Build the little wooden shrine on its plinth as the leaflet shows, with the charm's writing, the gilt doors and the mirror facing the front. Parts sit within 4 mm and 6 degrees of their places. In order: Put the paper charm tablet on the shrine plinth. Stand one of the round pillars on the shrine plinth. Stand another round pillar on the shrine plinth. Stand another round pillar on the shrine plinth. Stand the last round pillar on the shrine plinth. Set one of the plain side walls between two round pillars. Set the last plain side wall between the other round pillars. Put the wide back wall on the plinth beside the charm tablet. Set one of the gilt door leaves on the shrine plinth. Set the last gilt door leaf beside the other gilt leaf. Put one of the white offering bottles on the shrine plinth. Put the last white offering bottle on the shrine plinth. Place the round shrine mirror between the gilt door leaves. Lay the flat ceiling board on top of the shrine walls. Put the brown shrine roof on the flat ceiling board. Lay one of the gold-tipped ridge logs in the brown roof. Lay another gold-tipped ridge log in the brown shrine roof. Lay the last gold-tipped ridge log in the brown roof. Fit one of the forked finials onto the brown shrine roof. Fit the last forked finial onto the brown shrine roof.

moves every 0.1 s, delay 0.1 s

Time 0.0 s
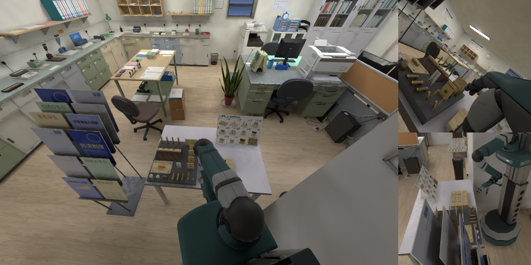C547 R509736334481588544475452584096t515488623i521606624m504606625e509640346 E483548

hold
E507501
E525502
E552505
E582508
E610511
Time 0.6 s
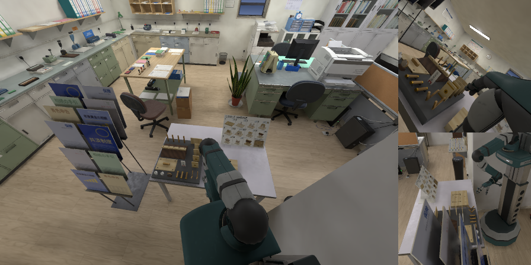C548 R518736333485588546483452586096t515488623i521606624m504606625e520639345 E488548

E634513
E651514
E662515
E665516
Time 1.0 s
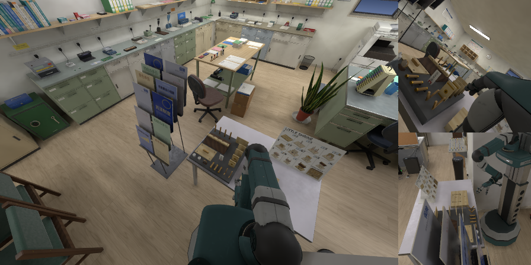C551 R570734311511588547530452583096t515488623i521606624m504606625e578638321 E519551

E661516
E649514
E630512
E606510
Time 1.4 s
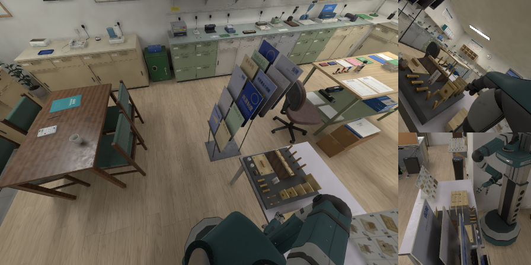C555 R608733248538588529576452544096t515488623i521606624m504606625e621637251 E559555

E576508
E545505
hold
hold
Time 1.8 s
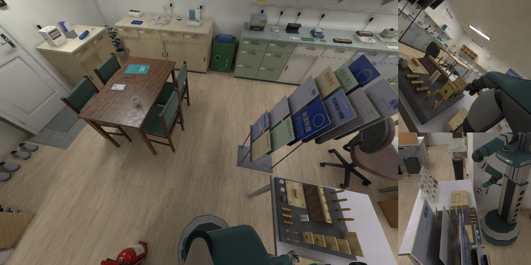C557 R609732210546588513587452513096t515488623i521606624m504606625e621636208 E581557

hold
hold
hold
hold
R512496512500496500500t500505501i500495501m500494500
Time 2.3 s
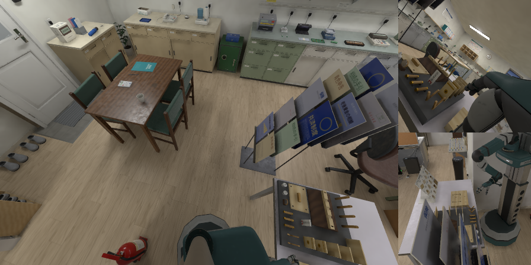C557 R608732205547588511587452509096t515488623i521606624m504606625e620636203 E583557

R525492524500492499500t500512501i500488501m500488500
R530488533500490499500t500510501i500486501m500488500
R530486539500489500500t500513500i500488500m500488500
R528483543500489500500t500512500i500489500m500488500
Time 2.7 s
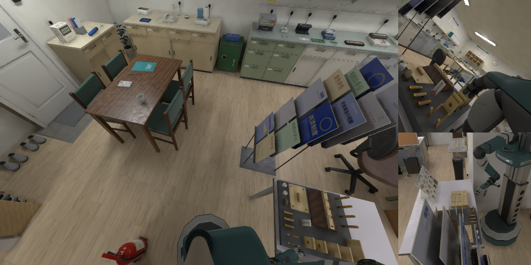C557 R618728216546587516585452520080t515499624i521593626m504595625e620626210 E583557

R525482545500489499500t500512500i500489500m500488500
R520480546500489499500t500513500i500489500m500488500
R515479548500489500500t500511500i500489500m500488500
R511478548500489500500t500510500i500488500m500488500
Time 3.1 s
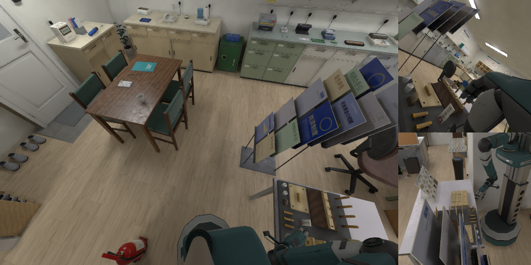C557 R628720236543587523581451534052t515513624i521579626m504580625e616609224 E583557

R507478549500489500500t500509500i500488500m500488500
R503477549499489501500t500509500i500494500m500495500
R499477549499489501500t500501500m500498500
R495476549500489501500t501508498i500492498m500496499
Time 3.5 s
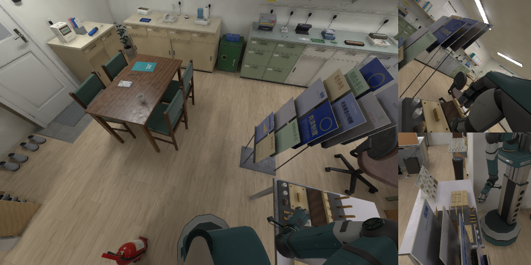C557 R631712255539588528575452545031t515523625i521568626m504569625e608593235 E583557

R491476548499489501500t500503500i500498500m500497500
R488475547499489501500t501509498i500494498m500497499
R484475546499490501500t499500501i500503501m500500501
R480476545499490502500
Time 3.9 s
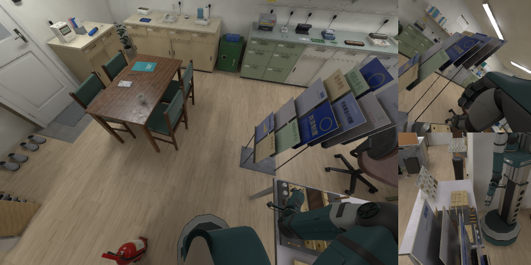C557 R627700278532589533566454559020t516530623i521563624m504566625e596580242 E583557

R476476543498489502500t499497501m500501500
R473475542498489501500
R470476540498489501500
R467476537498490502500
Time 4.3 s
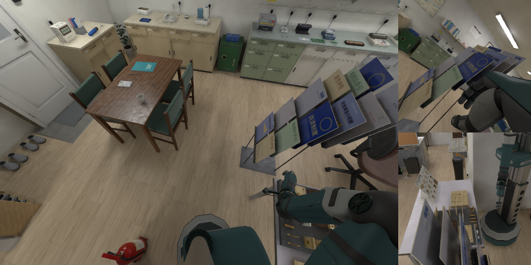C557 R616689297525590535557457570024t515527624i521566626m504567625e583568245 E583557

R465476535498490502500
R461477533497489502500
R459478530497489502500
R457479527497489502500
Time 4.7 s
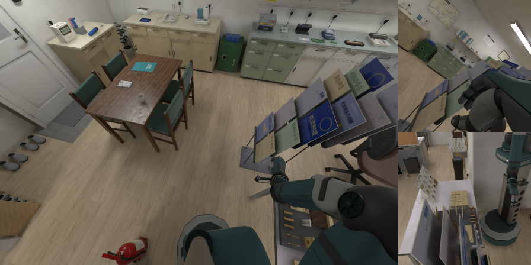C557 R603681310518592534547461579024t515527624i521566626m504567625e570559246 E583557

R454479524496489502500
R452480521496489502500
R451481518495489502500
R449482514495489502500
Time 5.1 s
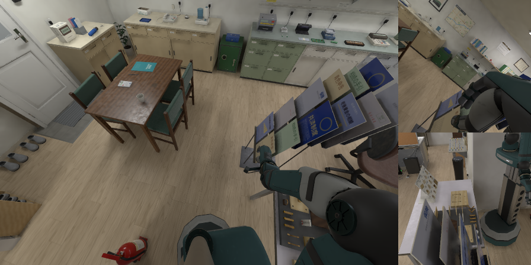C557 R581671321510595530533468589024t515527624i521566626m504567625e559551243 E583557

R448483511495489502500
R447484507494489501500
R446486504493488501500
R445488500493489501500
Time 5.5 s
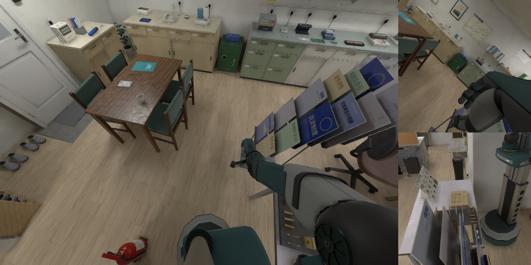C557 R559664325504597523518477596024t515527624i521566626m504567625e548545239 E583557

R445489496492489501500
R445491492491489501500
R446494489491489501500
R452497487492490500500
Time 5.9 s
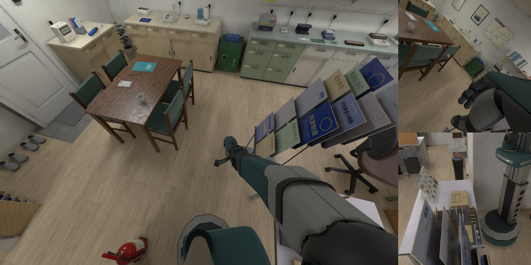C557 R536659322500599511501489599024t515527624i521566626m504567625e540541234 E583557

R461500486492491500500
R471501489494494500500
R480500493496496500500
R489500496
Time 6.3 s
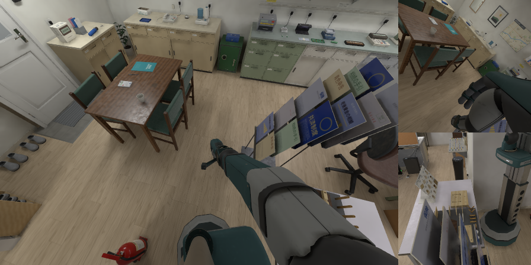C557 R521659316500600501490499599024t515527624i521566626m504567625e534540231 E583557

hold
hold
hold
B500500499
B500500495
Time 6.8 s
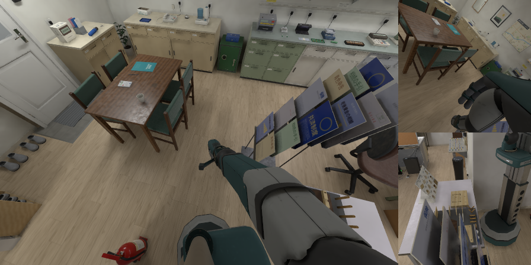C557 R520659316500600500488500599024t515527624i521566626m504567625e534540231 E583557

B500500489
B501500482
B501500476
B501500470
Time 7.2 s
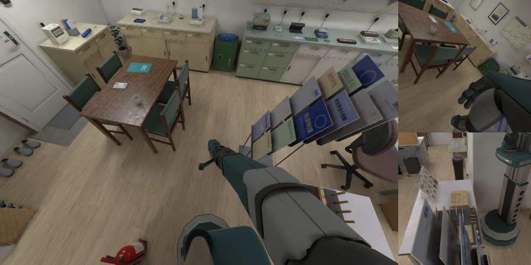C557 R520659316500600500488500599024t515527624i521566626m504567625e533540231 E583557

B502500465
B502500460
R501500500 B502500455
R501500500 B502500450
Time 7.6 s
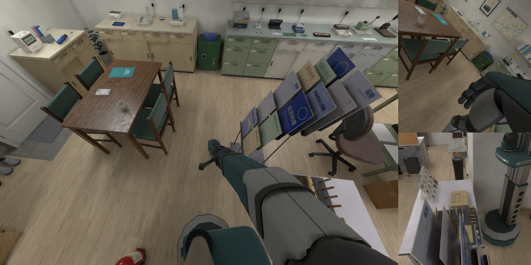C557 R520659316500600500488500599024t515527624i521566626m504567625e534540231 E583557

B502500445
R501500499 B502500441
B503500437
B503500433
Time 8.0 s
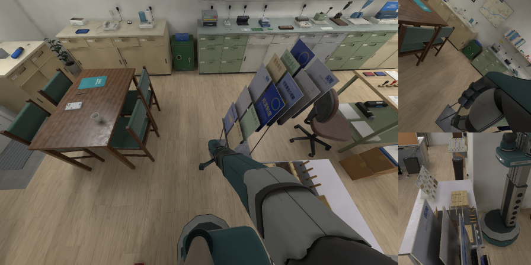C557 R520659316500600500489500599024t515527624i521566626m504567625e533540231 E583557

B503500429
B503500426
B503500424
B503500421
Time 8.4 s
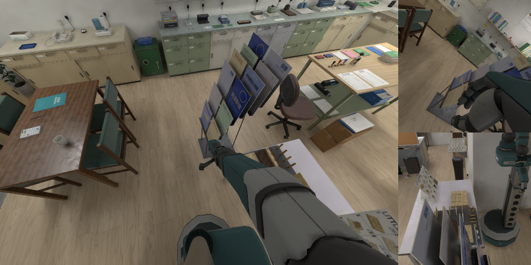C557 R520659316500600500489500599024t515527624i521566626m504567625e532540231 E583557

B503500419
B503500417
B504500416
B504500415
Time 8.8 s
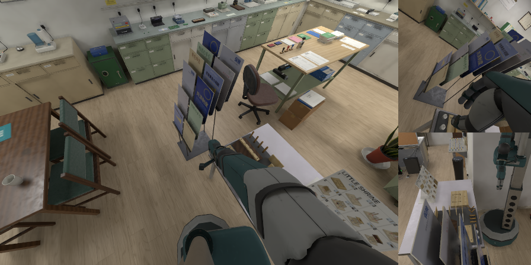C557 R520659316500600500489500599024t515527624i521566626m504567625e532540231 E583557

B503500414
R501499500 B503500415
B504500416
B504500416
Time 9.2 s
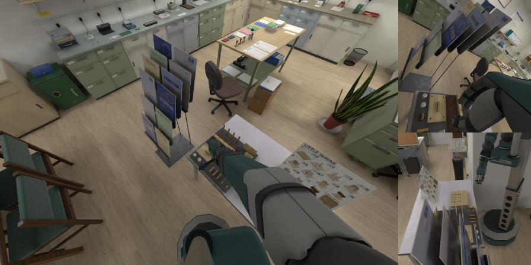C557 R520659316500600500489500599024t515527624i521566626m504567625e532540231 E583557

B503500417
B503500419
B504500421
R500500499 B504500424
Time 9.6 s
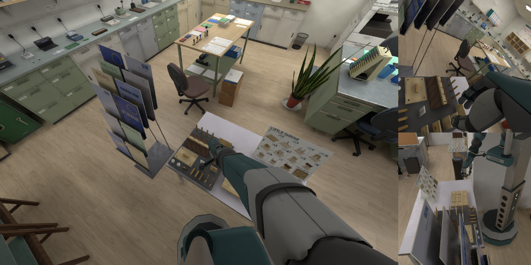C557 R520659316500600500489500599024t515527624i521566626m504567625e532540231 E583557

B503500427
B503500431
B503500434
B502500439
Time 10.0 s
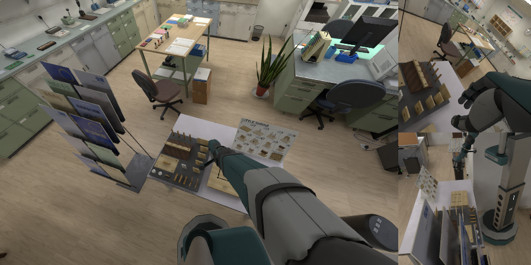C557 R520659316500600500489500599024t515527624i521566626m504567625e532540231 E583557

B502500442
B503500447
B503500452
R500500500 B502500458
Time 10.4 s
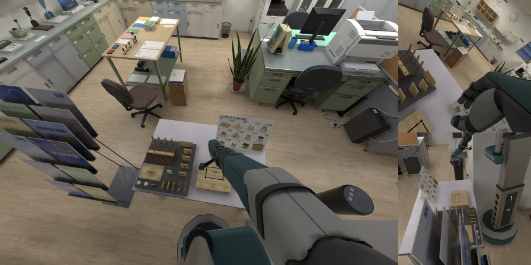C557 R520659316500600500489500599024t515527624i521566626m504567625e533540231 E583557

B501500463
B501500468
B501500473
B501500479
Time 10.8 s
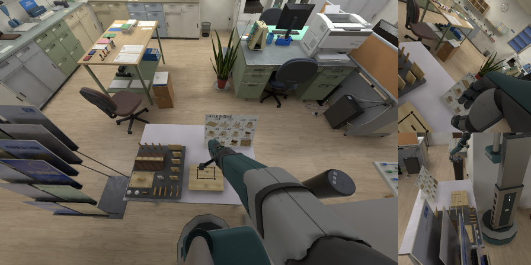C557 R520659316500600500489500599024t515527624i521566626m504567625e533540231 E583557

R500500500 B501500485
B501500491
R499500499 B499500497
B494500500
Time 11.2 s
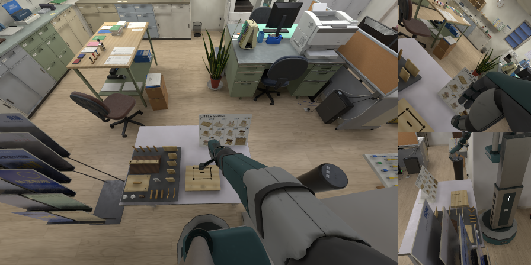C557 R520659316500600500489500599024t515527624i521566626m504567625e533540231 E583557

B486500500
B476500499
B467500498
B458500497
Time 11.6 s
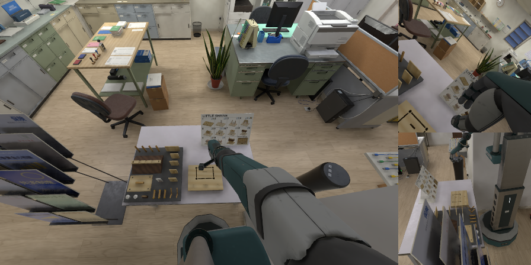C557 R519659316500600500488500599024t515527624i521566626m504567625e535540231 E583557

B451500496
B445500495
B439500494
B435500494
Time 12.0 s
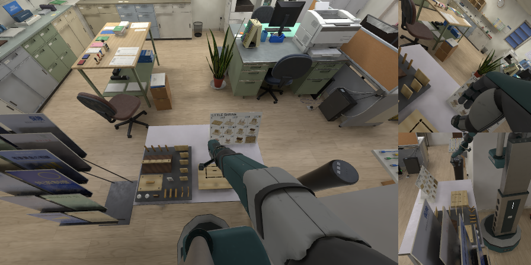C557 R519659316500600500488500599024t515527624i521566626m504567625e536540231 E583557

B433500493
B432500492
B432500492
B433500493
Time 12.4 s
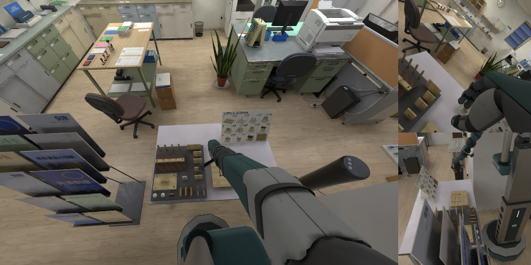C557 R520659316500600500488500599024t515527624i521566626m504567625e533540231 E583557

B436500493
B441501493
B447500494
B453500497
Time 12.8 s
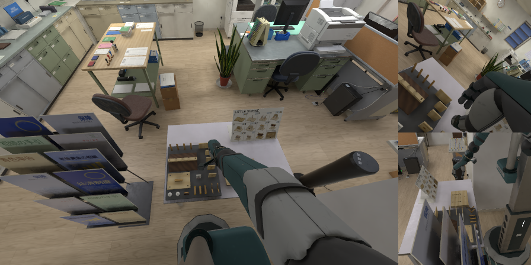C557 R520659316500600500488500599024t515527624i521566626m504567625e537540231 E583557

B461500496
B469500496
B479500498
B488500499
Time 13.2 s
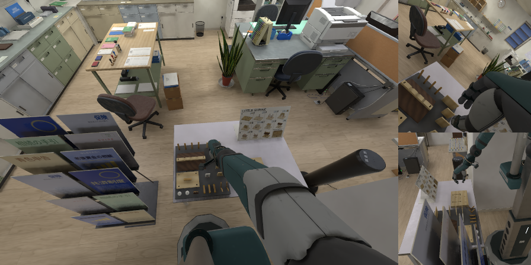C557 R520659316500600500488500599024t515527624i521566626m504567625e535540231 E583557

hold
hold
hold
hold
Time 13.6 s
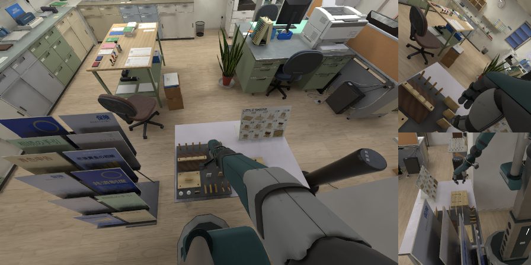C557 R520659316500600500488500599024t515527624i521566626m504567625e533540231 E583557

hold
R500501500
R501504500e500504500
R500508500e500508499
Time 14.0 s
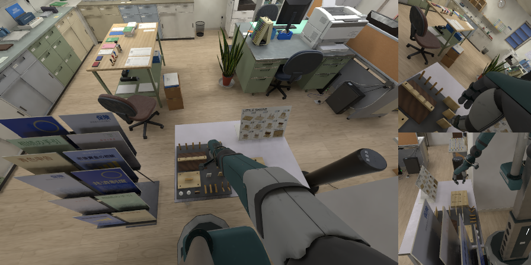C557 R520660316500600500488500599024t515527624i521566626m504567625e533540231 E583557

R500512500e500513499
R500516500e500517499
R500520499e500520500
R500524499e500522502
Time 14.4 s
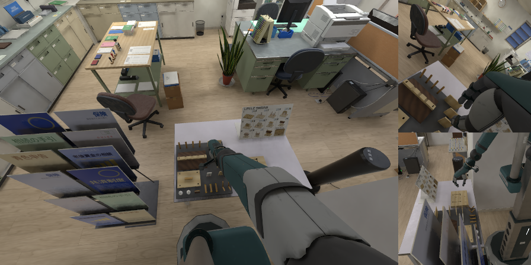C557 R520660316500600500489500599024t515527624i521566626m504567625e534539231 E583557

R500526500e499523504
R500523500e500522502
R500520500e500520500
R500520499e500520500
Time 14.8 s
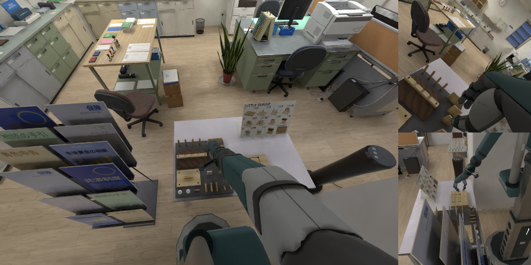C557 R520661316500600500488500599024t515527624i521566626m504567625e533539232 E583557

R500520500e500520500
R500519500e500520499
R500520500e500520500
R500520499e500520500
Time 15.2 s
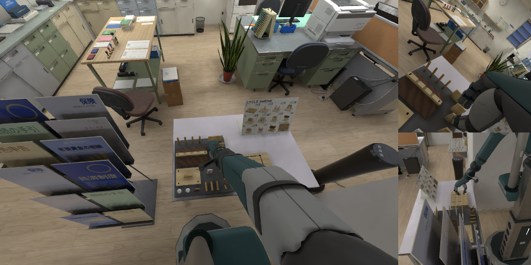C557 R520661316500600500488500599024t515527624i521566626m504567625e533539232 E583557

R500520500e500520500
R500520500e500520500
R500519500e500520499
R500520500e500520499
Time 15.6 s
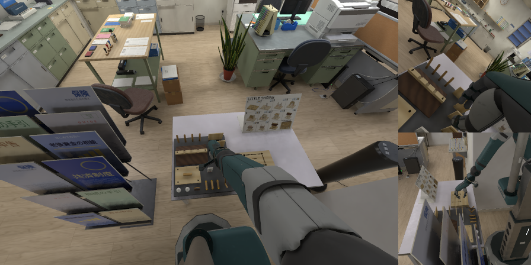C557 R520661316500600500488500599024t515527624i521566626m504567625e533539232 E583557

R500521500e500521500
R500521500e500521500
R500521499e500521500
R500520499e500520500
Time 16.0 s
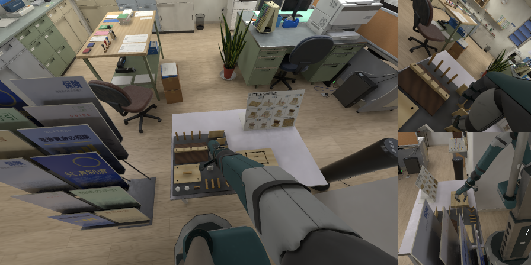C557 R520661316500600500488500599024t515527624i521566626m504567625e533540232 E583557

R500520500e500520500
R500519500e500520499
R500520500e500520500
R500520500e500520500
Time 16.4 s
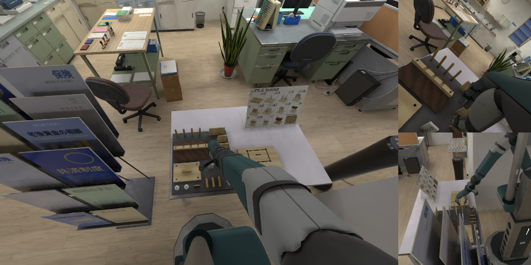C557 R520661316500600500488500599024t515527624i521566626m504567625e533539232 E583557

R500520500e500520500
R500519500e500520499
R500517499e500519497
R500514499e501518495
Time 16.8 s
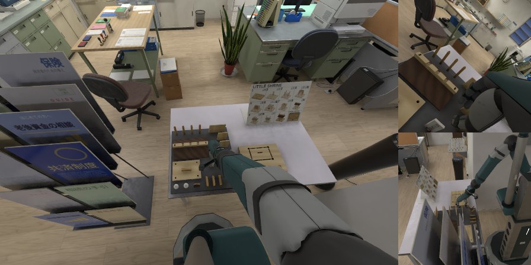C557 R520661316500600500488500599024t515527624i521566626m504567625e533540232 E583557

R500510500e500513497
R500505500
hold
hold
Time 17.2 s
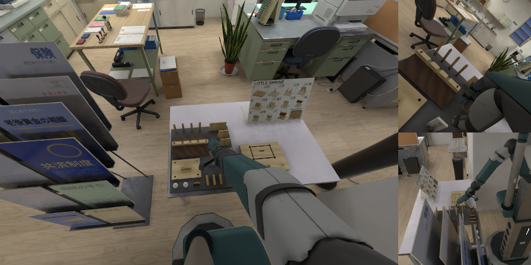C557 R520659316500600500488500599024t515527624i521566626m504567625e534540230 E583557

hold
hold
R503514502500501500500
R506528504
R507532505500502500500
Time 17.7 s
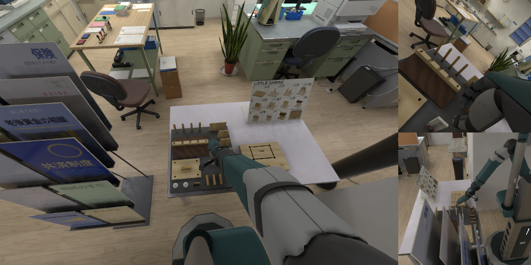C557 R520662316500600500489500599024t515527624i521566626m504567625e534541233 E583557

R507527504
R505519502
R503512501
R502506501
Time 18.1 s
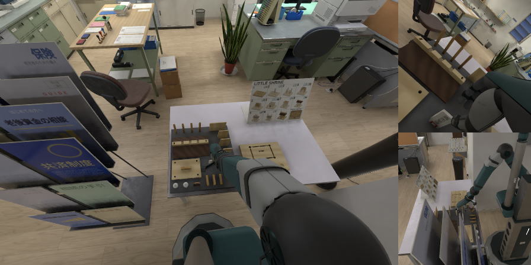C557 R523673318500600500491500600024t515527624i521566626m504567625e533547242 E583557

hold
hold
hold
R498510498500501501500
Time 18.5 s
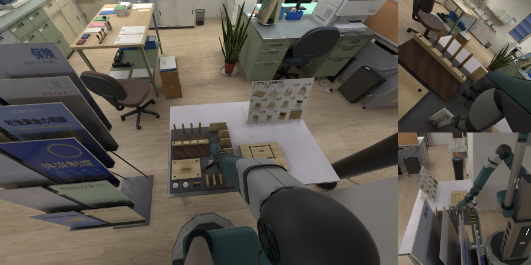C557 R523675318500600500491500600024t515527624i521566626m504567625e534548243 E583557

R495519497
R496522499
R499520500500500500500
R500515499
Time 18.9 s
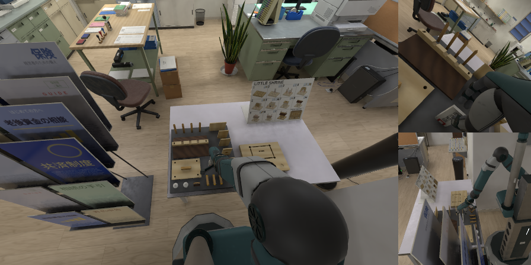C557 R522683317499600500492500600024t515527624i521566626m504567625e533551247 E583557

R500509499
R500504500
hold
hold
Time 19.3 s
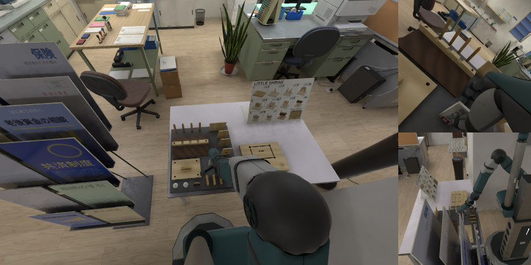C557 R522686317499600500492500600024t515527624i521566626m504567625e532554250 E583557

R500500499t500506500i500494500m500496500
hold
Ri500494500m500496500
Rt500505500i500493499m500496500
Rt500504500i500494500m500496500
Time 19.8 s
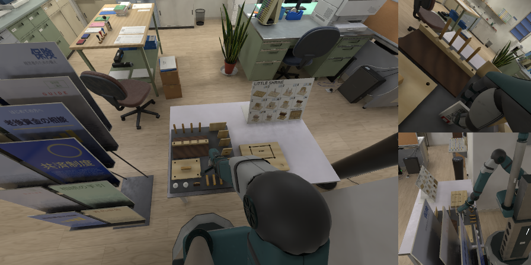C557 R522686317499600500492500600014t515532624i521561626m504563625e532554250 E583557

Rt500504500i500494500m500496500
Rt500505500i500495500m500495500
Rt500505500i500495499m500496500
Rt500500499i500499499m500495500
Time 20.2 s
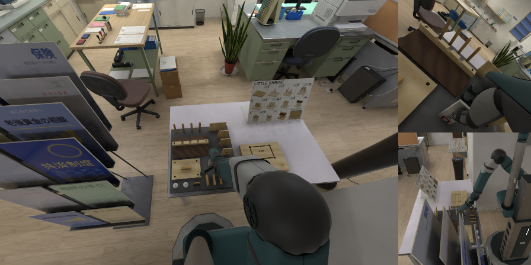C557 R522686317499600500492500600006t515536625i521555626m504559625e532554250 E583557

Rt500499499m500495500
Rm500495500
Rt500506499i500497499m500501500
Rt501514497i499493498m500500499
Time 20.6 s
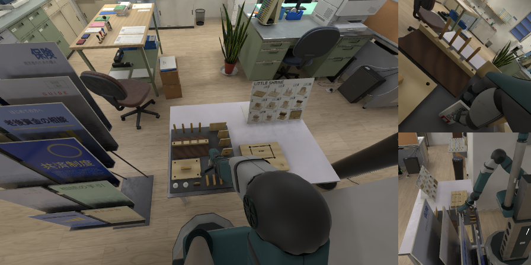C557 R522686317499600500492500600004t515535624i521554625m504553626e532554250 E583557

Rt502519494i499490497m500499498
Ri499489496m500495497
R500500500i499488495
R500498500i499487495
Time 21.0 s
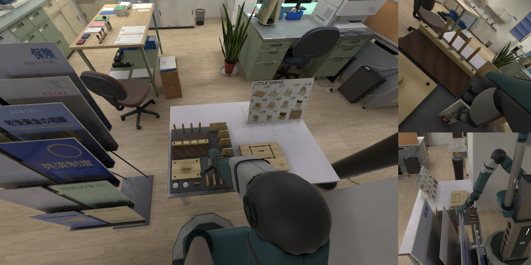C557 R522686317499600500492500600001t515538624i521554626m504555625e532554250 E583557

R500488500i499488495
R500476500
R500464500
R500455500
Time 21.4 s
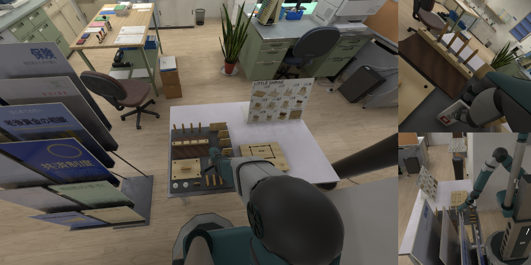C557 R522681317499600500492500600001t515538624i522553626m504555625e533551246 E583557

R500450500
R499451501
R496462512
R492474523500499500500
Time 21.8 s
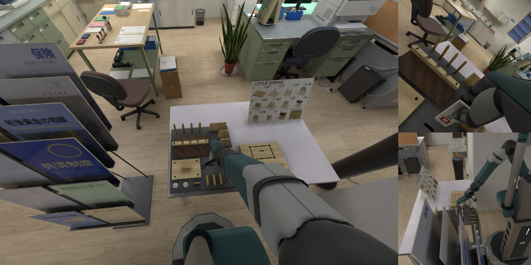C557 R522660318499600500492500600001t515538624i522553625m504555625e534541232 E583557

R490488528500498500500
R491497526
R493501519500499500500
R496501512
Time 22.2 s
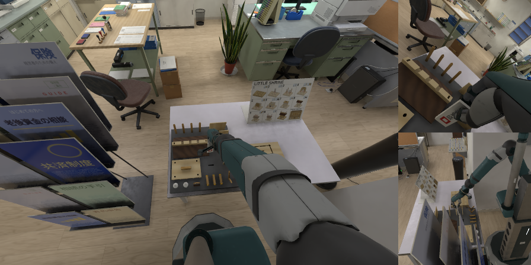C557 R518654328499600500490500599001t515538624i522553625m504555625e533542235 E583557

R498500505
R499500501
hold
hold
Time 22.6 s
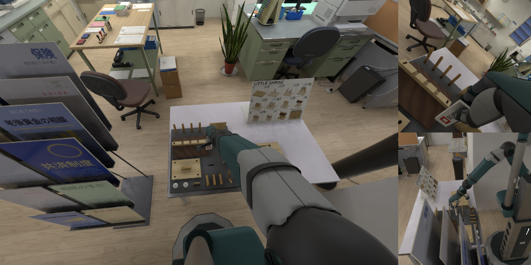C557 R517654331499600500489500599001t515538624i522553625m504555625e533544237 E583557

hold
B506500500
B516500499
B528500499
B538500499
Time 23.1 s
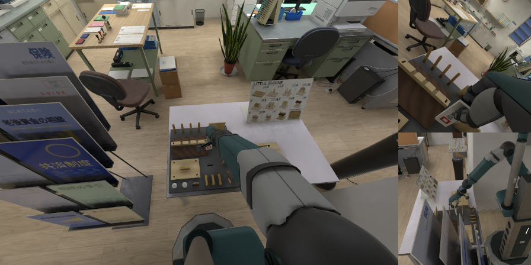C557 R517654331499600500489500599001t515538624i522553625m504555625e535544237 E583557

B547500499
B554500498
B560500498
B564500498
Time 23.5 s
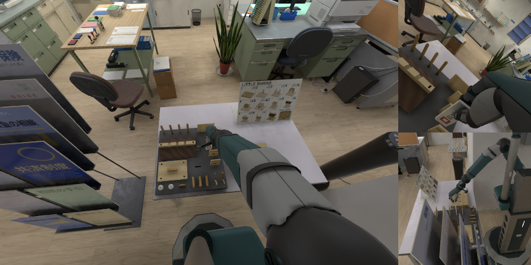C557 R517654331499600500489500599001t515538624i522553625m504555625e533544237 E583557

B565500498
B564500497
B561500497
Ri498488495 B557500498
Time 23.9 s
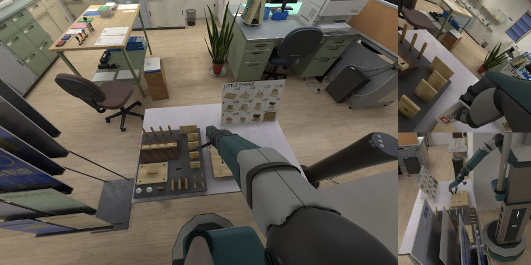C557 R517654331499600500489500599001t515538624i522553625m504555625e532544237 E583557

B550500498
B541500499
B530500499
B520500499
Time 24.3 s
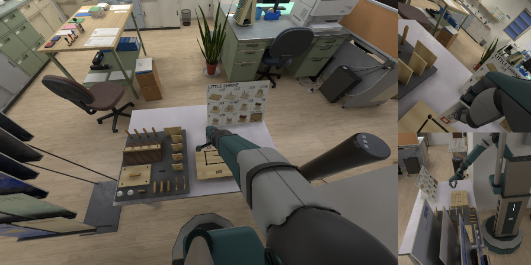C557 R516654331499600500489500599001t515538624i521553625m504555625e532544237 E583557

hold
hold
hold
hold
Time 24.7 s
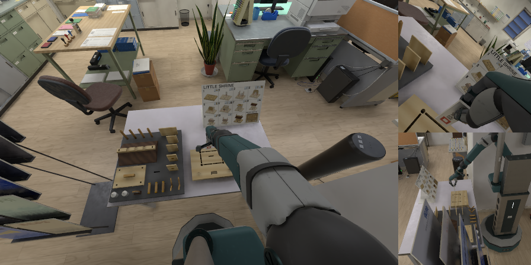C557 R517654331499600500489500599001t515538624i521553625m504555625e532544237 E583557

hold
R506504499502501500500
R512508498503503500500
R515512498503503501500
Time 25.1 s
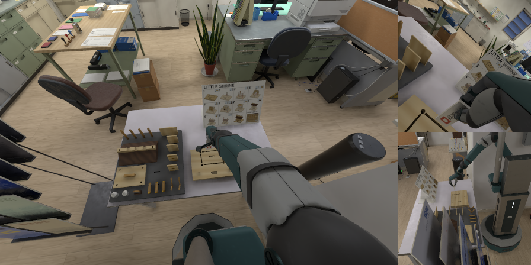C557 R518655331499600501490499599001t515538624i521553625m504555625e533544237 E583557

R513518499503503501500
R508531499502502500500
R504540500
R501540500
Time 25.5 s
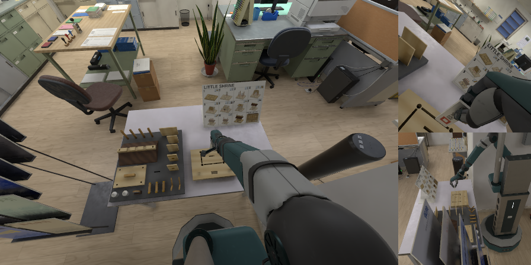C557 R523663331498600505494495600001t515538624i521553625m504555625e534547241 E583557

R500533500
R500523499
R500514499
R500507500
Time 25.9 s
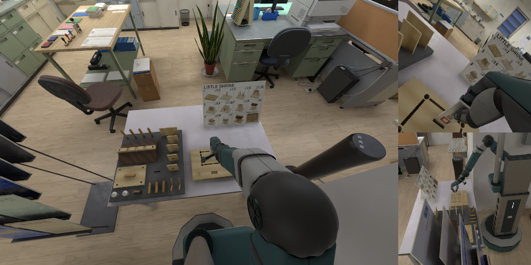C557 R523678331498600505494495600001t515538624i521553625m504555625e534554250 E583557

hold
hold
hold
R500499499
R500500499501499499500
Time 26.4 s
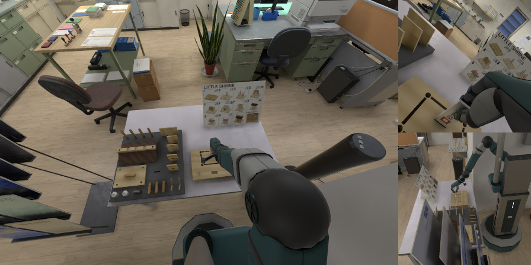C557 R523680331498600505494495600001t515538624i521553625m504555625e533555251 E583557

R500501499t502515495i499487494
R500502499500500500500
R500503500
R500503500
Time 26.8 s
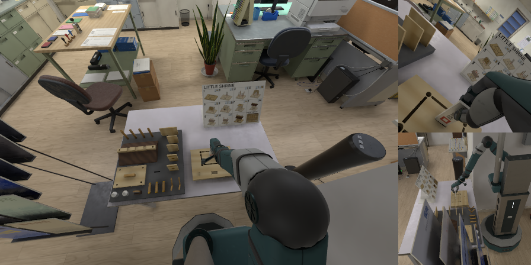C557 R523680331499600506493494600001t514537625i521552625m504555625e533556251 E583557

R500503500
hold
hold
R501499499
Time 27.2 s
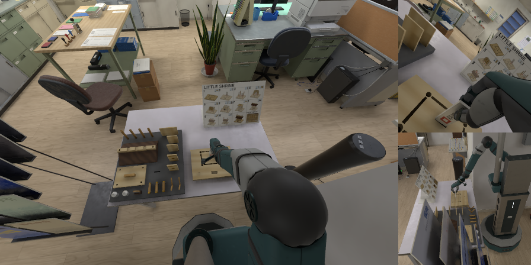C557 R523681331499600506493494600001t514537625i521552625m504554625e533556252 E583557

R501496499
R500496500
hold
hold
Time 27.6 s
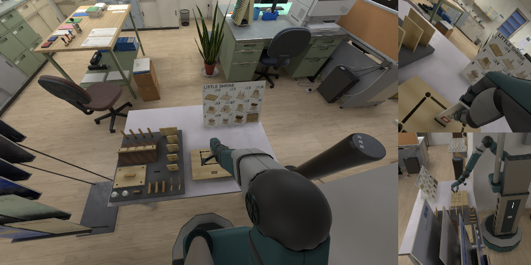C557 R523679331499600506493494600001t514537625i521552625m504554625e533555251 E583557

hold
R502500501497503502500
R503500502495505503500
R503500502
hold
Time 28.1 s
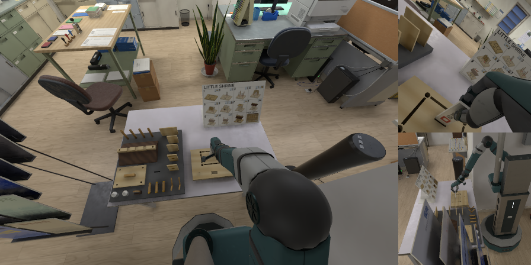C557 R524679331497600503496497600001t514537625i521552625m504554625e534555251 E583557

hold
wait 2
R500501499
R500502499
R500502500
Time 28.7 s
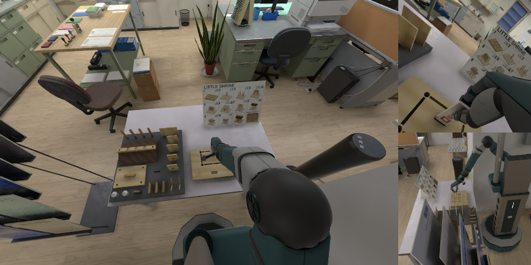C557 R524680331496600502498498600001t514537625i521552625m504554625e534556251 E583557

R500503500
R500503500
R500502500
hold
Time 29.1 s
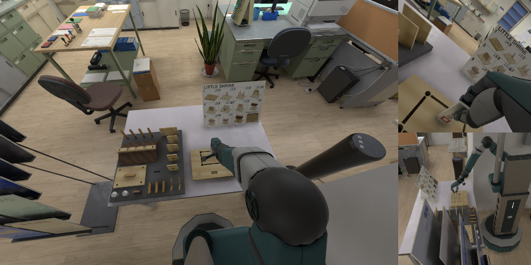C557 R524681331496600502498498600001t514537625i521552625m504554625e534556252 E583557

hold
hold
R500503500t503512496i499490496m501497499
R500506500t502508498i499494498m501498500
Rt501503499i500498499m500499499
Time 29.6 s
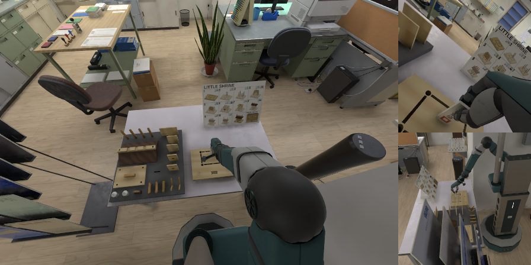C557 R524682331496600502498498600002t515537625i521552625m504555625e534557253 E583557

Rt500499500i500501500m499501500
Rt500497500i500503500m499503500
Rt500495500i500505500m500505500
Rt500492500i500511500m500509500
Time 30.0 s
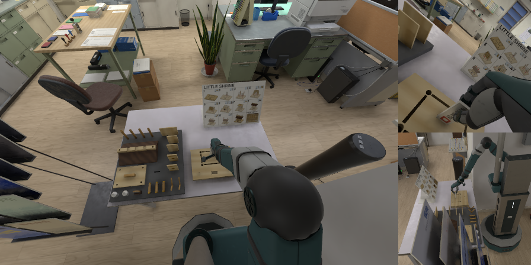C557 R524683331496600502498498600006t514535625i521555625m504557625e534557253 E583557

Rt500494500i500509500m500507500
Rt501497499
hold
R500500500t501501500
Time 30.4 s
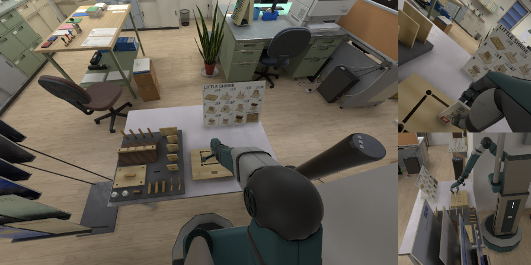C557 R524683331496600502498498600020t515529624i521564625m504564625e534557253 E583557

R500498500
R500486500
R500474500
R500470499
R500474499499500500500
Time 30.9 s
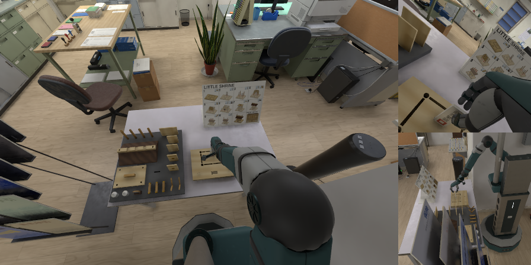C557 R524677331496600502498498600020t515529625i521564625m504564625e534554250 E583557

R500482500
R500488501
R500494500
hold
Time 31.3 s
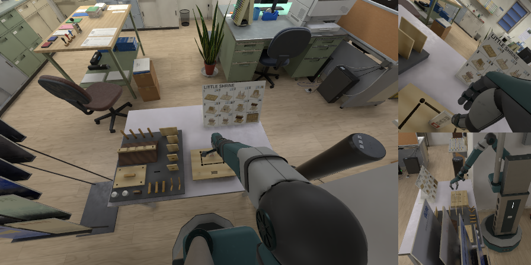C557 R524669331496600501498499600020t515530625i521564625m504564625e534549245 E583557

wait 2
Rt500495501i500506502m501497498
Rt499483502i498520503m501485486
Rt500469501i496531501m502479468
Rt500465498i495534497m502485459
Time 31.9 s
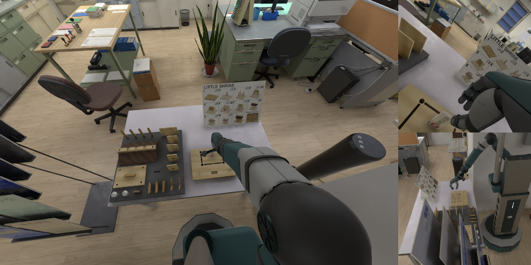C557 R524668331496600501498499600026t515525626i521571627m504560622e534549245 E583557

Rt501473496i496523495m502493464
Rm501500481
Rm500499492
Rm500500497
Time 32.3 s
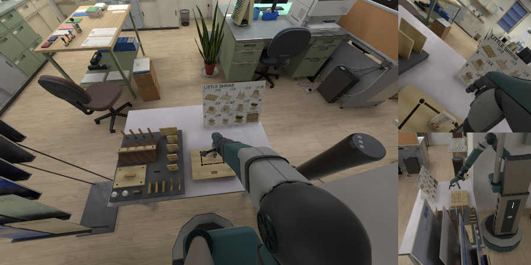C557 R524668331496600501498499600067t515492624i516603624m506544579e534549245 E583557

hold
hold
hold
R502500516t500504501i500496501
R504499532500500499500t500518502i500482502
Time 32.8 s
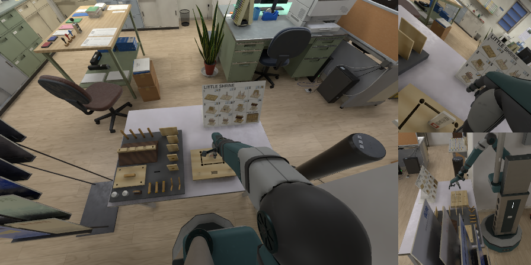C557 R524668332496600501498499600071t516488623i515606623m506544574e534549245 E583557

R505500543i500482502
R506500547500500499500t500514501i500485501
R506499549t500511500i500488500
R506499549501500499500t500512500i500489500
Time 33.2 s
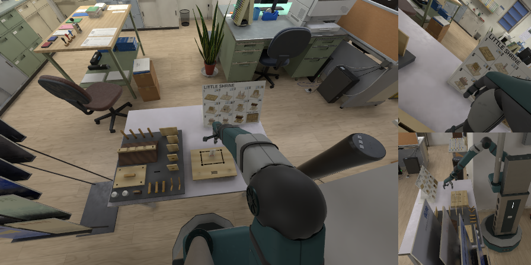C557 R526668351498600500498500600045t516505625i516587626m506544574e535558253 E583557

R506500548501500499500t500512500i500489500
R506500545t500510500i500490500
R506499538501500499500t500509500i500495500
R505499530t500499499
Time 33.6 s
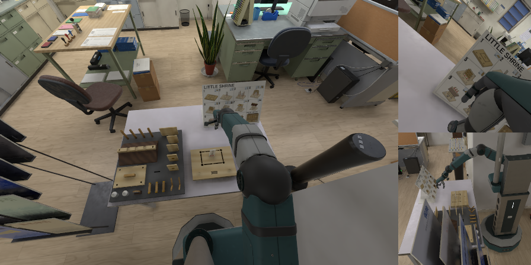C557 R529668371499600500498500600025t516519625i516573626m506544574e536572264 E583557

R503499521t500503499i500493499m500500498
R501500513t500501499i500498499m499500500
Rt500506499i500494499m500500499
R501499501t500502500i500502500m500500501
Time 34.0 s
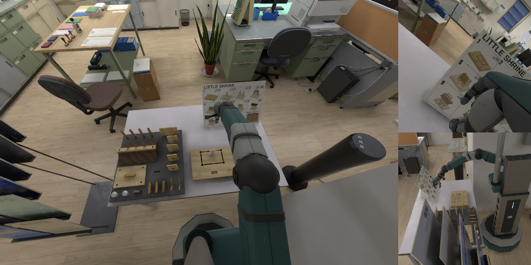C557 R530668380500600500498500600020t516521624i516569625m506543573e536582268 E583557

R501499500500500500500i500498500
Rt499498501i499502501
Rt500502500i500497500
Rt500501500i500502500
Rt500501500i500501500 B495500500
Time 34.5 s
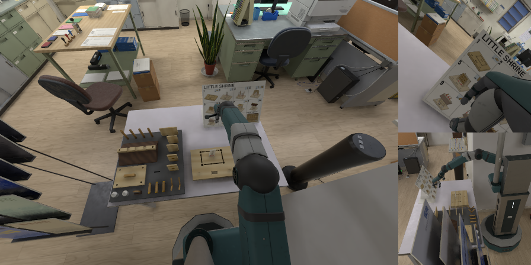C557 R530668380500600500498500600019t515522624i515569625m506543574e537582269 E583557

B487500500
B477500500
B468500500
B460500500
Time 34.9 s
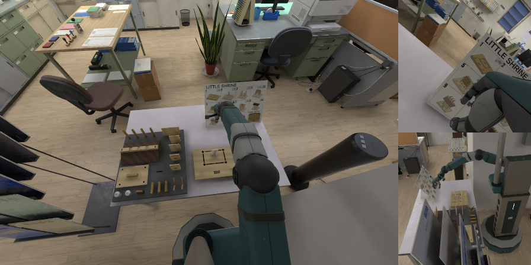C557 R530668380500600500498500600018t515523624i515570625m506544574e534582268 E583557

B453500500
B447500500
B441500500
B436500500
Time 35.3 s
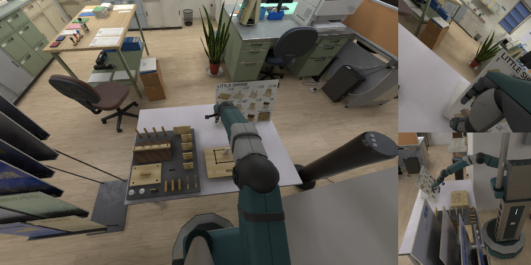C557 R530668380500600500498500600018t515523624i515570625m506544574e533582268 E583557

B433500500
B432500500
B432500499
B432500499
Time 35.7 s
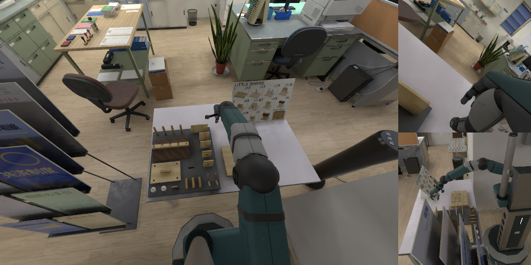C557 R530668380500600500498500600018t515523624i515570625m506544574e533582268 E583557

B435500500
B438500500
B443500500
B449500500
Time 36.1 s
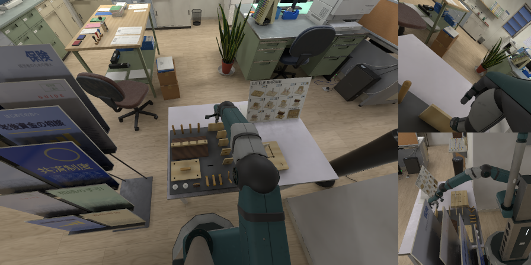C557 R530668380500600500498500600018t515523624i515570625m506544574e537582269 E583557

B457500500
B465500500
B473500500
B481500500
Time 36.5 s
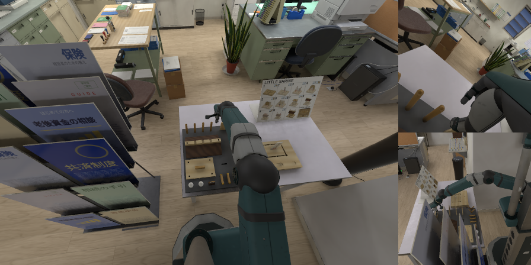C557 R530668380500600500498500600018t515523624i515570625m506544574e537582269 E583557

B491500500
hold
hold
hold
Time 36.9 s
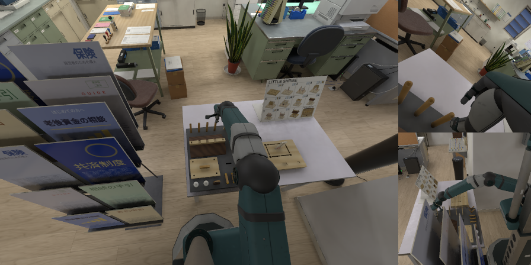C557 R530668380500600500498500600018t515523624i515570625m506544574e537582269 E583557

hold
hold
R500514500
R499527500
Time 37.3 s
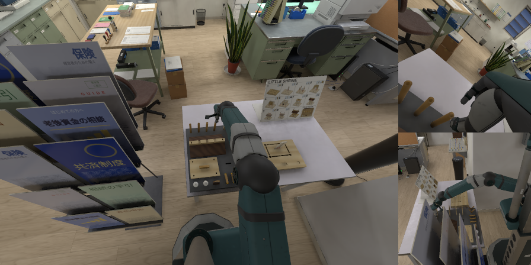C557 R530668380500600500498500600018t515523624i515570625m506544574e537582269 E583557

R499530500
R500525499
R500517499
R500511500
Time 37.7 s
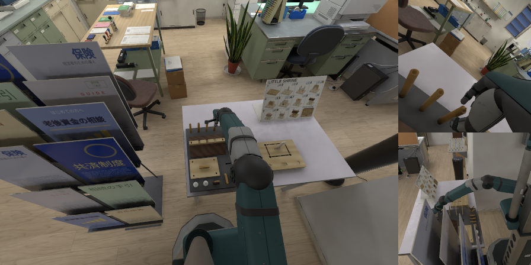C557 R530679380500600500498500600018t515523624i515570625m506544574e536589271 E583557

R500505500
hold
hold
Rt500505500i500495500
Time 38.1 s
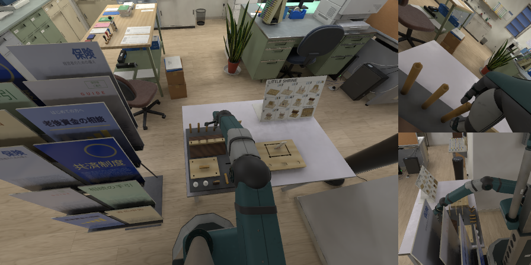C557 R530682380500600500498500600018t515523624i515570625m506544574e536591272 E583557

hold
Ri500495500
Rt500504500i500495500
Rt500504500i500495500
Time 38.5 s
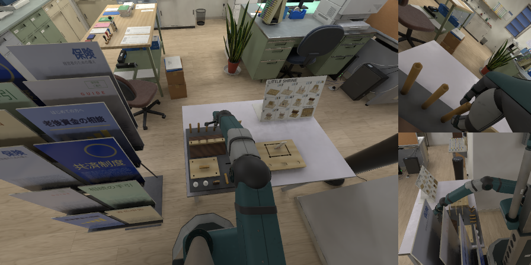C557 R530682380500600500498500600011t515528624i516565626m506544574e536591272 E583557

Ri500494500
Rt499504500i500494500
Rt500504500i501494500
Rt500504500i501494500
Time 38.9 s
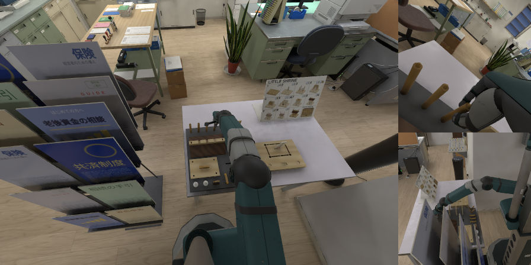C557 R530682380500600500498500600004t515532624i516559626m506544574e536591272 E583557

Rt501502499i501496498
Rt501506498i501493497m500500497
Rt501508497i501492496
Rt501509498i501492498m500500497
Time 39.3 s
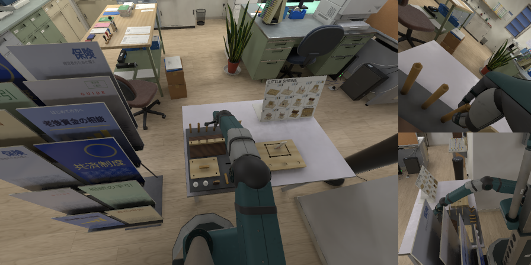C557 R530682380500600500498500600003t515532624i516557625m506544574e536591272 E583557

Rm500500497
R500498500m500500497
R500491500m500500497
R500483500
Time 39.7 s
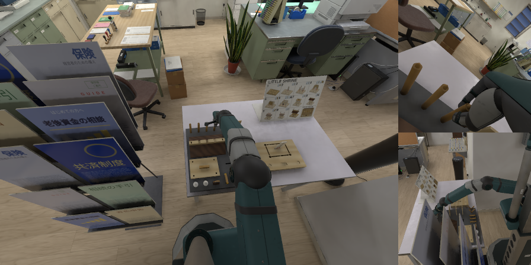C557 R530682380500600500498500600003t516533624i516557626m506544569e536590271 E583557

R500479500i501492497m500500497
R500480500
R500486499
R500490499m500500497
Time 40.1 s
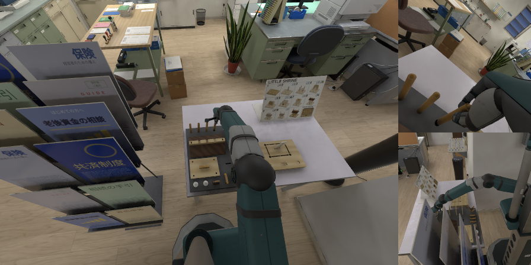C557 R530674380500600500498500600003t516533624i516557626m506544566e536586270 E583557

R500495500
hold
Rm500501498
hold
R500497499
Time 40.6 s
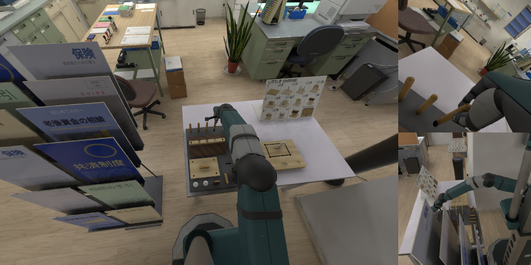C557 R530672380500600500498500600003t516533624i516557626m507544564e536585269 E583557

R504484499
R508468498500501500500
R511457497500502500500
R515454496500502500500
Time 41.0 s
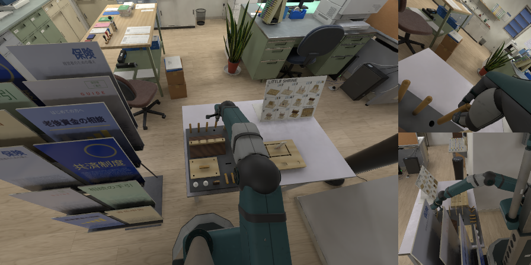C557 R531667379500600500498500600003t516533624i516557626m507545563e537580268 E583557

R527463494500504500500
R540477491499506500500
R547489489499507500500
R550497489500508500500
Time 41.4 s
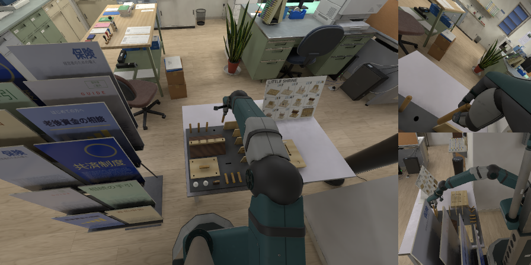C557 R543649377500600500505500600003t516533624i516557626m507545562e542571263 E583557

R551500489500509500500
R552501488499508500500
R552501488499508500500
R553500488500509500500
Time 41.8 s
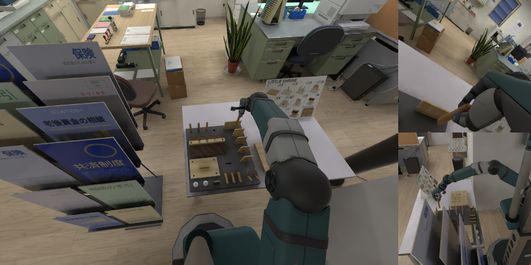C557 R564649372499600500517500599003t516533624i516557626m507545562e550568260 E583557

R553500488500509500500
R552502488500508500500
R551506488500508500500
R551509488500508500500
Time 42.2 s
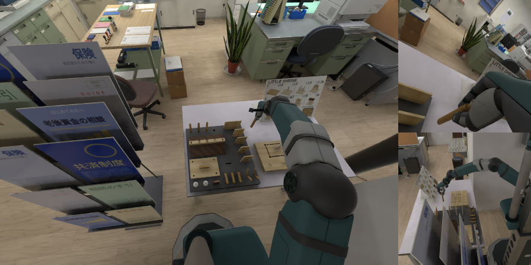C557 R587649367499600500530500596003t516533624i516557626m507545562e559568258 E583557

R551513488500508500500
R550517489500508500500
R549518489500507500500
R549518488500507500500
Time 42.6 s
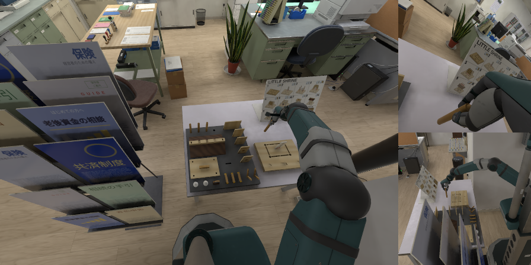C557 R605654363499600500540501592003t516533624i516557626m507545562e568572258 E583557

R548518488500507500500
R548518489500507500500
R548518489500507500500
R545519489500507500500
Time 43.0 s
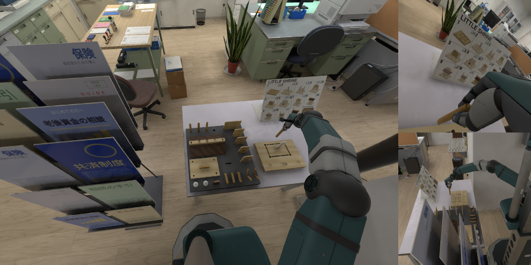C557 R629663357498600499551502586003t516533624i516557626m507545562e577582258 E583557

R536520491501505500500
R524521493501503500500
R512518496500502500500
R505514498
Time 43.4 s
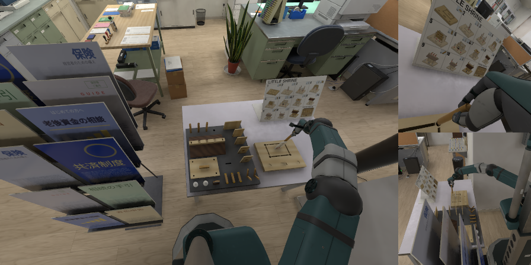C557 R644672354498600500558502582003t516533624i516557626m507545562e584593258 E583557

hold
R500502500501500499500
R500500500
hold
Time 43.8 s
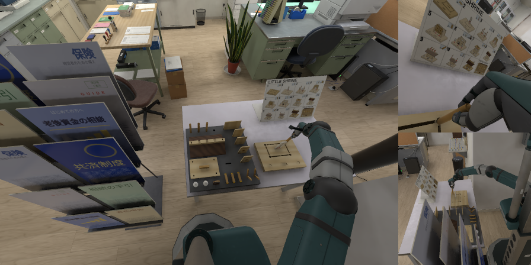C557 R645675353498600500558502581003t516533624i516557626m507545562e585595258 E583557

hold
R501501501
R501502502500501501500
hold
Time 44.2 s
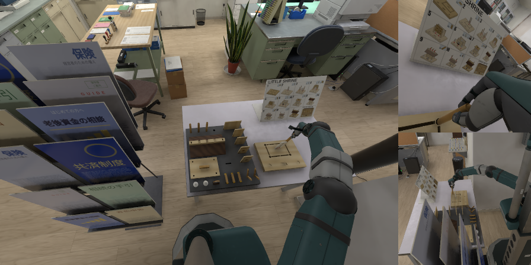C557 R646676354498600500558501581003t516533624i516557626m507545562e585596258 E583557

R500501500500500500500
hold
R500501500
R500503500
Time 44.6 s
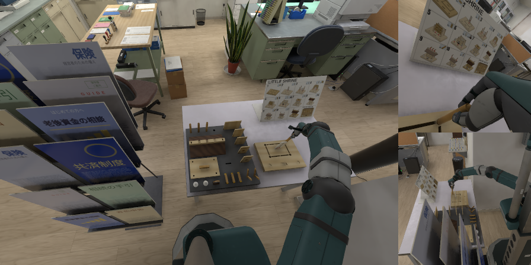C557 R646676354497600500559501581003t516533624i516557626m507545562e585597259 E583557

R500504500
hold
hold
hold
R500503499
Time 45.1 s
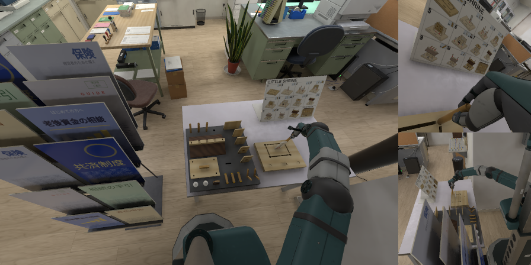C557 R646678354497600500559501581003t516533624i516557626m507545562e586598259 E583557

R500507499t501509497i501493498
R500508500
R500507500t501507498i501495498
R500504500t500502500i500498499
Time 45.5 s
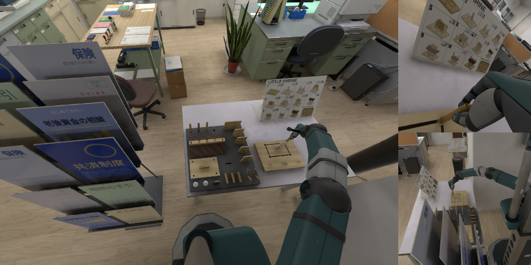C557 R645680354497600500559502581003t516533624i516558626m507545562e586599259 E583557

Rt500498501i500501500
Rt500496500i500502500
Rt500495500i499504500
Rt500490499i499511499m500499505
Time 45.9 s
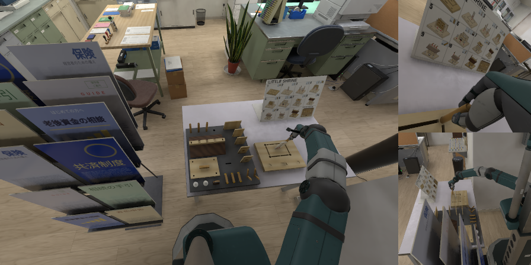C557 R646681354497600500559501581006t516531625i516559626m507545562e586600259 E583557

Rt500495500i500509500m500499504
Ri500506500m500499508
Rm500500505
hold
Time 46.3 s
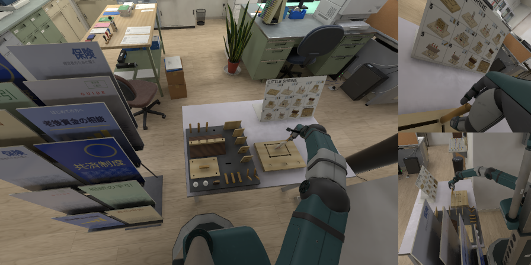C557 R646681354497600500559501581016t515524624i515568625m507544569e586600259 E583557

R500497500m500500502
R500483500m500500502
R498468500t500499500i500502500
R489462501500498500500m500500502
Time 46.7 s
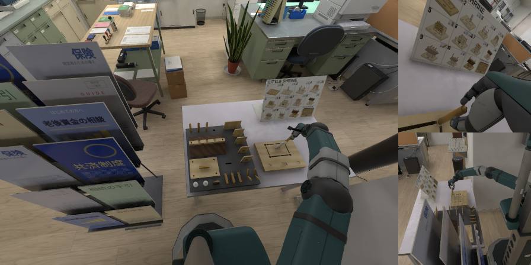C557 R645676354497600500559501581016t515525625i515568626m507544572e585598259 E583557

R477467503499496500500m500500502
R463481507499495500500t500499500
R452495509500493500500
R448501510500492500500
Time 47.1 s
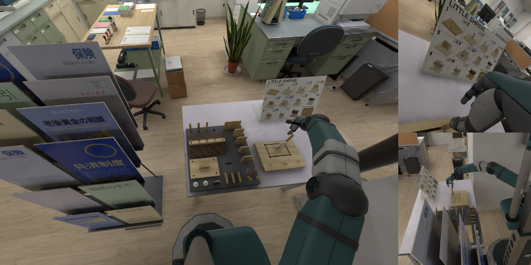C557 R633665356498600500553501585018t515524625i515570626m507544574e580585258 E583557

R447501510500492500500
R447502510500492500500
R446502510500492500500
R446501510500492500500
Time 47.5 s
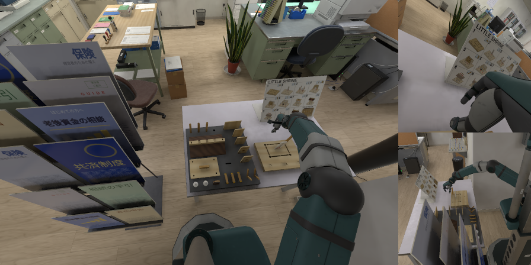C557 R611666360498600500543501590018t515524625i515570626m507544574e571577259 E583557

R446500510500491500500
R446501510500491500500
R446501511500491500500
R446501510500491500500
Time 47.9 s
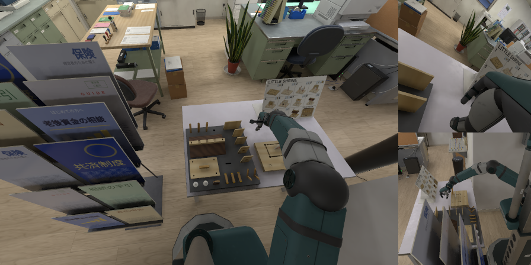C557 R588666365499600500530500595018t515524625i515570626m507544574e561573261 E583557

R446501509500492500500
R446500510500492500500
R446500510500491500500
R446501510500491500500
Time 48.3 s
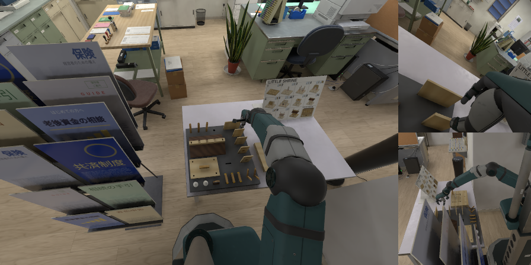C557 R565667369499600500517500598018t515524625i515570626m507544574e552573263 E583557

R446501510500491500500
R446501510500492500500
R446500510500492500500
R447500509501492500500
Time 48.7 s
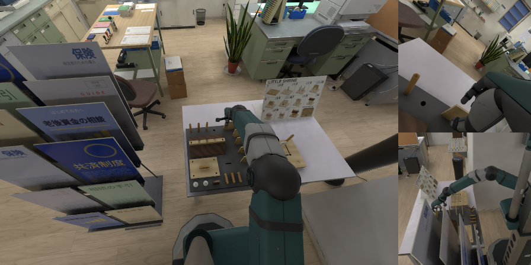C557 R542667374500600499504501600018t515524625i515570626m507544574e542575265 E583557

R450501508501492500500
R457500507500493500500
R466500506500495500500
R476500504501497500500
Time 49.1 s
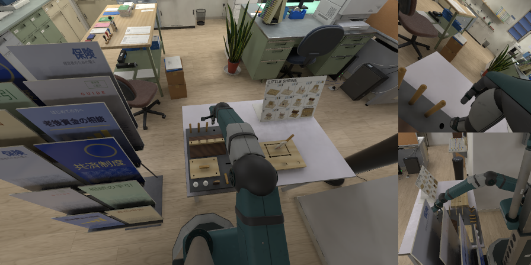C557 R524667377500600500494501600018t515524625i515570626m507544574e534580267 E583557

R485500502501498500500
R492500501500499500500
R497500500
hold
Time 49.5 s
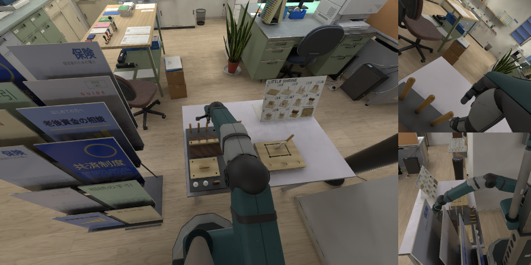C557 R517668378500600500490500600018t515524625i515570626m507544574e531582268 E583557

hold
R500513500
R500526500
R500529500
R500524500
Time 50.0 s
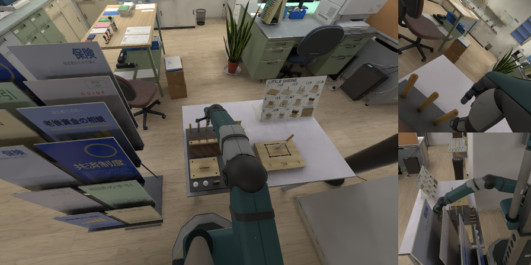C557 R516673378500600500490500600018t515524625i515570626m507544574e531585269 E583557

R500518499
R500512499
R500505500
hold
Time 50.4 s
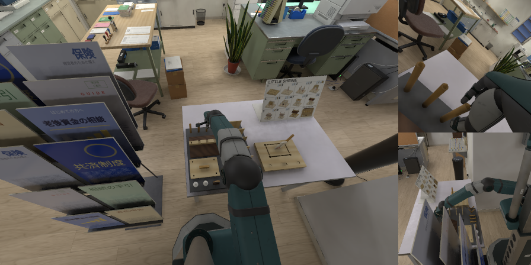C557 R516682378500600500490500600018t515524625i515570626m507544574e530590271 E583557

hold
Rt500506500i500495500
hold
Ri500495500
Rt500505500i500494500
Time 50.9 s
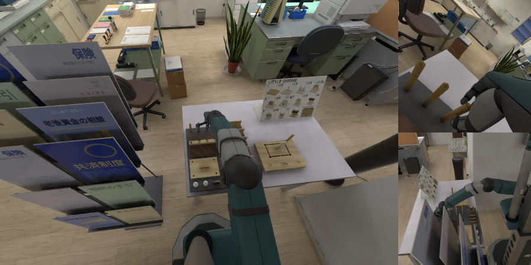C557 R516682378500600500490500600013t515527625i515567626m507544574e530590271 E583557

Rt500504500i500494500
Rt500504500i500494500
Rt500505500i501494500
Rt500505500i501494500
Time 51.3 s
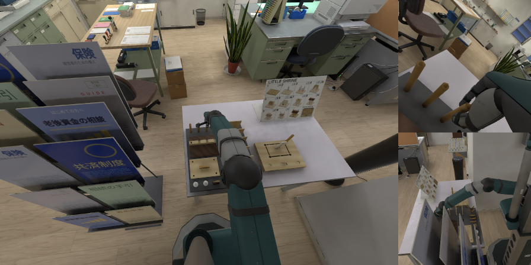C557 R516682378500600500490500600005t516532625i516561626m507544574e530590271 E583557

Rt500501499i501497499
Rt500505498i501494498m500500499
Rt500507497i501493497m500500497
Rt501509498i501493498
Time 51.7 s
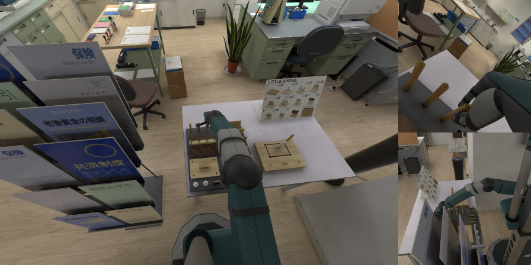C557 R516682378500600500490500600003t515533625i516558626m507544574e530590271 E583557

R500499499i501493498m500500497
R500491500m500500497
R500482500i501492497m500500497
R500479500i501491497m500500497
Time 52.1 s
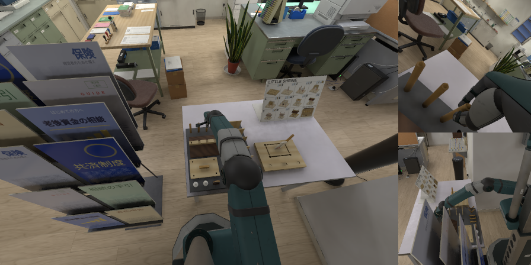C557 R516681378500600500490500600002t515534624i516558626m507544570e530589271 E583557

R500481499m500500497
R500485500m500500497
R500490500
Rm500500497
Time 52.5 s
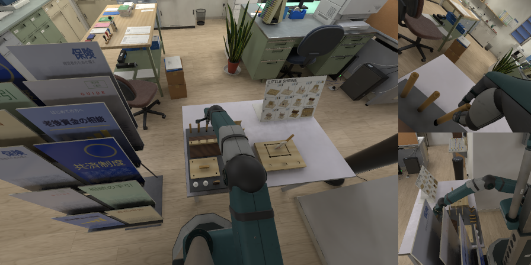C557 R516673378500600500490500600002t515534625i516558626m507544566e531585269 E583557

hold
hold
R505483498500501500500m500501499
R510465496
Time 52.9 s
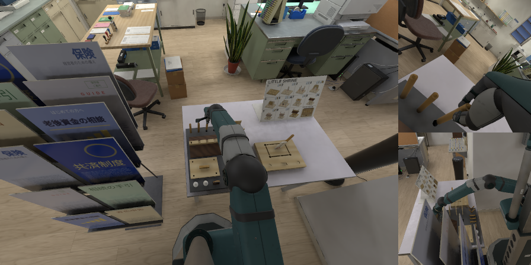C557 R516671378500600500490500600002t515534625i516558626m507544564e531584269 E583557

R513454495500502500500
R516454494500503500500
R526463491500504500500
R538474487499506500500
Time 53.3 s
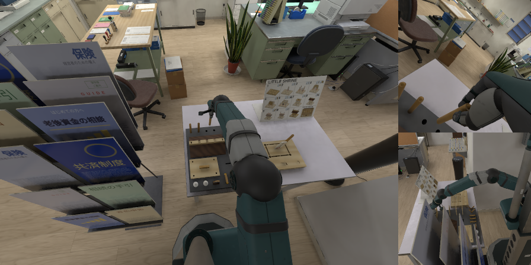C557 R521656377500600500493500600002t515534625i516558626m507545563e533573264 E583557

R546487484499507500500
R550496483500508500500
R551500482500508500500
R552500482499508500500
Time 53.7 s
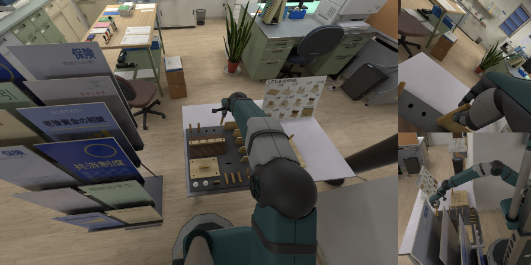C557 R540647370500600500504500600002t515534625i516558626m507545563e541563258 E583557

R552500483499508500500
R552500483500508500500
R552501482500508500500
R553500482499509500500
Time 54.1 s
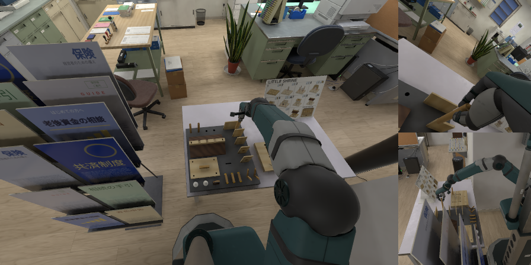C557 R559647363500600500515500599002t515534625i516558626m507545563e549559253 E583557

R553500482499509500500
R552500482500509500500t502508497
R552500482500508499500
R553500482500508499500
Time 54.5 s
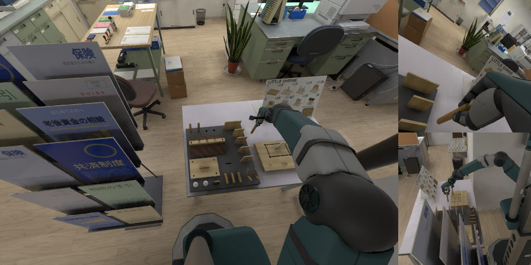C557 R584647355499600500530500596002t516534625i516558626m507545563e556557250 E583557

R552500482500509500500
R552500481499509500500
R552500481499509500500
R552500482500509500500
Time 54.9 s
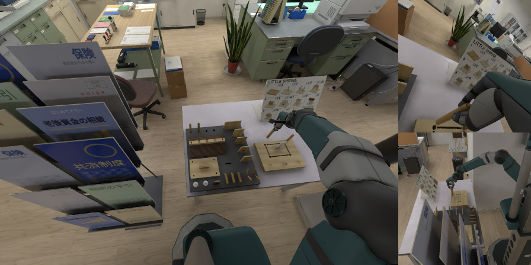C557 R606647347500600499542501591002t516534624i516558626m507545563e565557247 E583557

R552500482500509500500
R552501482500508500500
R552501481500508499500
R551502482500508499500
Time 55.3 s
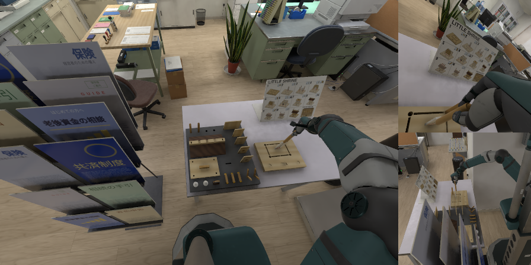C557 R626648340499600499552501585002t516534624i516558626m507545563e573560245 E583557

R541514485500507500500
R530529489500505500500
R516539494
R506544497
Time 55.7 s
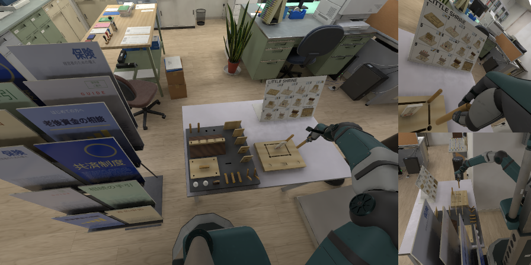C557 R646654334499600499562502578002t516534624i516558626m507545563e582566245 E583557

R501540499
R500533499
R500523499
R500515499
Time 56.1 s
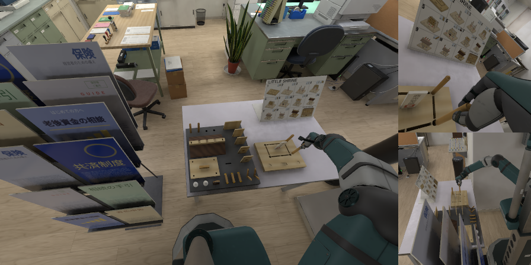C557 R647670333499600499562501578002t516534624i516558626m507545563e585574248 E583557

R500507500
hold
hold
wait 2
R500500500502500498500
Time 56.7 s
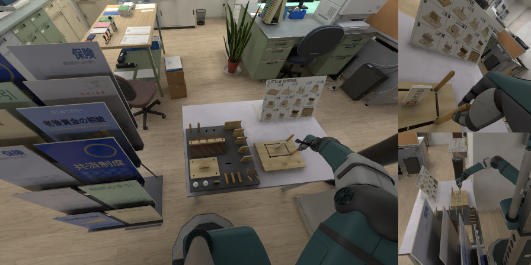C557 R648675333499600499562501578002t516534624i516558626m507545563e586576249 E583557

R500500500503499497500
hold
hold
hold
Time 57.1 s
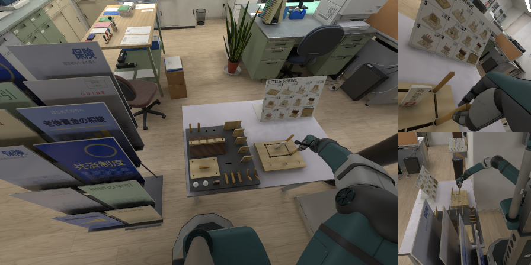C557 R648675333502600502562497579002t516534624i516558626m507545563e586576249 E583557

R500501500
R500502500
R500503500
R500503499
R500503499
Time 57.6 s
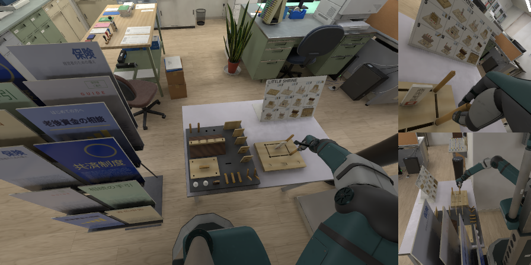C557 R648677333502600502562498579002t516534624i516558626m507545563e586576249 E583557

R500502500
Rt500508498
hold
hold
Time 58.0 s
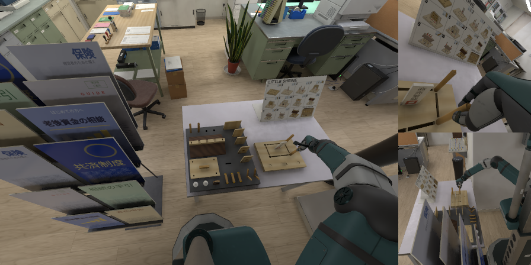C557 R648677333502600502562498579002t516534624i516558626m507545563e586577249 E583557

R500503500
R500506499
R500508499
R500508500t501506498i501494498
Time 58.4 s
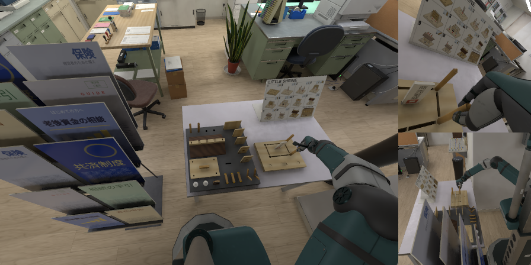C557 R648679333502600502562498579002t516534624i516558626m507545563e586577250 E583557

R500505500t500502499i500498499
Rt500499500i500501500
Rt500497500i500503500
Rt500495500i500505500
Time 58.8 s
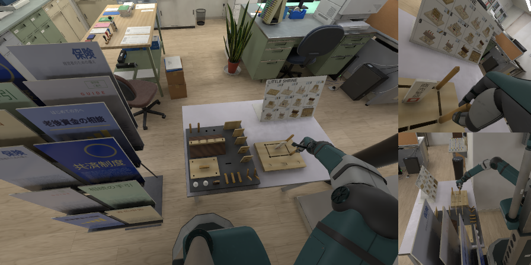C557 R648681333502600502562497579004t516533624i516559626m507545563e587579250 E583557

Rt499490500i499510500m500498503
Rt499494500i499508500m500498505
Rm499499508
Ri500501500
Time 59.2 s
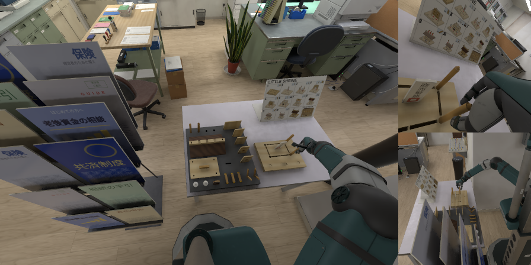C557 R648681333502600502562497579015t515525624i515568626m507543567e587579250 E583557

Rm500500505
R500497500m500500502
R500483500m500500502
R498468500t500498500i500502500m500501502
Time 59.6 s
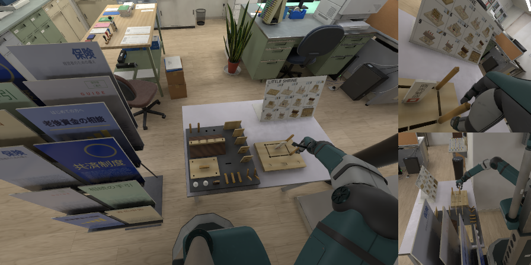C557 R648680333502600501562498579016t515525624i515569626m506543572e586578250 E583557

R490462502500498500500
R480465506500497500500
R467480511500495500500
R456494514499493500500
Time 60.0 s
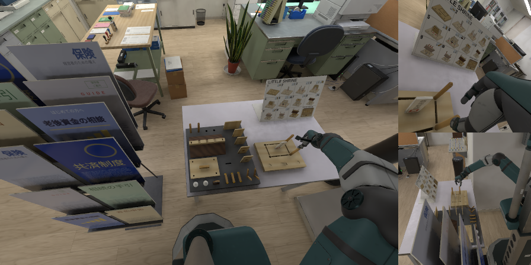C557 R642665335502600502559497581019t515523624i515571626m506544574e582569247 E583557

R450501515499492500500
R449502515500492500500
R449501515500492501500
R448502516499491501500
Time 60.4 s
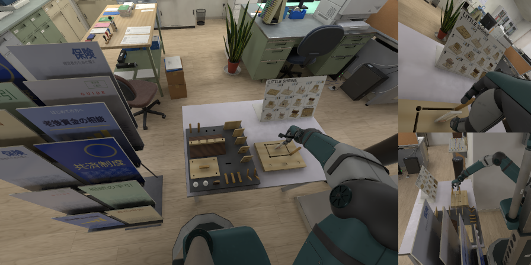C557 R620665341502600502549497587019t515523624i515571626m506544574e573564249 E583557

R448502516499491500500
R449501516500491500500
R448500516500492501500
R448500516500492501500
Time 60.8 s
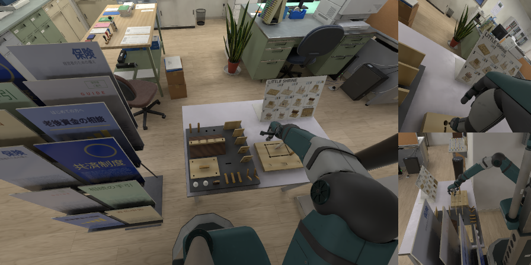C557 R598666348502600501536498593019t515523624i515571626m506544574e565562252 E583557

R448501516500491500500
R448501515500491500500
R448501515500491501500
R448500516500492501500
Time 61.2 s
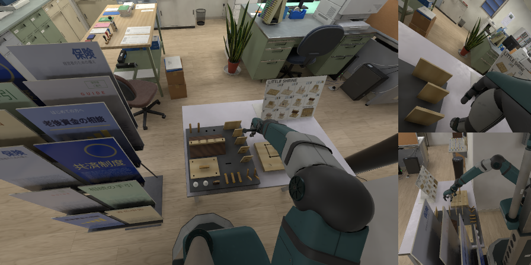C557 R576666354501600501524498597019t515523624i515571626m506544574e556562255 E583557

R448500516500492501500
R448501515500491500500
R448500515500491500500
R448501515499492500500
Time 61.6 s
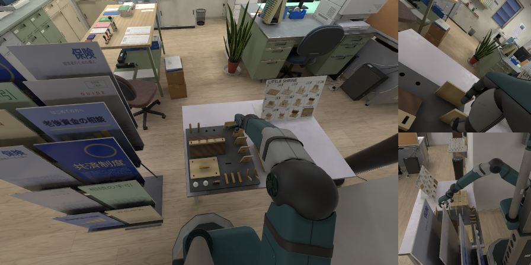C557 R554666361501600501511499599019t515523624i515571626m506544574e547564258 E583557

R448500515500492500500
R448501515500492500500
R448500515500492500500
R448501514500492500500
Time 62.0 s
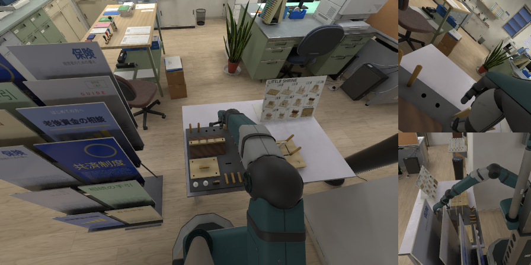C557 R532667368501600500498500600019t515523624i515571626m506544574e539569262 E583557

R449500514500493501500
R452500514500494501500
R460500512500494500500
R468500509501495500500
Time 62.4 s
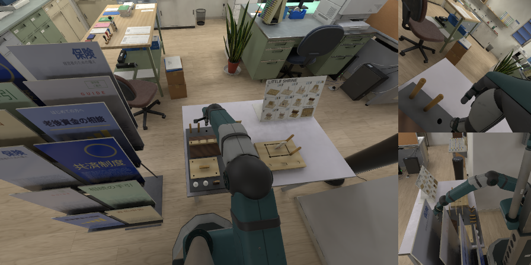C557 R512667374500600499487501599019t515523624i515571626m506544574e530577266 E583557

R478500505501497500500
R486500503
R493500502
R497500501500500500500
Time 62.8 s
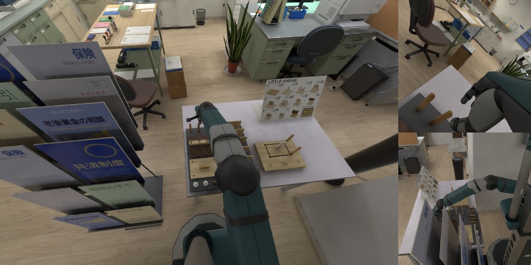C557 R503667377500600500483500599019t515523624i515571626m506544574e525582267 E583557

R499500499
hold
R500502500
R500513500
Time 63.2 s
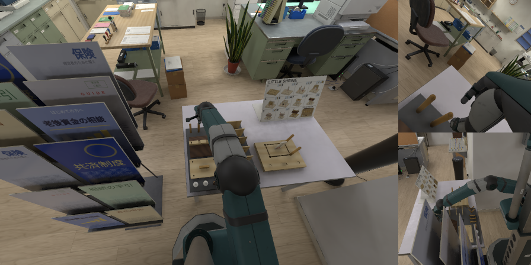C557 R503667377500600500483500599019t515523624i515571626m506544574e525582268 E583557

R501525500
R501529500
R500525500
R500518499
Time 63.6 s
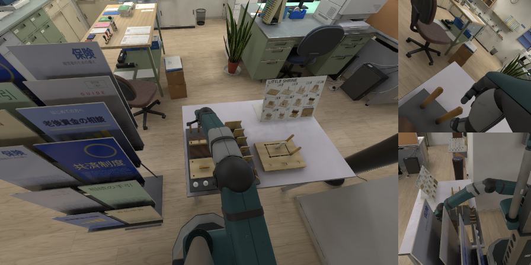C557 R503677377500600500483501599019t515523624i515571626m506544574e525587269 E583557

R500511499
R500505500
hold
hold
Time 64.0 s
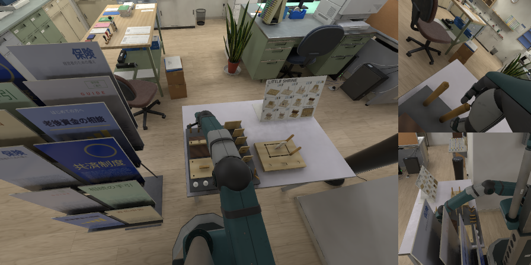C557 R503681377500600500483500599019t515523624i515571626m506544574e525591270 E583557

Rt500505500i499494500
hold
Ri500494499
Rt500504500i501493499
Rt500503500i501494500
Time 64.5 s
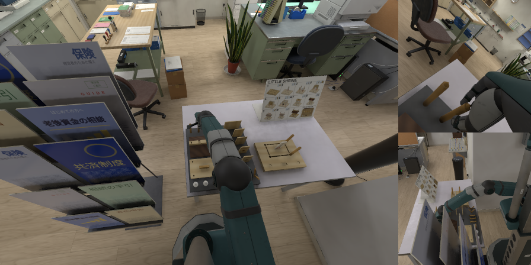C557 R503681377500600500483500599012t515528624i515565626m507544574e525591270 E583557

Rt500503500i500496500
Rt500503500i500496500
Rt500504500i500495500
Rt500504500
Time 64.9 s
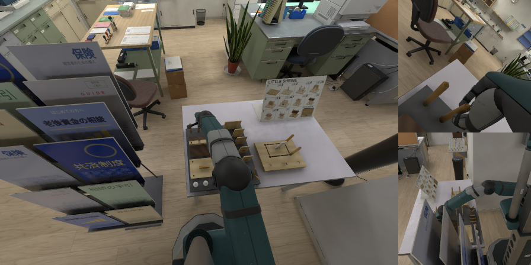C557 R503681377500600500483500599007t515530624i516560625m507544574e525591270 E583557

Rt500501500i500499500
Rt501504499i501496498m500500499
Rt501507498i501493497m500500497
hold
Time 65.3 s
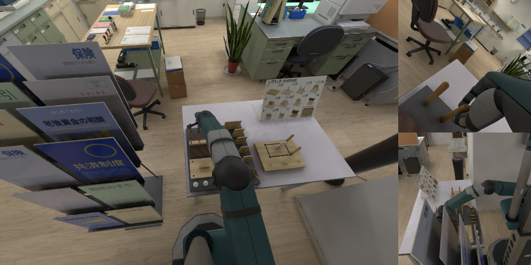C557 R503681377500600500483500599004t515532625i516558626m506544574e525591270 E583557

Rt500508498i501492498m500500497
R500498499m500500497
R500491499m500500497
R500482500m500500497
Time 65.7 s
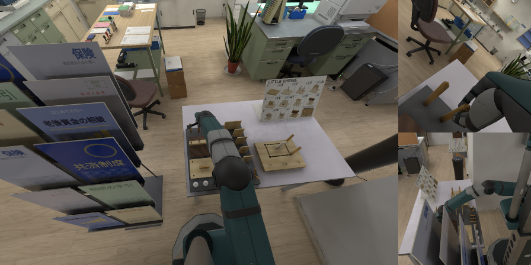C557 R503681377500600500483500599003t515533624i516557625m507544570e525590270 E583557

R500478500
R500480500m500500497
R500485500
R500490500
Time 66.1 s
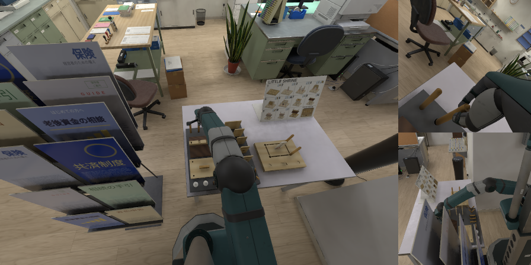C557 R503673377500600500483500599003t515533624i516557625m507544567e525586269 E583557

Rm500500497
hold
hold
R504484499
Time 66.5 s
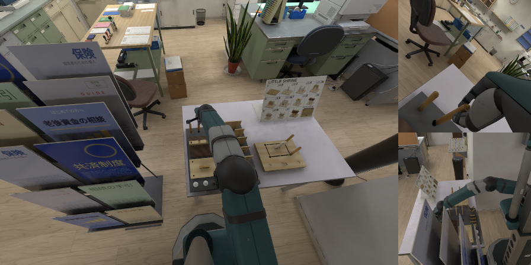C557 R503671377500600500483500599003t515533624i516557625m507544564e525584268 E583557

R508467498500501500500
R511456496500502500500
R515455496500502500500
R526464494500504500500
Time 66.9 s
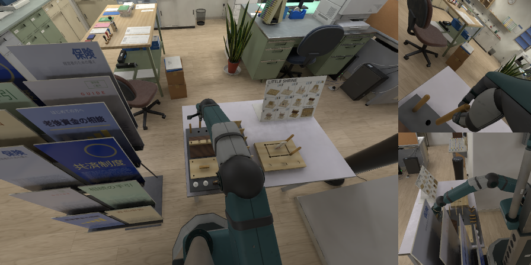C557 R506659376500600500485500599003t515533624i516557625m507544563e527577266 E583557

R537475491500506500500
R545488489499507500500
R549496488499507500500
R550500488500507500500
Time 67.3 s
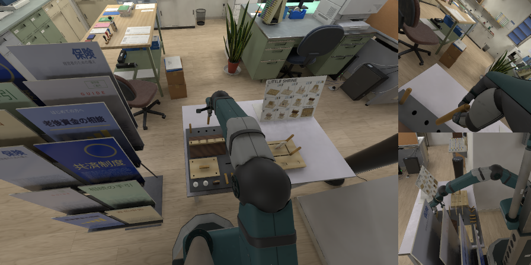C557 R520648372500600500493500600003t515533624i516557626m507544563e533567260 E583557

R551500488500508500500
R551500488500508500500
R551500488500508500500
R552501488500508500500
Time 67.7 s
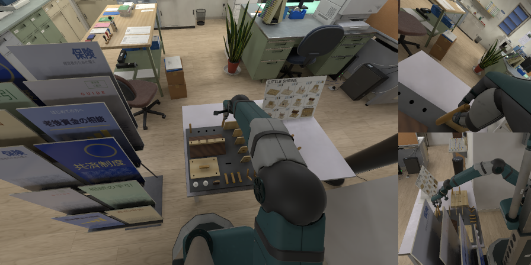C557 R542648367500600500505500600003t515533624i516557626m507544563e541561256 E583557

R552500488499508500500
R552500488499508500500
R551500488500508500500
R551502488500508500500
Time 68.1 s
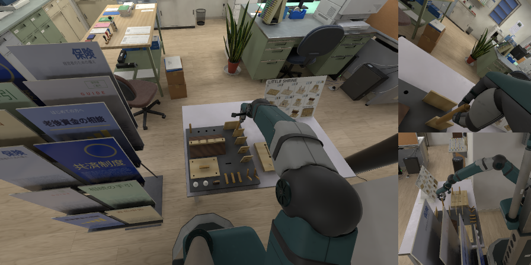C557 R561648363500600500516500599003t515533624i516557626m507544563e549559254 E583557

R551504488500509500500
R550511488500508500500
R547517488500508500500
R545523489500507500500
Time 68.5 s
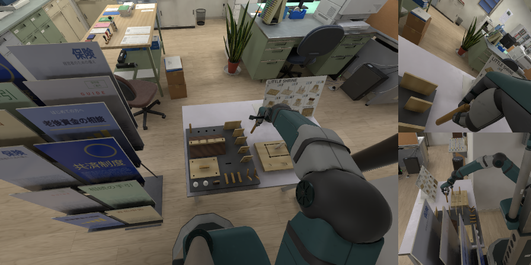C557 R585650357500600500530500596003t515533624i516557626m507544563e557560252 E583557

R543528490500507499500
R542529490500507500500
R538528490501506500500
R529527492501504499500
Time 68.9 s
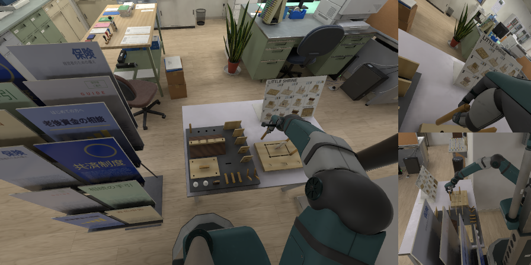C557 R604662353499600500540501592003t515533624i516557626m507544563e566566254 E583557

R519526495500503499500
R510521497
R504514498
R501506499
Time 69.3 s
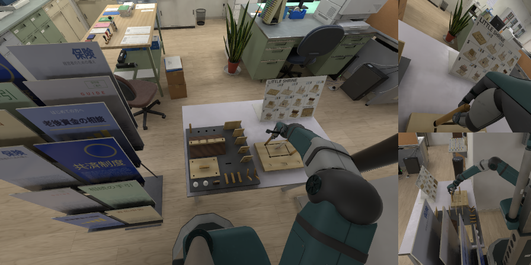C557 R612672351500600500544500590003t515533624i516557626m507544563e571572256 E583557

hold
hold
R500501500
R500502500501500500500
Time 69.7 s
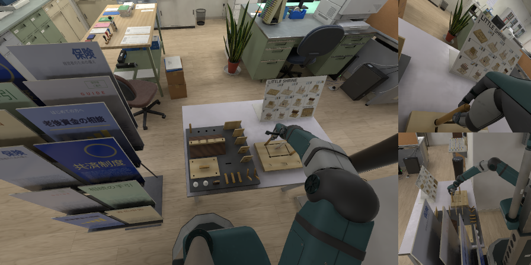C557 R613675350500600500544500590003t515533624i516557626m507544563e571573257 E583557

R500502500
R500501500
R500501500
R500502500
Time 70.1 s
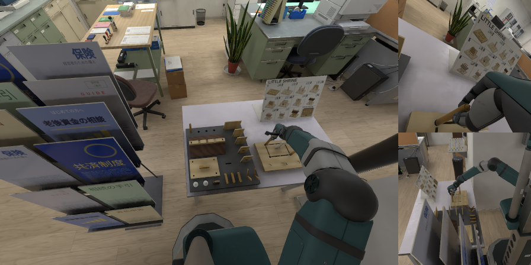C557 R613675351500600501544499590003t515533624i516557626m507544563e571573257 E583557

R500503500
R500503500
hold
hold
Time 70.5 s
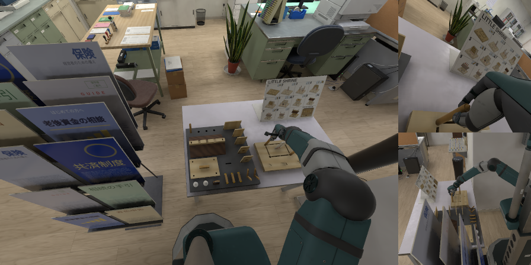C557 R613677351500600501544499590003t515533624i516557626m507544563e571574257 E583557

hold
R500503500
R500507499
R500508499
R500507500t501506498i501495498m500501499
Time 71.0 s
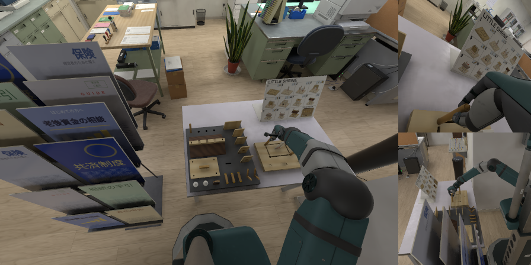C557 R613679350500600501544499590003t515533624i516557626m507544563e572575258 E583557

R500505500t500502499i500498499m500500499
Rt500499500i500501500m500499500
Rt500497500i500503500m500499501
Rt500495500i499505500
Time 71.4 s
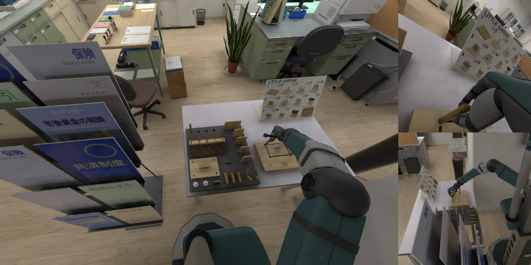C557 R613680351500600501544499590005t515532624i516558626m507544563e572576258 E583557

Rt500490500i499512500m500500502
Rt500495500i499509500m500499507
Rm500499505
Ri500501500
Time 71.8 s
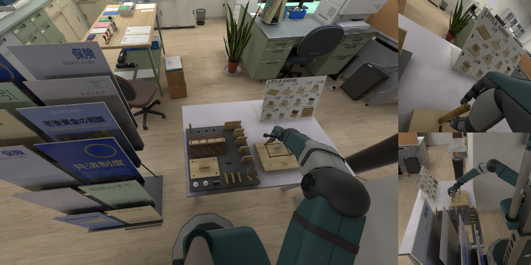C557 R613680351500600501544499590016t515524624i515567625m507544566e572576258 E583557

Rt500501500m500500502
R500497500
R500483500m499500502
R498469500t500498500i500501500m499500502
R490463501500499500500m500500502
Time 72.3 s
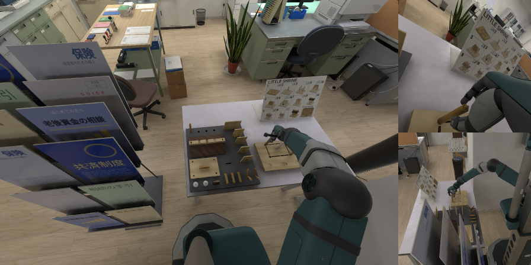C557 R613677351500600501544499590016t515525624i515569626m507543570e571575257 E583557

R479467503499497500500m500500502
R465481507499494500500i500501500m500500502
R455495509500493500500
R450502510500492500500m500501502
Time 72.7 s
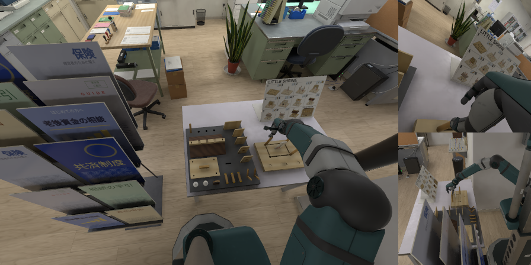C557 R604664352500600501540499592018t515523624i515570626m506543572e566566255 E583557

R449502511500491500500
R448502511500491500500
R448501510500492500500
R448501510500492500500
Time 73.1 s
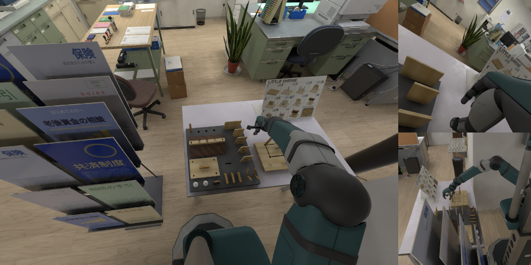C557 R582665357500600501528499596019t515523624i515571626m506543574e557565256 E583557

R448501510499491500500
R447501510499491500500
R448501510500492500500
R448500510500492500500
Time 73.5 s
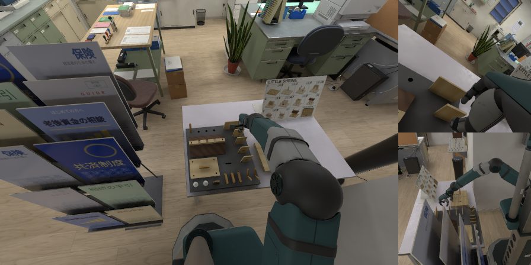C557 R560666361500600500514500599019t515523624i515571626m506543574e549565259 E583557

R448500510500492500500
R448501510500492500500
R448501510500492500500
R448500510500492500500
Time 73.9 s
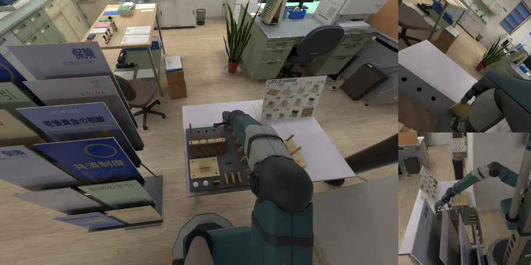C557 R541666365500600500503500600019t515523624i515571626m506543574e540568261 E583557

R448501510501492500500
R448500510501492500500
R449501509500493500500
R450500509500493500500
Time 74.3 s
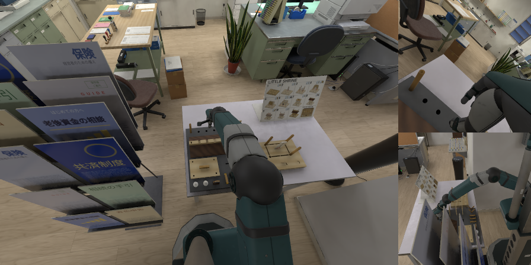C557 R516666370500600500489500599019t515523624i515571626m506543574e531573264 E583557

R452500509500493500500
R460500507501494500500
R468501505501496500500
R478500503500498501500
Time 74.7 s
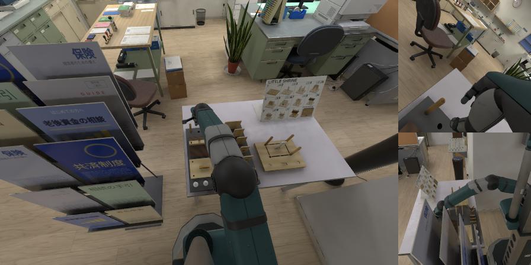C557 R496667374501600500479500598019t515523624i515571626m506543574e523581266 E583557

R486500502500499500500
R493500501500499500500
hold
hold
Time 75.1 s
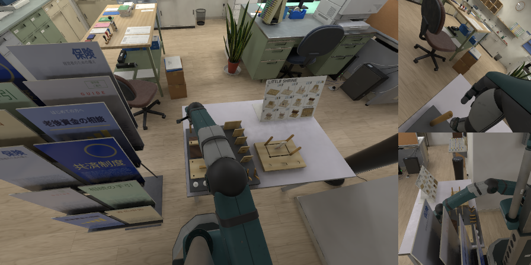C557 R490667375500600500476501597019t515523624i515571626m506543574e520585267 E583557

hold
R500513500
R500527500
R500530500
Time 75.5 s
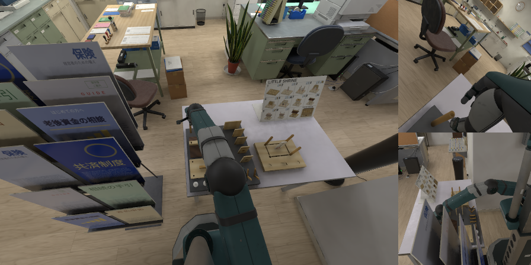C557 R489671375500600500476500597019t515523624i515571626m506543574e519586268 E583557

R500525500
R500518499
R500511499
R500505500
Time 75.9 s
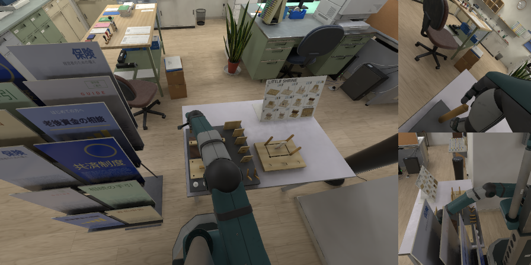C557 R489681375500600500476500597019t515523624i515571626m506543574e519592270 E583557

hold
hold
Rt500505500i500494500
hold
Ri500494500
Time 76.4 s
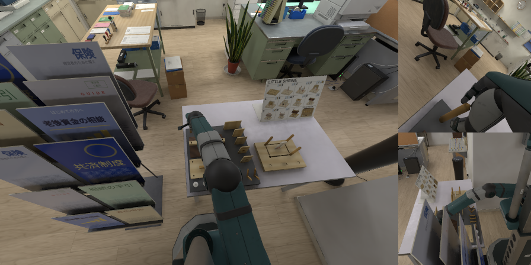C557 R489681375500600500476500597018t515524624i515570626m506543574e519593270 E583557

Rt500504500i500494500
Rt500504500i500494500
Ri501494500
Rt500504500i501493500
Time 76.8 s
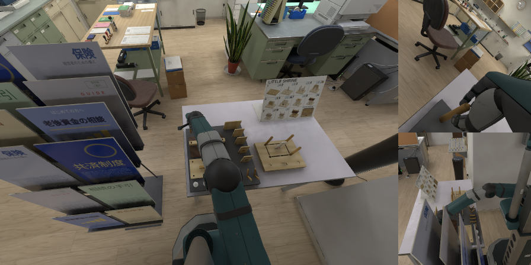C557 R489681375500600500476500597008t515530624i515562626m506543574e519593270 E583557

Rt500504500i501494500
Rt500504500
Rt500503499i500495498m500500499
Rt500507498i501492497m500500497
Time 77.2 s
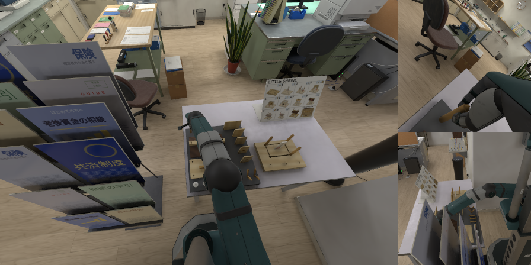C557 R489681375500600500476500597004t515532625i516558627m506543574e519593270 E583557

Ri501491496
Rt501510497i502491497m500500497
Rm500500497
R500498500t501509498m500500497
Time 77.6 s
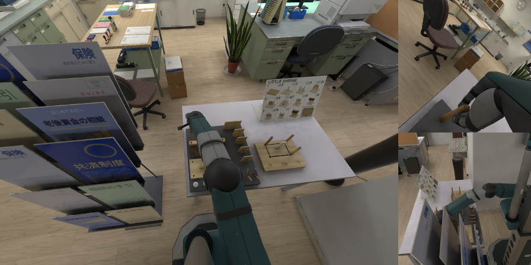C557 R489681375500600500476500597003t515532624i516556625m506544571e519593270 E583557

R500490500m500500497
R500482500
R500479499m500500497
R500481499
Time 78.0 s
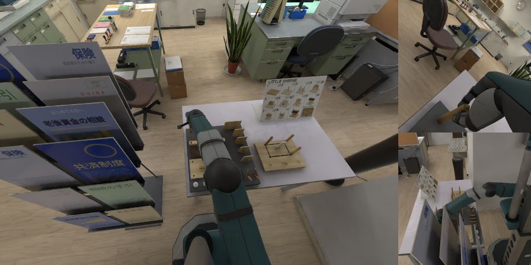C557 R489677375500600500476500597003t515533625i517557626m506544568e519590269 E583557

R500485500
R500491500m500500497
R500495500
hold
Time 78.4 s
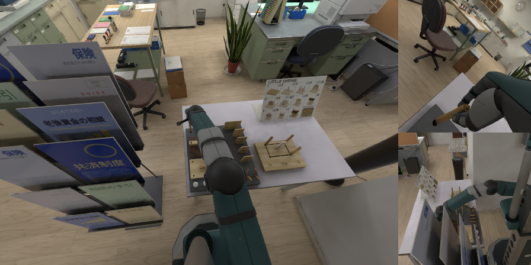C557 R489671375500600500476500597003t515533625i517557626m506544565e519587268 E583557

Rm500501498
hold
R500497500
R500483500
R501467499
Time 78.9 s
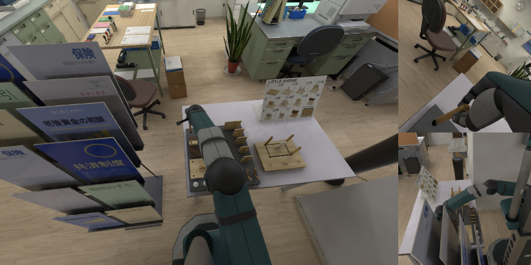C557 R489670375500600500476500597003t515533625i517557626m507545562e519586268 E583557

R502456498
R506453498500501500500
R520464493500503500500
R536479487499505500500
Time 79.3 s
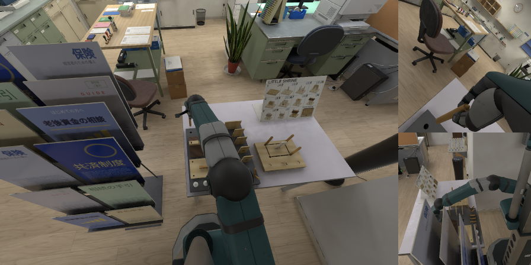C557 R490653375500600500477500597003t515533625i517557626m507545562e521578264 E583557

R546490484499506500500
R548497483500507500500
R549500482500507500500
R550500482499507500500
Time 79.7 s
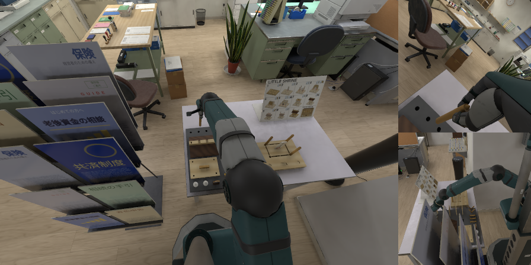C557 R508647368500600500486500599003t515533625i517557626m507545562e528565258 E583557

R550500482499508500500
R550500483499508500500
R551500482499508499500
R551500482499508499500
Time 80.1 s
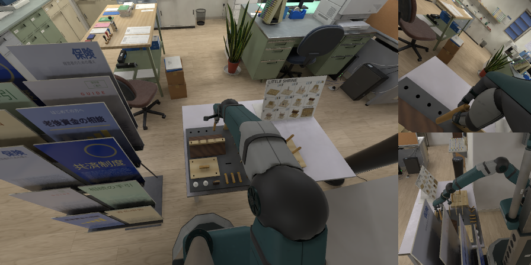C557 R529648361500600500498500600003t515533625i517557626m507545562e536557252 E583557

R551500482499508500500
R551500482499508500500t502509497
R551500483500509500500
R551501482500509500500
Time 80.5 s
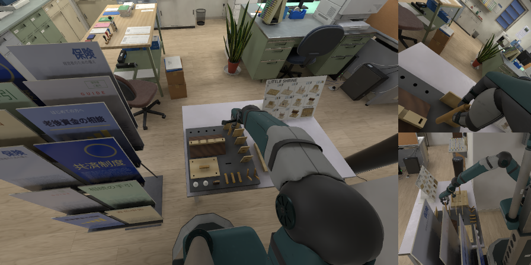C557 R551648353500600499510501599003t516533625i517557626m507545562e544552247 E583557

R551500482499509499500
R551500482499509499500
R551501482500509500500
R551502482500509500500
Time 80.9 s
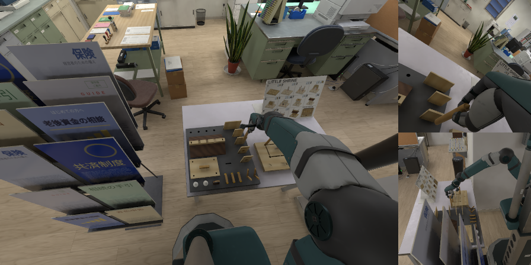C557 R572648345500600498524502597003t516533624i517557626m507545562e551549243 E583557

R549509482499509500500
R547516483499508500500
R545523484500508499500
R543528484500508499500
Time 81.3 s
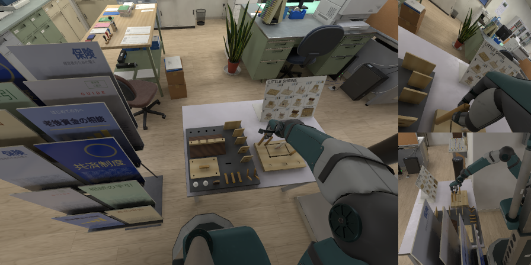C557 R590651339499600498535502594003t516533624i517557626m507545562e559550242 E583557

R541530485500507500500
R538530486500507500500
R529529489500505500500
R519527492500503499500
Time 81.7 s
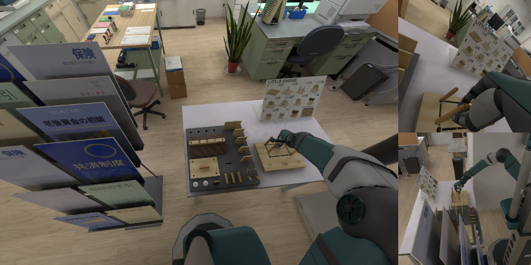C557 R610665332499600498547502588003t516533624i517557626m507545562e568556245 E583557

R510521495
R504514498
R501507499
hold
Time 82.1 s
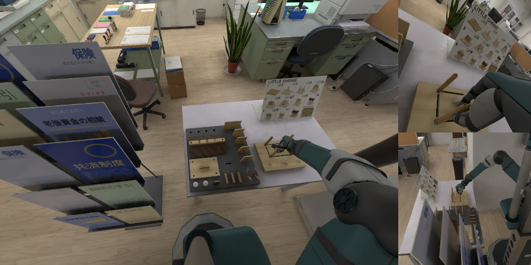C557 R615674330500600498549502587003t517533624i517557626m507545562e572561247 E583557

hold
R500501500502500499500
R500501500503499498500
R500501499
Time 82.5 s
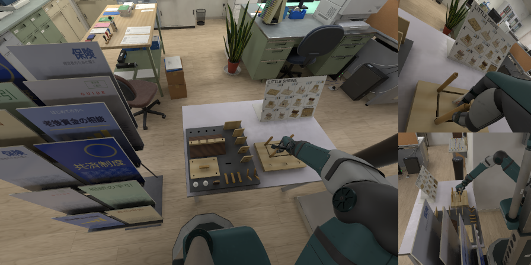C557 R615675330500600499549501587003t517533624i517557626m507545562e572562248 E583557

R500501499
R500501500
R500502500500500500500
R500503500
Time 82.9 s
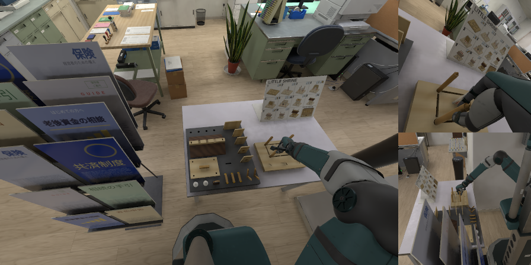C557 R615675330502600500549499587003t517533624i517557626m507545562e572562248 E583557

R500503500
R500502500
hold
hold
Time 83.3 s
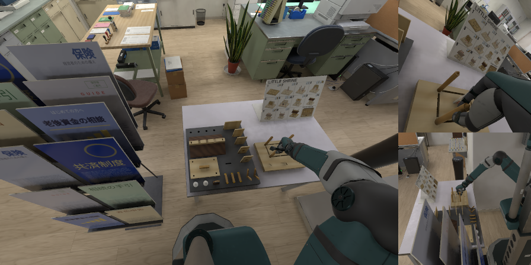C557 R615677330502600500549499587003t517533624i517557626m507545562e572562248 E583557

R500503500
R500507500
R500508500
R500507500t500506498i500493498
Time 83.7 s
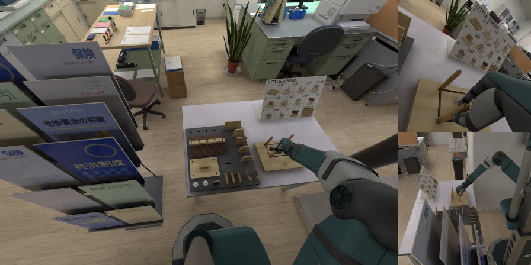C557 R615678330502600500549499587003t517533624i517557626m507545562e573563249 E583557

R500504499t500502499i500498499
Rt500499500i500501500
Rt500497500i500503500
R500500500t500495500i500505500
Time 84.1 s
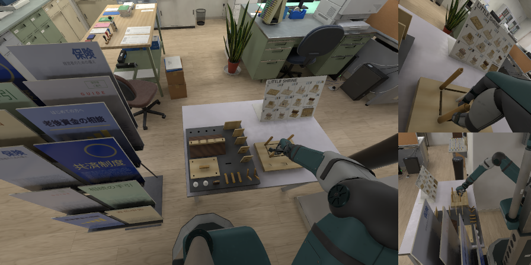C557 R615680329502600500549499587004t516532624i516558626m507545562e573564249 E583557

Rt499490500i499512499m500499505
Rt499494500i499510499m500499504
Rt499498500i499506499m500499508
R500497500i500501500m500500506
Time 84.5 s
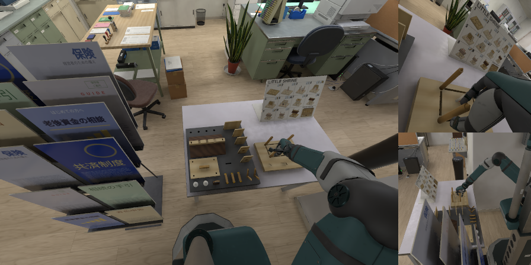C557 R615680330502600500549499587017t515524624i516568625m507544566e573564249 E583557

R500484500m500500506
R500470500m500500504
R500465499
R500469499
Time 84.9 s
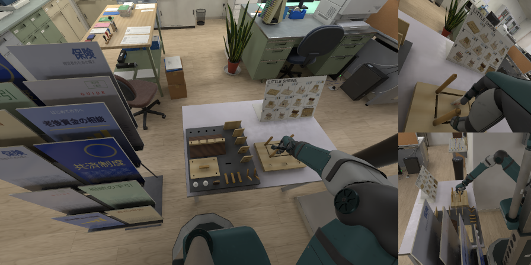C557 R615672330502600501549499587016t515525624i516569625m507543573e572561247 E583557

R500477500m500500501
R500486500
R500493500
hold
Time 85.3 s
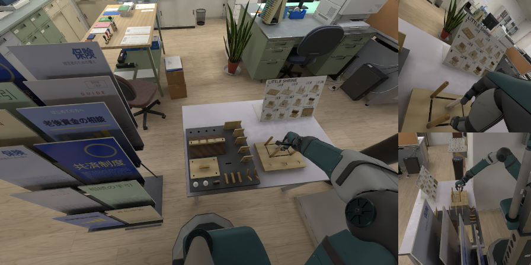C557 R615663330502600500549499587016t515525624i516568625m507543574e569555243 E583557

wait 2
Rt500499501i499502501m500500501
Rt500491502i500511502m499501511
Rt500478502i503522502m498514535
Rt500469500i506527500m497543548
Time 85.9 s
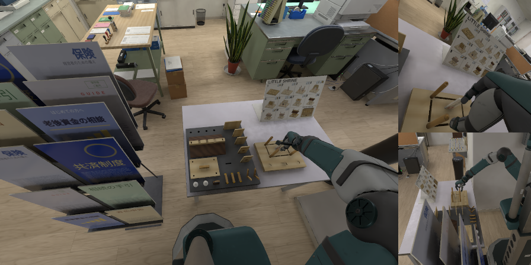C557 R615663330502600500549499587023t515521626i515575627m506543580e569555243 E583557

Rt500471497i505524498m498555538
Ri506517497m502550518
Rm503526502
Rm502513500
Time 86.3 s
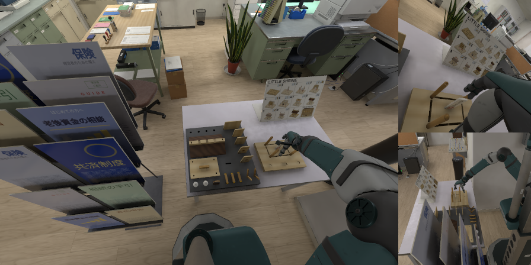C557 R615663330502600500549499587096t515490624i522604625m505599626e569555243 E583557

hold
Rm500503500
hold
R492501504500497499500t500516501i500488500m500488499
R478504510499492498500m500488500
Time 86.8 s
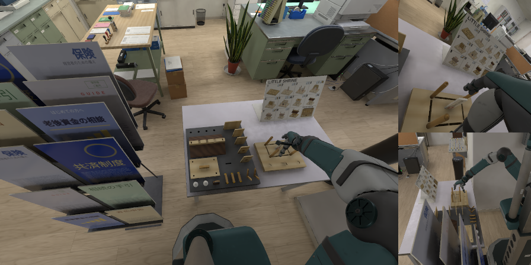C557 R615663330502600500549499587096t515488623i524604625m506606625e569555243 E583557

R464506516498487496500i500489500m500488500
R455507520498484495500t500511500i500490500m500487501
R451508521498483495500t500513500i500488500m500488500
R449508522499483495500t500514500i500488500m500488500
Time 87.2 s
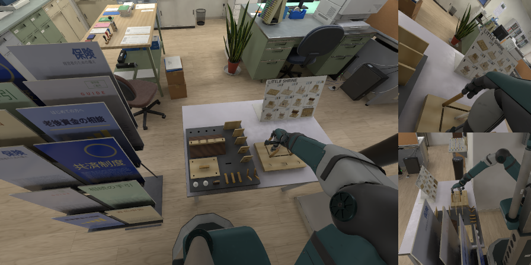C557 R602665336507600499532499595071t515505624i524590625m506592625e564556246 E583557

R449507522499483495500t500511500i500489500m500488500
R449507522499483495500t500509500i500488500m500488500
R453507520499485495500t500509500i500488500m500488500
R459506517500487496500t500508500i500494500m500495500
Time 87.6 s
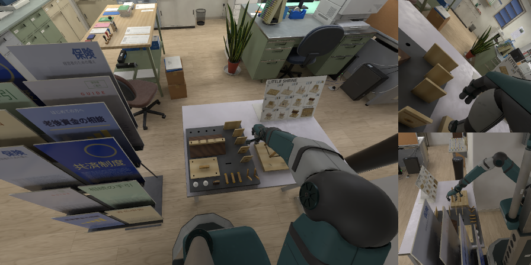C557 R581668345516599500507499600041t515519625i524575626m506576626e556559252 E583557

R467505513500490497500t500503500i500495500m500495500
R477504509500493498500t500499500i500499500m500499500
R486501506500496499500t500503499i500496499m500496499
R494500502t500501500i500499500m500499500
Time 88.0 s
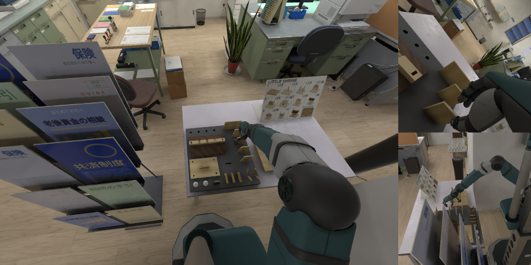C557 R567671351521598502491500600028t515525625i524567626m506569625e550562255 E583557

Rt500506499i500497499m500497499
Rt501511498i499495499m500495499
Rt500500501i500501500m500499500
R499505500t500497501
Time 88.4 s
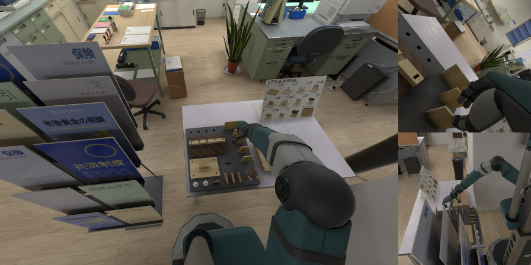C557 R566671352521598502490500599020t515530624i523564625m506566625e550562256 E583557

R499516500
R500522500
R500520500
R500516499
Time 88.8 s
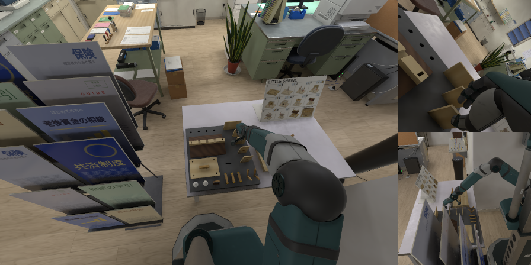C557 R565676352521598502490500599023t515528625i524566625m506566625e550565258 E583557

R500511500
R500507500
hold
hold
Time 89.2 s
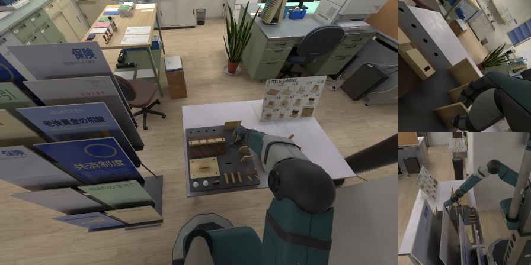C557 R565682352521598502490500599024t515527625i524566625m506566625e550568260 E583557

Rt500506500i500496500m500496500
hold
Rt500506500i500496500m500495500
Rt500506500i500495500m500495500
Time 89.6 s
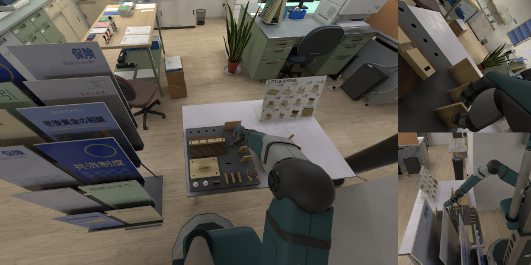C557 R565682352521598502490500599016t515532625i524563625m506563625e550568260 E583557

Rt500505500m500495500
Rt500505500i500495500m500495500
Rt500505500i500495500m500495500
Rt500506500i500495500m500495500
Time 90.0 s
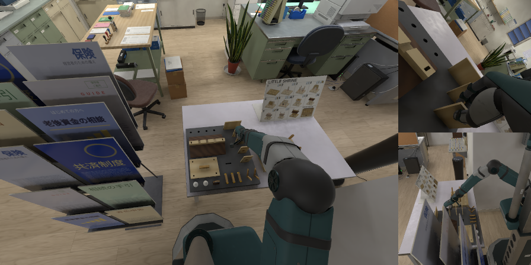C557 R565682352521598502490500599005t515537625i524558625m506557625e550568260 E583557

Rt500501500i500495500m501500500
Rt500506498i500498499m500498499
Rt501512495i499496498m500496497
Rt502519493i498494497m499493496
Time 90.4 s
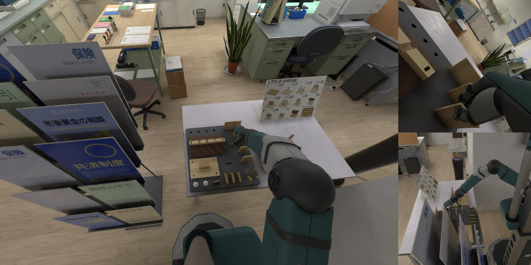C557 R565682352521598502490500599003t515538626i524555626m507556626e550568260 E583557

Ri498493497m499492496
hold
R500498500
R500488500
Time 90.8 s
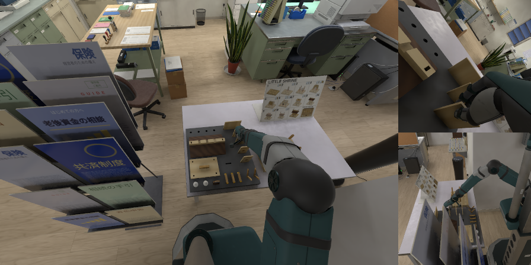C557 R565682352521598502490500599001t515540625i524556625m506556625e550568260 E583557

R500478500
R500479499
R500486499
R500494500
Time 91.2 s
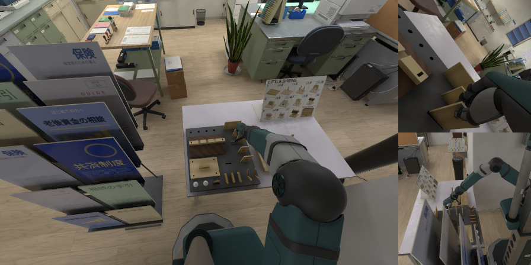C557 R565674352521598502490500599001t515540625i524556625m506556625e550564258 E583557

R500498500
hold
hold
R485500498500497500500t501513495i499494497m500494497
R469501496500495500500t501511496i499495498m500495498
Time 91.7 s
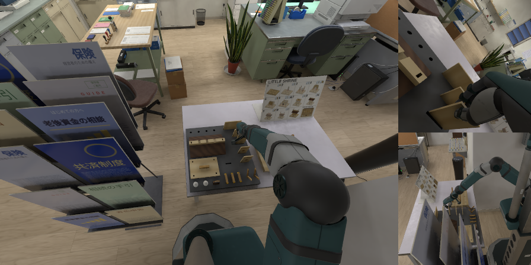C557 R565674352521598502489500599001t515540625i524556625m506556625e550563257 E583557

R464501496500494500500t501510496
R467503496500495500500t501509497i499496499m500496498
R478506497500496500500t500508498
R489509498500499501500
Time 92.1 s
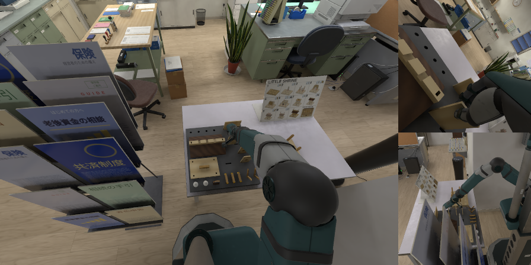C557 R550675350521598504481500598002t516540624i524557625m507556625e544562257 E583557

R496507500500504504500t500507498
R499504501499509507500m499496499
R501501500499512509500
R502501500499514510500i500497499
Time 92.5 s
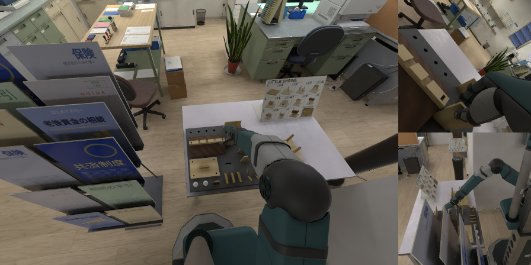C557 R549677350514599502489500599002t515539625i523556625m507556625e543563258 E583557

R502501500500515511500
R502501500501515511500
R502501499501514510500t502507498
R503501499501514510500
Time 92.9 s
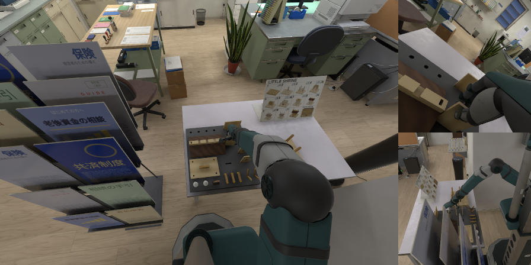C557 R549677350498600501511499599002t514539625i524556625m506557626e544563258 E583557

R503501499502515511500
R502501499503515511500
R502501499503514510500
R502501499504514510500
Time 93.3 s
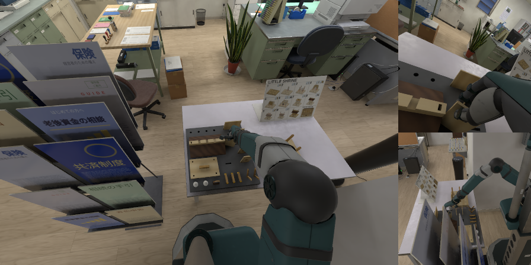C557 R549677350485599505530499595002t515539625i524556625m506556626e545563257 E583557

R502501498505514510500
R502501498505513510500
R502501498506513510500
R502501498507513511500
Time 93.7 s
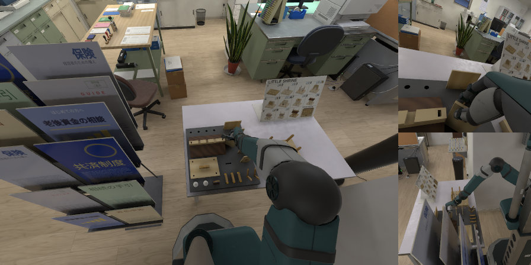C557 R549677350471594518551499586002t516539625i524556625m506556626e546562257 E583557

R501501497507512511500
R501502497508511510500
R501502498509511510500
R501502498509511511500
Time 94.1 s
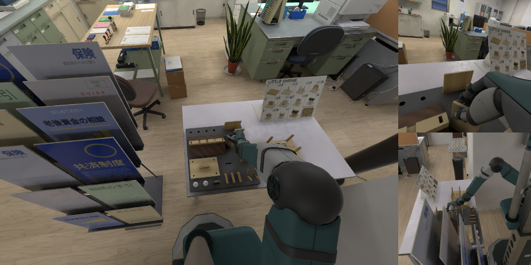C557 R550677350462585535566499575002t516539625i524556625m506556626e547562257 E583557

R501502497510510511500
R501502497511509510500
R501503497512508510500
R500503498513508510500
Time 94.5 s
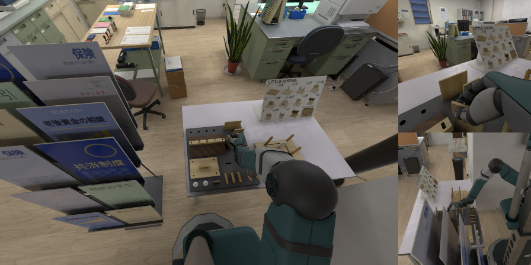C557 R550677349455572553577500564002t516539625i524556625m506556626e547564258 E583557

R500503498513507510500
R500501498512506510500
R500488499508503506500
R500472500
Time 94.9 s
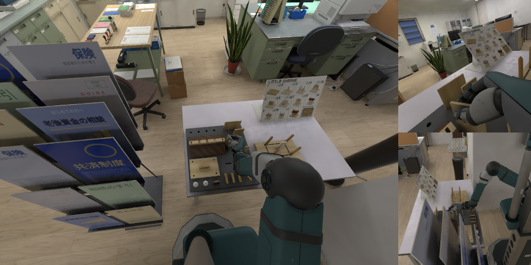C557 R550677349453556568582500557002t516539625i524556625m506556625e548569262 E583557

R500460499
R500455500500500500500
R500456500
R499460500
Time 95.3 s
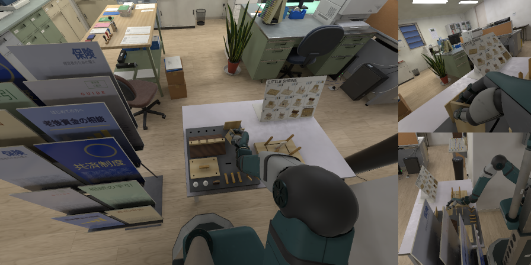C557 R550659349452553570583500556002t516539625i524556625m506556626e547559254 E583557

R499466500
R499473500
R500482500
R500489500
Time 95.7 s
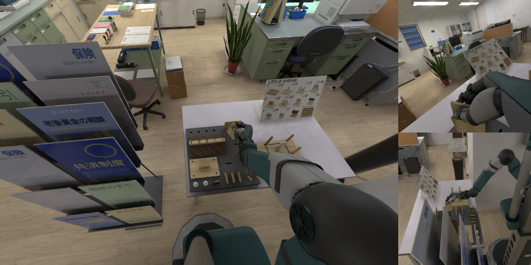C557 R550646349452553570583500556002t516539625i524556625m506556626e546549245 E583557

R500495500
hold
hold
R516499499499503500500t499512496i499496499m500495497
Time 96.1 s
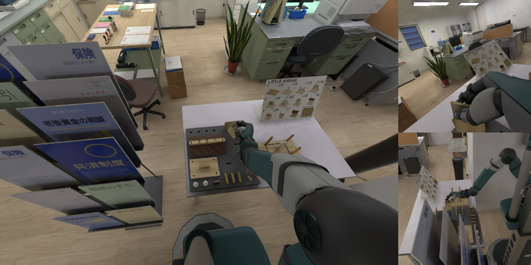C557 R550644349452553570583500556002t516539625i524556625m506556626e545548243 E583557

R534499499499506499500t500517494i498493498m500492496
R545499499498507499500t500517493
R550499498498508499500t501517493i498492497
R552499497498509499500
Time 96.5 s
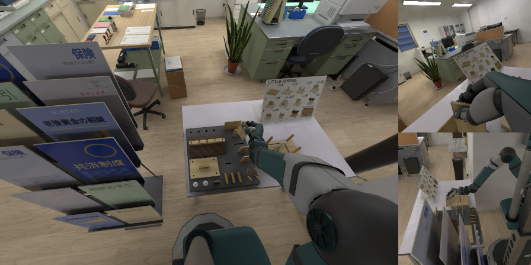C557 R565644349459555573587500549001t516540625i524556626m507556625e549548242 E583557

R554499497497508499500m499492496
R554499498497508499500
R554499497498508499500
R554499497498508499500
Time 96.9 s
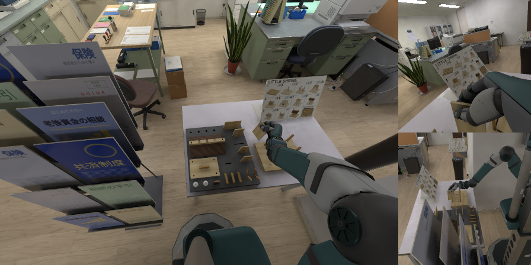C557 R585643348468558575592501539001t516540624i523556625m507556625e557549241 E583557

R555498497497508500500
R555498497497508500500
R554499496498507499500
R554499496498507499500
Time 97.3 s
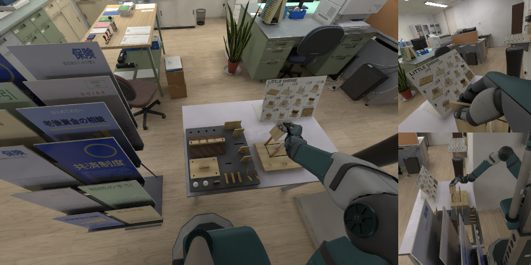C557 R611643348478562576596502527001t516540624i523556625m507556625e564552241 E583557

R554499497498507500500
R554498497497507500500
R552499497497506500500
R545501497498505499500
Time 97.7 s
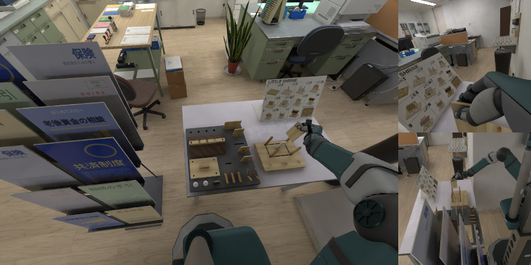C557 R634643347485565575599503517001t516540624i523556625m507556625e573557242 E583557

R535503497499504499500
R522508497
R510514498500501500500
R504517498
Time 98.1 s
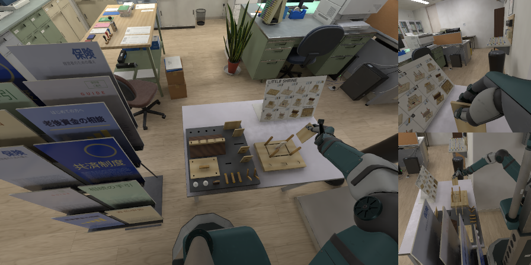C557 R646646346489566574599503512001t516540624i523556625m507556625e579562243 E583557

R502518499
R501525499t500516494
R500532500
R500536500500500500500
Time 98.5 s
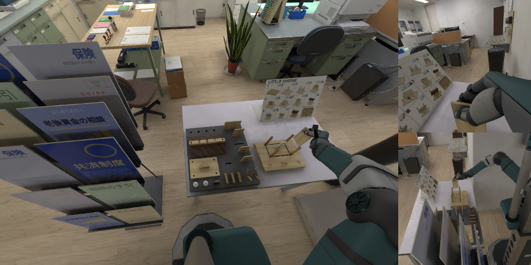C557 R647656346489566574599503512001t516540624i523556625m507556625e582567246 E583557

R500536499
R500534499
R500530499
R500522499
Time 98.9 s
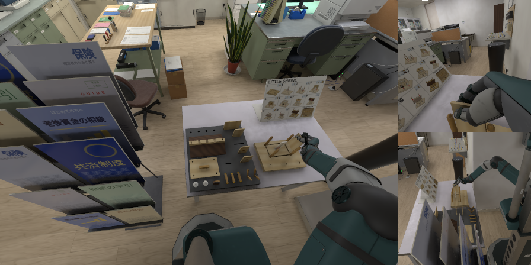C557 R647671346489566574599503512001t516540624i523556625m507556625e585576250 E583557

R500514499
R501506500
hold
R500500499
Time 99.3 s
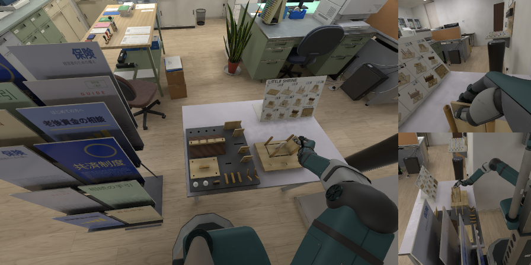C557 R647676346489566574599503512001t516540624i523556625m507556625e586581252 E583557

hold
hold
R502501500502502501500
R503502499503503502500
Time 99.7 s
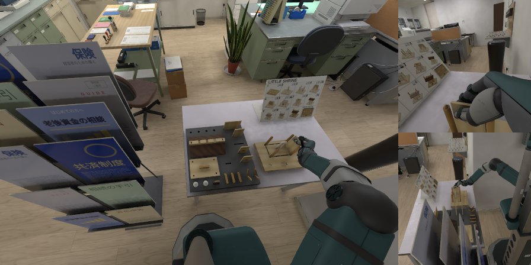C557 R647676346489566575599503512001t516540624i523556625m507556625e586581252 E583557

R502502499502502502500
hold
R500501500
hold
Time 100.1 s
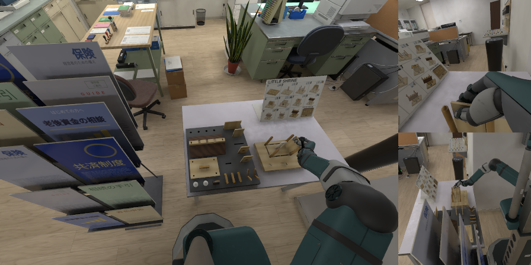C557 R648677346490564576599505509001t516540624i523556625m507556625e587582252 E583557

R500502500
R500503500
hold
hold
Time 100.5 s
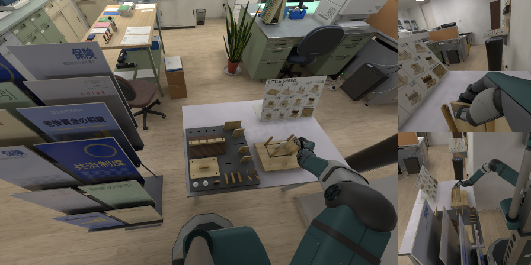C557 R648678346490564576599505509001t516540624i523556625m507556625e587583252 E583557

hold
R497501499t499513496i499495498m499494497
R494502498t499510497i500496499m499495498
R495503499t499508497i500497499m500496498
R498504500500500500500t499506498i500498499m500497499
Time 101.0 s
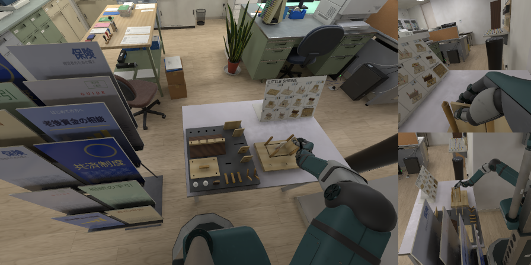C557 R647679346490564577599505510001t515539625i524556625m506556625e587582252 E583557

R499504500t500502499i499499499m500499499
Rt500499500i499501500m500501500
Rt500497500i500503500m500503500
Rt500496500i500505500m500505500
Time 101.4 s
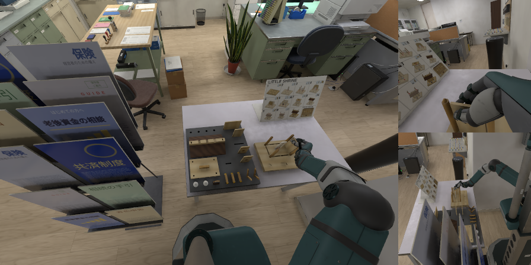C557 R646680346489563577599505510004t515538625i523557625m506557625e587583253 E583557

Rt500490499i500509500m500509499
Rt500492500i500506501m500506500
Ri500503500m500503500
R500497500t500499500
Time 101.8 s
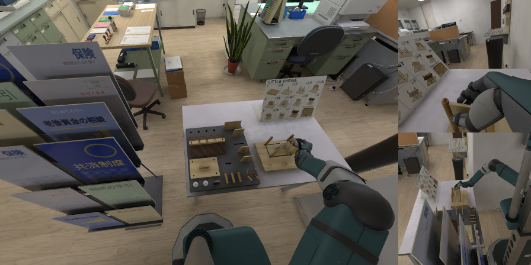C557 R646680345489563577599505510020t515529625i523564626m507565625e587583253 E583557

R500483500
R499468500t500499500i500502500m500502500
R495462502497497498500t500498500
R490466505495494496500
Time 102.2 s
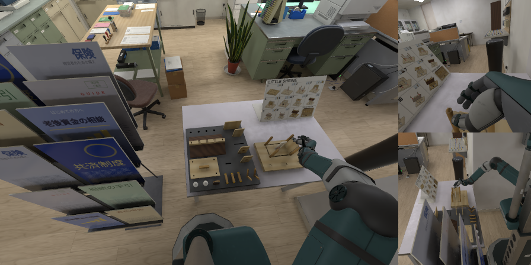C557 R646671346489564576599504510021t515529625i523565625m507565625e585578251 E583557

R486479508492491493500
R483491509491489492500
R481497510491488492500
R481499509491488491500
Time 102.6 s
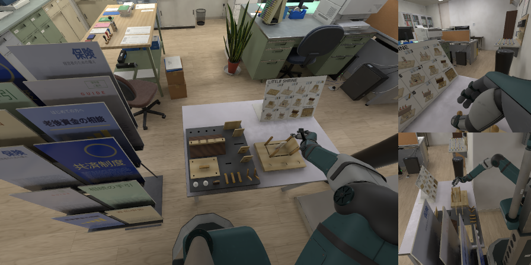C557 R639663348487574566597496524024t515527625i523566625m507567625e581571249 E583557

R480499509491488491500
R480499509491488492500
R481498510491488492500
R481499510491487491500
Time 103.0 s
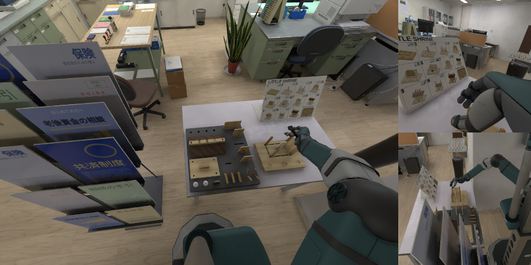C557 R631664352486584553590488542024t515527625i523566625m507567625e578570251 E583557

R481499509491487491500
R480499509492487492500
R480499509492487492500
R480500509492487491500
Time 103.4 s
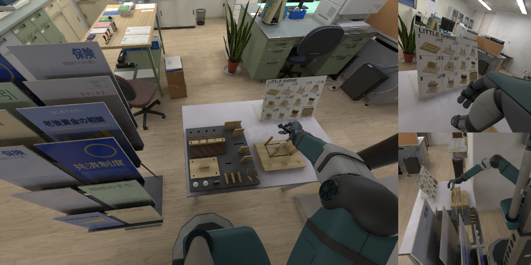C557 R623664355489592538578484561024t515527625i523566625m507567625e574569253 E583557

R480499509493487491500
R481499509493487492500
R480500509493487492500
R481500509493487492500
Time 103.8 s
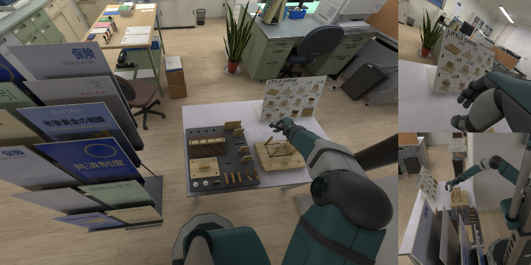C557 R615664359495596526561482577024t515527625i523566625m507567625e571569255 E583557

R480500509493486491500
R480499509493486491500
R480500508493486492500
R480500508494487492500
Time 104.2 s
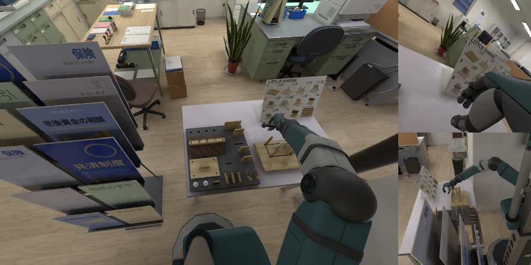C557 R608664362503599517544484588024t515527625i523566625m507567625e567570257 E583557

R481500508494486492500
R480500508494486492500
R480500508494486492500
R480500508494486492500
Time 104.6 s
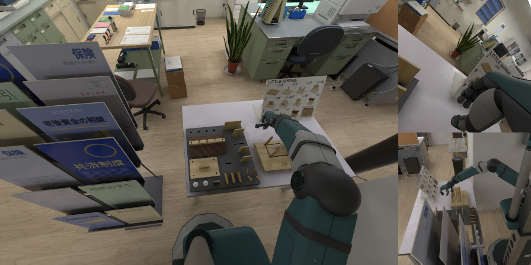C557 R599664365514599508520490597024t515527625i523566625m507567625e564572259 E583557

R481500508495486492500
R481500508495486492500
R482500507495487492500
R484500506496488493500
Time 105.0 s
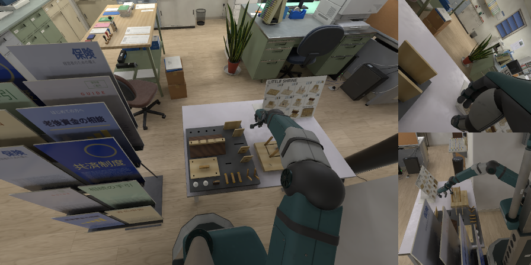C557 R591664368525597504498497600024t515527625i523566625m507567625e560574261 E583557

R490500503498493496500
hold
hold
hold
B496500500
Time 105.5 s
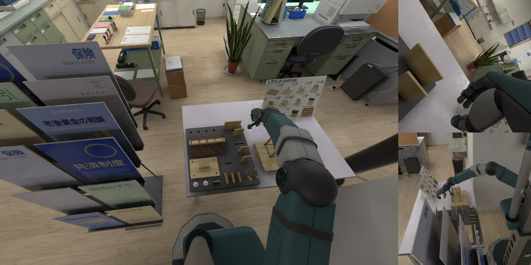C557 R588664370530595503489500599024t515527625i523566625m507567625e558575263 E583557

B483500500
B468500500
B457500501
B454500501
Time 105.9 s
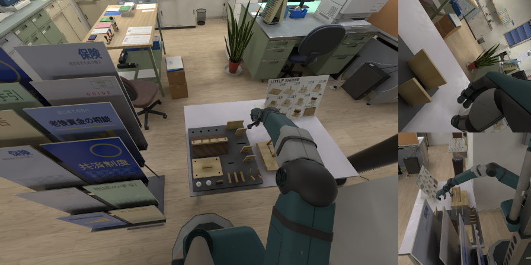C557 R587664370529596503489500599024t515527625i523566625m507567625e555575262 E583557

B460500500
B473500500
B488500500
hold
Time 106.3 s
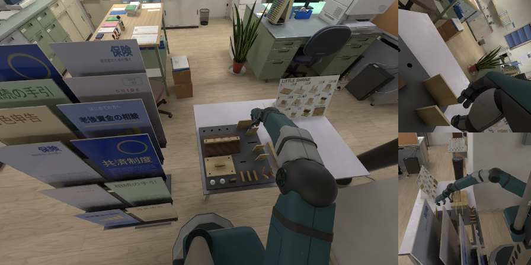C557 R589664370530595503489500599024t515527625i523566625m507567625e559575263 E583557

hold
hold
hold
hold
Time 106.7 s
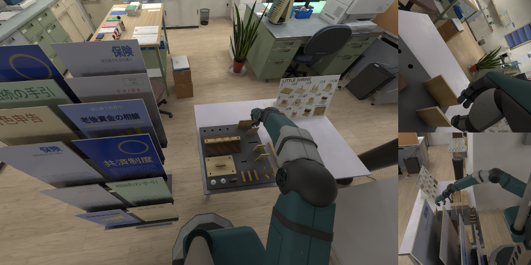C557 R588664370529595503489500599024t515527625i523566625m507567625e558575262 E583557

R500503500
R500516500
R500530500
R500536500
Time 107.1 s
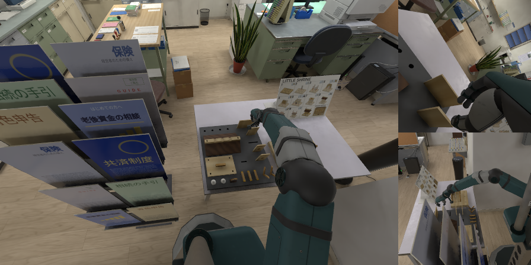C557 R588667370530595503489500599024t515527625i523566625m507567625e559576263 E583557

R500533500
R500523499
R500514499
R500507500
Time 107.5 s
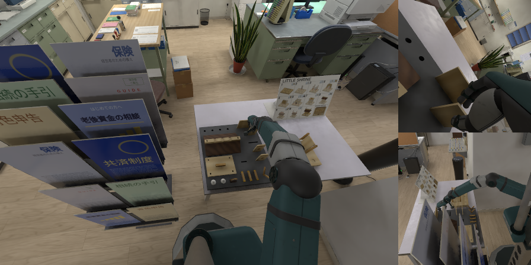C557 R588680370529596503489500599024t515527625i523566625m507567625e559584266 E583557

hold
hold
Rt500506500i500496500m500495500
hold
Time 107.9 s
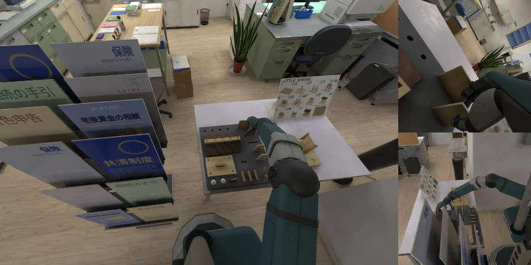C557 R588682370530595503489500599024t515527625i523566625m507567625e560585267 E583557

Rt500506500i500495500m500495500
Rt500505500i500495500m500495500
Rt500505500i500495500m500495500
Rt500505500i500495500m500495500
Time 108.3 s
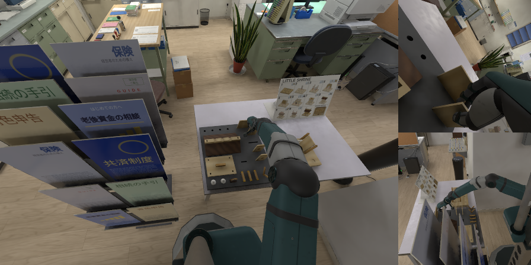C557 R588682370530595503489500599011t515534625i524560625m507560625e559585267 E583557

Rt500505500i500495500m500495500
Rt500505500i500495500m500495500
Rt500501500i500498500m500499500
Rt501507497i499497498m500498498
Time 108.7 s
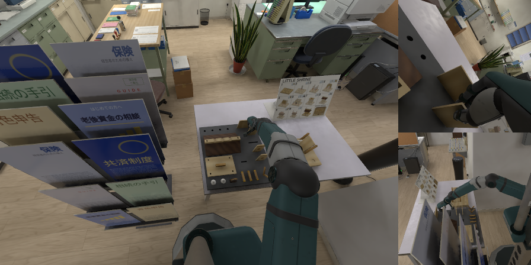C557 R588682370530595503489500599003t515537625i524556626m507556626e559585267 E583557

Rt501514495i499495498m499496497
Rt502518493i498493497m499493496
Rt501516494
Ri498492497m500492497
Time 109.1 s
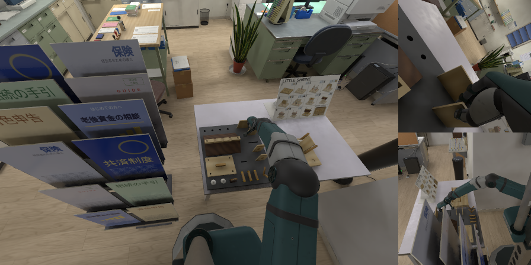C557 R588682370530595503489500599001t515539624i524556626m506556625e559585267 E583557

R500498499
R500488499
R500478500
R500479500
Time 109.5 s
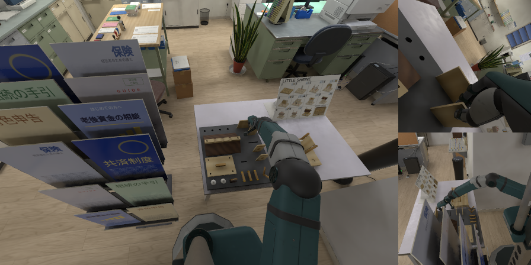C557 R588679370530595504489500599001t515539624i523555625m507555625e559584266 E583557

R500486499
R500493500
hold
hold
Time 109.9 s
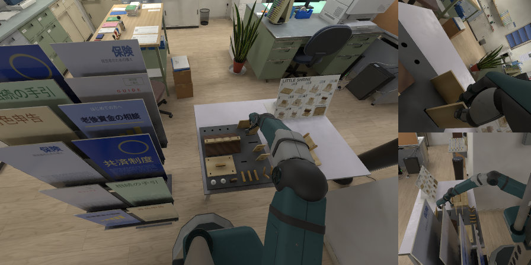C557 R588674370530595504489500599001t515539624i523555625m507555625e559580265 E583557

hold
R484501497500498500500t502512496i499494498m499494497
R468501496500495499500t501510496m499495497
R464500496500493499500t501509497i500495498
R467502495500494499500t501508497m499496498
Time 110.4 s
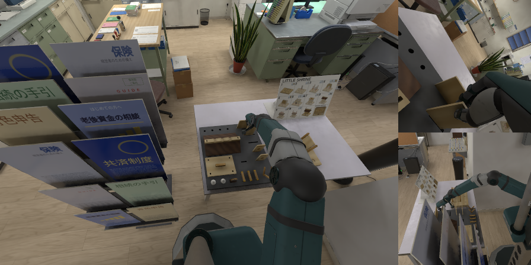C557 R583674369529596504487500599001t515539624i523555626m507555625e556578264 E583557

R478506497500496500500t501508498i499496499
R488509499i499497499
R496508500500504504500t501507498m500497499
R500503501499510508500
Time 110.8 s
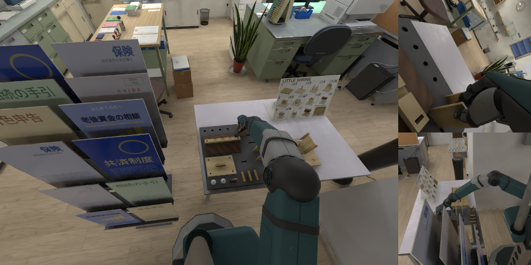C557 R572676368530595506479500598002t515539625i524555626m506555625e552576265 E583557

R502501500499513510500
R502501500499514511500
R502501500499514511500
R502501500500515511500
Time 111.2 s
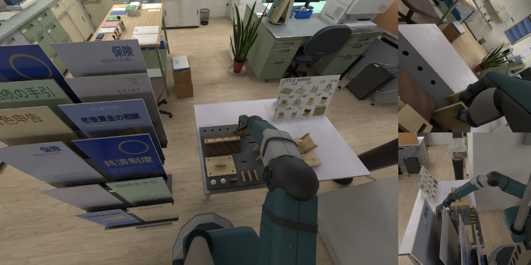C557 R571677368517598501497499600002t515539624i524555625m507556625e553578265 E583557

R502501500501515511500t501506498
R502501500502514510500
R502500500502514510500
R502500499502515510500
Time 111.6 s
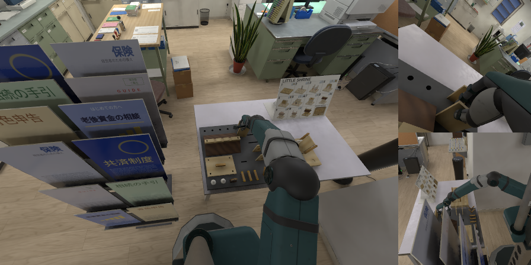C557 R572677368501600501519499598002t515538624i524555625m507556625e554578265 E583557

R502500499503515510500
R502500498504514510500
R502500498505514510500
R502501498505514510500
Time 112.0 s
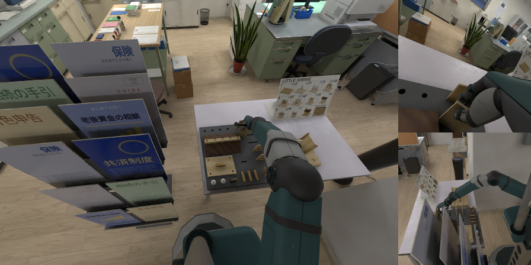C557 R572677368486599506540500592002t515538624i524555625m507556625e555577265 E583557

R502501498506514510500
R501501498507514510500
R501500498507513510500
R501501498507513510500
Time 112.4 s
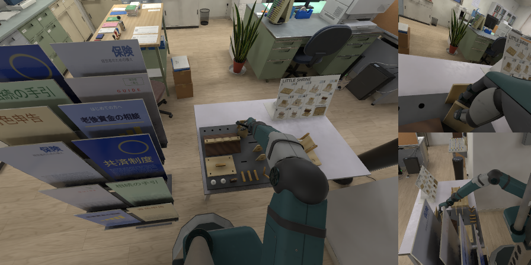C557 R572677367474595520559499581002t515538624i524555625m507556625e555575264 E583557

R501501498508512510500
R501501497510512509500
R501502497511511509500
R500502497511510509500
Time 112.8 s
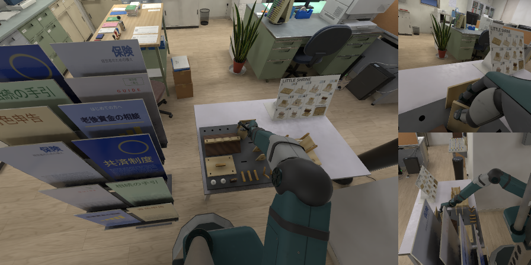C557 R572677367466586537573500568002t516538624i524555625m507555625e556574263 E583557

R500502498511510510500
R501502498512510510500
R501503498513508509500
R500503497514507508500
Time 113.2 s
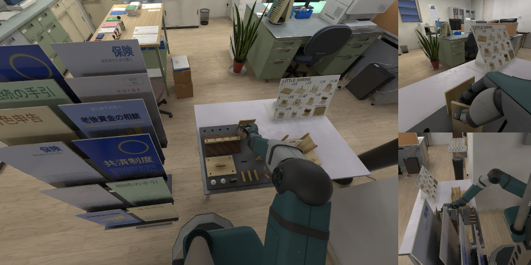C557 R572678367462575554582500557002t516538624i524555625m507555625e556575263 E583557

R500503497515507509500
R500503498515506509500
R500504498515505508500
R500501498515504507500
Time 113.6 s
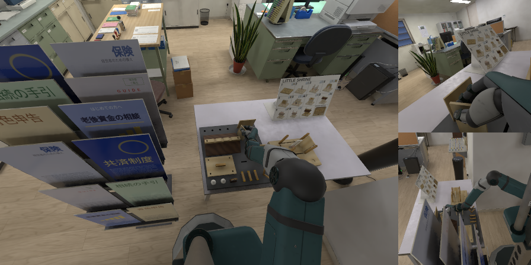C557 R572678367460554575588500547002t516538624i524555625m507555625e557579265 E583557

R500488499509503505500
R500472500503501502500
R500460500
R500456500
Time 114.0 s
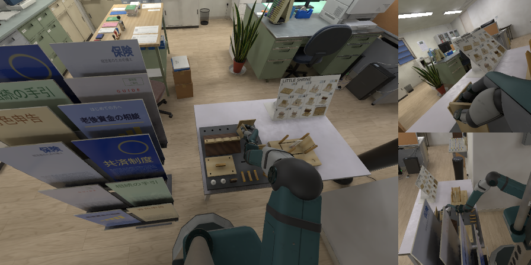C557 R572674366460540583590501543002t516538624i524555625m507555625e557579265 E583557

R500456500
R499459500
R499466500
R499474500
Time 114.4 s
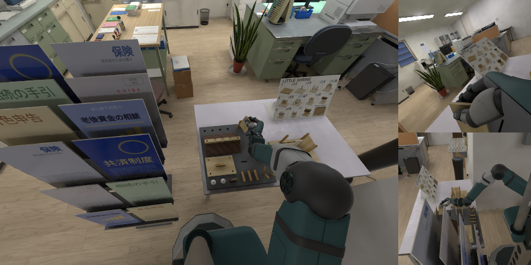C557 R572655366460540583590501543002t516538624i524555625m507555625e555565257 E583557

R500482500
R500489500
R500494500
hold
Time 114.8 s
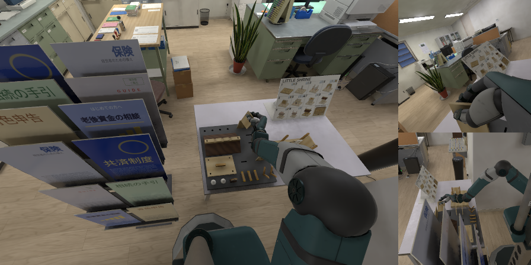C557 R572645367460540583590501543002t516538624i524555625m507555625e554560253 E583557

hold
hold
B496500500
B488500500
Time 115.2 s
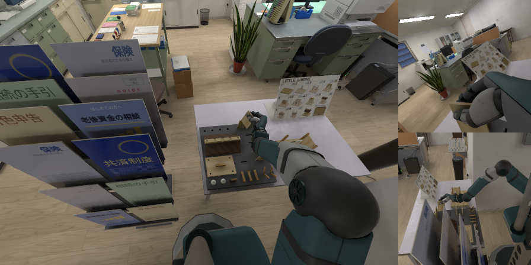C557 R572644366460540583590501543002t516538624i524555625m507555625e554560253 E583557

B482500500
B485500500
hold
hold
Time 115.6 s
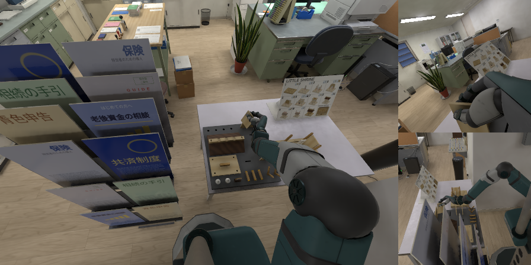C557 R573644367460540583590500543002t516538624i524555625m507555625e555560253 E583557

hold
hold
R515499495499502500500
R534499490498505499500t500511497i499496499m499495498
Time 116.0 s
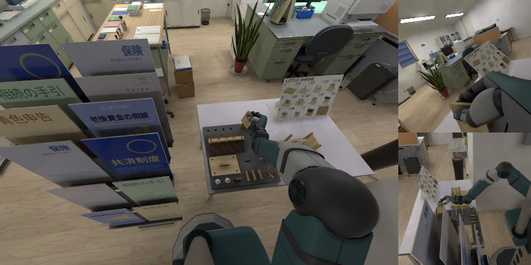C557 R573644366461540583590501543002t516538624i524555625m507555625e554560253 E583557

R544499486497507499500t500516494i499493497m499493496
R547498485497507499500m499492496
R550498485497508499500t501516494
R551498485497508499500
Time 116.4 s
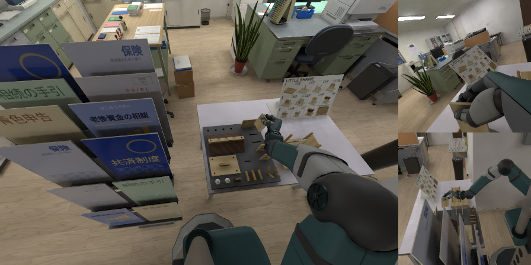C557 R592644361470544585594501533001t515539624i524555625m506555625e560558250 E583557

R551499484496508500500
R551499484496508500500
R552498484496508499500
R552499484496507499500
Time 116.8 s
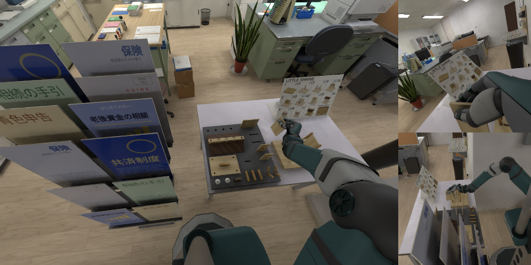C557 R614644354480549585598502522001t515539624i524555625m506555625e567558247 E583557

R551499484497507500500
R550499484497507500500
R543500486497506500500
R534503489498505500500
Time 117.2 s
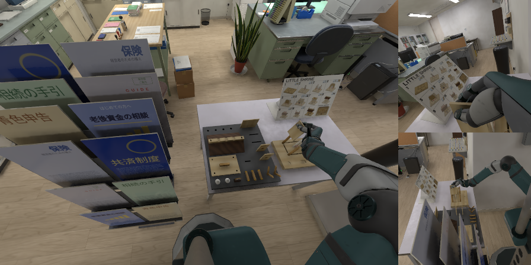C557 R636643348489553584599503512001t515539624i524555625m506555625e575560244 E583557

R521509493
R511513496
R504516498
R502518499500500500500
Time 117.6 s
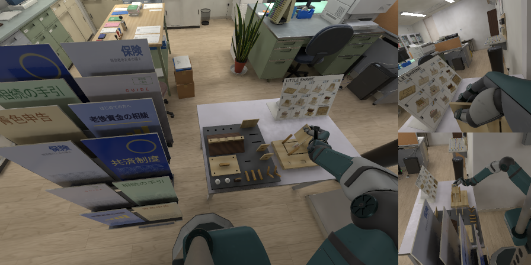C557 R644648346492554584600503508001t515539624i524555625m506555625e579563244 E583557

R501525499
R500532499
R500536499500500500500
R500537500
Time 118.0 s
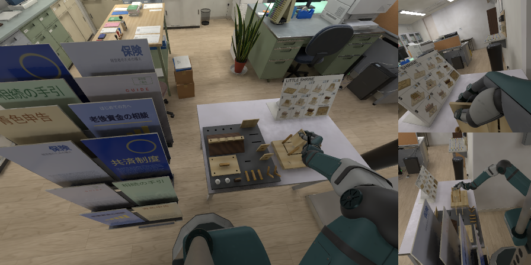C557 R644660345492555583600503508001t515539624i524555625m506555625e582569247 E583557

R500535499
R500530499
R501522499
R501514499
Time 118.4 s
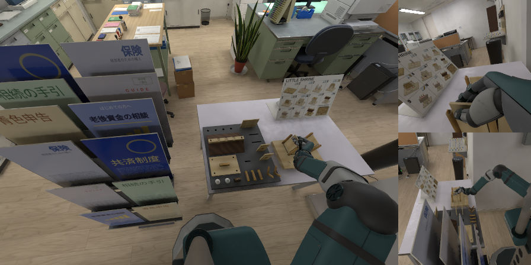C557 R644674345492555583600503508001t515539624i524555625m506555625e585579252 E583557

R500506499
R500501500
hold
hold
R502500500499501502500
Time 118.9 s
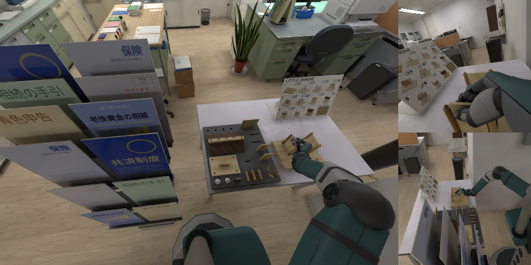C557 R644677345492555583600503508001t515539624i524555625m506555625e586582253 E583557

R503501500499501503500
R502502500
R501503500
R500503500i498492497
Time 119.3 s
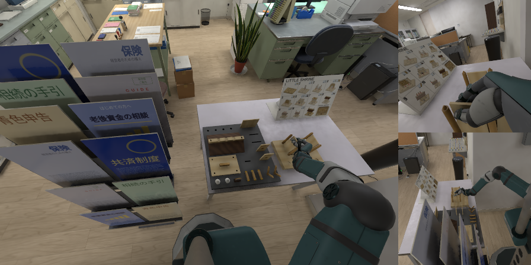C557 R645677346491555583600505507001t515539624i524555625m506555625e586583253 E583557

R500503500
hold
hold
R500502499
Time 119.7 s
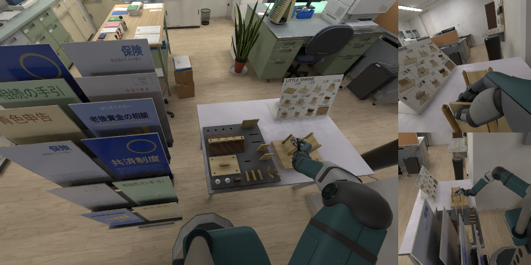C557 R645678346492555583600505507001t516539624i524555625m506555625e586583253 E583557

hold
R500501499
R500498499
R500496499
R500496499
hold
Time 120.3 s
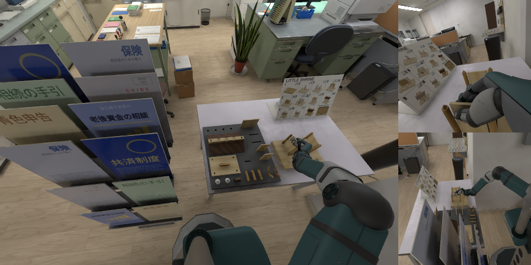C557 R645678346491555583600505507001t515539624i524555625m506555625e586583253 E583557

hold
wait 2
R500500500501501501500
hold
R500501500500500500500
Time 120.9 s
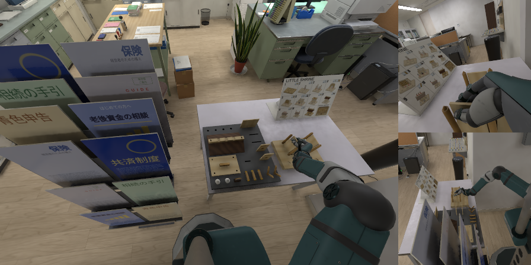C557 R645677346492555583600506507001t515539624i524555625m506555625e586582253 E583557

hold
R500502500
R500503500
R500503499
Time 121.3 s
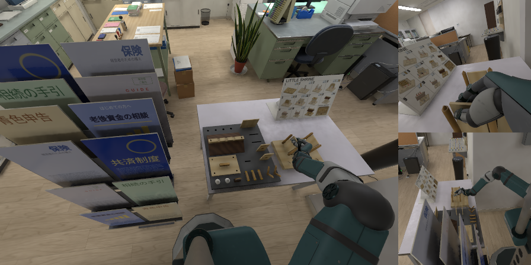C557 R645678346492555583600506506001t515539624i524555625m506555625e586583253 E583557

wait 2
R500500500
hold
Rt501514496i498493498m500493497
R498500500t501511496i498494498m500494497
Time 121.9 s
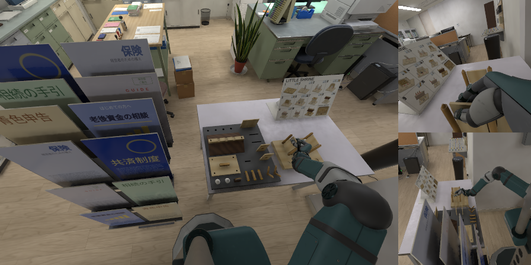C557 R645679346492555583600506506001t515539624i524555625m506555625e586583253 E583557

R497501499t501508498i498495499m500496498
R497503499t501507498i499496499
R499505500t501505499i499498499m499497499
R500504500500500500500t500502499i500499499m500499499
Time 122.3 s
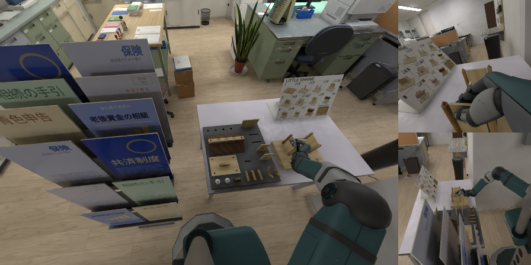C557 R644679345491555583600506507002t515538625i524554626m507556625e586584253 E583557

Rt500500499i500501500m500501500
Rt500497500i500503500m500503500
Rt500496500i500505500m500505500
Rt500491500i500509500m500509500
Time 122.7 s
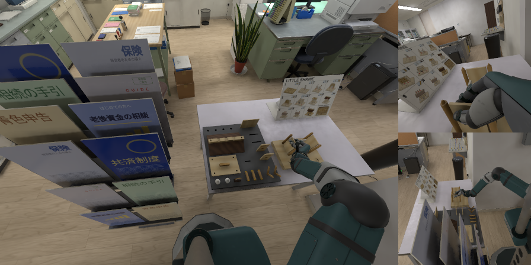C557 R644680345491554583600506507005t515536625i524556625m507557625e586584253 E583557

Rt500493500m500506500
Rt500496500i500505500
hold
hold
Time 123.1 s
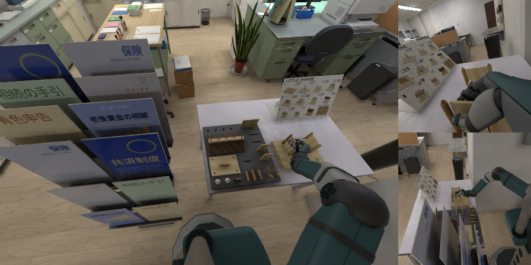C557 R644680345491555583600506507020t515529625i524564625m507564625e586584253 E583557

R500497500
R500483500
R498468500t500499500i500501500m500501500
R489462502498497499500
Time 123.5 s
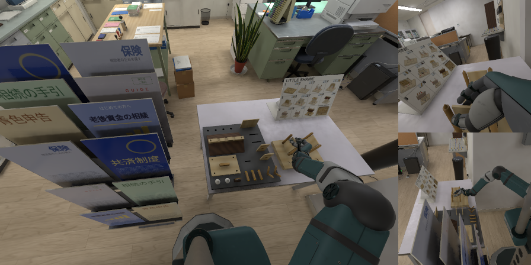C557 R644675345491554583600506507020t515529625i524565625m507564625e586582253 E583557

R479465506495494497500
R468479509493491495500
R459492511491488494500
R455498513490487494500
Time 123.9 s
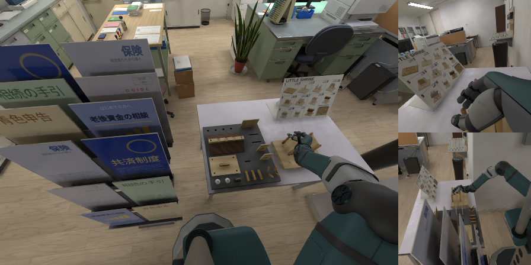C557 R635664347487560579599502514022t515528625i524565625m507565625e580570250 E583557

R455499514490486493500
R455499513491486493500
R454499513492486493500
R454499513492486493500
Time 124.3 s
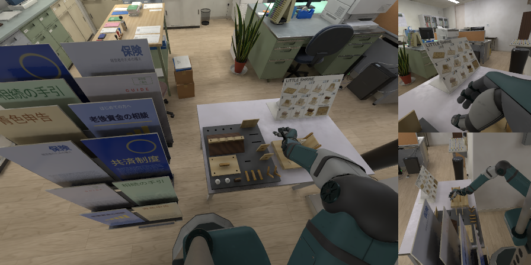C557 R614664353478574564593495537022t515528625i524566625m507565625e572566251 E583557

R455499513492486493500
R455499513492485493500
R456499513492485493500
R456498512493485493500
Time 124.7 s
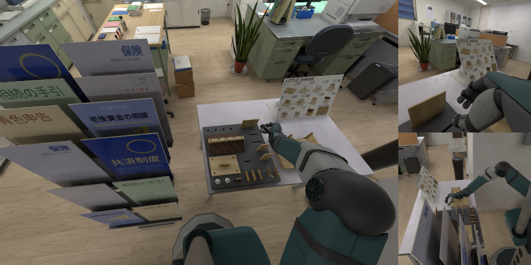C557 R594664358475583549581491557022t515528625i524566625m507565625e564564253 E583557

R456499512493485493500
R456499512493485493500
R456499512494485493500
R456499512495485493500
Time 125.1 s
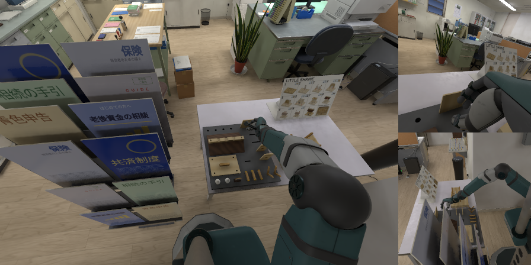C557 R578664362475590536568490573022t515528625i524566625m507565625e557563255 E583557

R456499512495485493500
R456500511494485493500
R456500511494484493500
R456499512495484493500
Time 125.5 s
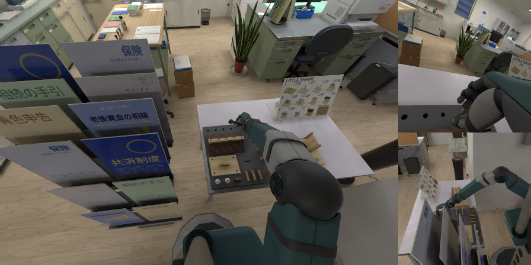C557 R557664367479596520545491589022t515528625i524566625m507565625e549565258 E583557

R457499512496485493500
R457500511496485493500
R456499510496484493500
R456499510496484492500
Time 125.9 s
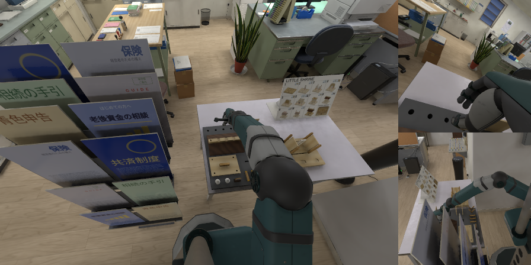C557 R542664371485598511525493597022t515528625i524566625m507565625e542569261 E583557

R457500511496484493500
R459500510497486493500
R462500509498487494500
R471499506498490496500
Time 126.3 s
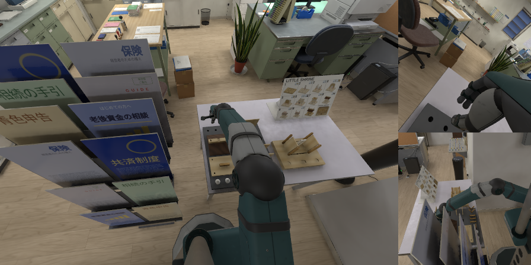C557 R522664375496600502498498600022t515528625i524566625m507565625e534575265 E583557

R480500504499493497500
R489500502
R496500500500499500500
R499499500
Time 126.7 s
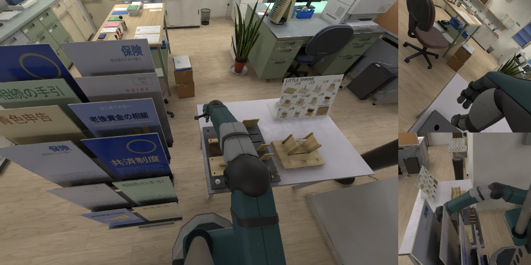C557 R515664377500600500489500599022t515528625i524566625m507565625e530579267 E583557

hold
R503500499500501500500t500502500
R515500495501505502500t500504499i500499500m500498500
R529499491502510505500t500502500i500498500
R539499489503514506500t500503499i500499500
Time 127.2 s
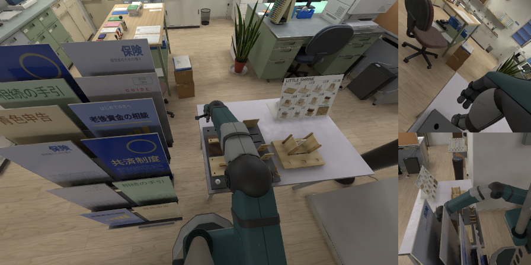C557 R516664377500600500491500600021t515529625i524566625m507565625e531578266 E583557

R544500487503515507500t500499500i500498500
R545500487504515507500i500499500
R546500487504515507500
R547500486504516507500
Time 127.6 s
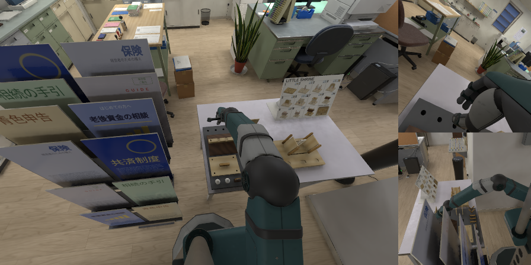C557 R535664371490599507515494599018t515531624i524563625m507563625e539570262 E583557

R547500486504516507500
R546500486504515506500
R546501486504515506500
R546500486505515507500
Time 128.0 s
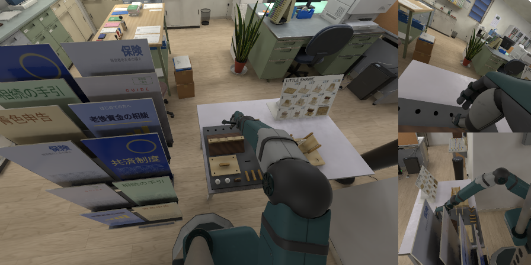C557 R552664367483597516536491593018t515530624i524563625m507563625e547565258 E583557

R546500486505516507500
R546500486505515507500
R546501486505515506500
R546501486506515506500
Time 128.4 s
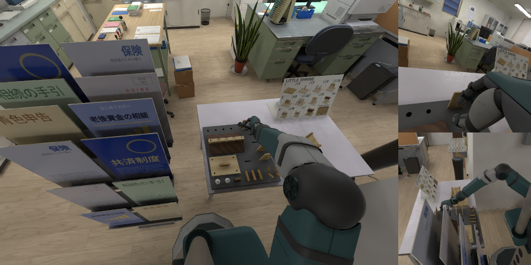C557 R573664361477593529560490579018t515530624i524563625m507563625e555562255 E583557

R545500486506515506500
R545501485506515506500
R545501485507515506500
R546501485507514506500
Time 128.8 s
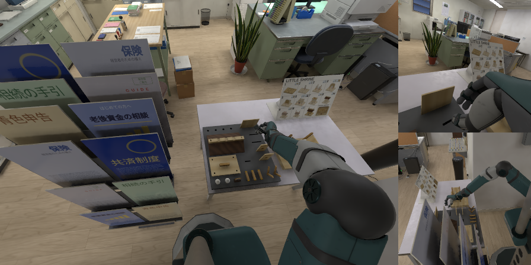C557 R593664355476587543577490563018t515530624i524563625m507563625e562562252 E583557

R545501486507514506500
R545501486507514506500
R545501485507514506500
R545500485508514505500
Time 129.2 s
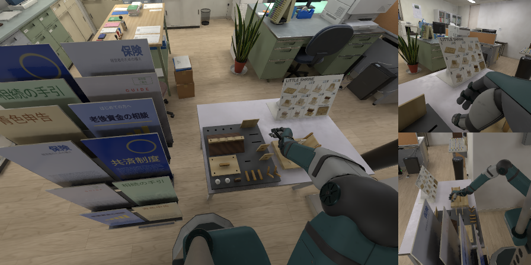C557 R612664350479580557590492544018t515530624i524563625m507563625e570563250 E583557

R545501485508513505500
R545501485508513505500
R544501485508513505500
R538502487507511504500
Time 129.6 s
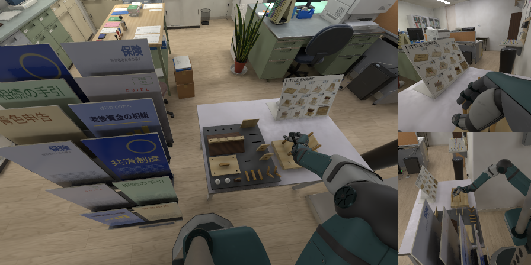C557 R629664345485572568596496526018t515530624i524563625m507563625e578566248 E583557

R531503490506508503500
R519506493504505502500
R509507496
R503505498500501500500
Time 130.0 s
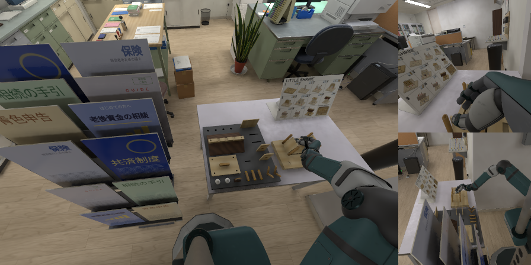C557 R644666340491564577599500511018t515530624i524563625m507563625e583570247 E583557

hold
hold
hold
R501510500
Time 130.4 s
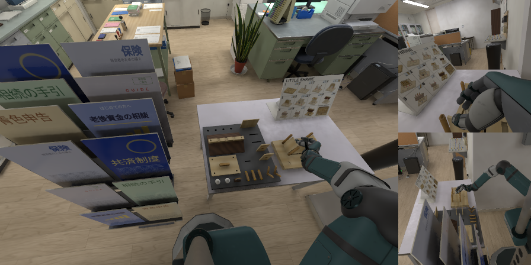C557 R645667340492563577599500510018t515530624i524563625m507563625e584571248 E583557

R501520500
R501523500
R500519500
R500514499
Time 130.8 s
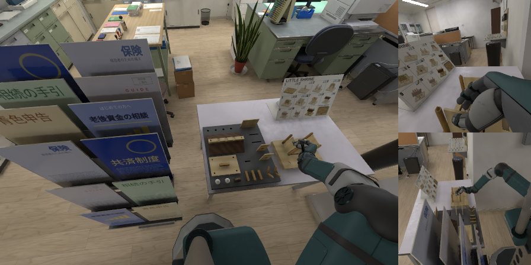C557 R645675340492564577599500510018t515530624i524563625m507563625e585576249 E583557

R500509500t500505500i500495500m500495500
R499505500
R498501499i500495500m500495500
R498499499t500504500i500495500m500495500
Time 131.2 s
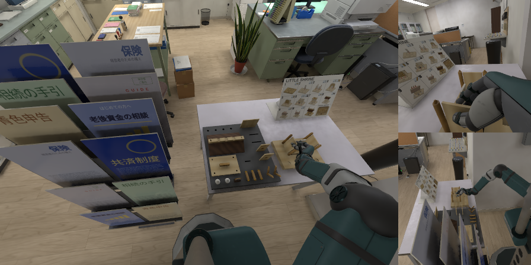C557 R645678340492564577599500511010t515534624i524559625m507559625e586579251 E583557

Rt500504500i500495500m500495500
Rt500504500i500495500m500494500
R500500500500500500500t500501500i500494500m500494500
Rt500503499i500499499m499498499
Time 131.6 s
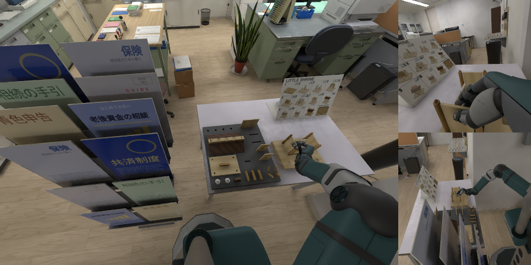C557 R645678340492563577599500511003t515536625i524555626m507554626e586579251 E583557

Rt501508497i499498498m499498497
Rt501513496i499498498m499497497
hold
Rt501509497i499496498
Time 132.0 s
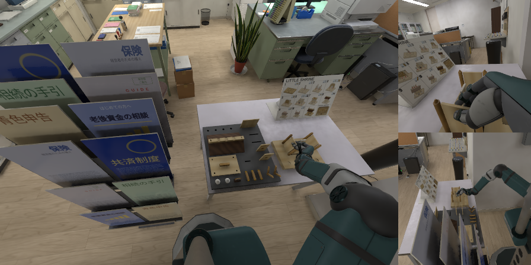C557 R645678340492563577599500511002t515537624i524555625m506555625e586579251 E583557

Rt500506498i499496499m500496498
R501500500t500504499i499497499m500497499
Rt500502500i500499500m500499500
Rt500499500i500501500m500501500
Rt500498500i500504500m500504500
Rt500496500i500506500m500506500
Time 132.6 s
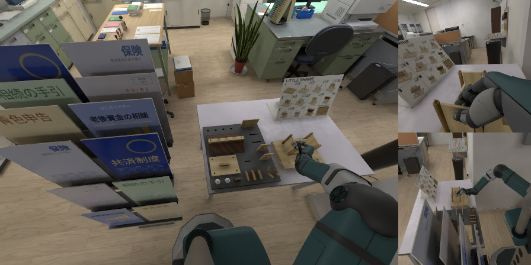C557 R645678340492563577599500511003t515537625i524555625m506555626e586579251 E583557

Rt500494500i500507500m500507500
Rt500496500i500504500
Ri500502500m500502500
R500497500
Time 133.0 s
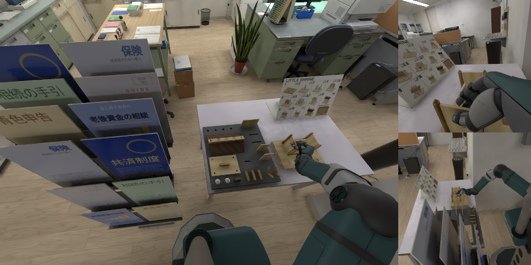C557 R645678340492564577599500511015t515532625i524562625m506562625e586579251 E583557

R500486500
R500476500
R500473499
R500476499
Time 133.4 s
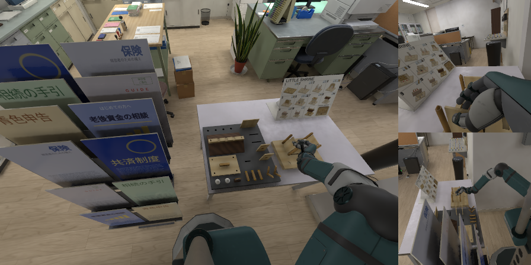C557 R645673340492563577599500511016t515531624i524562625m506562626e585575249 E583557

R500482500
R500489500
R500495500
hold
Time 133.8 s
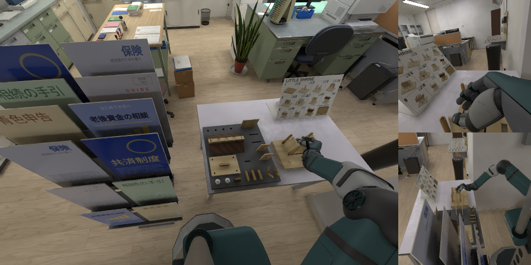C557 R645665340492563577599500510016t515531624i524562625m506562626e583570247 E583557

hold
R500503504501500500500t500499500i500501500m500501500
R501505508502500500500
R501506506
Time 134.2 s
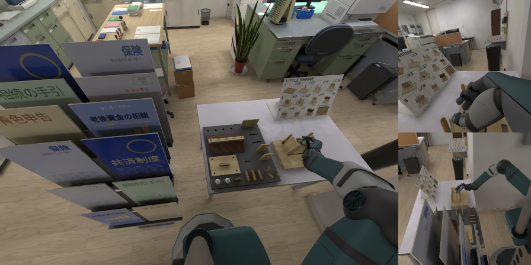C557 R645665341492563577599500511016t515531624i524562625m506562626e583570247 E583557

R501506501
R500503499
hold
R500500500
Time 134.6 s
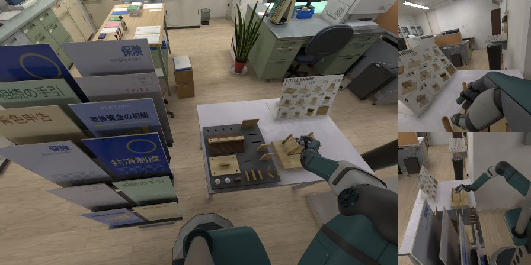C557 R645667342492562578599500510018t515531624i524563625m506563626e584573248 E583557

hold
R500502500
R501510500
R501519500
R501522500
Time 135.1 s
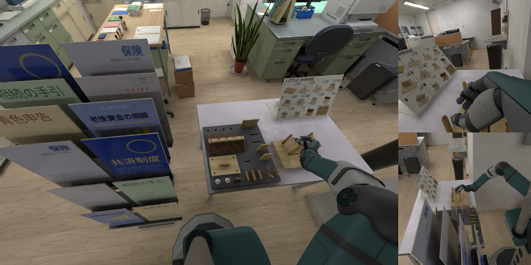C557 R645669342492562578599500510018t515531624i524563625m506563626e585574249 E583557

R500519500
R500514499
R500510499t500505500i500495500m500494500
R498504499
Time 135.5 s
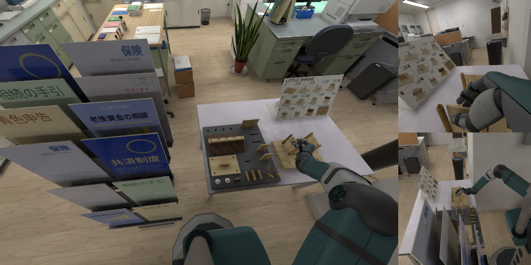C557 R645677342492562578599500510018t515531624i524563625m506563626e586580251 E583557

R496501499t500505500i500495500m500494500
R496499500t500505500i500494500m500494500
R498500500t500504500i500494500m500494500
R500500500500500500500t500505500i500494500m500494500
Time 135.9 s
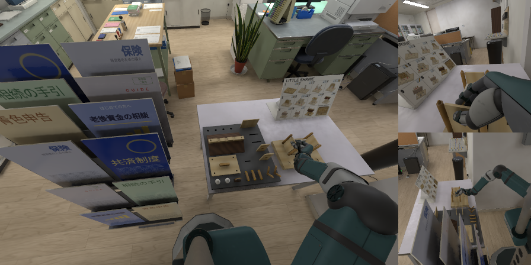C557 R644678342492562578599500511006t515536624i524558626m507557626e586580252 E583557

Rt500502499i499499499m500498499
Rt500507498i499498499m499497498
Rt501511496i498497498m499496497
Rt501512496i499496498m499495497
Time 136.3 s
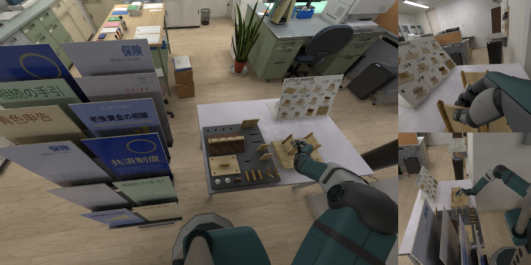C557 R644678342492562578599500511003t515536625i524555626m507554626e586580252 E583557

Rt501512496i499494498m500494497
Rt501510497i499495498
Rt501508498i499496499m500495498
Rt500505498i499497499m500497498
Rt500502500i500499500m500499500
Rt500499500i500501500m500501500
Rt500497500i500503500m500503500
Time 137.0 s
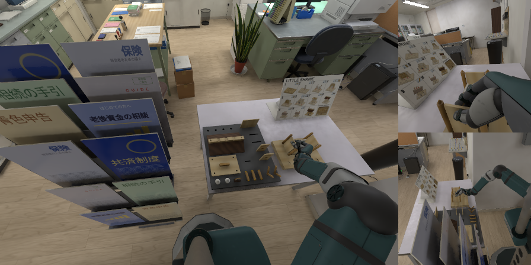C557 R644678342492562578599500511003t515537625i524555626m507555626e586580252 E583557

Rt500496500i500505500m500505500
Rt500494499i500507499m499508499
Rt500496500i500505500m500506500
Rt500498500m500503500
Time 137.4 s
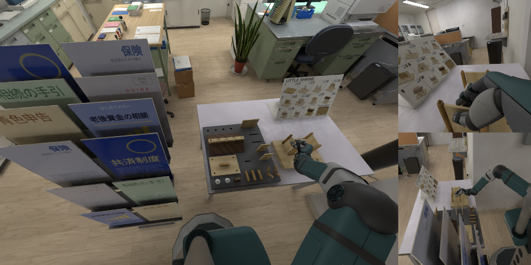C557 R644678342491562578599500511013t515532624i524560625m506561625e586580252 E583557

R500498500
R500487500
R500476500
R500472499
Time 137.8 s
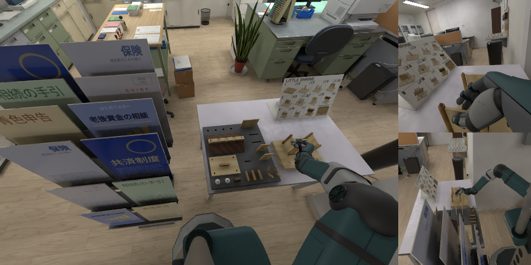C557 R644676342491562578599500511017t515531625i524562625m507563626e586579251 E583557

R500475500
R500482500
R500489500
R500494500
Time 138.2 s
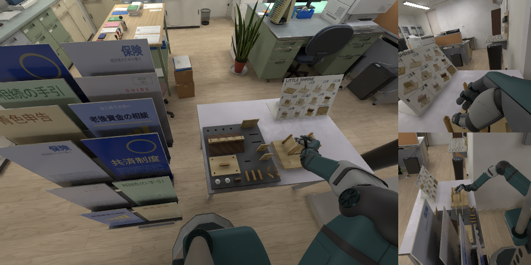C557 R644666342492562578599500511016t515531625i524562625m507563626e583572248 E583557

hold
hold
R485500505497496498500t500497500i500503500m500503500
R469499509494491496500
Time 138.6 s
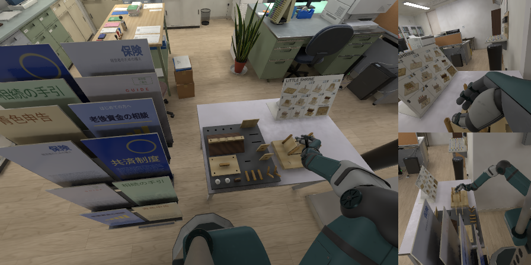C557 R644665342491563578599500511016t515531625i524562625m507563626e583571248 E583557

R459498512492488495500
R454498514491487494500
R452499515491486494500
R451499515491485494500
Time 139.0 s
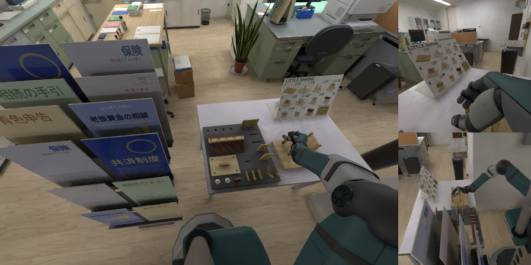C557 R625664347484572567595494530022t515528625i524565625m507565626e576567249 E583557

R451499515491485494500
R452498515492485494500
R452499515492485493500
R452499515492485493500
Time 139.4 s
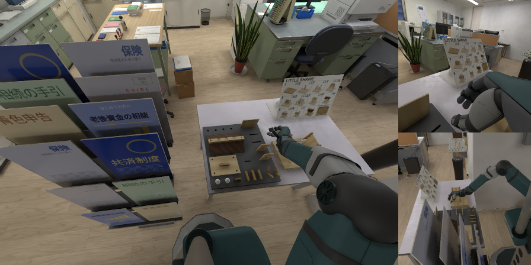C557 R605664353478582552585490551022t515528625i524565625m507565626e568564251 E583557

R452498515493485494500
R453499514493485494500
R453499514493484493500
R453499514494484493500
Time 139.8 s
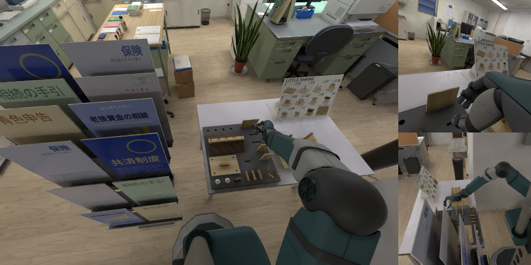C557 R585664358476590537570489571022t515528625i524565625m507565626e560563254 E583557

R453499513494485493500
R453499514494485493500
R453499514495485493500
R453499513495484493500
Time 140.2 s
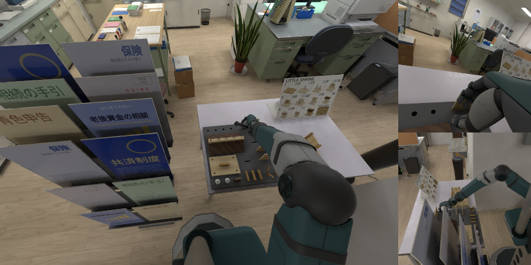C557 R565664364479595523550490586022t515528625i524565625m507565626e552563257 E583557

R454500513495484493500
R454500513495485493500
R453499513496485493500
R453499512496484493500
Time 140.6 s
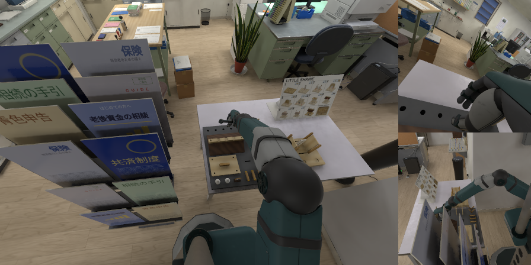C557 R545664369486598512527493596022t515528625i524565625m507565626e544567260 E583557

R453499513496484493500
R453500513496484493500
R456500511497486494500
R461499509498488495500
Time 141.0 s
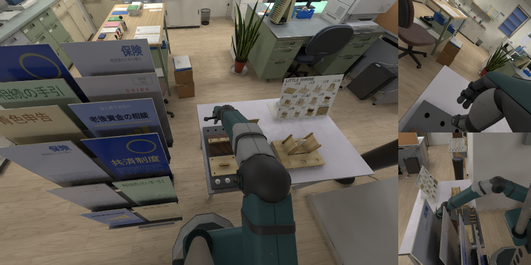C557 R526664374495600503502497600022t515528625i524565625m507565626e536573264 E583557

R471499507498490496500
R480500505499493497500
R489500503
hold
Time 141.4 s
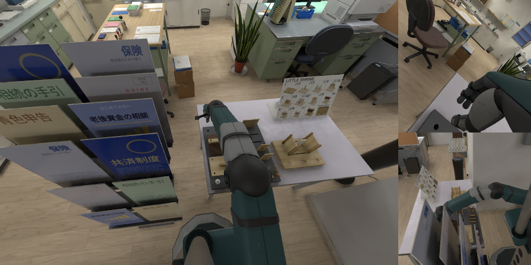C557 R515664377500600500490500599022t515528625i524565625m507565626e530579267 E583557

R499499499500500500500
hold
R500500500
B506500500
B515500500
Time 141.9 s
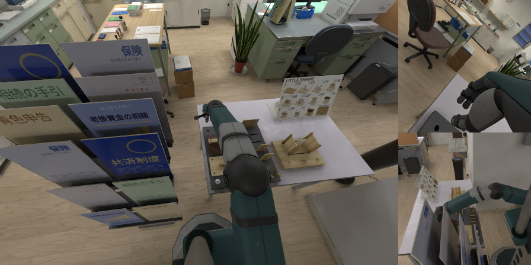C557 R514664377500600500489500599022t515528625i524565625m507565626e530580267 E583557

B526500500
B536500499
B546500500
B553500500
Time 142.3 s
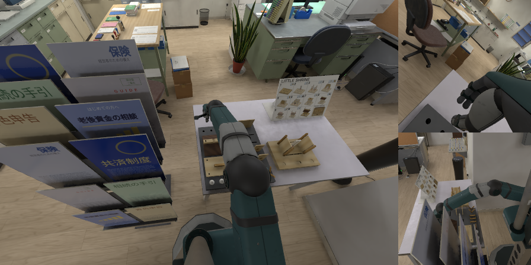C557 R515664377500600500489500599022t515528625i524565625m507565626e531580267 E583557

B559500500
B563500499
B565500499
B566500499
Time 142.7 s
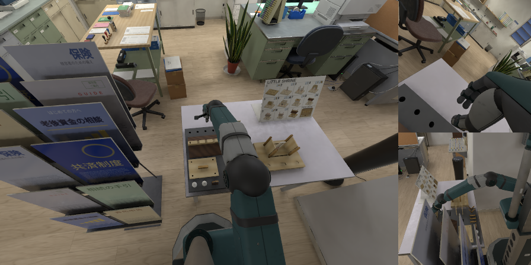C557 R515664377500600500489500599022t515528625i524565625m507565626e530580267 E583557

B565500500
B562500500
B556500500
B550500500
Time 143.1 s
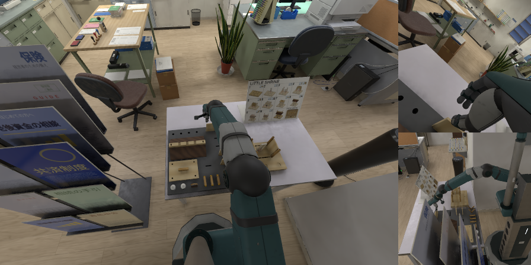C557 R514664377500600500489500599022t515528625i524565625m507565626e533580267 E583557

B542500500
B532500500
B522500500
B511500500
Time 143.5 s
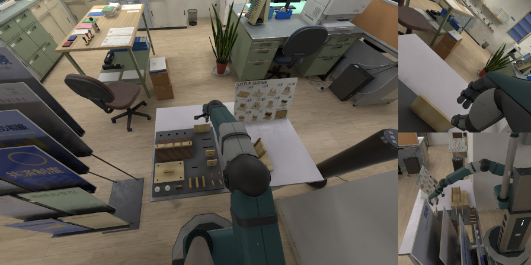C557 R514664377500600500489500599022t515528625i524565625m507565626e529580267 E583557

hold
hold
hold
hold
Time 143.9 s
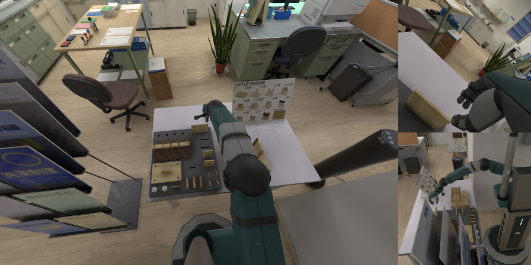C557 R515664377500600500489500599022t515528625i524565625m507565626e530580267 E583557

R498512500
R496525499
R497533499
R498532500500500500500
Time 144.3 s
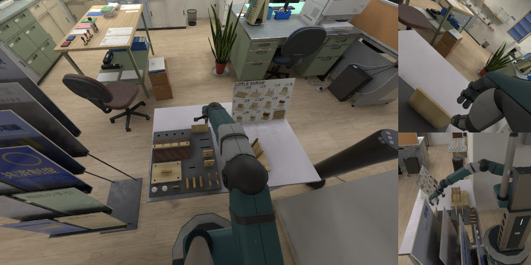C557 R514670377500600500489500599022t515528625i524565625m507565626e530582268 E583557

R499528500
R500522500
R500515499
R500509499
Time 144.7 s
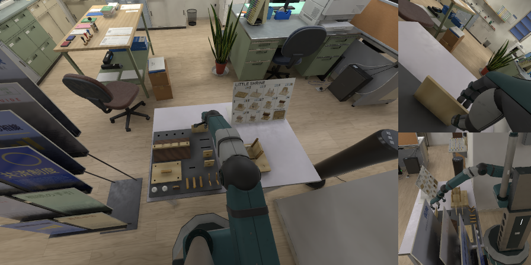C557 R513682377500600500489500599022t515528625i524565625m507565626e529590271 E583557

hold
R500501500
Rt500507500i500495500m500494500
hold
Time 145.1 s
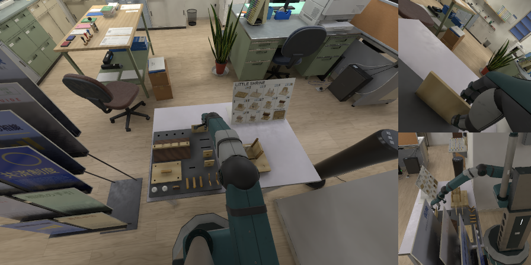C557 R513684377500600500489500599022t515528625i524565625m507565626e529591271 E583557

Ri500494500m500494500
Rt500506500i500494500m500494500
Rt500505500i500494500m500494500
Rt500505500i500494500m500494500
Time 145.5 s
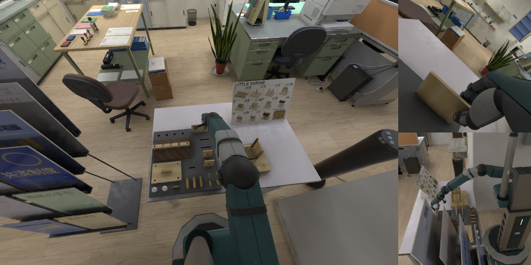C557 R513684377500600500489500599009t515535625i524559626m507559626e529591271 E583557

Ri500494499m500494499
Rt500505498i499498499m499497498
Rt501512496i499496498m499496497
Rt502518493i498494497m499494496
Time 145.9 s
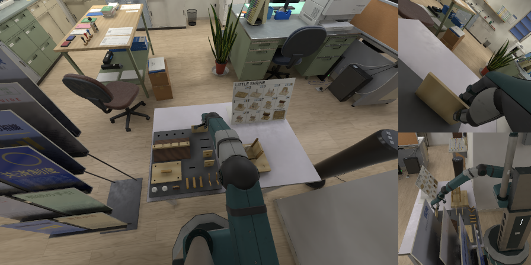C557 R513684377500600500489500599003t515536625i524554626m507554626e529591271 E583557

Rm499493496
Rt502517494i498492497m499492496
R500498500
R500487500
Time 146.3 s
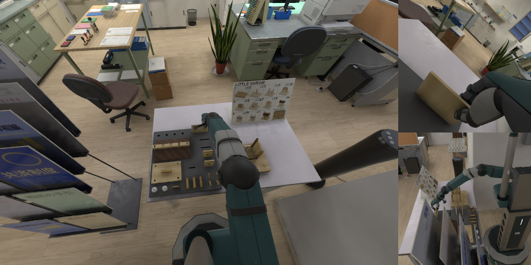C557 R513685377500600500489500599001t515539624i524555625m506555625e529591271 E583557

R500473500
R500458499
R500449500
R500446500
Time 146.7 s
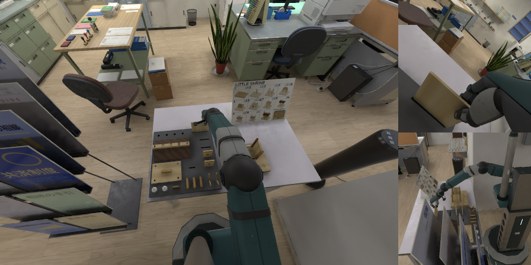C557 R513674377500600500489500599001t515539624i524555625m506555625e529585269 E583557

R500447498
R501453489
R503462477
R505478462
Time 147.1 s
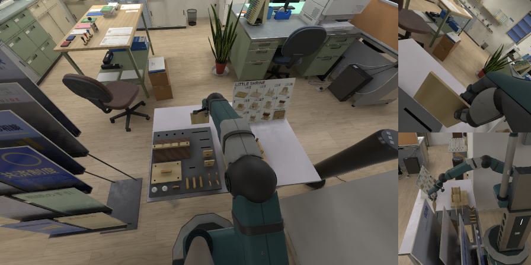C557 R513651375500600500489500599001t515539624i524555625m506555625e530572263 E583557

R506493451
R506501447
R506502449
R505501457
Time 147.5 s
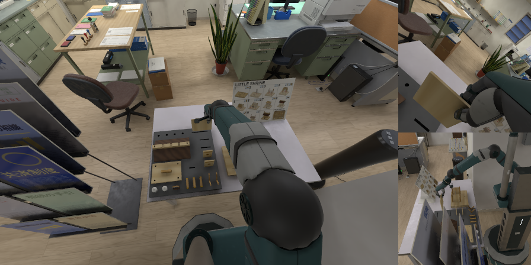C557 R516646356500600501489499599001t515539624i524555625m506555625e532554249 E583557

R504501466
R503502476
R502501485
R501500493
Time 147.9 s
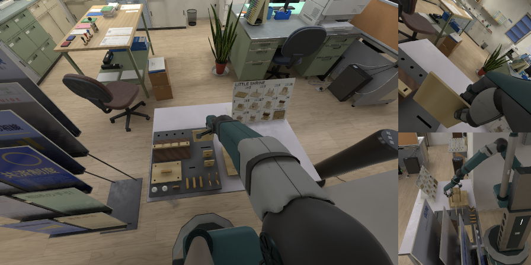C557 R518647341500600501489499599001t515539624i524555625m506555625e533545239 E583557

hold
hold
hold
B501500500
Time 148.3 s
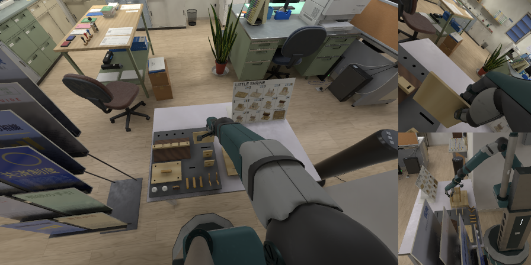C557 R518647339500600500489500599001t515539624i524555625m506555625e533544238 E583557

B506500500
B517500500
Rt501516494i498491497 B529500500
B540500500
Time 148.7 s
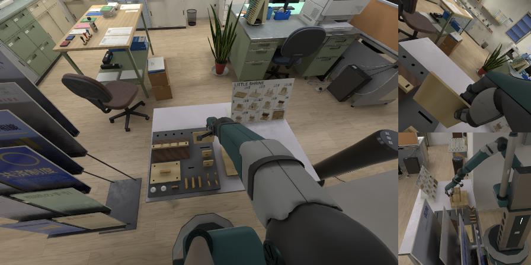C557 R518647339500600500489500599001t515539624i524555625m506555625e534544238 E583557

B549500501
B556500501
B562500501
B564500501
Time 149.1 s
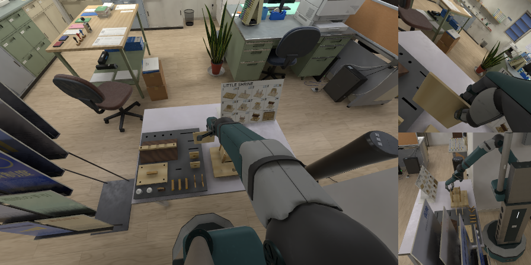C557 R518647339500600500489500599001t515539624i524555626m506555625e533544238 E583557

B564500501
B562500500
B558500500
B551500500
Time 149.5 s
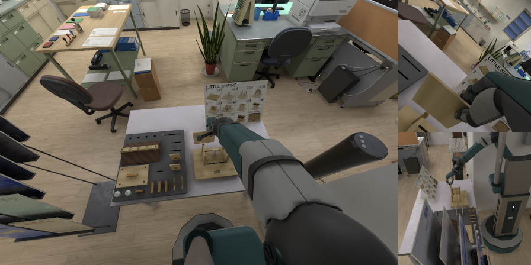C557 R518647339500600500489500599001t515539624i524555626m506555625e533544238 E583557

B542500501
B531500501
B520500500
hold
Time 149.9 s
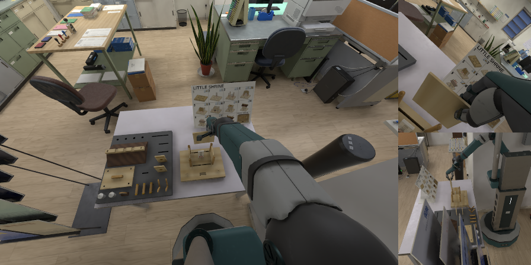C557 R518647339500600500489500599001t515539624i524555626m506555625e532544238 E583557

hold
hold
hold
hold
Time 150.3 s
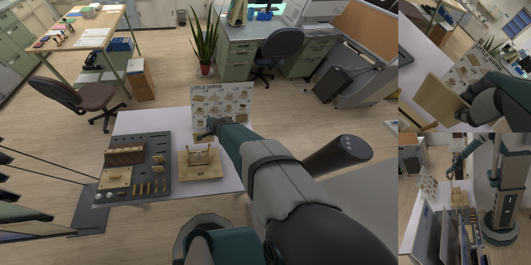C557 R518647339500600500489500599001t515539624i524555626m506555625e533544238 E583557

R493500499501500501500
R486501498501500502500
R484501497501501503500
R486502497502501503500
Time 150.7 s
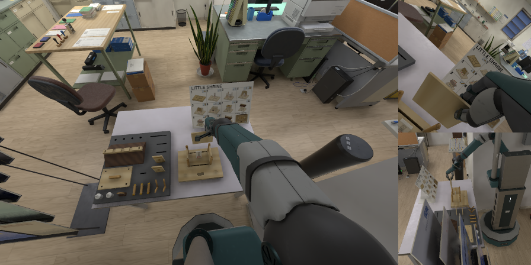C557 R515647339499600501489499599001t515539624i524555626m506555625e532544238 E583557

R490506498
R494511499500500501500
R498517500
R500523500
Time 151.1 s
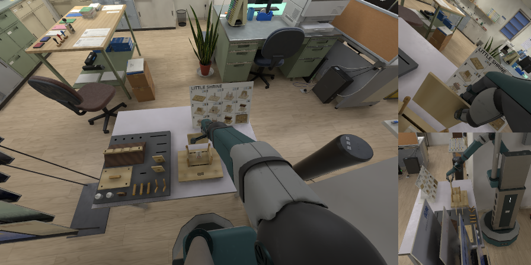C557 R511650338496600502490497599001t515539624i524555626m506555625e531545239 E583557

R500528500i498491496m500493497
R500532499
R500534499
R500533500
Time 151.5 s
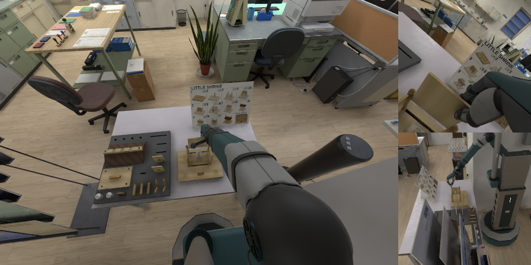C557 R511660338496600502490498599001t514539624i524554625m506555626e530550245 E583557

R500530500
R500525499
R500518499
R500511500
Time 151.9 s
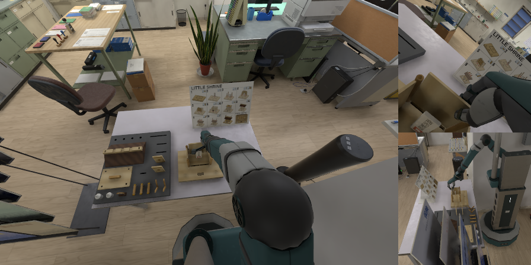C557 R511675338496600502490498599001t514539624i524554625m506555626e529557251 E583557

R500505500
hold
hold
hold
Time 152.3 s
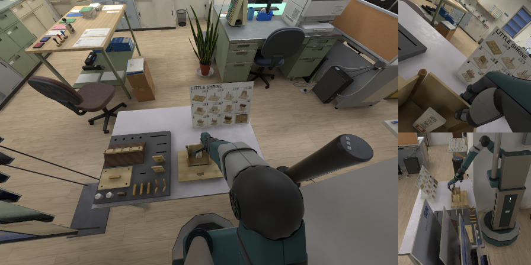C557 R511678338496600502490498599001t514539624i524554625m506555626e528558253 E583557

R500486500
R500472500
R500462499
R500458499
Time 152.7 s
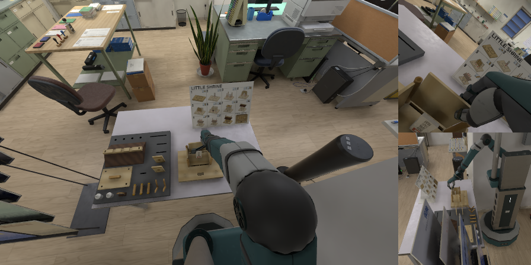C557 R511670338496600502490497599001t514539624i524554625m506555626e529555250 E583557

R500459500
R500463500
R500469500
R500476500
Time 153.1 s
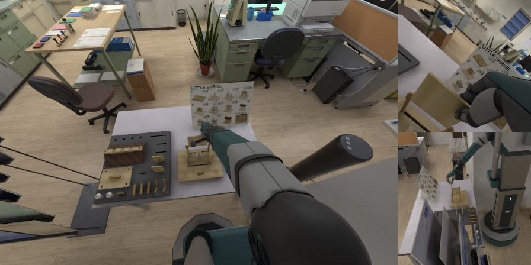C557 R511653338496600502490497599001t514539624i524554625m506555626e530547241 E583557

R500484500
R500490500
hold
R499498500
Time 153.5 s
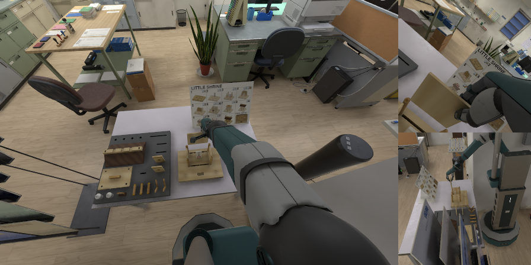C557 R511647338496600502490497599001t514539624i524554625m506555626e531544237 E583557

hold
R500500500
B499500500
B491500500
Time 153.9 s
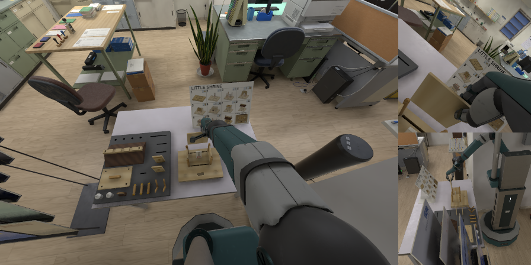C557 R510647338496600502490497599001t514539624i524554625m506555626e531544237 E583557

B477500500
B467500500
B469500500
B481500500
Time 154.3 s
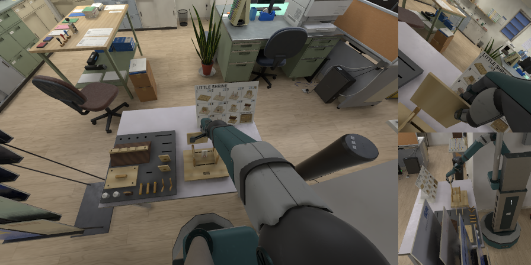C557 R511647338496600502490497599001t514539624i524554625m506555626e533544238 E583557

hold
hold
hold
hold
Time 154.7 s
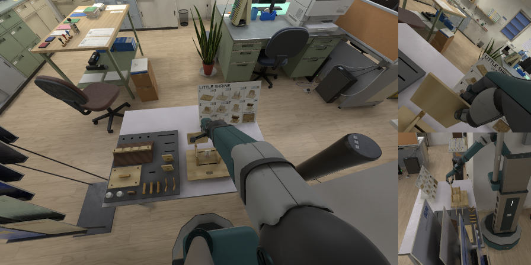C557 R510647338496600502490498599001t514539624i524554625m506555626e530544237 E583557

R514497501501501499500
R529495503501503498500
R530497503501503498500
R524502503501502498500
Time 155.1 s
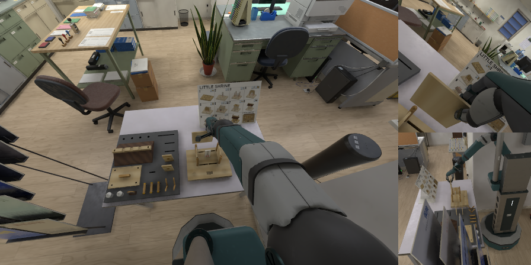C557 R518646339497600503492497600001t514539624i524554625m506555626e533544237 E583557

R515509502
R507514500500501500500
R503517500
R501519500
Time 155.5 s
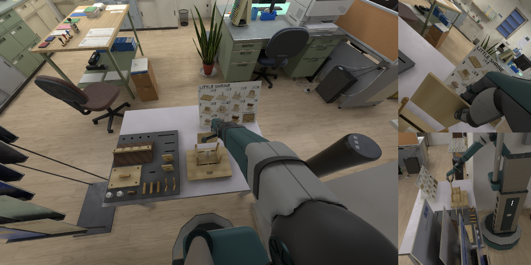C557 R523650339499600504494496600001t514539624i524554625m506555626e535545239 E583557

R501526499
R500532499
R500535500
R500535500
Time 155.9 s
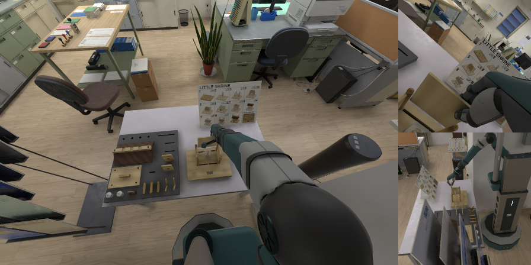C557 R524662339499600504494496600001t514539624i524554625m506555626e534549244 E583557

R500532500501500500500
R500528500
R500521499
R500513499t503516494m499492496
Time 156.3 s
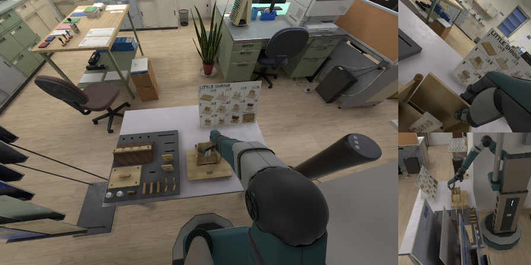C557 R524676340499600504494496600001t514539624i524554625m506555626e534556252 E583557

hold
R500501500
hold
hold
R499500500500499500500
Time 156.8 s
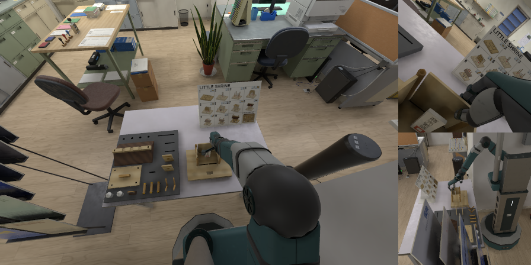C557 R524678339499600504494496600001t515539624i524554625m506555626e534558254 E583557

R499501500500499499500
R499502500
R499502500
R500502500
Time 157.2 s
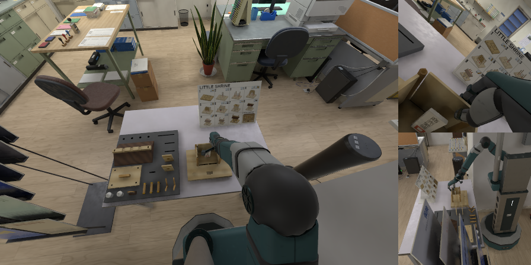C557 R524679340499600504493496600001t515539624i524554625m506555626e534559254 E583557

R500503500500500500500
hold
hold
R499501499
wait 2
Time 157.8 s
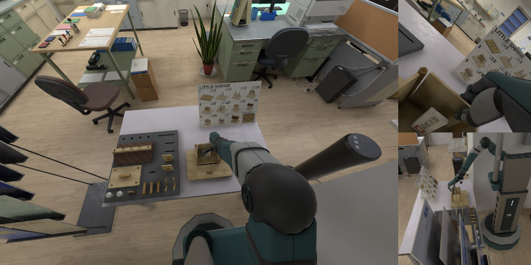C557 R523680340499600504493496600001t514539624i524554625m506555626e534559255 E583557

R499498499
R499495499
hold
R500498500
hold
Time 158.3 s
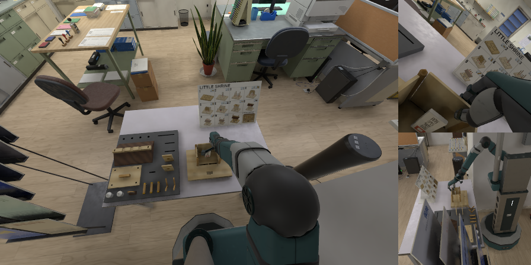C557 R523678340499600504493496600001t515539624i524554625m506555626e534558254 E583557

hold
R501500500
hold
R500501500499500500500
R500502500
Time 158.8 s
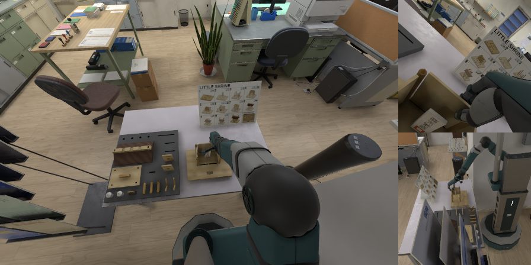C557 R524678340500600504493496600001t515539624i524554625m506555626e534558254 E583557

R500503500
R500503500
R500502500
hold
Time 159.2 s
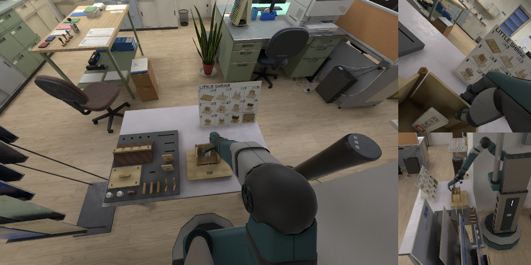C557 R524680340500600503493497600001t515539624i524554625m506555626e534559254 E583557

hold
R500503500t502514495m500493497
R500506499t502509497i499494498m500495498
Rt501503499i500498499m500498499
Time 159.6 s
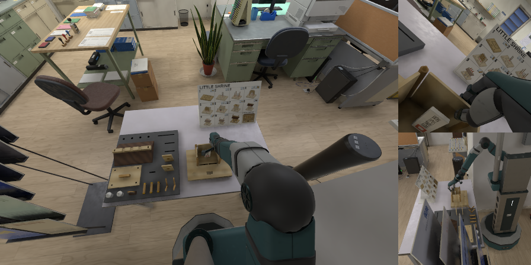C557 R524680340500600503493497600001t515539624i524554625m506555626e534560255 E583557

Rt500499500i500501500m500501500
Rt500497500i500503500m499503500
Rt500496500i500505500m499505500
Rt500491500i500510500m500510500
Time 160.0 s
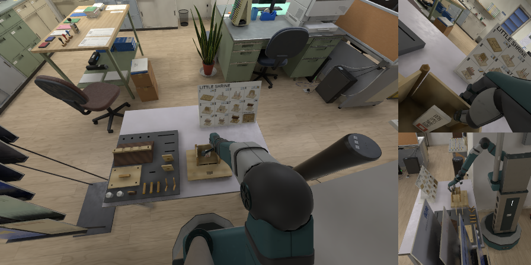C557 R524681340500600503493497600006t514536625i524556625m506557626e534560255 E583557

R500500500t500493500i500508500m501507500
Ri500505500
Rt501499500
hold
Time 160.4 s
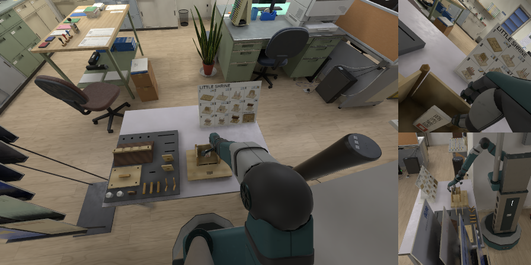C557 R524681340500600503493497600021t514529625i524564625m506565626e534560255 E583557

R500497500
R500484500
R500469498
R499463490
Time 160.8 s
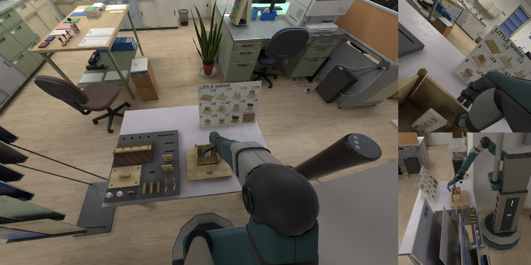C557 R524677339500600504493496600021t515529625i524564625m507565626e534559254 E583557

R498467480499499500500
R497480468498498500500
R496494459498498500500
R496501461498498500500
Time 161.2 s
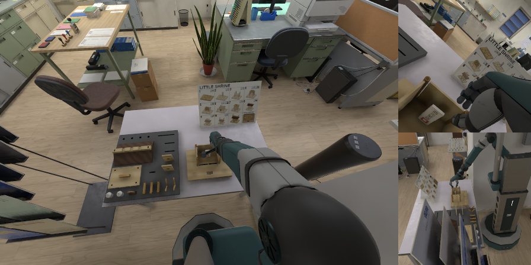C557 R523665329500600502491498600021t515529625i524565625m507565626e534548243 E583557

R497501468498498500500
R498501478498499500500
R498501486
hold
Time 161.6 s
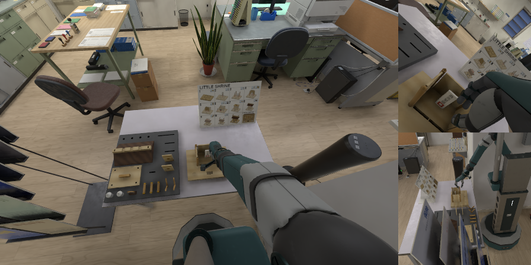C557 R522666317500600501490499599021t515529625i524565625m507565626e534543236 E583557

hold
R500500500
hold
B499500500
B493500500
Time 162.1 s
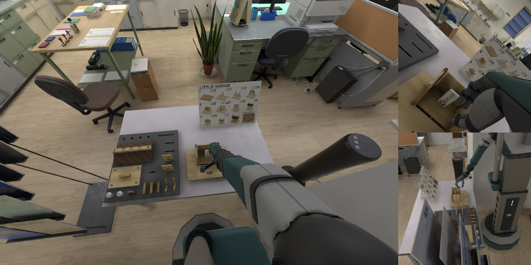C557 R521666315500600500490500599021t515529625i524565625m507565626e534542235 E583557

B482500500
B469500500
B457500500
B448500500
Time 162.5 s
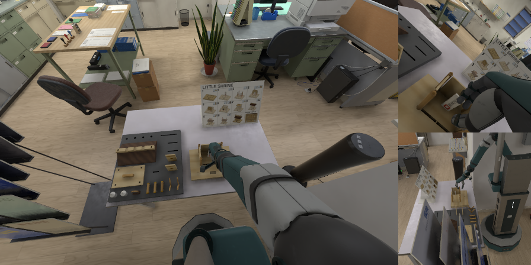C557 R521666315500600500490500599021t515529625i524565625m507565626e533542235 E583557

B442500499
B439500499
B438500500
B440500500
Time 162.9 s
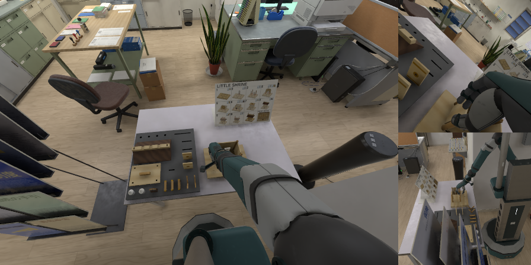C557 R521666316500600500490500599021t515529625i524565625m507565626e534542235 E583557

B446500500
B454500500
B465500500
B477500500
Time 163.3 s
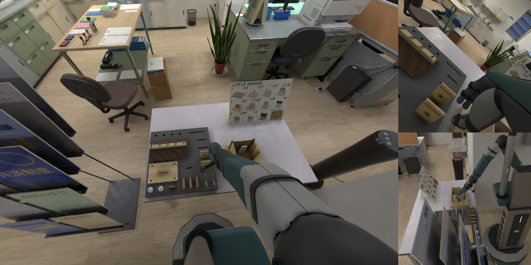C557 R522666316500600500490500599021t515529625i524565625m507565626e532542235 E583557

hold
hold
hold
hold
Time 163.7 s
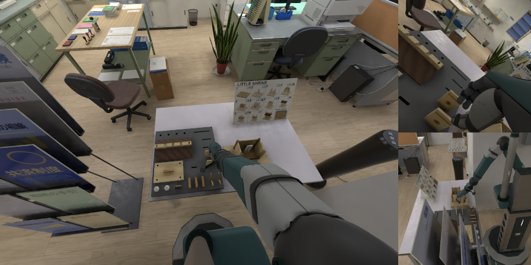C557 R521666316500600500490500599021t515529625i524565625m507565626e534542235 E583557

hold
hold
hold
hold
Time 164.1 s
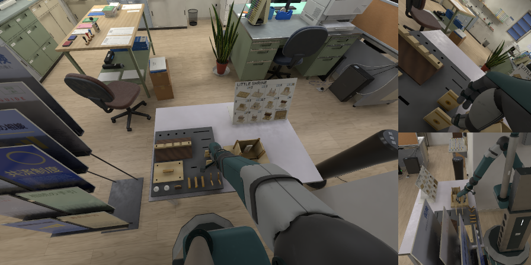C557 R521666316500600500490500599021t515529625i524565625m507565626e534542235 E583557

R498512499
R497524499
R498530500
R499530500
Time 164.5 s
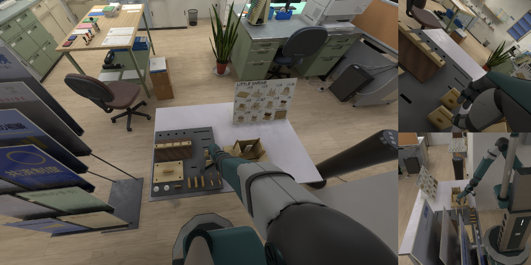C557 R521671315500600500489500599021t515529625i524565625m507565626e533545239 E583557

R499527499
R499521499
R500515500
R500509500
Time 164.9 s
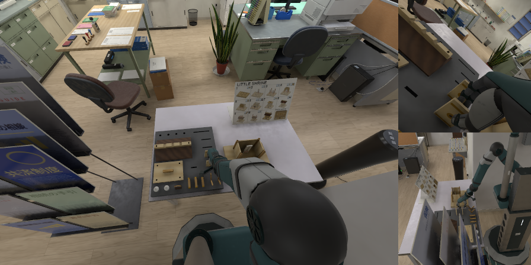C557 R520683315500600500489500599021t515529625i524565625m507565626e532552247 E583557

R500504499
hold
R500500500
Rt500506499i500495500m500494499
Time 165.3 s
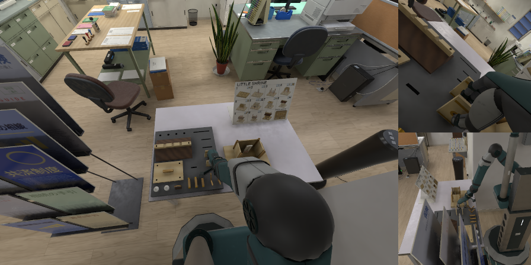C557 R520685315500600500489500599021t515529625i524565625m507565626e532553249 E583557

hold
Rt500506500i500495500m500494500
Ri500495500m500495500
Rt500503500i500495500m500495500
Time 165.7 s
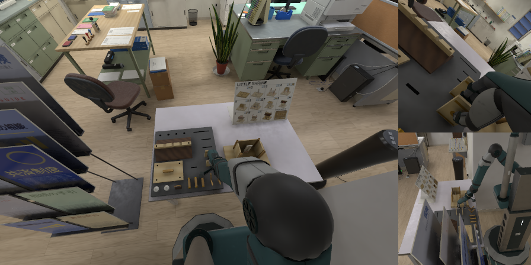C557 R520685315500600500489500599010t515534624i524560625m507559625e532554249 E583557

Rt500504500i500495500m500495500
Rt500505500i500495500m500495500
Rt500499500i500495500m499500500
Rt500505498i499498499m499497498
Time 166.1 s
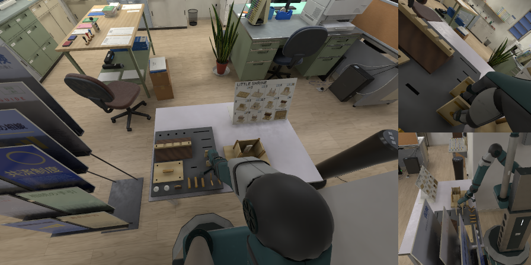C557 R520685315500600500489500599004t515536625i524555626m507555626e532553249 E583557

Rt501512496i498496498m499495497
Rt502518493i498495497m500493496
Rt502516494i498494497
R500498500i498492497m500492496
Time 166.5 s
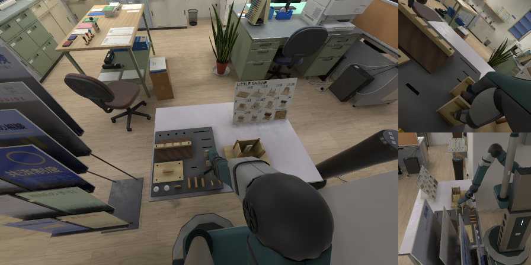C557 R520685315500600500489500599002t515538624i524554625m506554625e532553249 E583557

R500487500
R500474499m499492497
R500461499t501515495
R500452499
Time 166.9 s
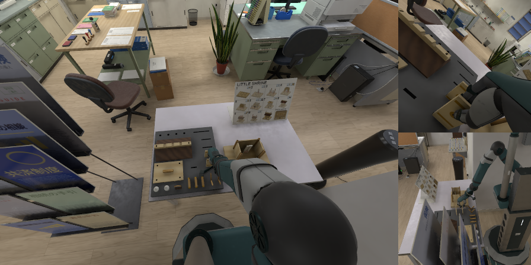C557 R520678315500600500489500599001t516538624i523554625m507554625e532550245 E583557

R500448500
R500449500
R500455501
R499464502
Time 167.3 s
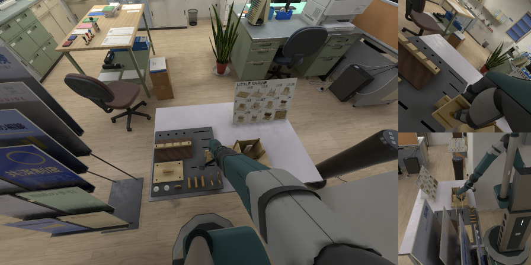C557 R520656315500600500489500599001t516538624i523554625m506554625e534539230 E583557

R497479505500500500500
R495492508
hold
R499500502500500500500
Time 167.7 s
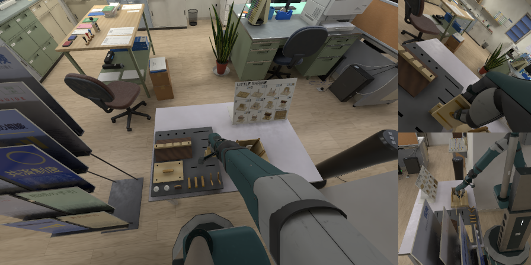C557 R519648318499600500489500599001t516538624i523554625m506554625e534536224 E583557

hold
hold
hold
B506500500
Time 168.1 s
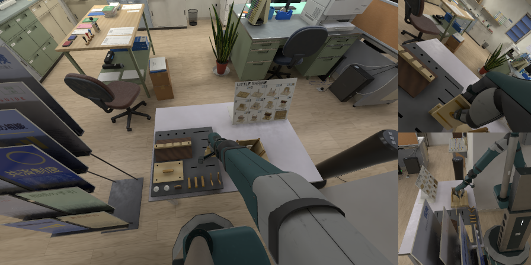C557 R519648318499600500489500599001t516538624i523554625m506554625e534537224 E583557

B518500500
B530500500
B541500500
B550500500
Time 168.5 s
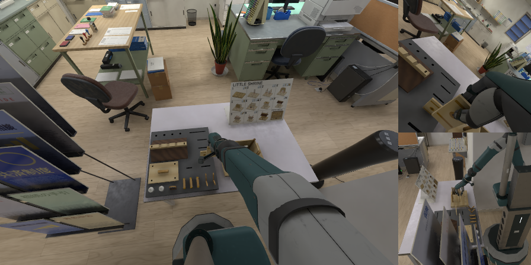C557 R519648318499600500489500599001t516538624i523554625m506554625e532537224 E583557

B557500500
B561500499
B564500499
B563500499
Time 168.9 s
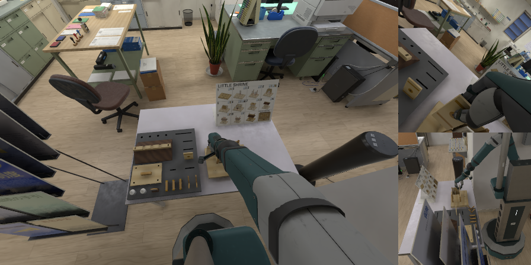C557 R519648318499600500489500599001t516538624i523554625m506554625e531537224 E583557

B559500500
B553500500
B546500500
B536500500
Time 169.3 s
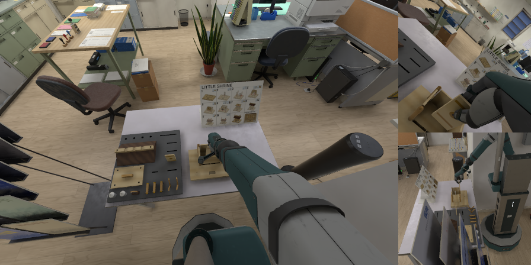C557 R519648318499600500489500599001t516538624i523554625m506554625e531537224 E583557

B524500500
B512500500
hold
hold
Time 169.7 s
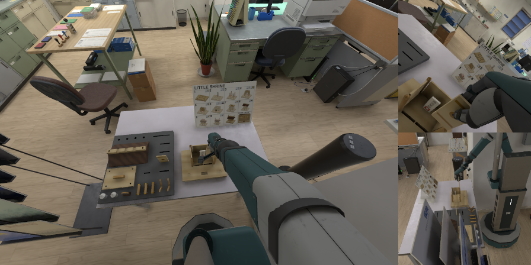C557 R519648318499600500489500599001t516538624i523554625m506554625e534537224 E583557

hold
hold
R496504500503497499500
R492509500505495498500
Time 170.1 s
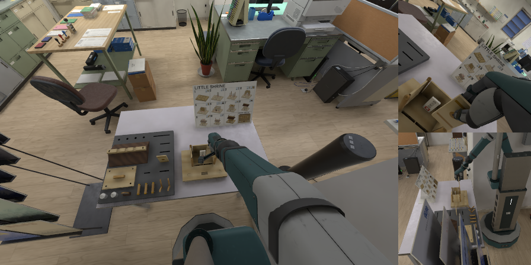C557 R519648318499600501489499599001t516538624i523554625m506554625e534537224 E583557

R495514499
R499518500501499500500
R500526500
R499533499
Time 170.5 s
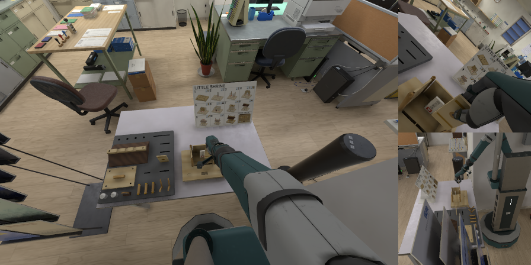C557 R517655318501600505484495599001t516538624i523554625m506554625e533538228 E583557

R499537499
R500536500
R500533500
R500529500
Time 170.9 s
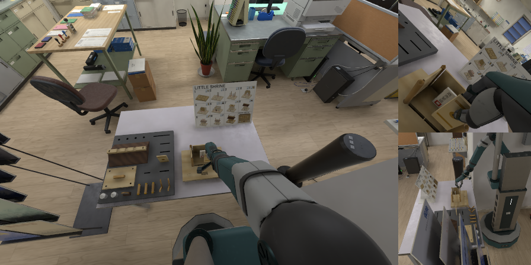C557 R517671318501600505484496599001t516538624i523554625m506554625e532545238 E583557

R500521499
R501513499t500515494i499493497
R501506500
hold
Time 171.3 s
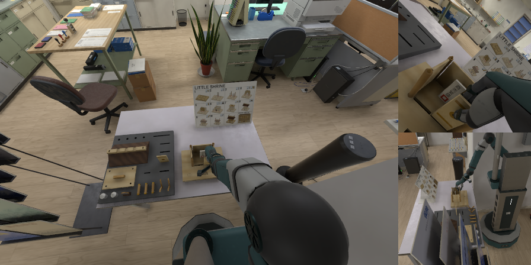C557 R517679318501600505484495599001t515538624i524554625m506554625e531550245 E583557

hold
hold
R500500499501500500500
R501500500501501501500
R501501500
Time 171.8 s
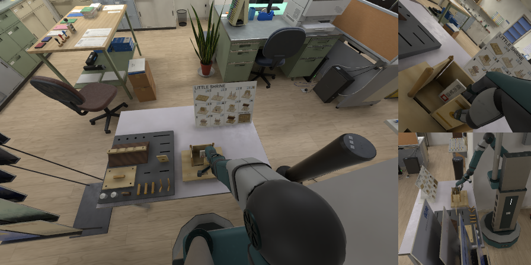C557 R517679318501600505484495599001t515538624i524554625m506554625e531551246 E583557

R501502500
R500503499
R500504500
hold
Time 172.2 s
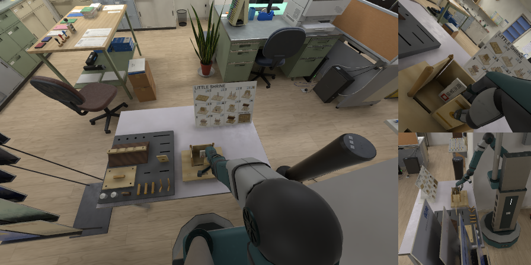C557 R517680318500600506485494599001t515538624i524554625m506554625e531551246 E583557

hold
hold
R500503499t500512496i499495498m499493497
R500505499t500508498i499496499m499495498
R500504500t500503499i500499499m500498499
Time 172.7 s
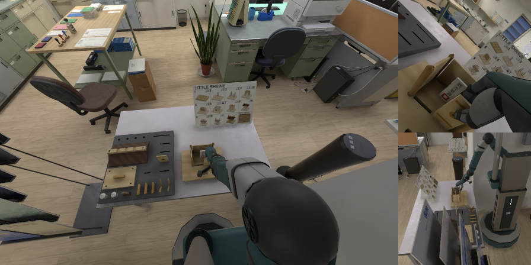C557 R517681318500600506485494599001t515538624i524554625m506554626e531552247 E583557

Rt500499500i500501500m500501500
Rt500497500i500503500m501503500
Rt500495500i500505500m500505500
Rt500494500i500507500m500509500
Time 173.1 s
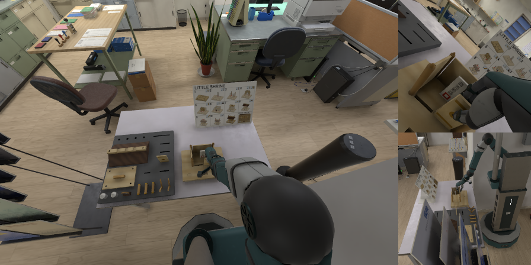C557 R517682318500600506485494599004t515536624i524556625m506555626e531553248 E583557

Rt500496500i500505500m500506500
hold
R500497500
R500484500
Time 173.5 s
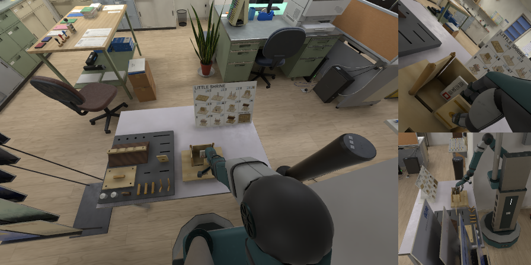C557 R517682318500600506485494599016t515531624i524562625m506562626e530553248 E583557

R500471500t500498500i500502500m500502500
R501463504
R502463511498501500500
R503477521497502500500
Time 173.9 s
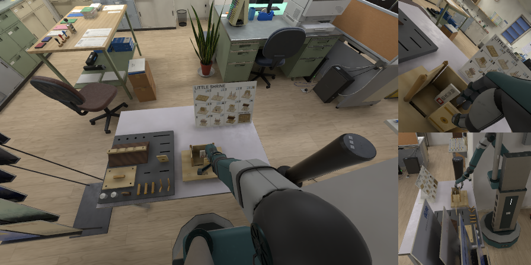C557 R517672319500600506486494599019t515530624i524563625m507564626e532547241 E583557

R504493527496502500500
R504500523497502500500
R503500515498502500500
R501500507
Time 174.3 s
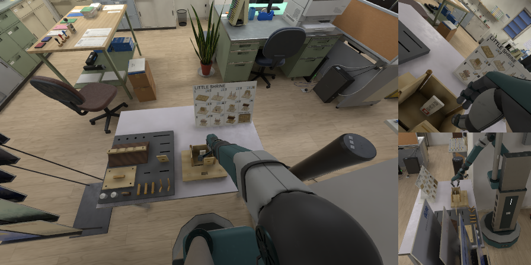C557 R519666328500600501488499599020t515529624i524564625m507564626e532547241 E583557

hold
hold
hold
hold
B494500500
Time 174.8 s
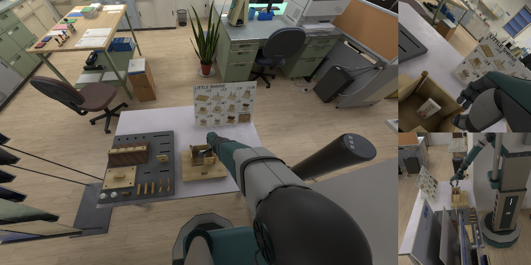C557 R519666330500600500489500599020t515529624i524564625m507564626e532548243 E583557

B483500500
B470500500
B459500500
B450500500
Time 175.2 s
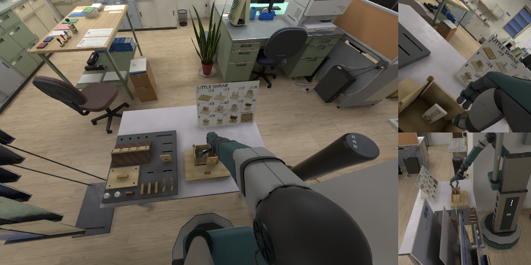C557 R519666330500600500489500599020t515529624i524564625m507564626e532548243 E583557

B443500500
B439500500
B437500500
B437500500
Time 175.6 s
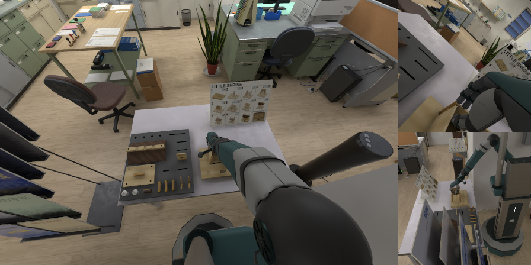C557 R519666330500600500489500599020t515529624i524564625m507564626e532548243 E583557

R501500500500500500500 B440500500
B445500500
B453500500
B463500500
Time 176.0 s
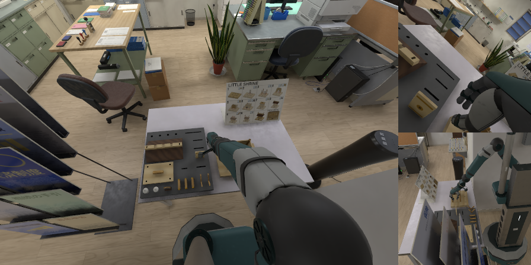C557 R520666330500600500489500599020t515529624i524564625m507564626e530548243 E583557

B474500500
B486500500
hold
hold
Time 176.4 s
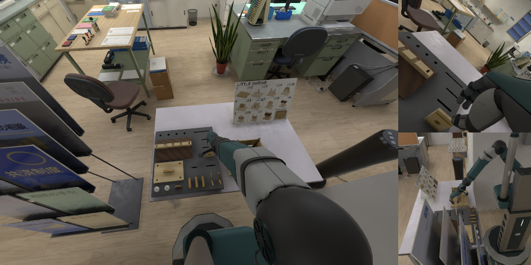C557 R520666330500600500489500599020t515529624i524564625m507564626e533548243 E583557

hold
hold
R500512500
R501525500
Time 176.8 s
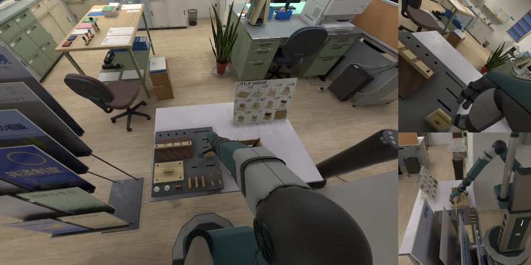C557 R519666330500600500489500599020t515529624i524564625m507564626e533548243 E583557

R500531500
R499531500
R500526499
R500521499
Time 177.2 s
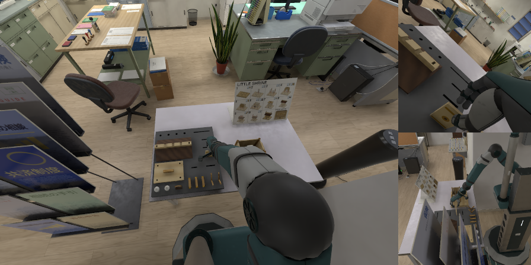C557 R519678330500600500489500599020t515529624i524564625m507564626e532555250 E583557

R500515499
R500509500
hold
hold
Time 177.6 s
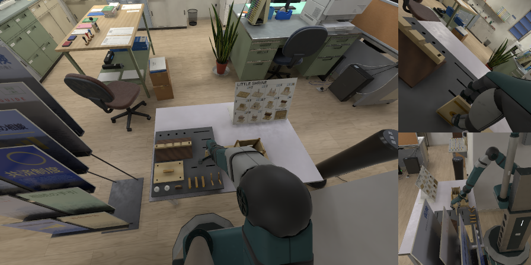C557 R519685330500600500489500599020t515529624i524564625m507564626e531559254 E583557

Rt500505500i500495500m500494500
hold
R500500500t500505500i500495500m500494500
Rt500504500i499494500m500494499
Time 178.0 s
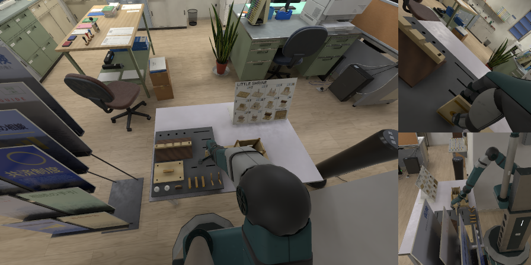C557 R519685330500600500489500599014t515532624i524561625m507560626e531559254 E583557

Rt500504500m500494500
Rt500504500i500494500m500494500
Rt500504500i500494500m500495500
Rt500504498i500498499m500498498
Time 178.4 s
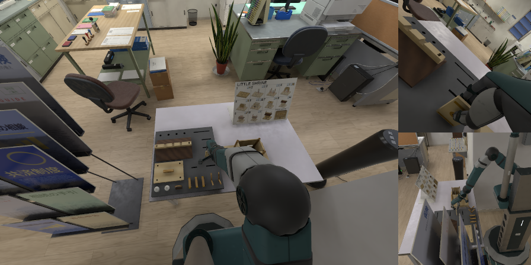C557 R519685330500600500489500599004t515536625i524555626m507554626e531559254 E583557

Rt501510496i499497498m499496497
Rt502516494i498495497m499494496
Ri498494497
Ri498493497m499493496
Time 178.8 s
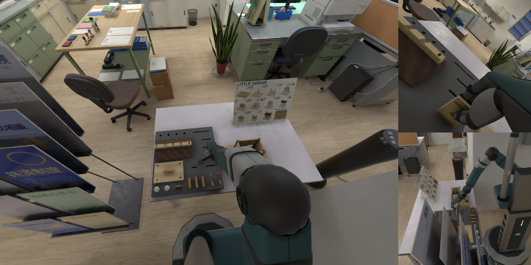C557 R519685330500600500489500599002t515537624i524554625m506554625e531559254 E583557

R500498500
R500488500
R500475499
R501462499
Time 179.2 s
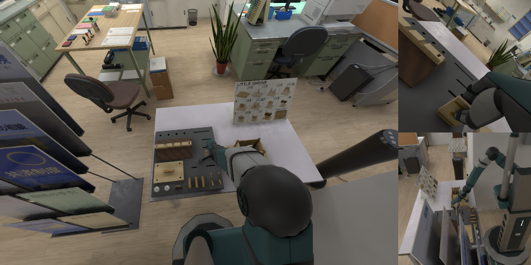C557 R519683330500600500489500599001t515537624i523554625m506553625e531558253 E583557

R501452500
R500448500
R500449499
R500453494
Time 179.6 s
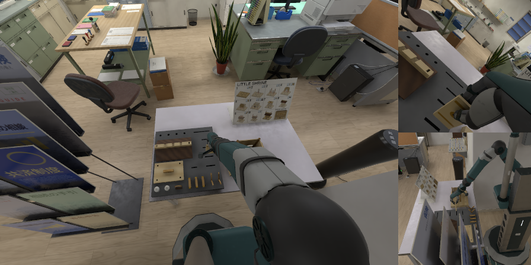C557 R519664330500600500489500599001t515537624i523554625m506553625e533547242 E583557

R500460487
R500477479
R500493474
R500501479
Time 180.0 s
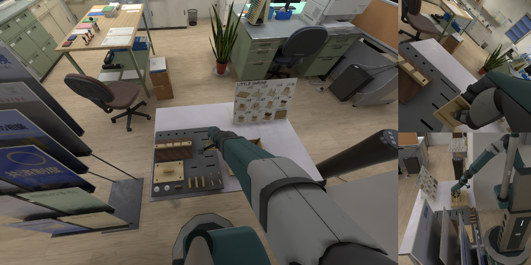C557 R519648325500600500489499599001t515537624i523554625m506553625e534539229 E583557

R499501487
R499501493
hold
R500500500500500500500t501514495m500493497
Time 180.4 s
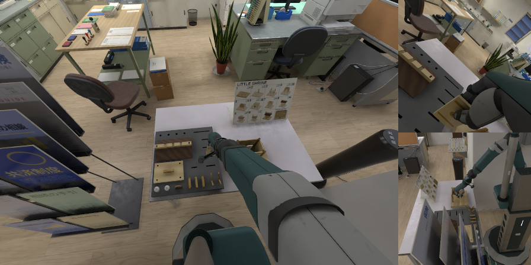C557 R519648318500600500489500599001t515537624i523554625m506553625e534537224 E583557

hold
hold
B507500500
B519500500
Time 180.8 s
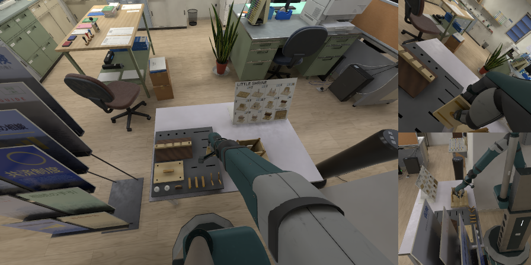C557 R519648318500600500489500599001t515537624i523554625m506553625e534537225 E583557

B532500500
B543500500
B552500500
B558500500
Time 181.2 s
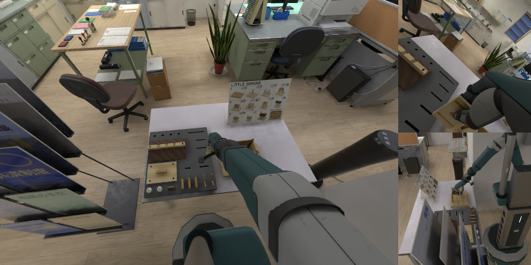C557 R520648318500600500489500599001t515537624i523554625m506553625e535537225 E583557

B562500500
B561500500
B558500500
B551500500
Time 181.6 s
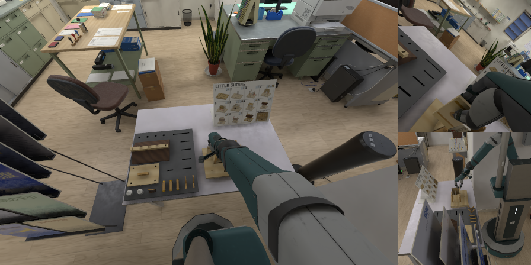C557 R519648318499600500489500599001t515537624i523554625m506553625e534537225 E583557

B543500501
B531500501
B518500500
hold
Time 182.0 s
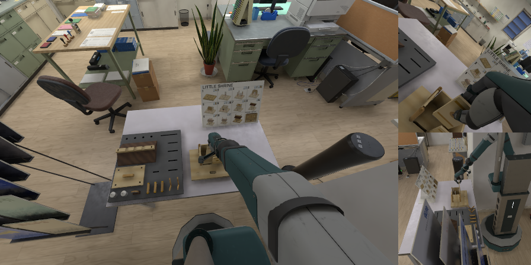C557 R519648318499600500489500599001t515537624i523554625m506553625e533537224 E583557

hold
hold
hold
R493501500500499500500
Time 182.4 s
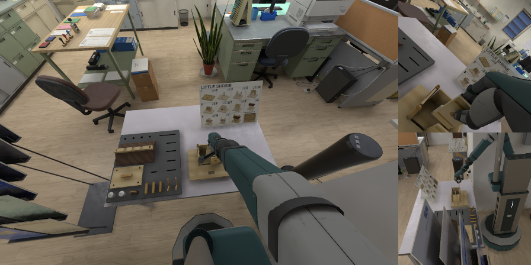C557 R519648318500600500489500599001t515537624i523554625m506553625e534537225 E583557

R486502500500498501500
R486504500500498501500
R489508499
R494513499
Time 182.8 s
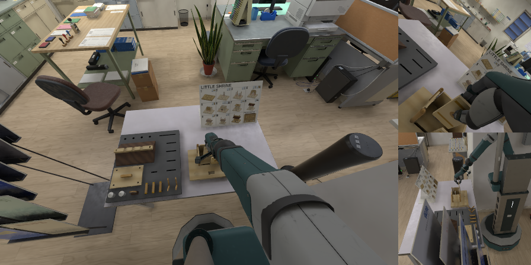C557 R515649318499600500487500599001t515537624i523554625m506553625e533537226 E583557

R498518500
R499526500
R500533500
R500536500
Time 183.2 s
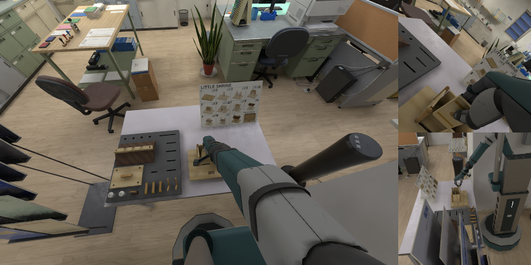C557 R513657318498600500486500599001t515537624i523554625m506553625e532540231 E583557

R500536499
R500534499
R500529500
R500521500
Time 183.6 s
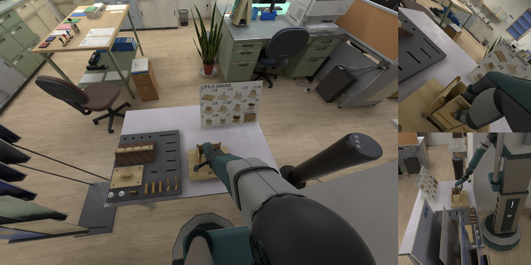C557 R513673318498600500486500599001t515537624i523554625m506553625e530547242 E583557

R500513499
R500506499
hold
hold
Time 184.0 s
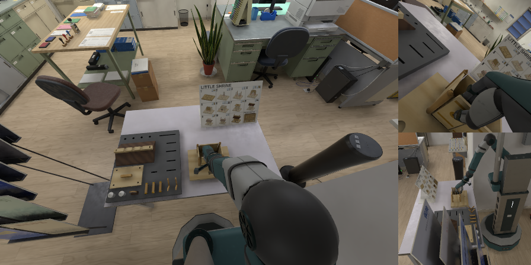C557 R513679318498600500486500599001t515537624i523554625m506553625e529551246 E583557

hold
R500500500
hold
R500501500
R500502500
R500503500
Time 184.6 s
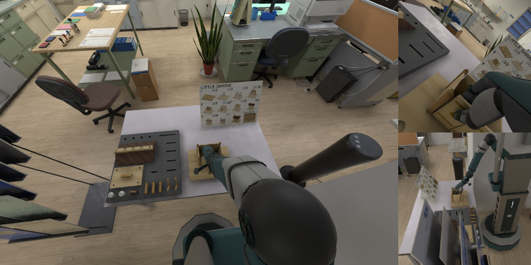C557 R513680318498600500486500599001t515537624i523554625m506553625e529551246 E583557

R500503500
R500502500
hold
hold
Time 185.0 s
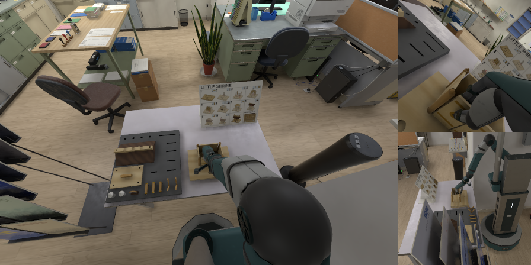C557 R513681318498600500486500599001t515537624i523554625m506553625e529552247 E583557

R500503499t500512496i499495498
R500506499t500508498i500497499m500496498
Rt500503499i500499499m500499499
Rt500499500i500501500m500501500
Rt500497500i500503500m500503500
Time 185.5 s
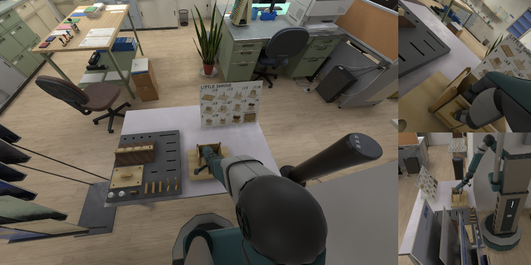C557 R513682318498600500486500599002t515537624i524554625m507553625e529553248 E583557

Rt500495500i500505500m500505500
Rt500494500i500507500m500509500
R500500500t500497500m500506500
hold
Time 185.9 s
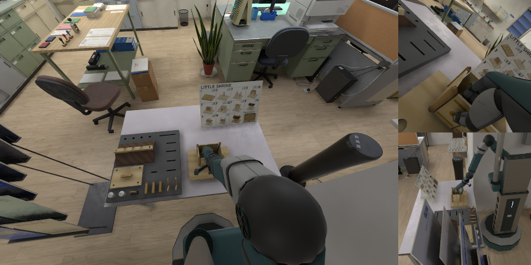C557 R513683318498600500486500599009t515533624i524558625m507557625e529553248 E583557

R500498500
R500487500
R500476500
R500469499
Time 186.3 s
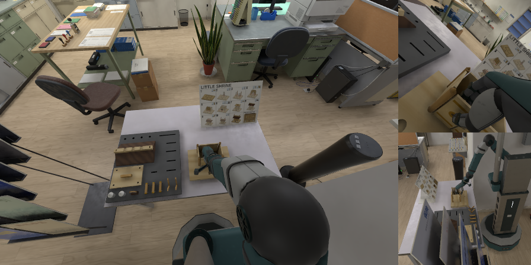C557 R513680318498600500486500599016t515531624i524562625m507562625e529552246 E583557

R500469499
R500473500
R500479500
R500486500
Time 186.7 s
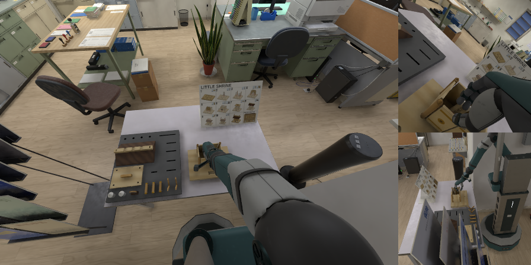C557 R513668318498600500486499599016t515531624i524562625m507562625e530545238 E583557

R500492500
R500496500
R500498500
hold
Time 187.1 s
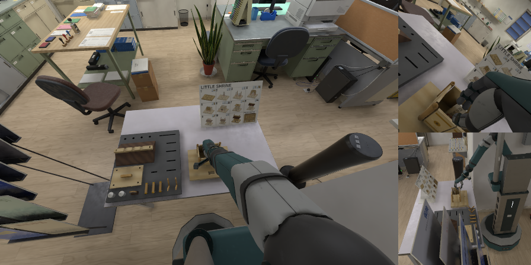C557 R513663318498600500486500599016t515531624i524562625m507562625e531543235 E583557

hold
R513500505504500499500t500499500i500501500m500501500
R527500510507501497500
R535501512508502496500
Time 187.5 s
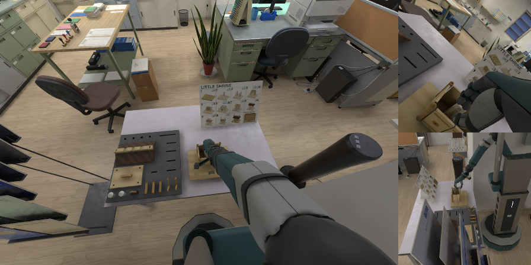C557 R516663319499600503486497599016t515531624i524563625m507562625e532543235 E583557

R539501514509502495500
R541500515510502494500
R542500515510502494500
R542500515510503493500
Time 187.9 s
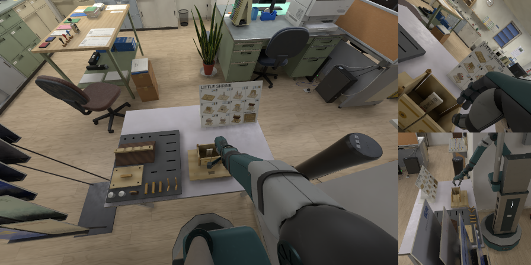C557 R529663325505599514488487598018t515530624i524563625m507563625e537544238 E583557

R542500515509502493500
R538501513508502493500
R533500511507502494500
R525500508505502495500
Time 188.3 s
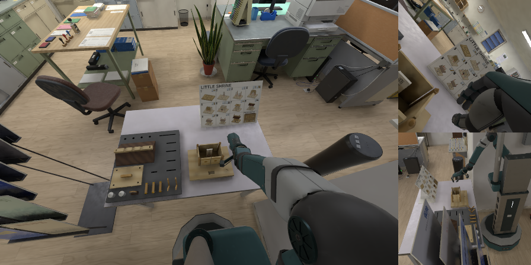C557 R547663332515595527490475596018t515530624i524563625m507563625e543547242 E583557

R518500506504501496500
R510500503
hold
hold
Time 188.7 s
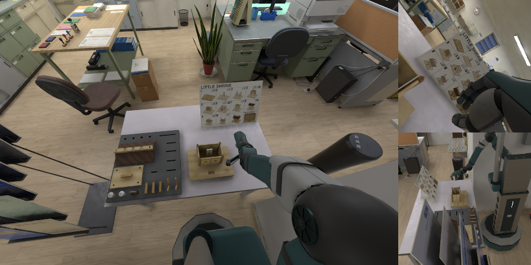C557 R557663336522592533489469594018t515530624i524563625m507563625e546549244 E583557

hold
B496500500
B485500500
B471500500
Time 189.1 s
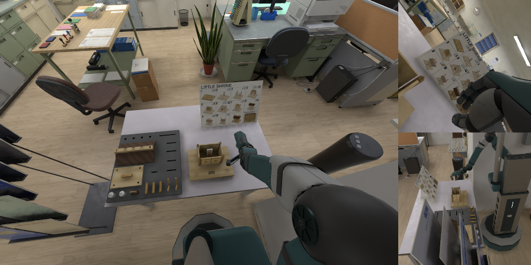C557 R557663336522592533490468594018t515530624i524563625m507563625e546549244 E583557

B457500500
B448500500
B445500499
B447500499
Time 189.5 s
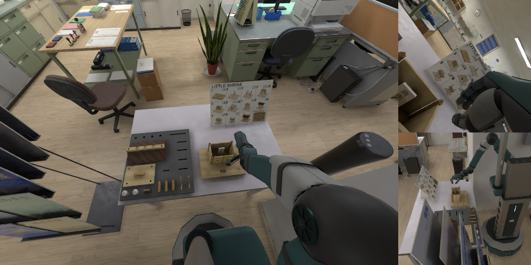C557 R557663336522592533489468594018t515530624i524563625m507563625e546549244 E583557

B454500499
B465500500
B480500500
hold
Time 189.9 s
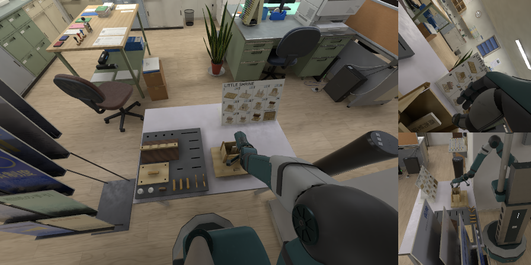C557 R558663336523592533489468594018t515530624i524563625m507563625e547549244 E583557

hold
hold
hold
R498514500
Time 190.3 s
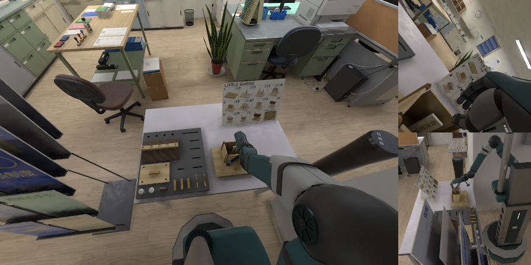C557 R557663336522592533490468594018t515530624i524563625m507563625e546549244 E583557

R499528500
R499531501
R498527500
R499520499
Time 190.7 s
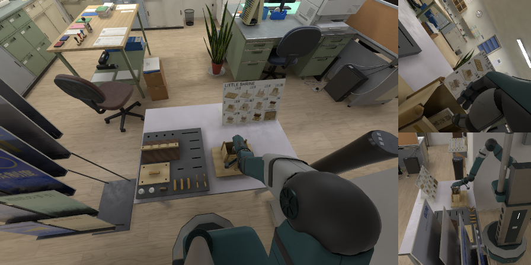C557 R557674336522592533489469594018t515530624i524563625m507563625e547555250 E583557

R500512499t500504500i500496500m500495500
R500506498
R500502497t500504500i500496500m500495500
Rt500504500i500495500m500495500
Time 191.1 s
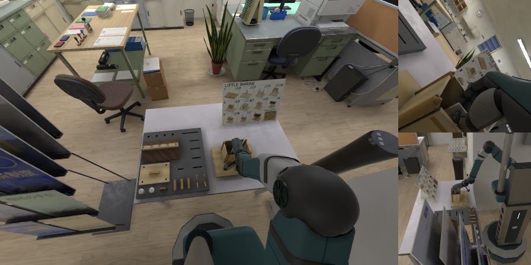C557 R557679335522592533489468594011t515533624i524560625m507559625e547559254 E583557

Rm500495500
Rt500503500i500495500m500495500
Rt500499500i500495500m500499500
Ri500495500
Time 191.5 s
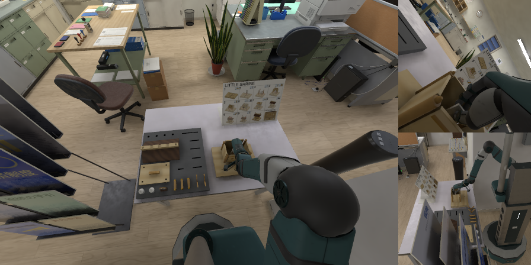C557 R557679335522592533489468594005t515535624i524555625m507555626e547559254 E583557

Rt500502499i500499499m499498499
Rt501508498i499499499m499496498
Rt501512497i499498499m499494498
Rt501510497i499497499
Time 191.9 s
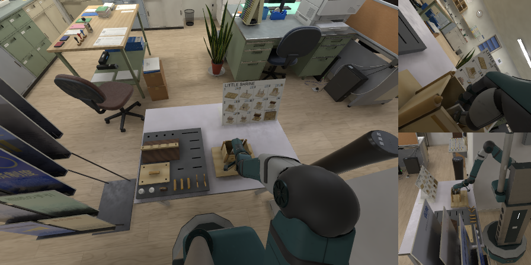C557 R557679335522592533489468594004t515535624i524554625m506554625e547559254 E583557

Rt501507498i499497499m500495498
R501500501t500504499i499498499m500497498
Rt500502500i500499500m500499500
Rt500499500i500501500m500501500
Rt500497500i500504500m500503500
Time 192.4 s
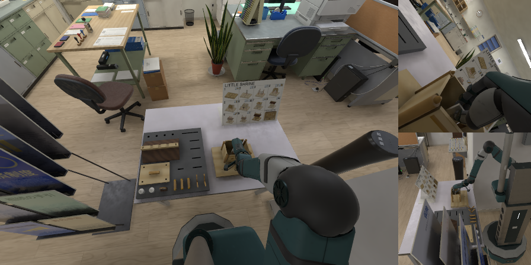C557 R557679335522592533489469594003t515536624i523554625m506555626e547559254 E583557

R500500500t500495500i500506500m500505500
Rt500494500i500508500m500508499
Rt500497500i500505500m500506500
Rm500503500
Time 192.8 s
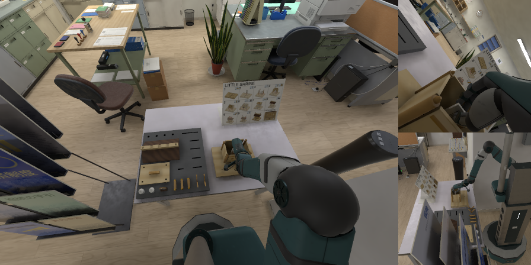C557 R557679335522592533489469594011t515533624i523558625m506558626e547559254 E583557

R500497500t500501500
R500486500
R500474499
R500471499
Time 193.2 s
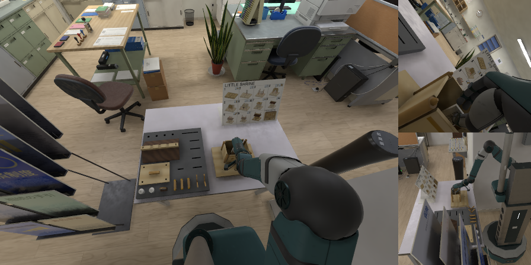C557 R557676335522592533489468594016t515531624i523562625m506563626e547557252 E583557

R500475500
R500482500
R500488500
R500494500
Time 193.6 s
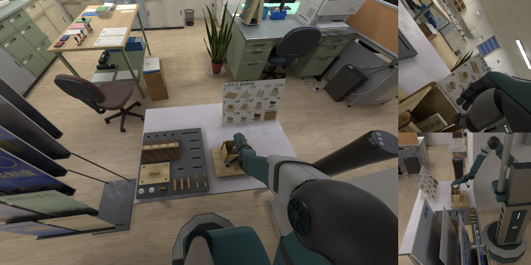C557 R557666335522592533489468594016t515531624i523562625m506563626e546550245 E583557

hold
hold
R494500506494500502500t500499500i500501500m500501500
R487499512488499504500
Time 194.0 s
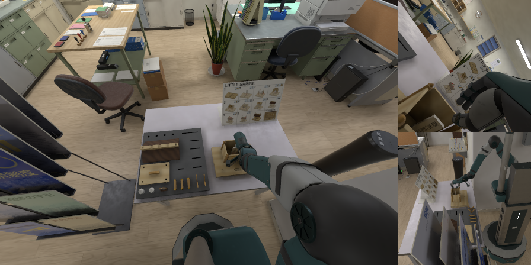C557 R557664335522592533489468594016t515531624i523562625m506563626e546549244 E583557

R484499515486499504500
R484499515486499504500
R484500514486499504500
R485502513487499503500
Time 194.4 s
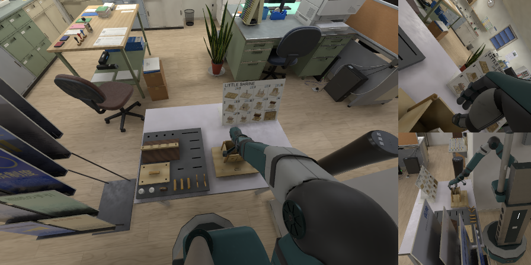C557 R551664341516598515489487599018t515530624i523563625m506564626e544551246 E583557

R490504509491499502500
R495506503
hold
R500501500
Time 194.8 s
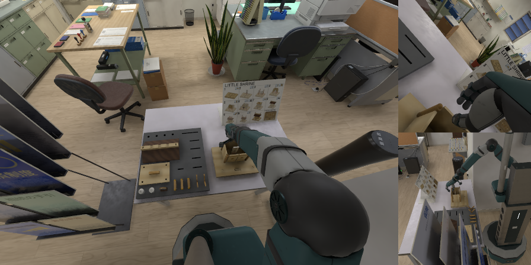C557 R546666344513599501489500599018t515530624i523563625m506564626e542554250 E583557

hold
hold
R500510500
R500520501
R500522501
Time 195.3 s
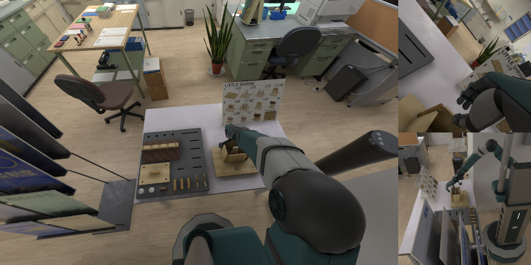C557 R546667344513599502489500599018t515530624i523563625m506564626e542555251 E583557

R500520500
R500514499
R500509499t500505500i500495500m500494500
R500505497
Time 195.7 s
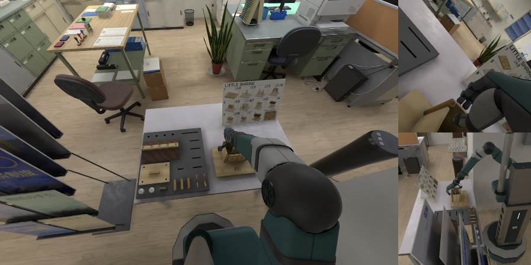C557 R546677344513599502489500599018t515530624i523563625m506564626e542560255 E583557

R500501495t500505500i500495500m500494499
Rt500505500i500495500m500494499
R501500499t500504500i500495500m500494500
Rt500504500i500495500m500495500
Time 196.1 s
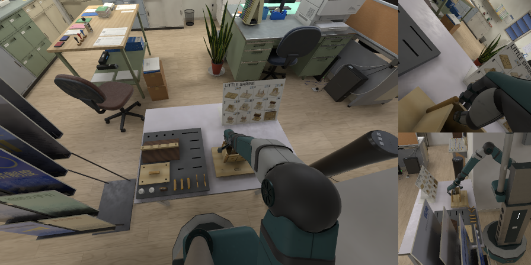C557 R546678343513599502489500599006t515536624i524557626m506557625e542560255 E583557

Rt500501500i500496500m500499500
Rt501505498i500498499m500499498
Rt501510496i499497498m500497497
Rt501512496i499496498m499495498
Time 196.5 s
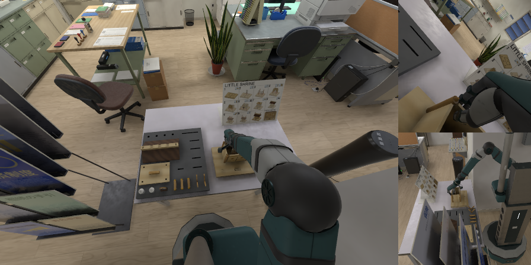C557 R546678343513599502489500599003t515536625i524554626m507555626e543560255 E583557

Rm499495498
Rt501509497m499496498
Rt501507498i499496498m500497498
Rt500505499i499498499m500498499
R500499499t500502500i500499500m500499500
Rt500499500i500501500m500501500
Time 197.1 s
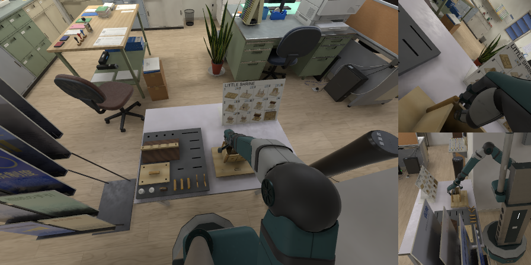C557 R546678343513599502489500599002t515538624i524555625m506555625e543560255 E583557

Rt500497500i500503500m500503500
R500500500t500495500i500505500m500505500
Rt500494500i500508500m500507500
Rt500496500i500505500m500505500
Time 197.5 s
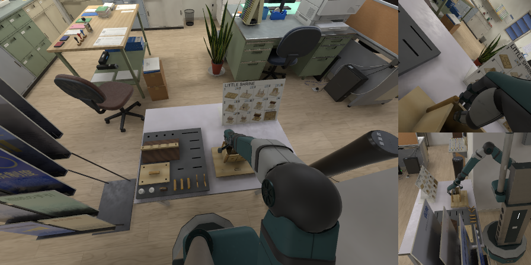C557 R546678343513599502489500599008t515535625i524558626m506558625e543560255 E583557

hold
R500498500
R500487500
R500476500
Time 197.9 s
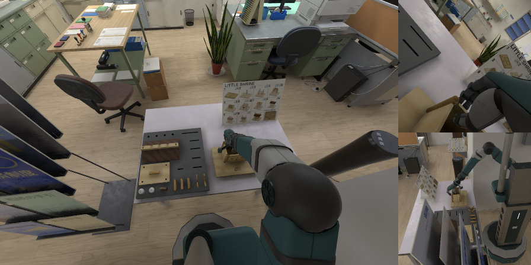C557 R546678343513599502489500599017t515531625i524562626m506563625e543559255 E583557

R500473499
R500476499
R500483500
R500489500
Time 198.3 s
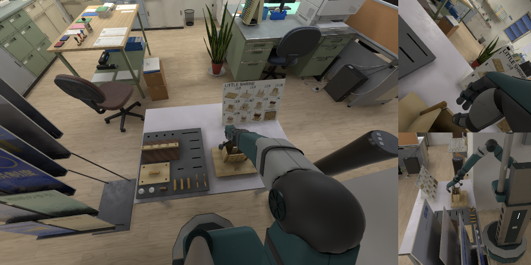C557 R546667343513599502489500599017t515531625i524562626m506563625e542554250 E583557

R501494500
hold
R500500500
hold
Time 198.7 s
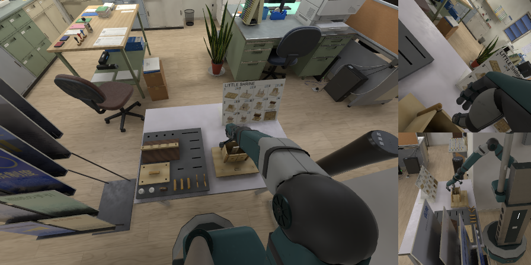C557 R546664343513599502489500599017t515531625i524562626m506563625e542552248 E583557

hold
R500498500
R500497500
R500497500
hold
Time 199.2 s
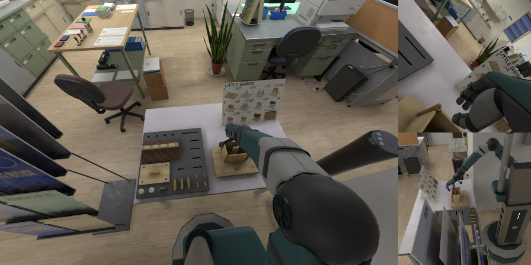C557 R546663343513599502489500599017t515531625i524562626m506563625e542552248 E583557

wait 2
Rt500499500i500502500m500499500
Rt500490502i499513503m499492494
Rt500475502i497528502m499482476
Rt500464500i493536499m500481459
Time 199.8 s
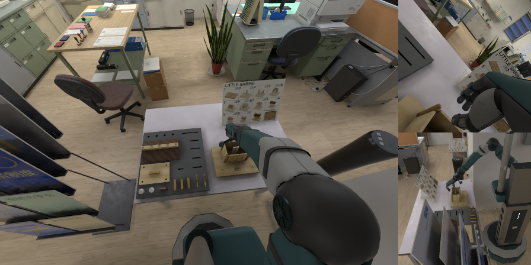C557 R546663343513599502489500599019t515529625i524566626m506561624e542552248 E583557

Rt500466497i494531496m501491460
Ri494518496m501497475
hold
Rm500500495
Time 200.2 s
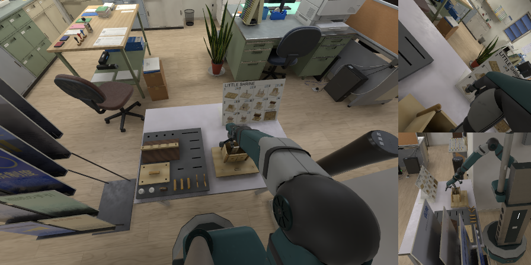C557 R546663343513599502489500599067t515492624i517604625m506543580e542552248 E583557

hold
hold
hold
hold
R495501486500501501500t501508501i500492502
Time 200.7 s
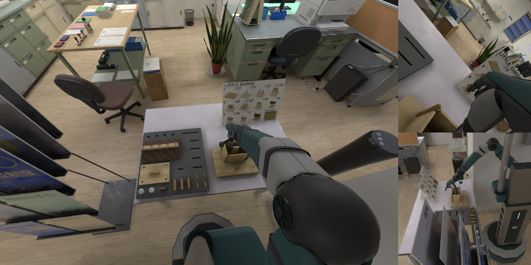C557 R546663343513599502489500599071t515488623i515606624m506543575e542552248 E583557

R489501472500501502500t501516501i500482502
R485500462500501503500t500515501
R483502457499501503500t500512500i500488500
R481503456499501503500t500512500i500489500
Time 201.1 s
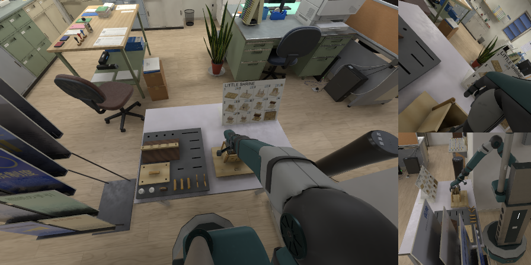C557 R541664330510599502490499600048t515503625i515589626m506543575e541547243 E583557

R481502456499501503500t500514500i500489500
R481502456499500503500t500512500i500489500
R481502456499500503500t500504500i500497500m500500499
R481502457499500503500t500501500i500496500
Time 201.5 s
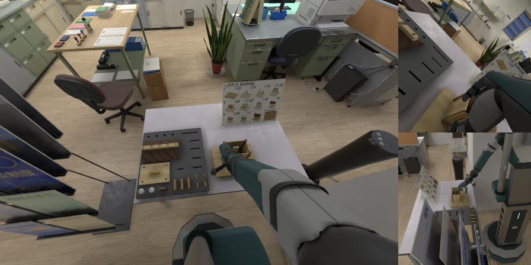C557 R533665311506600501491499600028t515517625i515577626m506543575e538541233 E583557

R482502459499499503500t500502500
R485502465499499503500t500502499i500495499
R487502472t500508499i500490499m500500498
R491501481499499502500t500501500i499500500m500500501
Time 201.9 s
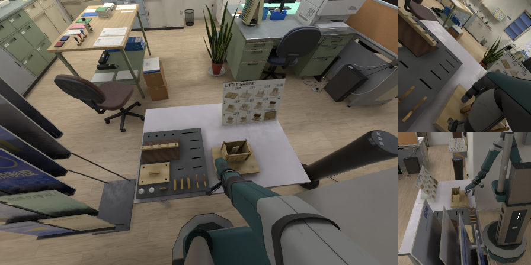C557 R526666294501600501490499599025t515519624i515573625m506543574e536536224 E583557

R494501488i500503500m500500501
R496501494
R498500498i500502500
hold
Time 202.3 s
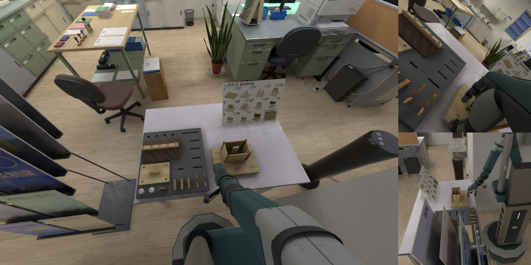C557 R524666290500600500489500599024t515520624i515574625m506543574e535535221 E583557

hold
B499500500
B494500500
B485500500
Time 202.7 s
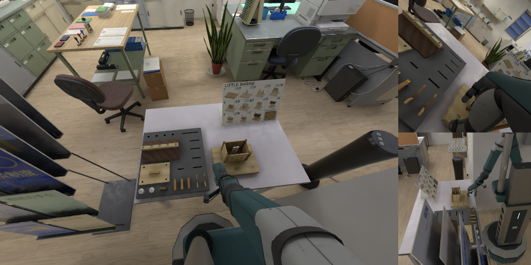C557 R524666290500600500489500599024t515519624i515574625m506543574e535535221 E583557

B474500500
B463500500
B453500500
B446500501
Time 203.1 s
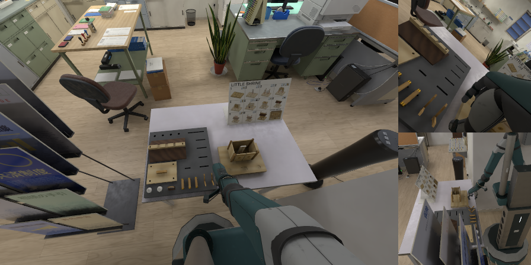C557 R524666290500600500489500599024t515519624i515574625m506543574e537535221 E583557

B441500501
B437500501
B434500501
B434500501
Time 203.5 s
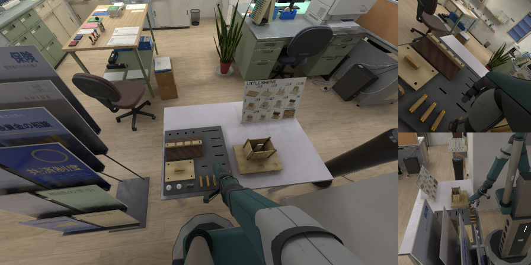C557 R524666290500600500489500599024t515519624i515574625m506543574e538535221 E583557

B436500501
B440500501
B445500501
B452500500
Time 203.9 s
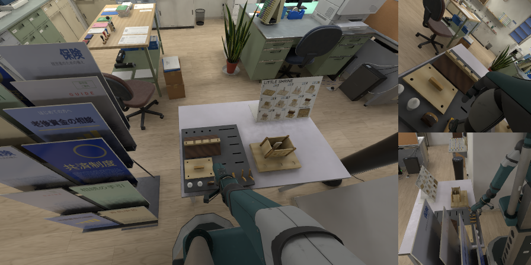C557 R524666290500600500489500599024t515519624i515574625m506543574e535535221 E583557

B461500500
B471500500
B482500500
hold
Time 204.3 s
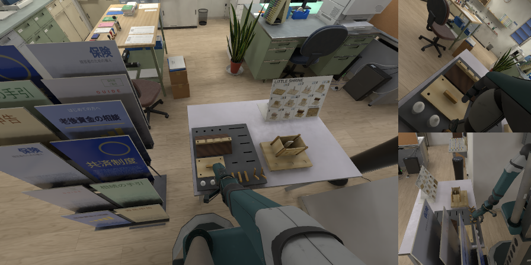C557 R524666290500600500489500599024t515519624i515574625m506543574e536535221 E583557

hold
hold
hold
hold
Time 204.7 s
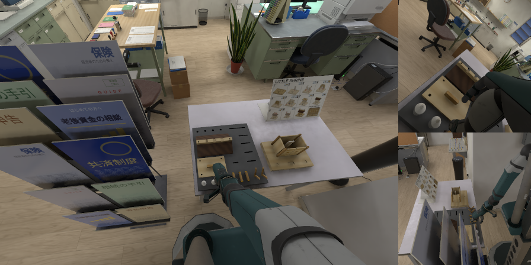C557 R524666290500600500489500599024t515519624i515574625m506543574e535535221 E583557

hold
R500516500
R500533500
R500542501
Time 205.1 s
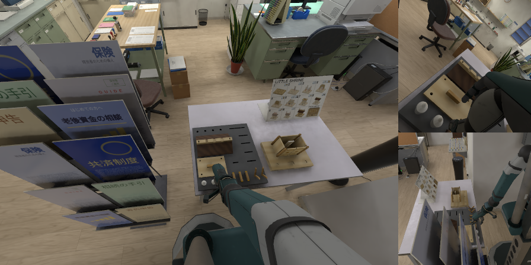C557 R524669290500600500489500599024t515519624i515574625m506543574e535536225 E583557

R500542501501500500500
R500539499
R500533500
R500523500
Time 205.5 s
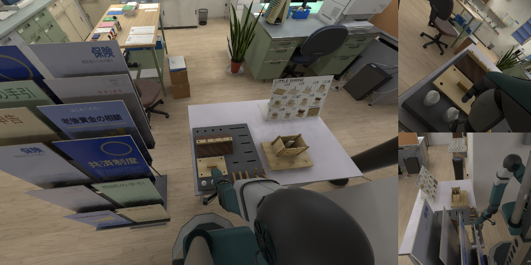C557 R524688290500600500489500599024t515519624i515574625m506543574e533548243 E583557

R500514499
R500507499
hold
hold
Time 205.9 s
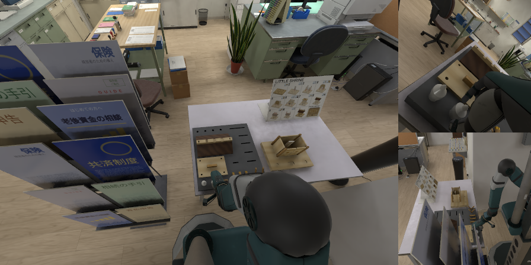C557 R524694290500600501489499599024t515519624i515574625m506543574e532554250 E583557

Rt500505500i500495500
hold
Rt500505500
Rt500504500i500495500
Rt500504500i500495500
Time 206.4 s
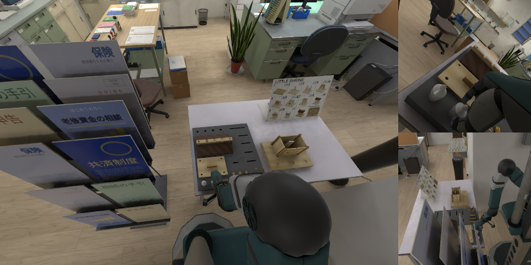C557 R524694290500600501489499599018t515524624i515570625m506543574e532554250 E583557

Rt500504500i500495500
Rt500504500i500495500
Rt500501499i500498499
Rt500506498i501493498m500500498
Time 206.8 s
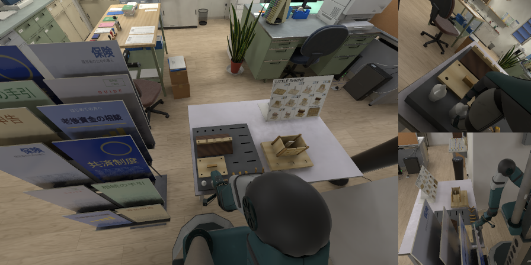C557 R524694290500600501489499599013t515527625i515567626m506543574e532554250 E583557

Rt501511497i502489497m500500497
Rt501513497i502488497
Rm500500497
R500498500i501488497m500500497
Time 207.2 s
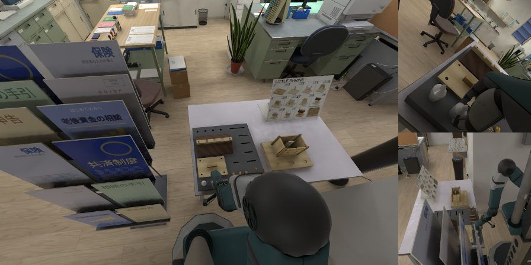C557 R524694290500600501489499599011t516528624i516565625m506543572e532554250 E583557

R500491500m500500497
R500484500m500500497
R500481500
R500482500t501512497m500500497
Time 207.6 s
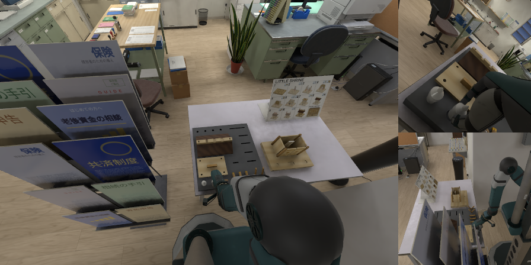C557 R524690290500600501489499599011t516528624i516565625m506544568e532551246 E583557

R500486500
R500491500m500500497
R500495500
R500498500
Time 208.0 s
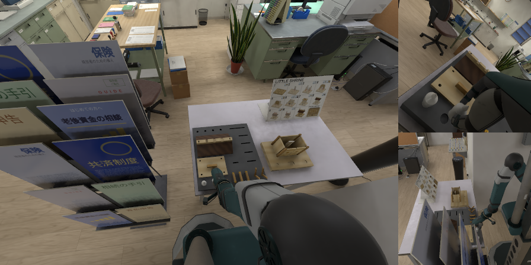C557 R524685290500600501489499599011t516528624i516565625m506544566e533546241 E583557

Rm500501498
hold
R501497500
R504484501
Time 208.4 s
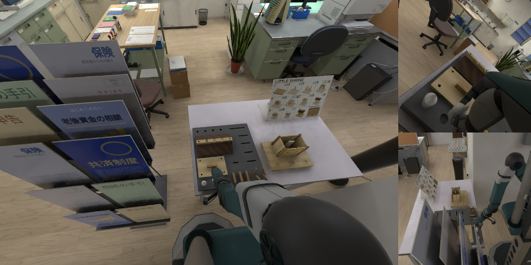C557 R524684290500600501489499599012t516528624i516565625m506544563e533546240 E583557

R510472502500502500500
R526475505500507500500
R542487508500512500500
R551495511500514500500
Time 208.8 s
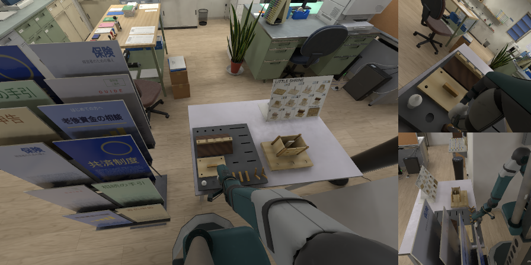C557 R532674292500600501497499600012t516528624i515565625m506545563e536540232 E583557

R554499512500514500500
R555500511500514499500
R556501511500513499500
R556501511500513499500
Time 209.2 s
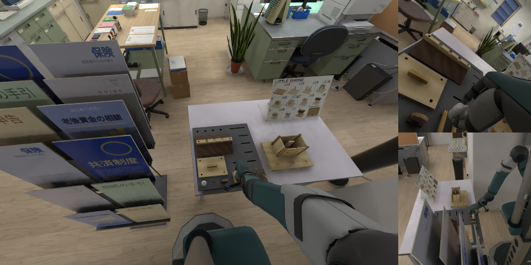C557 R554674297500600501518499598012t516528624i515565625m506545563e545541232 E583557

R556501511500512499500
R556501511500512499500
R556501510500512499500
R556500510500511499500
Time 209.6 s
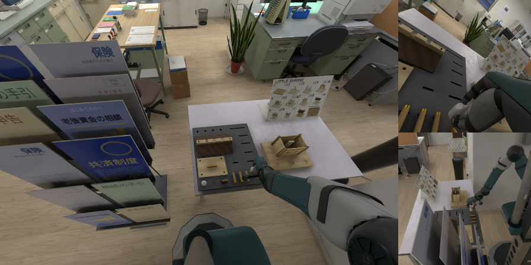C557 R577674302500600500535500594012t516528624i515565625m506545563e554543234 E583557

R556500510500510499500
R556501510500509499500
R555502510501509499500
R554503510501509499500
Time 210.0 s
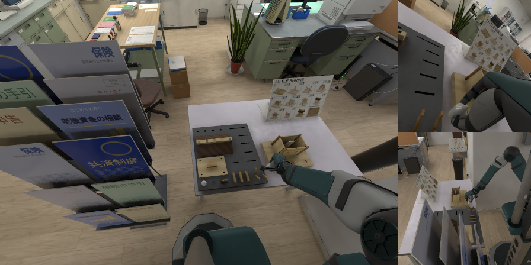C557 R600674307501600500548500588012t516528624i515565625m506545563e564548237 E583557

R554505510500508499500
R554508510500507499500
R554509510500507499500
R553509511501507499500
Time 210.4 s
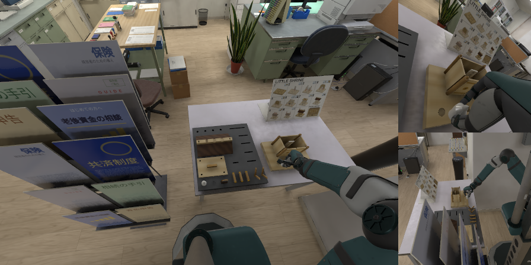C557 R620676311501600500557499582012t516528624i515565625m506545563e574555240 E583557

R553509511501506499500
R553510510500506499500
R553510510500506500500
R552509510501505499500
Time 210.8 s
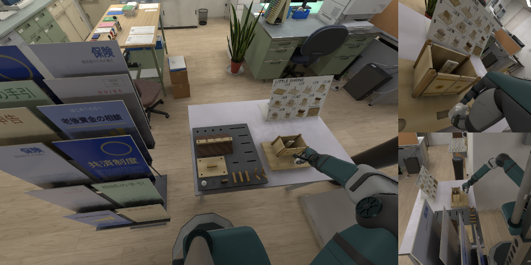C557 R642680316501600500565499576012t516528624i515565625m506545563e585567243 E583557

R549510509501504499500
R539515507501504499500
R527519506
R514518503500501499500
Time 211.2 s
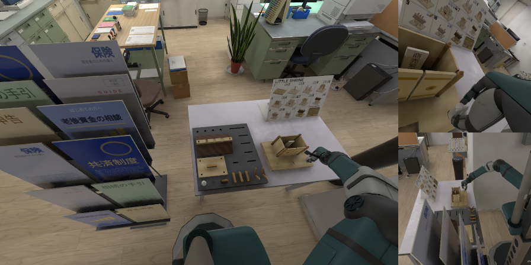C557 R664686321501600500570499571012t516528624i515565625m506545563e594582246 E583557

R505514500
R501507499
hold
hold
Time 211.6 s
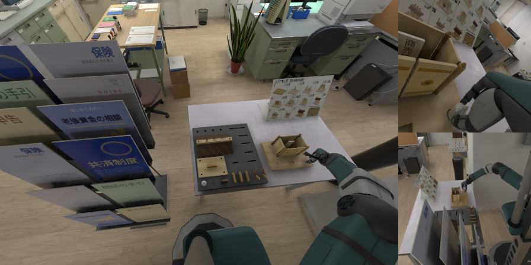C557 R666691321501600500571499571012t516528624i515565625m506545563e596589247 E583557

R500501501501501500500
R500502501
R500502501
R500501500
R500501500
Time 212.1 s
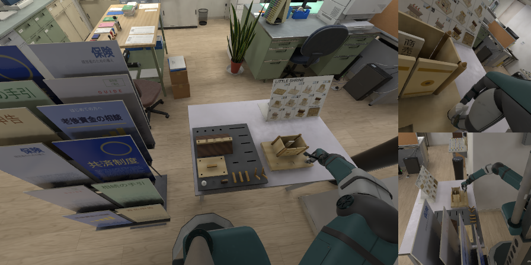C557 R666692321501600501571498570012t516528624i515565625m506545563e596589247 E583557

R500502500
R500502500
R500502500
R500503500
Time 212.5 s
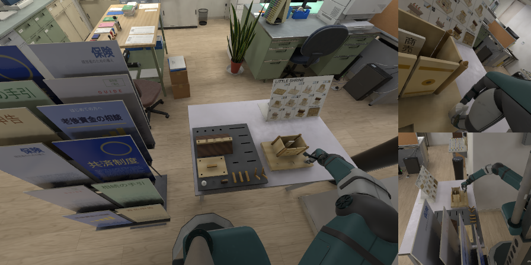C557 R666693321501600501571498570012t516528624i515565625m506545563e596590247 E583557

R500503500
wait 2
Rt501506499i501494499
Rt500499500i500499500
Rt500498500i500502500
Rt500496500i500504500
Rt500494500i500507500m500499503
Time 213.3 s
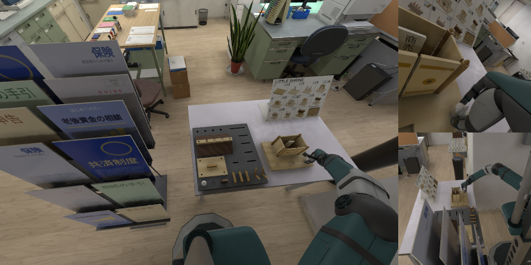C557 R666694321501600501571498570014t515526624i515566626m506545563e597591247 E583557

Rt500494500i500507500m500499506
Rt500497500i500504500m500500507
Rm500500506
R500491499m500500506
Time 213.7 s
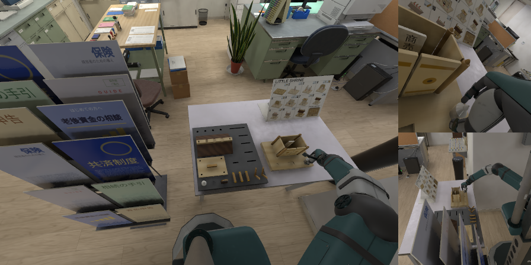C557 R666694321501600501571498570023t515521624i515573626m506544568e597591247 E583557

R500475499
R500460500
R499452500
R495451499t500498500i500501500m500500501
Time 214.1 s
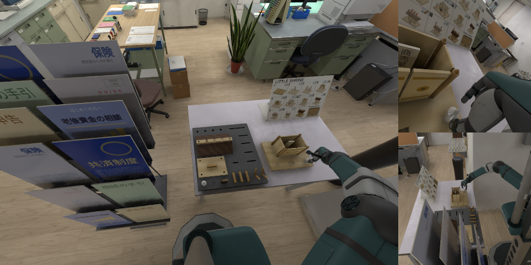C557 R666684321501600501571498570022t515521624i515573626m506543573e595584246 E583557

R489455498500499501500
R476467495499498500500
R461486491499496500500
R452498490499495500500
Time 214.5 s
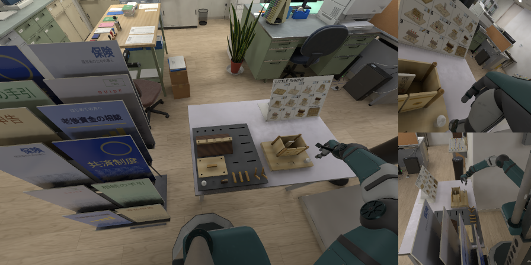C557 R663667321501600502571498571024t515520624i515574626m506543574e589570242 E583557

R449501490500495501500
R449502490500495501500
R448502490499494501500
R448502490499494501500
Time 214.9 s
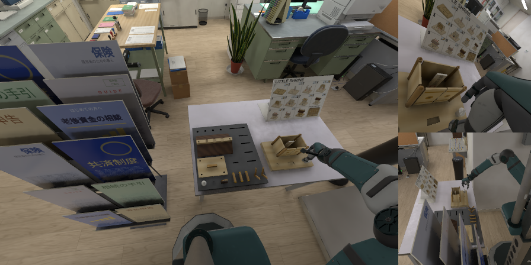C557 R642665316501600502565498576025t515519624i515574626m506543574e579557238 E583557

R448503490499494501500
R448504490500493501500
R448505491500493500500
R448506491499492500500
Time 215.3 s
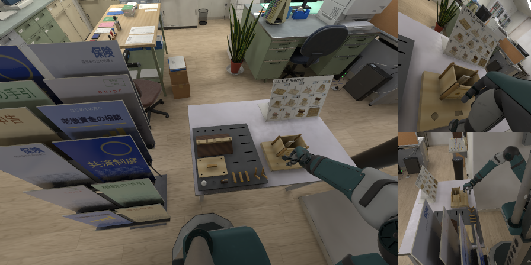C557 R617667311501600501557499582025t515519624i515574626m506543574e570549235 E583557

R448507490499492501500
R448507490499492501500
R448507491500491501500
R448507491500490500500
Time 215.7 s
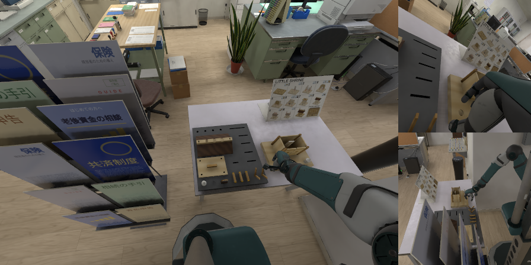C557 R595669306501600501546499589025t515519624i516574626m506543574e561545233 E583557

R448507491500490500500
R447507490500490501500
R447507491499489501500
R447507491499488501500
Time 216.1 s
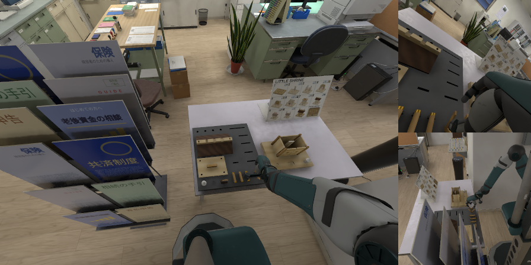C557 R576672302501600501534499594025t515519624i516574626m506543574e553542233 E583557

R447507490500488501500
R447507490500488501500
R446507490500487501500
R446507490500486501500
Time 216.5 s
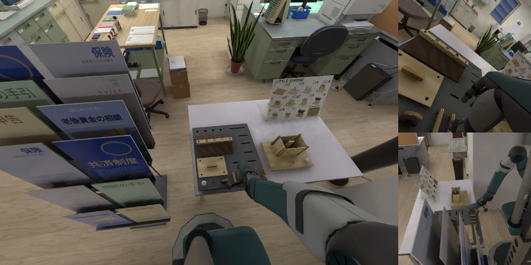C557 R551676297501600500515500599025t515519624i516574626m506543574e545542234 E583557

R446507490500486501500
R446507491500486501500
R448507490499486501500
R453506491500488501500
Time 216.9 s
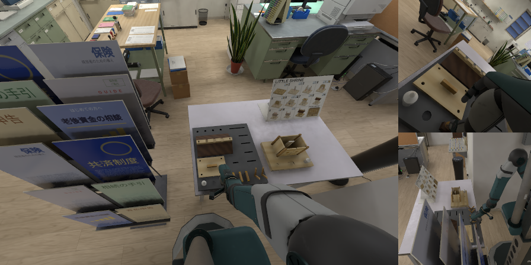C557 R529679292501600500494500600025t515519624i516574626m506543574e536542235 E583557

R460505493500490501500
R470503494500492500500
R479502496500495500500
R488501498500497501500
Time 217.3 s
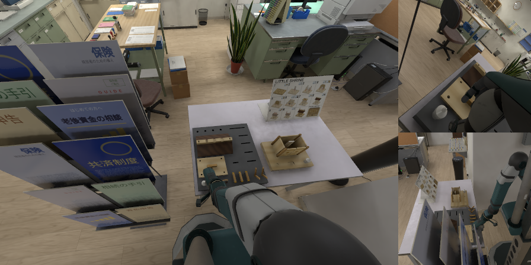C557 R514681289501600500478500598025t515519624i516574626m506543574e528544236 E583557

R494501499
hold
hold
hold
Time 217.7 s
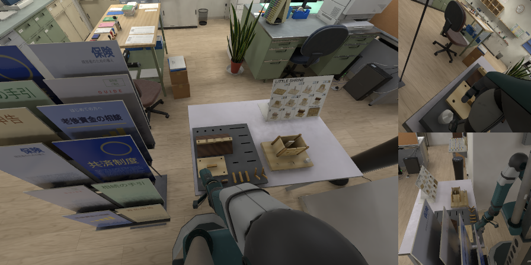C557 R510681288500600500476500597025t515519624i516574626m506543574e527544237 E583557

R500512500
R500523500
R500526500
R500522500
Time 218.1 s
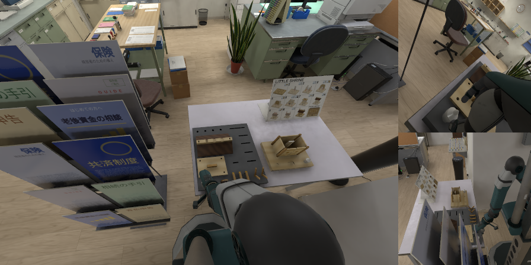C557 R510688288500600500476500597025t515519624i516574626m506543574e526548241 E583557

R500515500501500501500
R500510500
hold
R500501499500500500500
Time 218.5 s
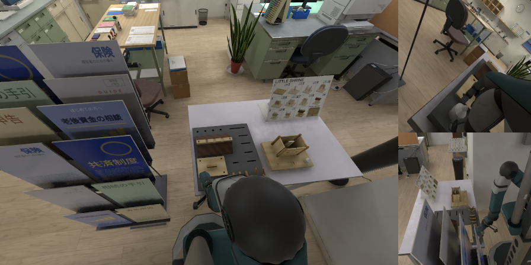C557 R510694288500600501476499597025t515519624i516574626m506543574e524554248 E583557

hold
R500500500t500505500i500494500
hold
Rt500505500i500494500
Rt500504500i500494500
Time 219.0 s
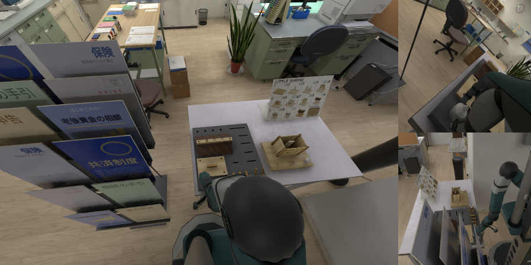C557 R510694288500600501476499597020t515522624i516570626m506543574e524554248 E583557

Rt500504500i500494500
Ri500494500
Rt500504500i500498499
Rt500503499i500495498
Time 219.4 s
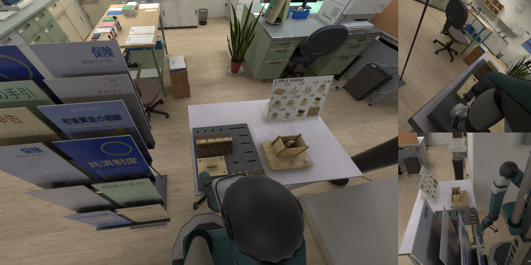C557 R510694288500600501476499597014t515526624i516565626m506543574e524554248 E583557

Rt500508498i501490497m500500497
Rt501512497i502485496
Rt501513497i502486496m500500497
Rm500500497
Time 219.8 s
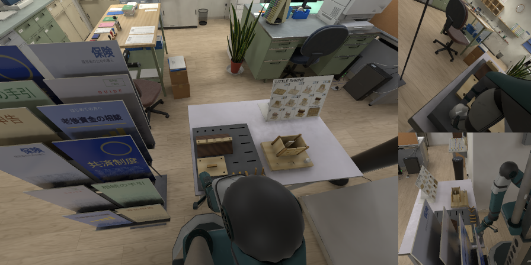C557 R510694288500600501476499597012t515526624i515564625m506544573e524554248 E583557

R501495499m500500497
R501487499m500500497
R500482500
R500481500m500500497
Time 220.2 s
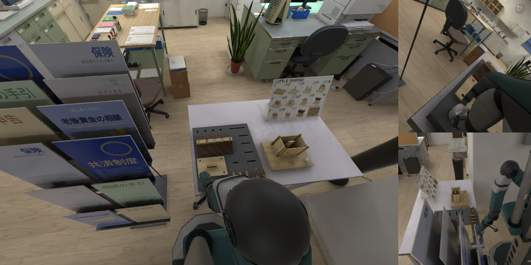C557 R510691288500600501476499597012t515526624i515563625m507544569e524552246 E583557

R500484500
R500489500
R500493500m500500497
hold
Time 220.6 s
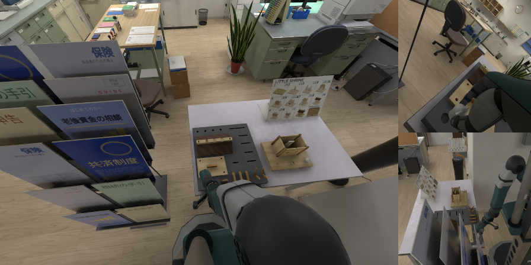C557 R510685288500600501476499597012t515526624i515563625m507544566e526547240 E583557

hold
Rm500501498
hold
R501492500
R504477501500501500500
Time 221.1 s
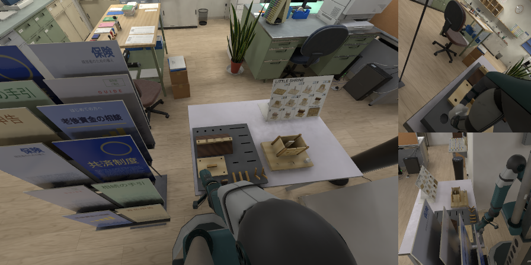C557 R510684288500600501476499597013t515526624i515563625m507545563e526546239 E583557

R516472504500505500500
R533480509499510500500
R546491513499513500500
R550497514499514500500
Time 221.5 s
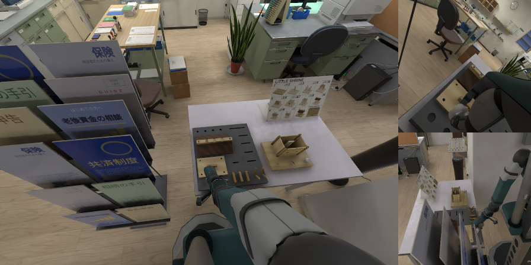C557 R517675290500600500484499599013t515526624i515563625m507545563e531540231 E583557

R552499513499514499500
R554500512500513499500
R554501513500513499500
R554501513499513500500
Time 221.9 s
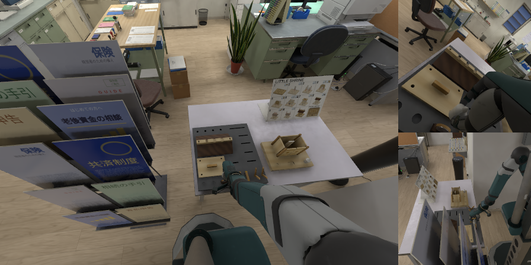C557 R536674295499600499502501600013t515526624i515563625m507545563e540540232 E583557

R554501513499513500500
R555500513500512499500
R555500512500511499500
R554501512499511499500
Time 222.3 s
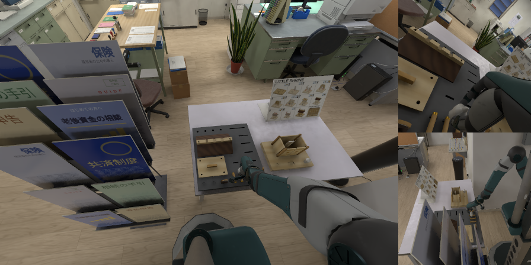C557 R557674301499600498521502598013t515526624i515563625m507545563e549543234 E583557

R554501513499510500500
R554501512500510500500
R554501512500510499500
R554501512500509499500
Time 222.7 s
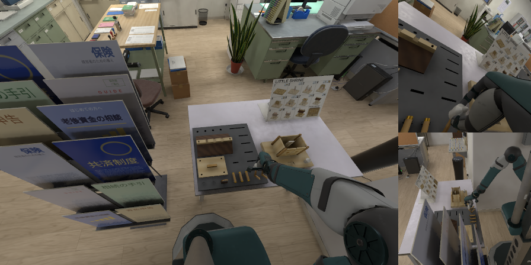C557 R582674307498600497538503592013t515526624i515563625m507545563e558546237 E583557

R553504511499508500500
R551509511499508500500
R549515511500507500500
R546521510500506499500t500514496
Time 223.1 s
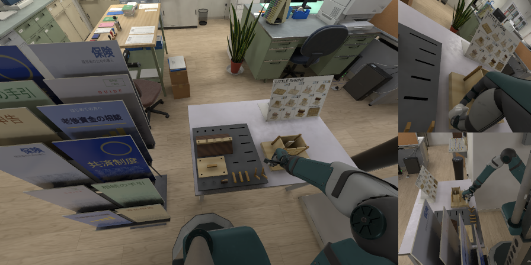C557 R604676313497600496550505587013t515526624i515563625m507545563e568553241 E583557

R538525508500505499500
R526526505
R514523502500502499500
R505518500
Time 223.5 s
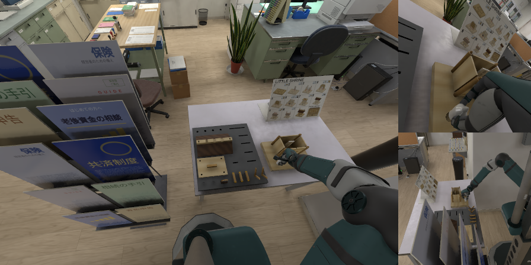C557 R620686317497600495556505583012t515527624i515563625m507545563e577564247 E583557

R501511500
hold
hold
hold
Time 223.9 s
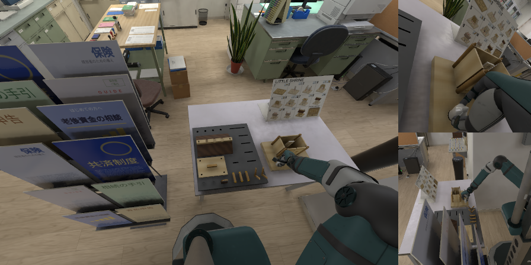C557 R622692317497600496556505582012t515527624i515563625m507545563e579568249 E583557

R500500499501500499500
R500501499501499499500
R500502500
R500503500
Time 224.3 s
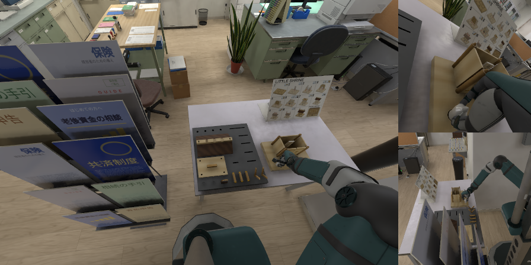C557 R622692317498600497556504583012t515527624i515563625m507545563e579568249 E583557

R500503500
R500502500
R500502500
R500503499
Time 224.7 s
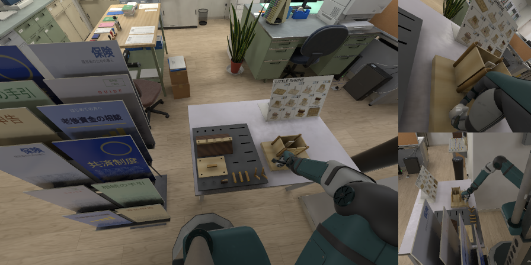C557 R622693317499600497556504583012t515527624i515563625m507545563e579569249 E583557

hold
hold
R500501500t501510498i501491498
Rt500503499i500497499
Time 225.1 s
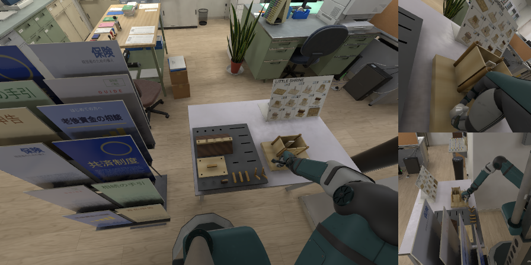C557 R622694317499600497556504583012t515527624i515563625m507545563e580569249 E583557

Rt500499500i500501500
Rt500497500i500503500
Rt500495500i500505500
Rt500493500i500509500m500499505
Rt500496500i500507500m500499506
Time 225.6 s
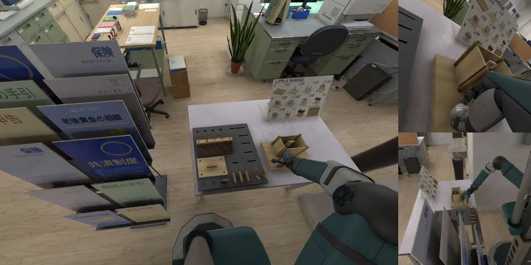C557 R622694317498600497556504583017t515524624i515566625m507545563e580570249 E583557

Rt501499500i500504500m500500506
R500497500m499500506
R500483500m499500506
R500468499
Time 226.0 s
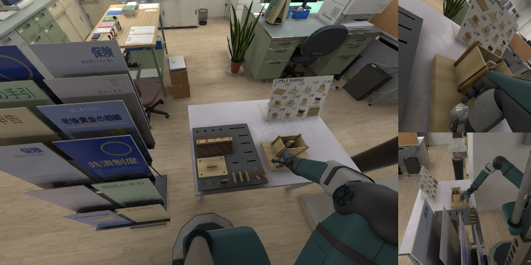C557 R622694317498600497556504583023t515520624i515573625m507544569e579569249 E583557

R500457499m500500502
R499452500t500504501i500495500m500500501
R492453498500499500500
R484460495500498500500t500504500i500494500
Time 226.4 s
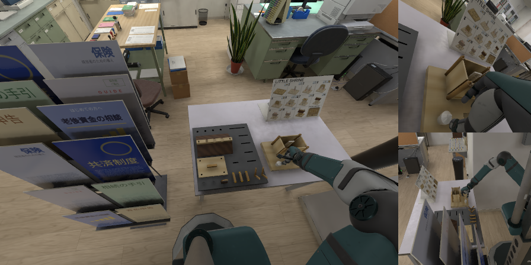C557 R621676317499600497556503583022t515521624i515573626m506544573e575559243 E583557

R470476491500496500500t500505500i500495500
R457493488500494500500t500505499i500495499
R451500487500493500500t500503500i500497500
R450500487500493500500t500504499i500495499
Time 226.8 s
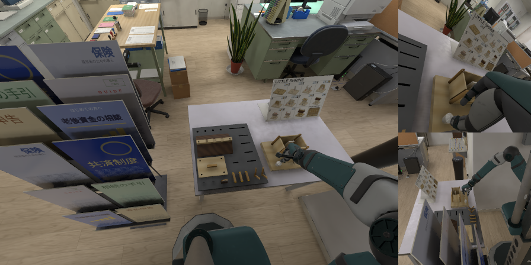C557 R612665314499600498552502585014t515526625i515567626m506543574e566548236 E583557

R449500487500492501500t500499500i500501500
R449501487500492501500t499500500i500501500
R449501487500491500500
R449501487500490500500
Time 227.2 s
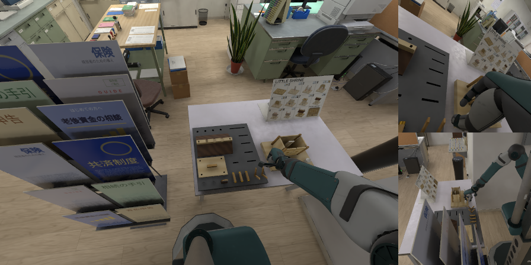C557 R588665307500600498541502591011t515529624i516565625m506544574e557542231 E583557

R449500487500490501500
R448500487500490501500
R448501487500489501500
R448501487500489501500
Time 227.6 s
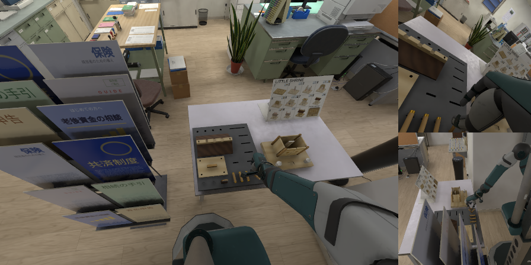C557 R566666301501600498526501596011t515528624i516565625m506544574e549538227 E583557

R448500488501488501500
R448500487501487501500
R449500487500487501500
R451501488500488501500
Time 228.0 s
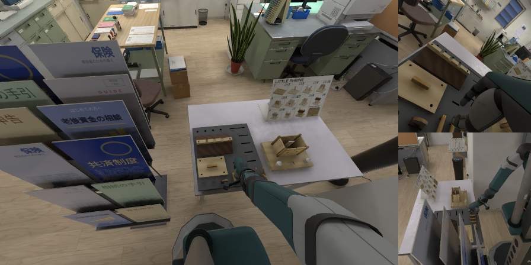C557 R548666296501600499511500599011t515528624i516565625m506544574e542536223 E583557

R458501490500490501500
R466500493500492501500
R476500495500494501500
R484500496500496500500
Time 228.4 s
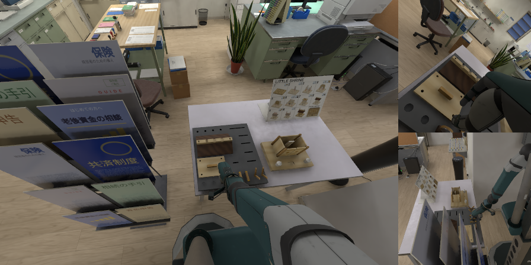C557 R528666291500600500493500600011t515528624i516565625m506544574e536535221 E583557

R491500498
hold
hold
R499500500500500500500
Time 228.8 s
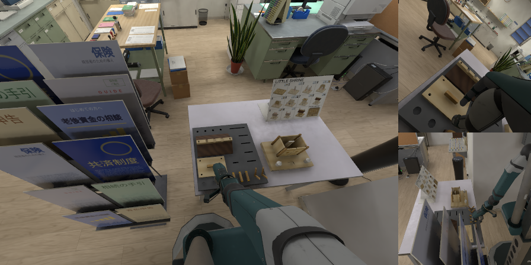C557 R524666290500600500489500599011t515528624i516565625m506544574e535535221 E583557

hold
hold
B504500500
B516500500
B530500500
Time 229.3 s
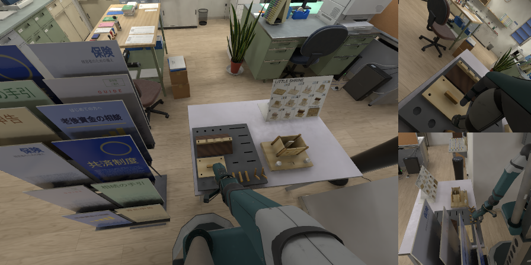C557 R524666290500600500489500599011t515528624i516565625m506544574e536535221 E583557

B535500500
B529500500
B515500500
hold
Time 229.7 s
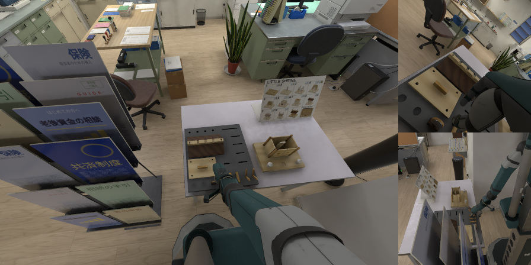C557 R524666290500600500489500599011t515528624i516565625m506544574e533535221 E583557

hold
hold
hold
R500516500
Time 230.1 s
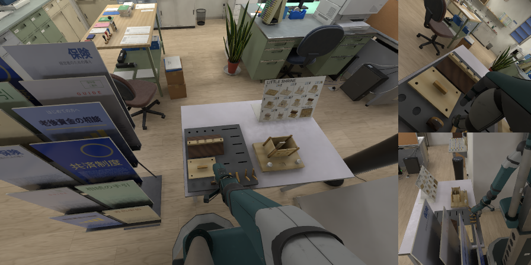C557 R524666290500600500489500599011t515528624i516565625m506544574e535535221 E583557

R500532500
R501540501
R501541500
R500538499
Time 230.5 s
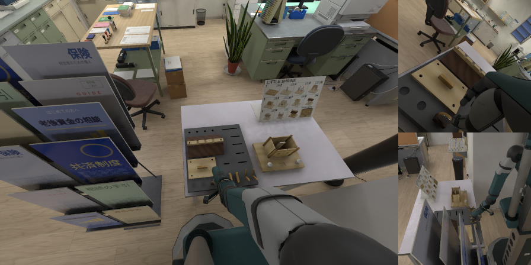C557 R524680290500600499489501599011t515529624i516565625m506544574e534541233 E583557

R500531500500500500500
R501522500
R501513499
R500506499
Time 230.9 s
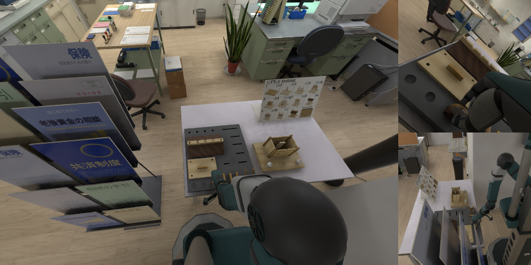C557 R524692290500600499489501599011t515529624i516565625m506544574e532552247 E583557

hold
hold
Rt501505500i500496500
hold
Ri500495500
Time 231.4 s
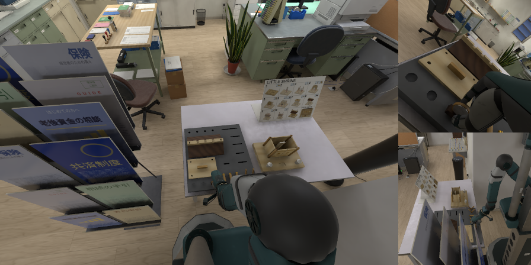C557 R524693290500600499489501599010t515529624i516565625m506544574e532553248 E583557

Rt500504500i500495500
Rt499504500i500495500
Rt500504500i501495500
Rt500504500i501495500
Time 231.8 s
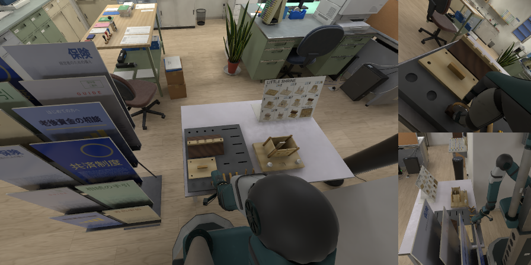C557 R524693290500600499489501599001t515535624i516559626m506544574e532553248 E583557

Rt500504500i501495500
Rt500502500i500497500
Rt500504499i500495498
Rt501509497i501490496m500500497
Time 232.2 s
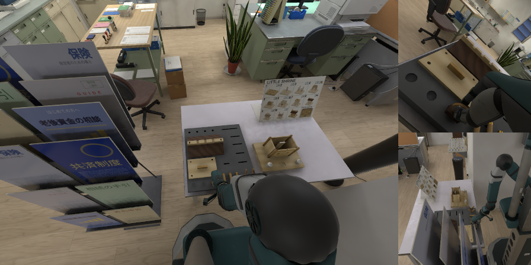C557 R524693290500600499489501599000t515538625i516555626m506544574e532553248 E583557

Rt501513495i502487494
Ri502488495m500500497
Rt501513495i502487495m500500497
R500498500m500500497
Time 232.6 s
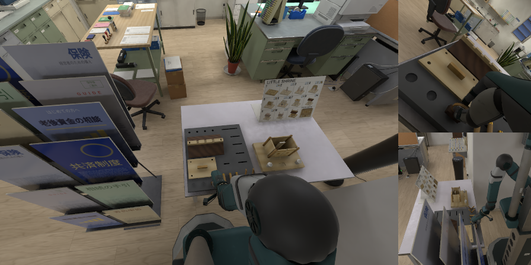C557 R524693290500600499489501599000t515539624i516554625m506544571e532553248 E583557

R500489500m500500497
R500479500
R500466500m500500497
R500459502
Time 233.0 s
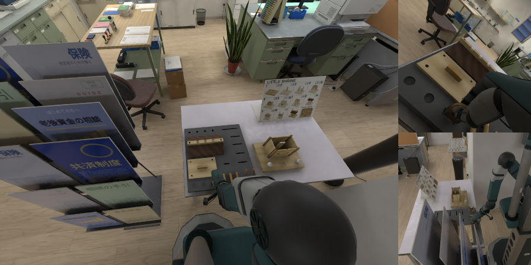C557 R524688290500600500489500599000t515539624i516554625m506544568e533549244 E583557

R499466513
R497479525t502512496m500500497
R496491529
R496498525
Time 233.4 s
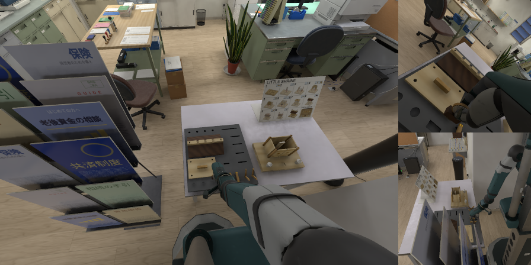C557 R524674296500600500489500599000t515539624i516554625m506544565e534541233 E583557

R498501518m500501498
R499501512
hold
hold
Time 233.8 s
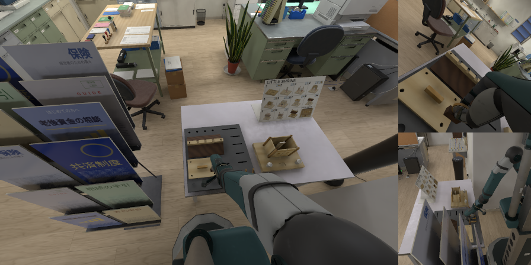C557 R523674304500600499489501599000t515539624i516554625m506545563e534543236 E583557

hold
R500500500
hold
B505500500
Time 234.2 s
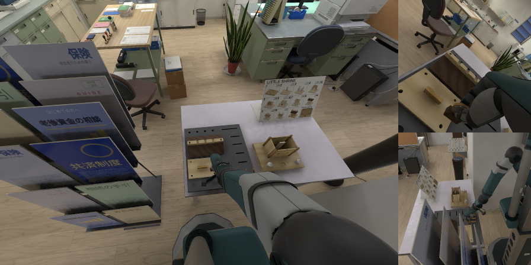C557 R523674304500600499489501599000t515539624i516554625m506545562e534543236 E583557

B514500500
B524500500
B533500500
B541500500
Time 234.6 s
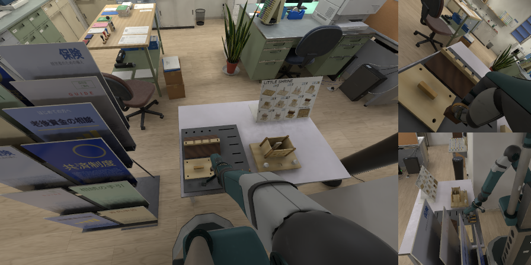C557 R523674304500600499489501599000t515539624i516554625m506545562e532543236 E583557

B549500501
B556500501
B561500501
B564500500
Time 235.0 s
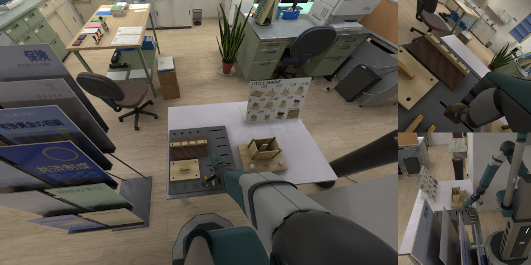C557 R523674304500600499489501599000t515539624i516554625m506545562e534543236 E583557

B567500500
B568500501
B567500501
B565500501
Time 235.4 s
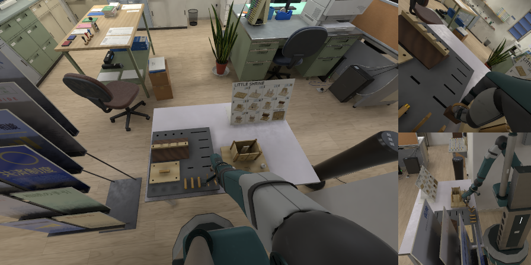C557 R522674304500600499489501599000t515539624i516554625m506545562e530543236 E583557

B562500501
B557500501
B551500500
B544500500
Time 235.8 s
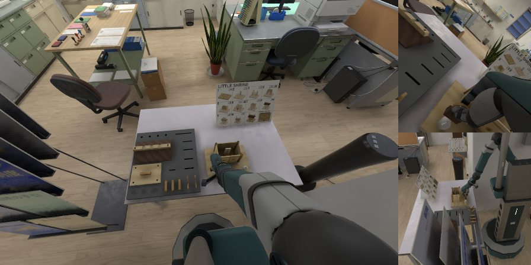C557 R522674304500600499489501599000t515539624i516554625m506545562e530543236 E583557

B535500500
B526500500
R499499500 B517500500
B508500500
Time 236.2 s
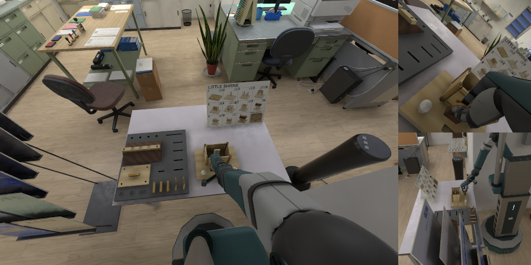C557 R522674304500600499489501599000t515539624i516554625m506545562e532543236 E583557

hold
hold
hold
hold
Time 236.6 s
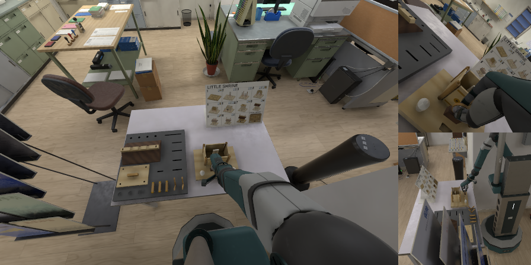C557 R523674304500600499489501599000t515539624i516554625m506545562e534543236 E583557

R510513500503503501500
R518526500505506501500
R518531501504505501500
R514530500503504500500
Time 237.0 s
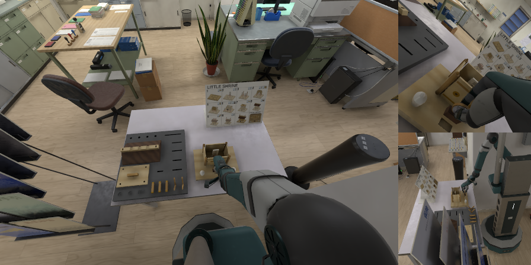C557 R527681305499600504495496600000t515539624i516554625m506545562e535546241 E583557

R508524499503502500500
R503516500
R501507500
hold
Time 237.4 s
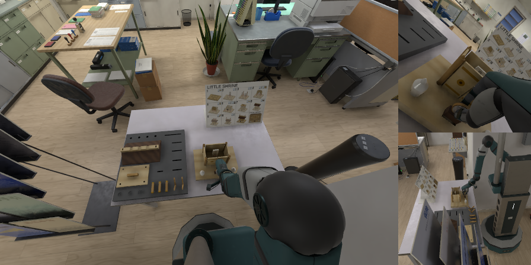C557 R530690305499600507497493600000t515539624i516554625m506545562e536554250 E583557

hold
R500500500
hold
R501501500500501500500
hold
R501502500
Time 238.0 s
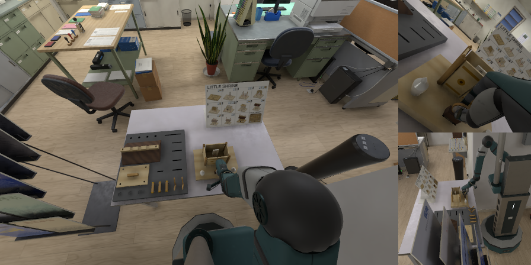C557 R530691305499600507497493600000t515539624i516554625m506545562e536555251 E583557

R500503500
R500503500
R500503499
R500504499
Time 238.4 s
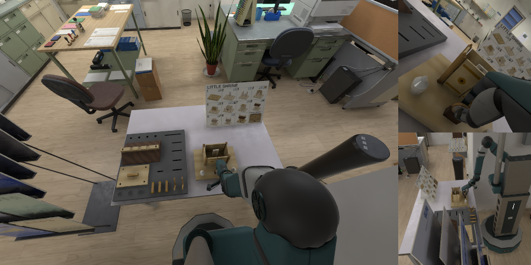C557 R530692305499600507498493600000t515539624i516554625m506545562e536556251 E583557

R500504500
hold
hold
hold
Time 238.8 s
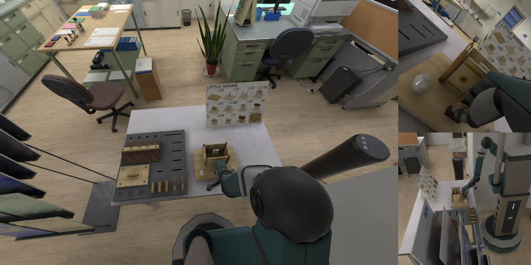C557 R530693305499600507498493600000t515539624i516554625m506545562e536557252 E583557

Rt502509497i502490496
Rt501503499i501497499
Rt500499500i500501500
Rt500497500i499503500
Rt500495500i499505500
Rt500493500i499508500m500499505
Rt500495500i499506500m500499504
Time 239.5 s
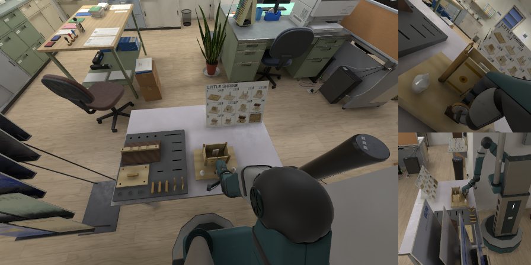C557 R530693305499600507498493600002t515535624i516558625m506545562e536557252 E583557

Rm500499508
R500497500m500500505
R500483499m500501504
R500466499m500500502
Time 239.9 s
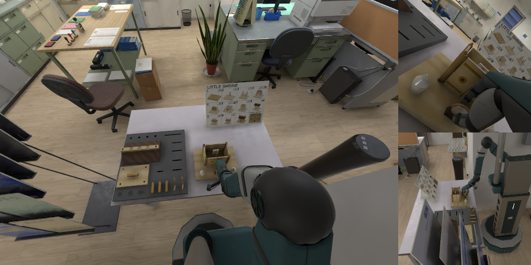C557 R530693305499600507498493600007t515531624i515563626m506544570e536556252 E583557

R500455499m500500502
R500451500m500500502
R500457500m500500502
R500466500m500500502
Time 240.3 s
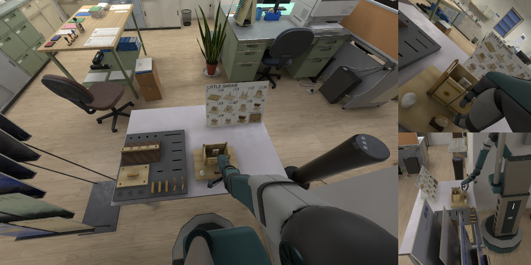C557 R530672305499600507498493600008t515531624i515563626m506544572e537544237 E583557

R500477500
R500486500
R499493500
hold
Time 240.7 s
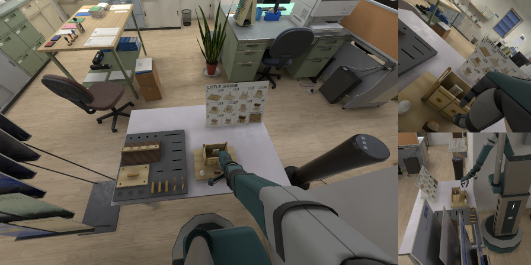C557 R530663305499600507498493600007t515531624i515563626m506544574e537538227 E583557

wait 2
Rt500499501i500502501m500500501
Rt500490502i500512502m499501510
Rt500475502i503527502m498512533
Rt500464500i506534500m497540548
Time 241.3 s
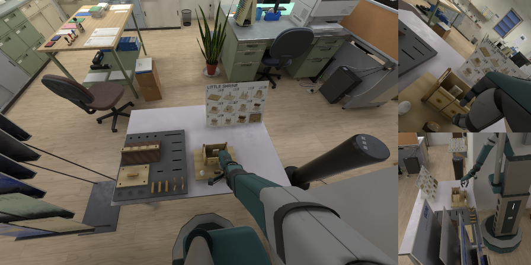C557 R530663305499600507498493600011t515529625i515566627m506544576e537538227 E583557

Rt500466497i505529497m500560540
Ri506518496m502545519
Ri504509498m503527502
Rm502511499
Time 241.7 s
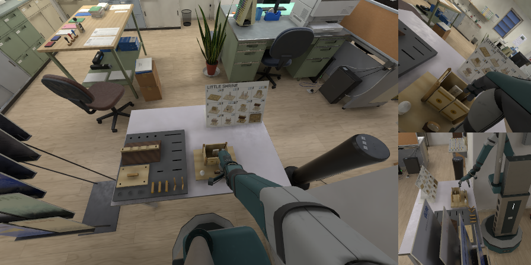C557 R530663305499600507498493600092t515492624i521602625m505595626e537538227 E583557

hold
Rm500504500
hold
hold
R491502507498498500500t500514501i500487501m500490500
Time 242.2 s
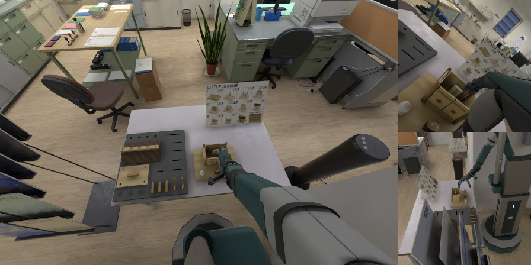C557 R530663305499600507498493600096t515488623i524606624m507606625e537538227 E583557

R483504514496495499500t500516501i500485501m500488500
R480505517496494499500t500515501i500486500m500488500
R481505515497495499500t500512500i500489500m500488500
R485504510498497500500t500513500i500488500m500488500
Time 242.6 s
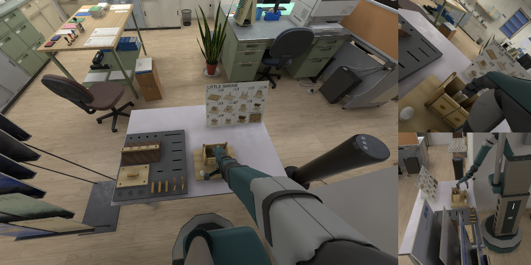C557 R525665309500600502492498600075t515503624i524591625m507595625e535540231 E583557

R490502506499498500500t500513500i500487500m500488500
R494501503t500511500i500488500m500488500
Rt500510500i500490500m500488500
R499500500500500500500t500503500i500495500m500489500
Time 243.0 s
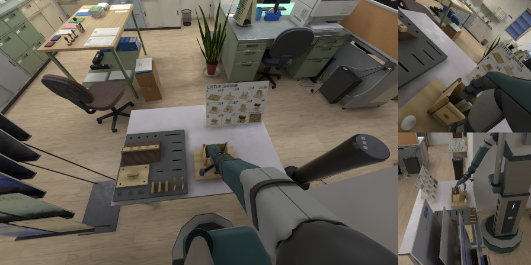C557 R520666313500600500488500599047t515517624i524577625m507581625e533542234 E583557

Rt500502500i500496500m500495500
Ri500499500m499500500
Rt501506499i500496499m500499499
Rt500502500i500499500m500498500 B496500500
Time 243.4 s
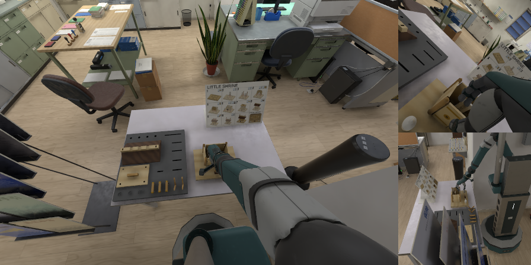C557 R520666313500600500488500599035t515521625i524571625m506572625e533542234 E583557

Rt501508498i500496499m500495499 B487500500
Rt500501500i500500501m500500501 B478500500
Rt500499500i500501500m500500501 B469500500
Rm500501501 B461500499
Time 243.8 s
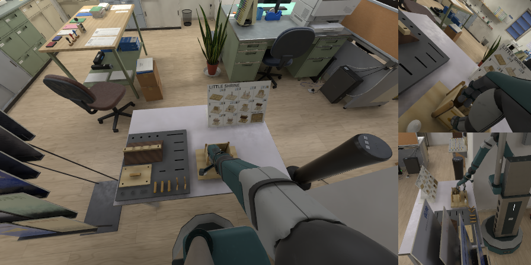C557 R520666313500600500488500599027t516527623i524568625m506569625e533542234 E583557

R500499500 B454500499
Ri500501500 B448500499
B442500499
B437500499
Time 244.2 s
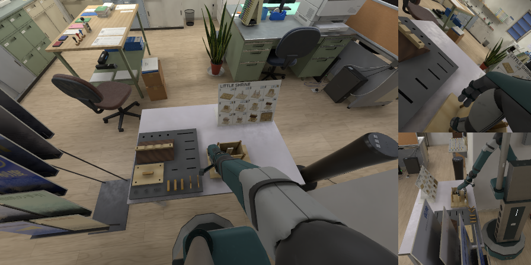C557 R520666313500600500488500599031t515524624i524570625m506570626e533542234 E583557

B433500500
B431500500
B431500499
B432500499
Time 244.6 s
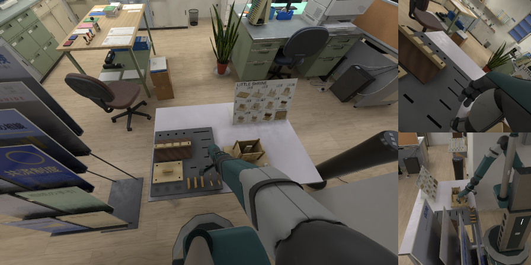C557 R520666313500600500488500599031t515524624i524570625m506570626e529542233 E583557

B433500499
B436500499
B440500499
B445500499
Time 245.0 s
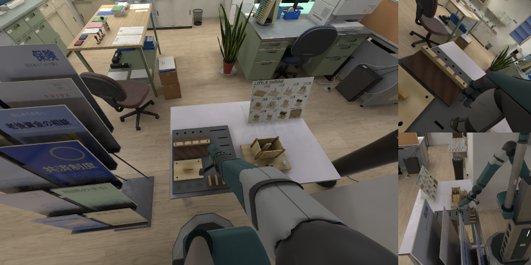C557 R520666313500600500488500599031t515524624i524570625m506570626e533542234 E583557

B451500500
B458500500
B466500500
B475500499
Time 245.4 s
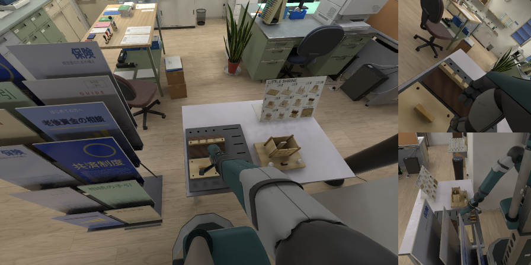C557 R520666313500600500488500599031t515524624i524570625m506570626e534542234 E583557

B484500500
B492500500
hold
hold
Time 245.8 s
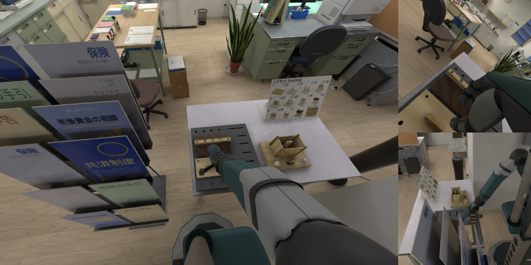C557 R520666313500600500488500599031t515524624i524570625m506570626e533542234 E583557

hold
hold
R500516500
R500534501
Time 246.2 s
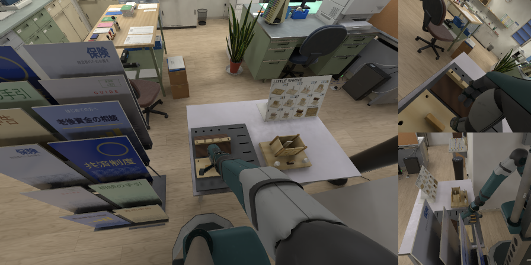C557 R520666313500600500488500599031t515524624i524570625m506570626e533542234 E583557

R500545502500501500500
R500546501
R500541499
R500533500
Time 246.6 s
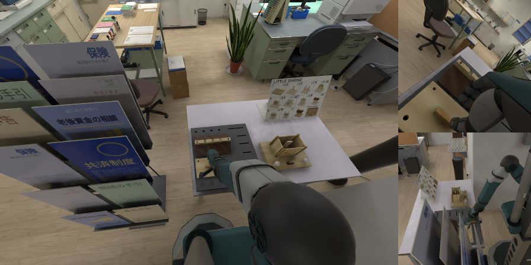C557 R520683313500600499489501599031t515524624i524570625m506570626e532551247 E583557

R500523500
R500515499
R500507499
R500502500
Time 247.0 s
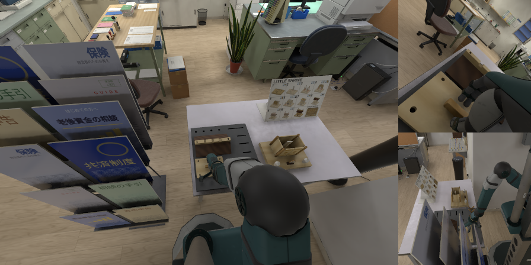C557 R520695313500600500489500599031t515524624i524570625m506570626e531559254 E583557

hold
Rt500504500i500496500m500494499
hold
Ri500496500
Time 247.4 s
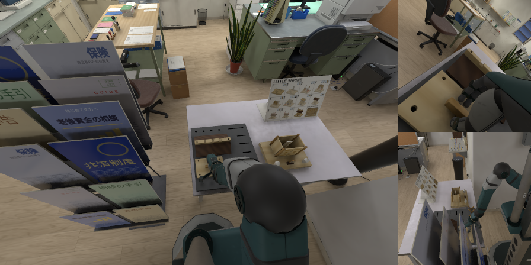C557 R520695313500600500489500599028t515525624i524568625m506568625e531560255 E583557

Rt500503500i500496500m500495500
Rt500503500i500496500
Rt500503500i500496500m500496500
Rt500503500i500496500m500495500
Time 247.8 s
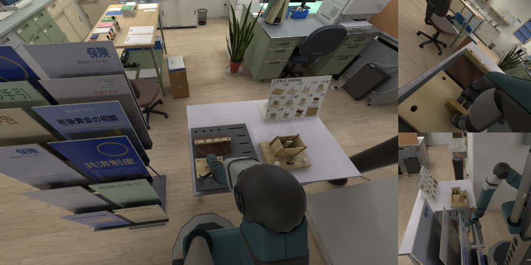C557 R520695313500600500489500599019t515529624i524563625m506562625e531560255 E583557

Rt500503500i500496500
Rt500504500i500496500m500498500
Ri500496500m500502500
Rt500499500i500495500m500502500
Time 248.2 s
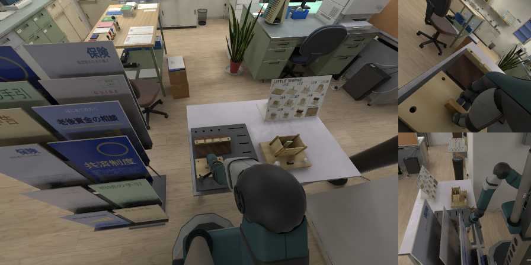C557 R520695313500600500489500599012t515532624i524559625m506559625e531560255 E583557

Rt500502499i500499499m500498499
Rt500508497i499497498m500495498
Rt501515495i499495497m500492497
Rt501516495i499494498m500493497
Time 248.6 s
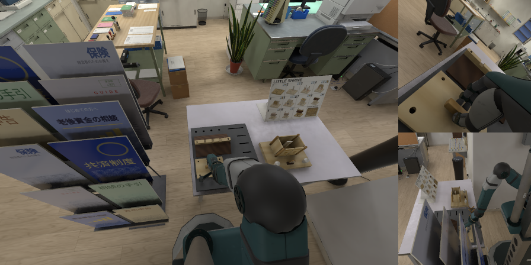C557 R520695313500600500489500599011t515533624i524558625m506558625e531560255 E583557

hold
R500498500i499494498
R500488500i498493498
R500476500m499493497
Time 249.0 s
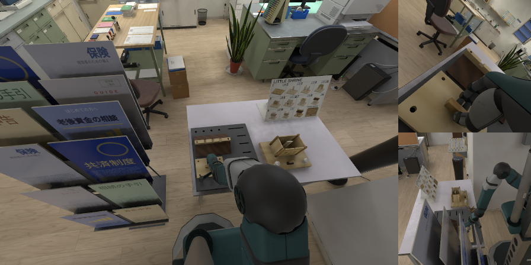C557 R520695313500600500489500599009t515534624i524558625m507558625e531560255 E583557

R500463499
R500453499
R500450500
R499451502
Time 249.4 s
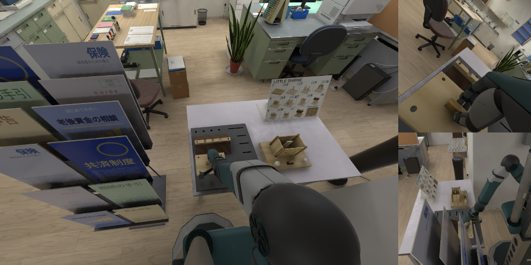C557 R520677313500600500489500599009t515534624i523558625m506558625e532549244 E583557

R498461513
R497473524
R496488529
R496497527500500500500
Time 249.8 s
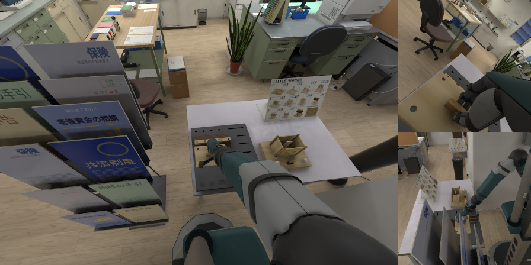C557 R519662320500600500489500599009t515534624i523558625m506558625e533542235 E583557

R497501520
R499501513
R500500506
hold
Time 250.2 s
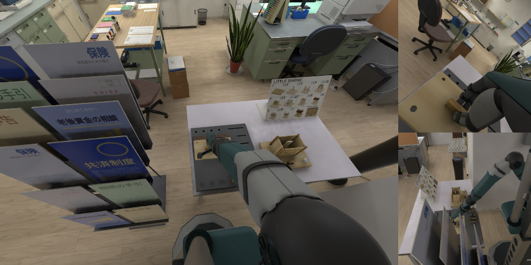C557 R518663328500600499489501599009t515534624i523558625m506558625e532546240 E583557

R500499500
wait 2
B504500500
B512500500
B520500500
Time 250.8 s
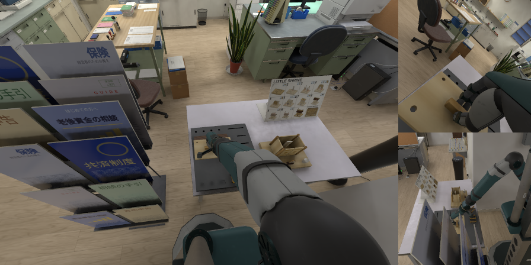C557 R518663328500600500489500599009t515534624i523558625m506558625e533546240 E583557

B528500500
B536500500
B544500500
B550500500
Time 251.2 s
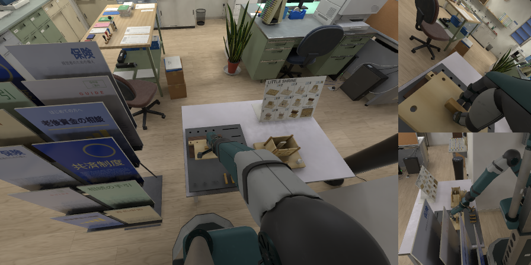C557 R518663328500600500489500599009t515534624i523558625m506558625e533546240 E583557

B555500500
Rt501513496 B560500500
B564500500
B567500500
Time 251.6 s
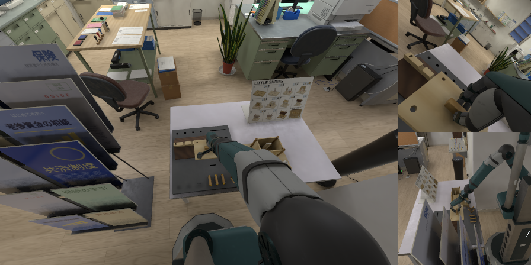C557 R518663328500600500489500599009t515534624i523558625m506558625e533546240 E583557

B569500500
B570500500
B570500500
B569500500
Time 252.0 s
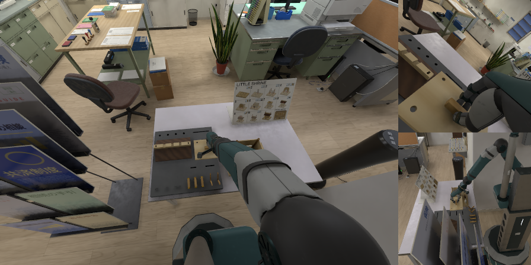C557 R518663328500600500489500599009t515534624i523558625m506558625e536546240 E583557

B567500500
B564500500
B559500500
B554500500
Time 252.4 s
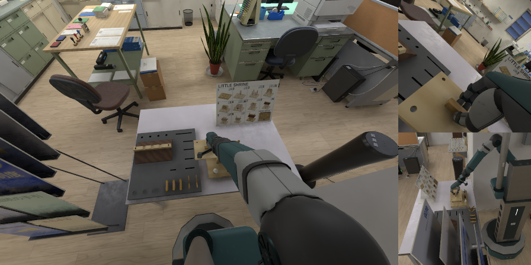C557 R518663328500600500489500599009t515534624i523558625m506558625e532546240 E583557

B548500500
B542500500
B534500500
B527500500
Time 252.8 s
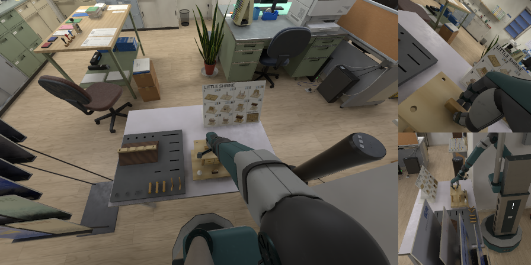C557 R518663328499600500489500599009t515534624i523558625m506558625e532546240 E583557

B519500500
B510500500
hold
hold
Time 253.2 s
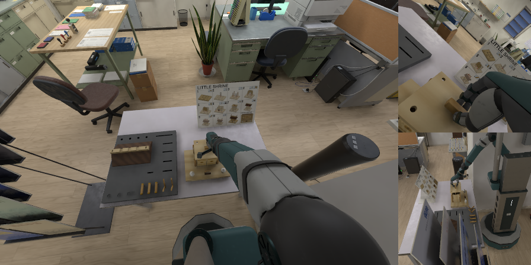C557 R518663328499600500489500599009t515534624i523558625m506558625e532546240 E583557

hold
hold
hold
hold
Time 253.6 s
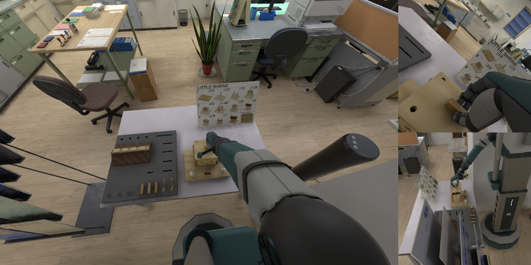C557 R518663328500600500489500599009t515534624i523558625m506558625e532546240 E583557

R495504499501500501500
R490508499502499501500
R489509499502499501500
R491508499
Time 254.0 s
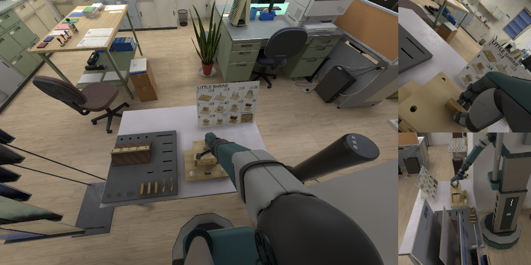C557 R516664328499600501488499599009t515534624i523558625m506558625e531547241 E583557

R495505499501500501500
R498502499
hold
hold
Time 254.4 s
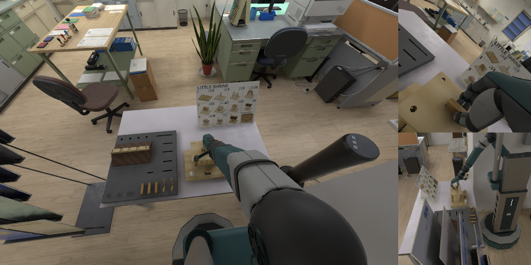C557 R514667328498600503488497599009t515534624i523558625m506558625e531548242 E583557

R500500500
R500501500
R500501500
R500502500
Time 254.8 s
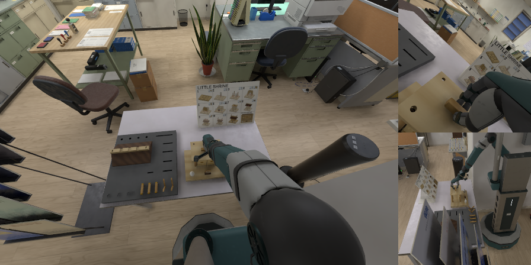C557 R513667328498600503488497599009t515534624i523558625m506558625e530548242 E583557

R500503500
R500504500
R500504500
R500504499
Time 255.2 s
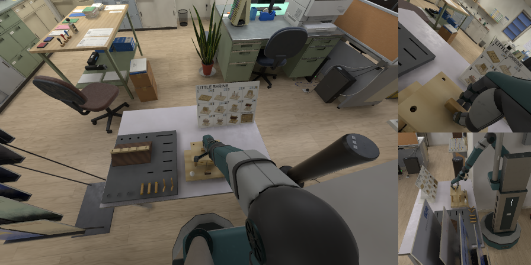C557 R513669328498600503488497599009t515534624i523558625m506558625e530549243 E583557

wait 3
R500500500t500506499i500496499m500496499
Rt500501500i500499500m500499500
Rt500498500i500502500m500502500
Rt500496500i500505500m500505500
Rt500493500i500510500m500510500
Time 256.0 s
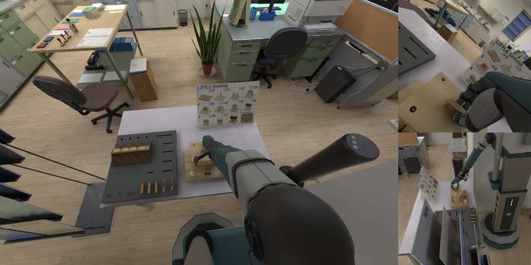C557 R513670328498600503488497599012t515532624i523559626m507558625e530549244 E583557

Rt500492500i500509500
Rt500496500i500506500
Ri500502500
R500491501t500496500i500505500m500505500
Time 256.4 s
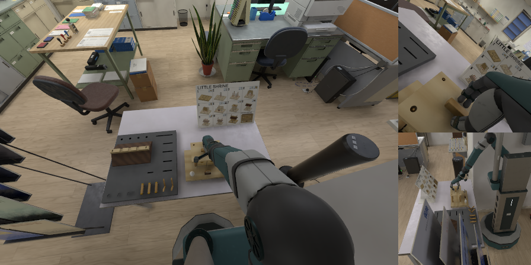C557 R513670328498600503488497599027t515525624i523568625m507567625e530549244 E583557

R501476504m500505500
R503474515499500499500
R506484533498500498500t500498500
R507496542498501499500
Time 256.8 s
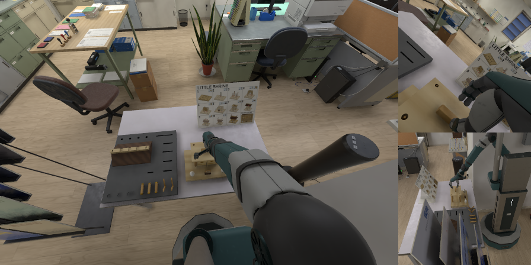C557 R514662331498600503488497599036t515522624i523573625m507573625e531547242 E583557

R507500538499501499500
R506500527
R505500518500500499500
R503500511
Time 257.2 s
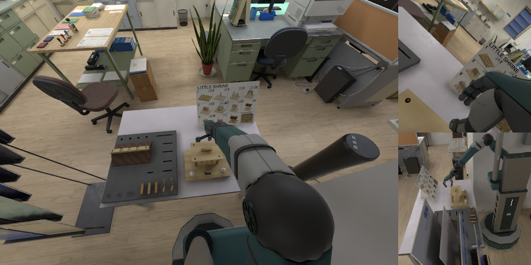C557 R517661347500600500489500599037t515521624i523573625m507573625e532554249 E583557

hold
hold
hold
hold
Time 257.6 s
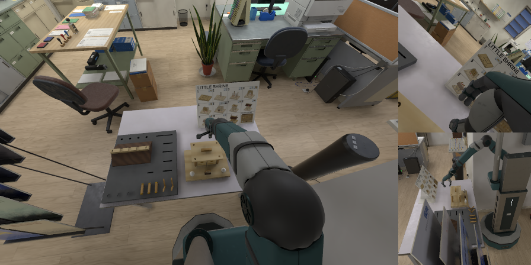C557 R517661349501600500489500599037t515521624i523573625m507573625e532556251 E583557

R500500500 B498500500
B492500500
B484500500
B475500500
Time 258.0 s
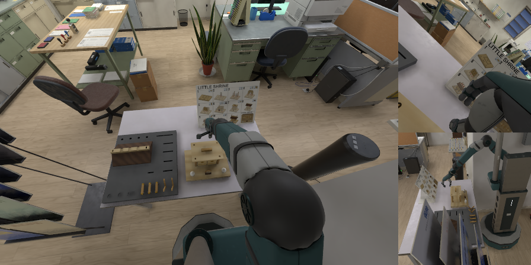C557 R517661349500600500489500599037t515521624i523573625m507573625e531556251 E583557

B467500500
B459500500
B452500500
B446500500
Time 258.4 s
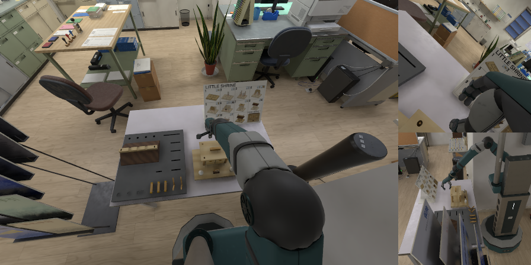C557 R517661349500600500489500599037t515521624i523573625m507573625e529556251 E583557

B441500500
B437500499
B434500499
B431500500
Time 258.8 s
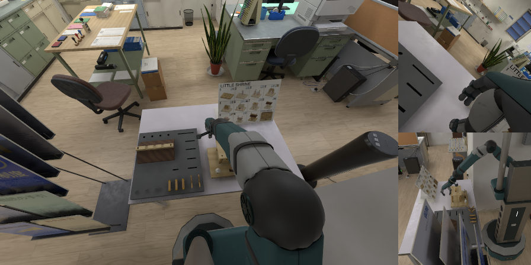C557 R517661349501600500489500599037t515521624i523573625m507573625e532556251 E583557

B430500500
B430500500
B432500500
B435500500
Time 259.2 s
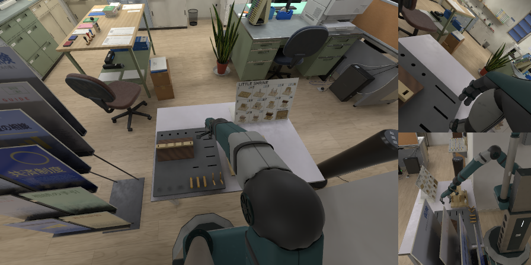C557 R517661349501600500489500599037t515521624i523573625m507573625e532556251 E583557

B437500499
B442500499
B447500500
B454500500
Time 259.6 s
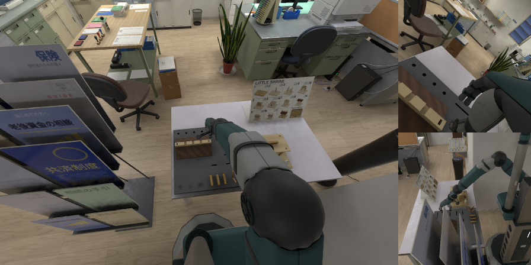C557 R518661349501600500489500599037t515521624i523573625m507573625e529556251 E583557

B461500500
B468500500
B476500500
B485500500
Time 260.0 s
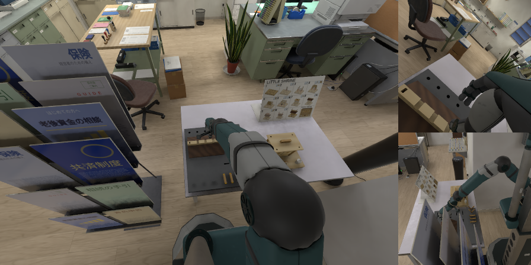C557 R518661349501600500489500599037t515521624i523573625m507573625e532556251 E583557

hold
hold
hold
hold
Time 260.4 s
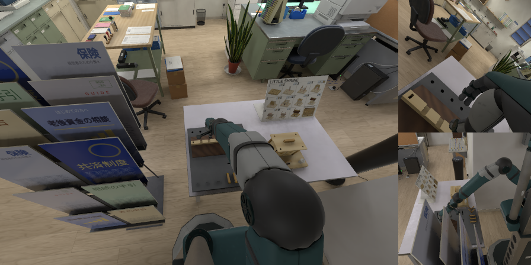C557 R518661349501600500489500599037t515521624i523573625m507573625e532556251 E583557

hold
hold
R501515500
R502531500
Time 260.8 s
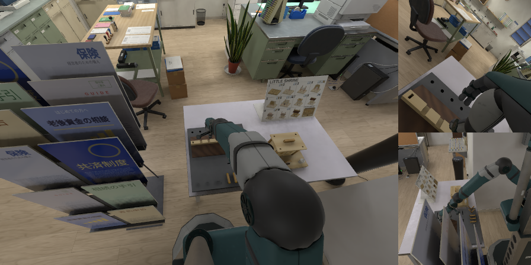C557 R517661349501600500489500599037t515521624i523573625m507573625e532556251 E583557

R502540500
R502541500
R502535499
R501528500
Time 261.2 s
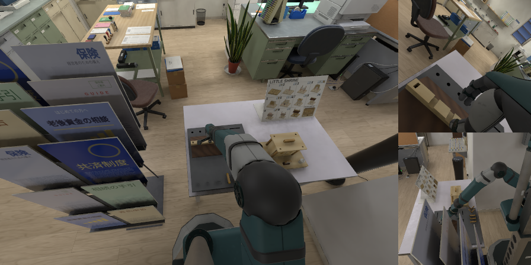C557 R518675349501600500489501599037t515521624i523573625m507573625e531563258 E583557

R501519500
R500512499
R500505499
hold
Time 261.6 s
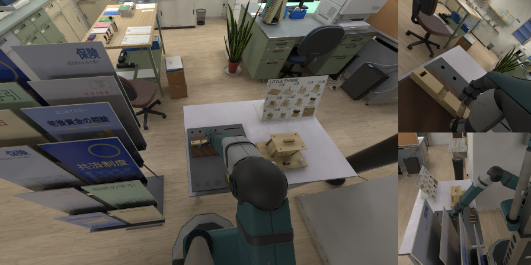C557 R518686349501600500489500599037t515521624i523573625m507573625e531569261 E583557

hold
Rt500505500i500495500m500495500
hold
Ri500495500m500495500
Rt500504500i500495500m500495500
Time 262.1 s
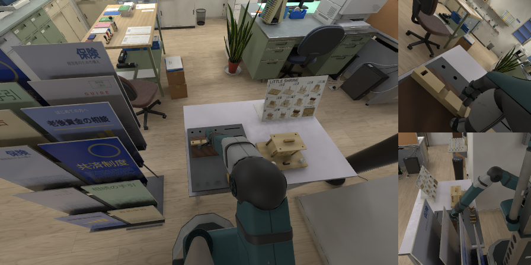C557 R518687349501600500489500599031t515524624i523570625m507570625e531569262 E583557

Ri500495500m500495500
Rt500503500i500495500m500495500
Rt500503500i500495500m500495500
Rt500504500i501500500m499500500
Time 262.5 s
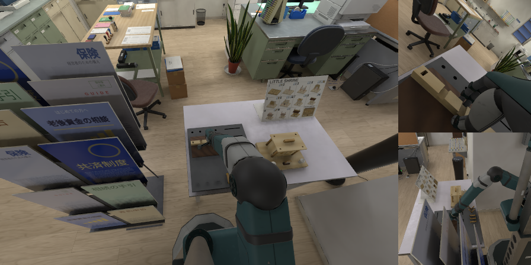C557 R518686349501600500489500599022t515527624i524565626m507565625e531569261 E583557

Rm500501499
Rt500505499i500495499m500496499
Rt501516495i498488497m500489496
Rt503526489i497483494m499484493
Rt503529487i497483493m499484492
Rt503530488i497482494m499484493
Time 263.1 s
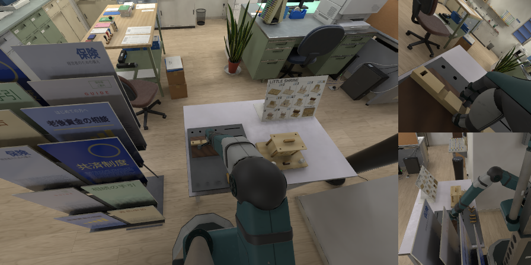C557 R518687349501600500489500599016t515531624i524562625m507562625e531569261 E583557

Ri497483494
hold
Rt504530487
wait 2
R500488500
R500475500
R500461500
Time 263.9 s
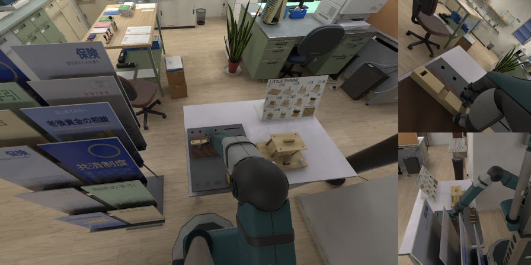C557 R518685349501600500489500599016t515531624i524562626m507562625e531568261 E583557

R500451500
R500446500
R500447499
R501450495
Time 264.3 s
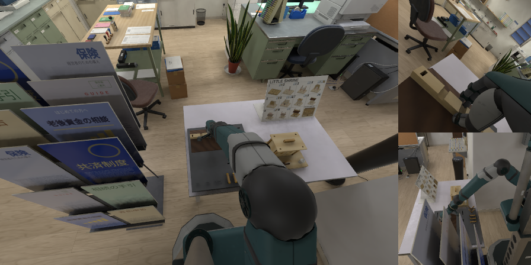C557 R518663349501600500489500599016t515531624i524562626m507562625e532558253 E583557

R502456488
R504473474500500500500
R505490463
R504499463
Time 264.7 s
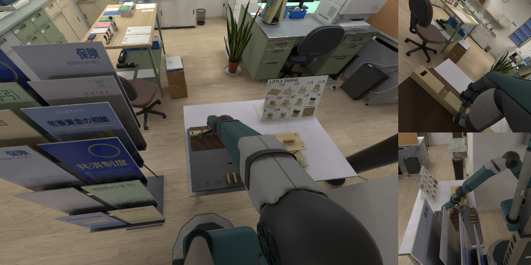C557 R520649341501600500489500599016t515531624i524562626m507562625e533547242 E583557

R503500470
R503500480
R502500487
R501499494
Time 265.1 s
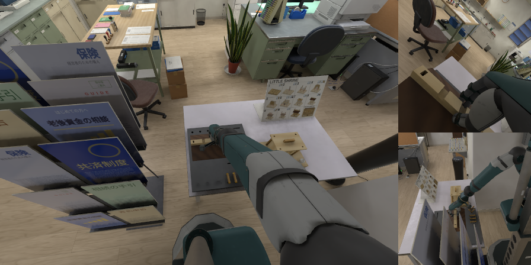C557 R521649330501600501489500599016t515531624i524562626m507562625e534541233 E583557

hold
hold
hold
R500498499 B505500500
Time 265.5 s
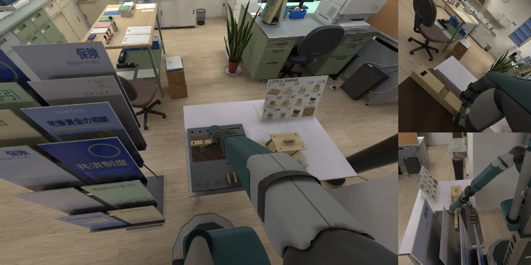C557 R521649329501600500489500599016t515531624i524562626m507562625e534541232 E583557

B513500500
B522500500
B531500500
B540500500
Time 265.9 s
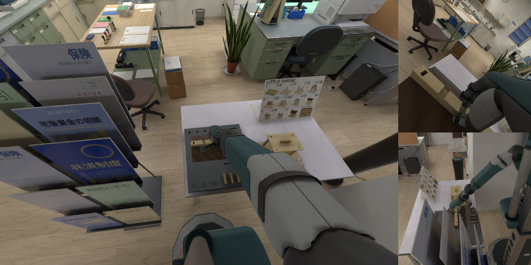C557 R521649329501600500489500599016t515531624i524562626m507562625e533541232 E583557

B547500500
B553500499
B559500499
B563500499
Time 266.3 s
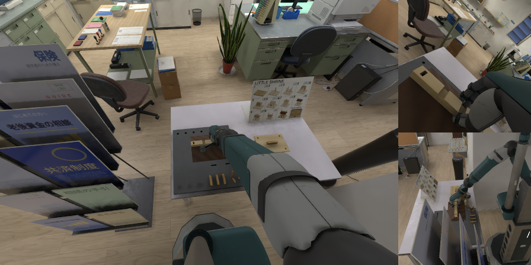C557 R521649329501600500489500599016t515531624i524562626m507562625e534541232 E583557

B566500500
B568500500
B569500500
B568500499
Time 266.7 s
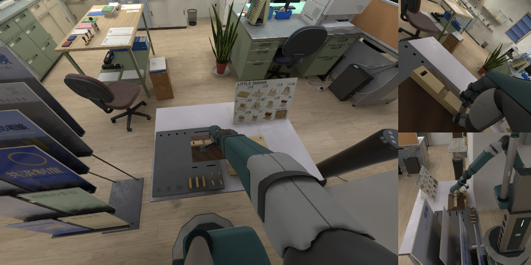C557 R521649329501600500489500599016t515531624i524562626m507562625e530541232 E583557

B566500499
B563500499
B559500500
B553500500
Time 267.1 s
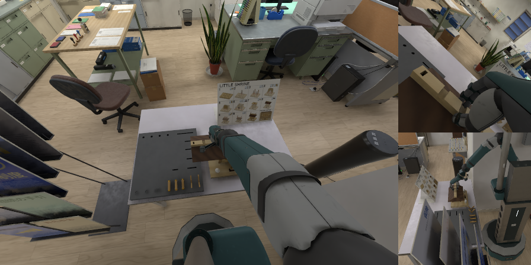C557 R521649329501600500489500599016t515531624i524562626m507562625e534541232 E583557

B546500500
B538500500
B530500500
B522500500
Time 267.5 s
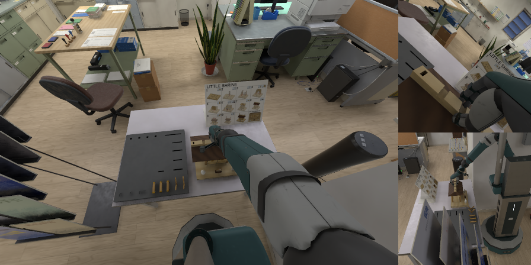C557 R521649329501600500489500599016t515531624i524562626m507562625e532541232 E583557

B513500500
hold
hold
hold
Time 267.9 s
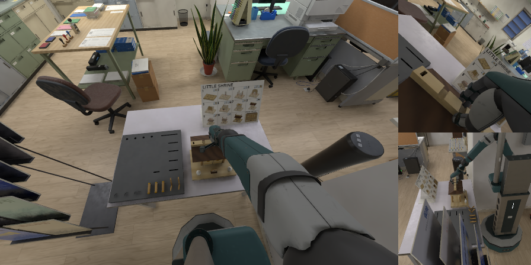C557 R521649329501600500489500599016t515531624i524562626m507562625e534541232 E583557

hold
R502503500
R503507501500500499500
R504509501
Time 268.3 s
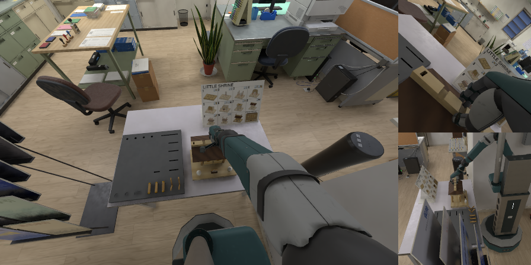C557 R521651329501600500489500599016t515531624i524562626m507562625e534541233 E583557

R503507501501500499500
R502503500
hold
R500498500500500500500
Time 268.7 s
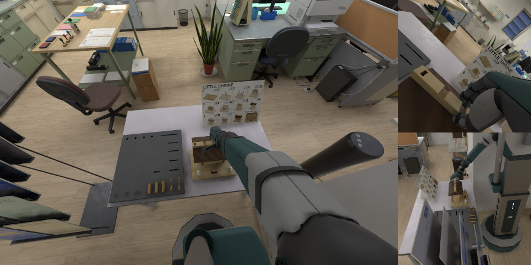C557 R523654329502600501489499599016t515531624i524562626m507562625e534542235 E583557

hold
hold
R500499499
R500500499500499499500
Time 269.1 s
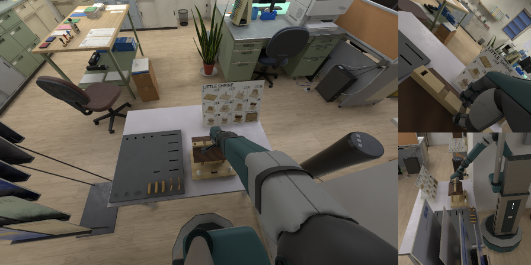C557 R523654329502600501489500599016t515531624i524562626m507562625e534542235 E583557

R500501500
R500501500
R500501500
R500502499
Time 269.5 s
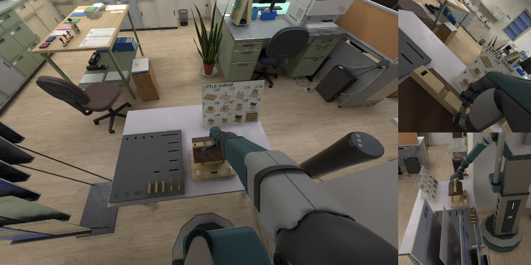C557 R523655329503600501488500599016t515531624i524562626m507562625e534543236 E583557

R500502500
R500502500
R500502499
R500502499
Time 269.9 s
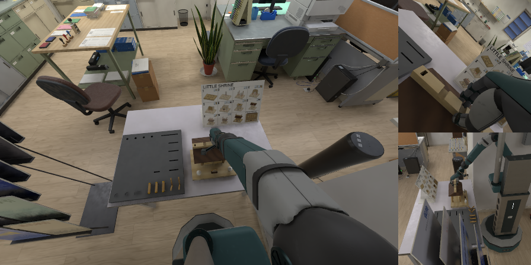C557 R523656330503600501488500599016t515531624i524562626m507562625e534543237 E583557

R500503499
R500503500
R500502500
R500501500
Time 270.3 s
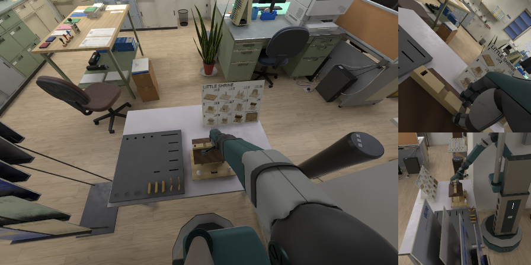C557 R523658329503600501488500599016t515531624i524562626m507562625e534544238 E583557

R500501499
hold
hold
hold
R500500500t503523491i498487495m498488495
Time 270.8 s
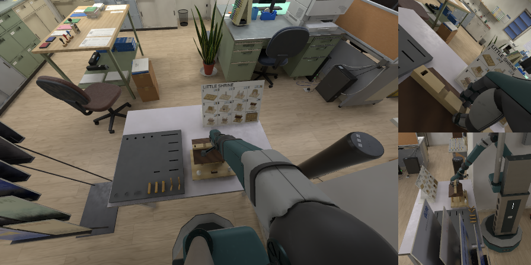C557 R522659330503600501488500599016t515531624i524562626m507562625e534544238 E583557

Rt501508498i499495499m499496499
Rt500499500i500501500m500501500
Rt500497500i500504500m501503500
Rt500496500i500505500m501505500
Rt500491500i500511500m500511500
Ri500508500m500509500
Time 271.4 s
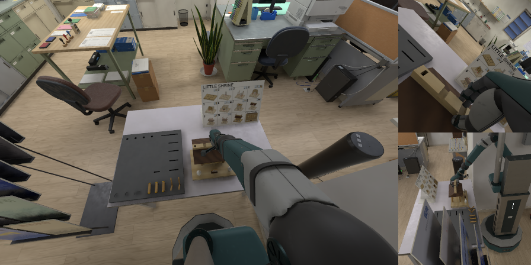C557 R522659330503600501488500599022t515527624i524565626m507565626e534545238 E583557

Rt500495500m499505499
Rt500499500
Rm500499500
R500498500
R500488500
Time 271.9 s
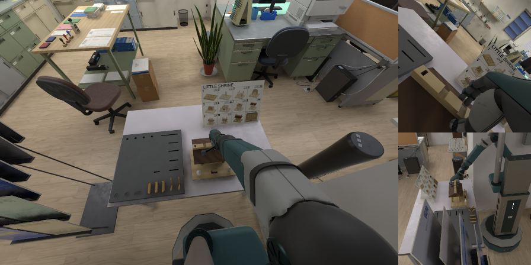C557 R522659330503600501488500599037t515521624i524573626m506572625e534545238 E583557

R500478499i500499500
R500476499
R500479500
R500485500
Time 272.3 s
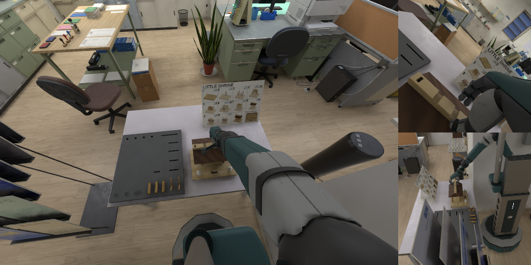C557 R522652330503600501488499599036t515521624i524572626m507572625e534542234 E583557

R500491500
R500495500
hold
hold
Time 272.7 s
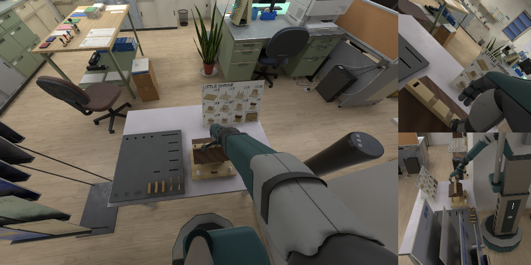C557 R523647329503600501488500599036t515521624i524572626m507572625e535540232 E583557

hold
Rt500499500i500502500
Rt500493502i499510502m499491495
Rt500481502i496522501m498475477
Rt500473500i495528499m499474462
Rt500474497i494524496m499483461
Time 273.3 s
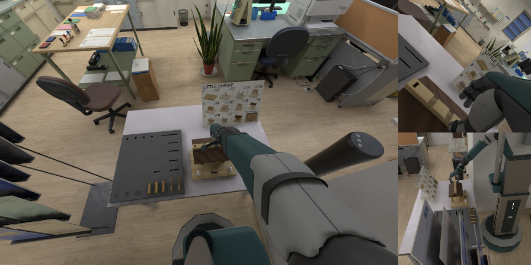C557 R523647329503600501488500599043t515514626i523582628m507561619e535540232 E583557

Rm500494474
Ri496505498m501499487
Rm501499492
hold
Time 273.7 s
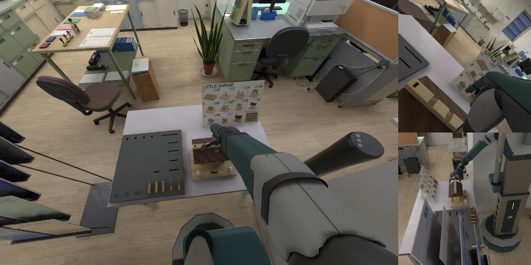C557 R523647329503600501488500599069t515490623i517603625m505544580e535540232 E583557

hold
hold
R495501485500501501500t500516502i500489502
R490502469500501503500
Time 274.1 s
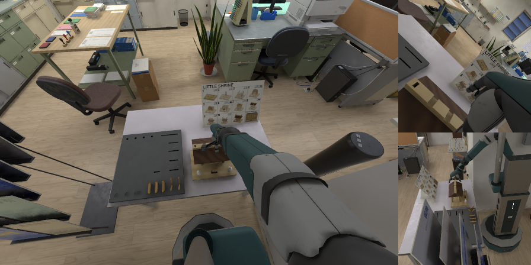C557 R523647329503600501488500599072t515488623i515606624m506543574e535540232 E583557

R487502458500501503500t500514501i500488501
R485503454499501504500t501500500i500498500
R484504453499500504500t500504500i500493500m500500498
R484504454499500504500t500501500i500499500m500500501
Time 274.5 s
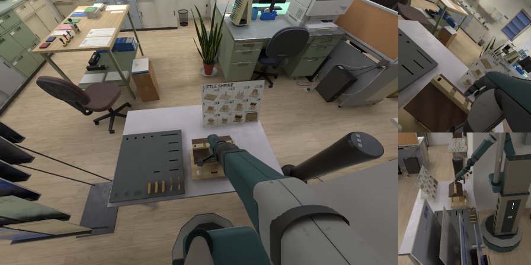C557 R517648313498600501489499599050t515503625i515593626m506543574e534535221 E583557

R486503459498500503500t500507500i500494501m500500499
R488503467498499503500t500500499i500499500m500500501
R491502477t500502500i500496500
R494501485t500498500i500501499
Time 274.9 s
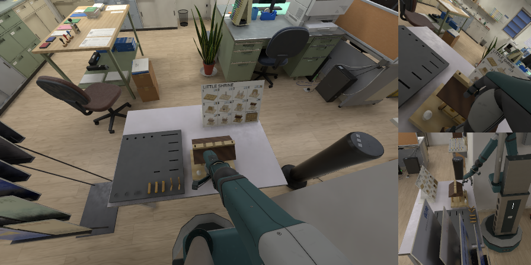C557 R512649296493600500489500599044t515507625i515588626m506543573e534532210 E583557

R496500493
hold
hold
hold
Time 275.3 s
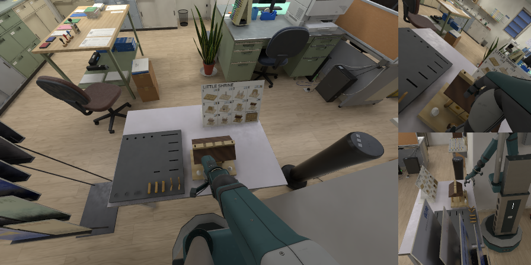C557 R510650292492600499488500599047t515505625i515589625m506543574e534531207 E583557

R500500499500500500500
B494500500
B483500500
R498500500 B471500500
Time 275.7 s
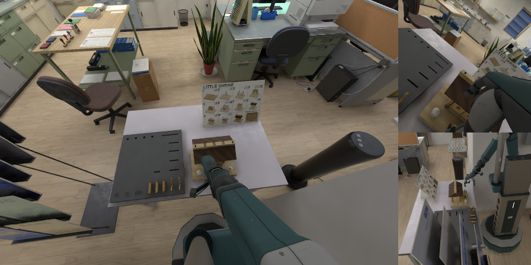C557 R509650291492600499488500599047t515505625i515589625m506543574e534531207 E583557

B461500500
B452500500
B444500500
B439500500
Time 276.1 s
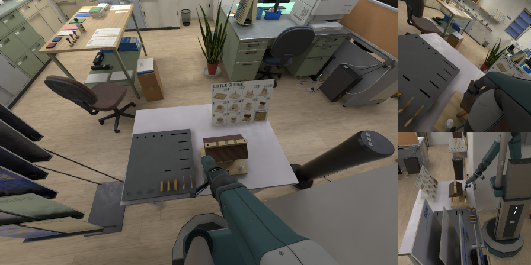C557 R509650291492600499488500599047t515505625i515589625m506543574e537531208 E583557

B436500500
B435500500
B437500500
B441500500
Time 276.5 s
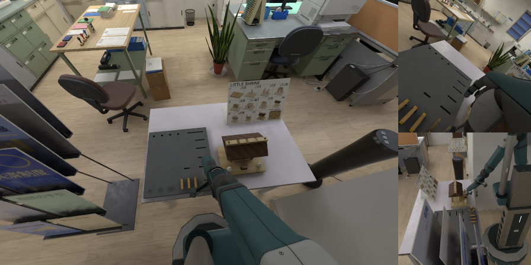C557 R510650291492600499488500599047t515505625i515589625m506543574e538531208 E583557

B447500500
B455500500
B465500500
B476500500
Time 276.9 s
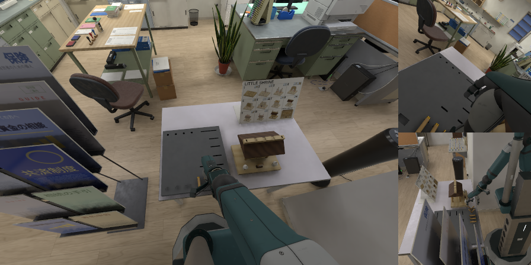C557 R510650292492600499488500599047t515505625i515589625m506543574e537531208 E583557

B488500500
hold
hold
hold
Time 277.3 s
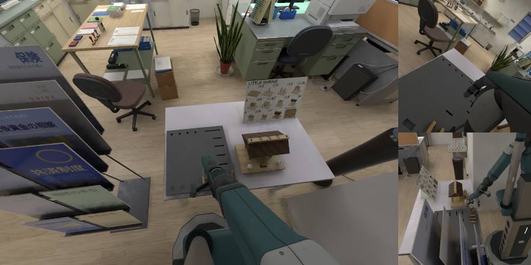C557 R510650292492600499488500599047t515505625i515589625m506543574e534531207 E583557

hold
R500516500
R500533500
R500542500
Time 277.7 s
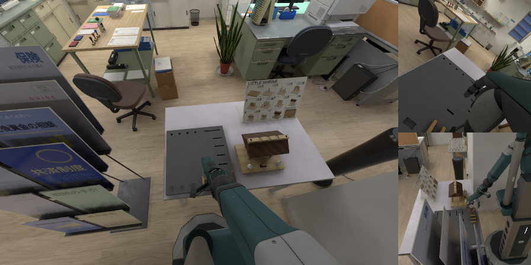C557 R510652292492600499488500599047t515505625i515589625m506543574e534532210 E583557

R500544500
R500544499
R500544500
R499544500
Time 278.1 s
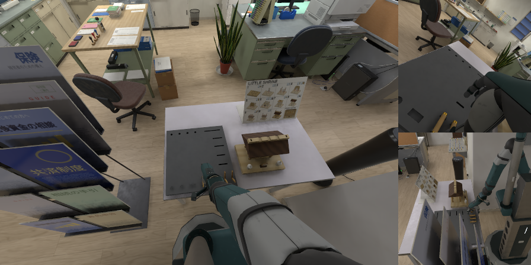C557 R510674291492600499488500599047t515505625i515589625m506543574e529539228 E583557

R500544500501500500500
R500539499
R500532499
R500523499
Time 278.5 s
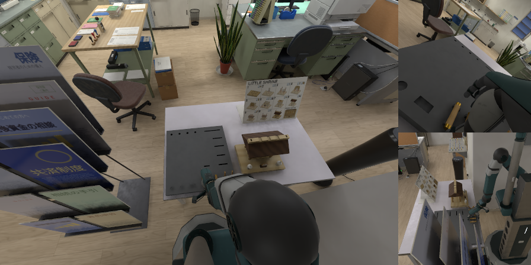C557 R510692291492600499488500599047t515505625i515589625m506543574e525552246 E583557

R500515499
hold
R500501500
hold
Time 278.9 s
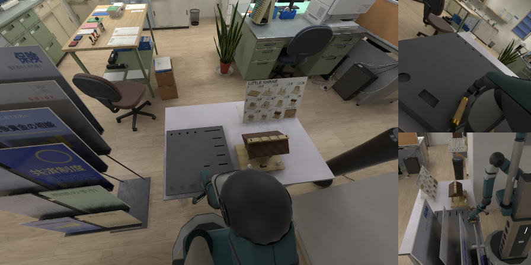C557 R509697291492600499488500599047t515505625i515589625m506543574e524558252 E583557

Rt500503500i500495500
hold
Ri500495500
Rt500503500i500495500
Ri500495500
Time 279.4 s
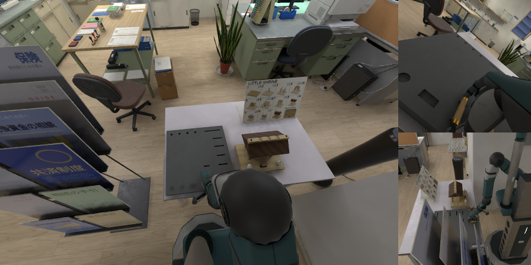C557 R510697291492600499488500599042t515507625i515585625m506543574e524558252 E583557

Rt500503500i500495500
Rt500503500i500495500
Ri500495500
Rt500498500i500499500
Rt500503500i500496500
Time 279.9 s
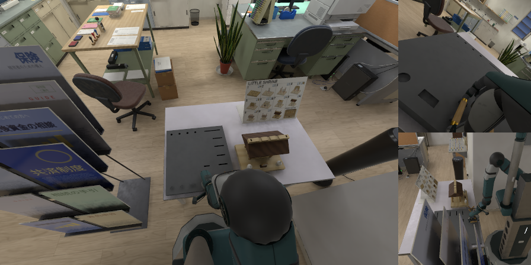C557 R510697291492600499488500599036t515510625i515579625m506543574e524558252 E583557

Rt500509499i501492499m500500497
Rt500514499i501488499
Ri501489498m500500497
Rt501515499i501486498m500500497
R500495500m500500497
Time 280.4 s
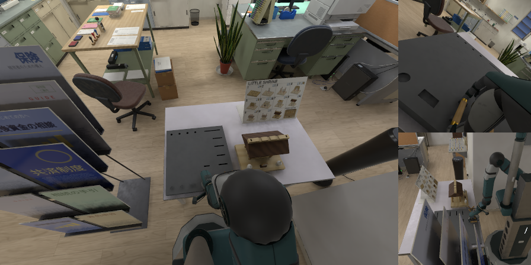C557 R510697291492600499488500599034t515511624i515577625m506543571e524558252 E583557

R500487500m500500497
R500482500m500500497
R500482500
R500484500m500500497
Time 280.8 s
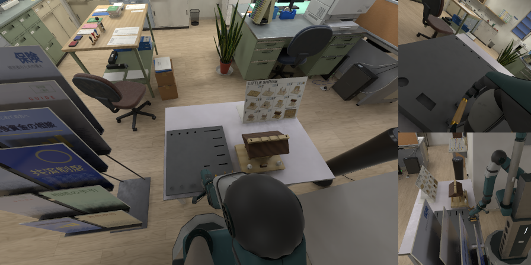C557 R510693291492600499488500599034t515511625i515577625m506544568e525554248 E583557

R500488500
R500493500
Rm500501498
hold
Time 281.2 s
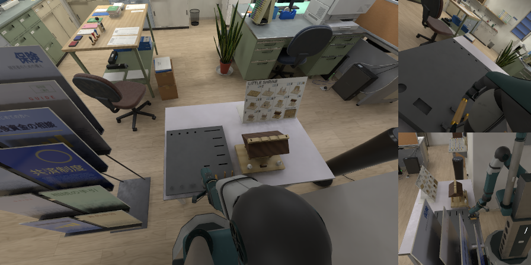C557 R510688291492600499488500599034t515511625i515577625m506544565e526550244 E583557

hold
R505485503
R511470506501501499500
R515461508501501498500
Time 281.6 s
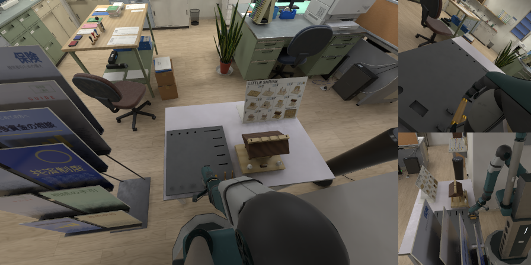C557 R510685292492600500488500599035t515511625i515577625m506545563e527548241 E583557

R516456510501501497500
R517454511500501497500
R518454510500501497500
R520455512501501497500
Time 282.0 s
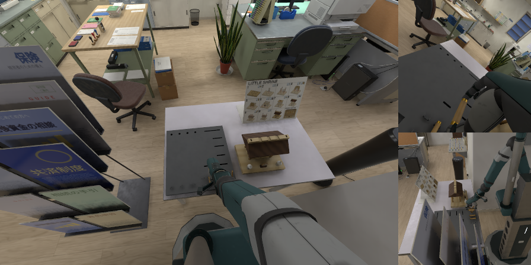C557 R517667296496600501490498599035t515511625i515577625m506545563e533537226 E583557

R523458514501502497500
R531471518501502495500
R538484523501501494500
R542494527501501493500
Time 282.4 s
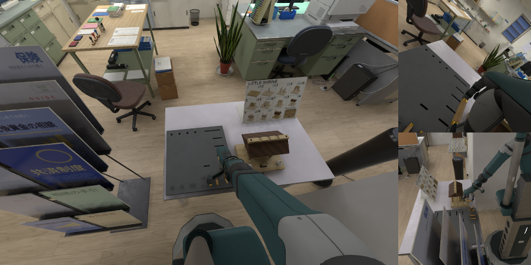C557 R529649304502600503492497600035t515511625i515577625m506545563e537533214 E583557

R544498527501501493500
R545499526501501493500
R545500526501500493500
R545501526501499492500
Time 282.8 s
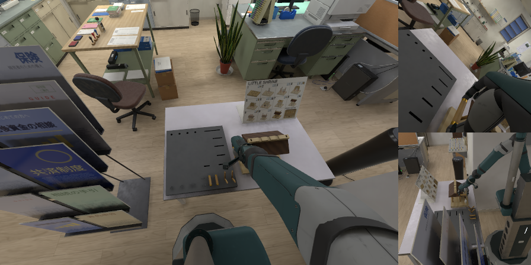C557 R548647316512599504493497600035t515511625i515577625m506545563e541535220 E583557

R545500526501499492500
R545500526500499493500
R544500526500499493500
R543501525500498492500
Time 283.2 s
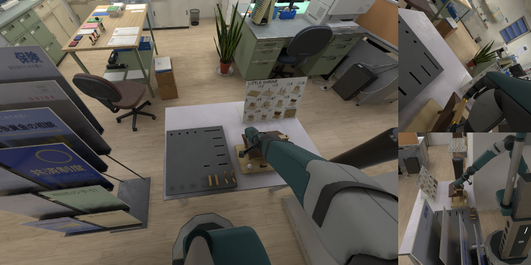C557 R565647326522598504492498600035t515511625i515577625m506545563e546539229 E583557

R541502524500498493500
R532508518500498494500
R522514512
R511515506501500498500
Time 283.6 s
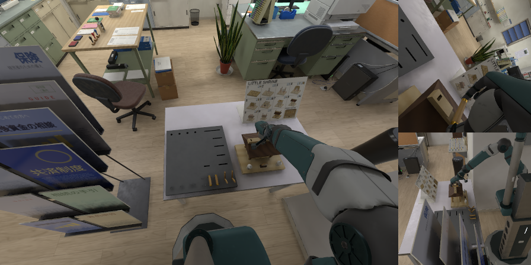C557 R582650336532595503489500599035t515511625i515577625m506545563e552545237 E583557

R504512501
R501507499
hold
hold
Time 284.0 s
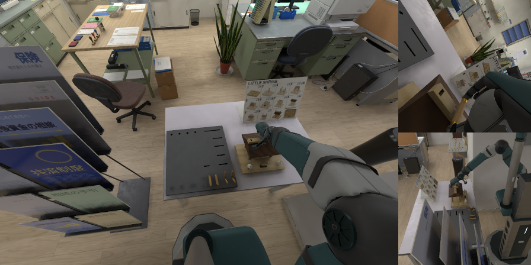C557 R584654337532594504489500599035t515511625i515577625m506545563e554548241 E583557

hold
R499500500
R499501500
R500502500
R500503500
R500503500
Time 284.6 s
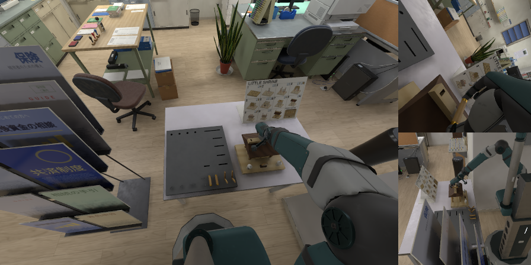C557 R584655337532594504489500599035t515511625i515577625m506545563e554548241 E583557

R500504500
R500504499
R500504500
hold
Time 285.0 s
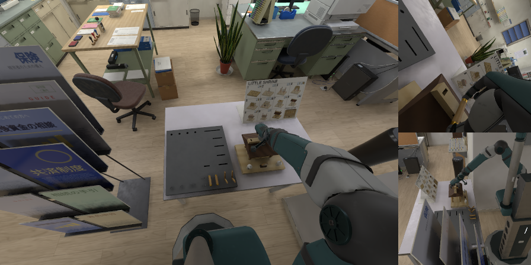C557 R584657337532594504489500599035t515511625i515577625m506545563e554549242 E583557

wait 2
Rt500507499i501493499
Rt500499500i500499500
Rt500498500i500502500
Rt500496500i500504500
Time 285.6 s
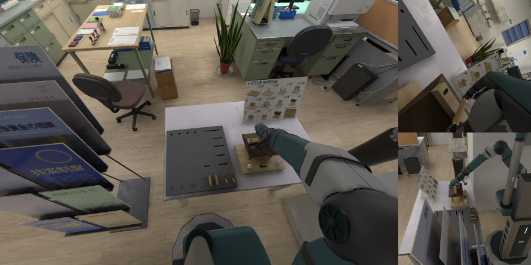C557 R584657337532594504489500599036t515510624i515577625m506545563e554549242 E583557

Rt500492500i500513500m500499503
Rt500492500m500500506
Rt500497500i500508500m500498507
Rt500501500m500500506
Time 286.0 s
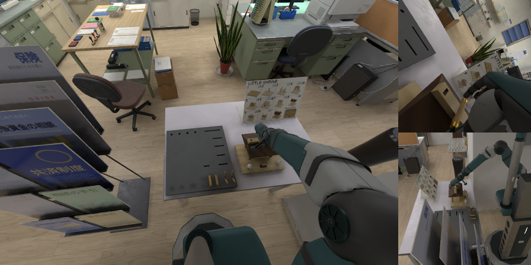C557 R584657337532595504489500599049t515502625i515589626m506544567e554549242 E583557

R500491499m500500505
R500476499i500499500
R491470494500501502500m500500503
R477476484500501504500
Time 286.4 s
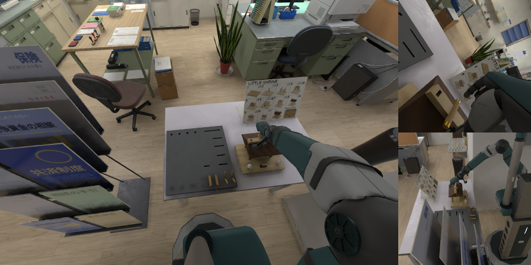C557 R584652337532594504489500599048t515504625i515590625m506544573e554547240 E583557

R467486476500502505500
R462495473500502507500
R459500472500502507500
R458501472499501507500
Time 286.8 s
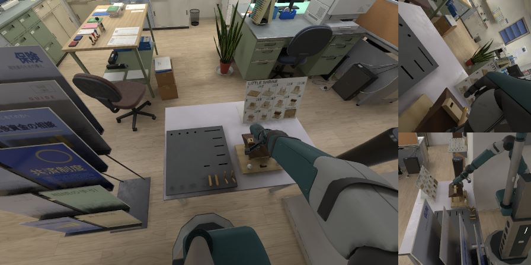C557 R569645327524597504492498600047t515504625i515589625m506543574e548540230 E583557

R458501471499501507500
R458501471499500507500
R457501472499500507500
R457501472499500507500
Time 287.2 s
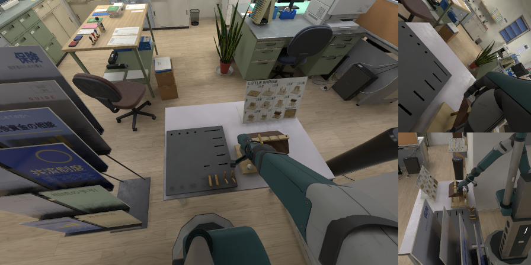C557 R551646314514599503493498600047t515504625i515589625m506543574e542535220 E583557

R457501472498499507500
R456501472498498507500
R456503472498498507500
R457506472498498506500
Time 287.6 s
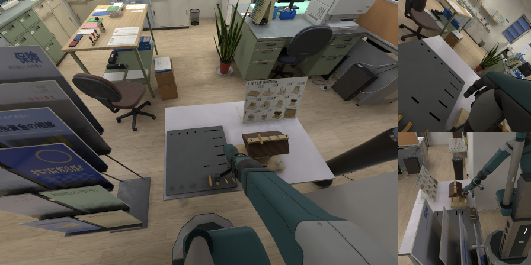C557 R535646303506600502492498600047t515504625i515589625m506543574e538532211 E583557

R464517477498498505500
R475533485498498504500
R485545493
R492550497
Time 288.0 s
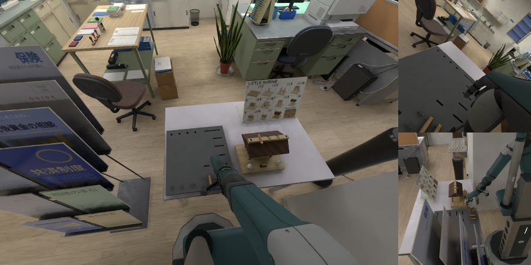C557 R520657293498600499489500599047t515504625i515589625m506543574e535532212 E583557

R497550498
R499548499
R499543500
R499535500
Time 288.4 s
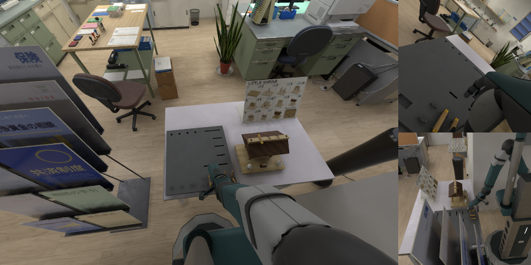C557 R519678293498600499488501599047t515504625i515589625m506543574e532541233 E583557

R500525499
R500516499
R500509500
hold
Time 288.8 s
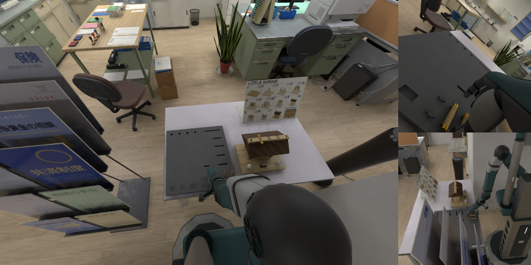C557 R519688293498600499488501599047t515504625i515589625m506543574e530549244 E583557

hold
hold
R500512499
R500523499501500500500
R500521500
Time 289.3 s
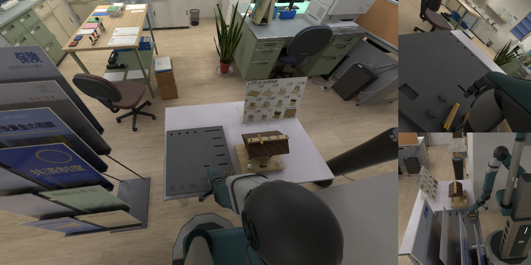C557 R519691293498600499488500599047t515504625i515589625m506543574e530552247 E583557

R500514500
R500507499
hold
hold
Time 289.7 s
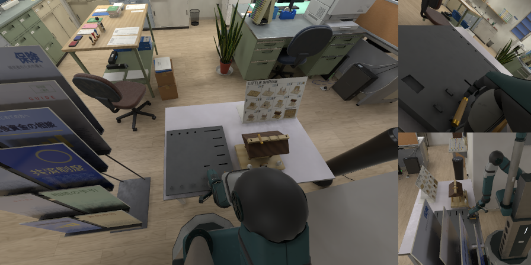C557 R519698292498600500488500599047t515504625i515589625m506543574e529558253 E583557

Rt500504500i500495500
hold
hold
Rt500503500i500495500
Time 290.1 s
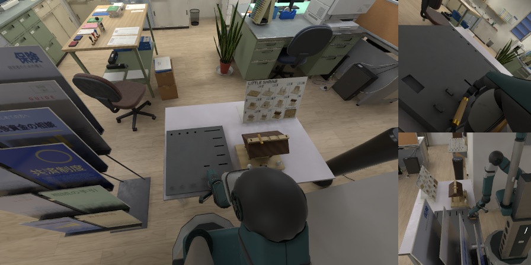C557 R519698292498600500488500599042t515507625i515585625m506543574e529558253 E583557

Rt500503500i500495500
Rt500503500i500495500
Rt500503500i500495500
Rt500503500i500495500
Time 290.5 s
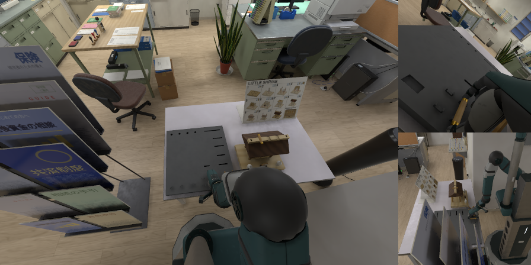C557 R519698292498600500488500599037t515510625i515580626m506543574e529558253 E583557

Rt500499500i500499500
Rt501505500i501495500m500500499
Rt501510499i501491499m500500497
Rt501514499i501487498
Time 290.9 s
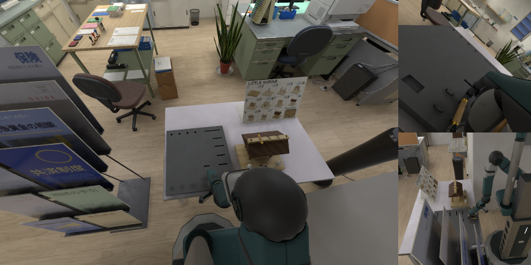C557 R519698292498600500488500599036t515509625i515578626m506543574e529558253 E583557

Rm500500497
Rt500515499i501485498m500500497
R500498500m500500497
R500491500m500500497
R500484500t501515498m500500497
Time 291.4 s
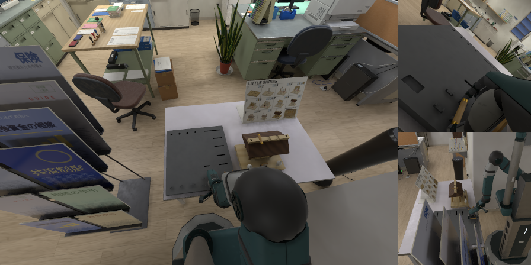C557 R519697292498600500488500599034t515511625i515577626m506544570e529557252 E583557

R500481500
R500482500m500500497
R500486500
R500491500m500500497
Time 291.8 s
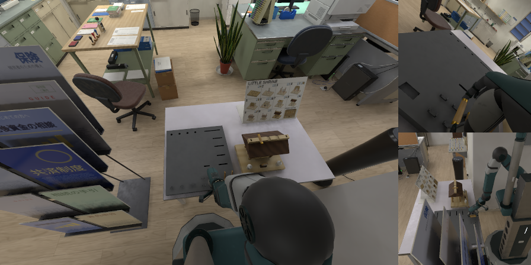C557 R519690293498600500488499599034t515512624i515577626m506544566e530551246 E583557

R500496499
hold
Rm500501499
hold
R501497500
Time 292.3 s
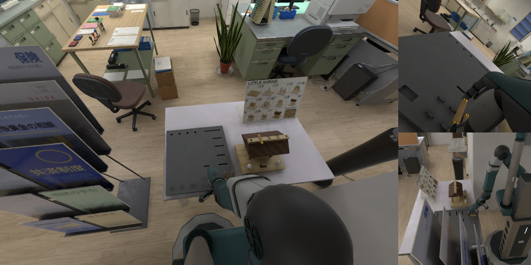C557 R519687292498600500488500599034t515512624i515577626m506544563e530549244 E583557

R502483501
R503468502
R504457502500500499500
R505451502
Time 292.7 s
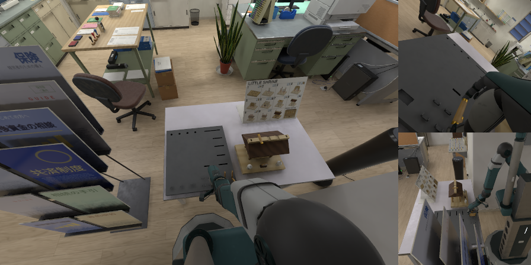C557 R519680293498600500488499599034t515512624i515577626m506545563e531544237 E583557

R505449503
R506450503500501499500
R512453507501501498500
R519459511501501497500
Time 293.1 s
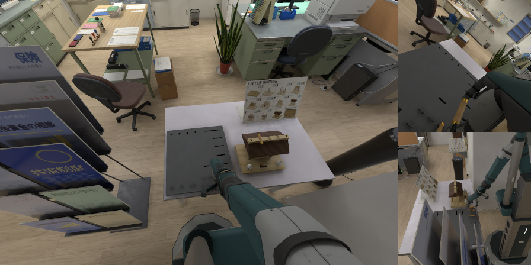C557 R521661294499600501489499599034t515512624i515577626m506545563e535533216 E583557

R530475518501502495500
R539490524502502494500
R544498526502502493500
R546500525502502493500
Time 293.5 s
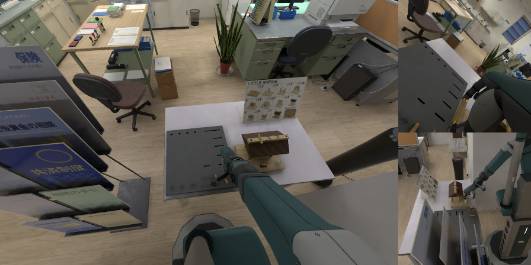C557 R534647302505600503491498600034t515512624i515577626m506545563e538532210 E583557

R547500525502501492500
R547501526502500492500
R547501526501500492500
R547500525501500492500
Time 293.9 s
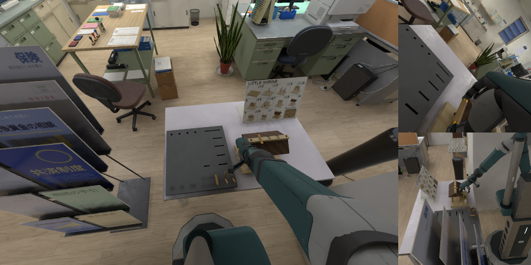C557 R553646313516599505492496600034t515512624i515577626m506545563e542534219 E583557

R546500525501499492500
R546501525501499492500t500514499
R547501526501499492500
R546501526501498492500
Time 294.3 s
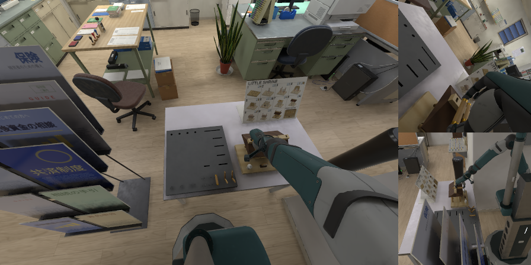C557 R570646323526596505491497600034t515512624i515577626m506545563e548539228 E583557

R544502524500498492500
R541504522500498492500
R530512516501498494500
R517520509501499496500
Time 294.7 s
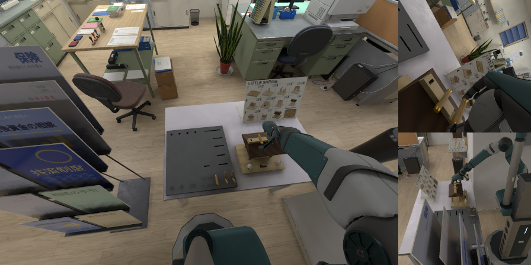C557 R590647334536593506489498599034t515511624i515577626m506545563e555545236 E583557

R507519503
R502513500
R500507499500500500500
hold
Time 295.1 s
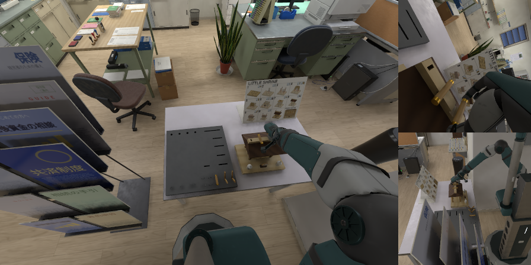C557 R596654337541591507487498599034t515511624i515577626m506545563e558550241 E583557

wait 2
R500500500
hold
R500502500500501501500
R499503500
R500503500
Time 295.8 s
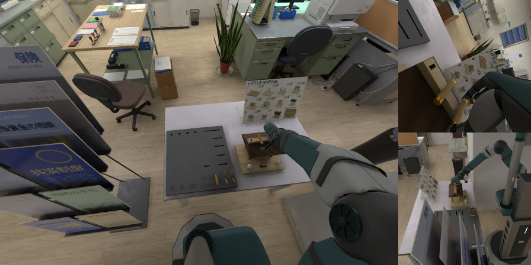C557 R596655337540591507488498599034t515511624i515577626m506545563e558550242 E583557

R500504500
R500504500
R500504500
hold
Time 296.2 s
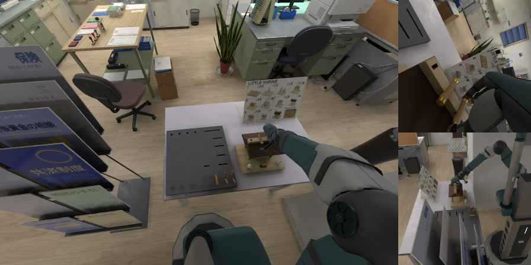C557 R596657337540592506488498599034t515511624i515577626m506545563e558551243 E583557

hold
Rt501511499i501489498
Rt500504500i500496500
Rt500499500i500501500
Rt500497500i500503500
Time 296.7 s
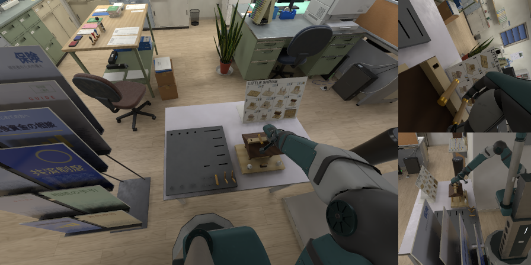C557 R596657338540591506488498599035t514511624i515577626m506545563e559551243 E583557

Rt500495500i500505500
Rt501490500i501513500m500499505
Rt501493500i501511500m500500506
Rt501498500i501506500m500501507
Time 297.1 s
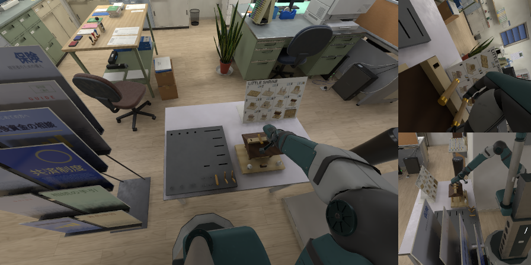C557 R596657337540592506488498599043t514506625i515584626m506544564e559551243 E583557

R500497500m500500506
R500483499t500502500m500499505
R497470498
R485471490500500502500m500500502
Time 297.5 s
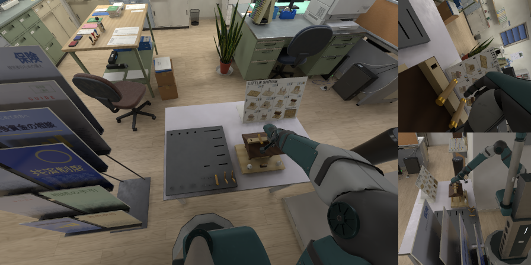C557 R596654337540592506488498599048t515503624i515590626m506544572e558550241 E583557

R471481481500501505500
R463490475500502507500
R459497473500502507500
R457500472499502508500
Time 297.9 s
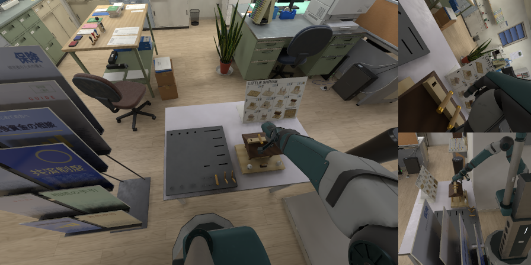C557 R585645330534594506489497599048t515504624i515590626m506544574e552542232 E583557

R457501473499501508500
R457501473499501507500
R457501472499501508500
R456501472498500508500
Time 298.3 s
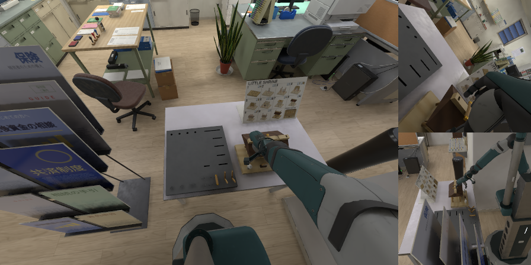C557 R567646318524597505492497600048t515504624i516590626m506544574e546536223 E583557

R455501473498499507500
R455501473498499507500
R455501473498499507500
R455504473498498507500
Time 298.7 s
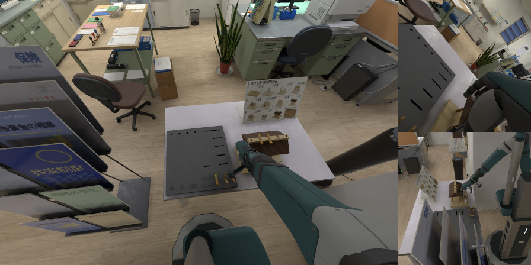C557 R550646307515599504491497600048t515504624i516590626m506544574e541532213 E583557

R458509475498498507500
R467524481498498505500
R478539488498499503500
R488548495
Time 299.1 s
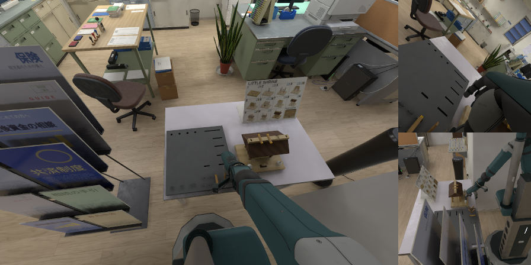C557 R532651296506600502489499599048t515504624i516590626m506544574e538532210 E583557

R494550498500500501500
R497550499
R499547500
R500540500
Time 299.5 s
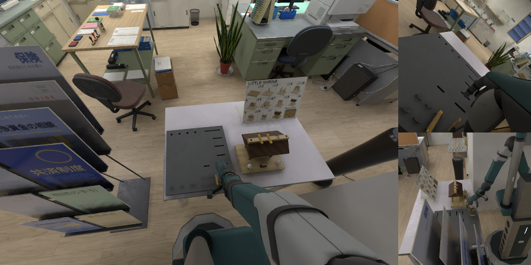C557 R528670294504600500489500599048t515504624i516590626m506544574e536539230 E583557

R500531500
R500521499
R500513499
R500506500
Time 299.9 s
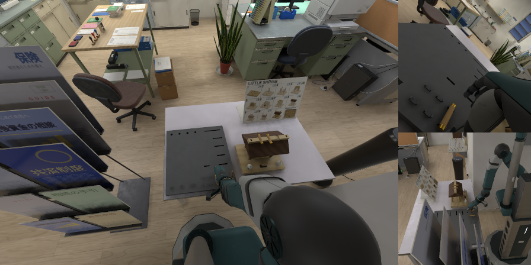C557 R528687294504600500489500599048t515504624i516590626m506544574e535549244 E583557

R500501500
hold
hold
R500512500
R500522499
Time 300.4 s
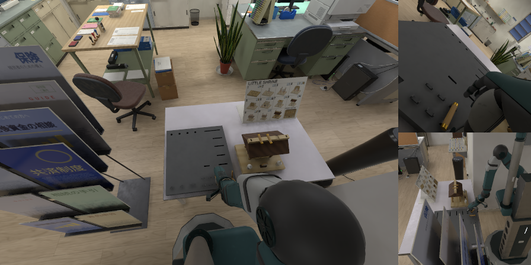C557 R528689294504600501489500599048t515504624i516590626m506544574e535550246 E583557

R500521500
R500514499
R500506499
hold
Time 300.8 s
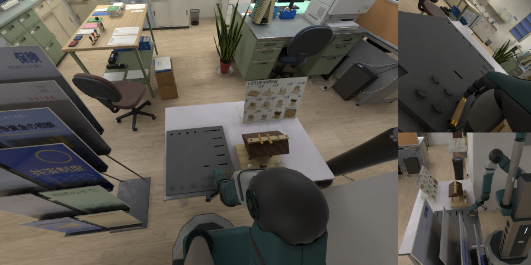C557 R528697294504600501489500599048t515504624i516590626m506544574e534557253 E583557

hold
Rt500504500i499497500
hold
Rt500504500
Rt500504500i500498500
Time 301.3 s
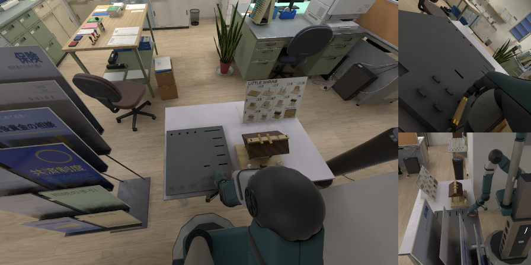C557 R528697294504600501489500599043t515507624i515587626m506544574e534557253 E583557

Rt500504500i500498500
Ri500498500
Rt500503500i500498500
Rt500503500i500497500
Rt500503500
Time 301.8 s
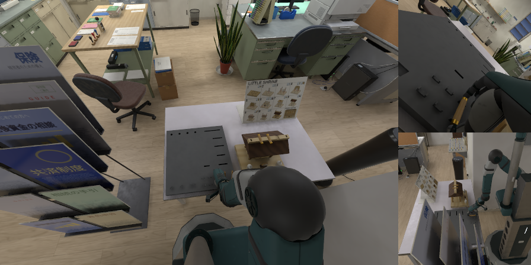C557 R528697294504600501489500599038t515511624i515585626m506544574e534557253 E583557

Rt500503500i500497500
Rt500503500i500497500
Rt500503500
Ri501498500
Rt501508499i501493499m500500497
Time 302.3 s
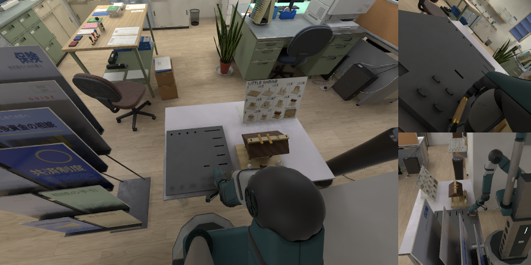C557 R528697294504600501489500599034t515514625i515582626m506544574e534557253 E583557

Rt501512499i501488499
Rm500500497
Rt501514498i501486498m500500497
Rt501514498m500500497
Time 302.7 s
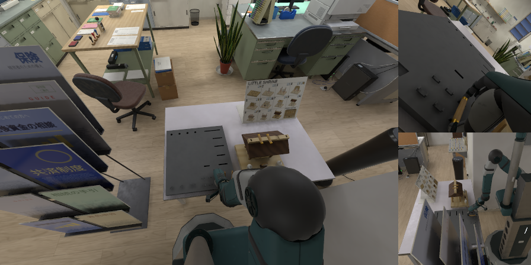C557 R528697294504600501489500599032t515515625i515581626m506544571e534557253 E583557

R500496500m500500497
R500487500m500500497
R500482500
R500481499m500500497
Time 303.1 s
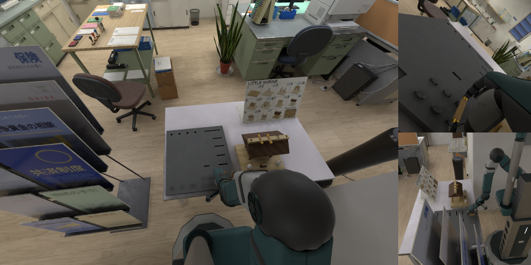C557 R528695294504600501489500599032t515515624i515581625m506544568e534555251 E583557

R500484499
R500489500m500500497
R500494500
hold
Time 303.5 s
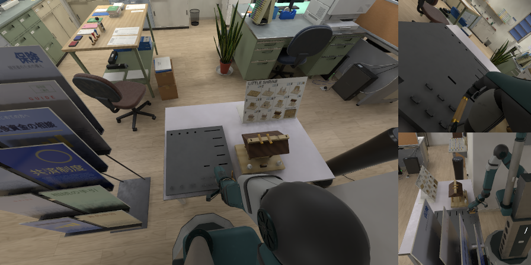C557 R528688294504600501489500599032t515515624i515581625m506544564e535550245 E583557

Rm500501499
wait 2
R500482500
R500463500
R500452499
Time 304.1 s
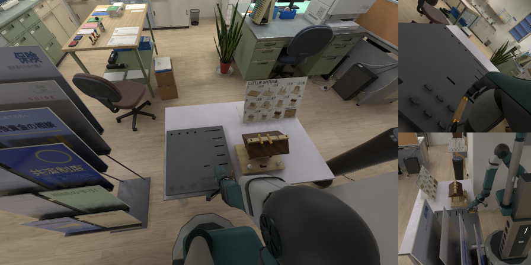C557 R528684293504600501489500599033t515515624i515581625m506545563e535547241 E583557

R500449500
R500447500
R501447501
R510453506500500498500
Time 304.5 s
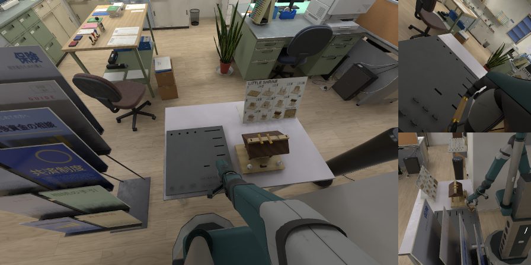C557 R528662294504600501489499599033t515515624i515581625m506545563e536534219 E583557

R522462513501501497500
R534479520501503495500
R543493524501503494500
R547499527502502493500
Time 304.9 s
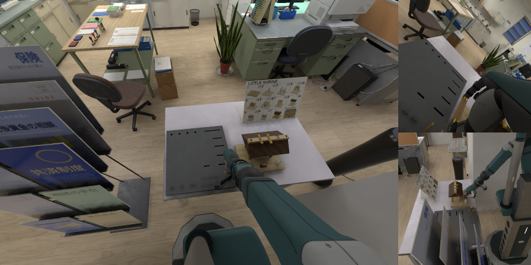C557 R537646299508600502491499600033t515515624i515581625m506545563e539531208 E583557

R548500527502502493500
R549500527501502493500
R549501527501501492500
R549501526501500492500
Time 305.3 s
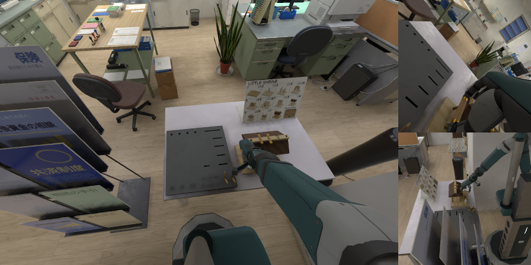C557 R557646311518598503494498600033t515515624i515581625m506545563e543534217 E583557

R549501526501500492500
R549501526501499492500
R549501527501499492500
R549501527501499492500
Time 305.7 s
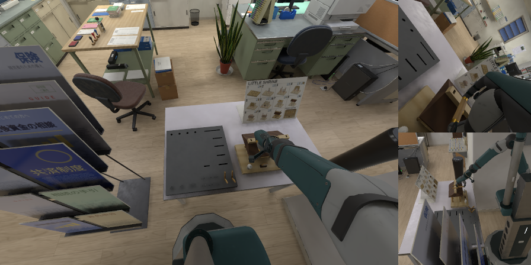C557 R577646322529596504493498600033t515515624i515581625m506545563e549538227 E583557

R548501526500498492500
R547501525500498492500
R544504524500498493500
R533512518500498494500
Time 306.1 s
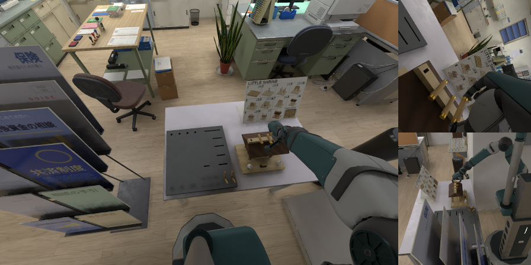C557 R596646332538593504491500600033t515515624i515581625m506545563e557545236 E583557

R520521511
R509520504501500498500
R503514501
R500507499
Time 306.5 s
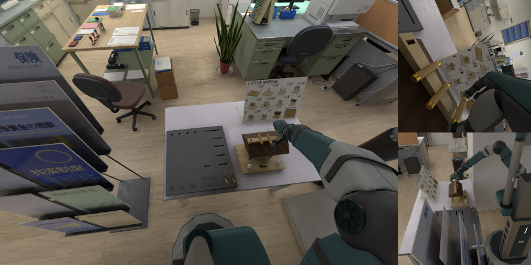C557 R608652339544590504489501599033t515515624i515581625m506545563e562552243 E583557

R500502500
hold
hold
R500501500
R500501499499500500500
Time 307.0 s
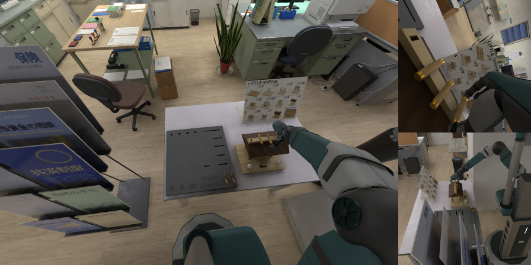C557 R608654339544590505489500599033t515515624i515581625m506545563e563553244 E583557

R500502499
R500502500
R500503500
R499504500
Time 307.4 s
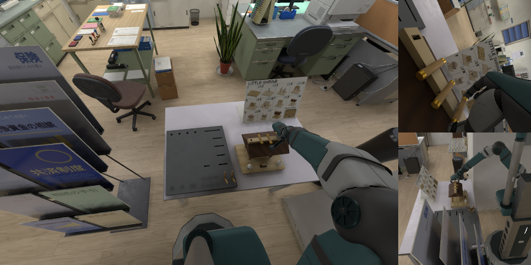C557 R608655339544590504489501599033t515515624i515581625m506545563e563553244 E583557

R499504500
R500504500
hold
hold
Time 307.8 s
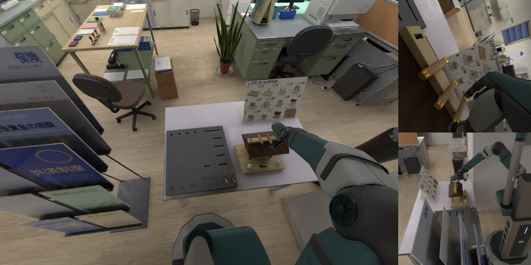C557 R608657339544590504489501599033t515515624i515581625m506545563e563554245 E583557

hold
Rt501507499i501493500
Rt500499500i500499500
Rt500498500i500502500
Rt500496500i500504500
Rt500490500i500509500m500499503
Ri500509500m500499507
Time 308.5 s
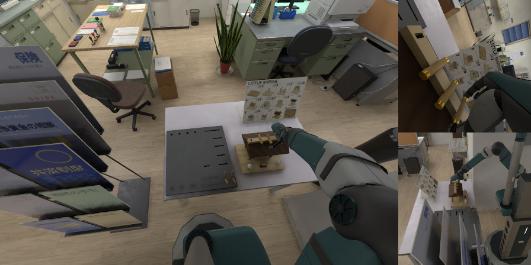C557 R608657339544590504489501599038t515512624i515584625m506545563e563554245 E583557

Ri500504500m500498507
Rt500498500m500499507
R500493500m500500505
R500480500
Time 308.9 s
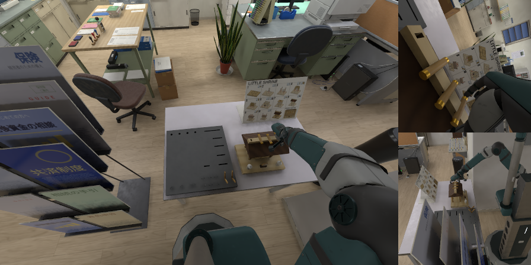C557 R608657339544590504489501599048t515504624i515590625m506543570e563554245 E583557

R494474498500500500500m500501502
R485475496500500502500
R479484495500500503500
R477496495500499503500
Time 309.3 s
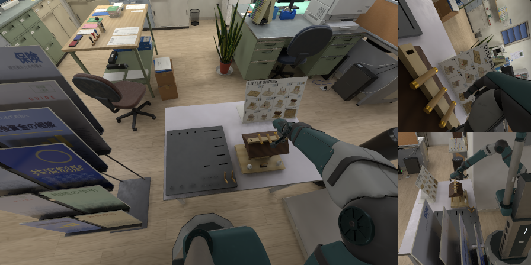C557 R604647338542590505488500599048t515504625i515590625m506544574e560550241 E583557

R481503496
R488505497501500501500
R494505498
R497503499500500501500
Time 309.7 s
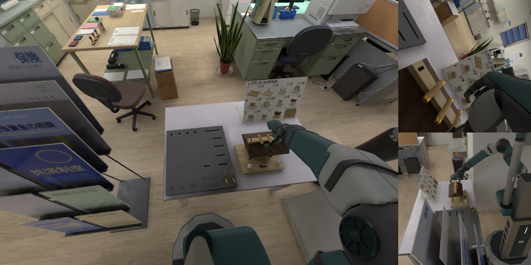C557 R597647337540591506488499599048t515504625i515590625m506544574e557547238 E583557

hold
hold
hold
R500512500
R500522501
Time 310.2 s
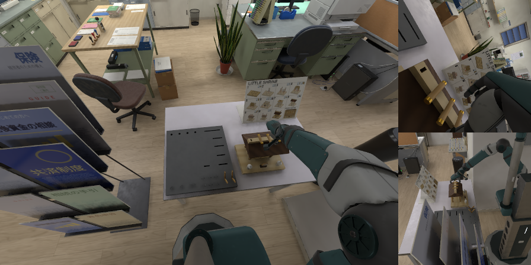C557 R597648337540592505488499599048t515504625i515590625m506544574e557547239 E583557

R500521501500499499500
R500514500
R500507499500500500500
hold
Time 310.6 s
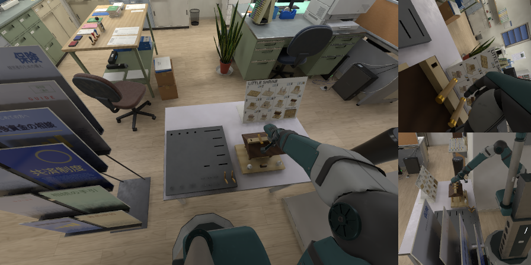C557 R597656337540591506487500599048t515504625i515590625m506544574e558550242 E583557

hold
Rt500504500i500495500
hold
Rt500504500i500495500
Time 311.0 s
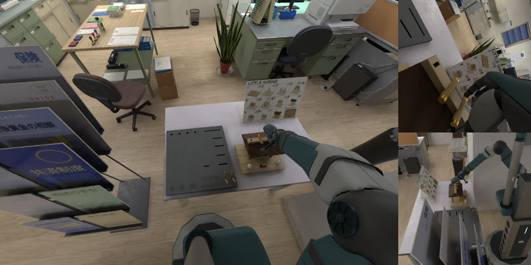C557 R597657337540591505487500599045t515506625i515587625m506544574e559551243 E583557

Rt500504500i500495500
Ri500495500
Rt500503500i500495500
Rt500503500i500495500
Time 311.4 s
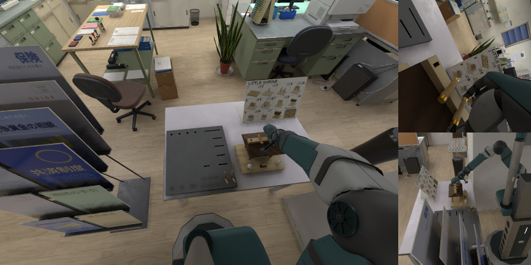C557 R597657337540591505487500599039t515509625i515582625m506544574e559551243 E583557

Rt500503500i500495500
Rt501500500i500499500
Rt501504500i501496500m500500499
Rt501509499i501492499m500500497
Rt500511499i501490499
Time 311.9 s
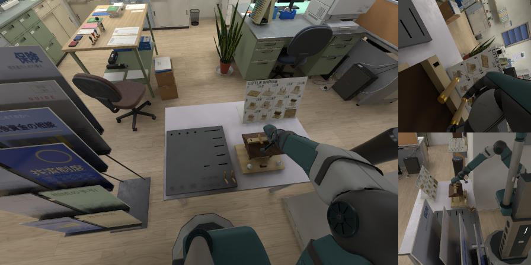C557 R597657337540591505487500599036t515510625i515579625m506544574e559551243 E583557

Rm500500497
Rt500511499i501488498m500500497
Rm500500497
R500499501t500511499m500500497
R500499502500501501500
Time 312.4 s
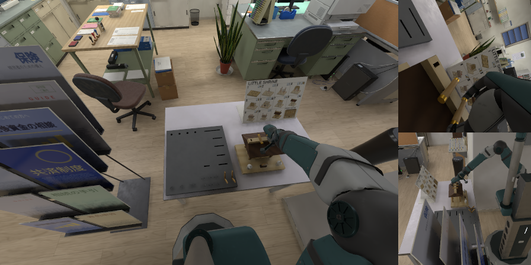C557 R597657337540591505487500599034t515512624i515578625m506544569e559551243 E583557

R499499503m500500497
R499500503
hold
Rm500500497
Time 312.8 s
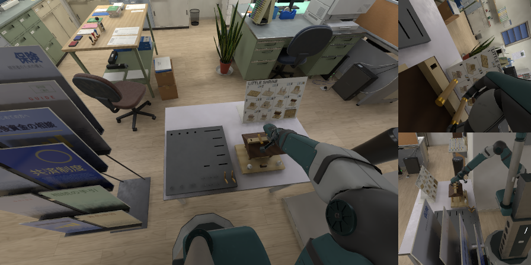C557 R596657338539592505488500599034t515511624i515577625m507544566e559551243 E583557

hold
hold
R500500501t500509499i500492499m500501499
Rt500506500i500494500
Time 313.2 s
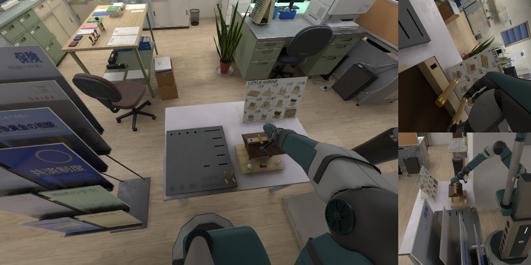C557 R596657338539592505488499599034t515511624i515577625m507544563e559551243 E583557

R500500501t500502500i500498500m500500501
Rt500499500i500501500m500499501
Rt500497500i500503500
Rt500495500i500505500
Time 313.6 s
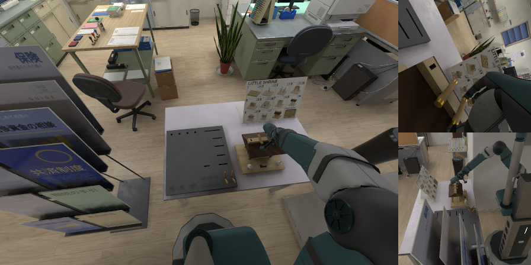C557 R596657339539592505488499599037t515510624i515579625m507544563e559552244 E583557

Rt500491500i500511500m500499505
Rt500495500i500509500m500500506
Rt500498500m500500506
R500498500i500501500m500500506
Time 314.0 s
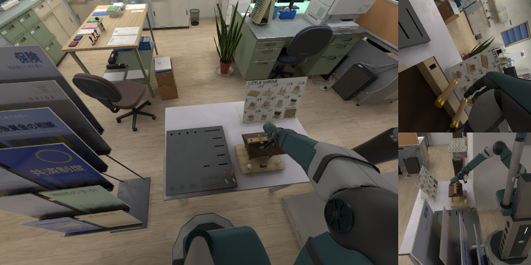C557 R596657339539592505488499599048t515503624i515589625m507543568e559552244 E583557

R500488500m500500505
R500478499
R500474499
R500479499
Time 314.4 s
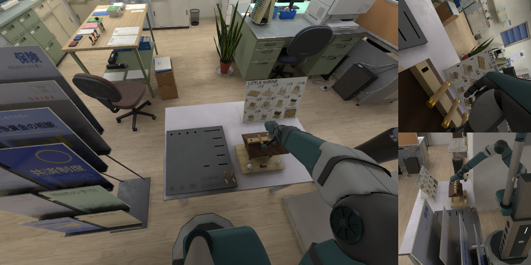C557 R596651338539592505488499599048t515504624i515589625m507543574e558549241 E583557

R500492499
R501503499
hold
hold
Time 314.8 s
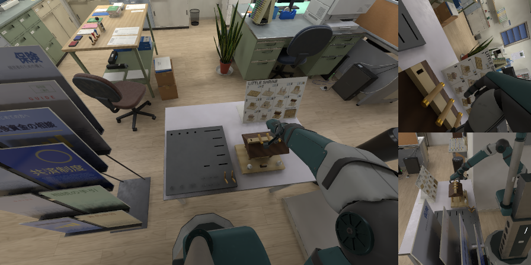C557 R596648338539592505488500599048t515504624i515589625m507543574e557548239 E583557

hold
R489494493497500503500t500506500i500495500
R477490486494501505500t500512500i500489500
R467492478492502508500i500489500
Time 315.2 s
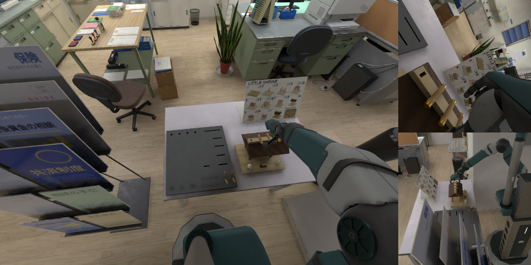C557 R593646336537593502488502599044t515506624i515587626m507543574e556547238 E583557

R461498474489502509500t500511500i500489500
R457501473487502510500t500509500i500488500
R455501472487502509500t500509500i500489500
R454501472487502508500t500509500i500494500
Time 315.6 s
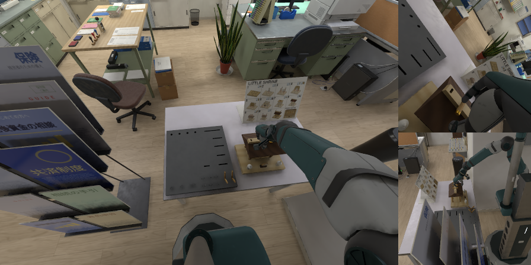C557 R576646324524596486490516598023t515519624i515572626m507543574e551542233 E583557

R454501472486502508500t501500500i500497500
R454501473486502507500t501501499i501495499m500500499
R454503473485502506500t500501500i500497500m499500500
R454506473485501505500t500503499i500497499m500500499
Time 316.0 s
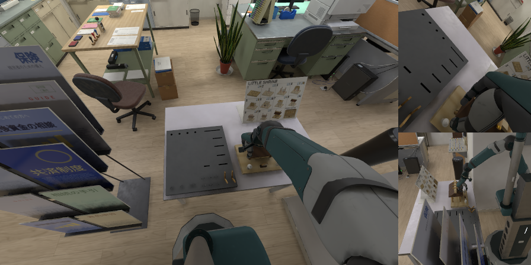C557 R556646311514594467490534593016t515523624i515566625m507543573e545539229 E583557

R456512476486501504500t500503500m500500498
R468528486489501502500t500501500m500500501
R481544496492501501500t500501500i500499500m499500500
R491551504495501501500m500500499
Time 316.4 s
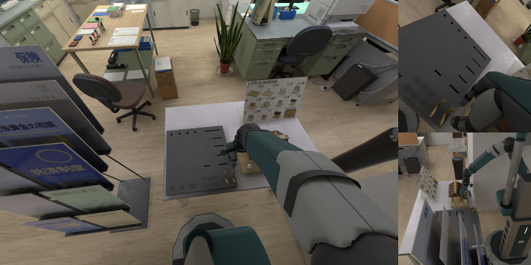C557 R541655303509587451489550586013t515526624i515564625m506543573e541540232 E583557

R496551507497501500500t500499500i500502500m500500501
R498544506498501500500t500501501i500503501
R499535505499501500500
R499524504t500501500
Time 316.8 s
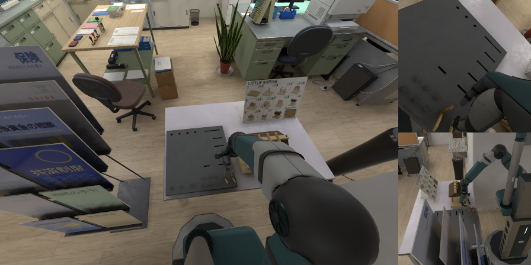C557 R539675305508584446490555583014t515526624i516566625m506543574e540551247 E583557

R500515502
R500507501
hold
hold
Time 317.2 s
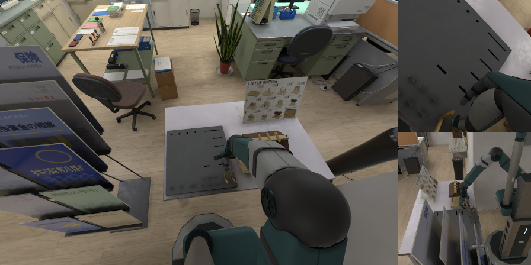C557 R539681306508584446490555583013t516527624i516567626m506543574e540556251 E583557

hold
R501509496
R502519492501500500500
R502521490
R501517490
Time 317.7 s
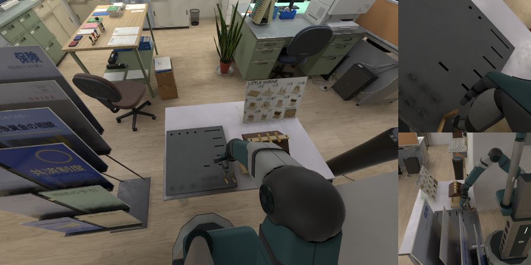C557 R539686304508584447490554584013t516527624i516567626m506543574e540557253 E583557

R501513491
R501508494
hold
R500501499
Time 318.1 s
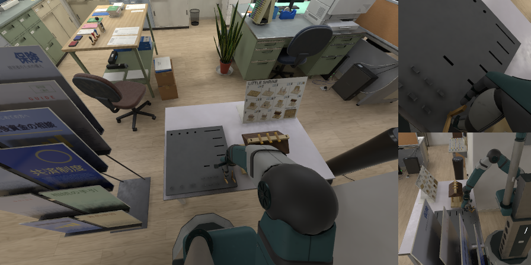C557 R539691301508584447490554584013t516527624i516567626m506543574e540559254 E583557

Rt500504500i500494499
R500500500
Rt500504500i500494500
Rt499504500i500496500
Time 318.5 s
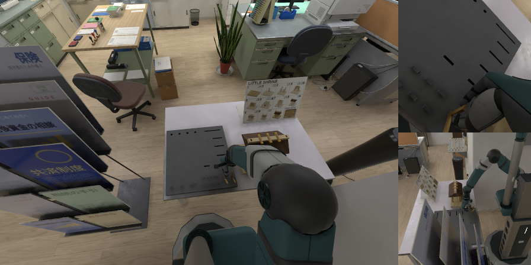C557 R539691301508584447490554584008t516530624i516562625m506543574e540559254 E583557

Ri500496500
Rt500504500i501495500
Rt500504500i500496500
Rt500504500i500495500
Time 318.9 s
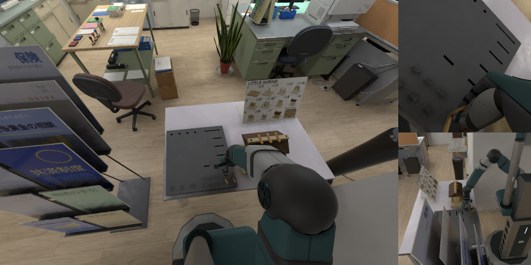C557 R539691301508584447490554584002t515534624i516558626m506543574e540559254 E583557

Rt500504500i500496500
Rt501503499i501495498
Rt501508497i502491496m500500497
Rt501513495i502487494
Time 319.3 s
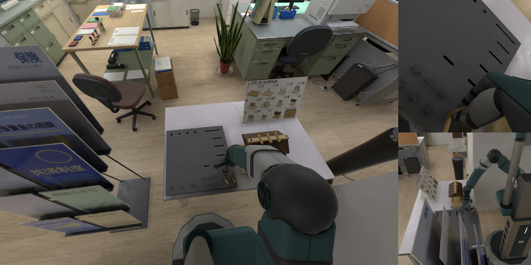C557 R539691301508584447490554584000t515535625i516555626m506543574e540559254 E583557

Ri502489495m500500497
Ri502489496m500500497
R500498500m500500497
R500490500i502488496m500500497
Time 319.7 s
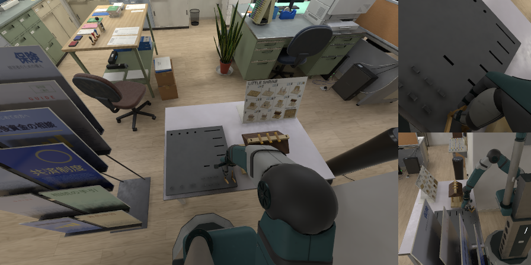C557 R539691301508584447490554584000t515536624i517555625m506544570e540559254 E583557

R500481500
R500472499m500500497
R500466500
R500469500
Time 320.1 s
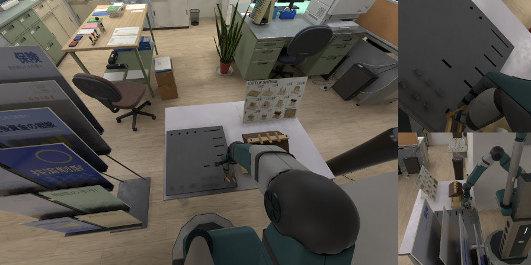C557 R539682301508584447490553584000t515537624i517555625m506544567e540554250 E583557

R500476500t502512496m500500497
R500484500
R500490500
R500495500m500501498
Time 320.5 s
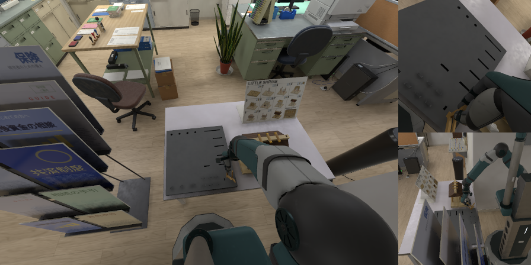C557 R539672301508584447490553584000t515537624i517555625m506544564e540549244 E583557

hold
hold
hold
R505484506500501500500
R511468512501502500500
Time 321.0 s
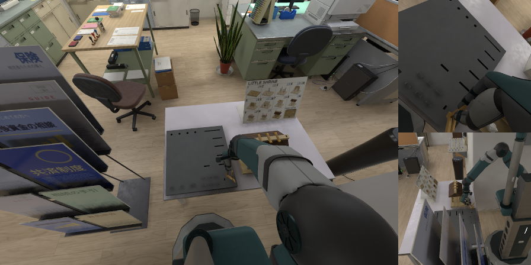C557 R539672301508584447490554584000t515537624i517555625m506545562e540548243 E583557

R514458516501502500500
R515454518
R516453520500502500500
R517454521501502500500
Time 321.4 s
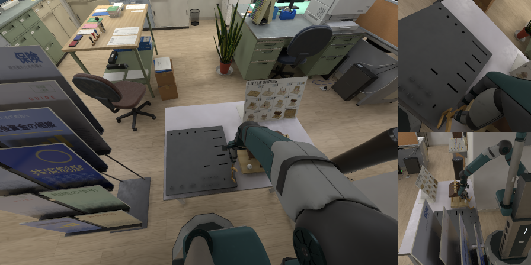C557 R545655307507585448492553585000t515537624i517555625m506545562e542544238 E583557

R522461525501502500500t503512496
R527471532501502500500
R531485538501502500500
R533496540501502499500
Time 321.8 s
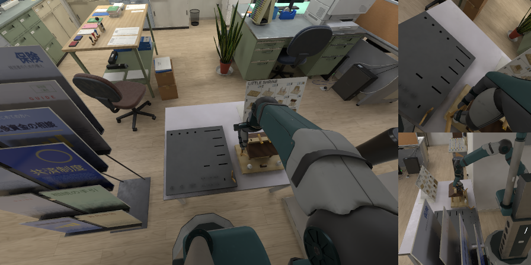C557 R554638319505586449496551586000t515536624i517555625m506545562e545546240 E583557

R534501540
R532503538502501499500
R524512528
R513520516
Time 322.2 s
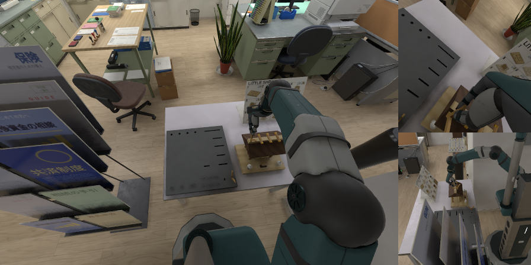C557 R568637336505586450498550586000t516536624i517555625m506545562e552559253 E583557

R506519507
R502513502
R500507499
hold
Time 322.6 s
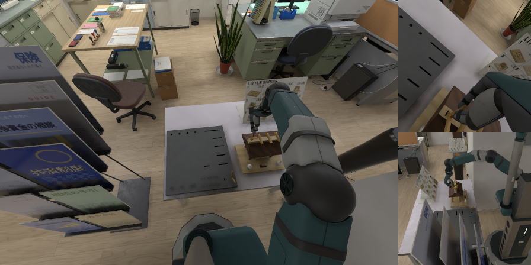C557 R572644341505587450498550587000t516536624i517555625m506545562e554565257 E583557

hold
R499500500501498500500
R498501500501496499500
R499502500
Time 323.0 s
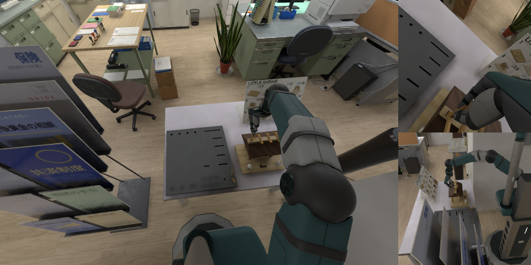C557 R572645341506587451498549587000t516536624i517555625m506545562e554565257 E583557

R500503500
R500503500
R500503499
R500502499
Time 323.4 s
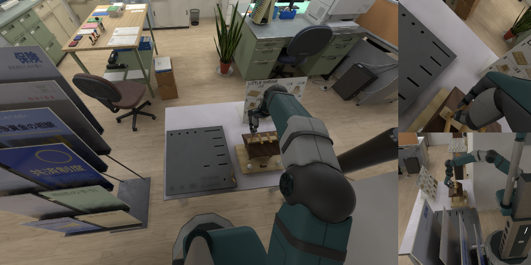C557 R572646341507587451496549587000t516536624i517555625m506545562e554565257 E583557

hold
R500500500
hold
R500500500499500500500
R500504500
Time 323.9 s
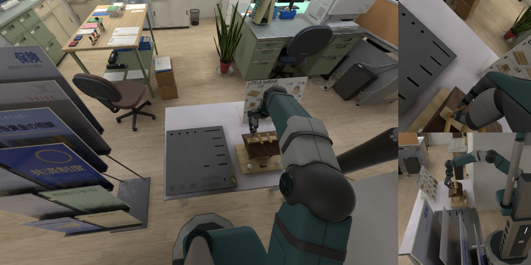C557 R572647341507587451496549587000t516536624i517555625m506545562e554565257 E583557

R500507500500500500500t502509498i501491497
R500505500t500503499i500497499
Rt500499500i500501500
Rt500497500i500503500
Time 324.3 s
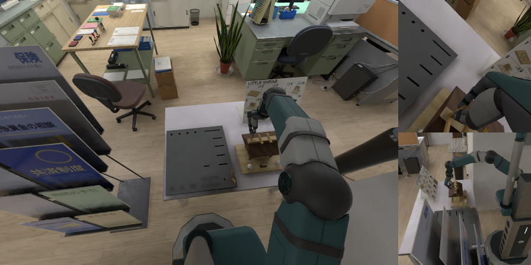C557 R572649341507587451496549587000t516536624i516555625m506545562e554566258 E583557

Rt500495500i500505500
Rt500492500i499510500m500499505
R500500499t500494500i499508500m500499504
Rt500497500m500499508
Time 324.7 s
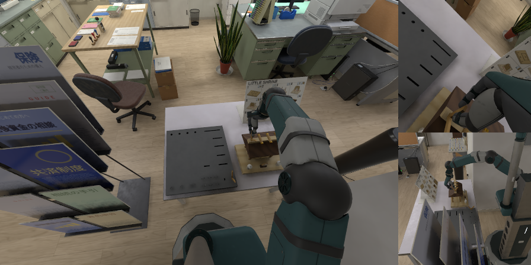C557 R572649341507587451496549587006t515531624i516560625m506544563e554566258 E583557

Rm500500504
hold
R500498501m500500502
R499488507m500500502
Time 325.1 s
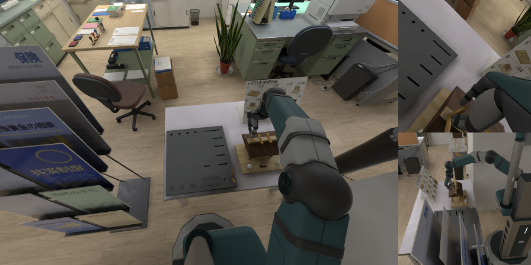C557 R572649341507587451496549587012t515528624i515566626m506543570e554566258 E583557

R497477511500499500500t500499500m500500502
R490472506m500500502
R482474496m500500502
R472484482499501501500m500500502
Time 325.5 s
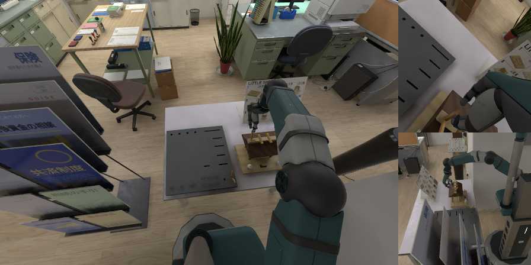C557 R571642344507587451495549587012t515528624i515566626m507543571e553567259 E583557

R463494473m500500502
R458499469499501501500
R457500469498501501500
R457500469
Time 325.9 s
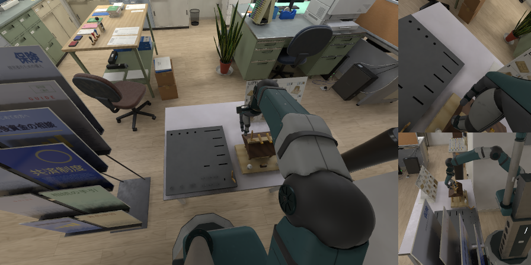C557 R555637334506587450495550586012t515527624i515566626m507543574e546554250 E583557

R458501470498500501500
R458500469498499501500
R457500469498499501500
R457500469498499501500
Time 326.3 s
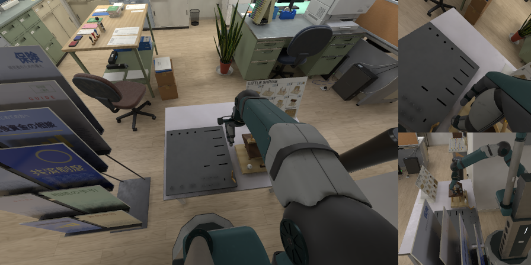C557 R536637320505586448494552585012t515527624i515566626m507543574e539545240 E583557

R459500471498498501500
R464500475
R471500479499498500500
R479500485
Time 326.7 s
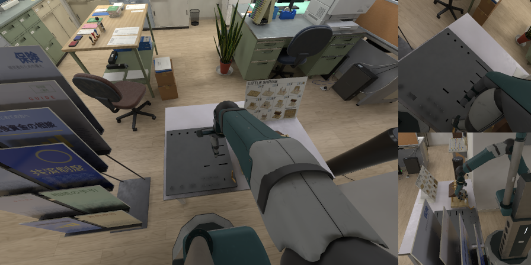C557 R521637309505585447492553584012t515527624i515566626m507543574e533540232 E583557

R486500490499499500500
R493500495
hold
hold
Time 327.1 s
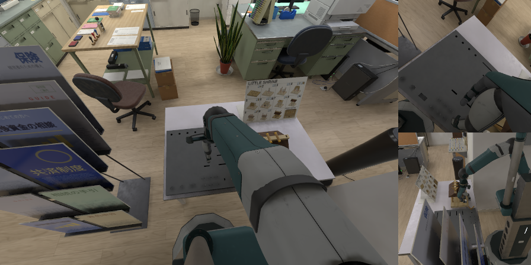C557 R512637303506584446490554583012t515527624i515566626m507543574e531539229 E583557

R500500500
B501500500
B508500500
B523500500
B538500499
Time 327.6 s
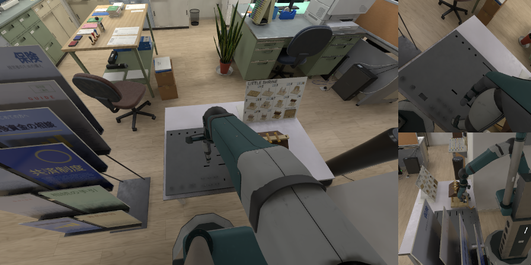C557 R513637303506584446490554583012t515527624i515566626m507543574e532539229 E583557

B549500499
B554500499
B553500500
B548500500
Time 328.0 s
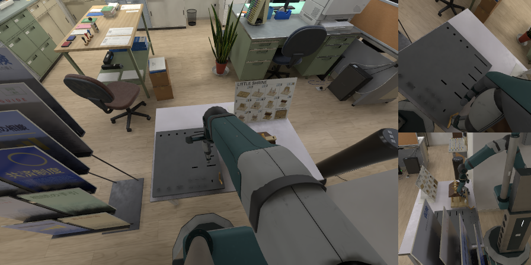C557 R512637303506584446490554583012t515527624i515566626m507543574e531539229 E583557

B537500499
B522500499
hold
hold
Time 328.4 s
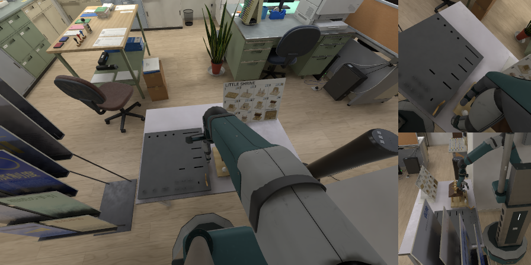C557 R512637303506584446490554583012t515527624i515566626m507543574e530539229 E583557

hold
hold
R501514500
R499530499
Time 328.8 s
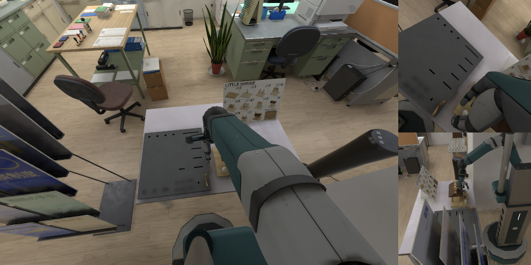C557 R512637303506584446490554583012t515527624i515566626m507543574e531539229 E583557

R499541499
R500545500
R500546499501500500500
R499546499
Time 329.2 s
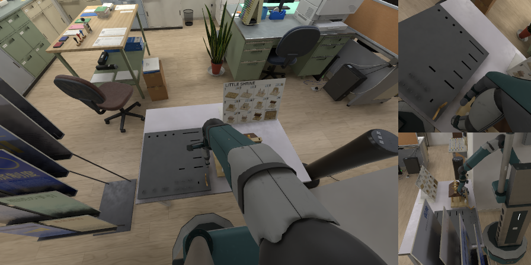C557 R512653303506584445490555583012t515527624i515566626m507543574e529543236 E583557

R500547499
R500546499
R500544498
R500540495
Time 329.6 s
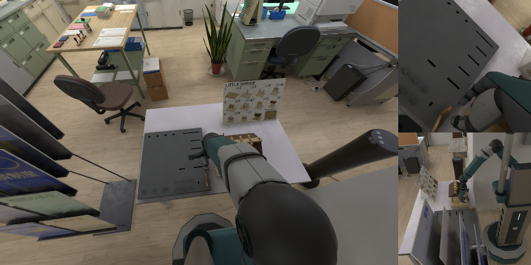C557 R512674302506584446490555583012t515527624i515566626m507543574e527551246 E583557

R501532491
R501524489501499500500
R501516490
R501509493501500500500
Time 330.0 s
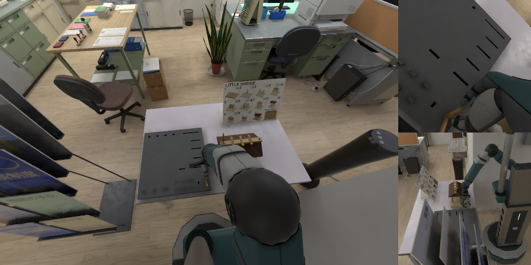C557 R512689299506584446489554583012t515527624i515566626m507543574e526558252 E583557

R501504496
hold
R500500500
Rt500504500i500495500
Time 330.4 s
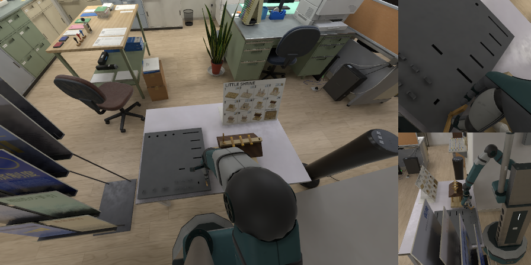C557 R513691297506585447489553584012t515527624i515566626m507543574e526558253 E583557

hold
Rt500504500i500495500
Rt500504500i501494500
Ri501494500
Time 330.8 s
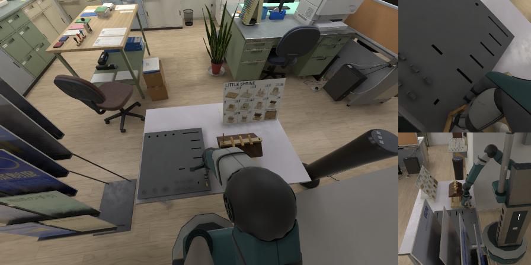C557 R512691297506584447489553584006t515531624i515561626m507543574e526558253 E583557

Rt500503500i501494500
Rt500504500i501494500
Ri501494499
Rt500501500i500497499
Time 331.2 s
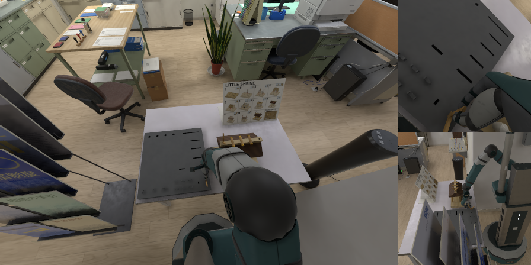C557 R512691297506585447489553584000t515534624i517555626m507543574e526558253 E583557

Rt500506498i501493497m500500498
Rt501512496i502489495m500500497
Rt501513495i502488495
Rt502514495i502487495m500500497
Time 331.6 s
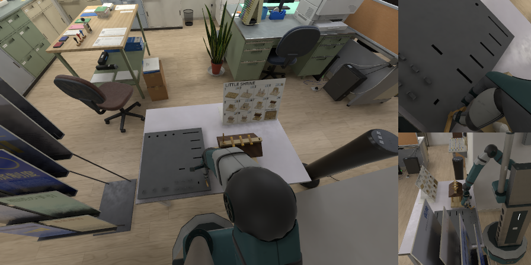C557 R512691297506585447489553584000t515535624i517554625m507543572e526558253 E583557

Rt501513496m500500497
R500498500m500500497
R500491500m500500497
R500484500
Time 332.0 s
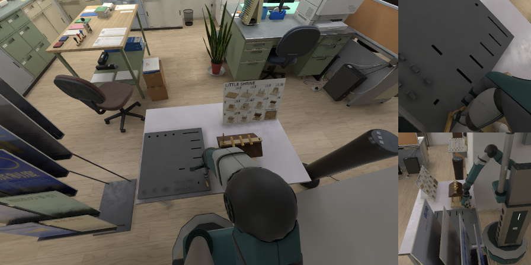C557 R512691297506584447489553584000t515535624i517554625m507543569e526558253 E583557

R500481499t502512496m500500497
R500482499
R500487500m500500497
R500491500
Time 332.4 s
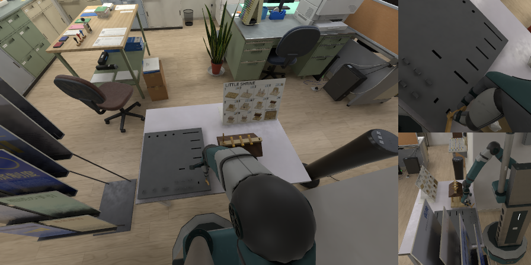C557 R512683297506585447489553584000t515535624i517554625m507543566e527554249 E583557

hold
Rm500501498
hold
hold
R501483501
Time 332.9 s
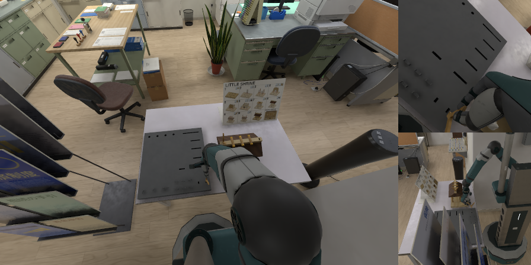C557 R512681297506584447489553584000t515535624i517554625m507544563e527553247 E583557

R502466502
R503456501
R503452501500501500500
R503450502
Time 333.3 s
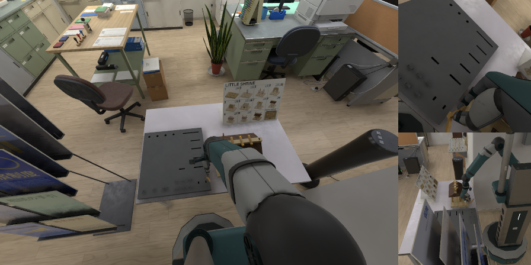C557 R513667298506585447489553584000t515535624i517554625m507544563e529547241 E583557

R504449502
R504449502
R504450503
R506451504499501500500
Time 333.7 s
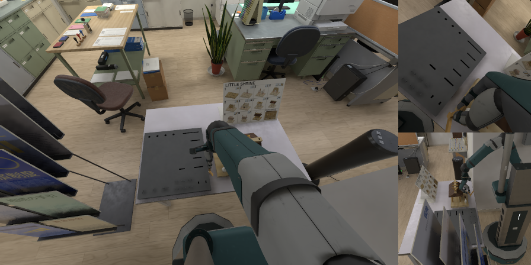C557 R515644299506585448490553584000t515535624i517554625m507544563e531539229 E583557

R511455507t503513496m500501500
R523469515499502500500
R536485524499503499500
R542496528500504499500
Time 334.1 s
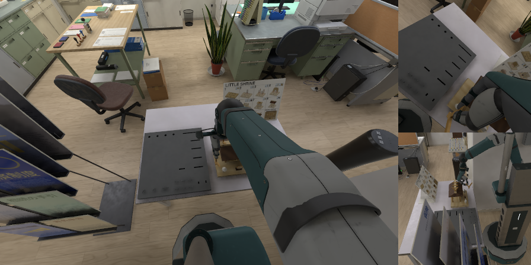C557 R523628304505585447493553584000t516535624i517554625m507545563e534537224 E583557

R543500528500503499500
R543501527500502499500
R544502527500502499500
R544502527501502499500
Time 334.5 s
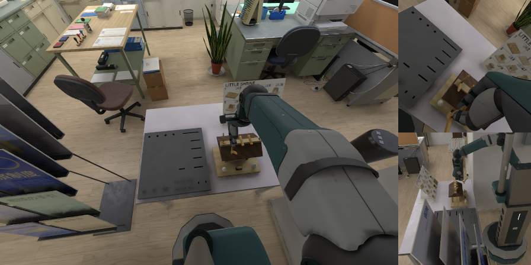C557 R541627316503584446497554584000t516535624i517554625m507545563e540541234 E583557

R543503527
R543505527500501499500
R543508527
R542512527
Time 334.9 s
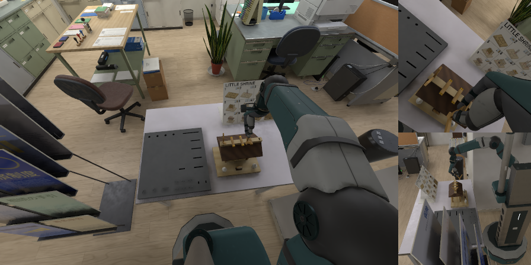C557 R558629327502584446499554584000t516535624i517554625m507545563e547550245 E583557

R541514526501500499500
R539515525501499499500
R536517522
R525521515
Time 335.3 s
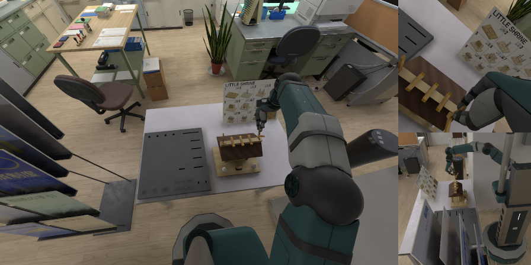C557 R578635340503584446499554584000t516535624i517554625m507545563e556564256 E583557

R512524508
R504519503
R501513500
R500506500
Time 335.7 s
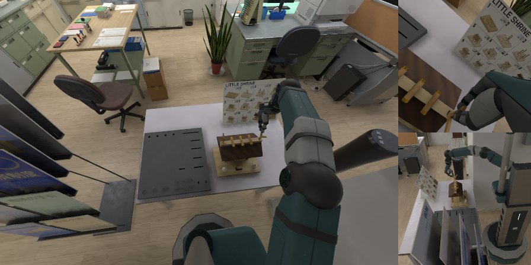C557 R583643343504584446499554584000t516535624i517554625m507545563e560574262 E583557

hold
hold
hold
R500500500501499500500
R501501500501498500500
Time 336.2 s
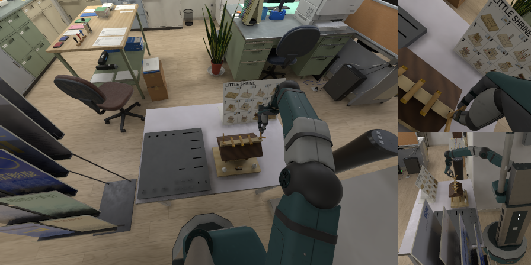C557 R583645343504585447499553585000t516535624i517554625m507545563e560574262 E583557

R501502500
R500503500
R500503500500500500500
R500503499
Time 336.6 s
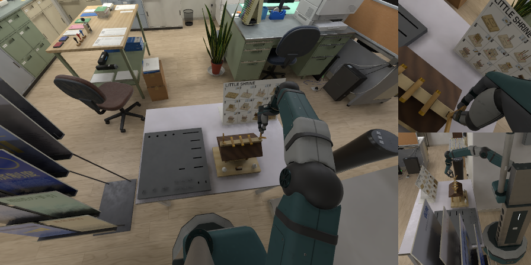C557 R583646343505585447498553585000t516535624i517554625m507545563e560574262 E583557

R500502499
hold
hold
R500504500
R500508500t502510497i501491497
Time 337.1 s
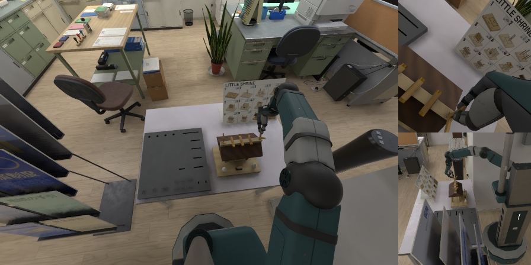C557 R583647343505585447498553585000t516535624i517554625m507545563e560574262 E583557

Rt501503499i500497499
Rt500499500i500501500
R500500499t500496500i500503500
Rt500495500i500505500
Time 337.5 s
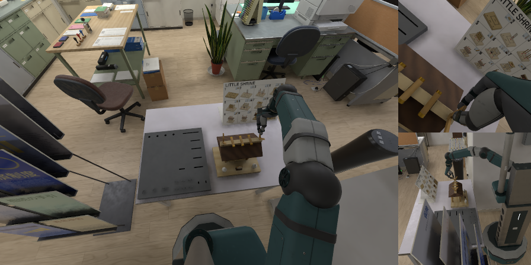C557 R583649343505585447498553585001t516535624i517555626m507545563e560575262 E583557

R500500500t500491500i499511499m500498503
Rt500495500m500499504
Rt500498500i499506500m500499507
R500498501m500500504
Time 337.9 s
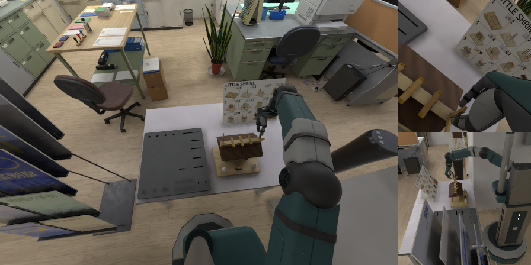C557 R583649343505585447498553585012t516527624i516564625m507544565e560575262 E583557

R499488507
R499476512500499500500t499501500m500500502
R500467505
R501462492
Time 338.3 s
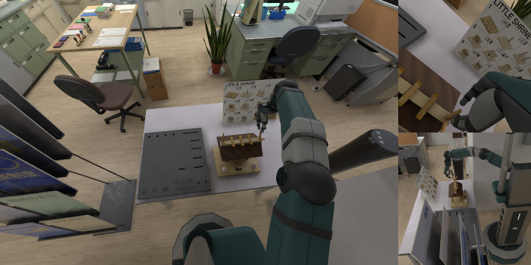C557 R583644346505585448497553585012t516528624i516566626m507544569e560578264 E583557

R505467475500502500500m499500502
R508478460500504500500
R510488452500505500500m500500502
R511493449499505500500m500500502
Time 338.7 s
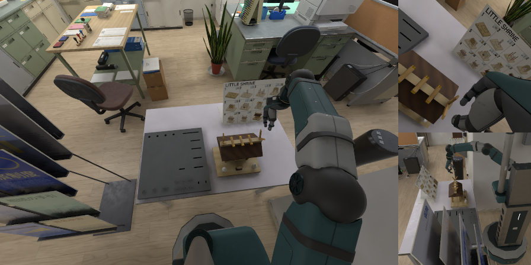C557 R585631336504585448500552585011t515528624i516566626m506544572e559563255 E583557

R510496451499505500500m500500502
R510497453500506500500m500500502
R509497460500505500500
R508497468499504500500
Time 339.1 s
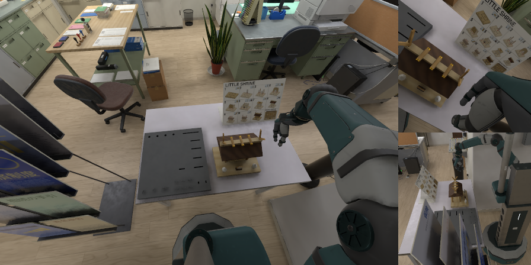C557 R588629317500585447506552585011t515528624i516566626m506543573e558547238 E583557

R506499479499503500500
R503499487
hold
R501500498
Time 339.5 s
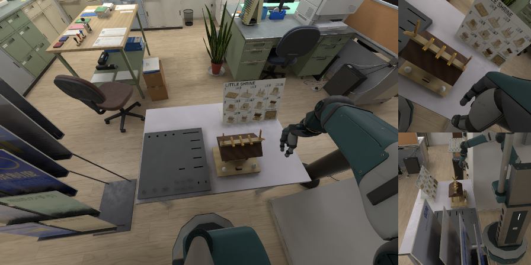C557 R591628305497585448510552585011t515528624i516566626m506543574e557542230 E583557

hold
hold
hold
hold
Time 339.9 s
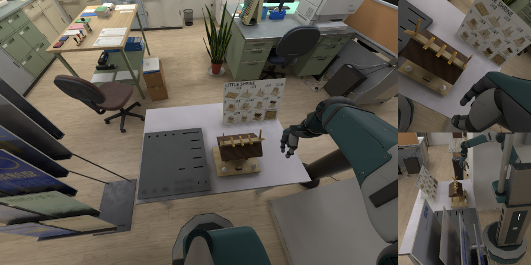C557 R591628304497585447510553584011t515528624i516566626m506543574e557542230 E583557

hold
hold
hold
hold
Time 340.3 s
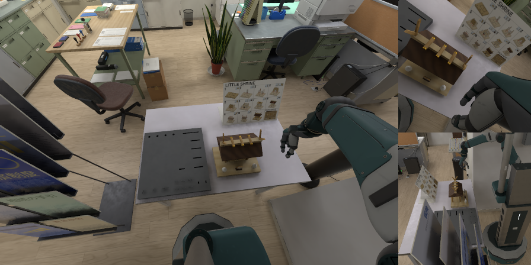C557 R591628304497585447510553584011t515528624i516566626m506543574e557542230 E583557

hold
hold
hold
hold
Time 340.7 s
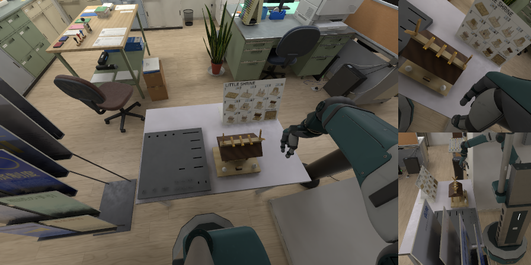C557 R591628304497585447510553584011t515528624i516566626m506543574e557542230 E583557

done
